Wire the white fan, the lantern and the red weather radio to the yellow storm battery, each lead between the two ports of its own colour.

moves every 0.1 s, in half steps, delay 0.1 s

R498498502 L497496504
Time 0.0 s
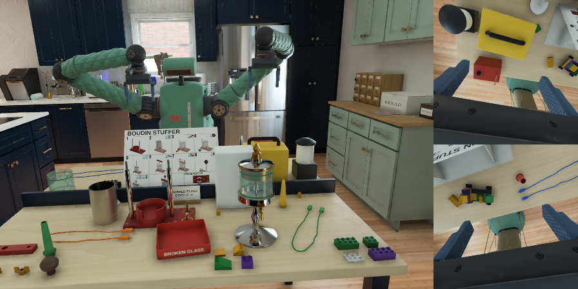C516 R408544609500600500400500499110e295508663 L554530598500600500400500499110e599483716

B500503495
B502509481
B504517463
B505524450
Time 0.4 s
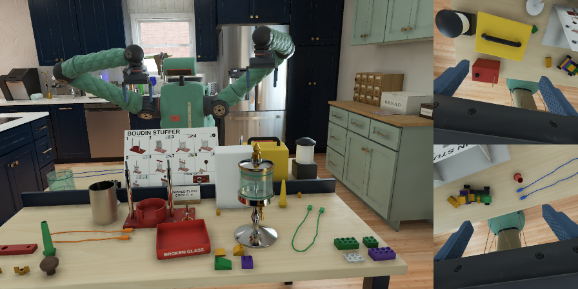C516 R402544611500600500400500505110e293508671 L547529591500600500400500505110e600484706

B506528441
R501496504 B506530437
L499496504 B506528440
B505523450
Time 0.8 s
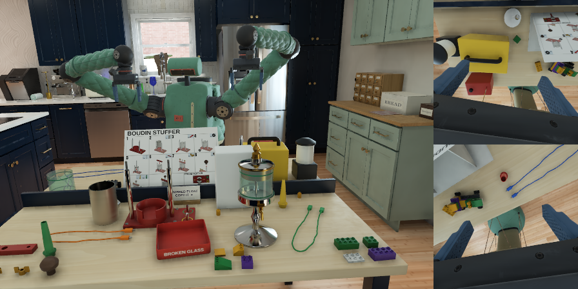C516 R388544617500600500403500523110e291508696 L527530571500600500403500523110e599484676

B503516465
B502509482
hold
hold
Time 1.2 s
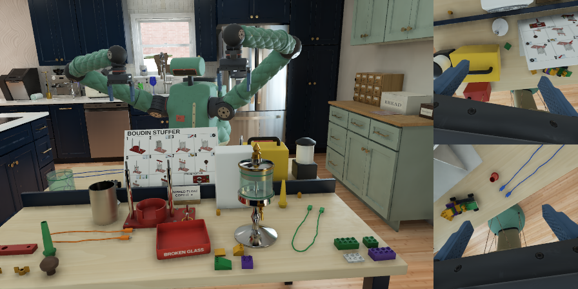C516 R382544620500600500404500529110e291508706 L518530565500600500404500529110e597483665

hold
hold
hold
L500498492500506500500
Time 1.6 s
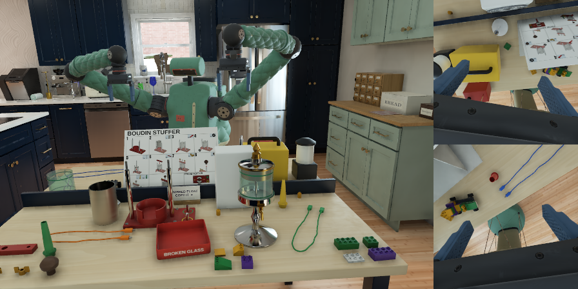C516 R382544620500600500404500529110e291508705 L518530565500600500404500529110e597484665

L498500479500514500500
L496502458500524500500
L493504440500534500500
L492508423498544500500
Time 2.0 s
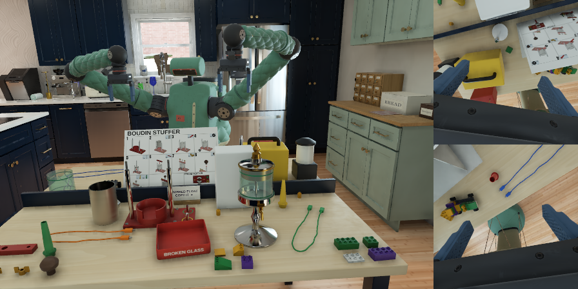C516 R382544620500600500404500529110e291508705 L518531556500600501411499546110e593485658

L494514417498550500500
L495528422498554500500
L496546434500554500500
L498564449498554500500
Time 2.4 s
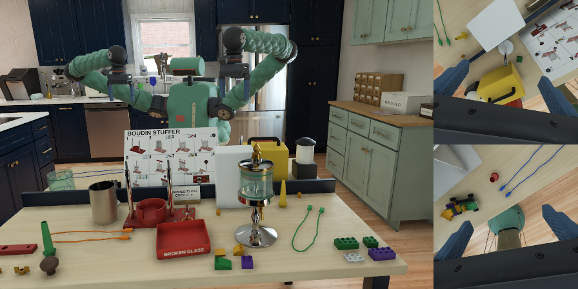C516 R382544620500600500404500529110e291508705 L517538538500600501435499576110e587491645

L497580461498554500500
L498588467498554500500
L498590469500554500500
L497580471500548500500
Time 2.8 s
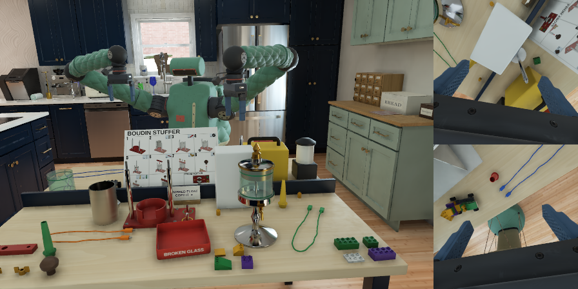C516 R383544620500600500404500529110e291508705 L517557530500600501471500596110e587500636

L496566477498538500500
L497548485498528500500
L497526493500518500500
L500510498
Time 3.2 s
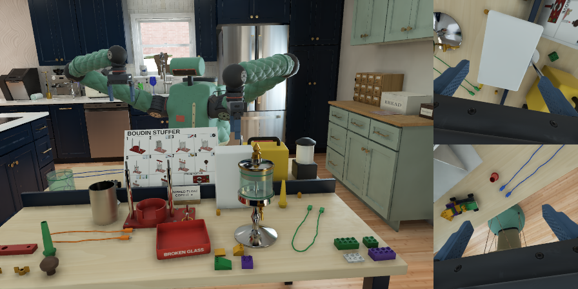C516 R382544620500600500404500529110e291508705 L517569525500600500494500600110e587506632

hold
L499496504
hold
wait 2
L497494504
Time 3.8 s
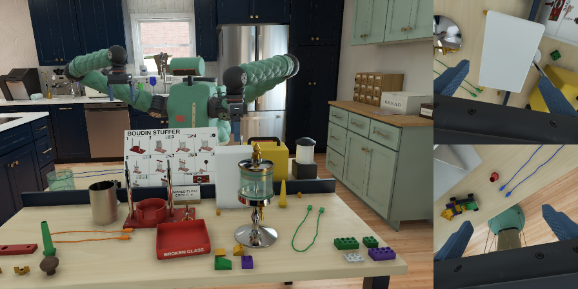C516 R382544620500600500404500529110e291508705 L517569525500600500494500600110e587506632

L495492505
hold
hold
L499498504
L499504504
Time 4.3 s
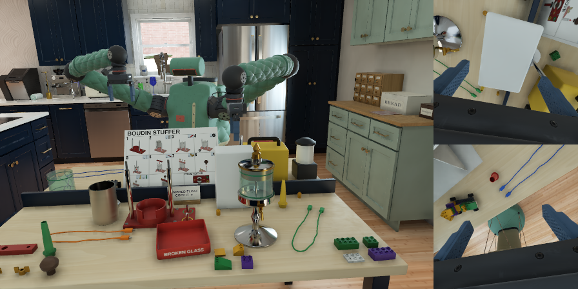C516 R382544620500600500404500529110e291508705 L516569525500600500494500600110e587506632

L499514504
L497528504
L497540504
L497544504
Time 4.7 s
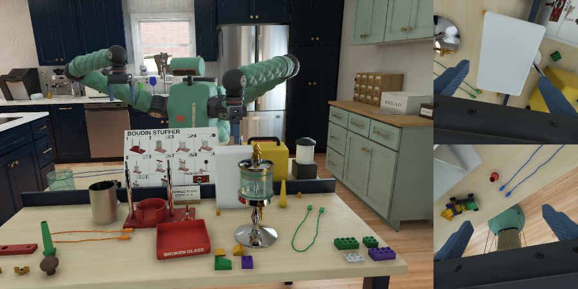C516 R382544620500600500404500529110e291508705 L516574526500600500494500600110e587508631

L497544506498502502500
L497538506
L499532504500500500500
L499530504
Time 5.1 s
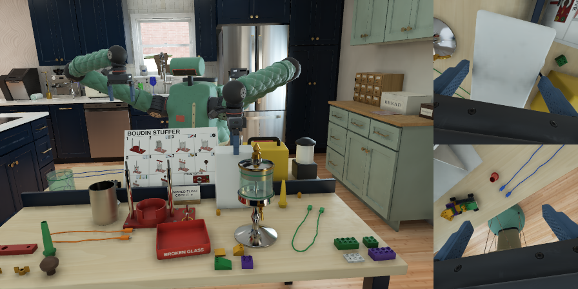C516 R383544620500600500404500529110e291508705 L516584526500600500495500600110e588511630

L498528502
L498518502
L499510504
hold
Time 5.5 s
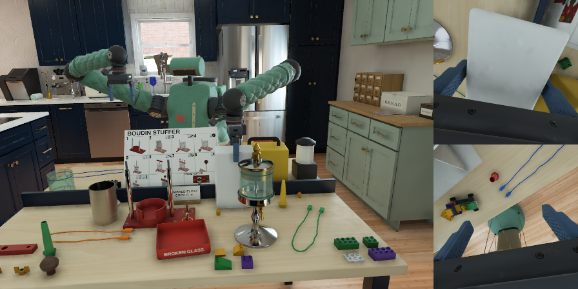C516 R382544620500600500404500529110e291508705 L516590526500600500495500600110e588513629

L499498504
L500496502500500500460
L500496502500500500460
L499496504500500500460
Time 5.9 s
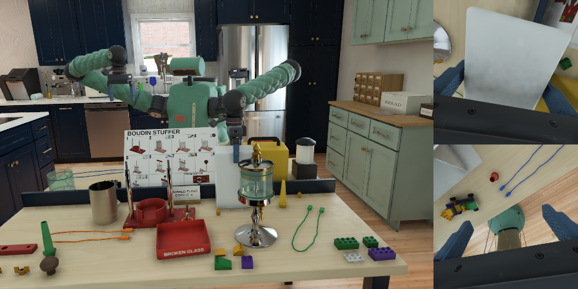C516 R382544620500600500404500529110e291508705 L516590526500600500495500600100e588513629

L499496504500500500490
L499496504500500500490
L497496504498500500490
hold
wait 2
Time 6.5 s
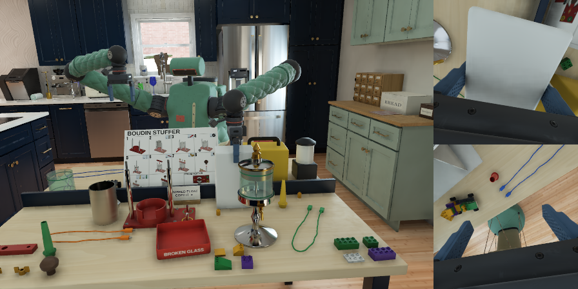C516 R382544620500600500404500529110e291508705 L516590526500600500495500600100e588513629

hold
L499488504
L500478502500498500500
L502464492500492500500
L504452480498486500500
L506456467496474499500
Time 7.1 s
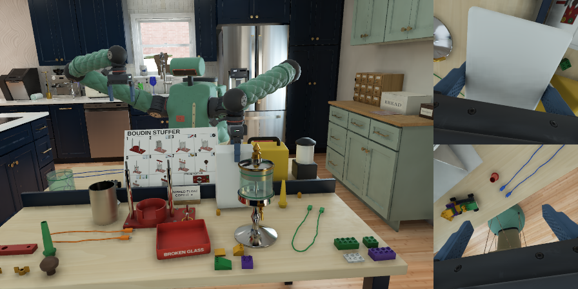C516 R383544620500600500404500529110e291508706 L517587523500600501489499599100e587511629

L510458459498464500500
L510470467500458500500
L511482476500454500500
L511488484498452500500
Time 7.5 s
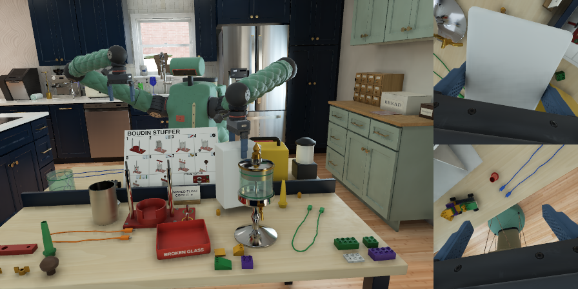C516 R382544620500600500404500529110e291508706 L520584515500600500454500589100e582509626

L510486490498454500500
L508488491500458500500
L505494493500464500500
L503504496500478500500
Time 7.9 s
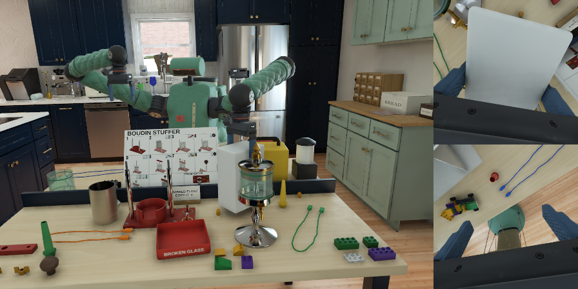C516 R383544620500600500404500529110e291508706 L521585512500600500431500573100e579508625

L502510500500488500500
L502508502
L500502502
L499496506
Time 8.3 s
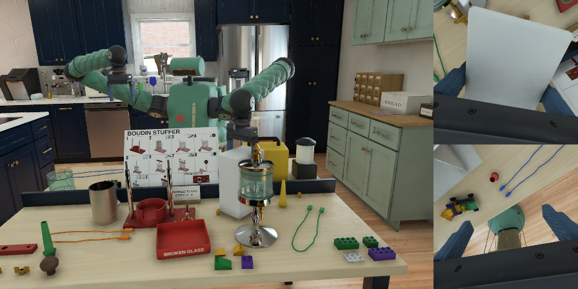C516 R383544620500600500404500529110e291508706 L522590512500600500428500569100e579510624

L499492506
hold
hold
hold
L497498504500500500510
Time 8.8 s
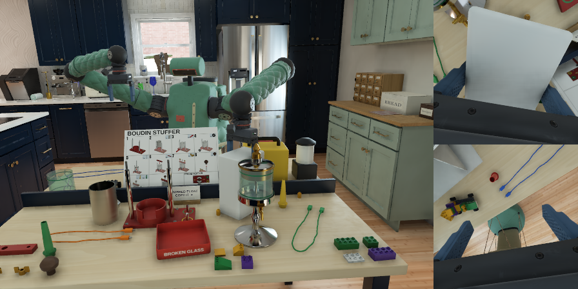C516 R382544620500600500404500529110e291508706 L522590512500600500428500569100e580510624

hold
L499498506
hold
L502496502
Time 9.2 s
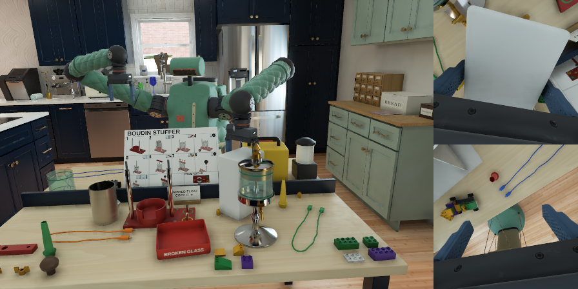C516 R382544620500600500404500529110e291508705 L522590512500600500428500569110e579510624

L500482500
L500460502
L499440504
L499428504
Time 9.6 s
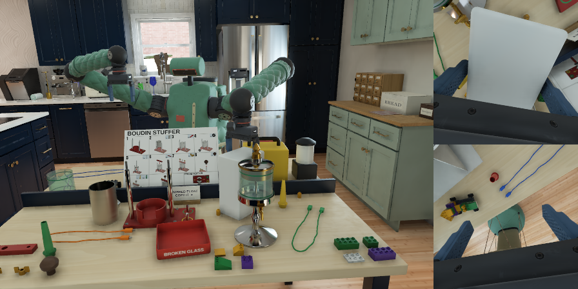C516 R382544620500600500404500529110e291508705 L522585512500600500428500569110e579508625

L499428504
L499438504
L500454502
L500472502
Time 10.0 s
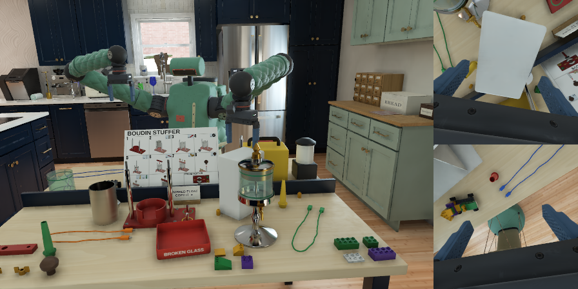C516 R382544620500600500404500529110e291508705 L522571512500600500428500569110e578504627

hold
L497494504
hold
hold
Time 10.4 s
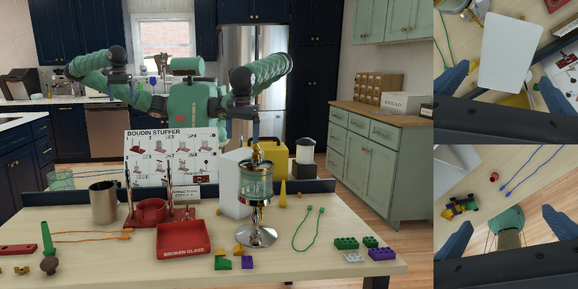C516 R382544620500600500404500529110e291508705 L522570512500600500428500569110e578504627

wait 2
R499490504e502498488 L499488504e483500484
R499478504e502486488 L499476504e483488484
R499464504e502472488 L499462504e483474484
R497454504e502464488 L499454504e481466484
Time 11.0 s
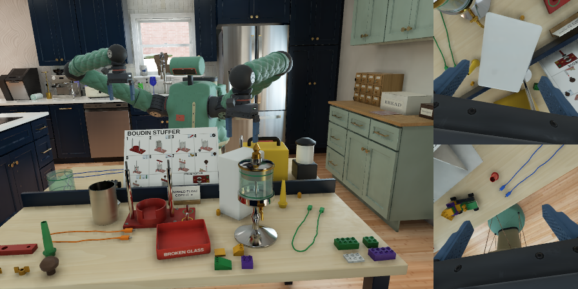C516 R383541620500600500404500529110e291504705 L522567512500600500428500569110e578500627

R497444504e504460489 L497442504e481462484
R499446504e504460489 L497444504e481464484
R500454502e505462487 L500452502e481466484
R498460502e503466486 L500456502e483468482
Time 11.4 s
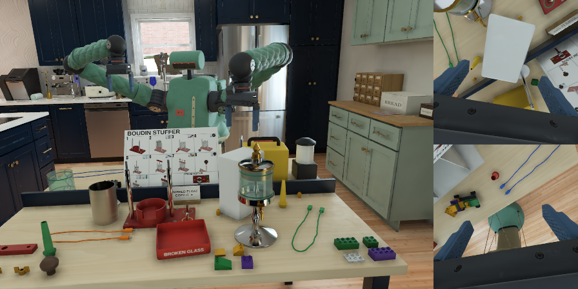C516 R382529620500600500404500529110e291494706 L522555512500600500428500569110e577490627

R498458502e502464488 L500456502e483468482
R499456504e502462488 L499454504e483466484
R499456504e502464488 L499456506e483468484
R499454504e502464488 L499452506e483466484
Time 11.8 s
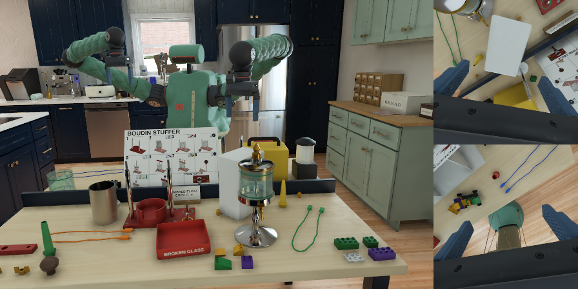C516 R382522620500600500404500529110e291485706 L522547512500600500428500569110e577481628

R499458504e502466488 L499456504e481470482
R497460504e502466488 L498458502e481470482
R497460504e502466488 L498458502e481470482
R499462504e503468486 L499458504e483470482
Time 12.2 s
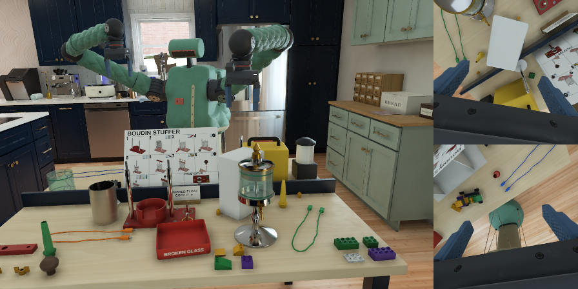C516 R382513620500600500404500529110e291477706 L522538512500600500428500569110e577472627

R499466504e503468486 L499464504e483470482
R499480504e500480488 L499478504e483482480
hold
hold
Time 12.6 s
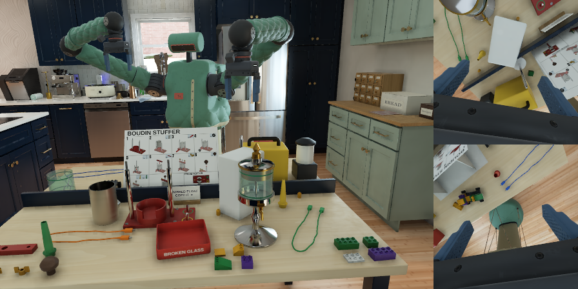C516 R383507620500600500404500529110e291471705 L522533512500600500428500569110e578467627

hold
hold
L499494506
hold
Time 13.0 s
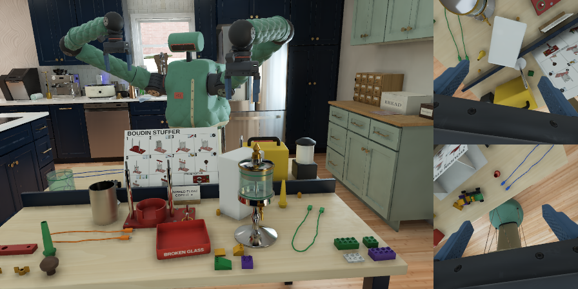C516 R382508620500600500404500529110e291471705 L522533512500600500428500569110e578467627

hold
L502494502498498500500
L504494501
L508494502496500497500
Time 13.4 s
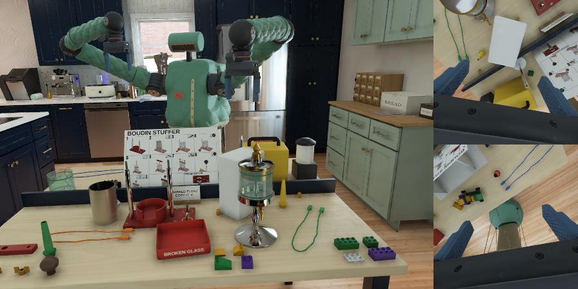C516 R382507620500600500404500529110e291471705 L522533512500600499427501569110e578467628

L512492502496500497500
L514490503494498499500
L516490501494498499500
L518490501494498499500
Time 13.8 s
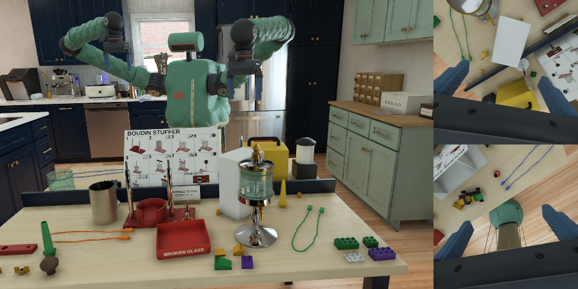C516 R382508620500600500404500529110e291471705 L525532511501600496427504568110e580466629

L518490499492498498500
L520490500491498496500
L524488501491500496500e498500500
L526486501490500498500e500498502
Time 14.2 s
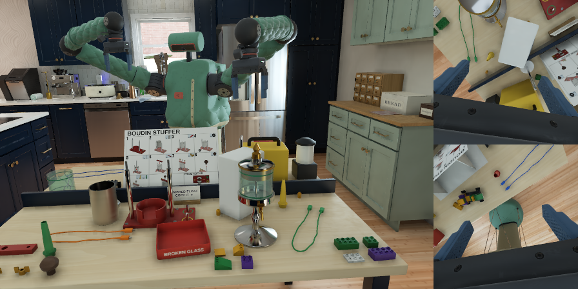C516 R383507620500600500404500529110e291471705 L530531511503599490426509567110e583465632

L531488500488498498500e502498502
L531486500486498497500
L533488500486498497500
L533484500486498497500
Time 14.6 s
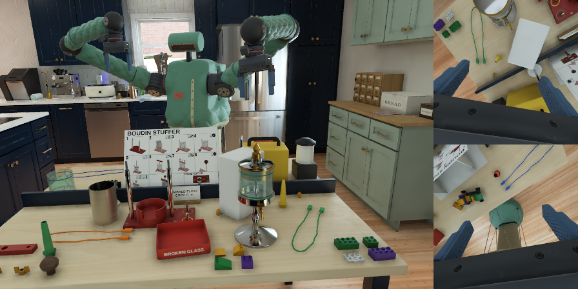C516 R383507620500600500404500529110e291471705 L538529510505598480426517565110e588464637

L535486501486498497500e507498507
L536486501484500497500
L536484503484500497500
L538484503484500497500
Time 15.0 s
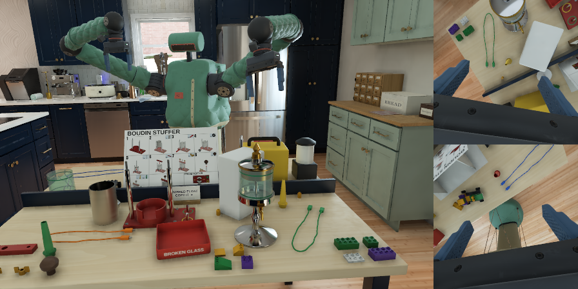C516 R382508620500600500404500529110e291471705 L545527509507595471426525562110e594464643

L538484503484500497500e514500513
L536486503482500499500e513498515
L534484505482500499500e515502515
L535486507482502499500e519506516
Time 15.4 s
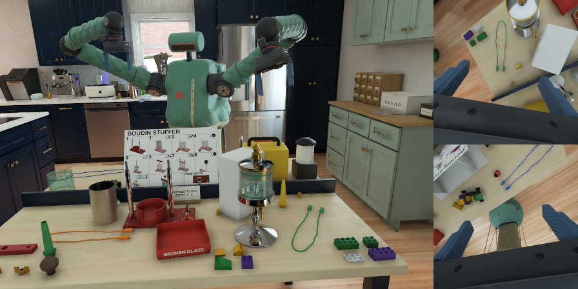C516 R383507620500600500404500529110e291471705 L553525509508591459426533559110e601464650

L533486506482502499500e519506516
L531488508480502498500e521510516
L531488508480504500500e523512519
L527486509480506500500e524512521
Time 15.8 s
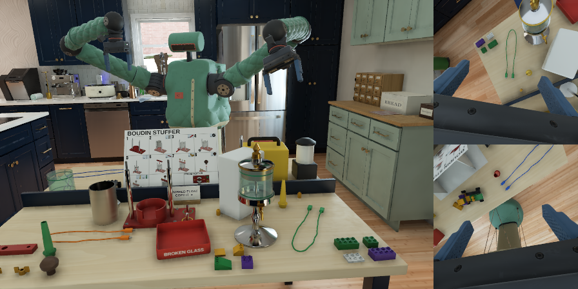C516 R383508620500600500404500529110e291471705 L560523510508584446428542555110e608465658

L522488512480506500500e525514519
L520490514480506500500e524516521
L515490515479508502500e524518521
L509490516479510502500e524520521
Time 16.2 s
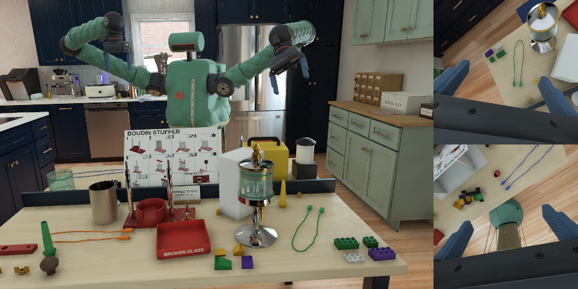C516 R383508620500600500404500529110e291472705 L565521512505575434430550551110e616469666

L505492517479512502500e526522521
L498492520479512504500e525524519
L492492521478514506500e525526519
L485494524478514506500e523528517
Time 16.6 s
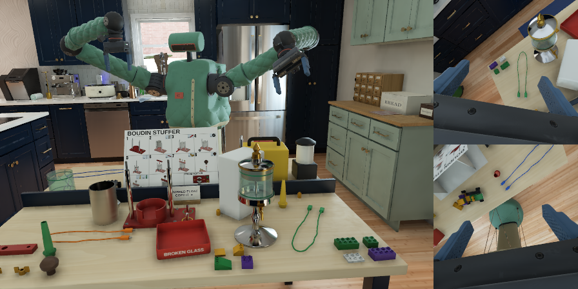C516 R383507620500600500404500529110e291472705 L566520515497563423433556549110e624475674

L479494526478516506500e523530517
L470494529478518506500e524534515
L463494534478520506500e522534514
L456494536478520506500e522538512
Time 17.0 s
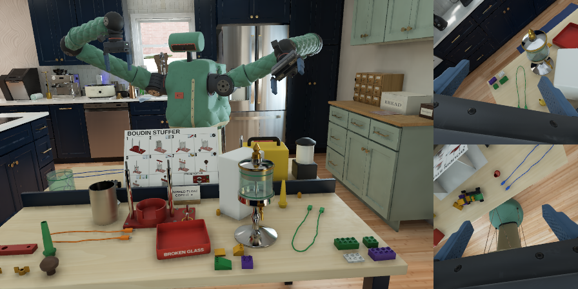C516 R383507620500600500404500529110e291472705 L561520520484550415436561547110e630483680

L452492540478522508500e520540510
L454492540478522508500e518540510
L460488537478522508500e517540507
L470486531478520506500e515542505
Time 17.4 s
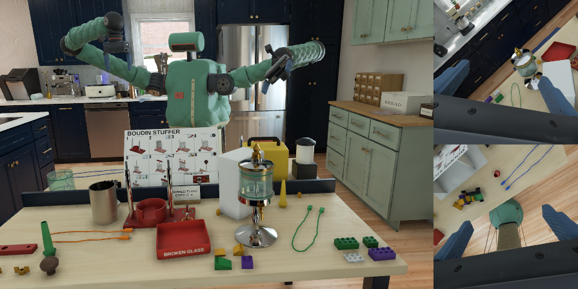C516 R383508620500600500404500529110e291472705 L551519528468534412441565547110e636493685

L479484524478518506500e514544501
L488486520481514504500e513546498
L490486518481514502500e513546498
L490486518479514502500e511544498
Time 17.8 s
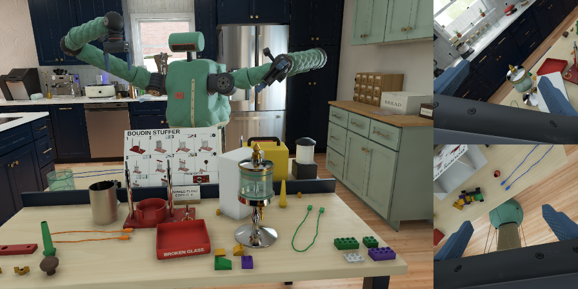C516 R383507620500600500404500529110e291472705 L547516532456519412444570544110e639502688

L486486520479516504500e509550494
L480488521481516502500e508554489
L475490522482516501500e505554485
L471492525480518500500e503548484
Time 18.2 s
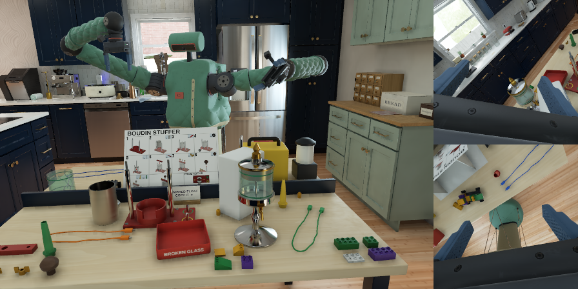C516 R383507620500600500404500529110e291472705 L544514535446506416448576539110e642512688

L464494528480520500500e501548482
L460494529480520500500e500548480
L453496532480522500500e499552475
L451494533482522501500e495546473
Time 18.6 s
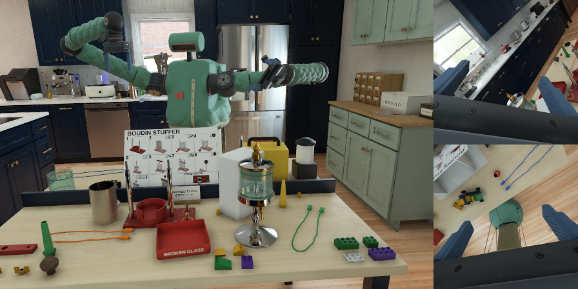C516 R382508620500600500404500529110e291472705 L536513539434494425453581535110e642522686

L446496534480522498500e494548468
L444500536480522496500e492550466
L442496538480522496500e488546465
L439498539482524497500e487546461
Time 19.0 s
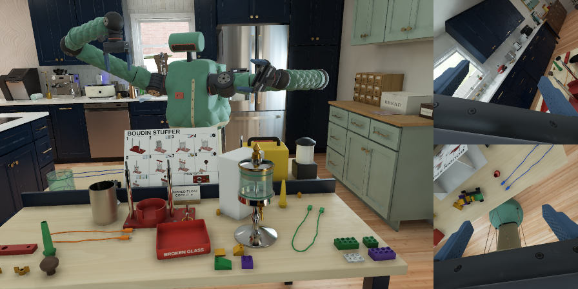C516 R383507620500600500404500529110e291472705 L523513546421485440461587529110e641529681

L437498543480526496500e486548459
Re504502489 L432500546481526494500e482544456
L432502548481526492500e481540453
L425498553479528492500e478534447
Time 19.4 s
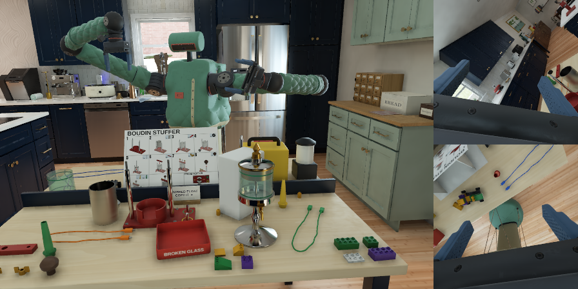C516 R382508620500600500404500529110e291472705 L512513553413482455468591525110e639536674

L423502552479528492500e476528446
L431504550480528490500
L433506552480528488500
L435508553482526488500e471516448
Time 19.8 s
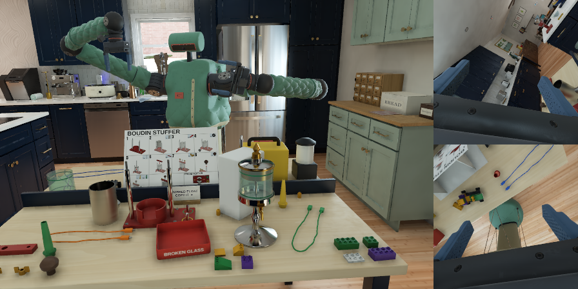C516 R382507620500600500404500529110e291472705 L494515565403484480481597514110e634541665

L432508554482528488500e470508445
L433510552480528486500e466510443
L431514552478528486500e461508437
L429516551478528488500e459506437
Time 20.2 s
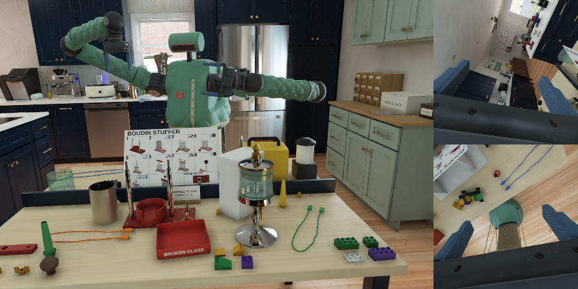C516 R382507620500600500404500529110e291472705 L481517574400491499491600504110e629542655

L429516551478528488500e452502432
L427518551478530486500e449496429
L429518551478530486500e448492431
L431516552476530485500e442484430
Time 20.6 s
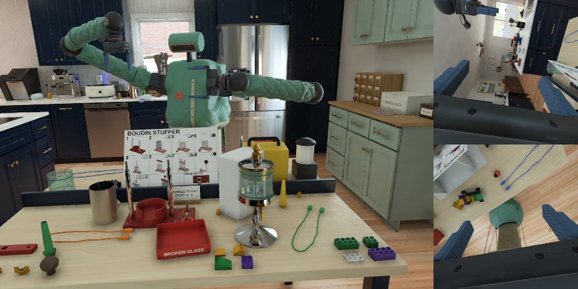C516 R382507620500600500404500529110e291471705 L465522584402502521500599489110e620540642

L435520553476530485500e445478434
L441522550476530485500e441474436
L446524549477530483500e441472438
L450522545477528483500e440468443
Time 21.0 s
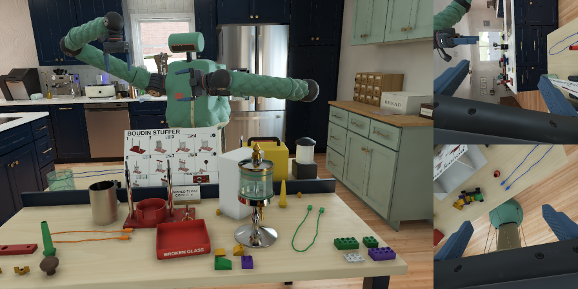C516 R382507620500600500404500529110e291471705 L452527594411519541507595471110e609534630

L455524544475528483500e439466445
L461524541475526481500e439464449
L466522538477526481500e440458454
L471526535478526479500e441452458
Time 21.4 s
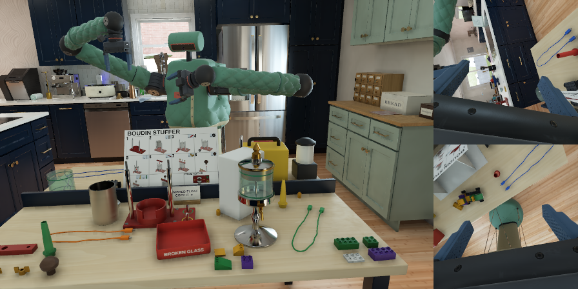C516 R382507620500600500404500529110e291471705 L443533603424538553511588453110e599526621

L474524532478526479500e442446462
L479522526477524481500e443450467
L483522523478522479500e446450471
L488520520478522479500e444448473
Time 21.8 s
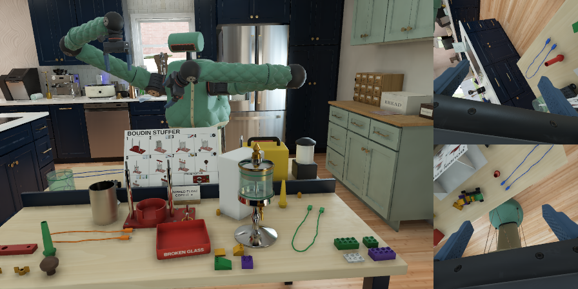C516 R382507620500600500404500529110e291471705 L437539608442557558513577437110e588514615

L493518515478522479500e445446477
L496518511478520477500e445448479
L498516508478520477500e446446483
L501512504479518480500e446450485
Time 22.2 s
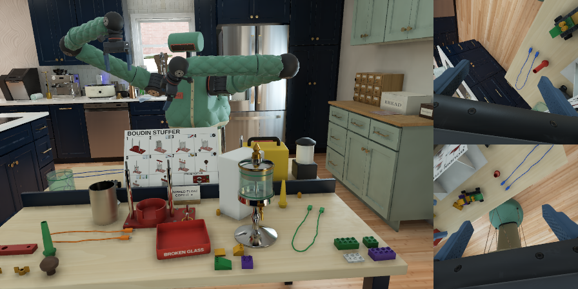C516 R382507620500600500404500529110e291471705 L436544611462574555513563424110e578501611

L506510501480518478500e449446490
L508510500480516478500e451448492
L509506498481516480500e452450495
L511504494481514480500e452452497
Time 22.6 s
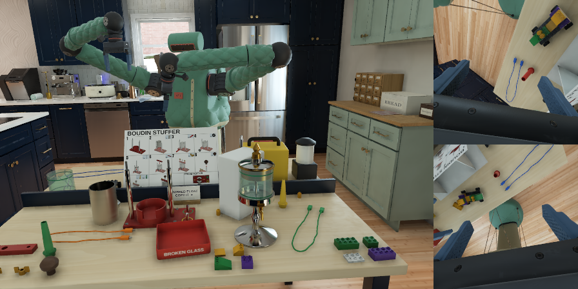C516 R382507620500600500404500529110e291471705 L437547610484587546511548413110e570489611

L514500492482512478500e453452499
L514498491482512478500e455454499
L514496491483512480500e457456502
L516494489485510481500e458458504
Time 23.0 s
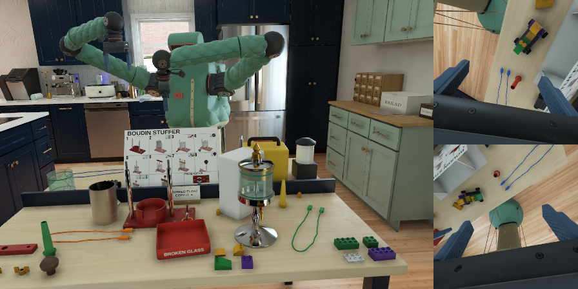C516 R382507620500600500404500529110e291471705 L440547608500593536510536407110e563478613

L517492487485510481500e460458507
L517490487485510483500e462464505
L517488487485508483500e462466505
L517486487487506483500e464466507
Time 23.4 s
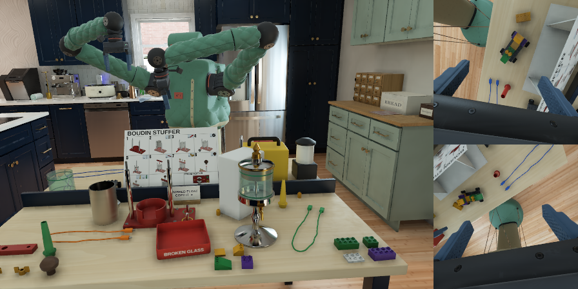C516 R382507620500600500404500529110e291471705 L443546605515596525507524403110e556468615

L516486489487506483500e466470508
L516486489489506484500e468472506
L516484489489506486500e470474506
L516484489489504486500e470476506
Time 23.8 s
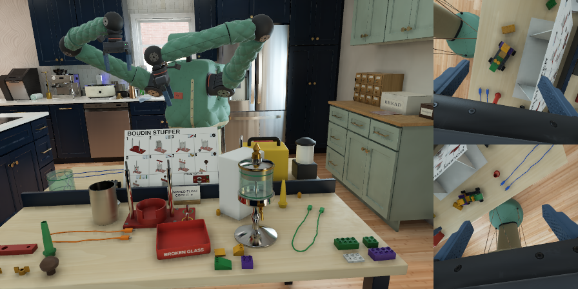C516 R382507620500600500404500529110e291471705 L447543602529594515504514401110e551460619

L516484491490504488500e472478507
L514484491492504488500e473480505
L514484491492504488500e475484503
L512484492492502490500e477488502
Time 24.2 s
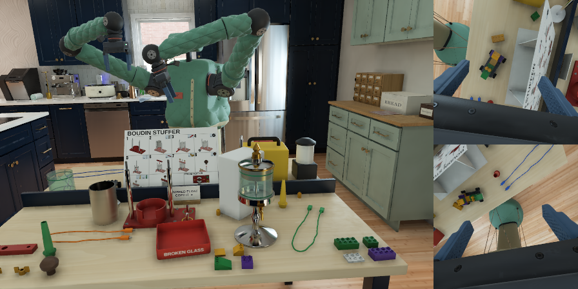C516 R382507620500600500404500529110e291471705 L449540599538592509503508400110e548454622

L511486494493502493500e479488502
L511486494493502493500e479490502
L511488496493502493500e480494500
L509490496495502493500e480496498
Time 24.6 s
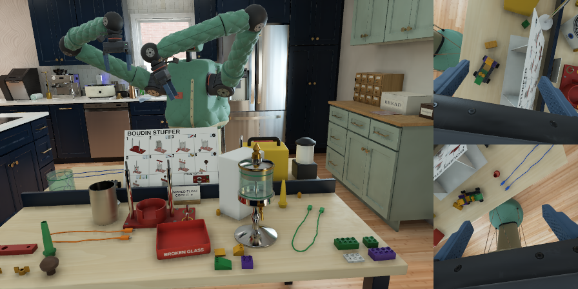C516 R382508620500600500404500529110e291471705 L451538598543590503502503400110e546451624

L507490497497500495500e482498497
L506492499496500497500e485500495
L506494499498500498500e487502493
hold
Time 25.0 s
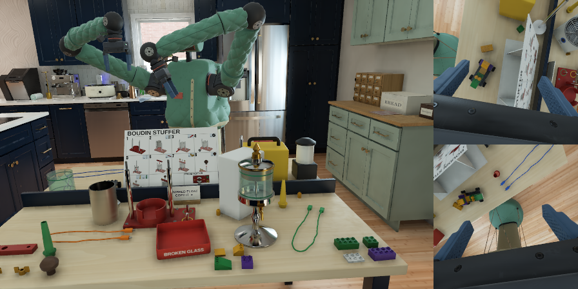C516 R382507620500600500404500529110e291471705 L452537597546589501501500400110e545449625

hold
L502496502
hold
L504496503
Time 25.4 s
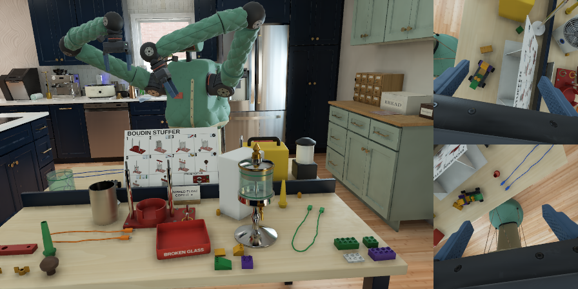C516 R382508620500600500404500529110e291471705 L452536597547588501501500400110e544449625

L506498503
hold
hold
R502502502500506500500 L502496500
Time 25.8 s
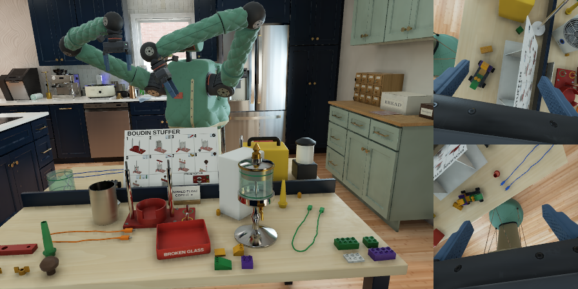C516 R382507620500600500404500529110e291471705 L453536597547588501501500400110e545449625

R502512502498514502500 L502492500
R501524504496526501500 L500488502
R503532507496538501500 L498486502
R502542509495548503500e500500500 L496484499
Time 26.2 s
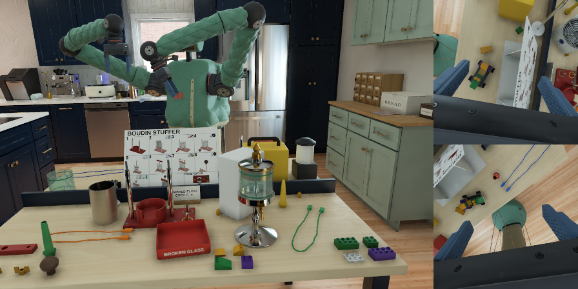C516 R382512620499600498410500543110e290472706 L452535596547588501501500400110e545448626

R500548508495552505500e502496500 L494482499498498500500
R501552506495556505500e503498496 L494480499
R501550506495556505460e503500493 L494482499500498500460
R500552508495556505460e506498491 L494484497500498500460
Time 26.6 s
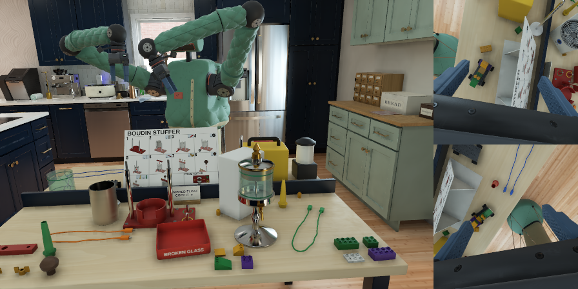C516 R381523622495600496434499575110e290470708 L451531596547588501502500400110e543447626

R500552508495556505460e507498487 L493488497500500500460
R500552510497558506460e510498482 L493494497500500500460
R500552510499558506468e512496478 L493500497500498500462
R502552511498558508500e515496474 L494506497
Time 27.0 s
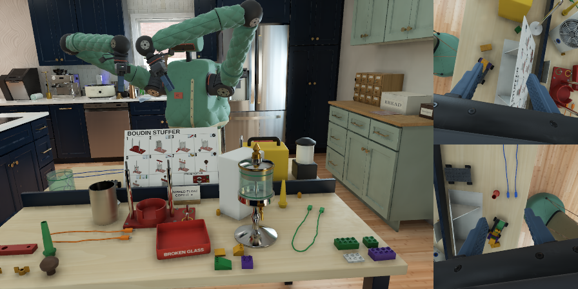C516 R381535623489599497471500596038e292468707 L449530595547588501503500400056e541447626

R502552511498556508500e517498473 L496512499
R500552510498556508500e516500470 L500516502500498500500
R500552510501558506500e516500469 L502516502
R502550511501556506500e519502467 L500516502
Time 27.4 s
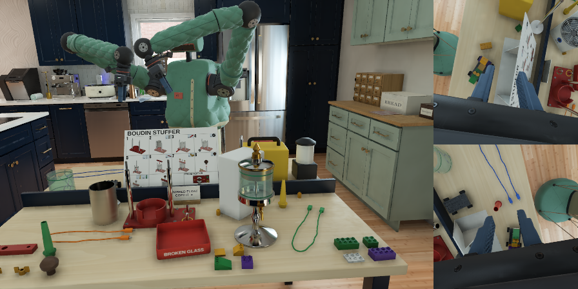C516 R380547625483599502514500599037e295467703 L447533594547588502505500400036e539448624

R502552513503558507500e519506465 L500518502
R502552513503556507500e517506465 L502516500500498502500
R502554513503558507500e515508464 L502516500
R504552513503558505500e513514464 L500516502500498500500
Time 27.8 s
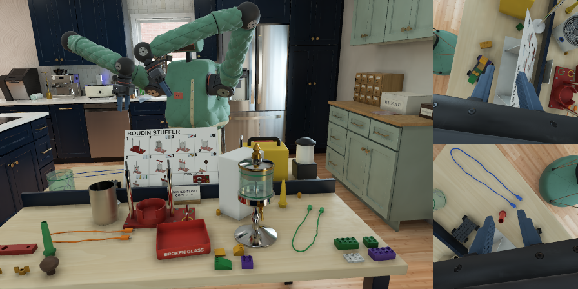C516 R380559627482598512554500584037e298467697 L447537594547588503506500400036e538449623

R504550513505556505500e511516465 L500516502
R502552513505558505500e511518465 L500516502
R504552511506556503500e508522469 L500516502500498500500
R506552511506556503500e492546470 L500516502
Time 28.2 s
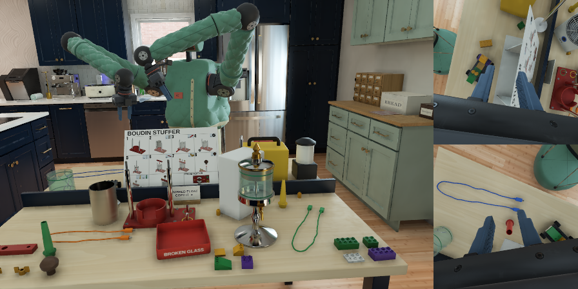C516 R380571630486596523585500553037e300469693 L446542594547588503506500400036e537451621

R506552511506558503500e479566473 L502518502
R504552511506556501500 L500516500
R504552511506556501500e477564483 L500516500500498500500
R506552511506558501500e472574486 L500516502
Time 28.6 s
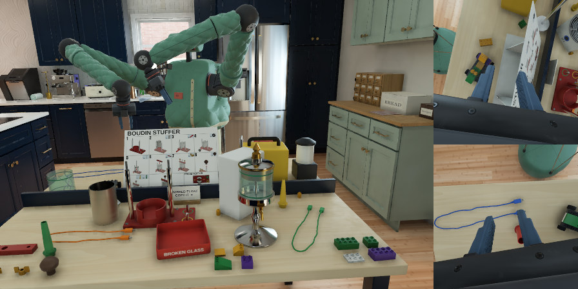C516 R381583632496595532599500513037e295481690 L446546593547588503507500400036e536452620

R506554511506558499500 L500518502
R506550509506556499500 L500518502
R509550508506556499500e476558499 L502516502500498502500
R509552508507558497500e468576506 L502516502
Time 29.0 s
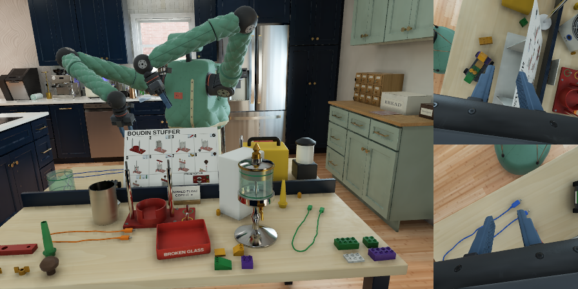C516 R382595633511593535595500470037e289492690 L445550593547588504508500400036e535454618

R507554507505556495500e471566511 L502518500500498500500
R507552505505556495500 L500518502
R507550505505556497500e475560515 L500516502
R507552505505556497500e467576524 L502516502500498500500
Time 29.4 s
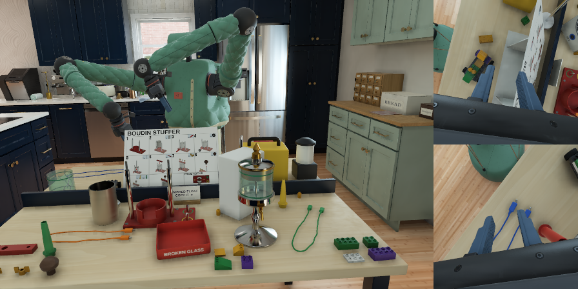C516 R383607634528591531574500433037e283504695 L445554593547588505509500400036e534456617

R507550505503556494500e473560525 L502516500
R506544503501552494500e482540521 L502514500
R506536501501542496500e482544519 L502512500
R506528501503530496500e485550513 L504510501
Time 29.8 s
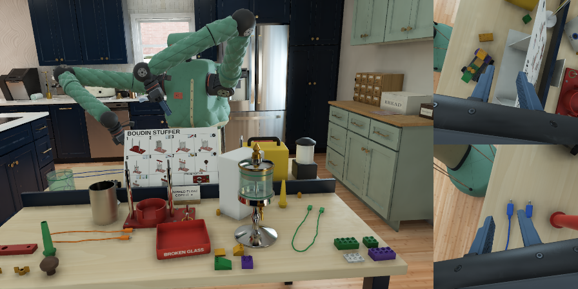C516 R384618635541589519542500409037e277514702 L445558593547588505510500401036e533458616

R504516503500518498500e490542510
R502506500500510500500e493524505 L502500500500498500500
Re501512494 L502498502
hold
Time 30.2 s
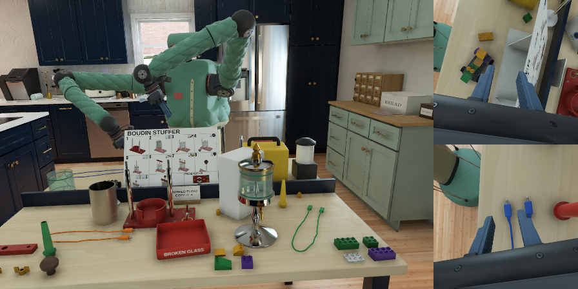C516 R384622635545588515530501405037e275519704 L445559593547588505511500401036e532458615

hold
hold
hold
R503496505 L504498501
R503494505
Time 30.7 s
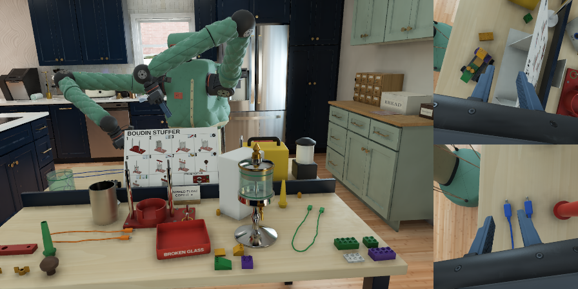C516 R384622635545588515531501405037e275519704 L445559593547588505511500401036e532458615

hold
hold
hold
R508508502500502500500
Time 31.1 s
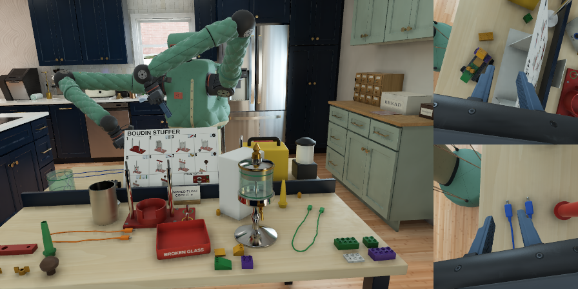C516 R384621635545588515531501405037e275519704 L445560593547588505511500401036e532458615

R511520504498504500500
R515534505498508500500
R520544504500510500500
R516542503500508500500
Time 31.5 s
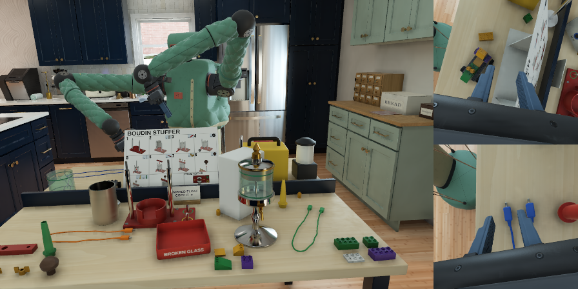C516 R387629636546588512526500403037e276522701 L445560593547588505511500401036e532458615

R509536504e511518476
R506528503
R504522503
R502516500 L504498503
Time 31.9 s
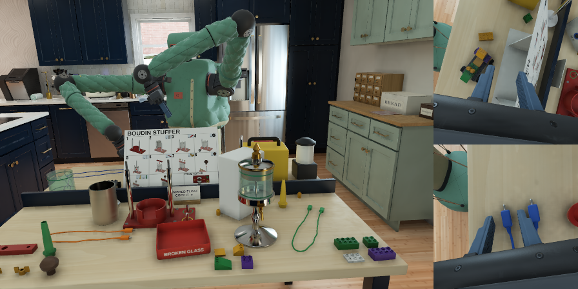C516 R388636636546588511524500403037e277525699 L445560593547588505511500401036e532458615

R502510500
hold
hold
hold
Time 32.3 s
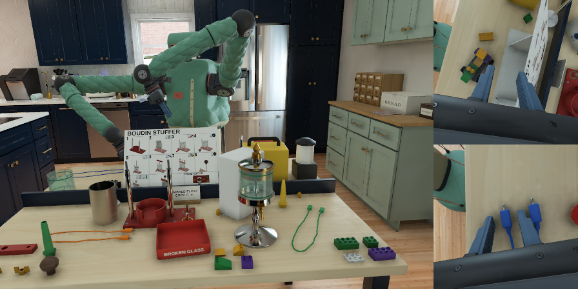C516 R388637636546588511524500403037e277525698 L445560593547588505511500401036e532458615

R502500500
R500498500500502502463
hold
hold
R502498502
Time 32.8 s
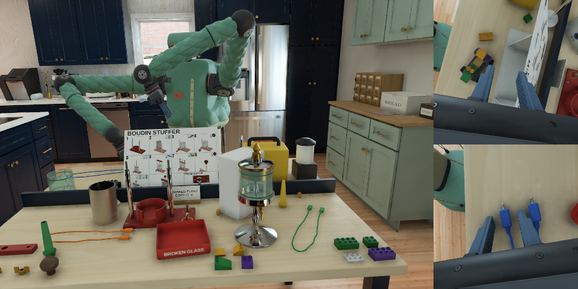C516 R388637636546588511523500403016e277525698 L445560593547588505511500401036e532458615

hold
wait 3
R504492503 L502498502
R502482502 L497502506
R500468502 L483514513
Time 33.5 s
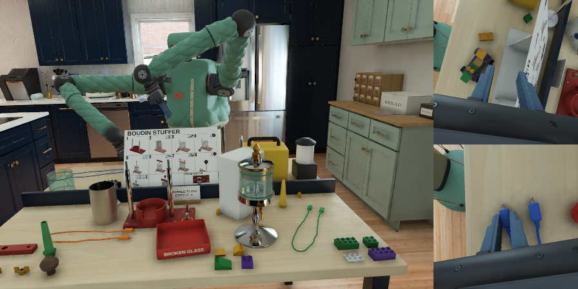C516 R388636636546588511523500403014e277524699 L445560593547588505511500401036e532458615

R495456505 L467526522e450516484
R483444513 L447542532e427522480
R467440522 L431554542e411530475
R447444532 L421564548e399538472
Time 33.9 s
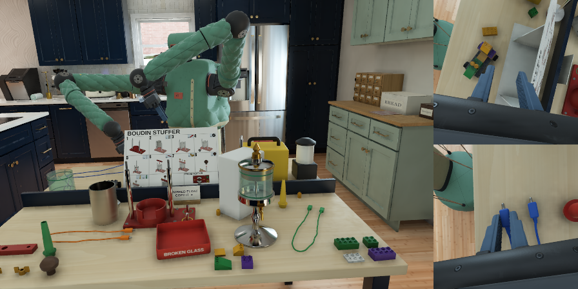C516 R385626638546588511523500403014e273520708 L435567598547588505511500401036e518461612

R431450542 L419566550
R417458549e461528615 L419568550
R410466556 L419568550500500502500
R405472557 L419566550
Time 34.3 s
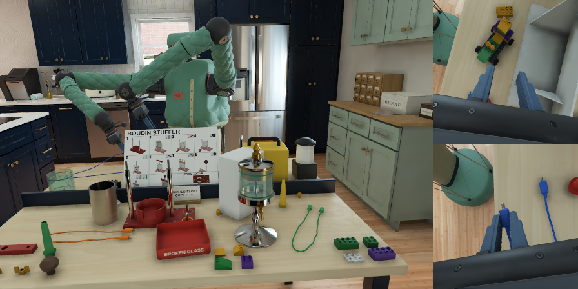C516 R368617647546588511523500403014e265523734 L417582608548588505511500401036e497469608

R404472555 L419566548e393556494
R406474555 L421566548
R408472555 L421570548
R417474549 L429574541
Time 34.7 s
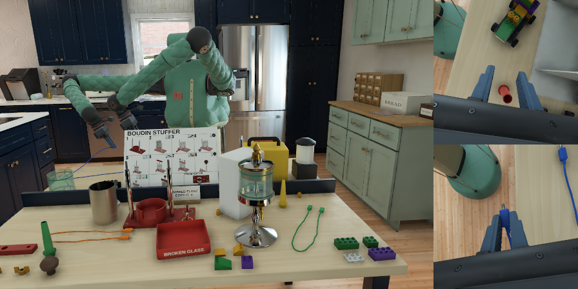C516 R347611659546588511523500403014e262528762 L399597619547588505511500401036e476480607

R431476540 L445580534
R454482528 L467580522e433564501
R474488517 L484574511e449558500
R490492508 L495556505
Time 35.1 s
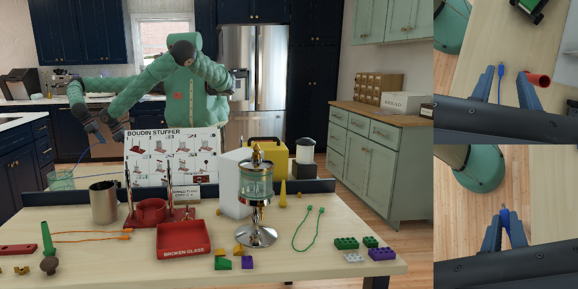C516 R333607666546588511523500403014e263531775 L388615625547588505511500401036e463492607

L500534502
L502514502
hold
R502496502
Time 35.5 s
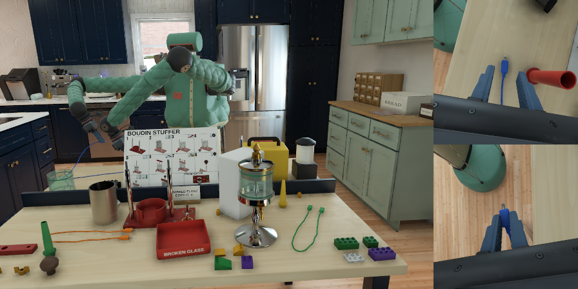C516 R332607667546588511523500403014e263531776 L387622625547588505511500401036e461495607

hold
L504498501498500502503
L508506500
L512516500500502500500
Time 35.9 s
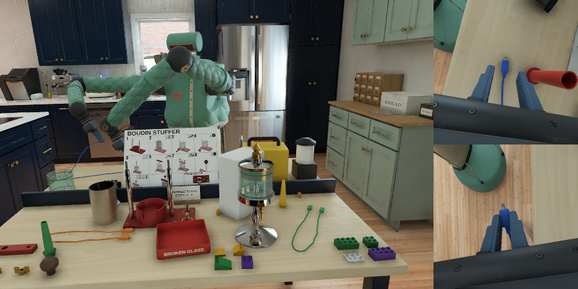C516 R332607667546588511523500403014e263531776 L387622625546588504511499401036e461495607

L516532501
L516540501500502500500
L514542503
L510534502
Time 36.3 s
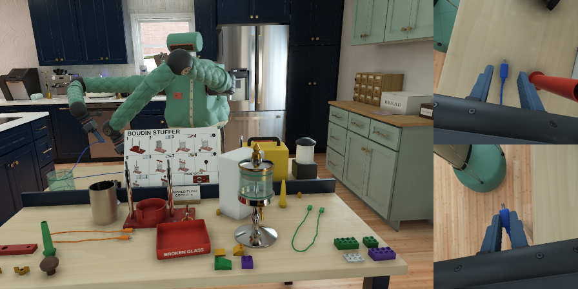C516 R332607667546588511523500403014e263531776 L390630625547588504510500400039e460500606

L506528501
L504522501
L502516500
L502508500
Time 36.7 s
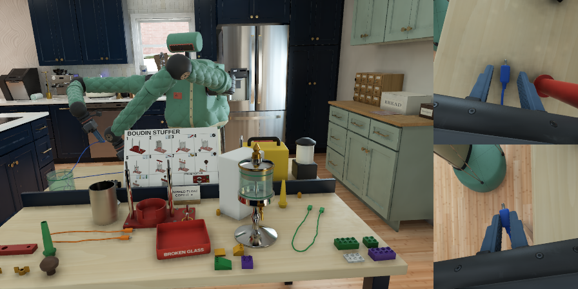C516 R332607667546588511523500403014e263531776 L391636625547588504510500400039e459504605

L502502502
hold
L502498502500502502461
hold
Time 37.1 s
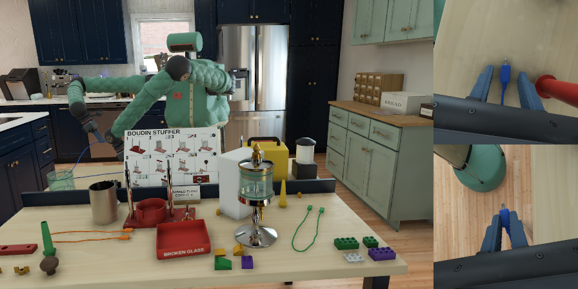C516 R332607667546588511523500403014e263531776 L390637625547588504509499400039e459505605

L504498501500500500500
hold
hold
hold
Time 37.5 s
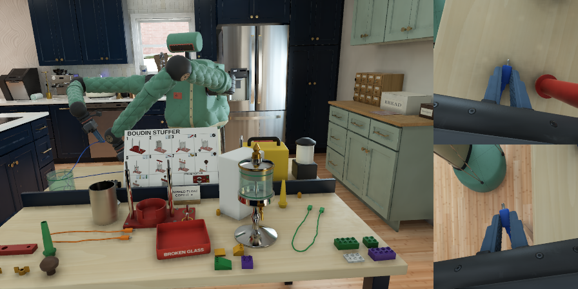C516 R332607667546588511523500403014e263531776 L391637625547588504509500400014e459505605

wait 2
L502492502
R502496500500498500500 L502482502
R502494500 L502466500500502500500
R504490501500494500500 L504450501500506500500e503476505
R504478501500484500500 L504436499502514500500e505464507
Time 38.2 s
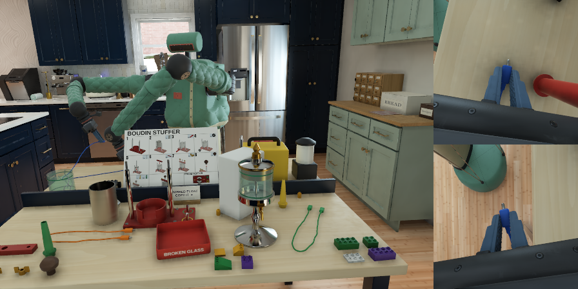C516 R332607667546588512525500403014e263531775 L391632625547588503508500400014e461500605

R502466498502472500500 L507424497504524501500
R501450496504460501500 L507414495506536499500
R499440494504450503500e499462431 L509412494506544499500
R498432491504444503500e500458429 L509408496509548498500e518452512
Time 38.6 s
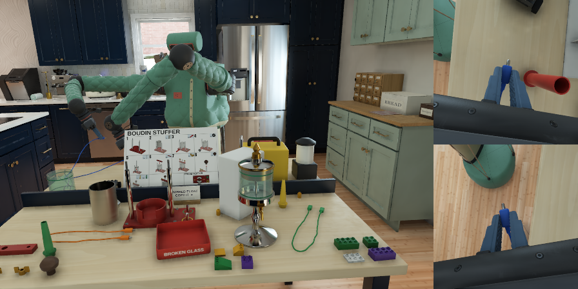C516 R332599666541588524547502412014e262525766 L391616624546588496486503401014e466488607

R498430491504444503500e501464431 L509410496509550498500e516452513
R497432493504442503500e503462431 L507406493507552497500
R495434493504444503500e507462432 L511412496505550495500
R496432491501444504500 L507408495505550495500
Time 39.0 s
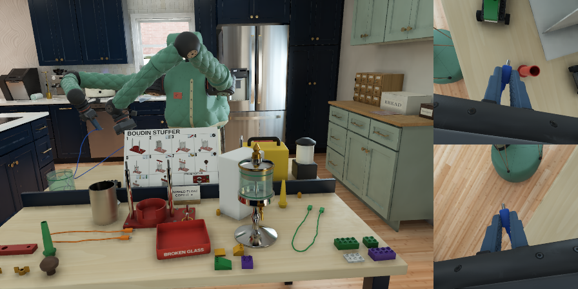C516 R330585664525588540580504440014e263517753 L393596622544588484450509414014e473475611

R496434489501444504500 L507410493507550495500
R496432489501442504500 L507408493505550495500
R496432487501444504500 L509410494505550493500
R496432487501444504500e513462456 L507410495505550493500e530462514
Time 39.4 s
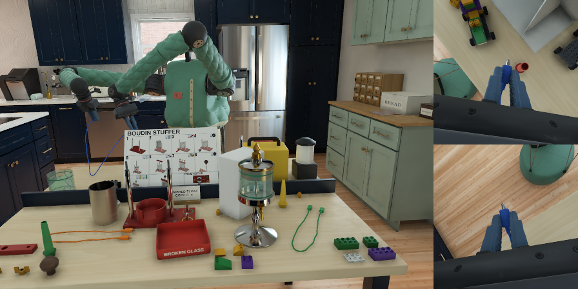C516 R329570661504588547597507478014e265510743 L394577621539588471422514439014e482465613

R494432487501442504500e514458460 L507408495503550493500
R495434483501444504500e517446465 L509414496502548492500
R496440477499444504500e525430466 L511422494501546494500
R497444465499442504500e527428465 L516430491501540494500
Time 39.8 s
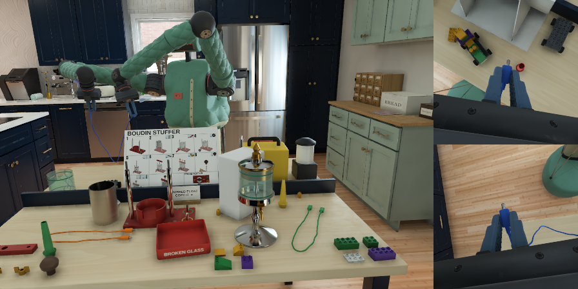C516 R327557657482588544597510521014e269497737 L395558620531587461406521472014e492455618

R497450455497442504500e525444464 L522444490501534494500
R496458446497442504500e527444467 L525456488501530496500
R495464440497442504500e525452466 L527464489501526496500
R498464436497442504500e519470467 L529468489499524496500
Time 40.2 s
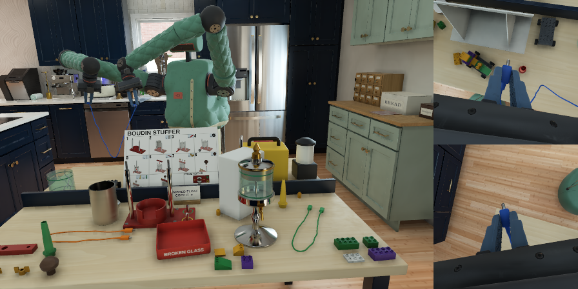C516 R326546645461587529575513565014e275484731 L400547617522586454403525499014e503452619

R498464436495444503500e514486472 L529470489499524496500
R498466436495444503500e511490476 L528470491501524496500
R500464435495442503500e508492479 L528466491501524496500
R502464435496442501500e505496483 L531468490498524498500
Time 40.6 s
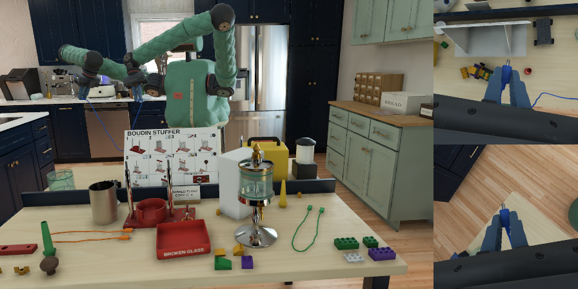C516 R325540632452587510547516587014e277481727 L405541614517585451405527515014e514450619

R504464436496442501500e502500490 L531468488498524498500
R504466436496442501500e502504490 L531468490499524496500
R505466434496442501500e500506492 L531468490499524496500
R506466436496442499500e496514491 L529468489498524498500
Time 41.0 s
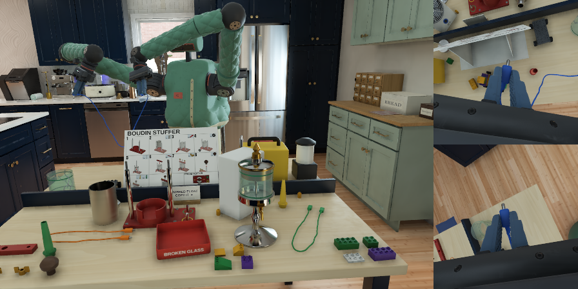C516 R326532616453587484500519598014e278480727 L412534611509584447411530534014e527450621

R506464436496442499500e492526490 L529468489498524498500
R506464436494442499500e491526492 L529470489499524496500
R506464436494442499500e496518491 L529468489499524496500
R508462438496442499500 L528466491496524497500
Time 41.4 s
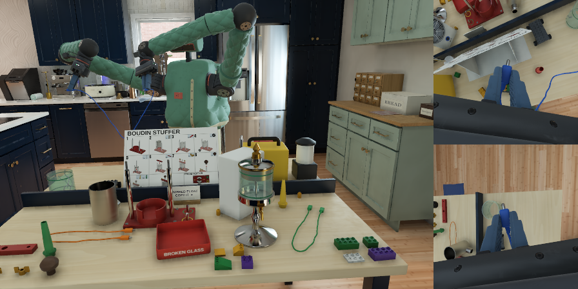C516 R326526603464586465463521590014e276484727 L417528609502584446418533548014e539451622

R511462443496444497500 L528464491496526497500
R511458445496444497500 L526456491496530497500
R512454449496444497500 L524450490496532497500
R511450453496442497500e502510480 L522444492496534497500
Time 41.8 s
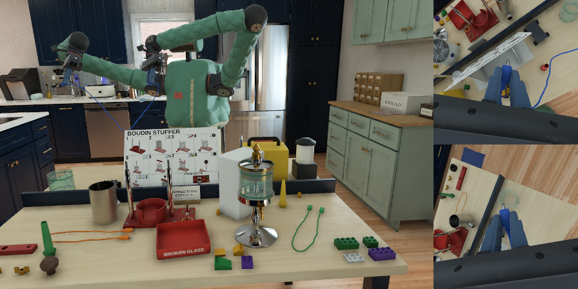C516 R328518590483586452429524567014e275487725 L422520607492583444431536563014e552453624

R512450460496444497500e505506476 L520440494496534497500
R511450465496450497500 L517444495496532497500
R510458471498458498500 L515450497496528497500e534514505
R506470479498470498500 L511466498496520497500
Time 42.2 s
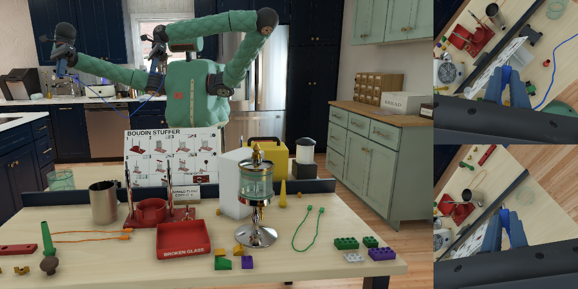C516 R330508581505585448410527534014e276488722 L426509605480582446449539577014e563456627

R505480487498480498500 L506476499498512500500
R505490497500490500500 L506488501500506500500
R504494501
hold
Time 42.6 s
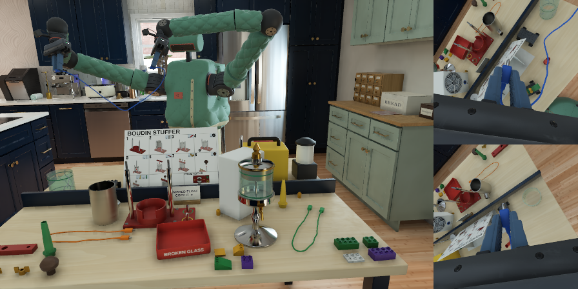C516 R330505578513585449406528522014e276489720 L427504604477581447456540580014e566457628

L504498503
hold
hold
hold
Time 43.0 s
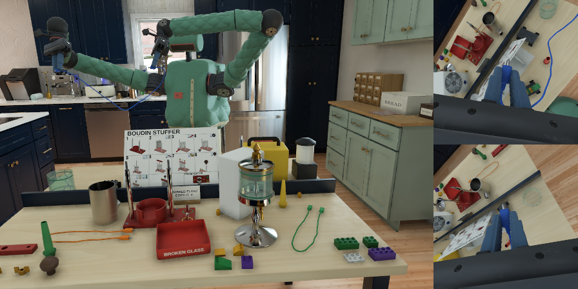C516 R330505578513585449406527522014e276489720 L427505605477581447456540580014e566457628

B500499502
B501496509
B503493519
B504489529
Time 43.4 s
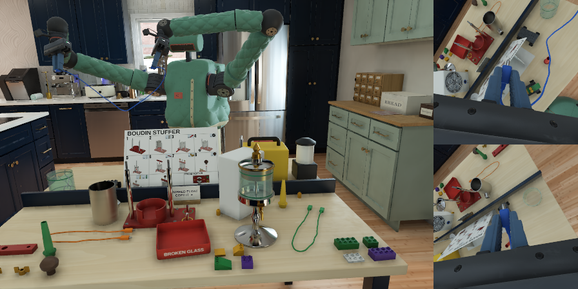C516 R333505576514585449406528520014e276489715 L429504604478581446454540579014e568457631

B505486538
B506483547
B507480554
B508478559
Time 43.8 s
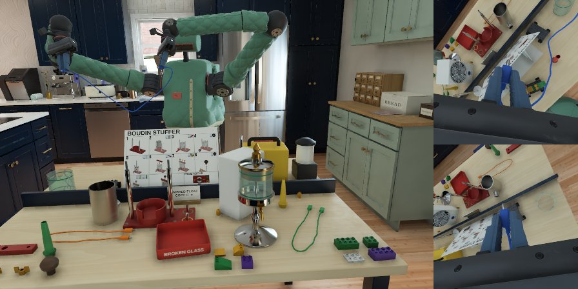C516 R350505561520585451404528509014e276489689 L441505600485581444445540573014e577457646

B509476566
B509474571
B510473575
B511471580
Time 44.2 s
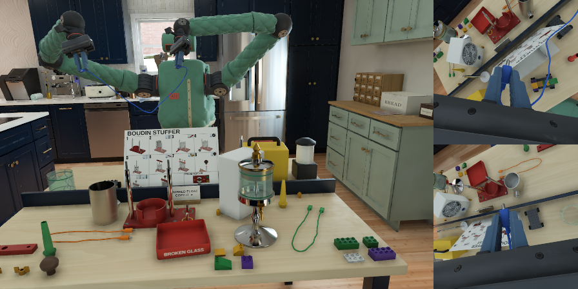C516 R381505541530585456405528489014e284489650 L463505599496581442431540560014e587457672

B511471579
B511470581
B511470581
B511472578
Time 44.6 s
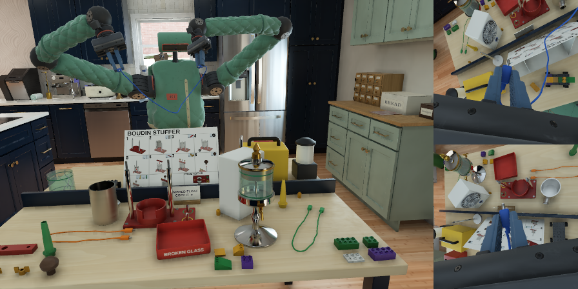C516 R423505527539585465410527466014e301489610 L488505603511581443418540542014e591457704

B511472578
B510473573
B509475568
B509477563
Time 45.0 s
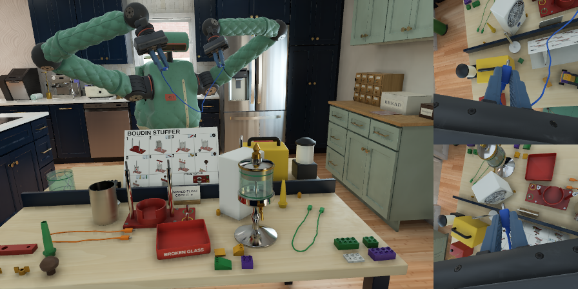C516 R464505523546585475420527447014e326489577 L511505612523581447411540522014e587457733

B508479557
B506482550
B505485541
B504488532
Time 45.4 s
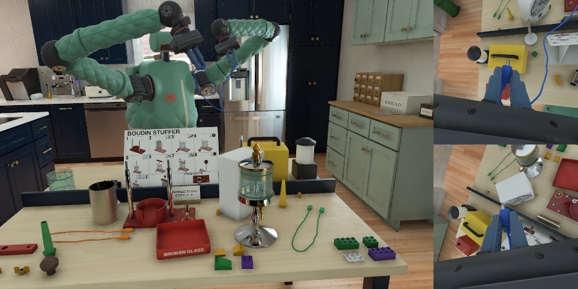C516 R494505526550585482430527434014e347489558 L525505621532581451409540507014e582457752

B503492523
B502495514
hold
hold
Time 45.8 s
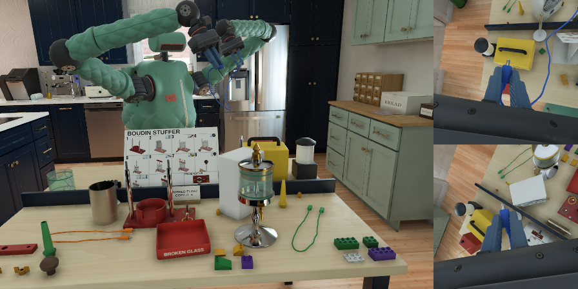C516 R505505529551585485434527430014e355489553 L530505625535581453408540502014e579457758

hold
hold
hold
hold
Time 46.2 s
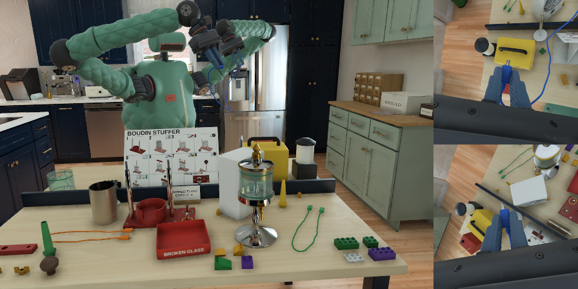C516 R504505529551585485434527430014e354489553 L530505625535581453408540502014e579457757

hold
hold
hold
hold
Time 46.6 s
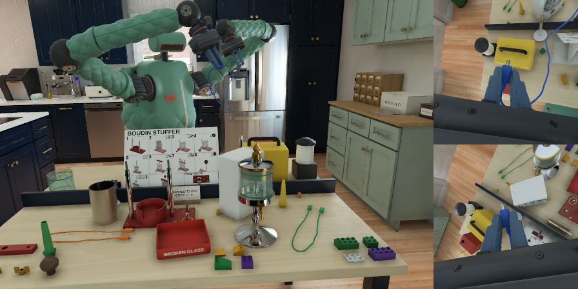C516 R504505528551585485434527430014e354489553 L530505625535581453408540502014e579457757

hold
hold
hold
hold
R499514504 L501514504
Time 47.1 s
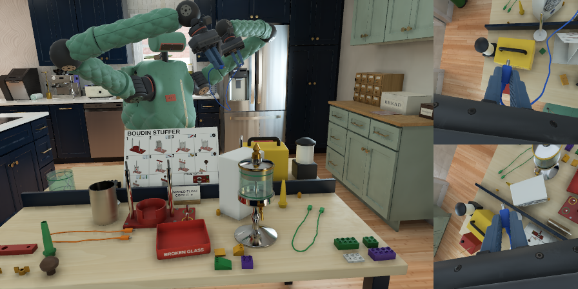C516 R504505528551585485434527430014e354489553 L530505625535581453408540502014e579457757

R501534504 L501534504
R501564504 L502562502
R501586504e502534488 L502582502e519530475
R501600504e500536488 L502596502498500500500e519534473
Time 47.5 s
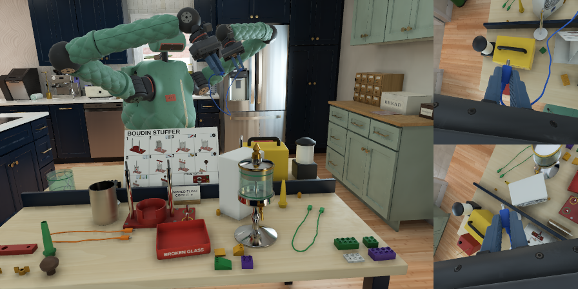C516 R504515529551585485434527430014e353494551 L530515625535581453408540502014e582461755

R501594504e504534489 L501594504e520536471
R501570506e508532489 L499572506
R501546506e512520492 L499544506
R499520506 L499520506
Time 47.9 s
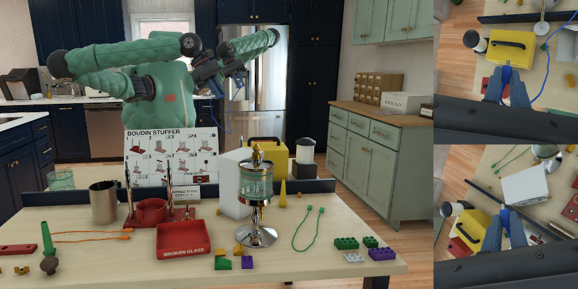C516 R505534529551585485434527430014e351500550 L530533625535581453409540502014e585466751

hold
L499496504
hold
R502496502
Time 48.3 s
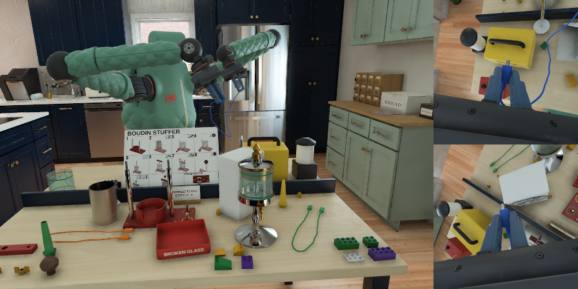C516 R505536529551585485434527430014e351500550 L530535625535581453409540502014e585467751

hold
R504496503 L501498504
L503498505
R503496505
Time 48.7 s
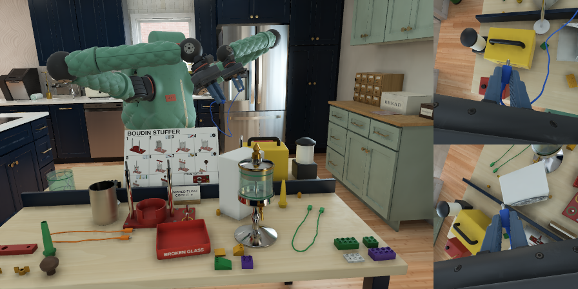C516 R505536529551585485434527430014e352500550 L531535625535581453409540502014e585467751

hold
hold
hold
R499508504 L500508502
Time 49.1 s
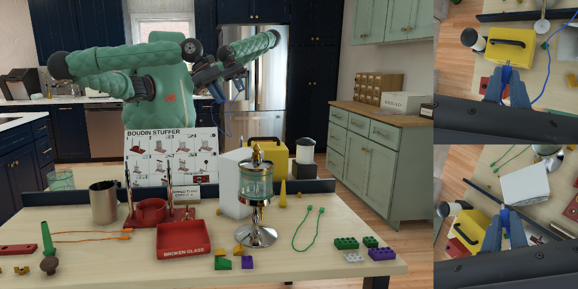C516 R505536529551585485434527430014e352500550 L531535625535581453409540502014e585467751

R501522504 L502522502
R503546505 L506544503
R503568507 L507564503
R502586509e512530490 L509580504e517542473
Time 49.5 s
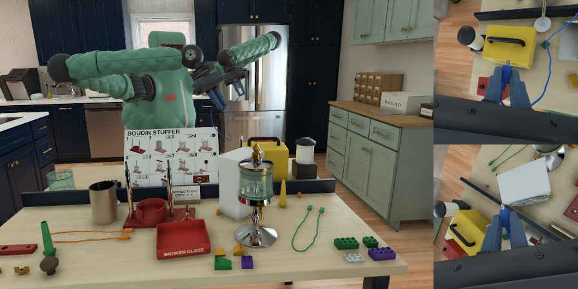C516 R506546529551585485434527430014e352504549 L532544625535581453409540502014e588472749

R504594509e514530491 L509590504e518546469
R504598509e518534489 L509594506e521552467
R504596509e520536490 L509590504e519554467
R501594506e520536490 L511590504
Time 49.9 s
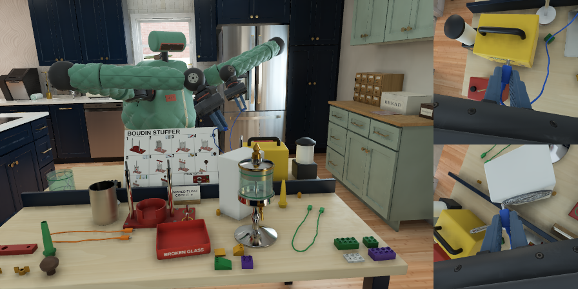C516 R507568530551585485434527430014e353510547 L534564625535581453409540502014e592481743

R497592504e516536491 L511590504
R492586500e510538492 L509582504
R487578495e507534493 L509576504
R479576492e503536494 L509576504
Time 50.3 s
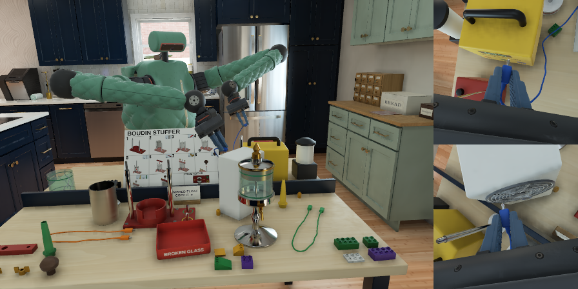C516 R505590529551585485434528430014e353517546 L537586625535581453409540502014e595492739

R477570492e501530496 L509572504
R479562492 L509564504
R483554493 L509554504
R487538495 L507540503
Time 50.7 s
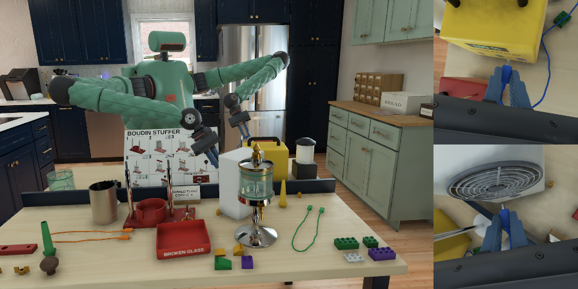C516 R501602527551585485434528430014e351523546 L538598625535581453409540502014e597502736

R492522498 L504524503
R496508501 L501510504
L499500504
hold
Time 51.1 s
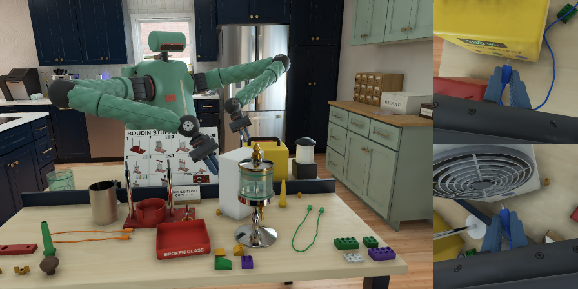C516 R500606527551585485434528430014e350525546 L539602626535581453409540502014e598505735

hold
R506506503 L500506500
R510518502 L500516498500500498500
R516536503500502500500 L501532496
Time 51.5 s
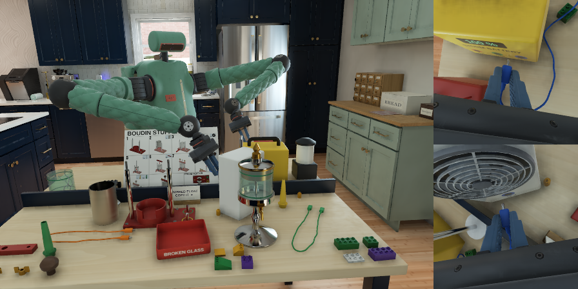C516 R501608526551585485434527430014e351525545 L539604625535581453409541502014e598506734

R520550504 L500546492
R522556504e545520490 L500556490
R520554504 L500556490
R512542502 L499552494
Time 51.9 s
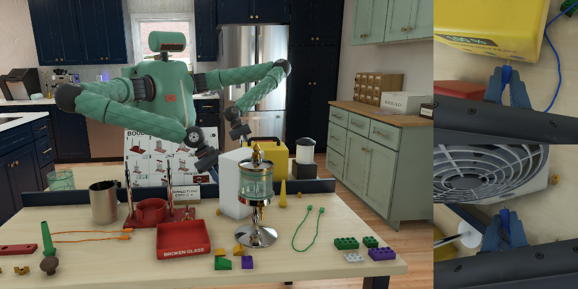C516 R506621526551585485433528431014e358529544 L539617622536581453409541502014e598514728

R506534503 L497546495e499530473
R502526502 L496538497
R500514502 L498530500
L500522502
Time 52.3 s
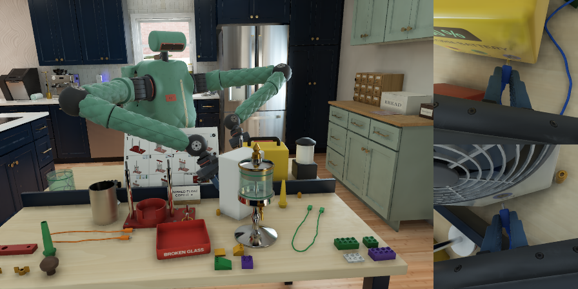C516 R506627526551585485433528431014e361532544 L539625621536581453409541502014e598520724

L502512502
L500504502
L500500502
hold
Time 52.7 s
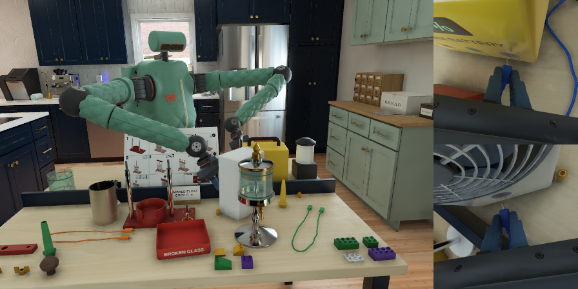C516 R506627526551585485433528431014e361532544 L539627621536581453409541502014e598521724

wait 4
R497496504
hold
hold
hold
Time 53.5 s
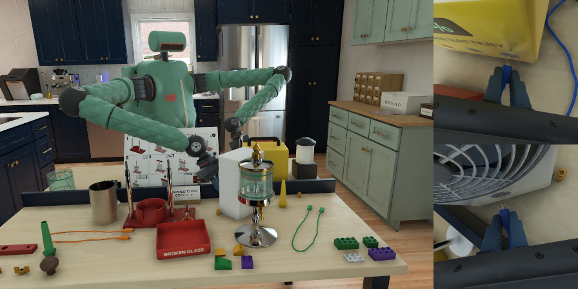C516 R506627526551585485433528431014e360532544 L539627621536581453409541502014e598521724

L500498500504498501500
L501498496510496500500
L500498492510496500500
L498498489506496499500
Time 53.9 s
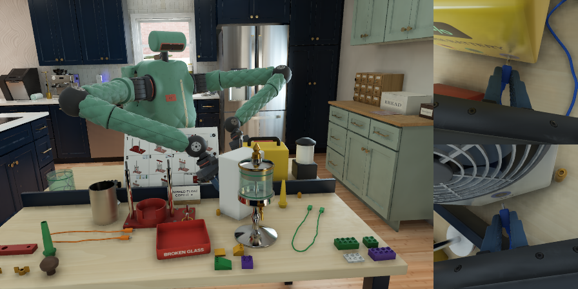C516 R506627526551585485433528431014e360532544 L539627620536583457409541502014e597519720

L498496487502498500500
L501496486
L502498480
L499500482
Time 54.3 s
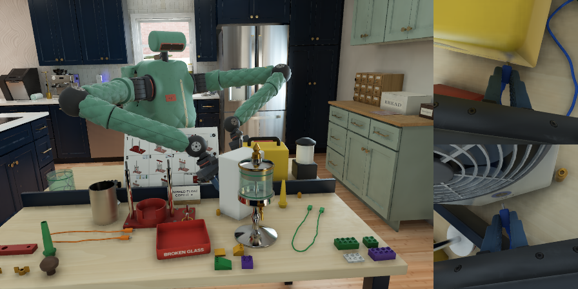C516 R506627527551585485433528431014e360532544 L539627618537584460409541501014e596518718

L500500480
L500500480498502500500
hold
hold
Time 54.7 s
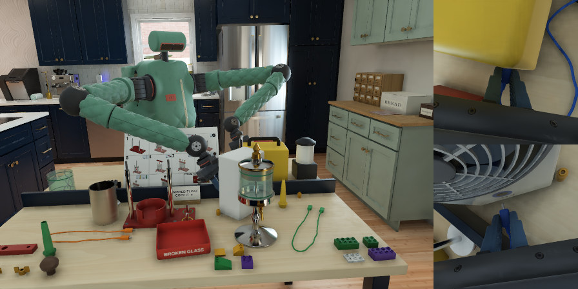C516 R506626527551585485433527431014e361532544 L539627617537585462409541501014e595518716

hold
L500498488
L499498494
L500496500
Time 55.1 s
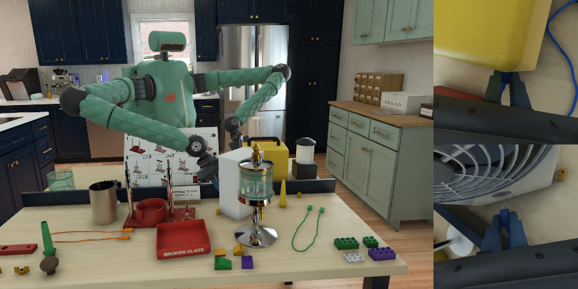C516 R506627526551585485433528431014e361532544 L539627617537584461409541502014e595518716

L499496504
hold
L497496504
hold
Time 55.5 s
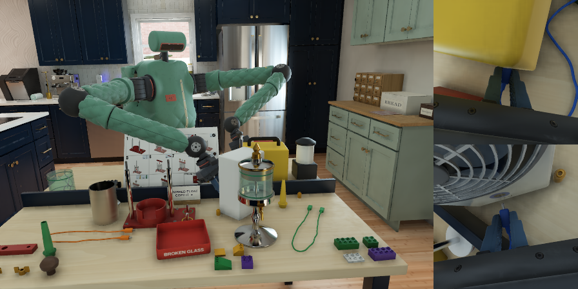C516 R506627526551585485433528431014e360532544 L539627617537584460409541502014e596518717

hold
L497496504498500500519
hold
L499496506
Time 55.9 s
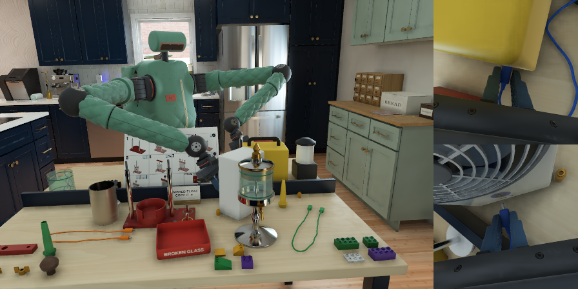C516 R506627526551585485433528431014e360532544 L538627617537583459409541501033e596519717

hold
R501498504 L502496502
L497492504
L493482505
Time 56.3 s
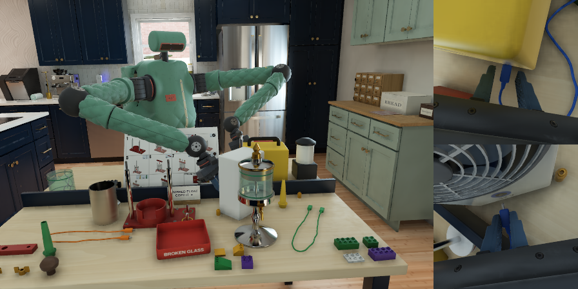C516 R506627527551585485433528431014e360532544 L538626617537583459409541501033e596518718

L489466506502498502500
L482450507502492502500
L476428508502482502500
L474410509503472505500
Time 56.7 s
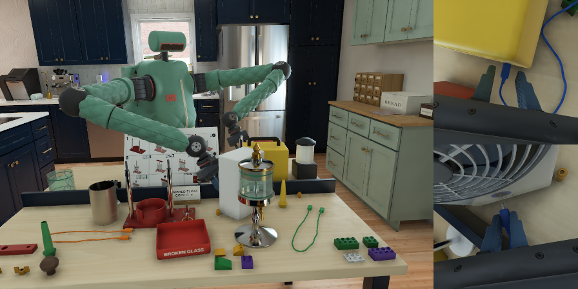C516 R506627527551585485433528431014e360532544 L535616618538584463408540496033e595513717

L472392507505460507500e480442476
L470386506506454509500e473436470
L471378504506450509500
L471380504504450511540
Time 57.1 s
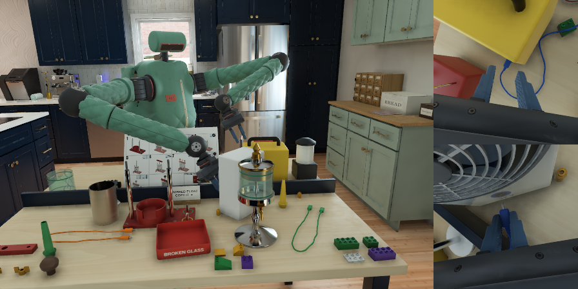C516 R506627526551585485433528431014e360532544 L528592619542588479412535468033e590498713

L470378506504448511540
L469380504504448511540
L470398488502450513540e471458470
L472414468500448512540
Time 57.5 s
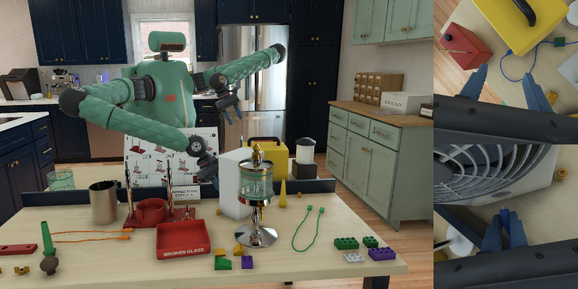C516 R506627527551585485433528431014e360532544 L522568618539592497428528437074e584487710

L475442440500448512536
L480468417500450512500
L483486397498452510500
L483496387496452509500e451524407
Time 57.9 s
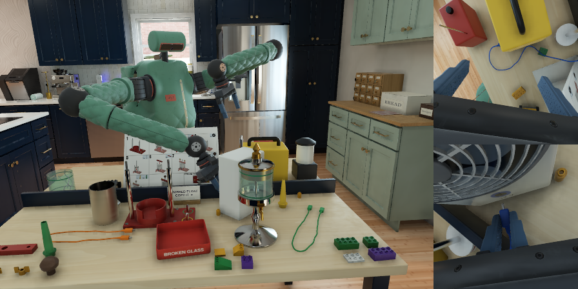C516 R506627526551585485433528431014e361532544 L517559601530595510454523414110e576486695

L482498384494450511500e448528409
L483498387492452509500e448532412
L484498385490452508500e442534411
L482498382490452508500
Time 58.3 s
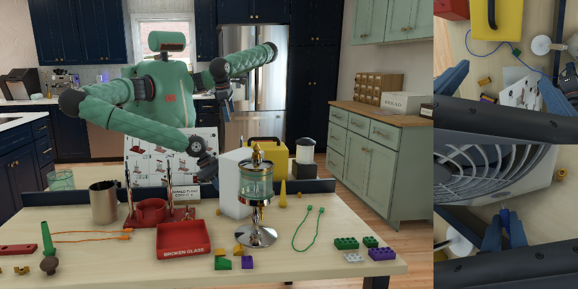C516 R506627527551585485433528431014e360532544 L514560575518597515488517402110e565490677

L482500380490452508500
L486502381489452506500
L496510385487452506500
L506520387487452506500
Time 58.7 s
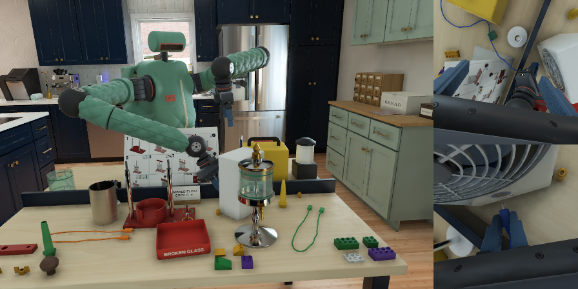C516 R506627526551585485433528431014e360532544 L511561548507599513523511403110e552497661

L519532392487452504500
L528544397487454502500
L534550401485454501500
L534552409486458499500
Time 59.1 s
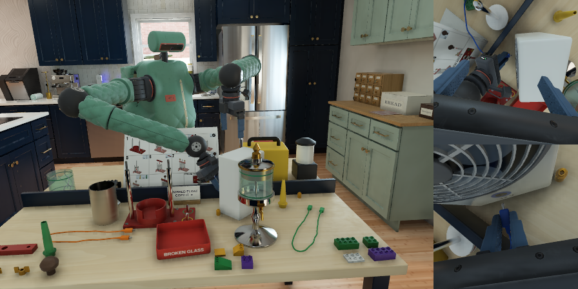C516 R506627526551585485433528431014e361532544 L516570525500600506556505417110e538508648

L531552426488466500500
L522548449492476498500
L517544475494486497500
L507542493496494497500
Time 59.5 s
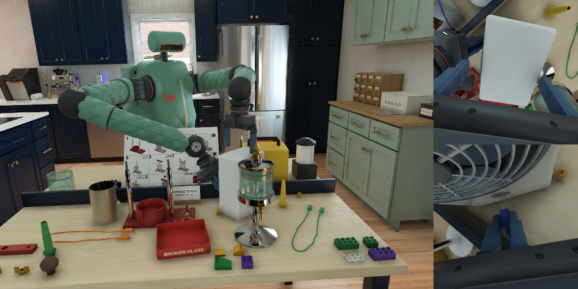C516 R506627526551585485433528431014e361532544 L520580512499600501571501430110e527518640

L506540503
L505552507
L505556505
L505560505507500505460
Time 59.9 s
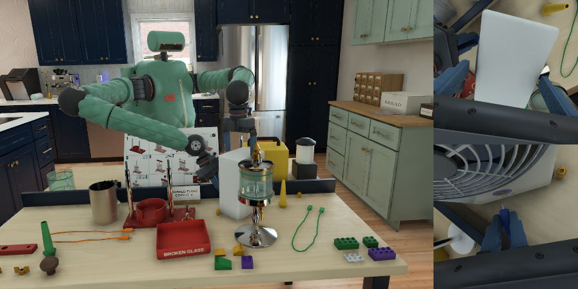C516 R505626527551585485433527431014e361532544 L520581511504600496572494430110e528519640

L503558505510500510460
L500556508514500513460
L498556512514500513466
hold
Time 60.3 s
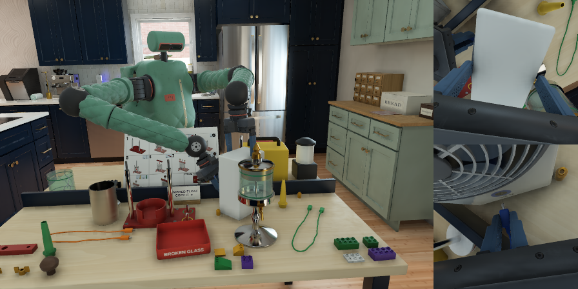C516 R506627527551585485433528431014e362533543 L521582511506600494571491431100e528518640

L500556510
hold
hold
hold
hold
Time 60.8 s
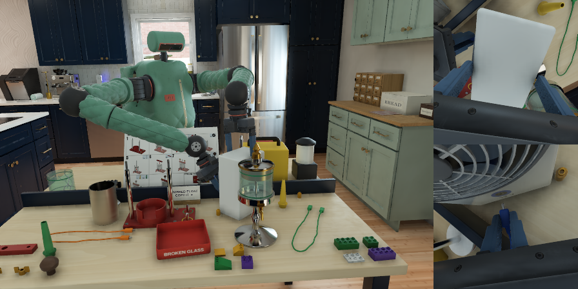C516 R506627527551585485433528431014e362533543 L521582511506600494572492431100e528519640

hold
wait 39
L500558510
L500560510
L500564510
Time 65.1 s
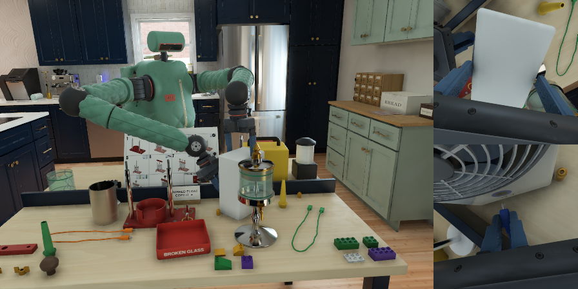C516 R506626527551585485433528431014e362533543 L521582511506600494572492431100e527519640

L500570512
L500572510
L502500500500500500510
hold
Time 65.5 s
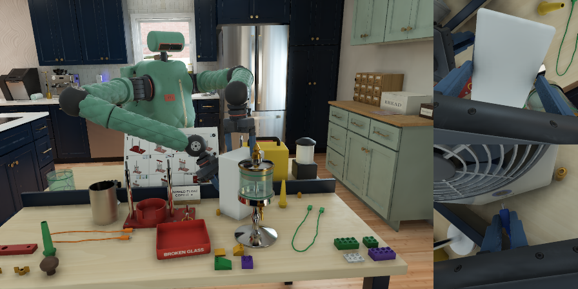C516 R506627527551585485433528431014e362533543 L521581511509599492571488431080e528517641

L504504503503500507519
hold
hold
hold
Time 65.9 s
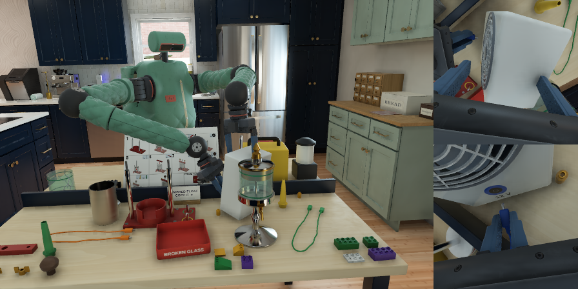C516 R506627526551585485433528431014e361532544 L521582510507599493572490431099e530516642

hold
hold
L504500503502500500500
L503500505502500500510
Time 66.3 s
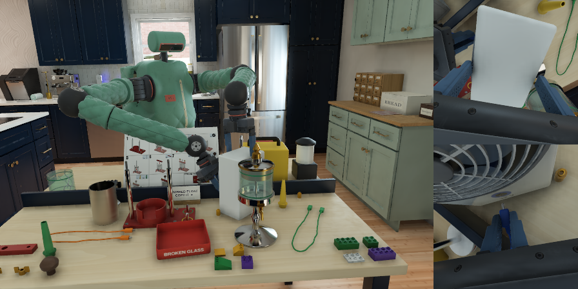C516 R506627526551585485433528431014e361532544 L521582510506600494572491431100e530517641

hold
hold
hold
L501492506
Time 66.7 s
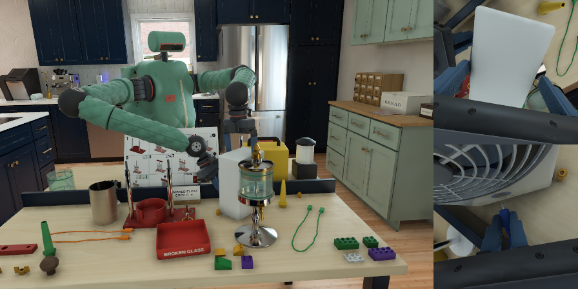C516 R506627526551585485433528431014e361532544 L521582510506600494572492431110e530517641

L501486506
L498480508502502502500
L497478514507502507500
L497478516510502510500
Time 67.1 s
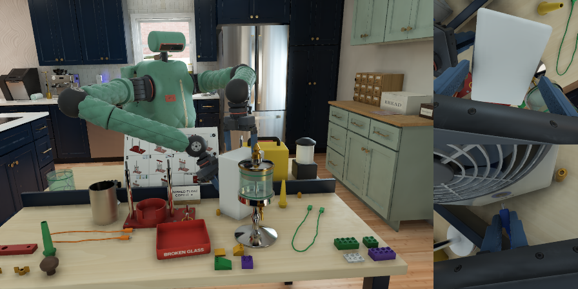C516 R506627527551585485433528431014e360532544 L521578511502600497572497430110e529516641

L495484515510502510500
L495490513507502505500
L498496510504500503500
hold
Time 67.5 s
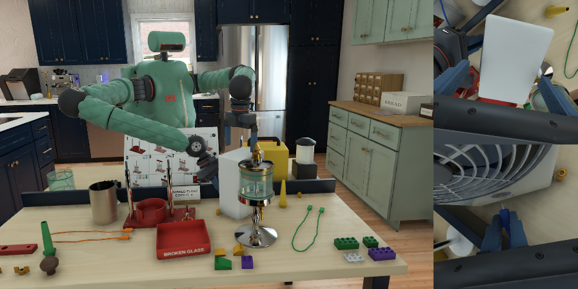C516 R506627526551585485433528431014e360532544 L520577513498600502571503430110e528517640

hold
hold
L502500502498500498500
L504504499496498497500
L504506499496498497500
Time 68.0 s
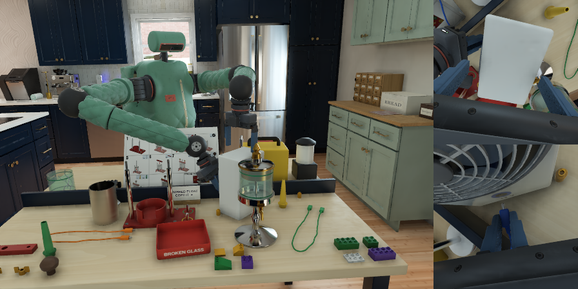C516 R506627527551585485433528431014e360532544 L521577512499600501571502430110e527517640

L506506501496498497500
L502502502
L501498504
hold
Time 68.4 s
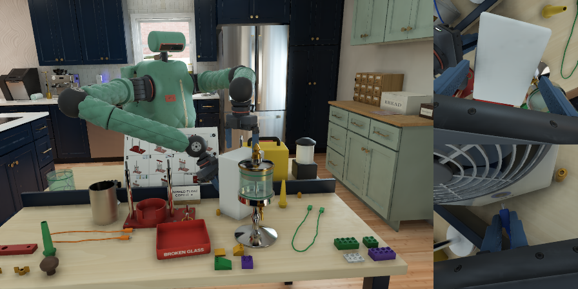C516 R506627527551585485433528431014e360532544 L522578511500600500572500431110e527517640

hold
L499504506
L499510506
L501518506500500498500
L501522506
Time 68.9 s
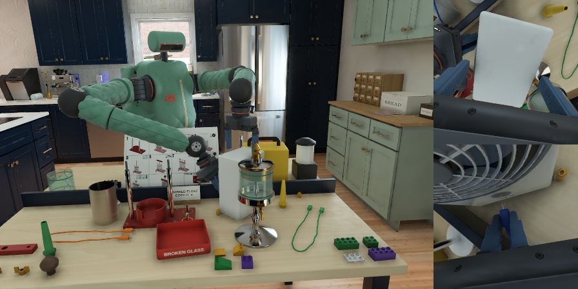C516 R506627527551585485433528431014e360532544 L521580511500600500572500431110e527518640

L499528506
L499530506
L501528506
L501520504
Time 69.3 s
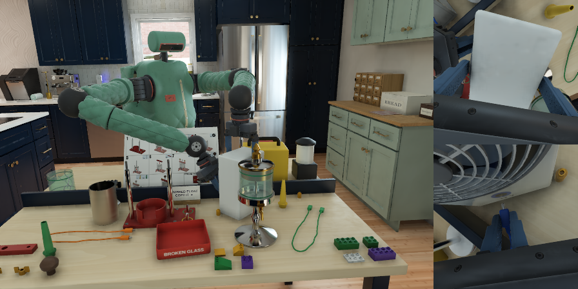C516 R506627526551585485433528431014e361532544 L521587511501600500572500431110e528522640

hold
L499500506
L499498506500500500460
L499498506500500500460
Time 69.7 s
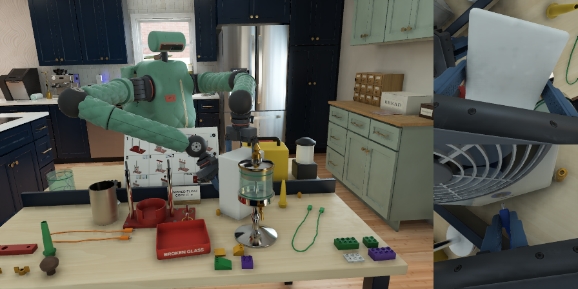C516 R506627527551585485433528431014e360532544 L522589511501600500572499431110e527523639

L499496506500500500462
hold
hold
L499500506
L499504506
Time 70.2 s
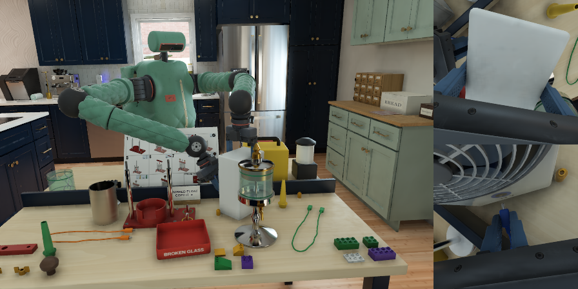C516 R506627527551585485433528431014e360532544 L522589511501600500572500431100e527523639

L499508506
L499512506
hold
hold
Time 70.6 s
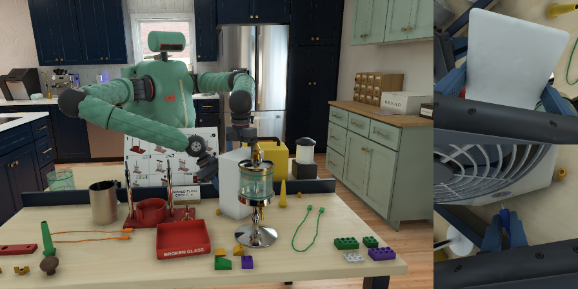C516 R506627527551585485433528431014e361532544 L522589511501600500572500431100e527524639

R502498500 L499512506
R507498497
R509498494
R512496492500502500500
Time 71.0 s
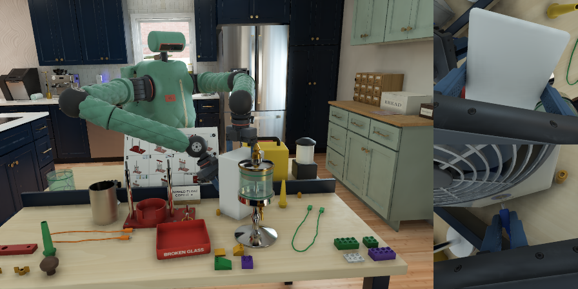C516 R507627525551585485433528431014e362532543 L522589511501600500572500431100e527524639

R512496492
R509496494
R509498494
R512496492
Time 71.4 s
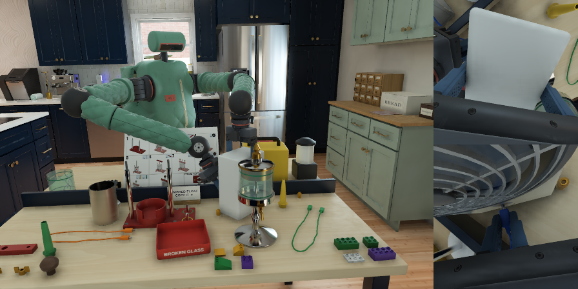C516 R509627524550585485433528431014e364533543 L521590511501600500572500431100e526524639

R512496488
R515496487
R515496487
R512496490
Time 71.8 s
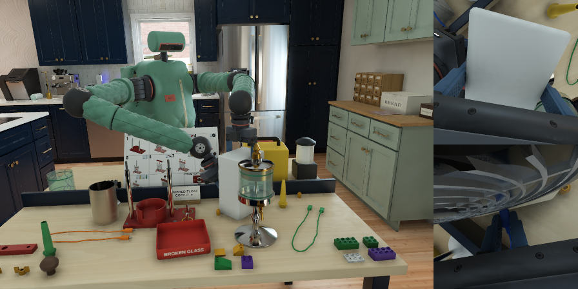C516 R510627522550586486433528431014e366533543 L522590511500600500572500431100e526524639

R512496490
hold
hold
hold
R512496490 L498512510
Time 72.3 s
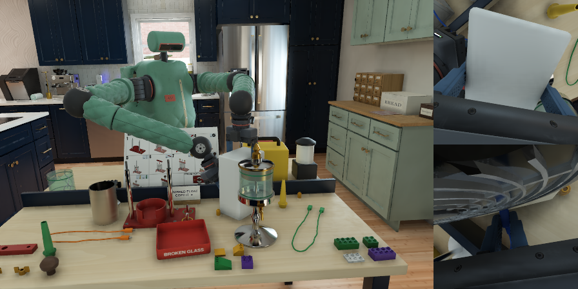C516 R510627522549586486433528431014e366533543 L522590511500600500573500431100e526524639

R514496489 L498514510
R514496489
R514496489 L496514509
hold
hold
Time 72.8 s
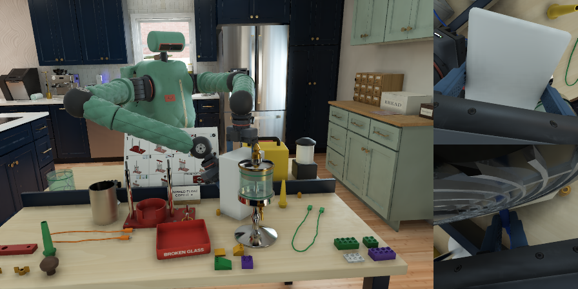C516 R510627522549586487433528431014e367533543 L522590511500600500573500432100e526525638

R510496492
R507496495
R502496498
R500496502
R499496504
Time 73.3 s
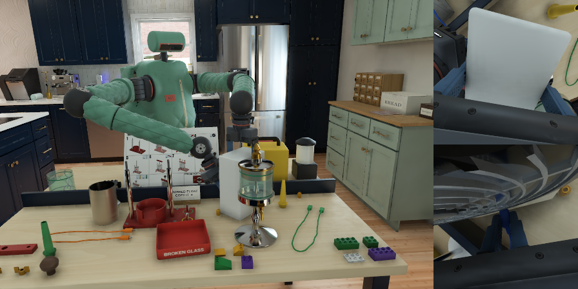C516 R510627522550585486433528431014e366533543 L522590511500600500573500432100e526524639

hold
hold
R500496502500500500519
hold
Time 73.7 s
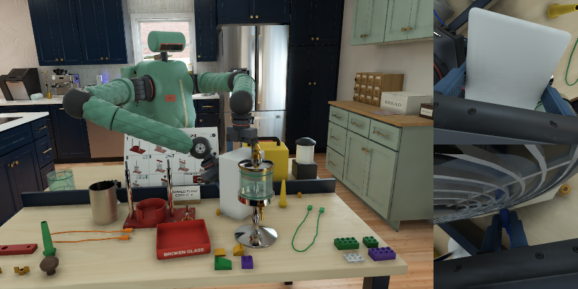C516 R510627522550585485433528431014e365533543 L522590511500600500573500432100e527524639

hold
hold
R499492504
R497484504
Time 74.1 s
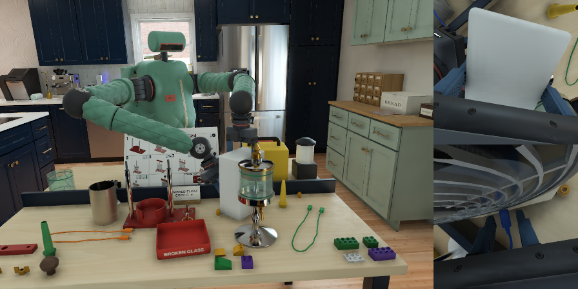C516 R510627522550585485433528431033e365533543 L522590511500600500573500432100e527524639

R492470500e502492500 Le467528483
R486456499e494484501
R479440504
R474428509
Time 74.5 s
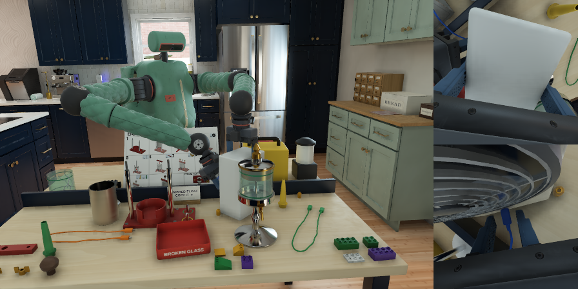C516 R508620521550585485433528431033e360528544 L522590511500600500573500432100e527523639

R467422512
R464414516498500502500 L498512508500502500500
R456410518497500506500e461470511 L498508508
R449408521498498512500e465466512 L498498510500504500500
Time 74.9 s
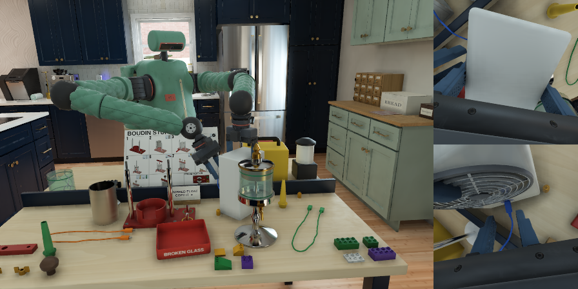C516 R500603524550585484433526431033e349522546 L522590511500600500573500431100e527523639

R443400522495498515500e465462514 L496488511500512500500
R437394522495498517500e462462515 L491478515500520500500
R434394524494498519500e469468514 L488474520500528500500
R432392526494498521500e471466515 L485474524498536500500
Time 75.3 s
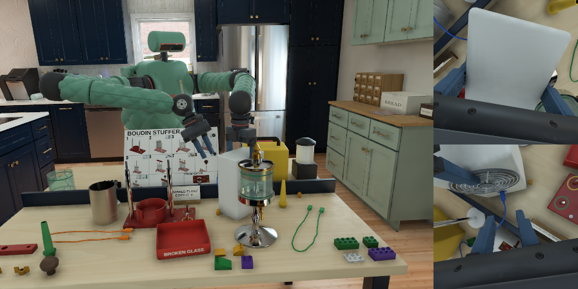C516 R487582527541589481431517429033e339514550 L520590512500600500565500424100e530522641

R434394526494500519500e477468514 L484480521498534498500
R437400522494500519500e475470513 L489488516500524500500
R448420516495500515500 L490484510502514500500
R465446512496500511500 L497490506
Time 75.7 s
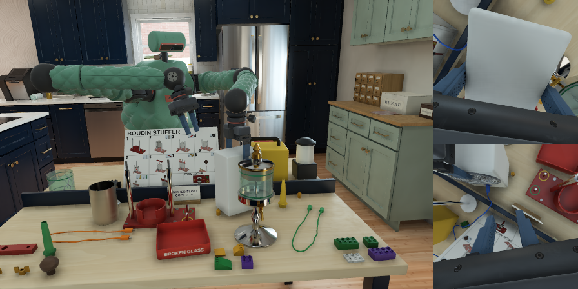C516 R472559532528593477430503428033e331507554 L517589515501600499546499411100e533520643

R480466506 L499494504
R493484507499500504500 L501498506
L501492506
hold
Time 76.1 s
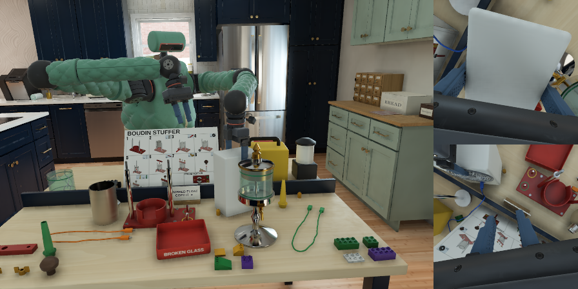C516 R469555532525594476430500428033e330506555 L517590515500600500546500411100e533521643

hold
L501500506500502500510
hold
hold
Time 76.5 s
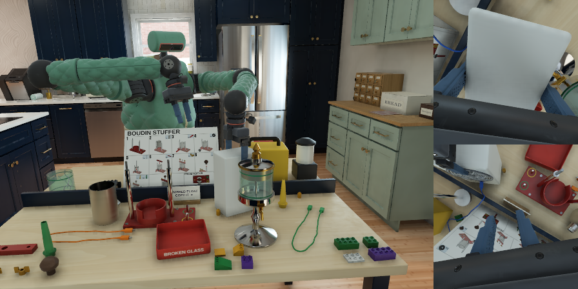C516 R469555532524594476430500428033e330506555 L517590515500600500545500411108e533521642

L501500504
R505498507500502500500 L500498502
R507496518502508500500 L499490504
R515492540502516502500 L499476504
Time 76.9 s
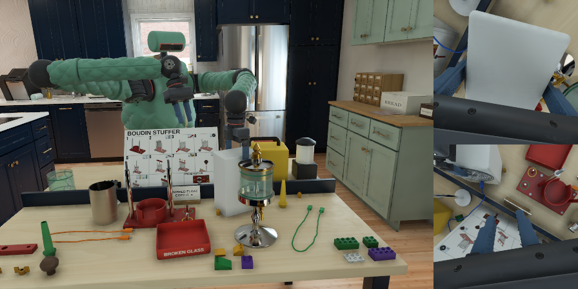C516 R471555535523594476427500431033e331506554 L518589515500600500545500411110e533521642

R524486566502524502500 L501460506
R532482586504532503500e563464488 L506450513
R539480601506540503500e578454487 L515444525
R542480608506544503540e590456487 L532446543
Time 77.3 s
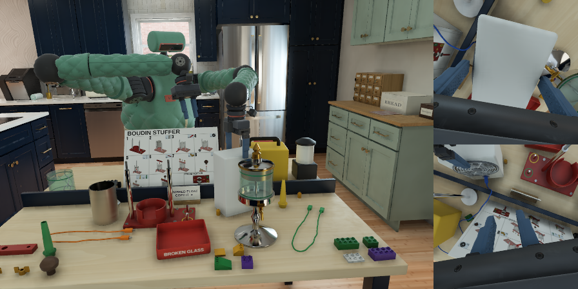C516 R477553550516595474414500449033e343497553 L519580517500600500545500411110e536515645

R542482608506544503540e592458489 L549450562
R542482608507544503540e595456494 L560456577
R542482608508542502540e596458498 L567454584
R545484604506542499539e597460503 L568456589
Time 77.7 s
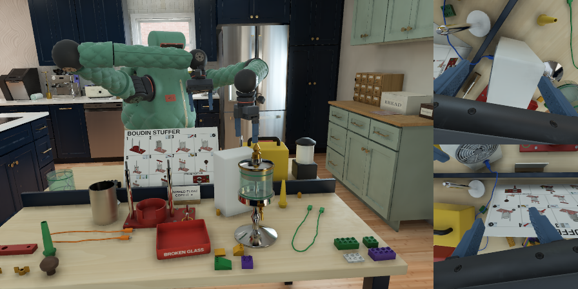C516 R486549574505597475402500480090e363486552 L531570533501600499545499411110e553507659

R548486601506542499500e605464506 L568454591
R557490597508542502500e613468508 L568456591
R566494592508544500500e620472513 L572456591
R572496589506542499500e617478517 L570462591
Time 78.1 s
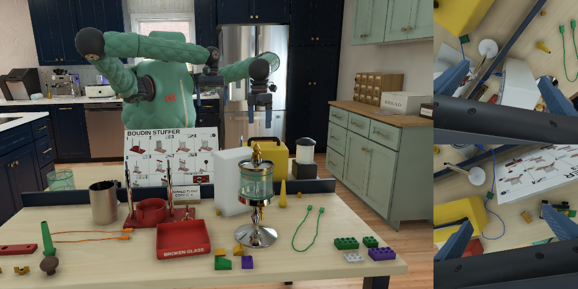C516 R498548594497598479401500512110e386476555 L546561552501600499545499411110e570500678

R575496588507542497500e616482520 L570464591
R575498586507542497500e613486524 L572470593
R575502584507544497500e611490528 L572480593
R577514578507542497500e609500527 L572490593
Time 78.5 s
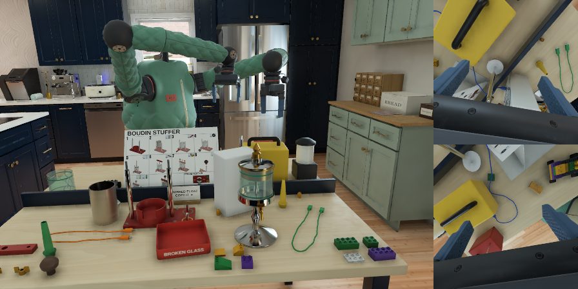C516 R514548613493599485410500543110e409471562 L562556572500600499545499411110e582497698

R578528570507542495500e607510527 L573492596
R578546560505544495500 L575496596
R576558547505542495500 L572498591
R579566542505544493500 L574498594
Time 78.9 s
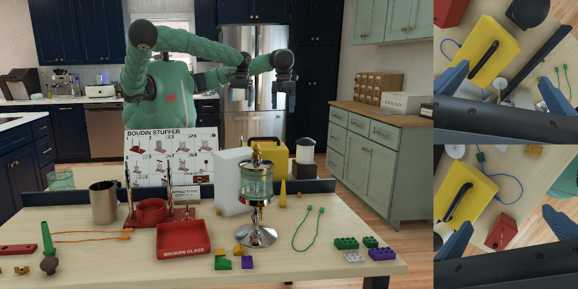C516 R532558626491599492428499570110e431473568 L578555592500600499545499411110e592497719

R580568540503544493500e593540526 L572496593e527514581
R578570540503544493500e592540530 L571494595e523510580
R576570539503542493500e590546532 L570490593e520514577
R576568539502542492500 L568490591e517516572
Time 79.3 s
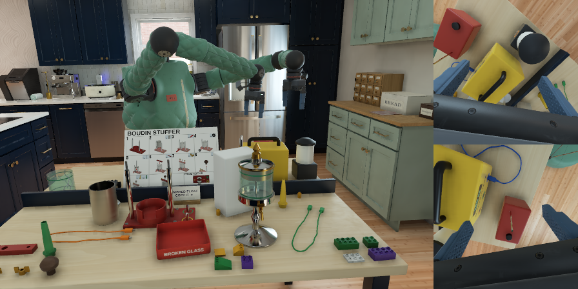C516 R550573635494600497455500589110e449479575 L594555613500600499545499411110e597499740

R578570538502542492500 L570490591
R575564535502540492500 L570490591
R565558531502536492500 L570490591
R550544524501528494500 L570488591e505516568
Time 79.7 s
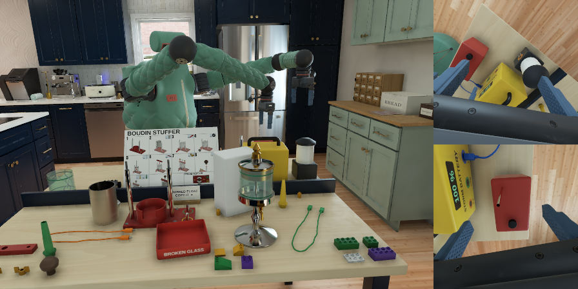C516 R566588643498600500484500599110e465487583 L610554633500600499545499411110e600502760

R533528517501520496500 L570486591e502510565
R515514509499512496500 L564486588
R502502502 L556490578
L543492559
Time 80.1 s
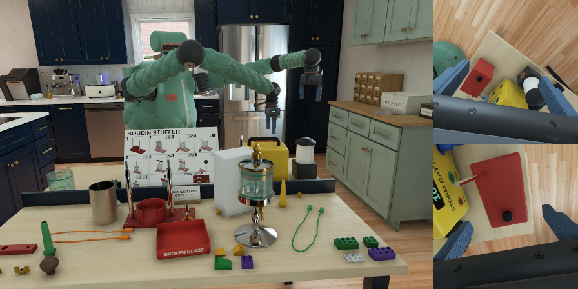C516 R571593646500600500494500600110e469489586 L625552652500600499545499411110e599504777

L529494538
L514496521
hold
L498496502
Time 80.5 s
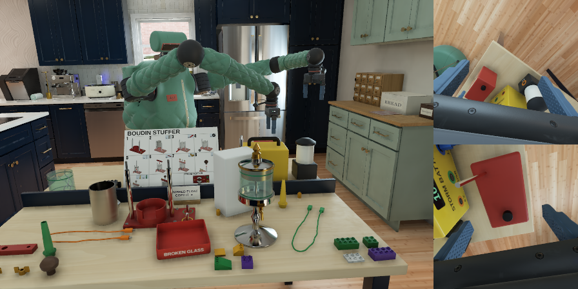C516 R571593646500600500494500600110e469490586 L630552658500600500545500411110e599506781

hold
hold
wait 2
R494498497 L494496497
L493494497
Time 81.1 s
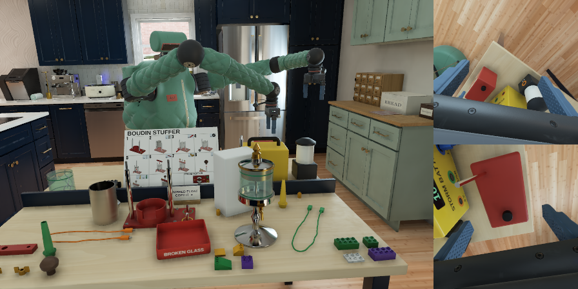C516 R571593646500600500493500600110e469489586 L630552658500600500545500411110e599506781

hold
hold
R496496501
hold
R496500499 L496496499
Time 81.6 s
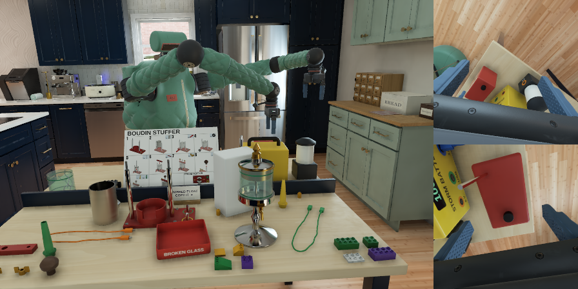C516 R571593645500600500493500600110e469489586 L629551658500600500545500411110e599505781

R498508500
R498520500
R500534500
R500544500
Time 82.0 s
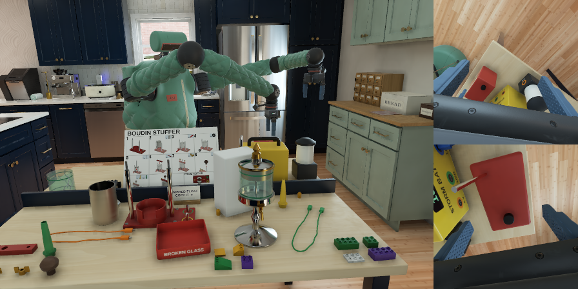C516 R571598645500600500494500600110e470492586 L629551657500600500545500411110e599505781

R500546502500502500500
R500540502
R498536502
R496532499e517532505
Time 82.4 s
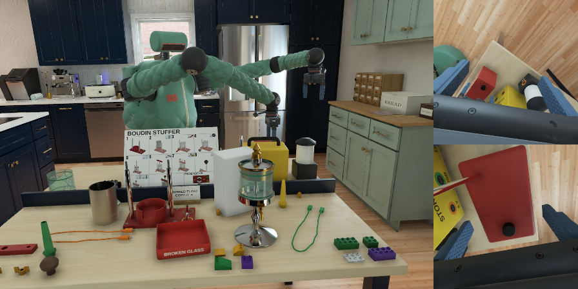C516 R572607645499600500494500600110e473498586 L629551657500600500545500411110e599505781

R496530499e517532505
R498524500e514532503
R498516500e513526505
R498508500
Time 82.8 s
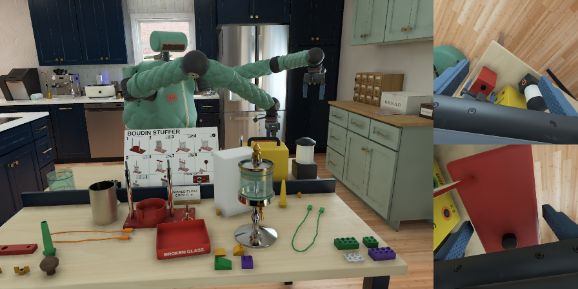C516 R572613645500600500494500600110e474501587 L629551657500600500545500411110e599505781

hold
R496498501
R496496501500500500460
R496496501500500500460
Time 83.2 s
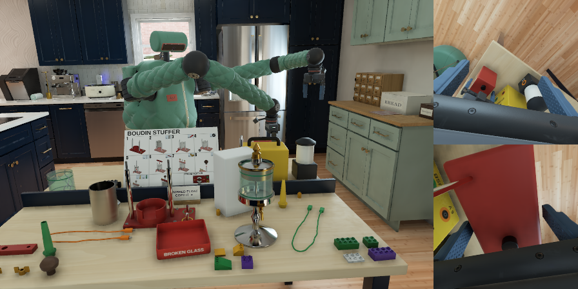C516 R572614645500600500494500600107e474501587 L629551657500600500545500411110e599505781

R498496500500500498460
hold
hold
hold
hold
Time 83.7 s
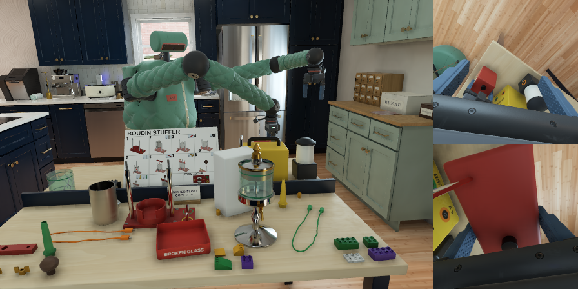C516 R572614645500600500495500600090e474501587 L629551657500600500545500411110e599505781

R498488500
R496476499
R494454501
R487440502
R469436504
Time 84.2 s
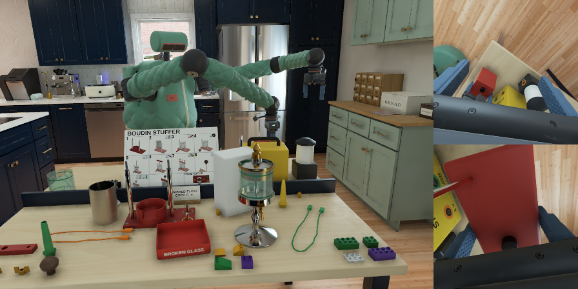C516 R571608645501600500495500600090e472497586 L629552657500600500545500411110e599505781

R446450504
R424470502
R410486501e464486475
R404492504e462488474
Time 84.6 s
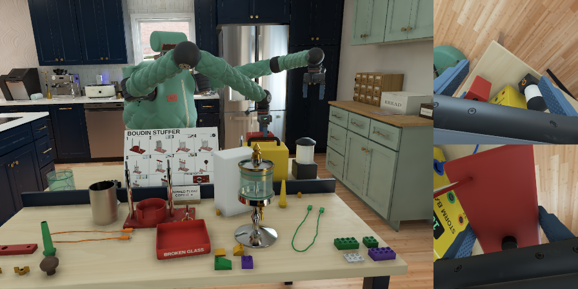C516 R556602646501600500494500600090e462490580 L629551657500600500545500411110e599505781

R401492505502498502500e462488476
R399492505e460488476
R399490505500500502500e458488476
R402490503e458488478
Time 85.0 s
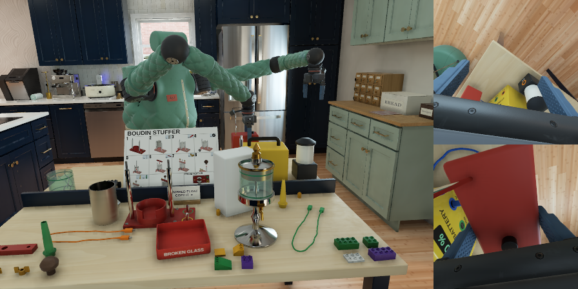C516 R535602647501600500494500600090e451484574 L629551657500600500545500411110e599505781

R397492505e459492480
R402492503e459492480
R404492504e459492482
R404494504e457494481
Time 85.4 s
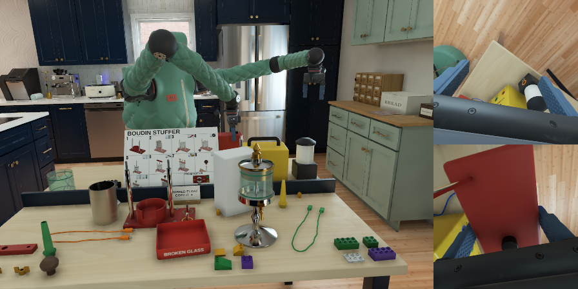C516 R514602647501600500494500600090e440479570 L629551657500600500545500411110e599505781

R410498503e464502485
R430512503e478510486
R453524503e500522492
R475532501e513530494
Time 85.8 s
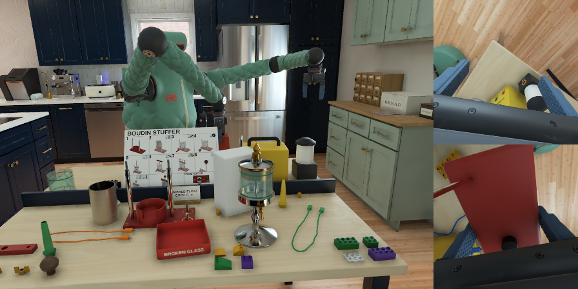C516 R499606648501600500494500600090e434479567 L629551657500600500545500411110e599506781

R490532500e521532498
R496522501e519528498
R496510501e514520501
R494504501e508512500
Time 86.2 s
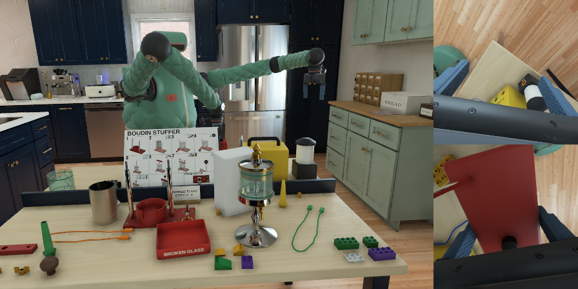C516 R498613648500600500494500600090e437483566 L630552657500600500545500411110e599505781

hold
R496494499
R498494500
hold
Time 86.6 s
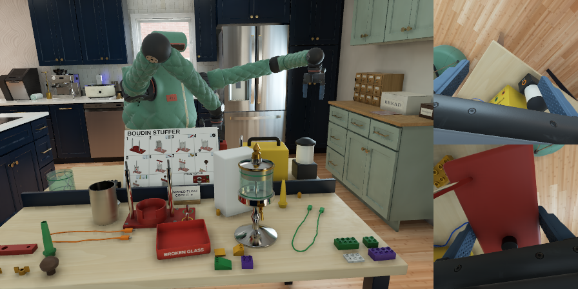C516 R498614648500600500494500600090e438484566 L629551657500600500545500411110e599506781

hold
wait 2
R496498501500498500520
L496496501
hold
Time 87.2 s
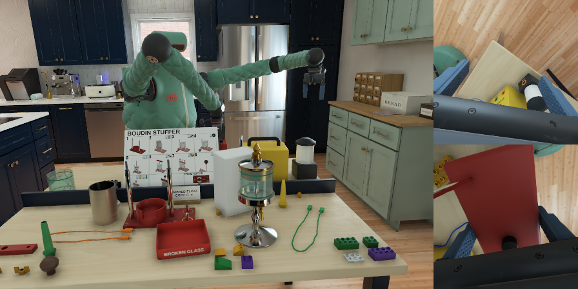C516 R498614648500600500493500600096e438484566 L629551657500600500545500411110e599506781

R498500500
R498496500 L493496497
R498488500 L487498491500504498500
R496476501 L477498481500512498500
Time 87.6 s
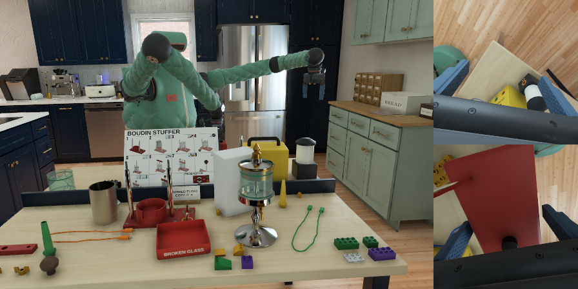C516 R498614648500600500493500600110e437484566 L629552657500600500545500411110e599506780

R496464501 L463498468501520496500e504494460
R499450494500496500500 L453500460501524496460e503490452
R503440482500490502500 L446502453501528496460
R511432465499480504500 L441504448501532496460
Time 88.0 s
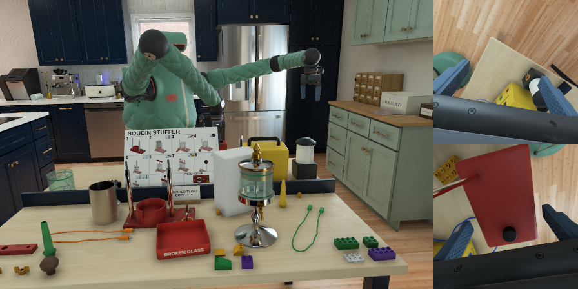C516 R499605647500600500491500600110e431478566 L621552650503600500530499405098e599503774

R518428449499468506500 L439504445501532494460
R524424431498460508500e452488487 L441504446501532494460
R527424422498454508500e457492490 L441502446501532496464
R530422416497450507460e463496491 L441502446501534496500e498494438
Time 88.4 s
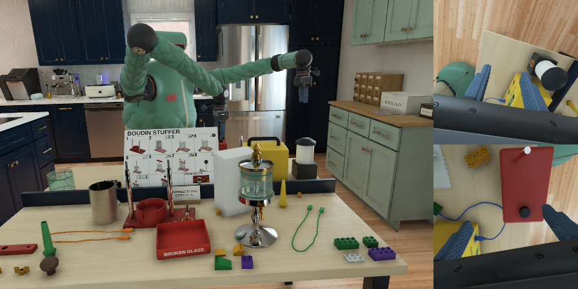C516 R503590634495600499467500594110e420473564 L609554638507600500507500400025e600502763

R530424416495448507460e471498490 L441504448499534494500e498494438
R529426416495448507460e481498494 L441502448499532496500e498498438
R530428416495450507460 L443502448499530496500
R533436413493450507467 L441504446499532496500
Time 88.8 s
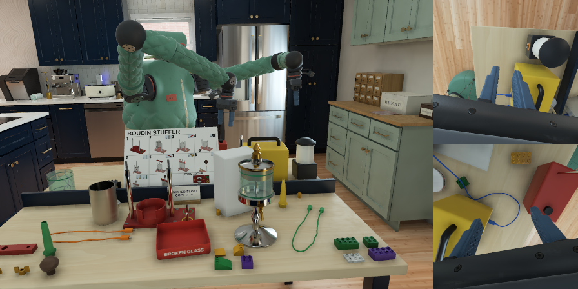C516 R511574616491599493434499575059e412471562 L597555626510599498482500402022e599500752

R535448405491448506500 L439504445497532495500
R538468399491450504500e503516493 L441504446497532495500
R541482394491450504500e510522492 L441502446497532495500
R541492394491450502500e512528490 L441502446497532495500e488500435
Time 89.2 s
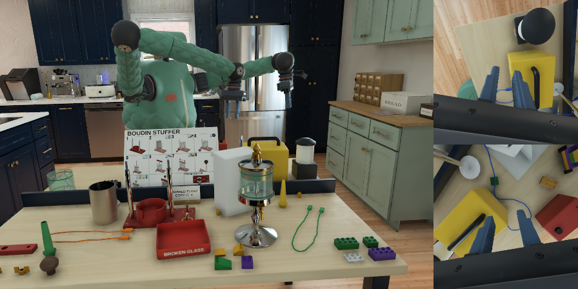C516 R520565594491598484410499544036e411473561 L585557614513599494458499409022e598500741

R541496392489450502500e512532488 L441504448499532496500
R543494392490450500500e514530489 L441502448497532495500
R545494393490448500500 L441502446497532495500
R546492391490448500500 L443504448496530497500
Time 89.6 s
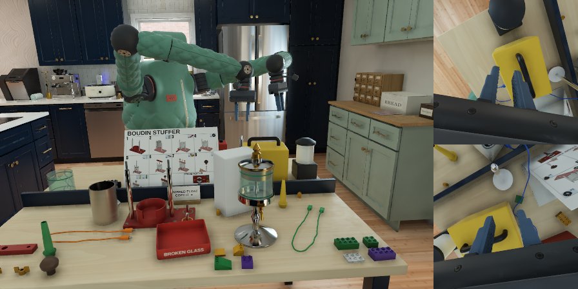C516 R530564571497597476400499508036e411478558 L573558601514598489437500422022e595499729

R546490391490448498500 L448504453496526497500
R546488391489448496500e512536488 L462500466496520497500
R547486395489450496500e516534491 L474498479498514500500
R545484403491452496500e520540490 L483498491498508500500
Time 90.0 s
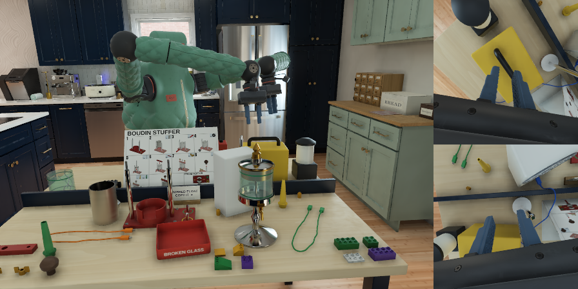C516 R540562546509595470405499470036e411484556 L563560592513598485425500434022e593500722

R541486414493456495500e521542488
R533488433493466495500
R522494458494478497500
R512496480496488497500
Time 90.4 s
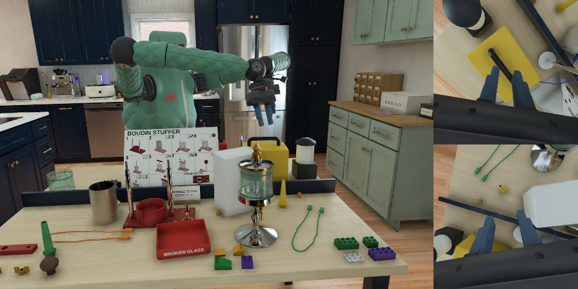C516 R548560529520593470417499444036e411489554 L562560591513598484423500436022e593500721

R505496495
hold
hold
hold
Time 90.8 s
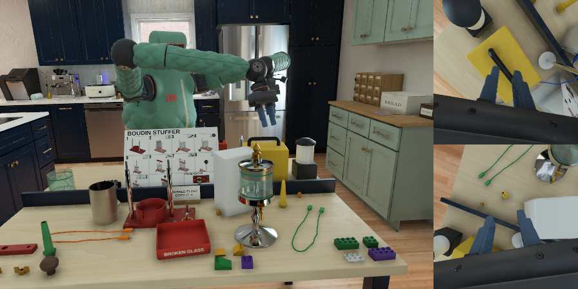C516 R549560527522593470419500441036e411489554 L562560591513598484423500436022e593500721

hold
hold
R501498504 L502498502
L501498504
R501496504
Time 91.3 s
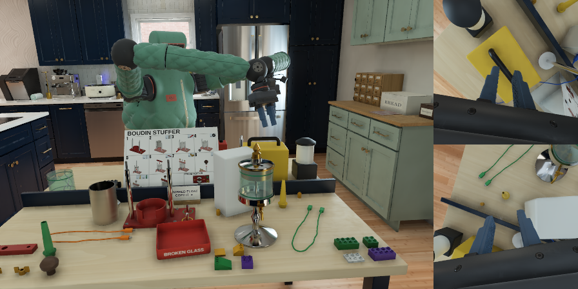C516 R550560527522593470419500441036e412489554 L563560591513598484423500436022e593500721

hold
hold
hold
B498497497
B495491492
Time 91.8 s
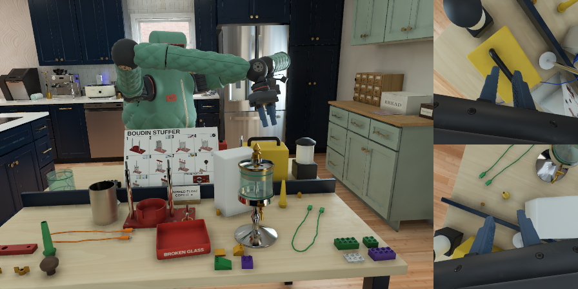C516 R550560527522593470419500441036e410489554 L562560591513598484423499436022e593500721

B490484486
B486477480
B482470473
B478464468
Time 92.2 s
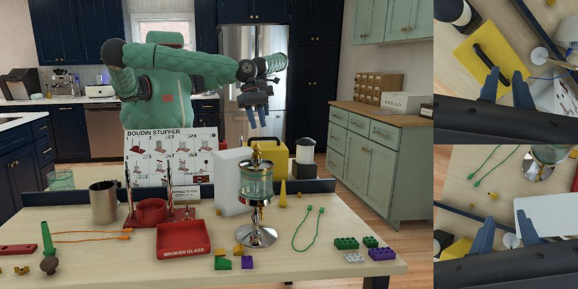C516 R531560519520593468416499445036e388489552 L546560582512598483420499440022e581500708

B474458462
B471455459
B468450455
B465446451
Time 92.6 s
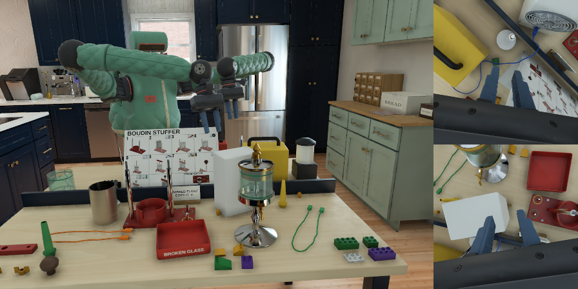C516 R483560503516593466410500456036e344489553 L506560564510598482413499450022e554500684

B464444449
B463443447
B461440444
B461440444
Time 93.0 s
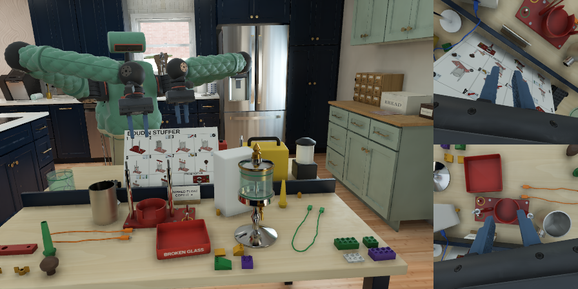C516 R418560490511593464405500470036e287489561 L450560547507598480407499464022e515500658

B462440446
B463442447
R501496504 B465445449
B466448451
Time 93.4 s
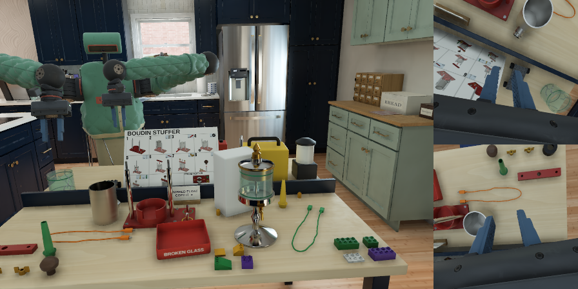C516 R348560488505593463401500486036e232489579 L389560539504598479402500479022e472500637

B469451456
B472456461
B475461465
B479468470
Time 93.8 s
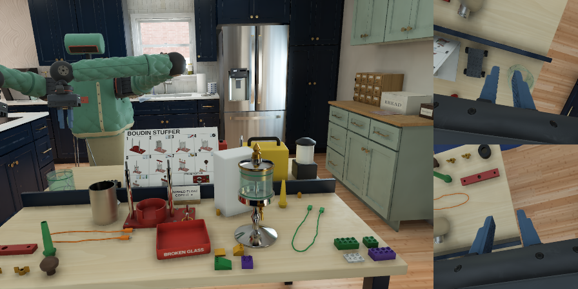C516 R293560494501593463400500499036e192489598 L340560540501598479400500492022e438501627

B484474476
B488480481
B492487488
B497494495
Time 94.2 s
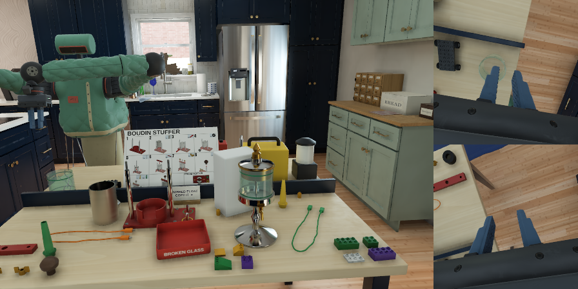C516 R265560501498593463400500505036e175489609 L315560542500598479400500499022e421501624

B500497502
B500495508
B500490516
B500485523
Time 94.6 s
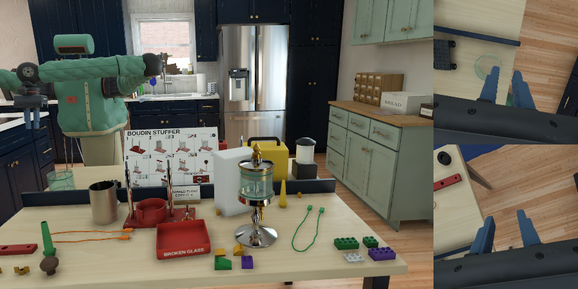C516 R266560500498593463400499504036e174489607 L316560542500598479400499498022e421501626

B501479530
B501474536
B501471541
B501467547
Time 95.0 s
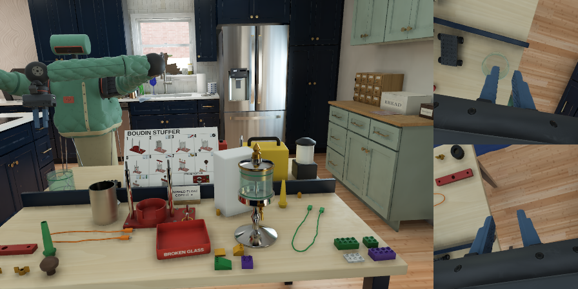C516 R279559499502593463400500495036e179489595 L324560546502598479401500489022e422500640

B502463554
B503459559
B503455564
B503451569
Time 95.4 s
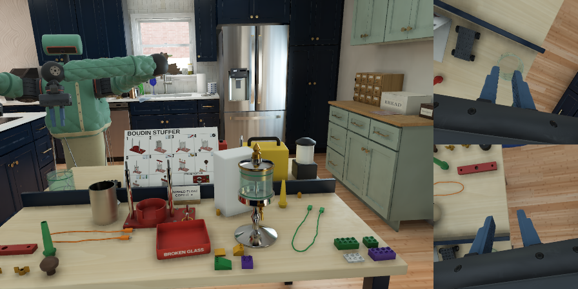C516 R305560498508593463402500478036e190489575 L342560552505598480404499472022e421500662

B503449572
B503446576
B504444578
B504442582
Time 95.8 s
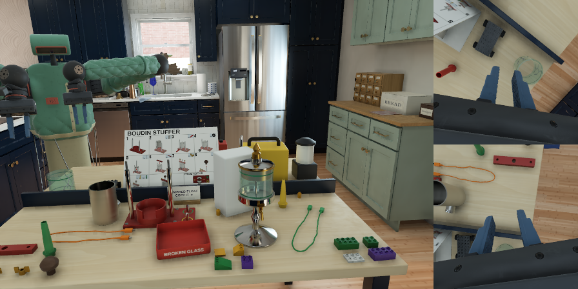C516 R336560504516593466409500458036e208489554 L360560565510598481412500452022e414501690

B504441584
B504441584
B505442583
B505441584
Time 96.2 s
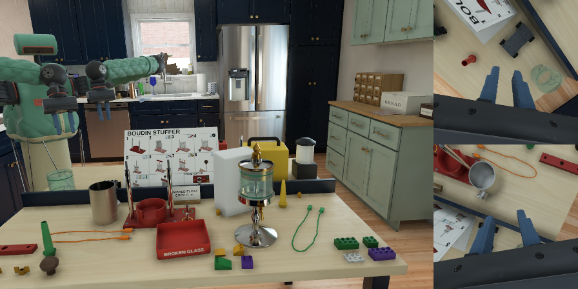C516 R370560520524593471423500436036e234489535 L378560584514598484427500431022e399501720

B504441583
B504442582
B504444580
B504443580
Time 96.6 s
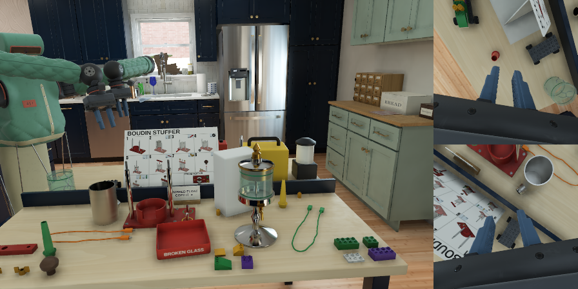C516 R399560542530593478441500419036e263489524 L391560607518598488447500415022e377501743

B504445577
B504448574
B503452569
B502454565
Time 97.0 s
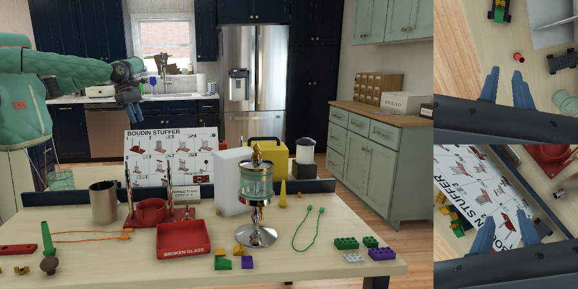C516 R420560569534593485461500408036e291489521 L397560631520598493467500405022e353501760

B502457560
B502461555
B502465550
B502470542
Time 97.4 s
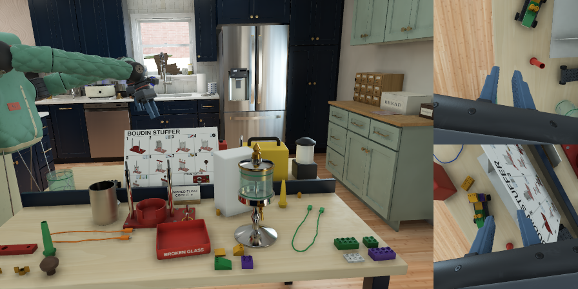C516 R431560593536593492478500402036e312489522 L398560649521598496485500401022e333500768

B501474537
B500478531
B500483524
B501488517
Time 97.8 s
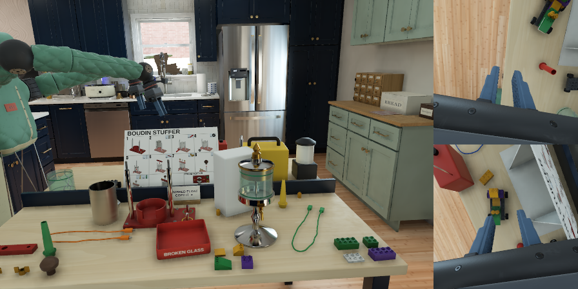C516 R436560608537593496489500401036e324489524 L397560660521598499495500400022e321500771

L498496502 B500493510
hold
B499496501
B499491500
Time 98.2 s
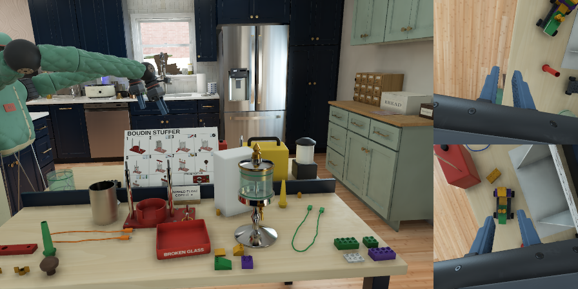C516 R437560611537593496491500400036e326489524 L397560663521598499498499400022e319500771

B497486500
B496480500
B495475500
B494470500
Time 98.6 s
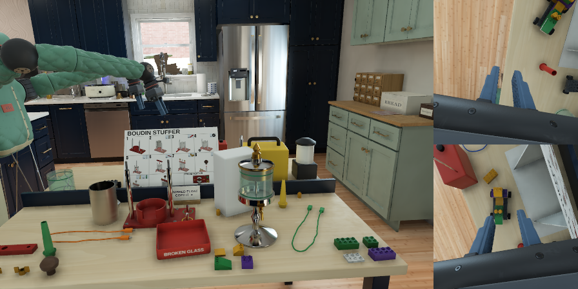C516 R436560605537593496491500400036e324489516 L396560656521598499498499400022e318500763

B493464500
B492460501
B491456500
B490452500
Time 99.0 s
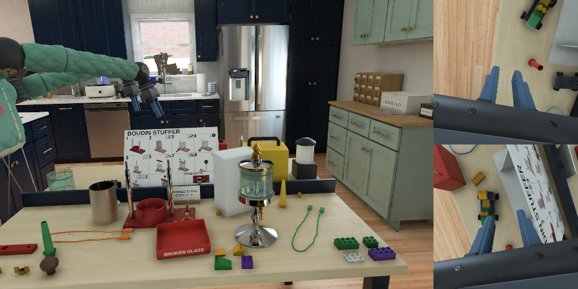C516 R433560589537593497492500400036e322489499 L393560640521598499498499400022e314500746

B490448500
B489446501
B488443501
B488440500
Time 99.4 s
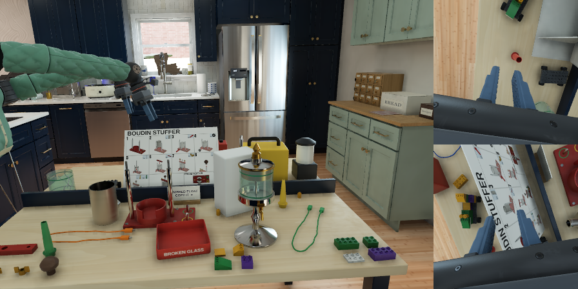C516 R430560566537593497492500400036e318489476 L389560618521598499498500400022e310500723

B488438500
B488439501
B488438500
B487437500
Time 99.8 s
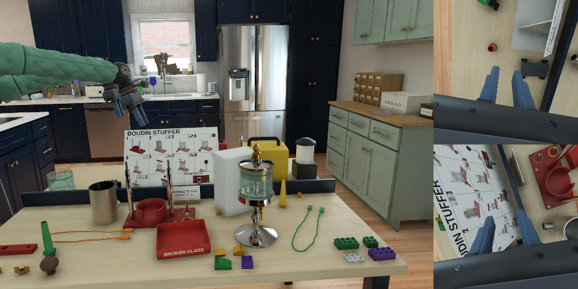C516 R425560539537593497492500400036e314489449 L385560591521598499498500400022e306500696

B487437501
B488439501
B488440501
B489443500
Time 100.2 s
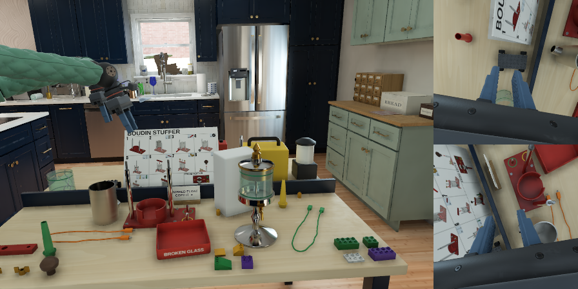C516 R421560513537593497492500400036e310489422 L381560564521598499498500400022e301500669

B489446500
B489448500
B490450501
B491455501
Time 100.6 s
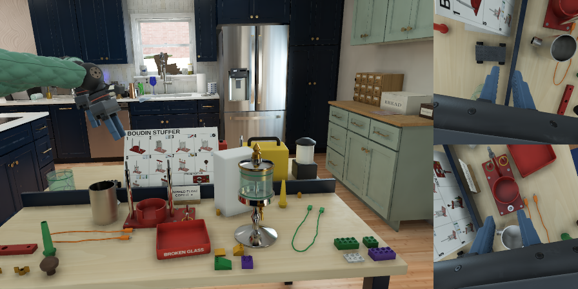C516 R418560489537593497492500400036e307489399 L377560540521598499499500400022e298500646

B492458500
B493463500
B493467500
B495474501
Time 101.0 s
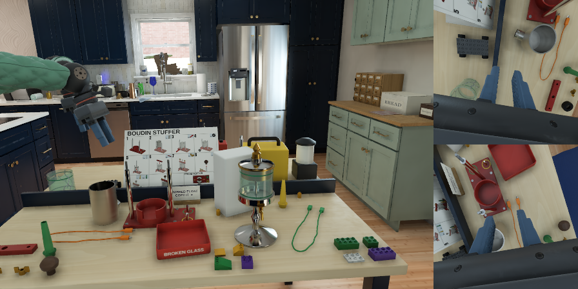C516 R415560471537593497492500400036e305489383 L374560523521598499499500400022e295501629

B496479500
B497483500
B498489500
B499495501
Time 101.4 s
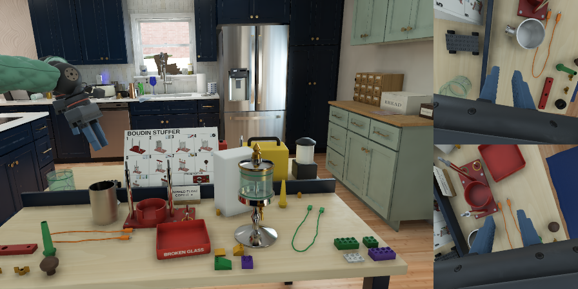C516 R414560463537593497493500400036e304489375 L373560514521598499499500400022e294501622

hold
hold
hold
hold
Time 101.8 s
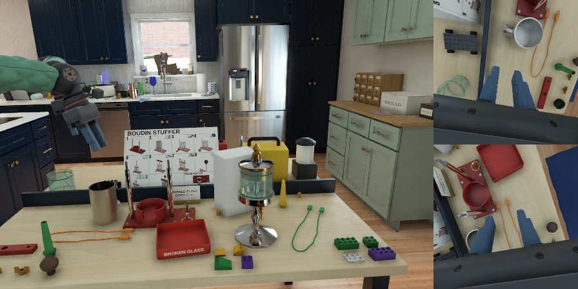C516 R414560463537593497493500400036e304489375 L373560514521598499499500400022e294500622

hold
R498510500 L498502500
R498526502 L500510502
R502550502 L502520502
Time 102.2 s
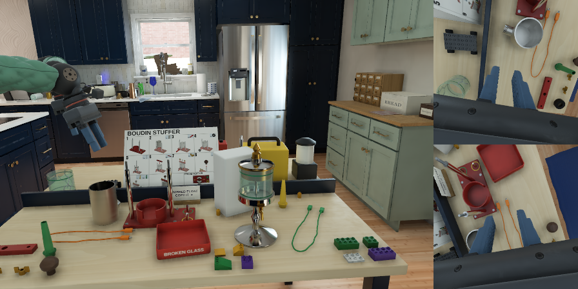C516 R414562463537593497493500400036e304491375 L373561514521598499499500400022e294501622

R504570503 L502528502
R505594505 L504538503
R505608505500498500500e530560526 L506542503
R506612503 L506542503
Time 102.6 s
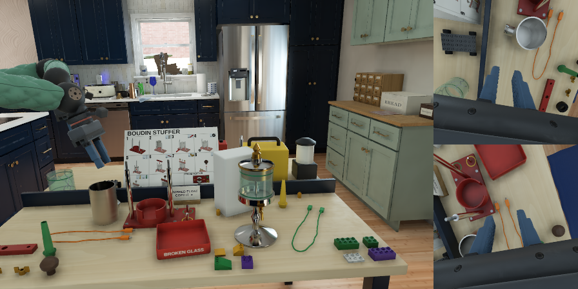C516 R415579464537593497493500400036e308500377 L374568515521598499499500400022e295505622

R506610503 L504544503
R504612503 L501544504
R503608505 L503542505
R503598505e526566534 L504540503e513524484
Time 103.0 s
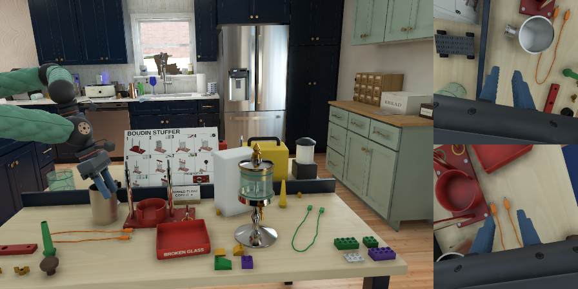C516 R417604464537593497493500400036e312512380 L376578515521598499499500400022e296511622

R504580503500498498500e522558533 L504532503e513520484
R502554502e517546528 L502518502
R500534502 L498512502500498500500
R498512502
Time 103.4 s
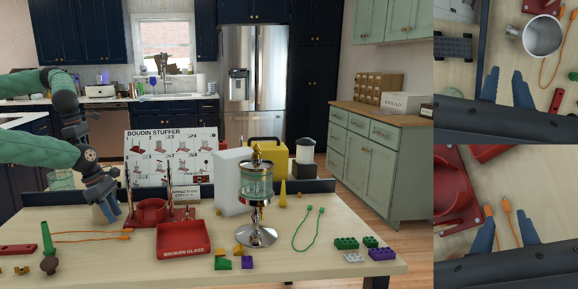C516 R418621465538593498494500400036e315519383 L377585516521598499499500400022e297512622

R496502499
L498498500
hold
hold
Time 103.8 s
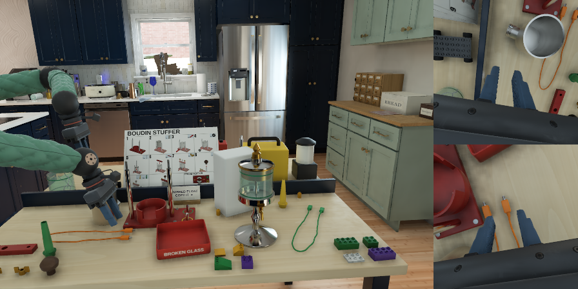C516 R418622465538593498494500400036e315519383 L377586516521598500500500400022e297512621

hold
R498496500 L498496498
R498496498 L496496497
hold
hold
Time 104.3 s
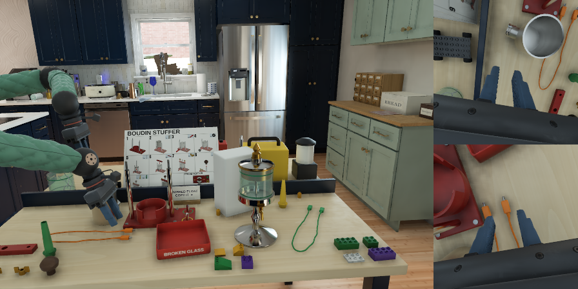C516 R418622465538593498494500400036e315519383 L377586515521598500500500400022e297512621

hold
R502506500500498500500
R506516499500496500500
R512530500500492500500
R516540499500490500500
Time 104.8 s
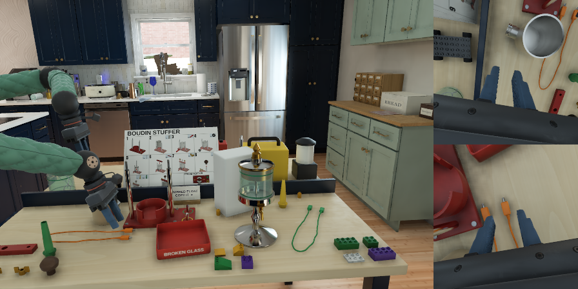C516 R420626465537593499498500400036e315522384 L377586516521598500500500400022e297512621

R512542500500492500500
R506532499500496500500
R500524500
R498522500
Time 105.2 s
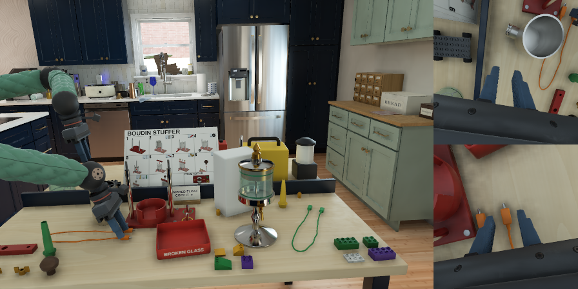C516 R422634465537593500502500400036e316528386 L377586515521598500500500400022e297512621

R498514500
R498508500
hold
R496500501
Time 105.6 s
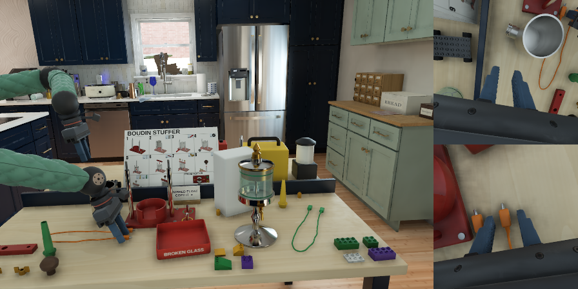C516 R422637465537593500501500400036e317530386 L377586515521598500500500400022e297512621

R496498501500498500464
L498496500
R498498500500500500500
hold
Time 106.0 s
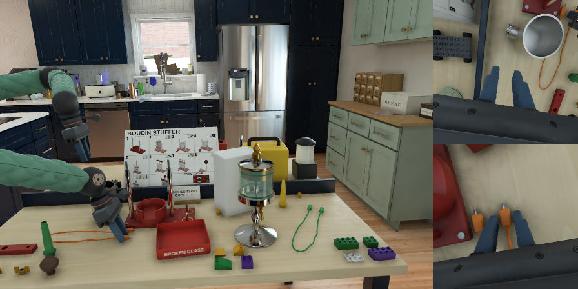C516 R422637465537593501502500400014e317530386 L377585515521598500500500400022e297512621

hold
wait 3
R498490500 L498498498502500500494
R498480500 L503502493
R499462496 L512506480
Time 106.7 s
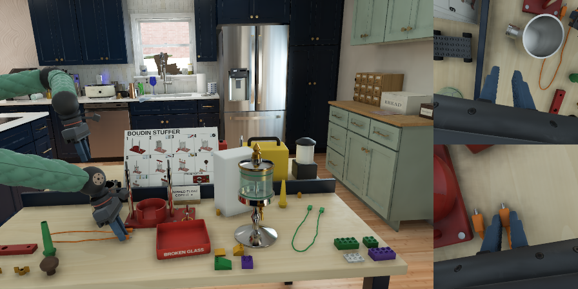C516 R422636465537593501502500400014e316529386 L377586515520598500500500400017e298512620

R502448490 L525512464502500502500
R513436476 L540514441503500505500
R524436458e498492498 L553514425503500505500
R537440434e499496496 L562508412505500505500
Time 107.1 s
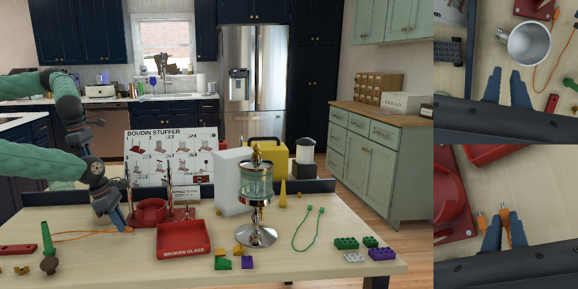C516 R425624460537593501502500400014e315524382 L386589503517598502500502400016e305515606

R548448420 L564502411505500505500
R554458409 L564500411503500505500
R555464405 L561504414503498505500
R557466403 L555522425505498505500
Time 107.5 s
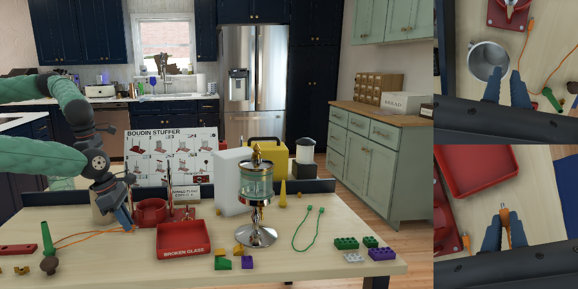C516 R437615441537593501502500400014e313523377 L401591484512599505500505400016e314519580

R557466405 L544544439505500505500
R553466415 L533570457503500505500
R544470429 L524588470504498503500
R530476449 L516592479504498503500
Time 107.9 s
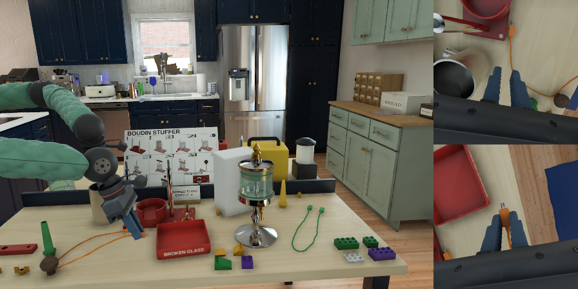C516 R450609422537593501502500400014e313527376 L409606473507599509501509400016e318529560

R516482470 L511578484504500503500
R505486487 L506556491502500502500
L501534494
L498512500500500500500
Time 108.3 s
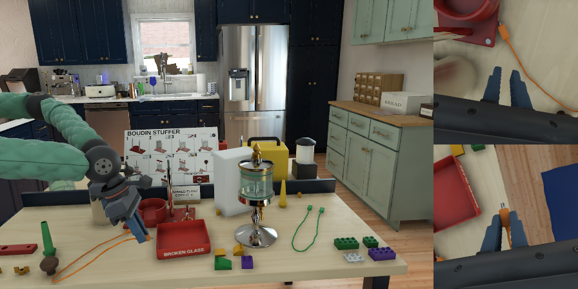C516 R452608417537593501502500400014e313527376 L412620470505599510501510401016e318538552

R497494504
hold
hold
L502500500498492498504
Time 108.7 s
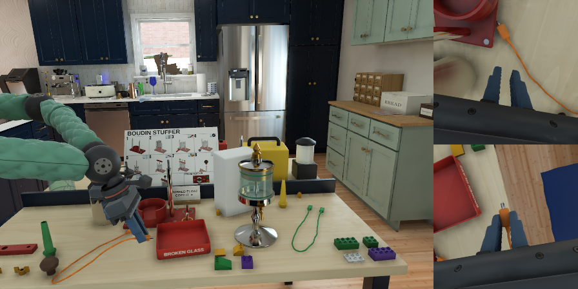C516 R452607417537593501502500400014e313527377 L412620470505599511501511401016e318538551

L504504499499482496500
L506512499498468491500
L509516498496458487500
L511518498497450485500
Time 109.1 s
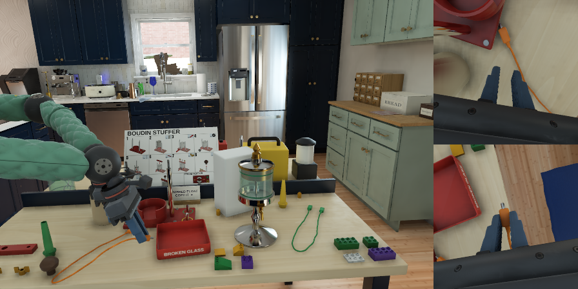C516 R452608417537593501502500400014e313527377 L414623469509599510523508403020e318540550

L513520498497448483500
L513520498499448484500
L512520500499448484500
L510520500500458488500
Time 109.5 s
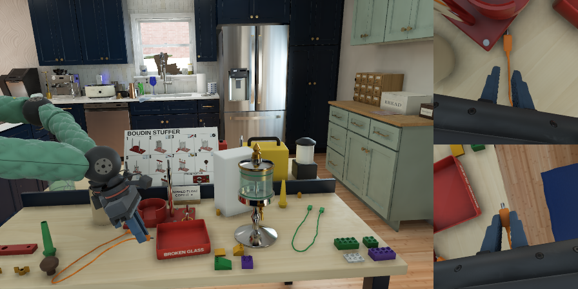C516 R452607417537593501502500400014e313527377 L417628468516598514560502420020e318542546

L504520501502472492500
L500520502501484494500
L497520504
L497522504
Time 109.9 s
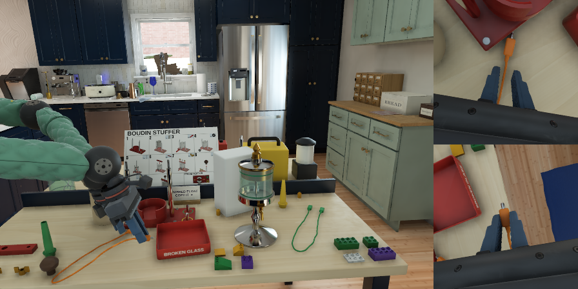C516 R452607417537593501502500400014e313527377 L418633468517597517570500429020e317545543

L498520502500500500500
L498514502
L496508501500500500480
hold
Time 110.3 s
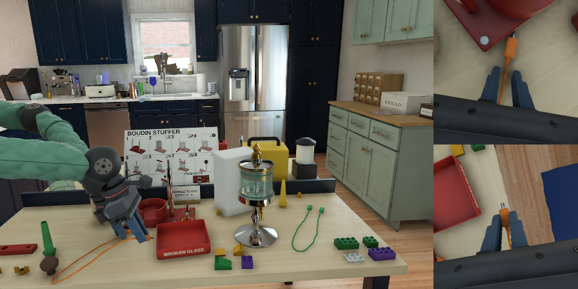C516 R452608417537593501502500400014e313527377 L418637468517597518570501429020e317547541

hold
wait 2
L498498502
hold
hold
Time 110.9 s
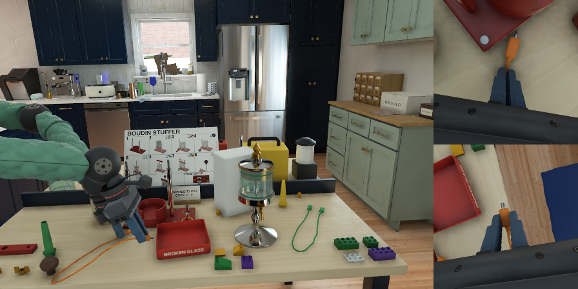C516 R452607417537593501502500400014e313527377 L418638468517597517570501429003e317547541

L498492502
L498486500
L498482489500504500500
L496484477500508500500
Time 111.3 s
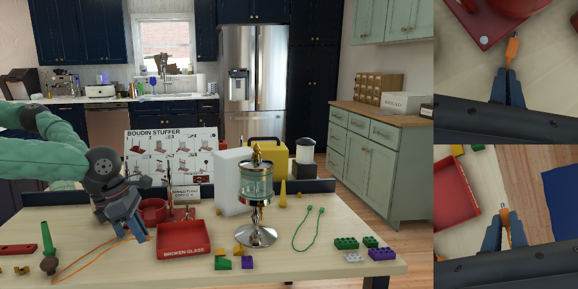C516 R452608417537593501502500400014e313527377 L419636467517597517569501428003e317547541

L497490471500510498500
L500494469500510498500
L499500473498510500500
L498504479498508500500
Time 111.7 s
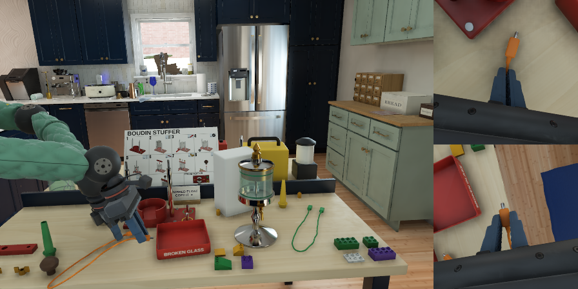C516 R452607417537593501502500400014e313527377 L419636460518597516564500423003e316547535

L498508491
L496508497500502500515
L496504501
hold
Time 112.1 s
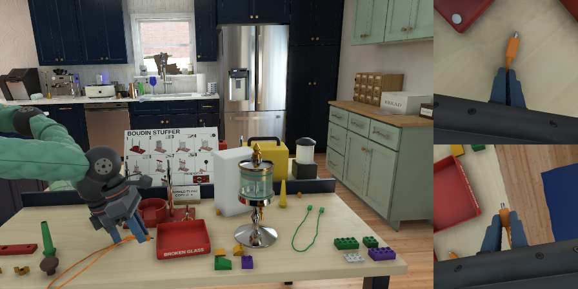C516 R452607417537593501502500400014e313527377 L419638459519597515562500422018e316549533

hold
L495496503
L495482503
L497464504500500498518
L505442507503500494500
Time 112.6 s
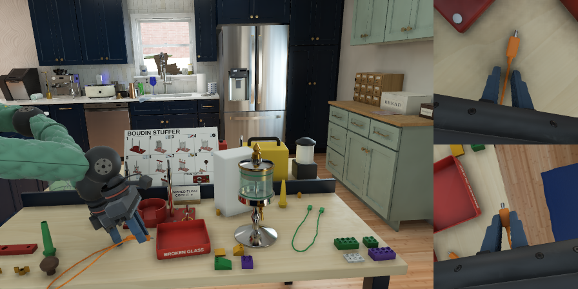C516 R452608417537593501502500400014e313527377 L419636459519597515562500422029e316547534

L513432515508500489500
L519440520511500486500e496480467
L521456520511500486500
L514472513508500489500
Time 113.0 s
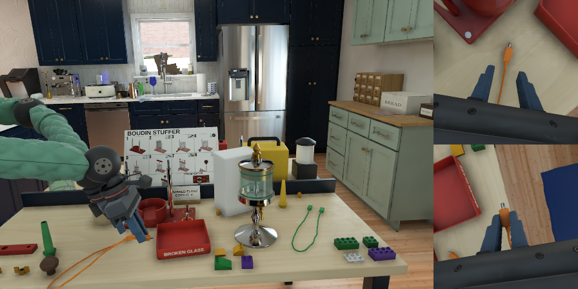C516 R452607417537593501502500400014e313527377 L423624462527594521562500422036e317538535

hold
hold
hold
L499504506
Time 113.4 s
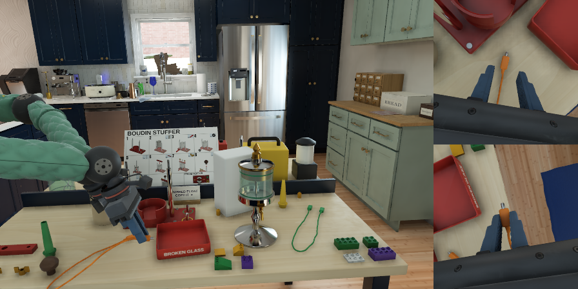C516 R452608417537593501502500400014e313527377 L424622463530593524562500422036e317537535

L502516509
L508532512
L511540514500502500500
L506538509
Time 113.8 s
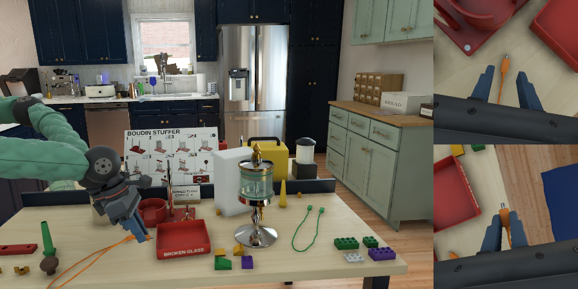C516 R452607417537593501502500400014e313527377 L426627464529593524562500422036e317542533

L501532506
L497524504
L495520503
L495516503
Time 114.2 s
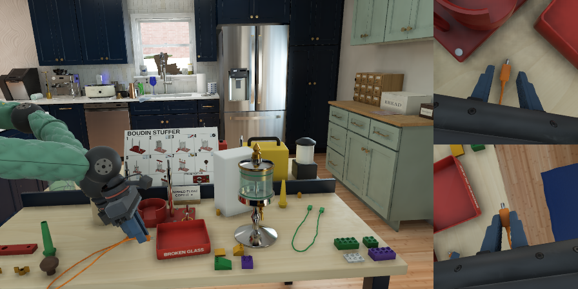C516 R452607417537593501502500400014e313527377 L427635465529593523561501421036e316546531

L497508504
hold
hold
L498498502500500500464
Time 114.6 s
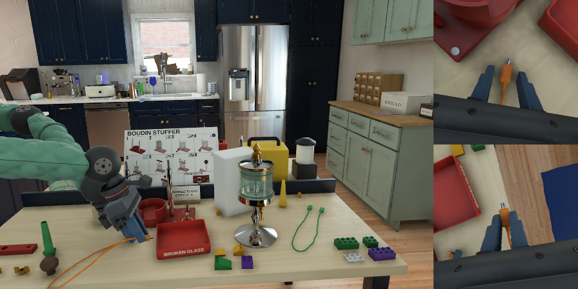C516 R452607417537593501502500400014e313527377 L427637465530593523561500421036e316547531

hold
hold
hold
hold
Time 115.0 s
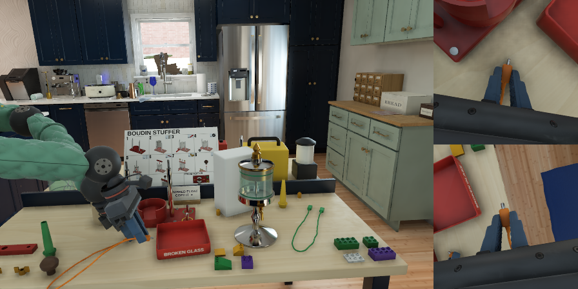C516 R452608417537593501502500400014e313527377 L427637465530593523561500421014e316548530

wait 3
L495490503
L495480505
R496490501 L495462505
R494484501 L497446506498502500500
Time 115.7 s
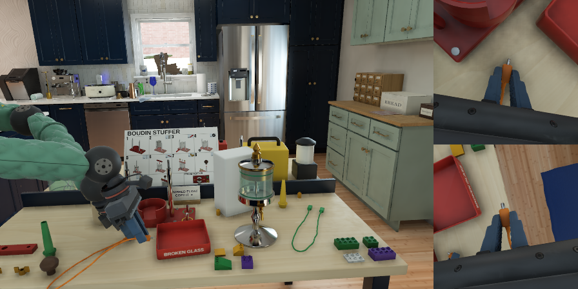C516 R452608417537593501502500400014e313527377 L427635465529593524561501421014e316545532

R492470500500502500500 L496426509498506500500
R488454500500504500500 L495410515498510500500
R484432499500504500500e505482515 L496394522498514500500
R480418498500504500500 L493388525498518500500
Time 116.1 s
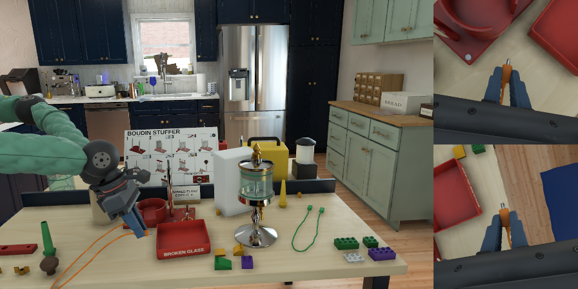C516 R451601417537593500500500400014e311521374 L427619467531593521557499418014e318533542

R480408498500506500500 L494382529496522499500
R480408496500506500500 L496380532496522499500
R480410498500506500500 L496384530496522499500
R480412496500506500500 L495386527498520500500
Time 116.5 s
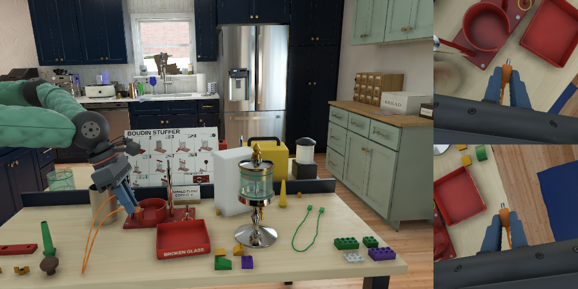C516 R447582416537593499496500400014e307510369 L426594473535593513543497410014e317518557

R481412494500506502500 L495384527498520500500
R481408494500506502500 L494382529496522499500
R480410498500506500500e502472519 L494382531496522499500
R477410502498506500500 L492386533498520500500
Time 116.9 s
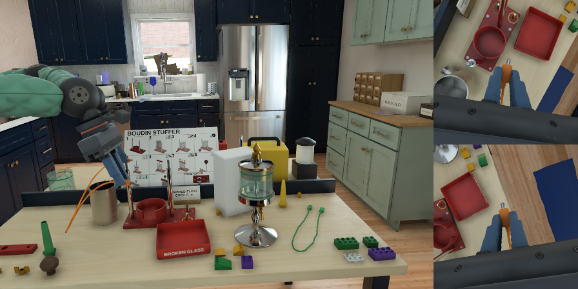C516 R444563414537593497491501400014e304501367 L425569479537593505528495404014e314506569

R472410507498506500500 L489388535496520499500e490468520
R462418515500506500500 L488400539496520499500
R447432531500508500500 L483420546498518500500
R432442546500508500500 L478436553498516500500
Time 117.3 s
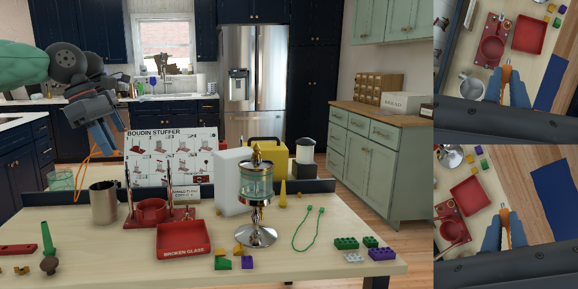C516 R437546416537593495487500401014e299491364 L423547487538592498513492401014e310497579

R421450560500508502500 L474452562498516500500
R415456569500508502500e491470506 L473460566498514500500
R411460572500508502500e490468508 L471464566498514502500
R408458574502508500500 L469462567498514502500
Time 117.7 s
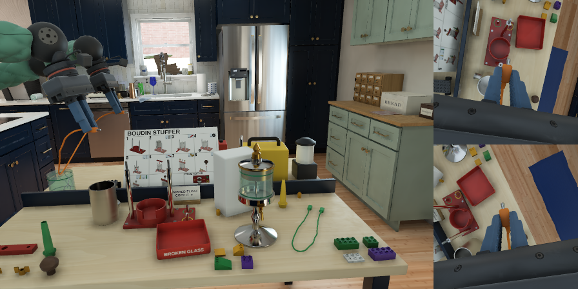C516 R420536429537593492480500402014e293482361 L418537500538592492501491400014e305494595

R409458572502508500500 L469464567498514500500
R409458572500508502500 L471464566498514500500
R408458574500508502500e499468524 L471462566498514502500
R412458577500508502500e499466528 L469460563498514502500
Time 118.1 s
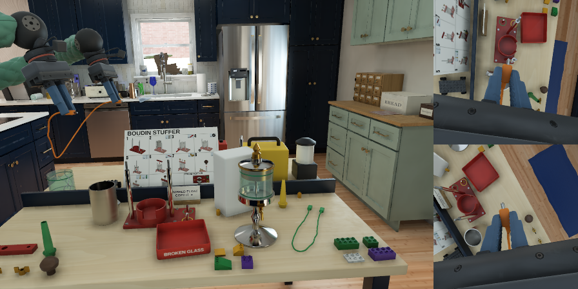C516 R400527444536593490475500403014e288474361 L412530514537592487490490401014e298493610

R418454578500508502500e503468535 L471456554498514502500
R426452579500508502500e508468544 L472450537498514502500
R435446583502508500500e512466553 L476440518498514500500
R443440585502508500500e516464562 L477434502498514500500
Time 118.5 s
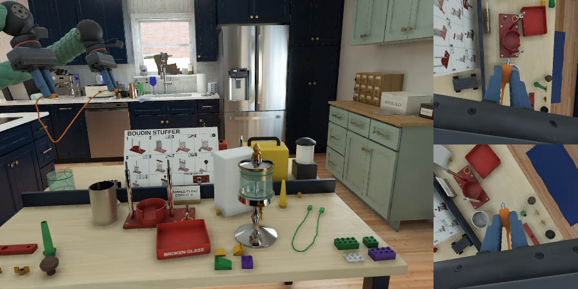C516 R384518461535593488469500405014e286464367 L406520524534592481480488403014e293492617

R452444578500508502500e518468565 L479434492498514502500
R462450568500506500500e516476562 L484442489498512502500
R474466550500504500500e515488548 L488458489500508500500
R483478527 L491474492500504500500
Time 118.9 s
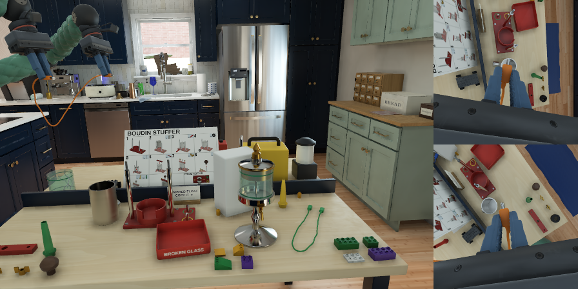C516 R374506477535593486464500407014e286456378 L403507522532592476471486405014e292488616

R491486513 L495484493
hold
L496496497
hold
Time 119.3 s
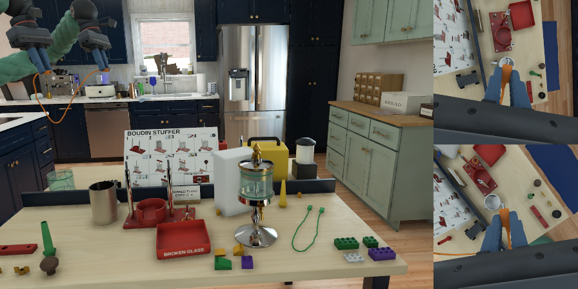C516 R373505480534593486463500407014e287456379 L402505522531592476470486406014e292487616

hold
hold
R496496497
R494498497 L496496499
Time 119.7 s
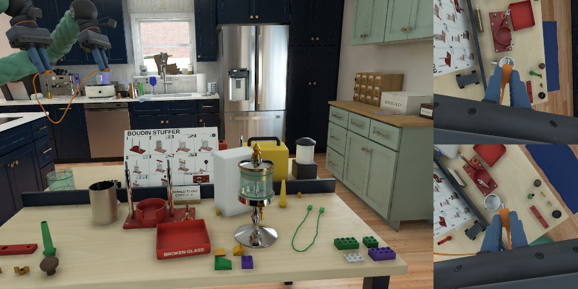C516 R373505480534593486463500407014e286456379 L402505522531592476470486406014e292487616

hold
hold
R498496500
hold
B500501500
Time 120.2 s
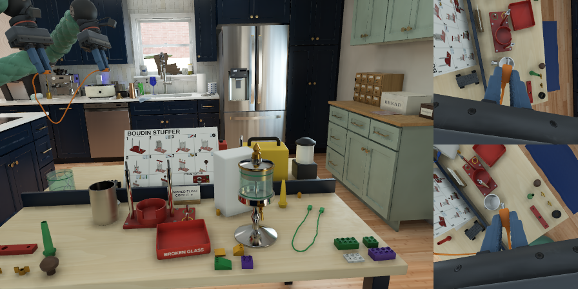C516 R373505480534593486463500407014e286456379 L402505522531592476470486406014e292487616

B501505500
B502510500
B503515500
B505521500
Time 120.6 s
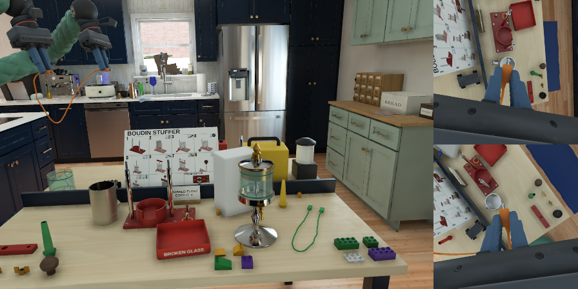C516 R373505483534593487463500407014e287456383 L402505525531592476470486406014e293487620

B506526500
B507532500
B507536501
B508540501
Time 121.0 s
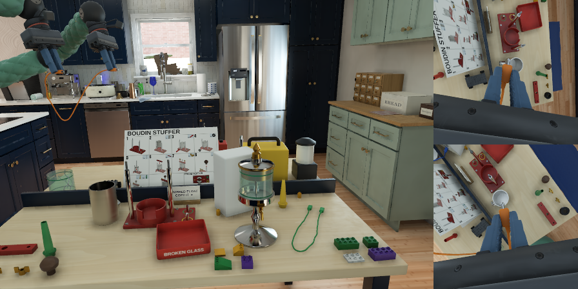C516 R376505497534593486463500407014e289456397 L405505539531592476470486406014e295487634

B510543501
B511547501
B511552501
B511555500
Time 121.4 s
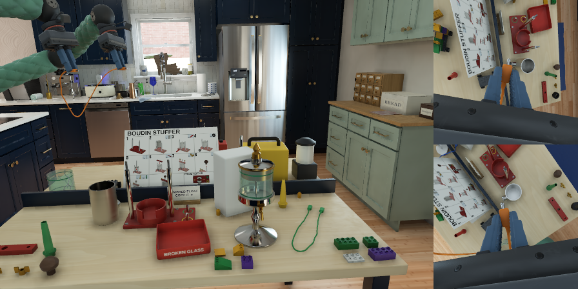C516 R380505521534593487464500407014e293456417 L409505563531592477470486406014e298487654

B512557501
B513558501
B513559501
B513560501
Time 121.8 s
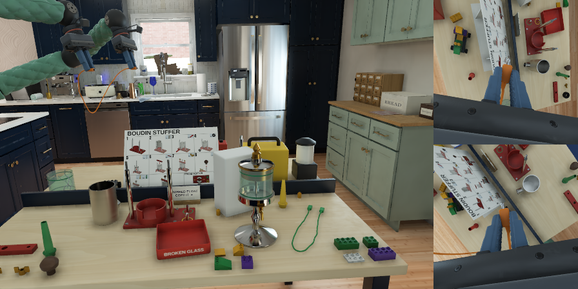C516 R383505545534593486464500407014e297456443 L412505587531592476470486406014e302487680

B513562501
B513562501
B513562501
B513561501
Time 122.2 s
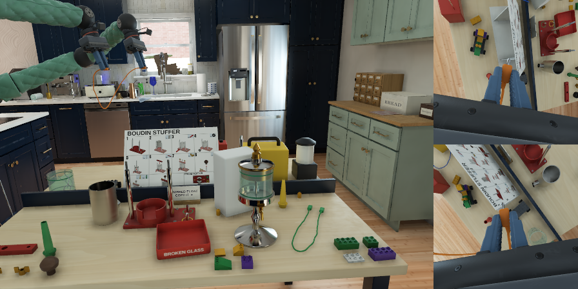C516 R387505572534593487464500407014e302456471 L416505614532592476471486405014e306487708

B513560501
B512557501
B512555501
B512552501
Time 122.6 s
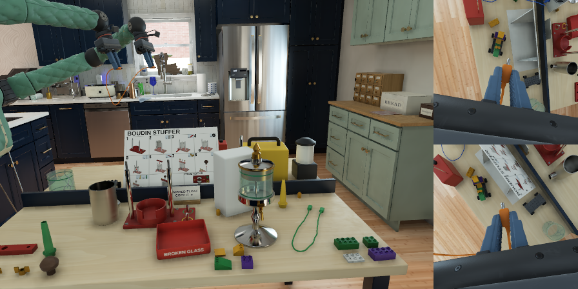C516 R391505599534593486464500407014e306456497 L420505641532592476471486405014e309487734

B511550500
B509546500
B509543501
B509539501
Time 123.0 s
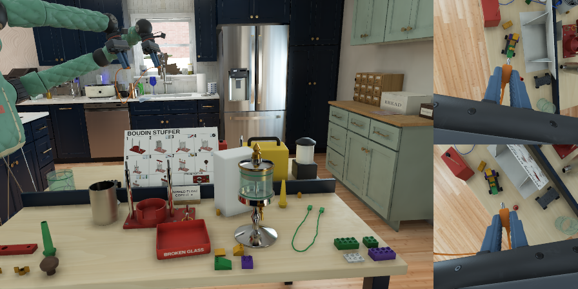C516 R395505619534593487464500407014e309456517 L423505662532592476471486405014e312487754

B507533500
B506529500
B505524500
B504519500
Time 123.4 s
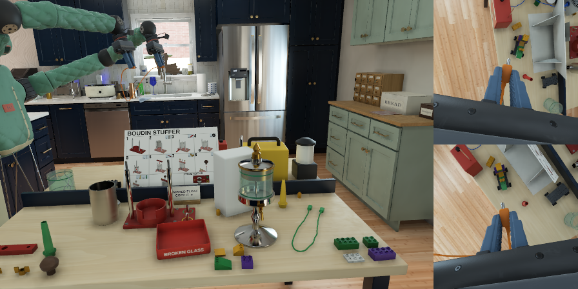C516 R397505632534593486464500407014e311456530 L425505675532592476471486405014e314487767

B503513500
B502508500
hold
B500503496
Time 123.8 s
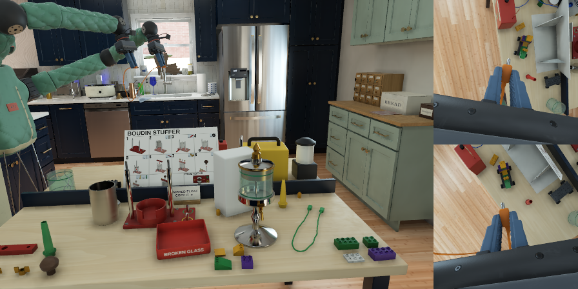C516 R397505637534593486464500407014e312456534 L426505679532592476471486405014e315487771

B500507489
B500512482
B500517475
B500522468
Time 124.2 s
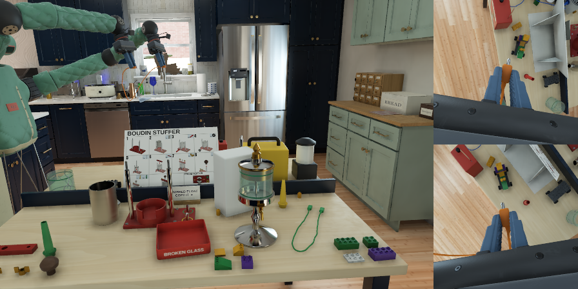C516 R396505630534593485460500408014e306456534 L427505671530592475466486407014e321487770

B501527462
B501531457
B502535450
B502538446
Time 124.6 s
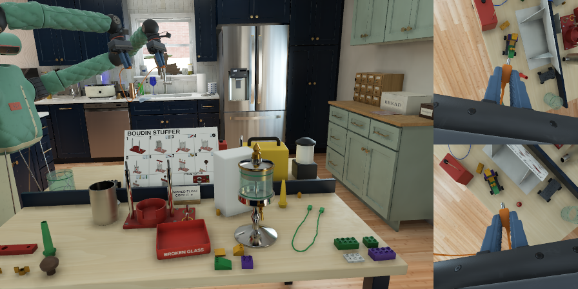C516 R392505615531593480446500416014e291456533 L429505651526592471453486413014e336487766

B502543440
B502545436
B503549431
B503550429
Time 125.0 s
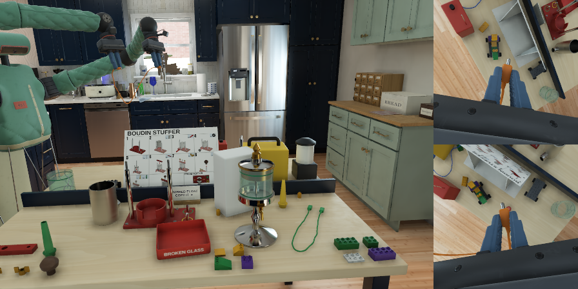C516 R384505599527593475433500426014e268456536 L427505628521592467438486423014e358487755

B504552425
B504556420
B504558417
B504559416
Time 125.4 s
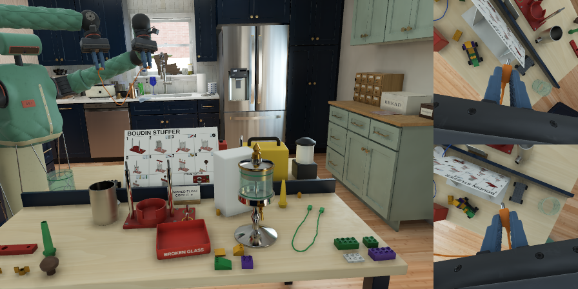C516 R370505579521593469417500444014e242456545 L418505597512592463422486439014e380487737

B505560415
B505559417
B504559416
B504560415
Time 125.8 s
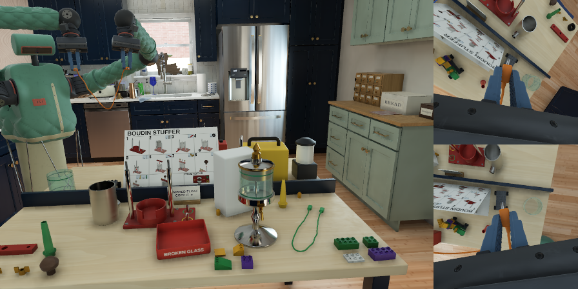C516 R350505562512593465406500467014e217456561 L401505568503592461409486461014e399487712

B504559416
B504557419
B504555422
B504553425
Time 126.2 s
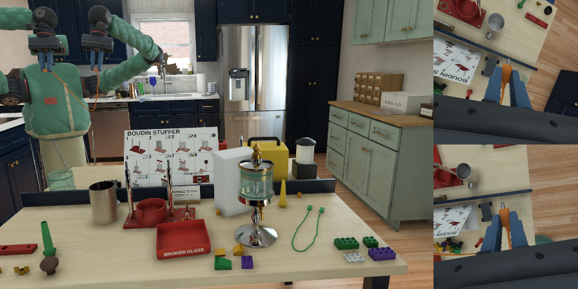C516 R323505550502593463400500494014e197456583 L374505542492592462402486487014e411487684

B503550429
B503549430
B503545436
B503543440
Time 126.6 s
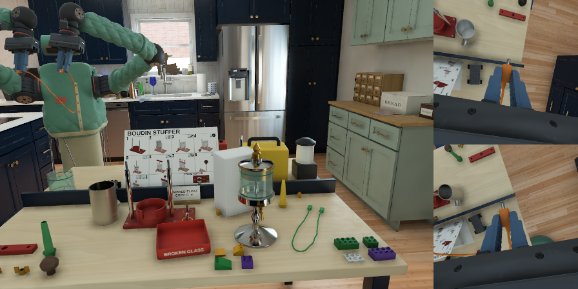C516 R304505546495593463401500512014e185456604 L352505529485592464401486506014e416487658

B502538447
B501535450
B501530456
B501526463
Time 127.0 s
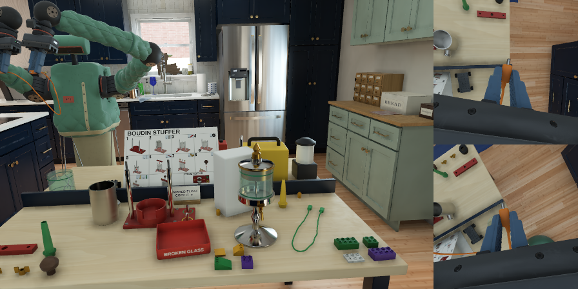C516 R288505546489593465404500528014e180456621 L332505521479592467403486521014e416487640

B501522469
B501517476
B500512483
B500507489
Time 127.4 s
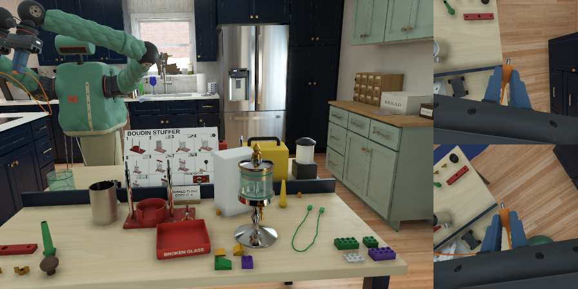C516 R281505546487593465406500534014e178456630 L324505518477592468405486527014e415487631

B500504495
B500503500
B500505501
B499508502
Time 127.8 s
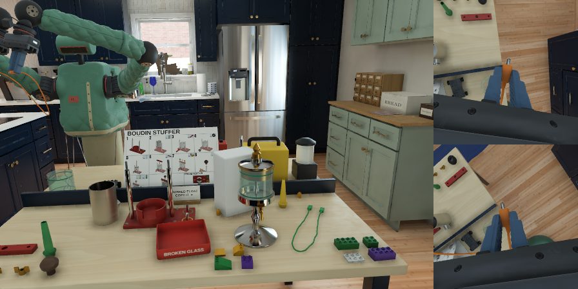C516 R281505546487593465406500535014e179456631 L323505518477592468405486528014e416487630

B499512503
B499516503
B499519503
B498522505
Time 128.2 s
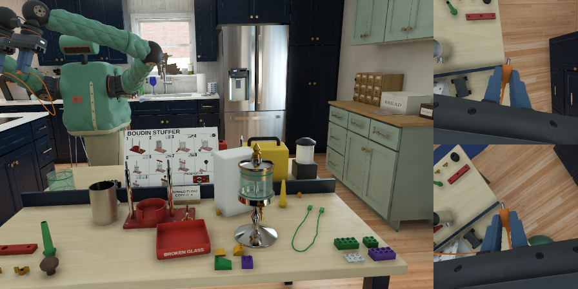C516 R289505547487593465406500534014e187456631 L332505520477592468405486527014e423487632

B498525505
B498528505
B498532506
B498535507
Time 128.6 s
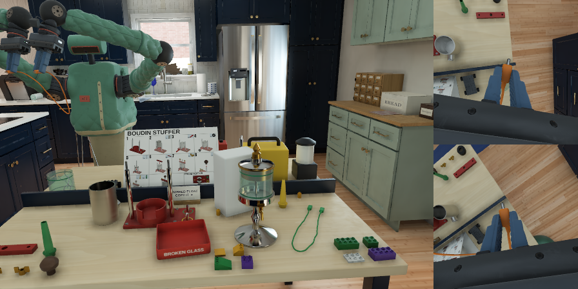C516 R304505549488593465405500532014e200456631 L348505522478592468404486526014e437487636

B498538508
B497541508
B497543509
B497545509
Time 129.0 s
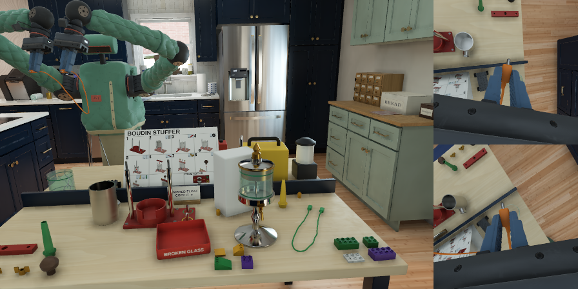C516 R327505552489593465405500530014e221456631 L371505526479592467404486523014e457487642

B496548510
B496551510
B496553510
B496555511
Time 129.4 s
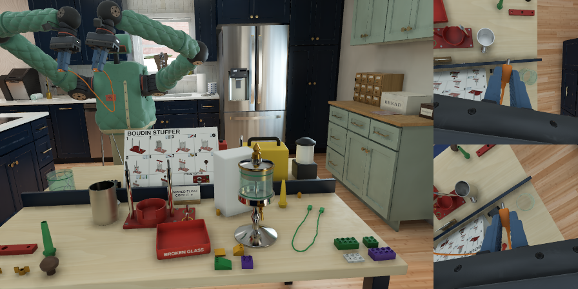C516 R358505557490593465404500527014e246456633 L403505533480592466403486520014e482487651

B496556511
B496557511
B496559512
B495562512
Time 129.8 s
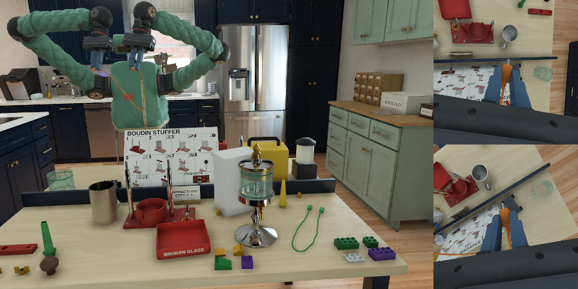C516 R386505563491593464403500524014e275456635 L431505540481592466403486517014e510487661

B495562512
B495563513
B495564513
B496564512
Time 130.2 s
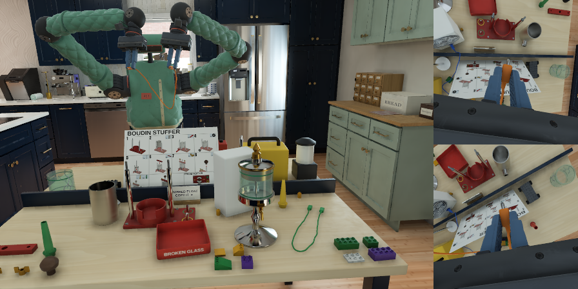C516 R420505571492593464402500520014e306456639 L466505550482592465402486514014e541487674

B496563512
B495563513
B495565513
B495564512
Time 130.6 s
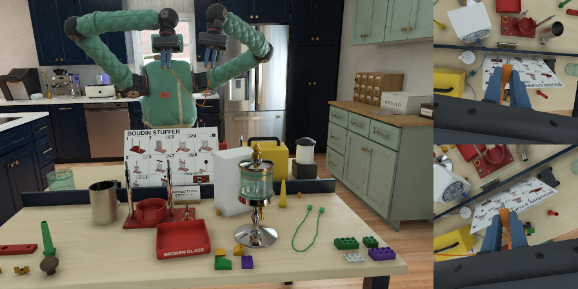C516 R454505580494593464401500517014e338456644 L501505560483592464401486510014e571487688

B495562512
B495563513
B495563513
B496560512
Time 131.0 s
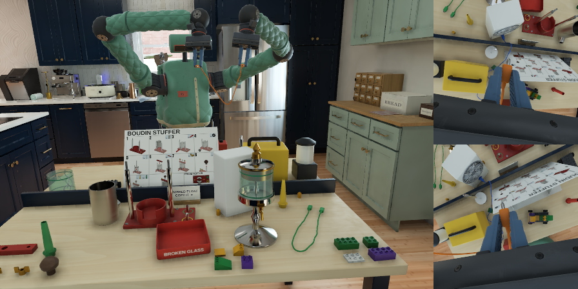C516 R488505591495593463401500513014e369456650 L536505573484592464401486506014e600487703

B496560512
B496559511
B496557511
B496554511
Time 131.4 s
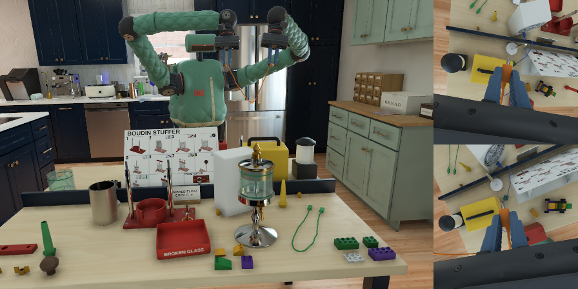C516 R519505602496593463400500509014e398456657 L568505586486592463401486503014e627487717

B496553510
B496551510
B496548510
B497546509
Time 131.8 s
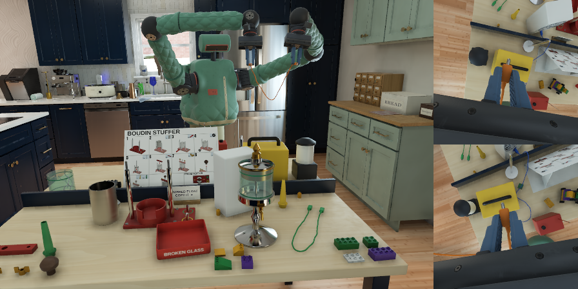C516 R546505613497593463400500506014e423456663 L595505598487592463401486500014e650487731

B497545508
B497541508
B497539508
B497536507
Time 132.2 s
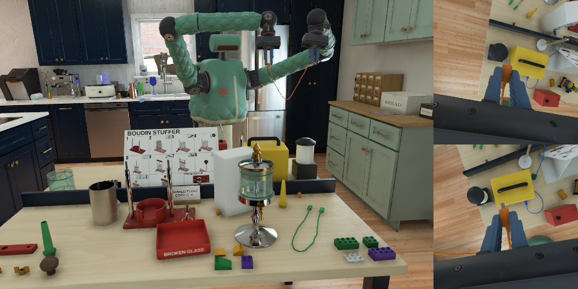C516 R567505622498593463400500504014e444456670 L617505608488592462401486497014e669487743

B498532506
B498531506
B498528505
B498523505
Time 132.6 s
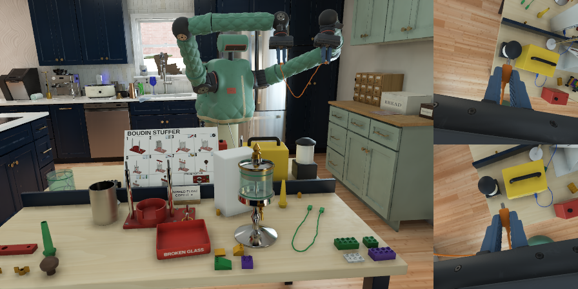C516 R584505629499593463400500502014e458456675 L634505617489592462401486495014e682487752

B499520505
B499517503
B499513502
B499510502
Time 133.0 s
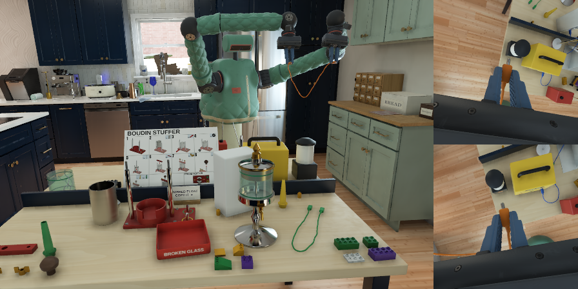C516 R592505633499593463400500501014e466456677 L641505621489592462401486494014e689487757

B500507501
hold
hold
hold
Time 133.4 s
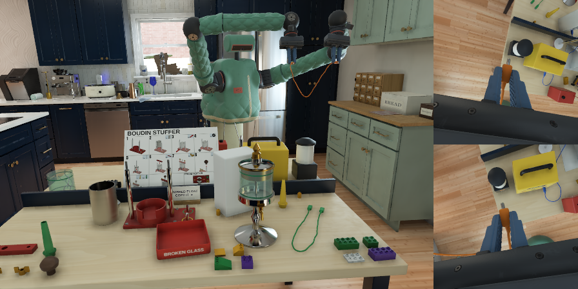C516 R594505634499593463400500501014e468456678 L643505622489592462401486494014e691487758

hold
hold
hold
hold
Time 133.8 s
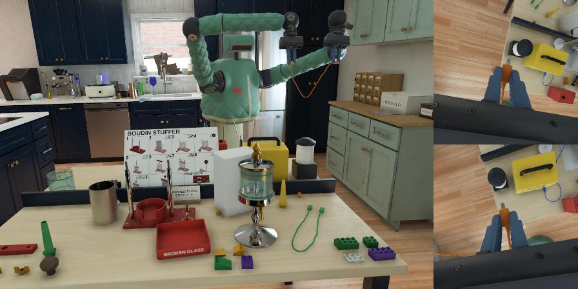C516 R593505634500593463400500501014e468456678 L643505622489592462401486494014e691487758

hold
hold
R498510502 L498510502
R498528500 L498526500
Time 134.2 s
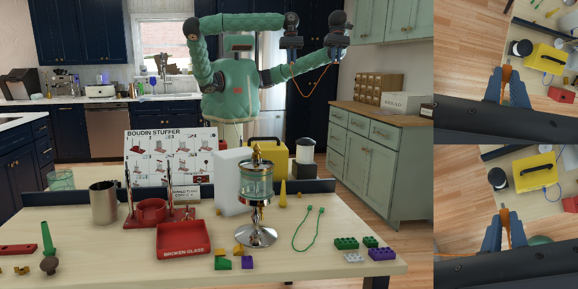C516 R593506634499593463400500501014e468456678 L643506622489592462401486494014e692487758

R498556498 L498550498
R499580496 L499572494
R500600492e516544470 L500590492
R500610492e518546469 L498600491
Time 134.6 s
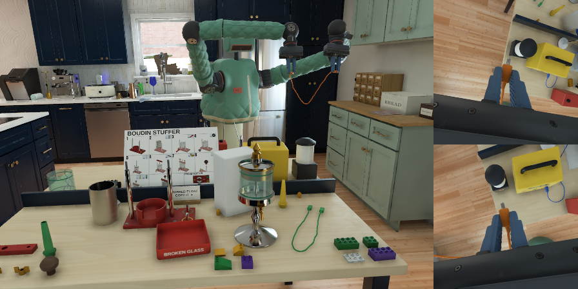C516 R593522632499593463400500501014e468462674 L643521620489592462401486494014e694495757

R499616494e519554465 L497604493
R499618494e521558465 L497604493
R499616494e525560466 L497604493
R499614494e527562467 L500602492
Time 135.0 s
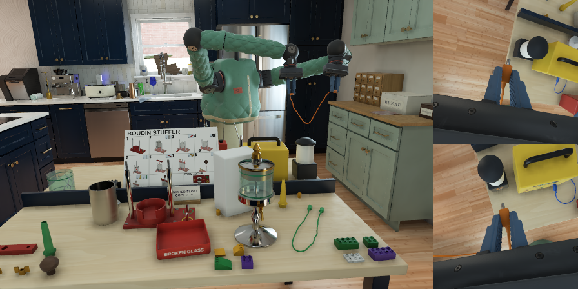C516 R594548630499593463400500501014e470472668 L643544618489592462401486494014e697505756

R500616492500502498500e529564467 L500604492498502500500
R500614492e528564469 L498602491
R495608493e526562472 L495598493
R489602496 L489594494
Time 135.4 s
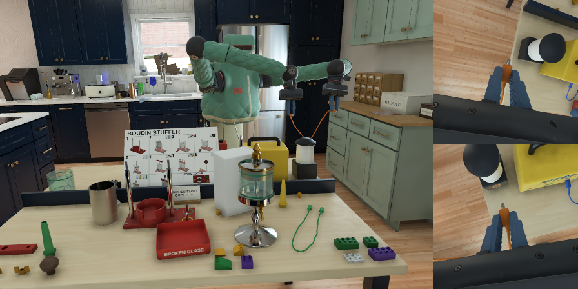C516 R594574628500593463400500502014e474483662 L643568615489592462401486495014e698516754

R474588497 L476582497
R462574499 L460568498e476536465
R445560500 L445556500
R435552502 L435548502
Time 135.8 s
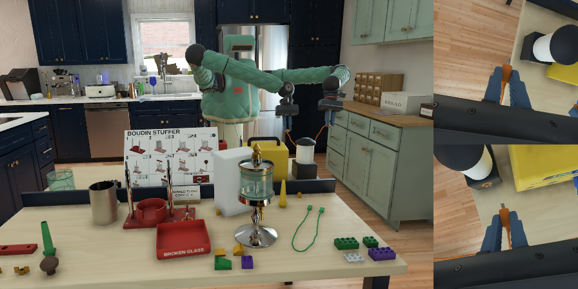C516 R586592627500593463400500502014e469491660 L635584614489592462401486495014e695522750

R433544501 L432544503
R435542502e464526497 L435544502
R439542500 L439542500
R449536502 L449536502
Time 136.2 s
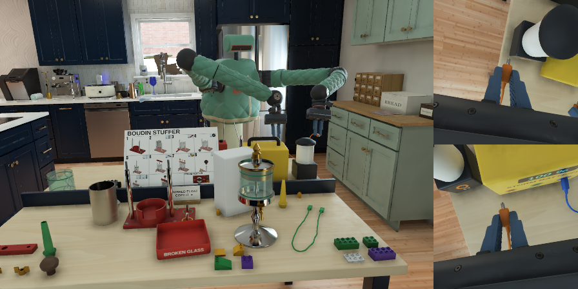C516 R572602627500593463400501502014e458496660 L621594614489592462401486495014e691526745

R463524503 L463524503
R477514504 L477514504
R491504504 L491502504
R499498504500500502500
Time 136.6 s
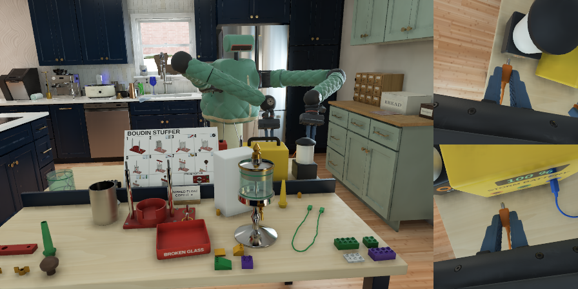C516 R566606626500593463400501502014e453498660 L616599614489592462401486495014e688528742

R502496502
hold
hold
hold
R502496502 L502496502
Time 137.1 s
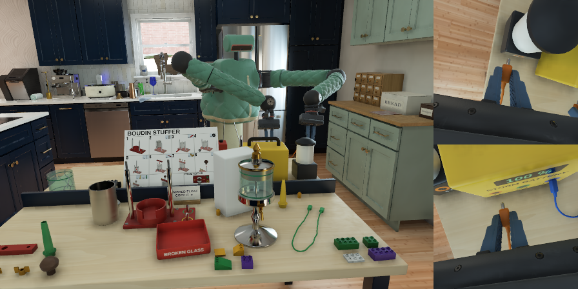C516 R566606626499593463400500502014e454498660 L616599614489592462401486495014e688528742

R506496503 L504496503
hold
hold
hold
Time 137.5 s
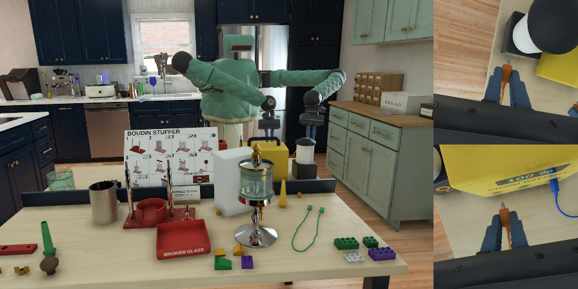C516 R567606626499593463400500502014e454498660 L616599614489592462401486495014e688528742

hold
R502506500
R507520497
R514538492
R516548489e528556481
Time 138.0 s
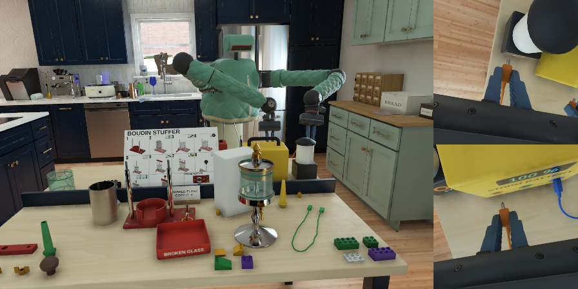C516 R568611625499593463400500502014e457501659 L616599614489592462401486495014e688528742

R516556489e520574479
R514554491e524568482
R509546494
R504536499
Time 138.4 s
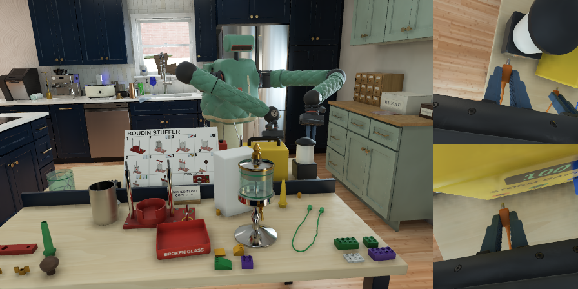C516 R571623622499593464400500502014e460512656 L616599614489592462401486495014e688528742

R502524500
R502512502
R500504502
R500500502
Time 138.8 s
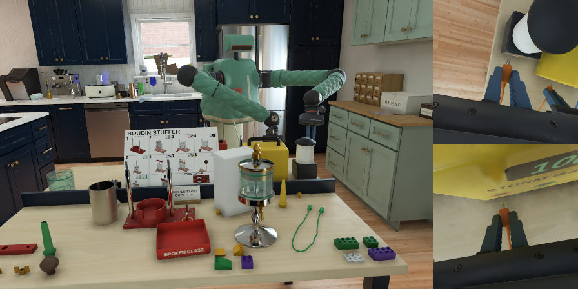C516 R571627622499593463400500502014e461515655 L616599614489592462401486495014e688528742

hold
hold
R500496500498502500500
R501496496
R500496492
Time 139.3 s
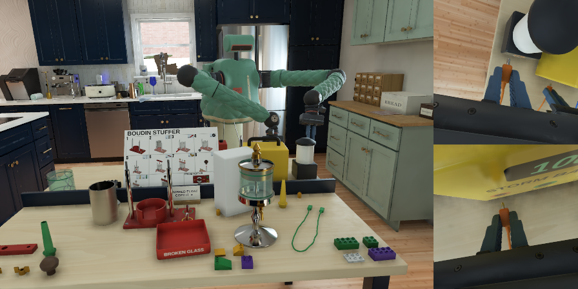C516 R571627622499593463400500503014e461515655 L616599614489592462401486495014e688528742

R500496488
R500496488
R500496488
R500496488
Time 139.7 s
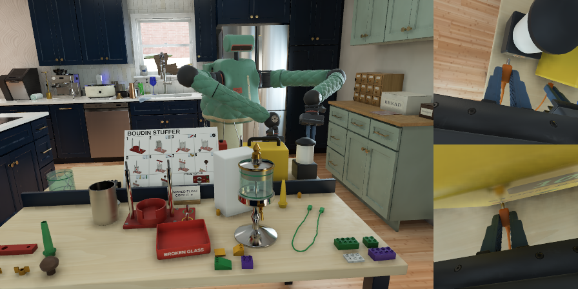C516 R571627619499593463400500503014e461515655 L616599614489592462401486495014e688528742

R501496486
R499496484
R499496482
R499496482
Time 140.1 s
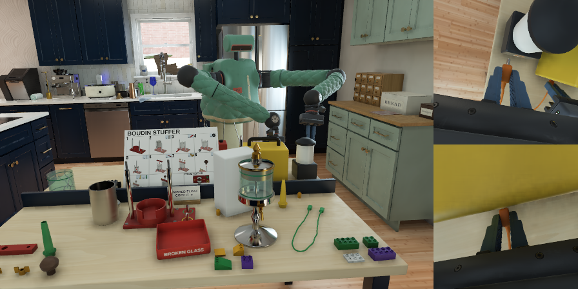C516 R571627617499593464400500502014e461516655 L616598614489592462401486495014e688528742

R499496484
hold
hold
R500496488
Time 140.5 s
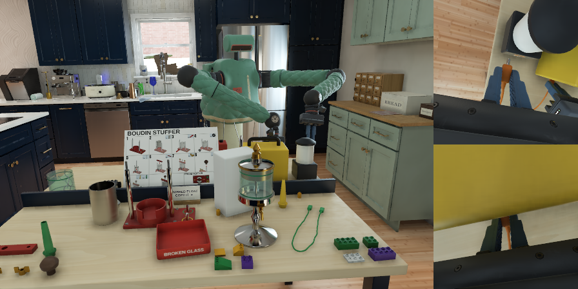C516 R571627617499593465400500502014e461516655 L616598614489592462401486495014e688528742

R501496494
R500496500
R501496504
hold
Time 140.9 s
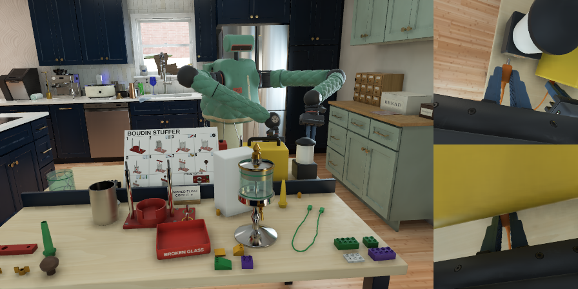C516 R571627617499593463400500503014e461516655 L616599614489592462401486495014e688528742

hold
R501496504500500500519
hold
hold
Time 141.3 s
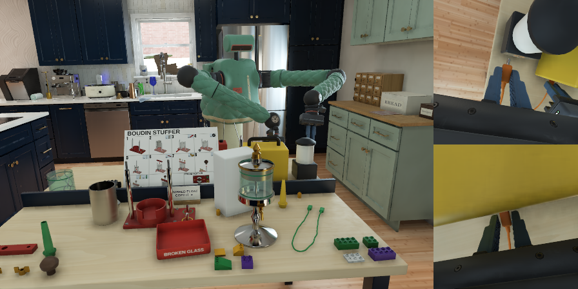C516 R571627617499593463400500503033e461516655 L616599614489592462401486495014e688528742

hold
R499494504
R499490504
R499480504e513498498
R501462506e506484501
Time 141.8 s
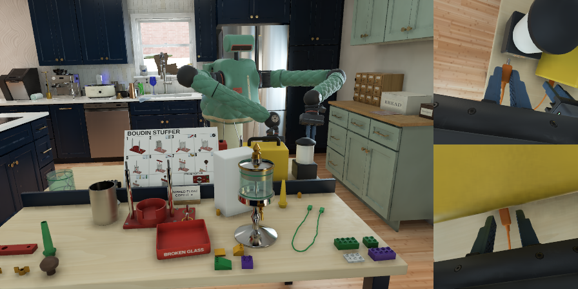C516 R571625617499593463400500503033e461514655 L616599614489592462401486495014e688528742

R499444506
R495424505
R491406502
R488390500e481456513
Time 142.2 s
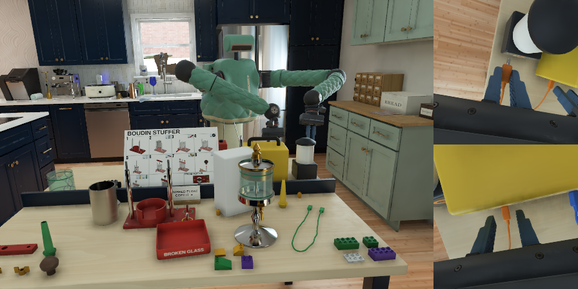C516 R570610618499593463400500503033e456506657 L616599614489592462401486495014e688528742

R485382495e479450516
R485376495e480454517
R485378495e480460517
R485374495e484460517
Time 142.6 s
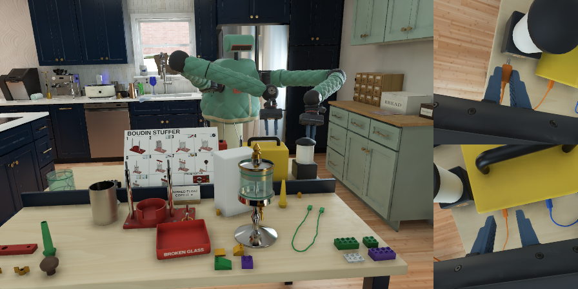C516 R566584616499593463400500503033e448494662 L616599614489592462401486495014e688528742

R487376495e486460518
R485374495e489464516
R484376497500500500478e491464517
R485372495e495462517
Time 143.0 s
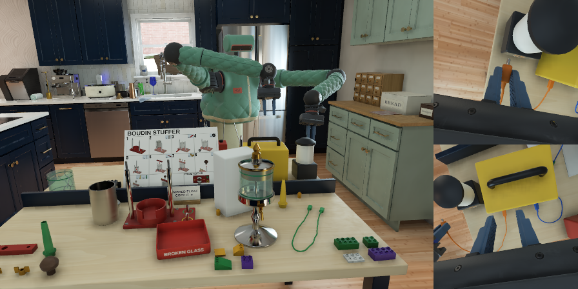C516 R563558615500593463400501502027e442484668 L616599614489592462401486495014e688528742

R485376495e499466516
R485376495e503466515
R484378497e506468513
R484374497e510468512
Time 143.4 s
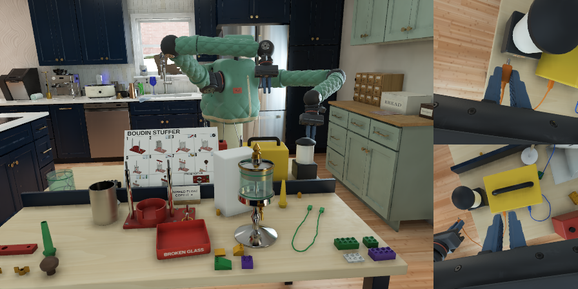C516 R559532613500593463400501502011e439475673 L616599614489592462401486495014e688528742

R485374495e512468512
R487376495e516468511
R486378497e520468512
R488394498e525472509
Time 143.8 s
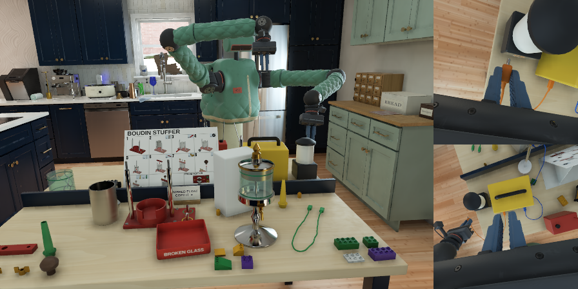C516 R556505611500593463400501502011e438467678 L616599614489592462401486495014e688528742

R493414497500502500500e528478503
R496438497500504500500
R498460500
R498480502
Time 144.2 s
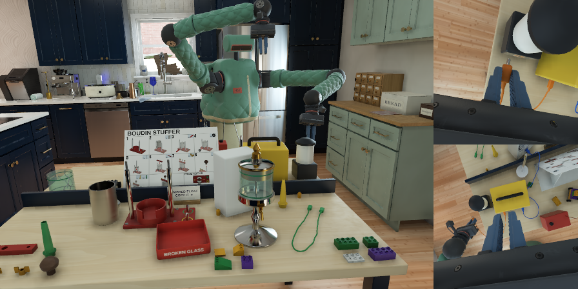C516 R554491610499593463400501504011e440462681 L616599614489592462401486495014e688528742

hold
R499496504
R501496504
hold
hold
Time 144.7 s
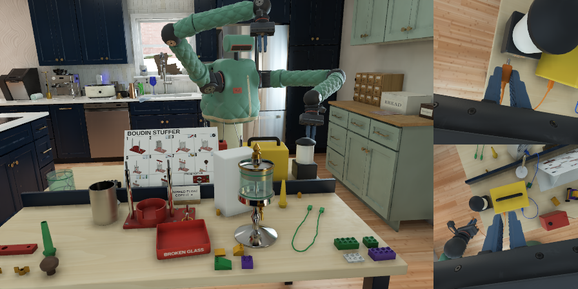C516 R554490610499593463400501504011e440462681 L616599614489592462401486495014e688528742

R503498505
hold
R503496505
hold
hold
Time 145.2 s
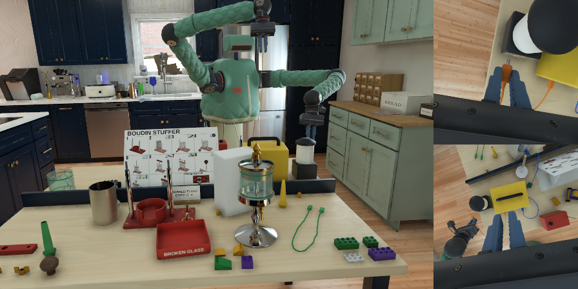C516 R554490610499593463400501504011e440462681 L616599614489592462401486495014e688528742

hold
R502490502502504500500
R504482499504508501500
R509470494506514501500
R512464490508522500500
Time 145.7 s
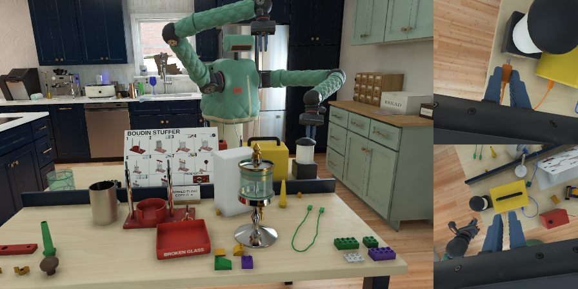C516 R555488609497594465400500508011e444460680 L616599614489592462401486495014e688528742

R521474484513534496500
R531488475515546495500
R538496471518554493500e605500473
R540498471518554491500e602504477
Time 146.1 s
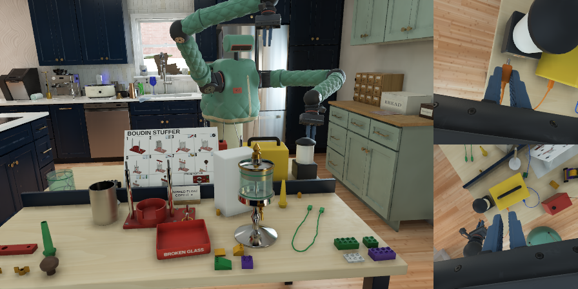C516 R560484604492597477407501536011e458458678 L616599614489592462401486495014e688528742

R542498473518556489500
R542498473516554489500
R541506475513550486500
R541520477509544487500
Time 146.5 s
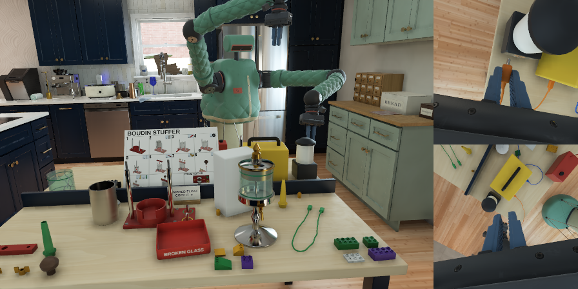C516 R569485597494600494429499571011e474460675 L616599614489592462401486495014e688528742

R540546483506532491500
R537572489503520493500
R536594495e537548468
R535608499e534550470
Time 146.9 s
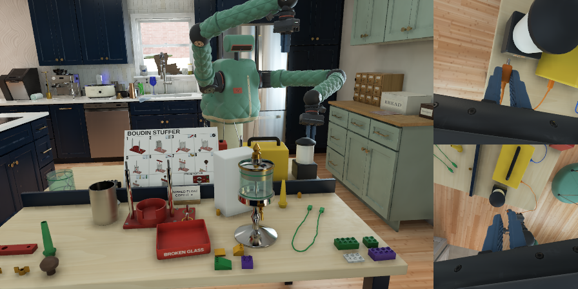C516 R578497593500600500446500584011e478466670 L616599614489592462401486495014e689528742

R536614501500500500500e537556468
R536616501e539562467
R536614501e541562469
R535616501e545564470
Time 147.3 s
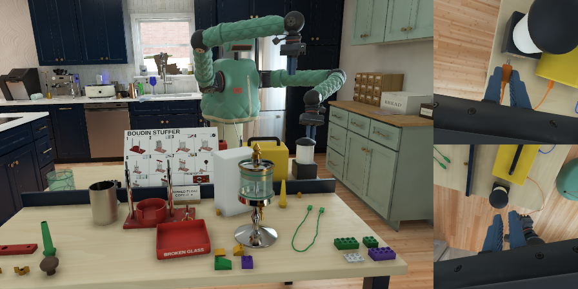C516 R586523593500600500447500585011e481476665 L616599614489592462401486495014e689528742

R535612501e548564473
R535612501e550568473
R535616501e554572474
R535614499e558572477
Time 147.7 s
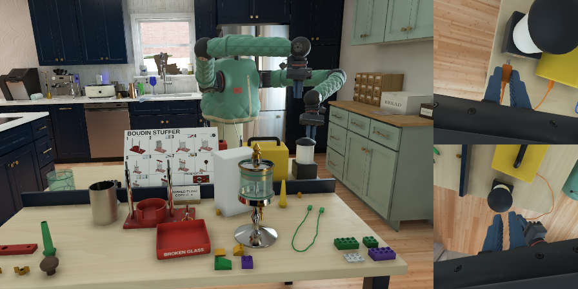C516 R593548592499600500446500584011e486486661 L616599614489592462401486495014e689528742

R536614501
R533608500
R526600501
R522590502
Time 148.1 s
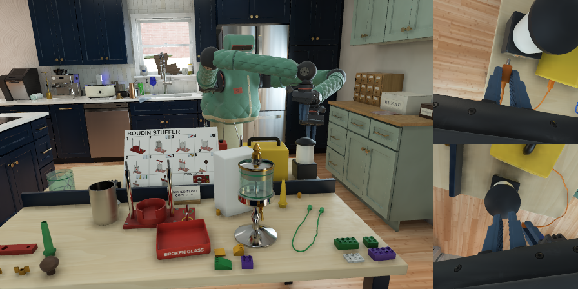C516 R601574591499600500447500585011e493499657 L616599614489592462401486495014e689528742

R514566503
R504546501e536542495
R500530502
R499518504
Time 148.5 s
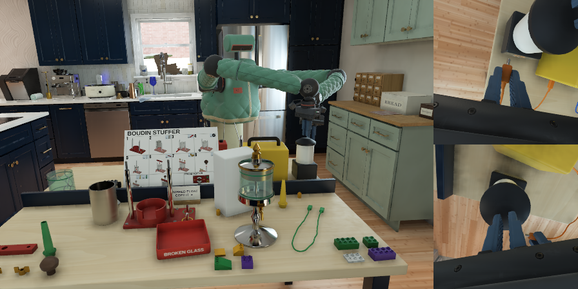C516 R603588591500600500446500584011e496504656 L616599614489592462401486495014e689528742

R500514502
R498512502
R498516502
hold
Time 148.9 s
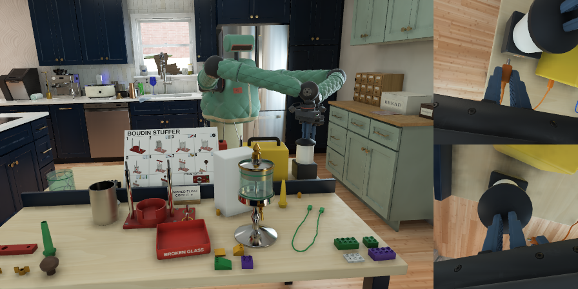C516 R604589592500600500446500584011e497505656 L616598614489592461401486495014e688528742

R500518502
hold
hold
L480512506
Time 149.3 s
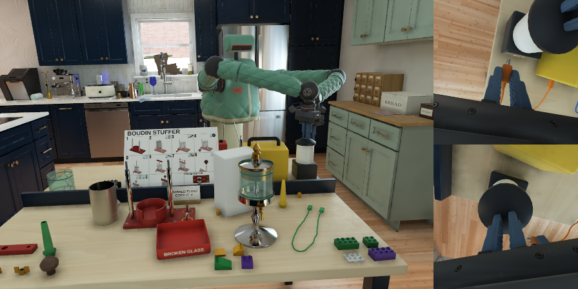C516 R604589591500600500446500584011e497506656 L616599614489592462401486495014e688528742

L463524511
L455530514
L459526512
R497518504 L472518509502502500500
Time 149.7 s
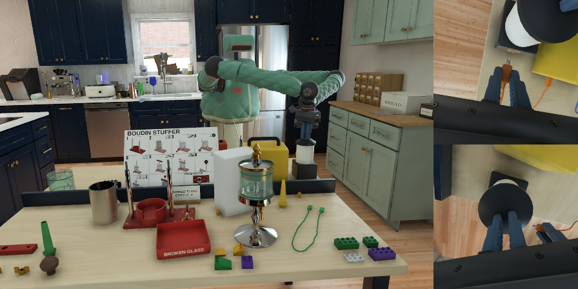C516 R604589591500600500446500584011e497506656 L608605616489592462401486495014e686531739

hold
L500498502500500500500
hold
hold
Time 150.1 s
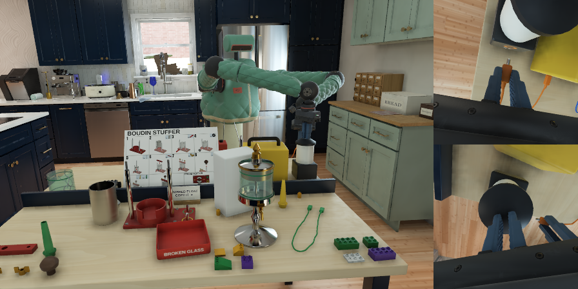C516 R604589591500600500447500584011e497506656 L607606617489592462401486496014e685531739

L500496502
hold
L498502500
L494512497
L489528494e479520480
L486542489
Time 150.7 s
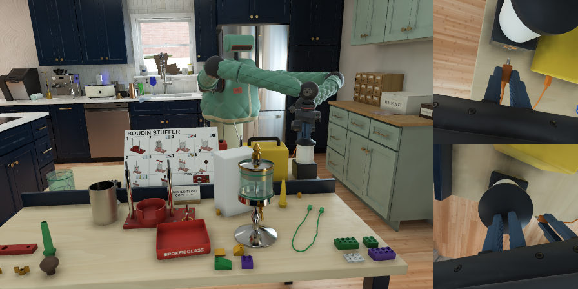C516 R604589591500600500447500585011e497506656 L605609616489592462401486496014e684533737

L484552487500498500500
L484556487
L485552491
L493544495
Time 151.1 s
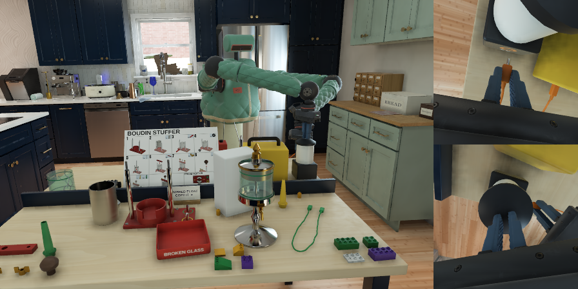C516 R604589591500600500447500585011e497505656 L602621613489592462401486495014e679539734

L496530497
L498520500
L500508500
hold
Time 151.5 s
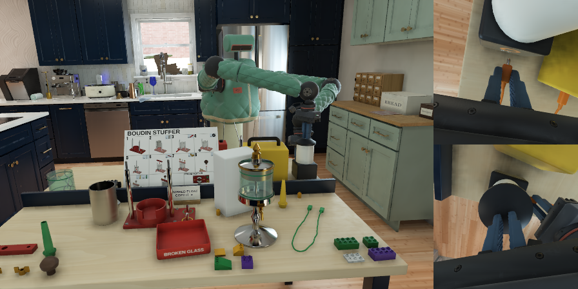C516 R604589591500600500447500585011e497505656 L602627612489592462401486495014e678542733

hold
hold
L500498498
L499498494
L500498490
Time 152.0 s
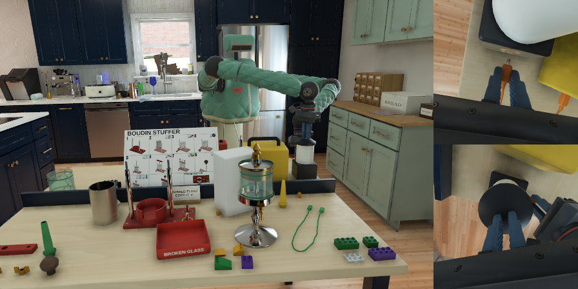C516 R604589591500600500447500585011e497505656 L602627611489592462401486495014e678542732

L500498488500498500500
L501498486
L500498488
L500498488
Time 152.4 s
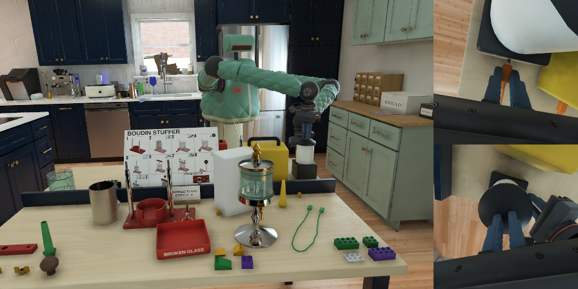C516 R604589591500600500447500585011e497505656 L602627608489592463401486494014e676543731

L501496484498500500500
L501496482
L502496480
L501496484
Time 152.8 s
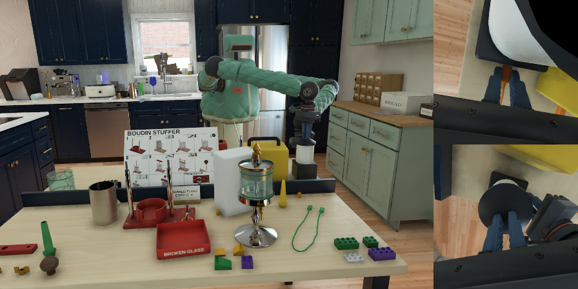C516 R604589591500600500447500585010e497506656 L602627606489593464401486494014e674544730

L501496482
L501496482
hold
hold
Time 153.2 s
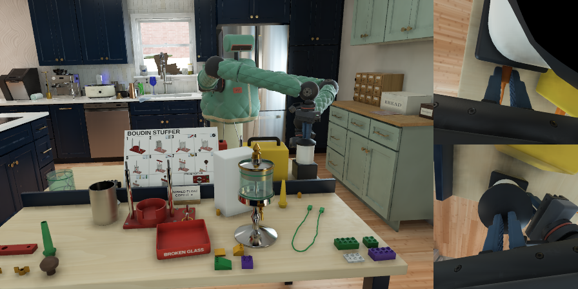C516 R604589591500600500447501585010e497506656 L602627606489593464401486494014e673544729

R498520508 L501496484
R498522508 L500496480
hold
hold
hold
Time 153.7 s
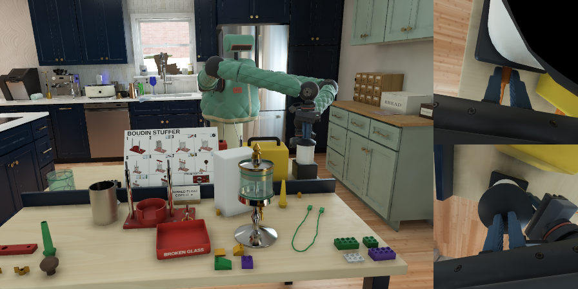C516 R604589591500600499447501585009e498506656 L602627605489593465401486494014e673544729

L500496488
L499496494
L500496498
L500496502
hold
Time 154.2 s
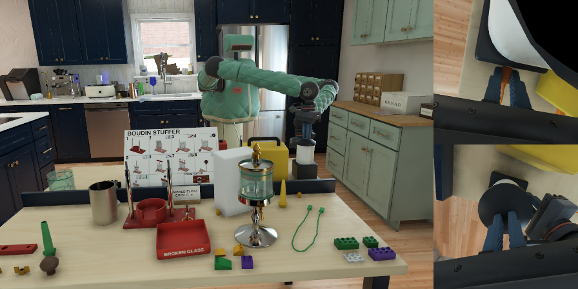C516 R604589591500600500447500585010e497506656 L602627605489592463401486494014e674544729

hold
L500496502498500500519
hold
hold
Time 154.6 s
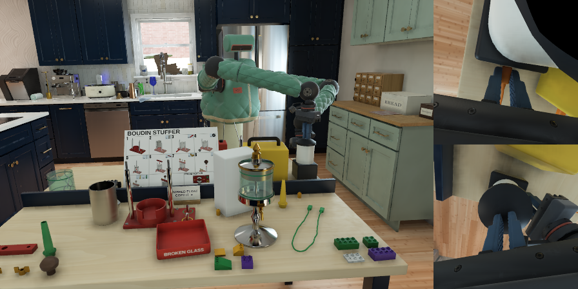C516 R604589591500600500447500585010e497506656 L602627605489592462401486494032e674544730

hold
L501494504
L503480505
L503466507
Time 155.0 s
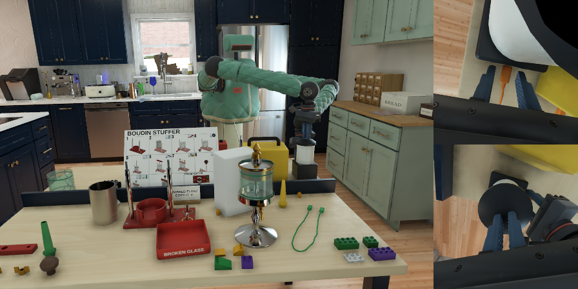C516 R604589591500600500447500585010e497505656 L603626606489592462401486494033e675543730

L503460507
L505460507
L503474505
L501490504
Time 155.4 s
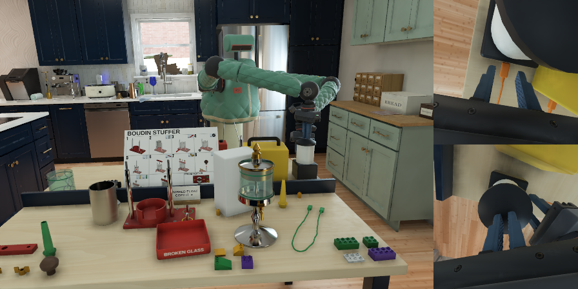C516 R604589591500600500447500585010e497505656 L603619607489592462401486494033e677539731

hold
hold
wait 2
L505496507500494500500
L511494514500484500500
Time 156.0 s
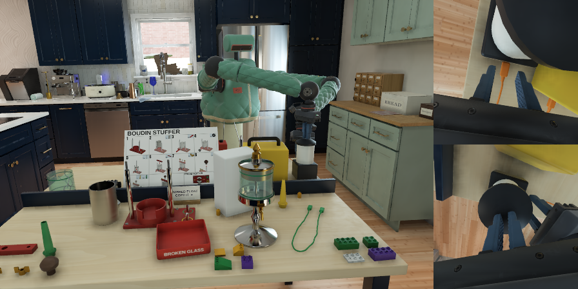C516 R604589591500600500447500585010e497505656 L604619607490592462401486494033e677539732

R498516508 L522488525498472498500
R498506508 L532486535498460498500
R498488508 L540484544500450498500e514478511
R500468508 L543482551500444498500e514482511
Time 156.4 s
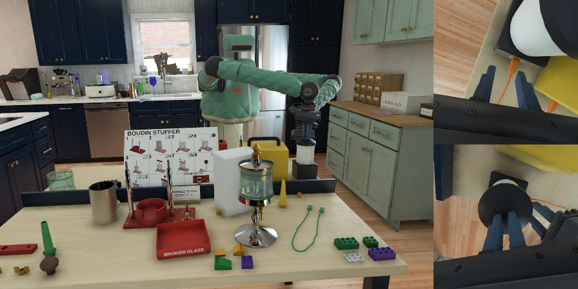C516 R604589591500600500447500584011e497505656 L610617614502592460407487465033e681534735

R502448509498504502500 L546478556499442496500e512486511
R503442515498506502500 L544478555500442498503e509490508
R501450525497508504500 L544482555500442498500
R502454531497510506500 L546482556501440496500
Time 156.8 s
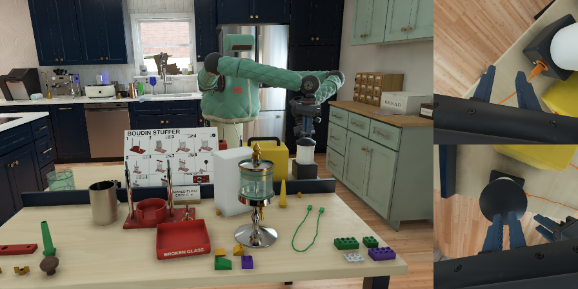C516 R604580593499600499449500586011e496498658 L619613624518592464427488433033e686528740

R504458533497512506500 L544484555503442496500
R503460537497512506500 L544484555502442498500
R501460539497512506500 L544482555502442498500
R501462539499514506500 L542482557502442498500
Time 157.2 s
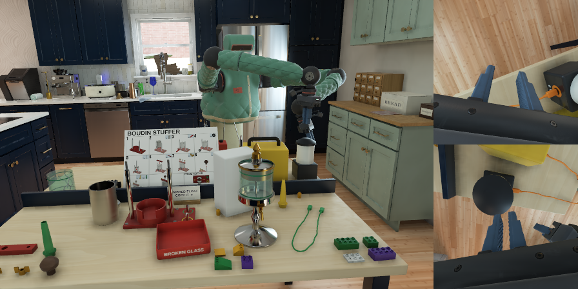C516 R605571600495600497457501590011e495491660 L629610636533591476462490408036e689526743

R501460539498514508500e529484510 L542482559502440498500
R503460539498512508525e531484510 L542482557503442496500
R503458539497512506500e529482510 L540482559503442496500
R501462539499514506500 L538480558502442498500
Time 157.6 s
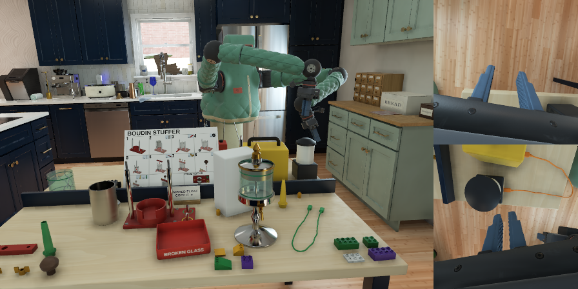C516 R605563608489599496466500594013e496483663 L638606648541591495505492401036e693526747

R501460537499514506500 L536480558502442498500
R501462539499512506500 L531482559502444498500
R500462541498512508500 L529482561502442498500e515510517
R500466541498514508500 L525478562504442501500e513486517
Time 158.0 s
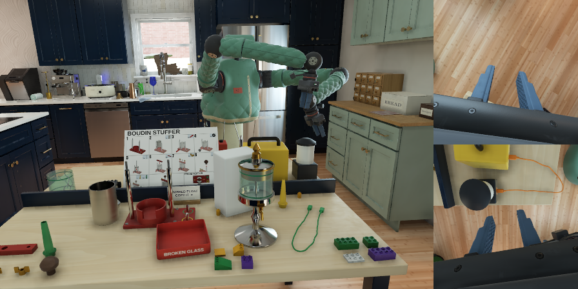C516 R606555616484599496476500597036e498476666 L646603661540591514547493412036e698526754

R501474545499514506500 L523478561504442501500e513472519
R501480549499512506500 L522478563502440498500e510458520
R500492551499512506500 L520480563504442501500e513468525
R500494551499514506500 L519476561504442501500e520484532
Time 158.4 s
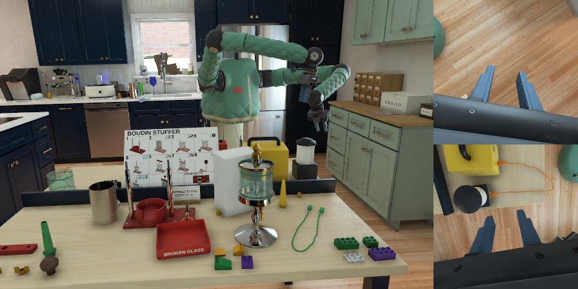C516 R607551627478598496486501599036e499471669 L652598676528590533583495445036e703517761

R500496553501514506500 L519478561502442500500e525502538
R502498553500512508500 L519478561502442500500e530506547
R502496553501512506500 L517478558502442502500
R500496553501514506500 L513478558504444503500
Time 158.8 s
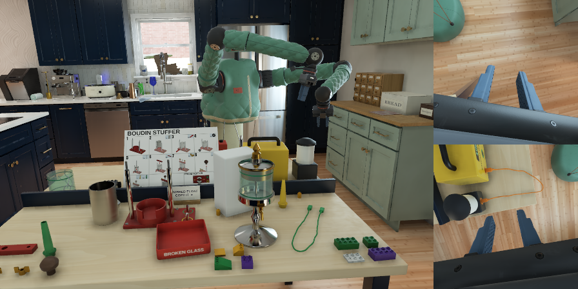C516 R608551637473596498495500600036e502468671 L656594687513590542598496480036e710516774

R498502551501514506500 L507476558504442503500
R501510549501512506500e534504503 L501472559502440502500
R499518545501512506500 L496472560502442502500
R499524545501514506500 L495470558502444502500
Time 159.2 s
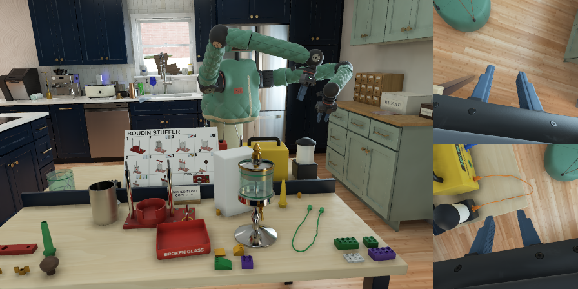C516 R608552648469595501505500600036e505465673 L657590700491589544597498524036e718517790

R500530541501514506500 L493470558502442502500
R501532539501512506500 L491470555502442502500e522502574
R498532540501512506500 L491472555502444502500e522512578
R498534540501514506500 L491470555500442502500e522520588
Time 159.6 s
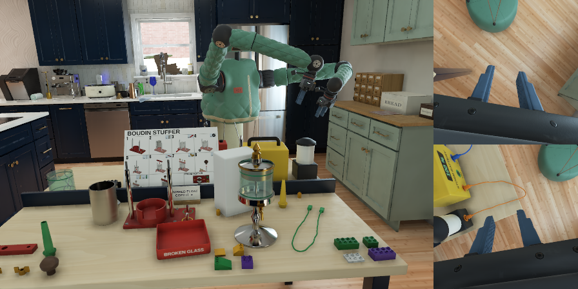C516 R609559657464593505515500599036e509467673 L656584712472589537578499562036e723517809

R500532541501514506500 L494472550500448502500e518516585
R500532541503512507500 L496474544500454502500e512510574
R499532538503512507500 L494482529500468502500
R499532538503514507500 L495488517500480502500
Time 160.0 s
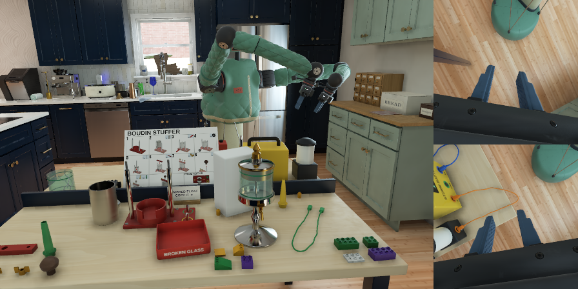C516 R609567665460591510524500597036e513469673 L655579722460589523550500587036e726519827

R500534541503514507500
R501532539501512504500 L498496502
R501528537501512504500e535520501 L498498502502500500500
R500522533501510504500
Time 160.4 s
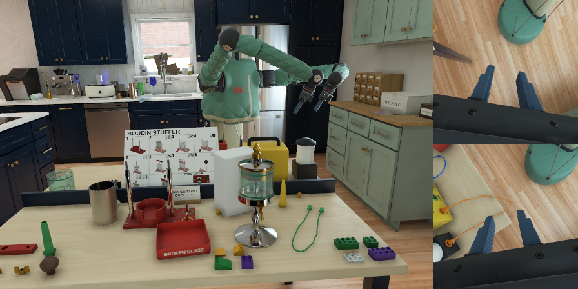C516 R610574674458589515534500594036e518471673 L655578724458588521545501589036e726520829

R499516524501506504500
R497508516502504502500
R497504507
hold
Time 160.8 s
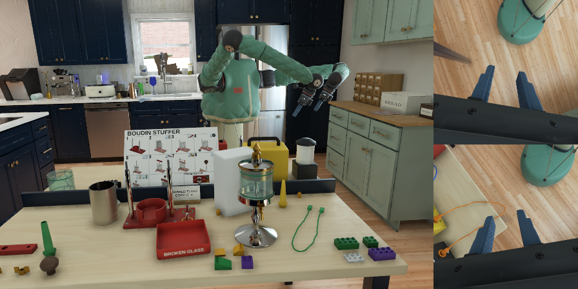C516 R610578678456588518538501593036e520473673 L655578724457588521545500589036e726520829

hold
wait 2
L498496502
R496496501
R492496500 L496496501
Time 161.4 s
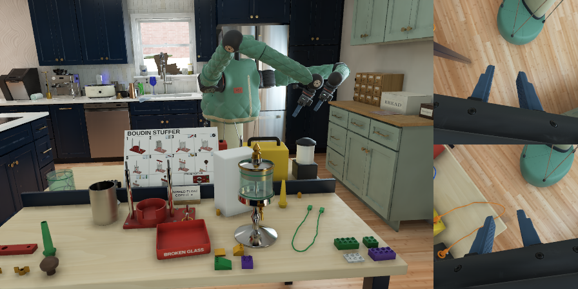C516 R610578678456588518538500593036e520473673 L655578724457588521545500589036e726520829

hold
R494498499
hold
hold
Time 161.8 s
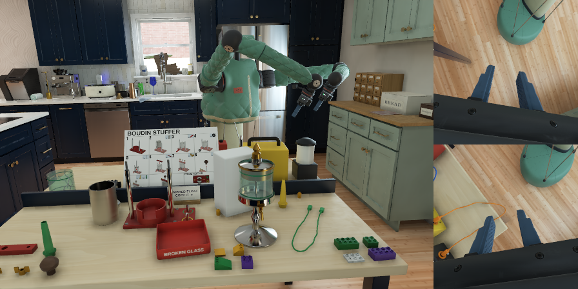C516 R609578678456588518538500593036e519473673 L655578724457588521545500589036e726520829

hold
B500501499
B501503498
B503505496
L498498500 B504508493
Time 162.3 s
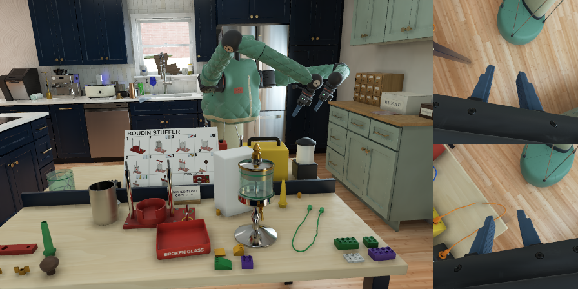C516 R609578677456588518538500592036e519473673 L655578723458588521545500589036e728520828

B505510491
R498498502 B506512490
B507514488
B509517486
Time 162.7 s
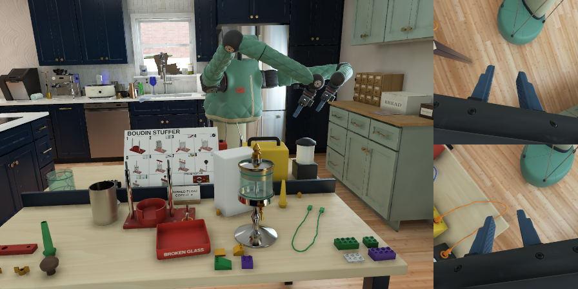C516 R611578675456588519541500591036e520473673 L658578719458588523548500588036e733520821

B510519484
B511520482
B512523480
B513525479
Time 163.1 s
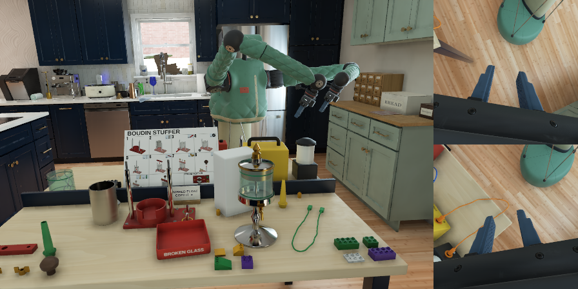C516 R612578670458588522546500589036e522473673 L662578711460588525553500585036e742520809

B514527477
B515529476
B516531474
B517532472
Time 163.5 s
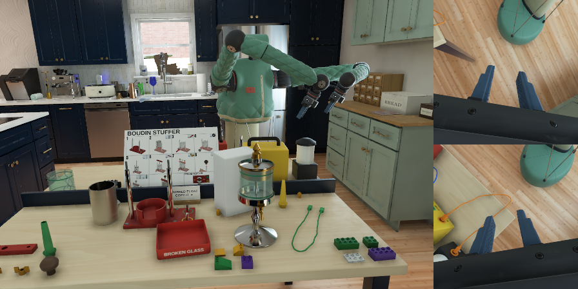C516 R614578663459588525553500585036e525473673 L667578701462588528559500581036e755520792

B518533470
B519536468
B520538468
B521540466
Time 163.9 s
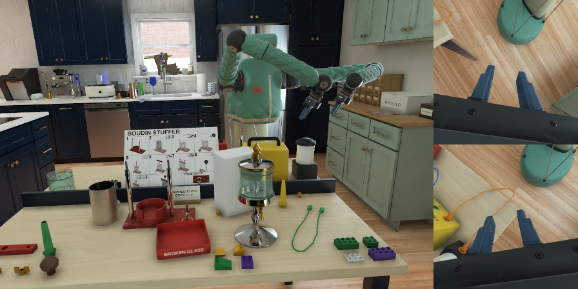C516 R616578654462588529560500580036e527473673 L671578687464588531566500575036e768520770

B521540465
B523542463
B524543463
B524544462
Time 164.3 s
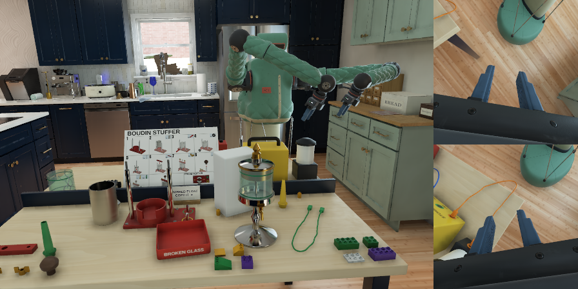C516 R617578644465588532569500573036e531473672 L676578670468588535574500567036e780520742

B524545461
L497496504 B525547460
B526548458
B526549457
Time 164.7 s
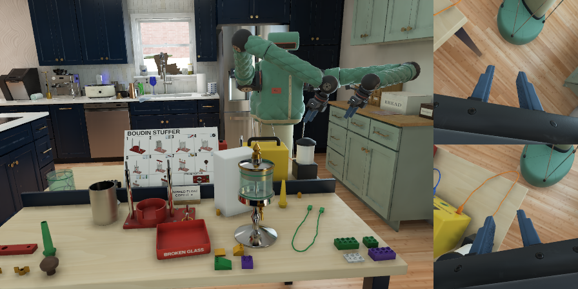C516 R616578632469588536577500564036e535473670 L678578651472588539582500558036e791520710

B527550456
B528551456
B529552455
B529552455
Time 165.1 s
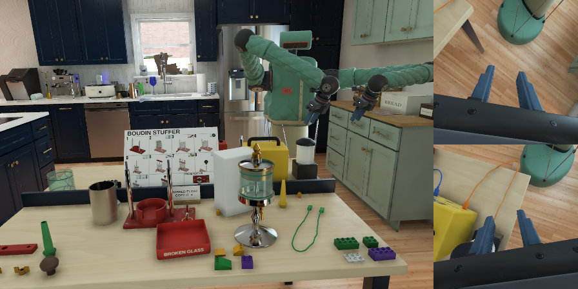C516 R614578619475588540585500553036e538473668 L678578630478588542589500546036e797520673

B529552454
B528551455
B528552455
B529553455
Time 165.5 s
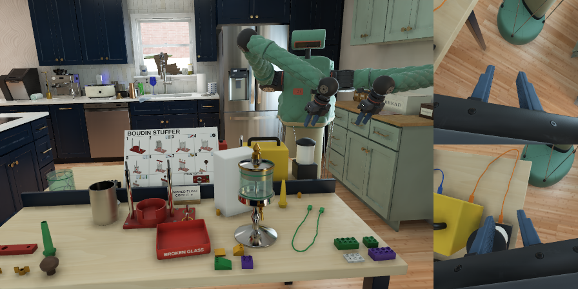C516 R610578607481588543591500540036e542473666 L675578608484588545594500533036e799520634

B529553454
B529552454
B529553454
B528552455
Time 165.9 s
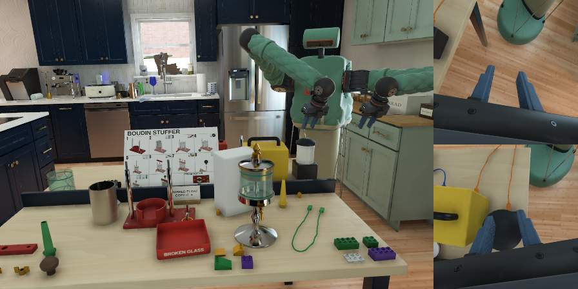C516 R605578594487588546596500527036e545473663 L669578587490588547598500520036e795520595

B528552455
B529553454
B528551455
B528551455
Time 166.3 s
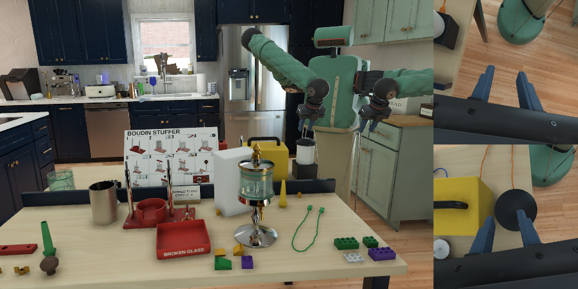C516 R597578582494588547599500512036e548473659 L659578565498588547600500505036e786520558

B528551456
B528551456
B527550457
B526548458
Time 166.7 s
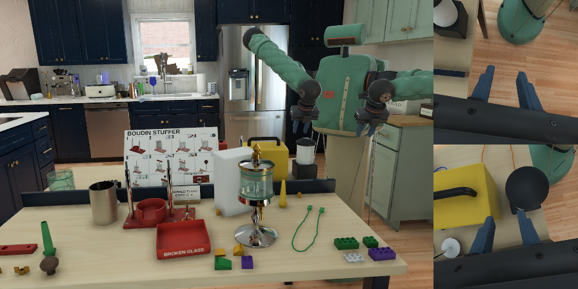C516 R588578572500588548600500499036e550473655 L648578547504588547600500491036e773520523

B525546460
B526546459
B525545461
B523543463
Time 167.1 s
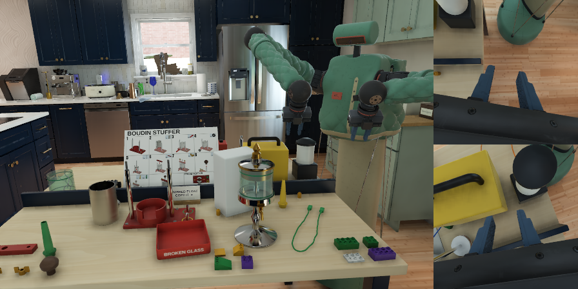C516 R580578566505588547599500488036e552473652 L637578535509588547598500481036e757520494

B523543463
B522541464
B521540465
B521539466
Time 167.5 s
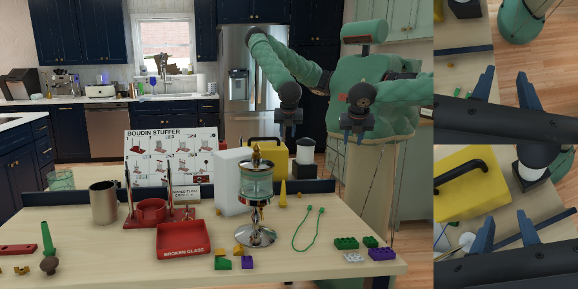C516 R572578560510588546597500477036e553473649 L625578523514588545595500470036e739520469

B520536469
B518534471
B517533471
B516531473
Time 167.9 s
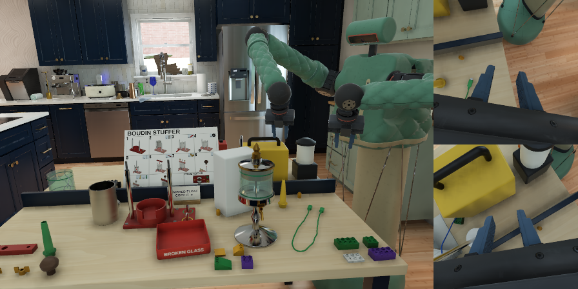C516 R564578556515588545595500469036e553473646 L613578514518588544592500462036e723520450

B516530474
B515528476
B513526478
B512524480
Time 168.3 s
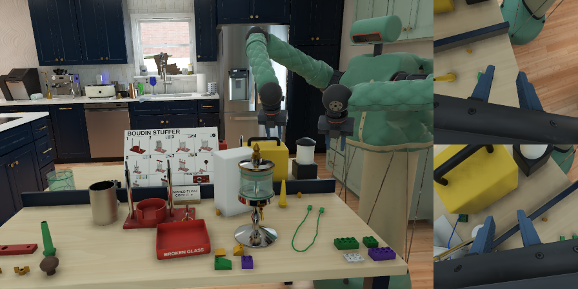C516 R558578553518588544592500462036e554473643 L604578507521588543589500455036e709520436

B511522481
B510519483
B509516486
B508515487
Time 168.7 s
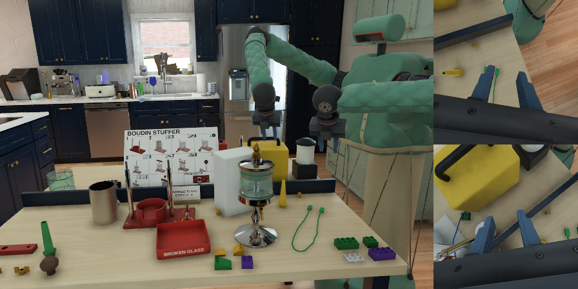C516 R553578551520588543590500457036e554472642 L597578503523588541587500450036e697520426

B506513489
B505511491
B504508493
B503506495
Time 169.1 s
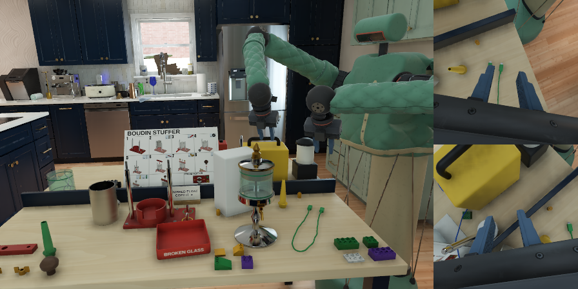C516 R551578550521588543589500455036e554472641 L593578501525588541585500448036e691520421

B502503497
hold
hold
hold
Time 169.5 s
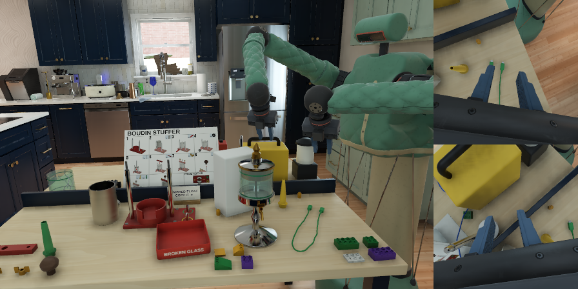C516 R550578550522588542589500454036e554472641 L592578501525588540585500448036e690520420

hold
hold
R502500502 L502514502
R503502505 L503534505
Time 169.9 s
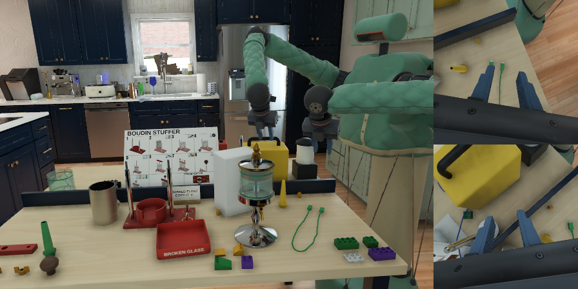C516 R550578550522588542589500454036e554473641 L592579501525588540585500448036e690520420

R505508505 L507564505
R505510505 L507588505
R507512503 L509604506500498500500e484534501
R507514503498498500500 L509610506e482532501
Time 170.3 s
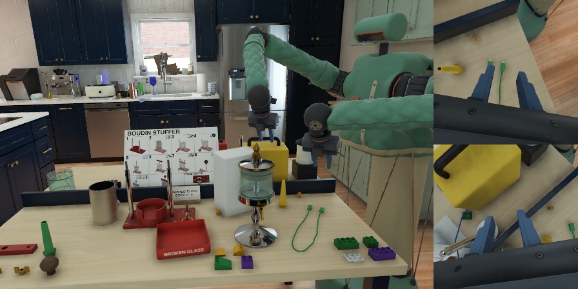C516 R551581551522588542589500454036e553474640 L593598502525588541585500448036e689526420

R507512503 L507604505498498502500e475534503
R505510505 L507598505e475534503
R505510505 L507574505e479530504
R503504505 L506546503e483520503
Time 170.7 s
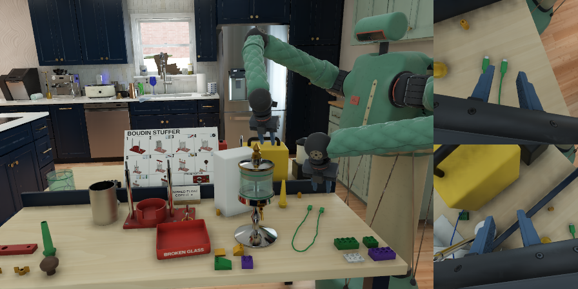C516 R552584551521588542589500455036e552475640 L594619502525588540586500449036e686532420

R504498503 L504518503
hold
hold
hold
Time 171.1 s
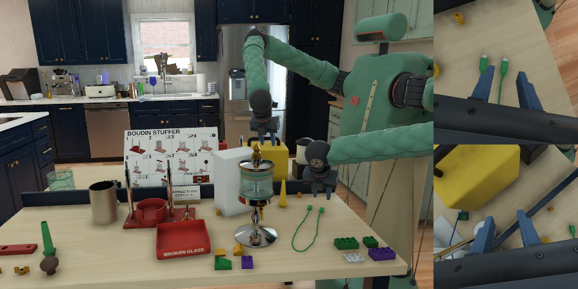C516 R553584551521588542589500455036e552475640 L595622502524588540586500449036e686533420

hold
hold
L500498502
hold
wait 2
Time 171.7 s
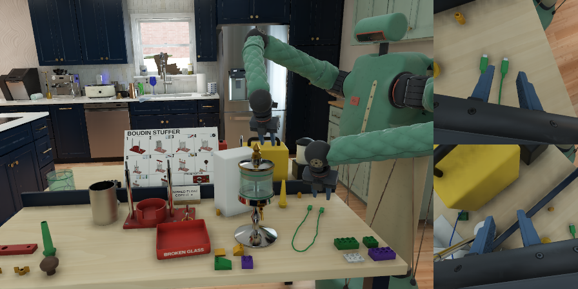C516 R552584551521588542589500455036e552475640 L595622502524588540586500449036e686533420

L503506507500498500500
L506518509500496500500
L510532512500494500500
L509540514500492500500
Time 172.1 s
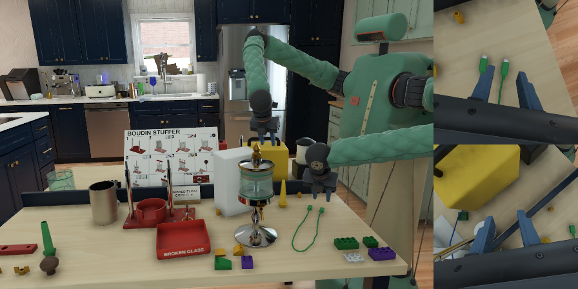C516 R552584551521588542589500455036e552475640 L595626503523588541587500451036e686535420

L508540512500494500500
L505534507500496502500
L503526505
L502520502
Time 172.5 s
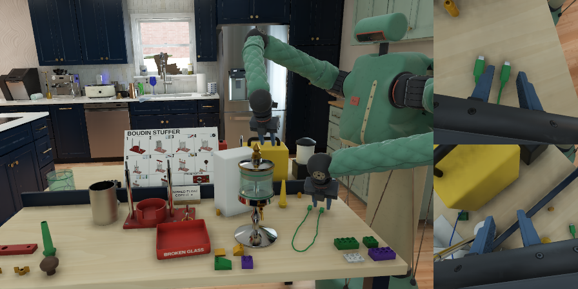C516 R552584551521588542589500455036e552475640 L596635505521588542589500454036e685539421

L502514502
L502508502
L502502502
hold
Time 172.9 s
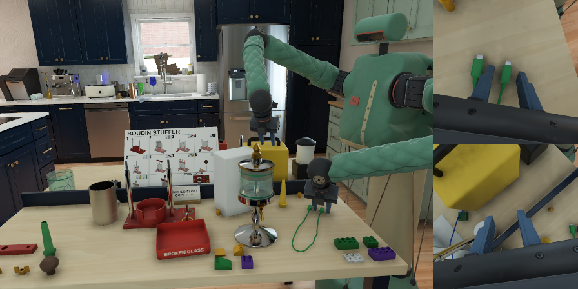C516 R552584551521588542589500455036e552475640 L596637505521588542589500454036e684539421

L502500502500500500464
hold
hold
hold
hold
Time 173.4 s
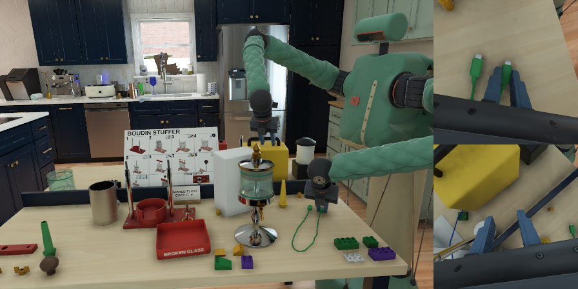C516 R553584551521588542589500455036e552475640 L597637505522588542589500454014e684540421

hold
R501498504
hold
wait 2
R502496500 L501492504
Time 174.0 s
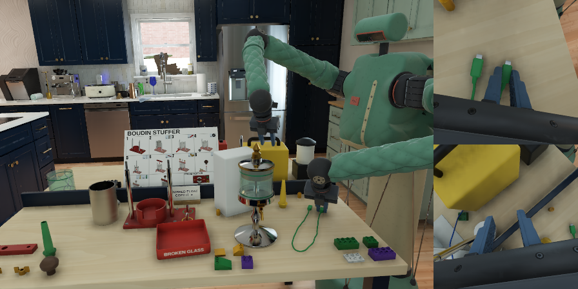C516 R553584551521588542589500455036e552475640 L597637505522588542589500454014e684540421

R507496495 L502482502e494492501
R518498481 L502466500
R529498465 L507452495
R546496444 L516440483
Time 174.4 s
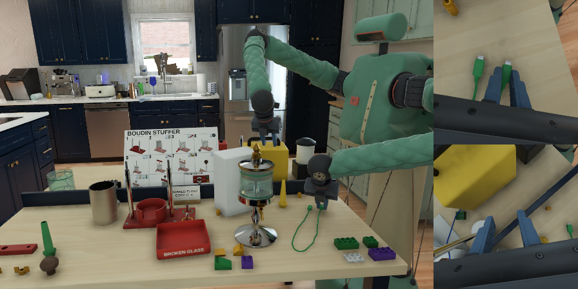C516 R556584547521588542589500455036e553476636 L597631504521588542589500454014e687537420

R557496427e516520418 L527434467
R563500418e521522410 L541438447
R560506420 L552448433
R557522426 L560456420
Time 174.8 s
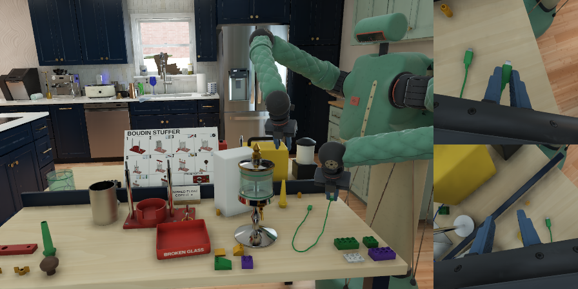C516 R568585529521588542589500455036e558478620 L605619493521588542589501454014e703534418

R549540436 L563464415e594498498
R543564447 L566466413e593498502
R535582456 L563468416
R532594459 L558470424
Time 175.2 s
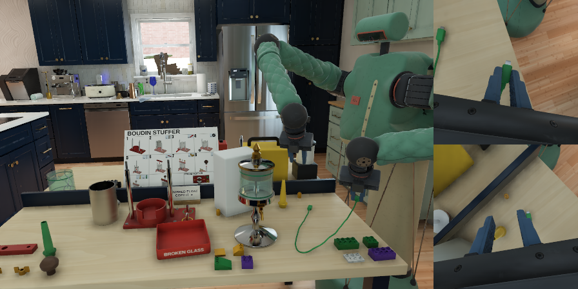C516 R578598517521588542589500455036e560488605 L619612474521588542589501454014e726534419

R530594461e497610444 L549472434
R527586467e497608451 L535478454
R523574474e497600463 L521484474
R518548481498500502500e494586476 L510488490
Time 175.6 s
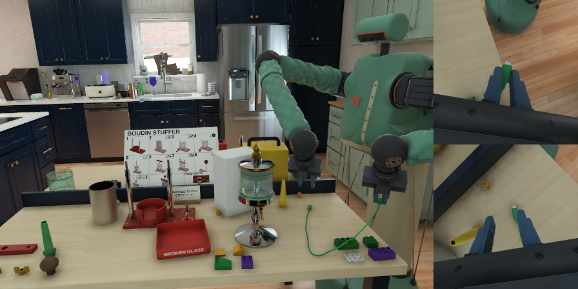C516 R584617509522588542589500455036e559507597 L627607463521588542589501454014e738535421

R512532490e497566483
R505512497
hold
hold
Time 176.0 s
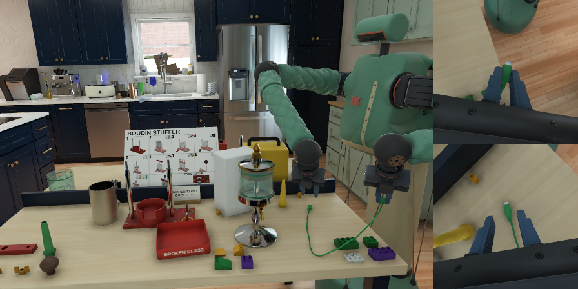C516 R585622507521588542589500455036e559513596 L627607462521588542589500454014e739535421

R502498502
hold
hold
hold
R499496504 L501498504
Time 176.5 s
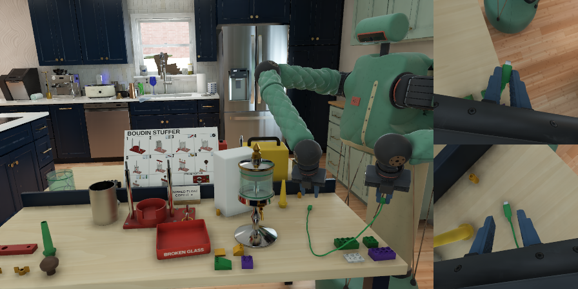C516 R585622507521588542589500455036e559513596 L627607462521588542589500454014e739535421

hold
hold
R502498502
hold
R503502505
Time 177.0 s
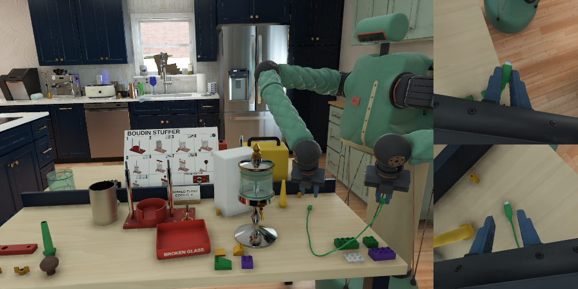C516 R585622507521588542589500455036e559513596 L627607463521588542589500454014e739535421

R505510507
R508524512500498500500
R509538516
R509542516
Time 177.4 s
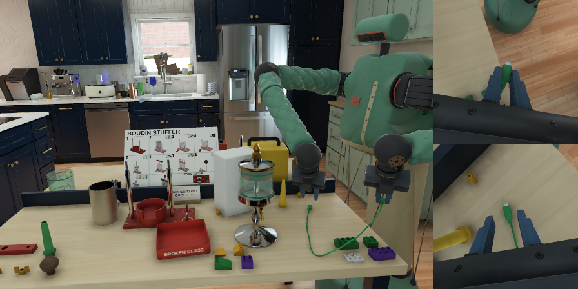C516 R586627509521588542590500456036e558516596 L627607463521588542589500454014e739535421

R506536511
R505530507
R504526503e502544488
R502518502e499546494
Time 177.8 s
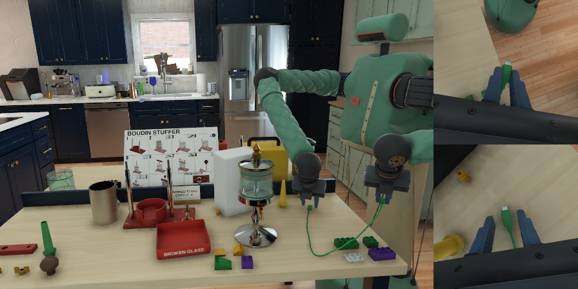C516 R587635510521588542590500456036e558522595 L627607463521588542589500454014e739535421

R500512502e499546496
R500506502e498540498 Le487498495
hold
hold
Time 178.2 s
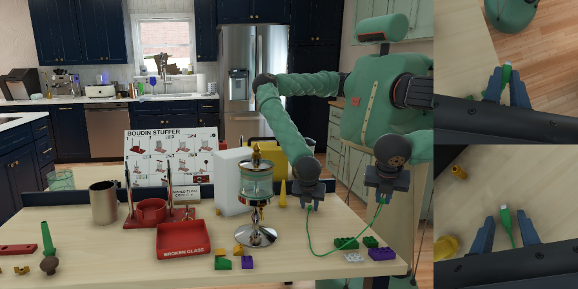C516 R586637510521588542590500456036e556527597 L627607463521588542589500454014e739535421

L502498502
R504500503500500500464
hold
hold
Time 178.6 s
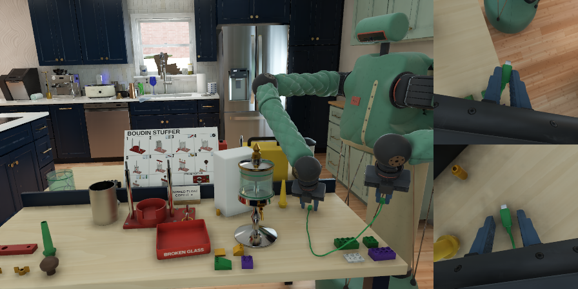C516 R587637510521588542590500456020e556527597 L627607463521588542589500454014e739535421

hold
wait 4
R501492504 L502494502
R501480504 L502488502
R501458504 L501478504498500500500
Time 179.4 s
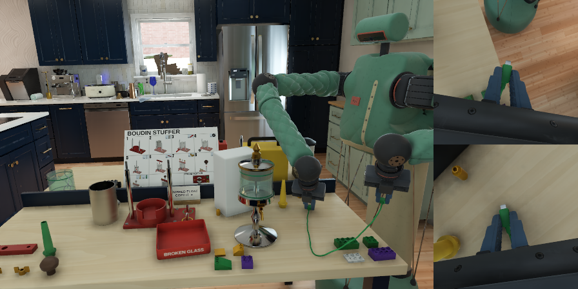C516 R586636510521588542590500456014e556526597 L627607462521588542589500454014e739535421

R503440507 L502468509
R499416514 L501450515498502502500
R496394520498502502500 L499430518495504503500
R493374527498506502500 L497410526493504503500
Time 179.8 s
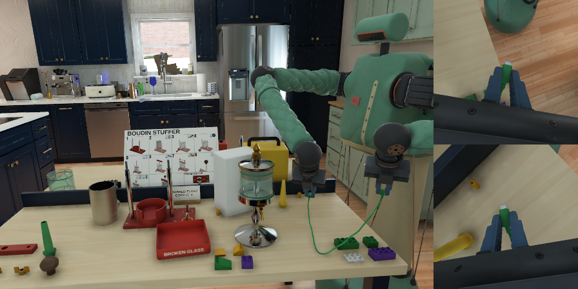C516 R586619512520589541589500455014e554514603 L627597465521589540588500453014e739534421

R492358533498506502500e494422544 L496394532491504504500
R489348537496506501500e496414550 L495384536491506504500
R491348537496506501500e501418549 L497384536493506505500
R491346535498506502500e505422550 L497382536493506505500
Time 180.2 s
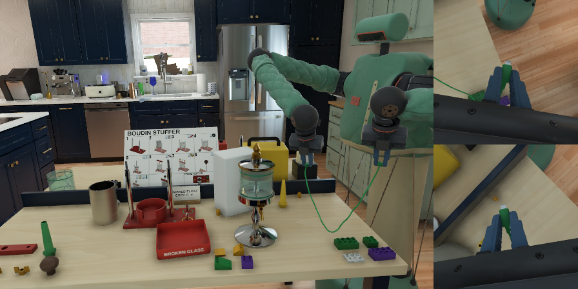C516 R584587519521591537587500451014e552493617 L626573471519593533586500449014e737531421

R491352535498506502500e509428547 L497386534491506504500
R489350535498506502500e511430547 L495386536491506504500e460466496
R491352537498504502500e513436547 L495386538493506505500e456460496
R490354539498506502500e515438548 L495386538493508505500e454458497
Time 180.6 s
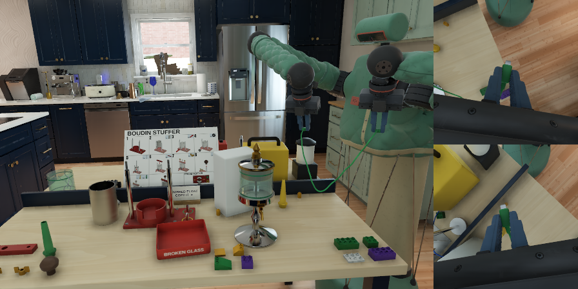C516 R581555526521592534585500448014e555476631 L625549479517595526584500446014e730524420

R487358544498512502500e516442552 L494390544493512505500
R481378557498520502500e512452563 L491406559493520505500
R473402574498532500500e507462581 L486424575495532503500
R461434594500548500500e500474604 L477448597498548502500
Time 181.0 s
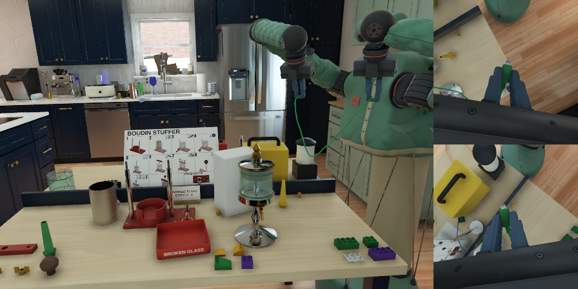C516 R577529538525593529576500435014e558463649 L622529490516597519574500433014e716513420

R452460611500560500500e499484622 L472466615500562502500
R448476620500566500500e502492635 L470476625500568500500
R447480624500570500500e509496640 L469480626500572500500
R448482620500570500500e516500636 L470482625500572500500
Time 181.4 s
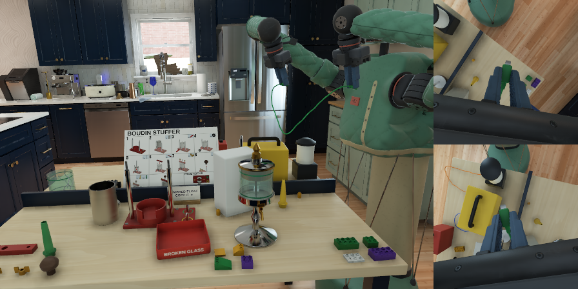C516 R565523563535592514537500407014e559459681 L615523516523597508534499406014e688499425

R446480620500570500500e525504635 L470484625502572500500
R443484617502568500500e528510628 L466486622502570498500
R436488620502570500500e534518629 L460490623500572498500e346458578
R426496620500570498500e535526623 L451496625499570496500e359438597
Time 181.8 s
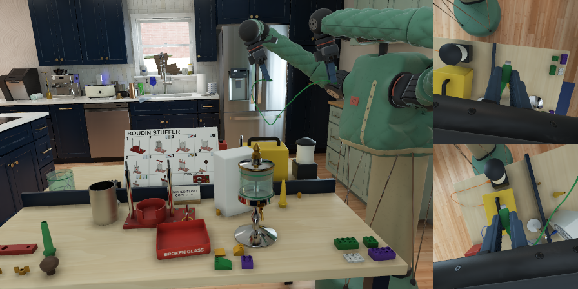C516 R552520588538592495485500401014e567460713 L607521542525597495480500402014e656487439

R419504623498568498500e537534615 L445502626499570496500e376418613
R415506622498566498500e537536605 L440504623497570495500e385422622
R414508618498566498500e535540594 L438508618495568495500e393432630
R413510613498568498500e527560591 L437512616495568495500e406430641
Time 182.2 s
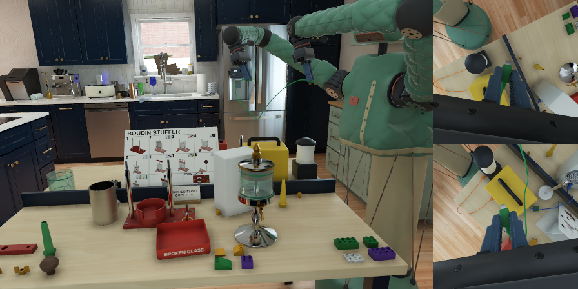C516 R533522614533591475438500421014e577467739 L593522569523595479433500426014e631469465

R411510613498568500500e517590591 L435512616495570495500e420426651
R411512613498566500500e515590578 L433510613493568497500e428444649
R409516613498566500500e522574567 L431514613492568498500e432462650
R419532600498556500500e516574554 L437532602494558501500e433496627
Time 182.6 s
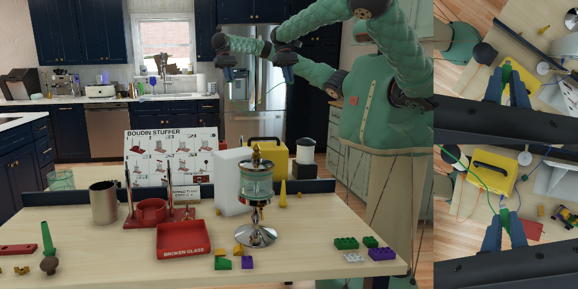C516 R512526640517590460408500462014e583485760 L578526595512592464405501469014e616455498

R430552588500546500500 L447554585494546501500e426530608
R446584569500532500500 L458584567496532501500e426552588
R457612555498520502500 L467614555496520501500e428564580
R464632548498510502500 L472634548496512501500e428574576
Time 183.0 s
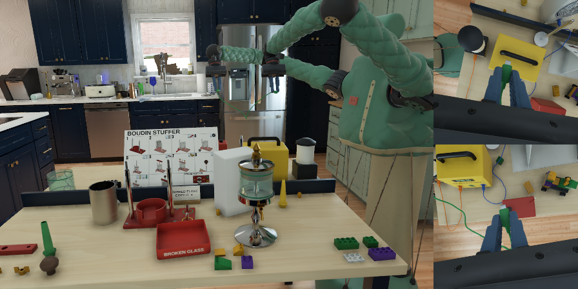C516 R499544657506589455401500487014e587498769 L568544612502590457400500495014e601462518

R469636547498506500500 L475638544496506501500e433580573
R471640545500506500500 L479642543498504502500e437584573
R476636542500506502500 L482638541498504502500e444586571
R479634537500504502500 L483636535498504502500e448590569
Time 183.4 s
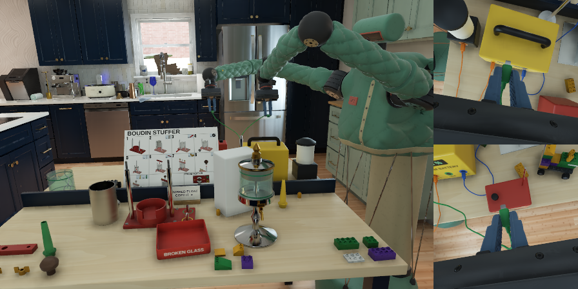C516 R491575667505589454400501491014e587509772 L562575622501589454400501500014e589478533

R482628529 L486630528498504502500e454596558
R488612518500502500500 L491614517e460600537
R496592509 L497594507500502502500e468590526
R500562502500502502500e480534488 L500564502e480560521
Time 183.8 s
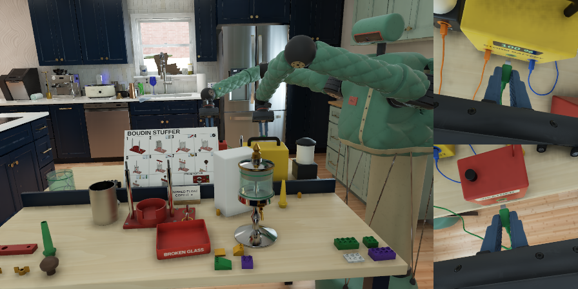C516 R488600672504588454400501493014e584515770 L559600627499588453400500502014e581495541

R504538501e485536493 L504540501e488538518
R506514501e485522491 L504516501
Re486508489
R502494498
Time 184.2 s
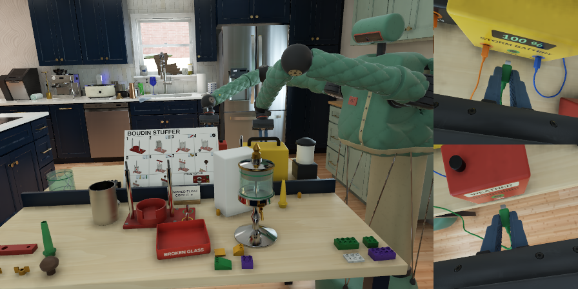C516 R488606672503588453400500493014e584520771 L559606627499588453400500502014e580499542

hold
hold
hold
R505496497 L505496497
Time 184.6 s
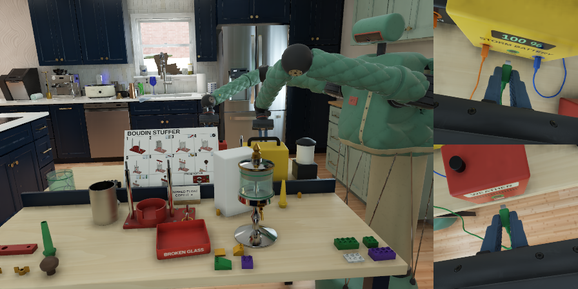C516 R488606672503588453400500493014e583520771 L559606627499588453400500502014e580499542

R505494495 L505496495
L505496495
hold
hold
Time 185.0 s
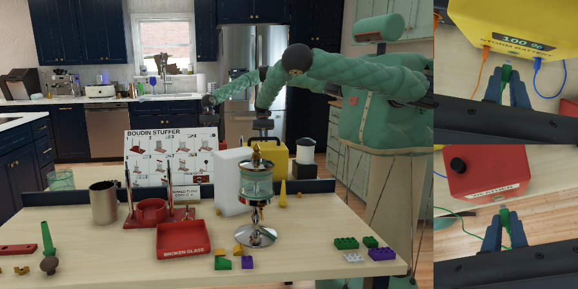C516 R488606671503588453400500493014e583520771 L560606626499588453400500502014e580499541

hold
R507506497 L499508496
R511518494e485524491 L495520493
R514534489e485532491 L492536488
R519550487 L489550486
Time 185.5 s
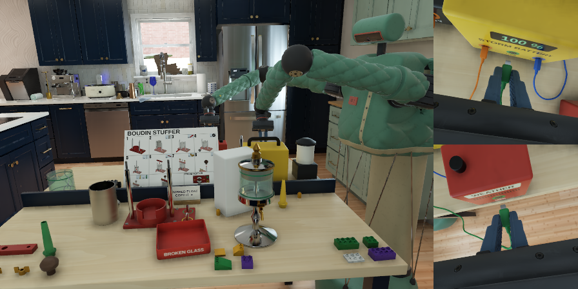C516 R489610670503588453400500493014e583523771 L558610625499588453400500502014e579501541

R519554485 L487556485
R517550487 L487550485
R512546490 L494548489
R507536495 L499538494
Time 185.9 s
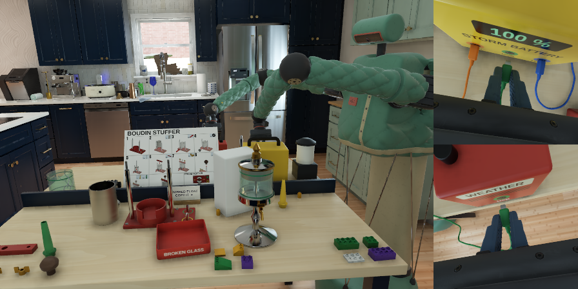C516 R492621668503588453400500493014e581526770 L555621623499588453400500502014e578509541

R505524497 L503526496
R505514497 L502514498
L502504498
L502500498
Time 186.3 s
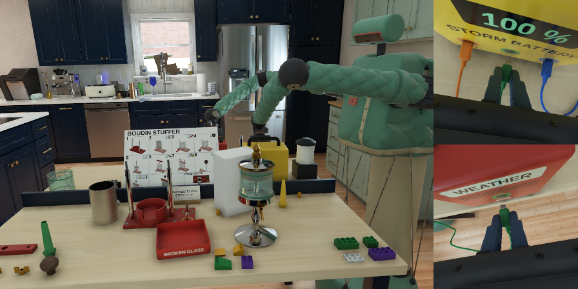C516 R493627667503588453400500493014e580527769 L555627622499588453400500502014e577512542

hold
hold
L501498494
L502498488
L503496484
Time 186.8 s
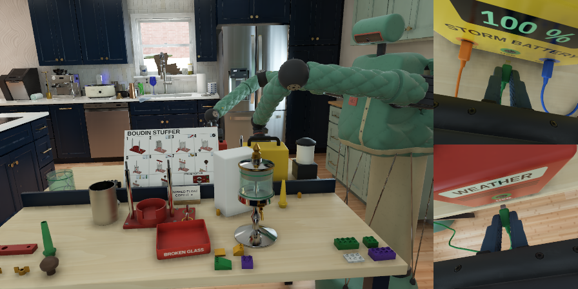C516 R493627667503588453400500493014e580527769 L555627621499588453400500502014e577512541

L503496482
L501498482
L501498482
L501498482
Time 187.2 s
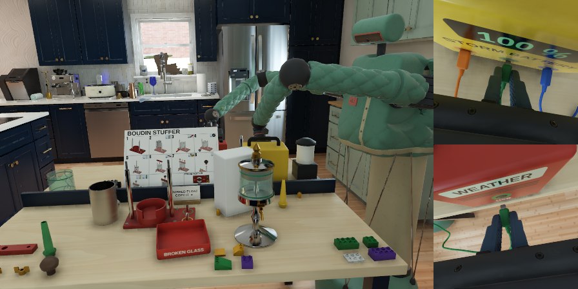C516 R493627667503588453400500493014e580527769 L555627618499588453400500502014e578512538

L502498480500498500500
L501498476
L501498476
hold
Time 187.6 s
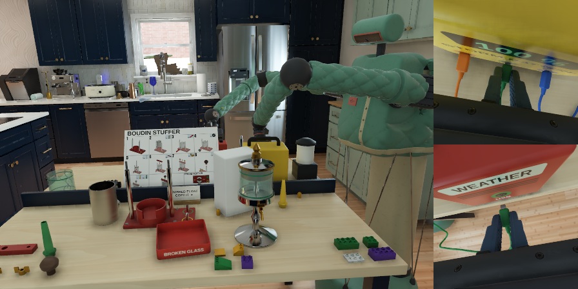C516 R493627668503588453400500493014e580527769 L555627617499589455400500502014e578511535

L501498482
hold
hold
L501498486
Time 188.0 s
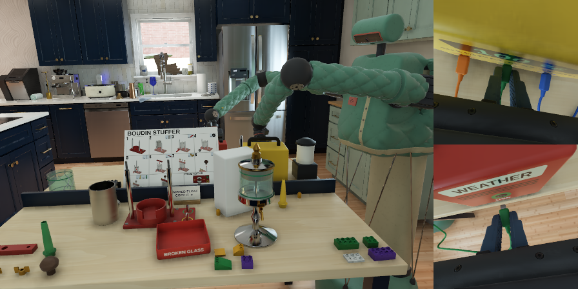C516 R493627668503588453400500493014e580527769 L555627617499590456400500502014e578511534

L502498490
L501496494
L502496498
L502496498
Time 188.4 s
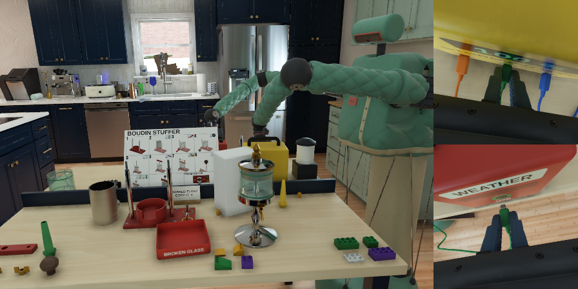C516 R492627667503588453400500493014e580527768 L555627617499589454400500501014e578512536

hold
hold
L502496498498500500519
hold
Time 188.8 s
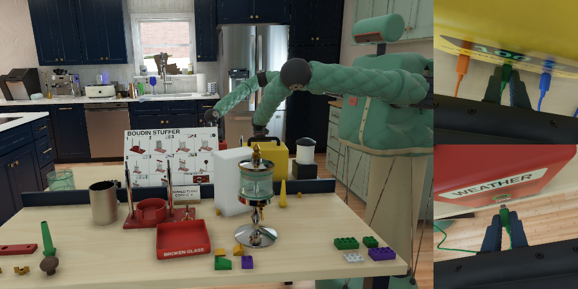C516 R493627667503588453400500493014e580527769 L555627617499589454400500502014e578512536

hold
hold
L502494498
L502488500
L502476502
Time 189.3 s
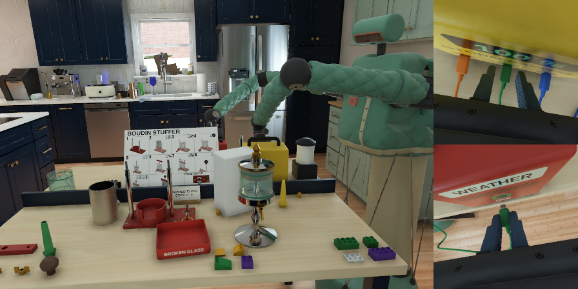C516 R493627667503588453400500493014e580527769 L555626617499588453400500502033e578511537

L503464507502504500500e501486506
L503450515504510501500e502478509
L503438527506520499500e505472507
L503428539511532498500
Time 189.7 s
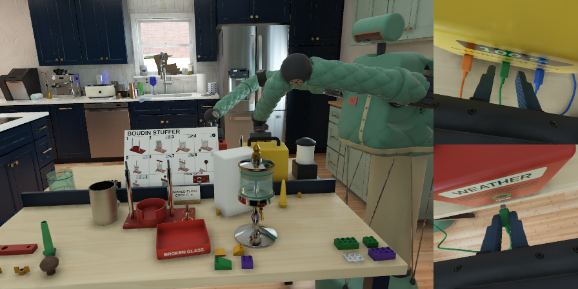C516 R493627667503588453400500493014e580527769 L555618620497589455400500507033e579504537

L501422549513540498500
L496426554515548497540
L487432559516552493540
L471448557516552493540
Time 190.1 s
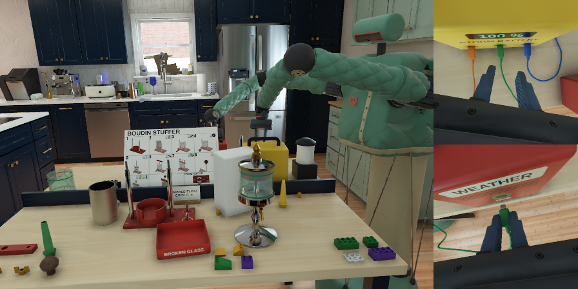C516 R493626667503588453400500493014e580527769 L554603631487593467408500538045e581497535

L451464554516552491540
L434482546514552489536
L419492539512552488500
L411496530512552488500
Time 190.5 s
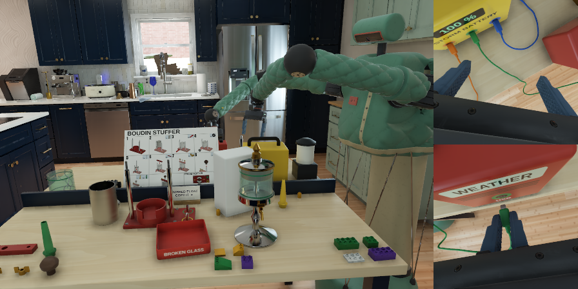C516 R493627667503588453400500493014e580527769 L541596642484597483429501571110e580503535

L410496521511552488500
L409496515509552487500
L408496511507552485500
L415496508507548485500
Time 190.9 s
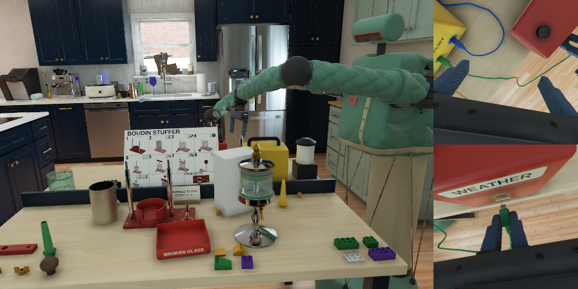C516 R493627667503588453400500493014e580527769 L521596646491599495462501592110e577514537

L426496506505544487500
L444496505502534492500
L463496503501524494500
L482494501500512498500
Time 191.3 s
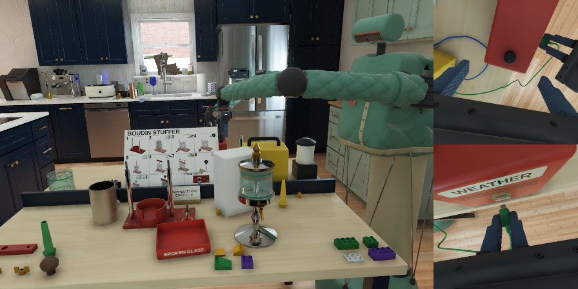C516 R492627667503588453400500493014e580527769 L505596648500600500490500600110e576521543

L496494499500504500500
L502496498
hold
hold
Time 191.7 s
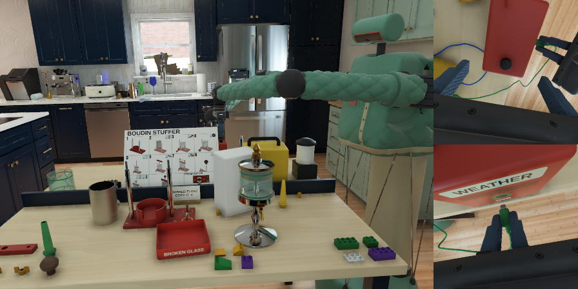C516 R493626667503588453400500493014e580527769 L504596648500600500494500600110e576521544

L502506500
L502516500
L504532499
L505542497
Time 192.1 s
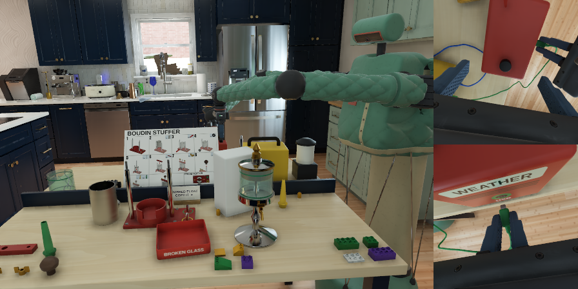C516 R493627667503588453400500493014e580527769 L504599648500600500494500600110e576524545

L503544496
L502542498
L504538499
L504530499e500526520
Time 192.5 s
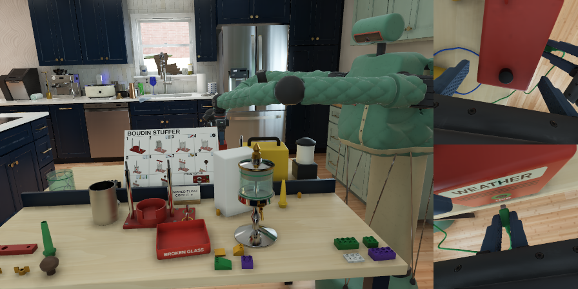C516 R493627667503588453400500493014e580527769 L504610648500600500494500600110e575529545

L502520498
L502512498
R502494498 L502502498
hold
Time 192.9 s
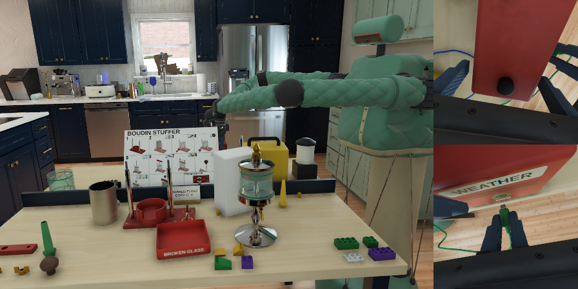C516 R493627667503588453400500493014e581528769 L504614648500600500494500600110e575531546

L502496498500500500460
L502496498500500500460
L504496499500500500460
L504496499500500500476
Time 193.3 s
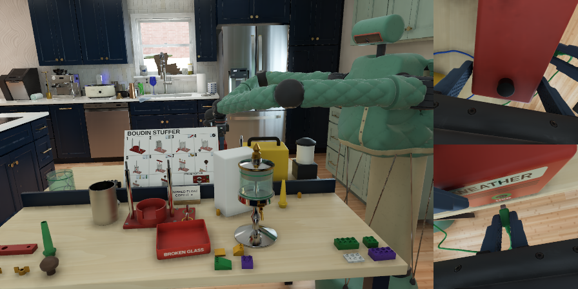C516 R493627667503588453400500493014e581528769 L504614648501600500494500600090e575531546

hold
L502500498
L502504498
L502508498
L502512498
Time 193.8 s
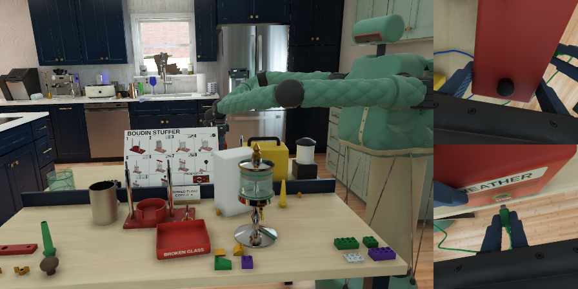C516 R493626667503588453400500493014e581528769 L504614648500600500494500600090e575531546

hold
hold
R501498496
R502498492
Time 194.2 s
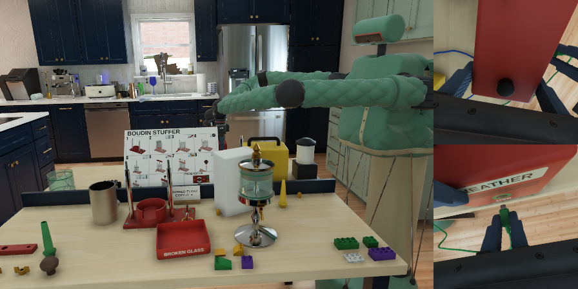C516 R493627667503588453400500493014e580528769 L504614648500600500493500600090e575531546

R502500488500502500500 L502512498
R503500486
R503498484
R503496484
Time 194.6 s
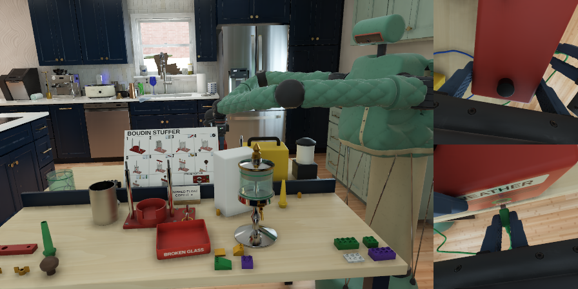C516 R493627665503588453400500494014e579528767 L504614648500600500493500600090e575531546

R503496486
R503498484
R504498478
R505498474
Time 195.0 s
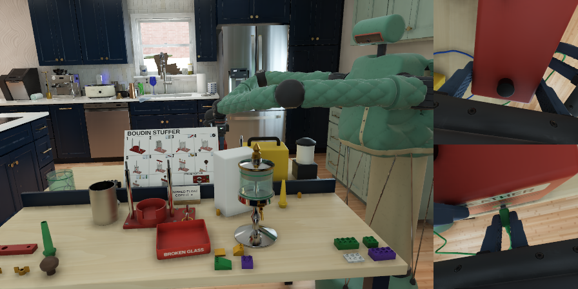C516 R493627664503589454400500494014e578527766 L504614648500600500493500600090e575531546

R503498474 L504512501
R503498476
hold
hold
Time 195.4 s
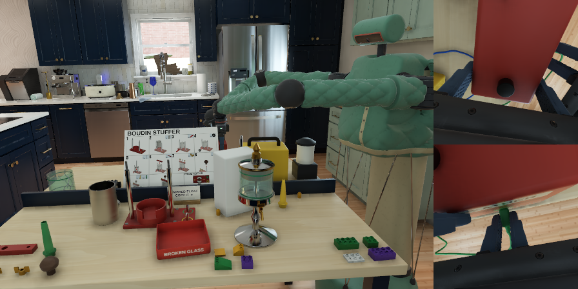C516 R493627662503589455400501494014e577527766 L504614648500600500493500600090e575531546

R503498486
R502498492
R501498496
R502498500
R500498500
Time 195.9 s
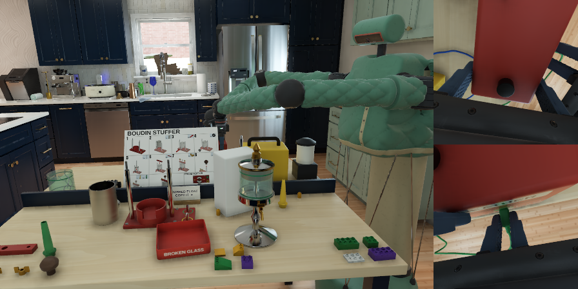C516 R493627662503589454400501494014e577528766 L504614648500600500493500600090e575531546

R500498500
hold
hold
R500498500500502500519
hold
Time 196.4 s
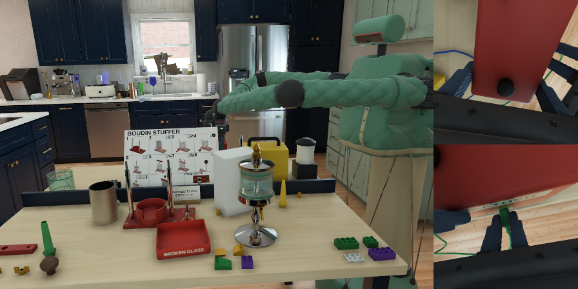C516 R493627662503588453400501494014e578528766 L504614648500600500493500600090e575531546

hold
hold
R504490501
R503482505
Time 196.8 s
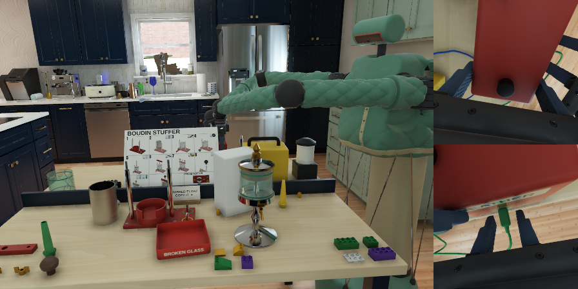C516 R493627663503588453400501495033e578528767 L504614648500600500493500600090e575531546

R502470511 L502508498
R501456518 L502506498
R496446530 L502504498
R492442539 L502500498
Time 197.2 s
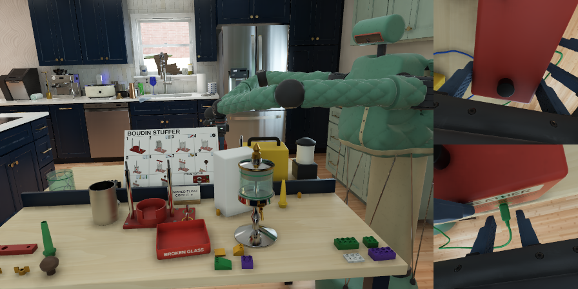C516 R492620666503588453400501495033e582527770 L504614648500600500493500600090e575531546

R493444548500496500533e514490511 L506498499500500500500
R496438552500490500500 L512496500
R502430551502482500500 L524494501
R512424551502472500500 L540494502
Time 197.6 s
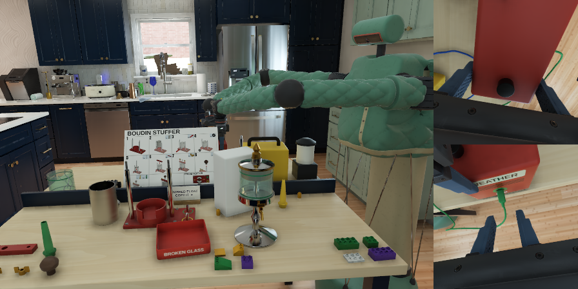C516 R490606678506588454401500487062e588525775 L505614648500600500493500600090e575530544

R517420550500466500500 L551494502
R519418550500462500500 L556494505
R516430544500468500500 L554494504
R511454529500478500500 L550494504
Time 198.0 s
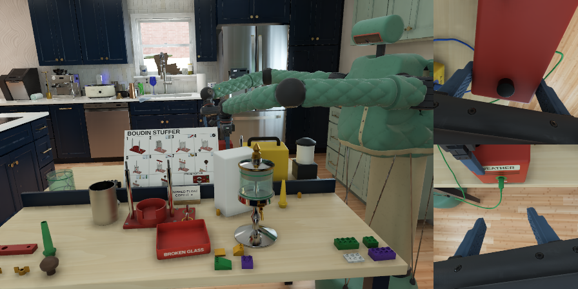C516 R493592688516588456406500465066e592524778 L514614649501600500493500600090e576529540

R507472516500486500500e482488486 L553494502
L557494501
L559494499
R504498499 L561494500
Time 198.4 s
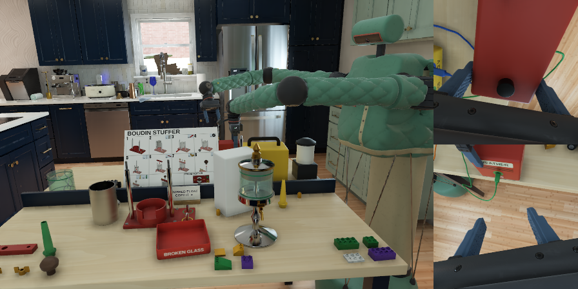C516 R494587691520588458410500457066e593523778 L525614650500600500493500600090e576527536

L563494500
L561494500
L559494499
R502496498 L559494499e500498502
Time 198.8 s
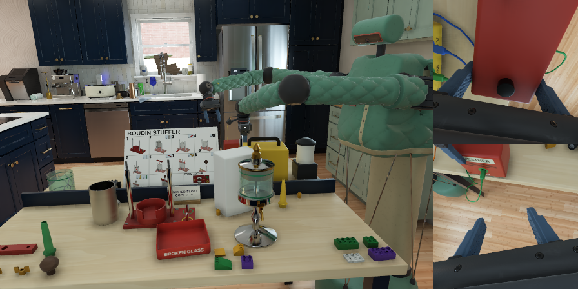C516 R494587691520588458410500457066e593523778 L538614650501600500493500600090e577525533

L559494499e500496502
L556494497
L552494496
L547494497
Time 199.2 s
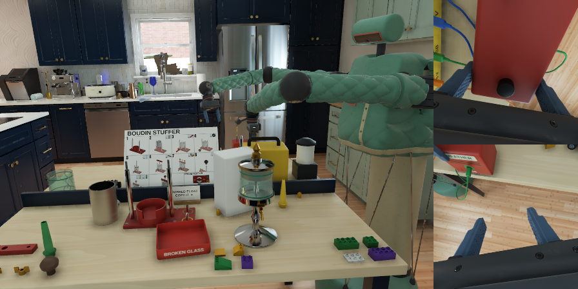C516 R494587691520588458410500457066e592522778 L551614650500600500493500600090e577523531

L545494497
L542494496
L544494496
L545494497
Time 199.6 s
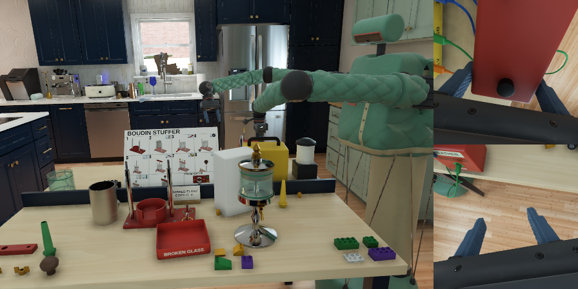C516 R493587691520588458410500457066e592522778 L559614649500600500493500600090e578522529

L544494496
L544496496
L537496497
L527496497
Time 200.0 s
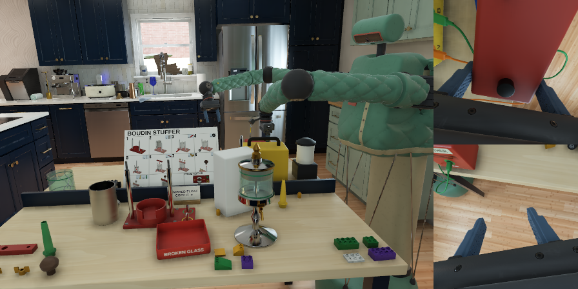C516 R493587691520588458410500457066e592522778 L567614649500600500494500600090e578521528

L519498498
hold
hold
hold
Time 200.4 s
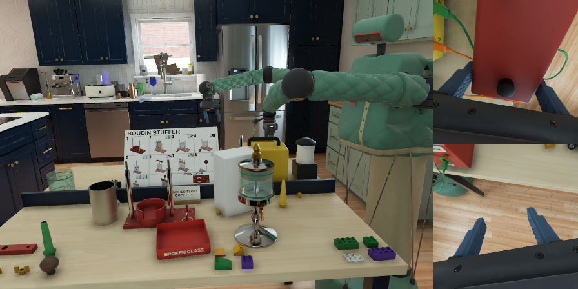C516 R493587691520588458410500457066e592522778 L569614649499600500494500600090e578521528

L506498499500500498520
hold
hold
hold
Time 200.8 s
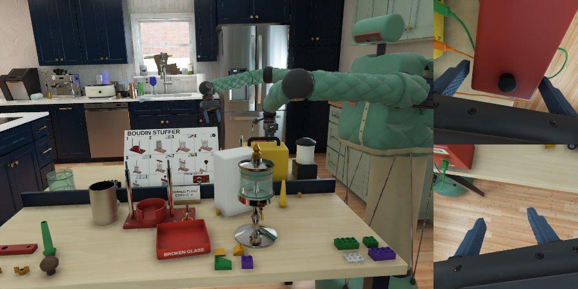C516 R494587691520588458410500457066e592522778 L570614649500600500494500600110e578521528

L498492500
L498484500e500492510
L500468498e501486504
L502450498
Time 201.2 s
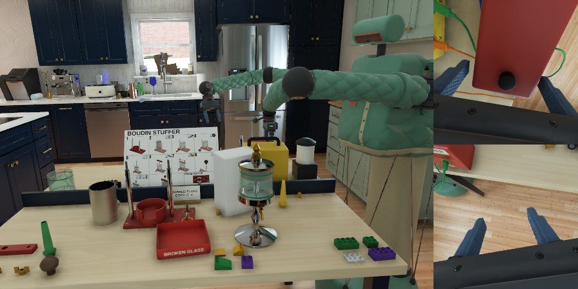C516 R493588691520588458410500457066e592523778 L569611649500600500494500600110e578518528

L507436497
L515428499
L525420499
L535414499
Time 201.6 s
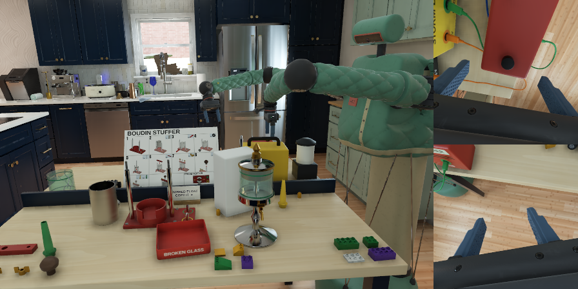C516 R494587691520588458410500457066e592523778 L572596649500600500494500600110e580510526

L541408500
L543410500e512450502
L537422499e510460502
L527442499
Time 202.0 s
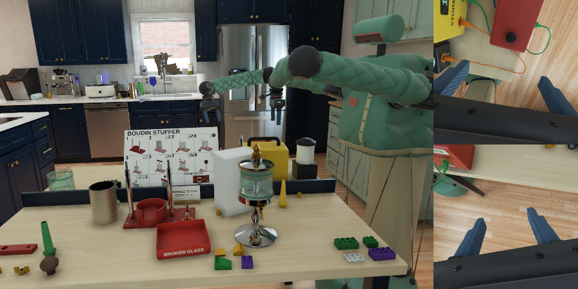C516 R494587691520588458410500457066e592523778 L580578649500600500494500600110e583499525

L517466497
L509486498
hold
hold
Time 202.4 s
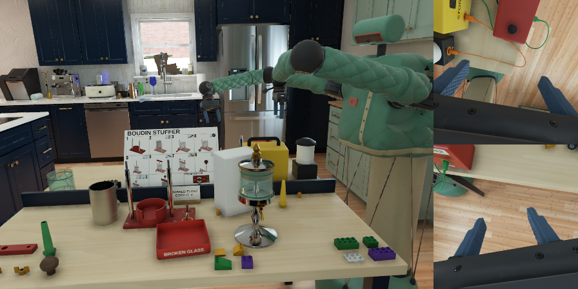C516 R493587691520588458410500457066e592523778 L582574649500600500494500600110e584497524

hold
hold
hold
L504498499
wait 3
L502498498500492500460
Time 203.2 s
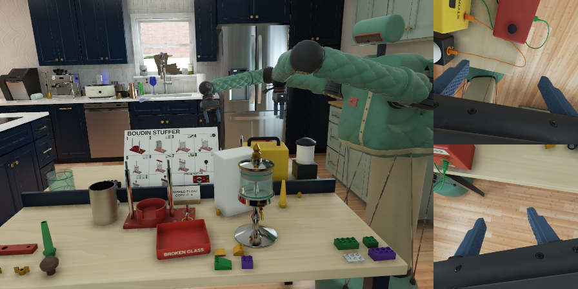C516 R493587691520588458410500457066e592523778 L582574649500600500494500600110e584497524

L501498496500482500460
L498500491500468500460
L494502489500454498460
L491504486500442498460
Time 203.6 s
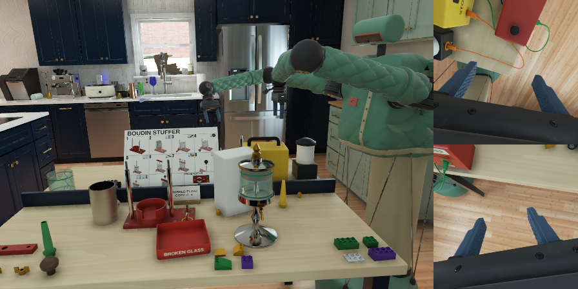C516 R494587691520588458410500457066e592523778 L581574648501600500476500597070e584496523

L489504484502436498463e503494493
L491502484502434498500e506490491
L491502484502432498500e504496489
L491504486502432498500e503496493
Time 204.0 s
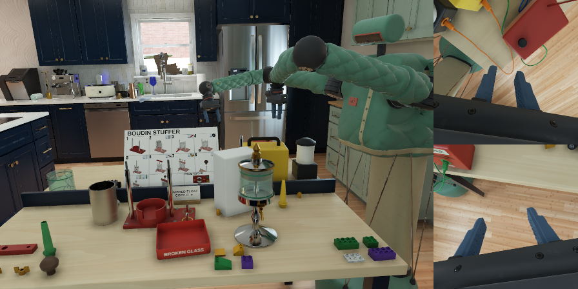C516 R494587691520588458410500457066e592523778 L578576645502600502434500575030e586493520

L489504486502432498500e503492493
L489504486504432499500e505492493
L489504486504432499500e505492493
L489504484502432498500
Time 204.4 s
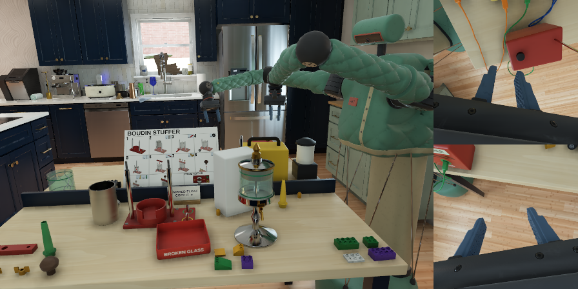C516 R494587691520588458410500457066e592523778 L575577642502600505405500532030e588489517

L489504486502432500500
L489504486504432501500
L487504485504432501500
L487504485504434501500e507482503
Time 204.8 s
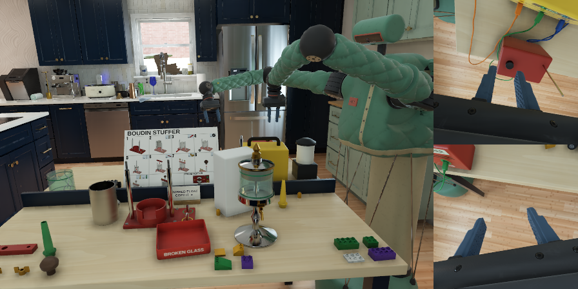C516 R494587691520588458410500457066e592523778 L572579639499600508402500481030e591485515

L487504483504432503500
L487502483502430502500
L487504483502432502500
L487504483502432502500
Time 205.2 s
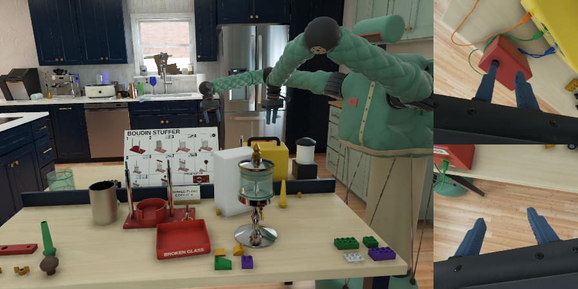C516 R494587691520588458410500457066e592523778 L568581635493599507428500431030e594478516

L487504483502432502500
L487502483501432504500e506474524
L487504481501432504500e507472528
L489504484501432504500
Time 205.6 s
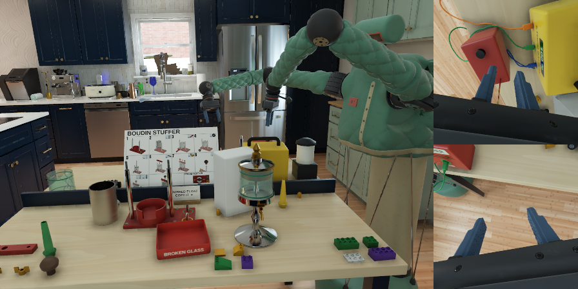C516 R493587691520588458410500457066e592523778 L565582632488599504465500406030e597470519

L489506482501432504500
L489506482499432504500
L487510481499432504500
L489514482499434504500e496488540
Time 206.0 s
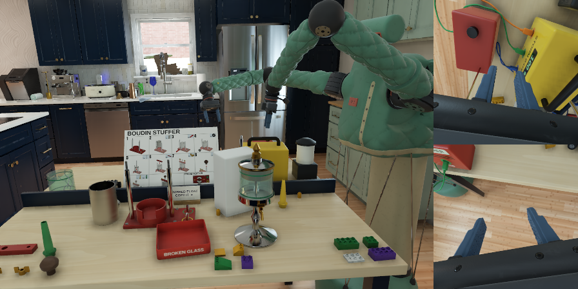C516 R494587691520588458410500457066e592523778 L562584628485599497516500401030e599464525

L489516482500432502500e496490542
L490516480500432502500
L491518482497434504500
L492518480497432504500
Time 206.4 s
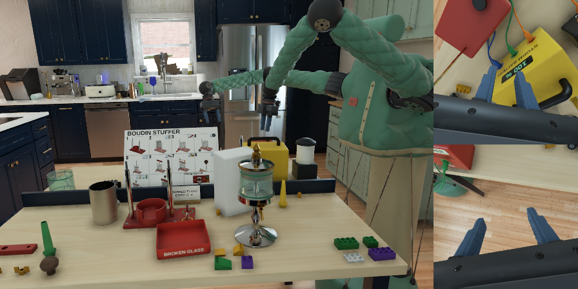C516 R494587691520588458410500457066e592523778 L559588624487599490562500421030e600460532

L492518480497432504500
L491518482498432502500
L491518482498434502500
L495516485498440502500
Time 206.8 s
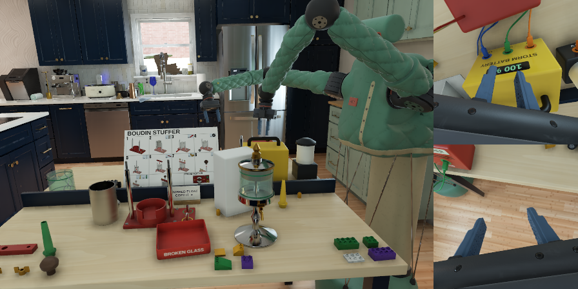C516 R494587691520588458410500457066e592523778 L557593621493598482592500462030e599459539

L495514485496446501500
L498508489498462500500
L499504494500478500500
L501500496500490500500
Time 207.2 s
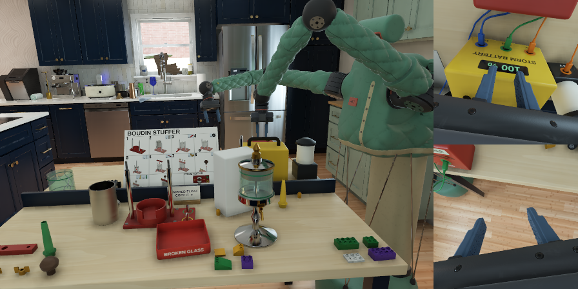C516 R493587691520588458410500457066e592523778 L555596618500598479600500497030e598460542

L502498498
hold
hold
L504506499
L502518498
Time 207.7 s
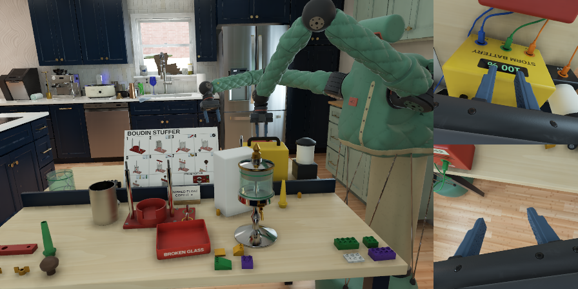C516 R494587691520588458410500457066e592523778 L555597618500598478600500498030e598460542

L502532498
L502546498
L502552498
L502554500
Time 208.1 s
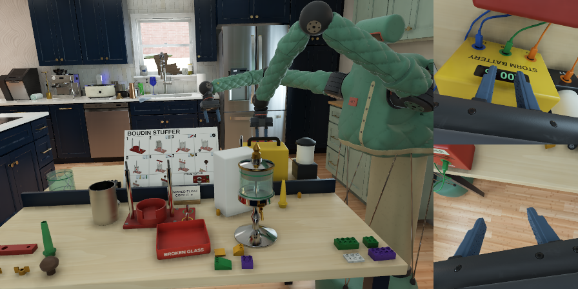C516 R493587691520588458410500457066e592523778 L555605618500598478600499498030e595465545

L504554499500500502500
L504550499
L504544499
L502538498
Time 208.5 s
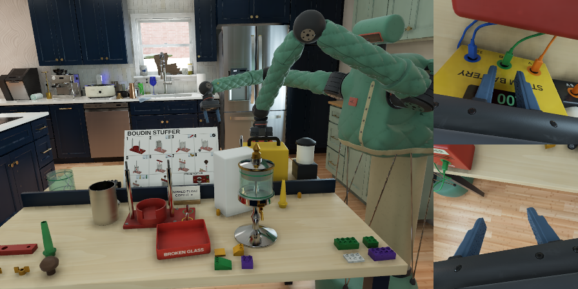C516 R493587691520588458410500457066e592523778 L555617618500598478600500498030e591472550

L500528498e478542506
L502524498e477546493
L502524498e476550487
L502522498e478552490
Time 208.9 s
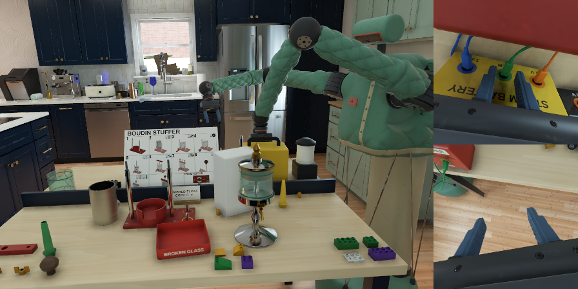C516 R494587691520588458410500457066e592523778 L555624618500598478600500498030e587478548

L502514498
L504508499
hold
hold
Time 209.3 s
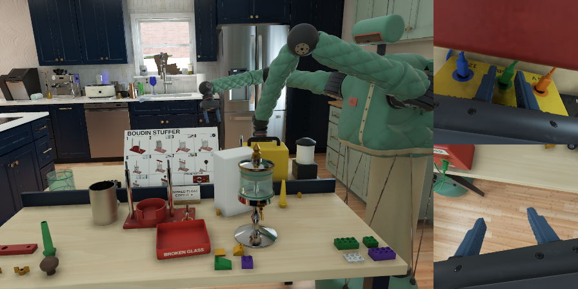C516 R493587691520588458410500457066e592523778 L555627618500598478600500498030e586481548

L502496498500500500471
hold
hold
hold
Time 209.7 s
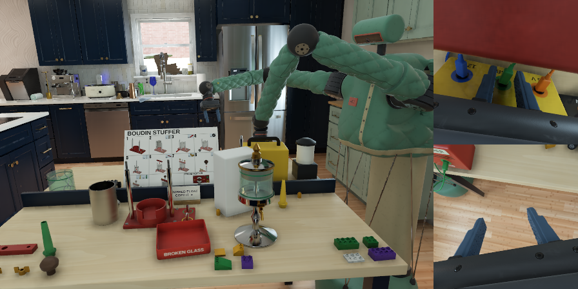C516 R494587691520588458410500457066e592523778 L555627618500598478600500498015e586481548

hold
L504498499
hold
hold
L503498494
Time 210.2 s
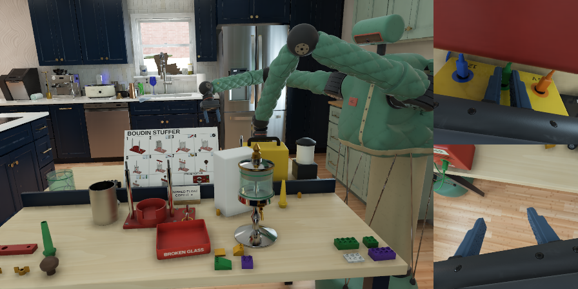C516 R494587691520588458410500457066e592523778 L555627618499598478600500497014e586481548

L503498493
L504498489498498500500
L505498487
L505496485
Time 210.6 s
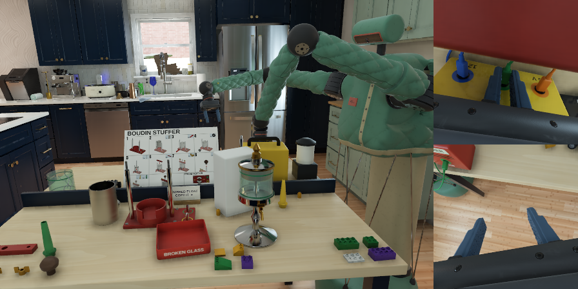C516 R493587692520588458410500457066e592523778 L555627618499598479600500497014e586481547

hold
hold
hold
L505498495
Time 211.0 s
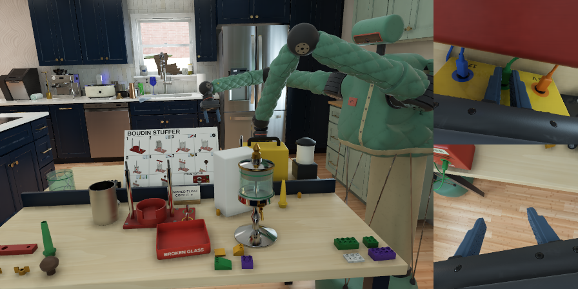C516 R493587692520588458410500457066e592523778 L555627618499598480600500497014e586481546

L504496501496498499500
L504496503498498500500
hold
hold
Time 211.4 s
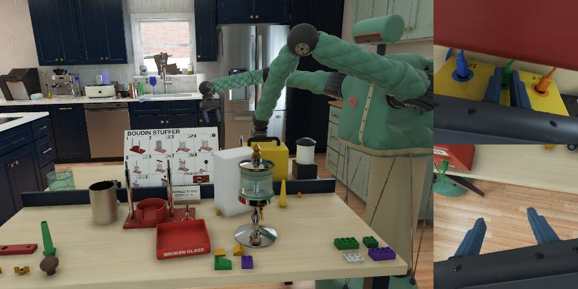C516 R493587691520588458410500457066e592523778 L555627618499598478600500498014e586481547

L505496497
L505496495
L504496489498498500500
L505496485496498499500
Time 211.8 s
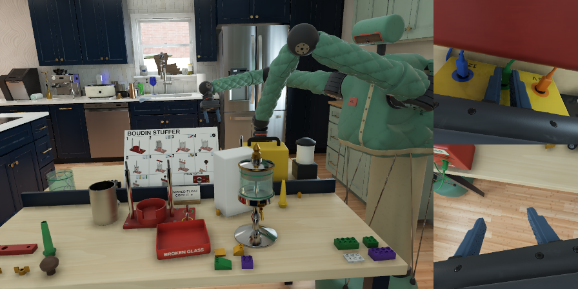C516 R493587692520588458410500457066e592523778 L555627618499598478600500497014e586481547

L503496482
L504496480
hold
hold
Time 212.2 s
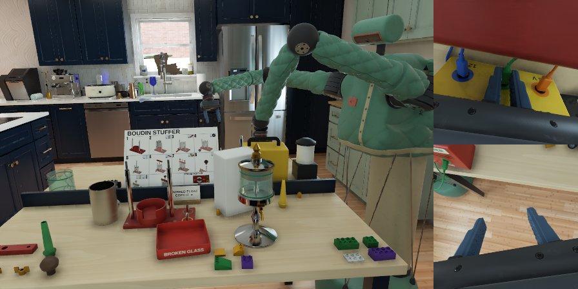C516 R494587692520588458410500457066e592523778 L555627618499598479600500497014e586481546

L505498485
L504498491
L505498495496498499500
L504498499498498500500
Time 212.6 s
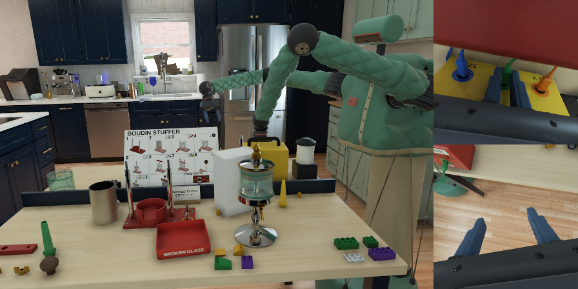C516 R493587691520588458410500457066e592523778 L555627618499598479600500498014e586481547

hold
L505498497500498500516
hold
hold
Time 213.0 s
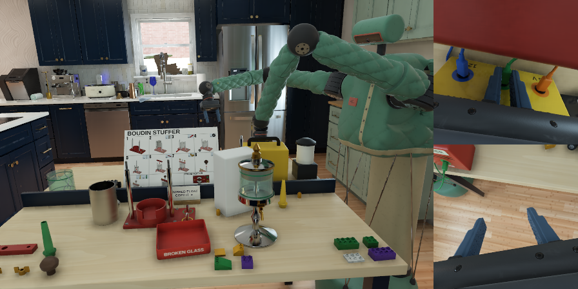C516 R493587691520588458410500457066e592523778 L555627618499598479600501498022e586481547

hold
L502496500
L502490500
L502484498
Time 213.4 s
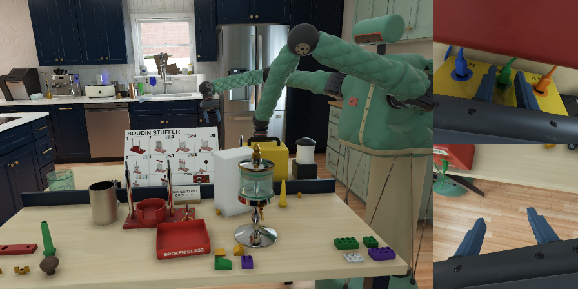C516 R493587691520588458410500457066e592523778 L555626618499598479600500498030e587481547

L502474498
L502462498
L502450498
L502442498
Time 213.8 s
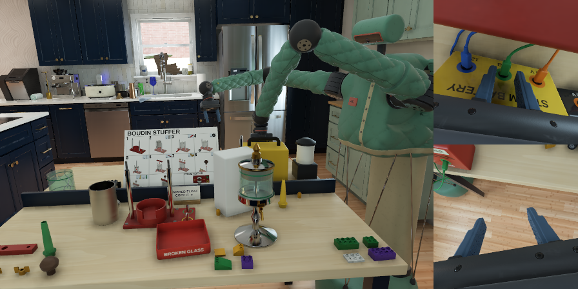C516 R494587691520588458410500457066e592523778 L555620618499598479600500498030e589476545

L502432498
L502424498
L502422498
L504422501498500500536
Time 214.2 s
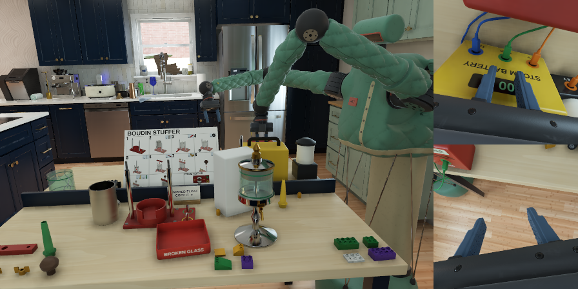C516 R494587691520588458410500457066e592523778 L555604618499598479600500498030e594467540

L506420501
L509418506
L515414509
L520410512
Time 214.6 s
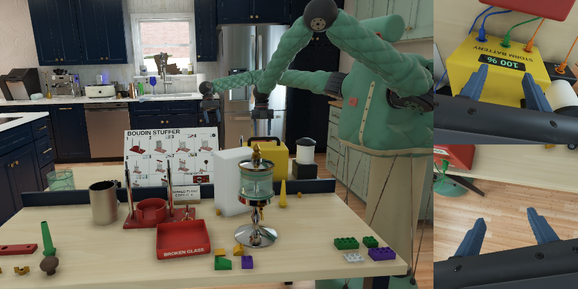C516 R493587691520588458410500457066e592523778 L557587619499598478600500498066e600458537

L524416515
L524420515
L518440512
L513460507
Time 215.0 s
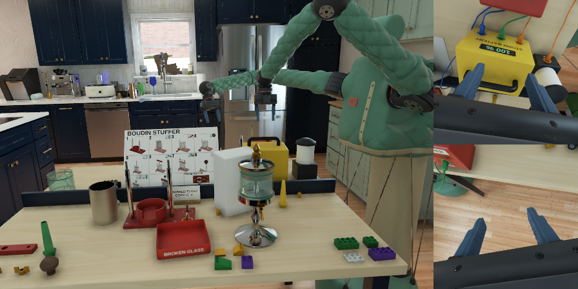C516 R494587691520588458410500457066e592523778 L561571622499598478600500498066e607450536

L506480501
hold
hold
L504498499
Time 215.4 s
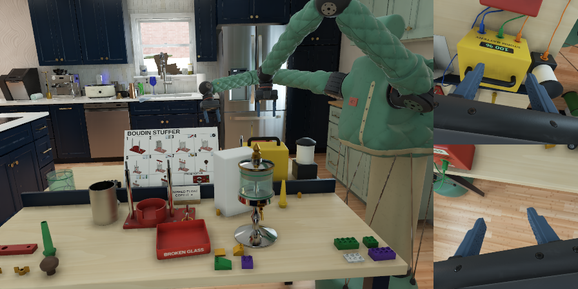C516 R493587691520588458410500457066e592523778 L561569623500598478600500498066e608449535

hold
hold
hold
hold
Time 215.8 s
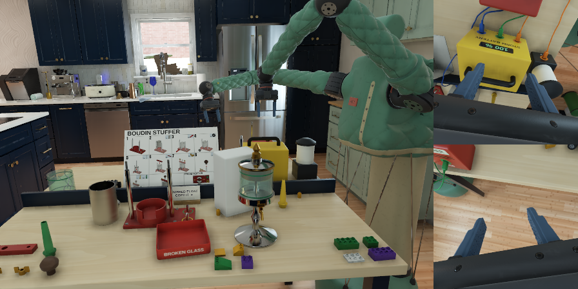C516 R494587691520588458410500457066e592523778 L562568623500598478600500498066e608449535

hold
hold
hold
hold
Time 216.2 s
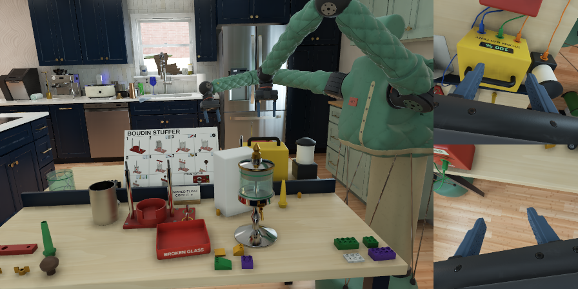C516 R493587691520588458410500457066e592523778 L561569623500598478600500498066e608449535

hold
hold
hold
hold
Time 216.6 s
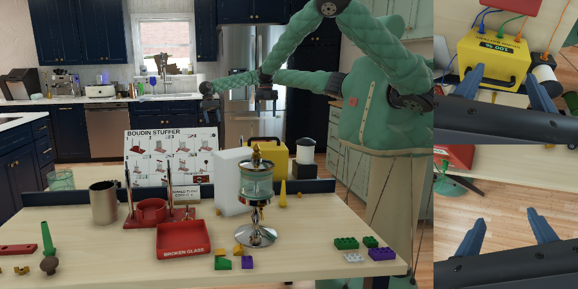C516 R494587691520588458410500457066e592523778 L561569623500598478600500498066e608449535

done
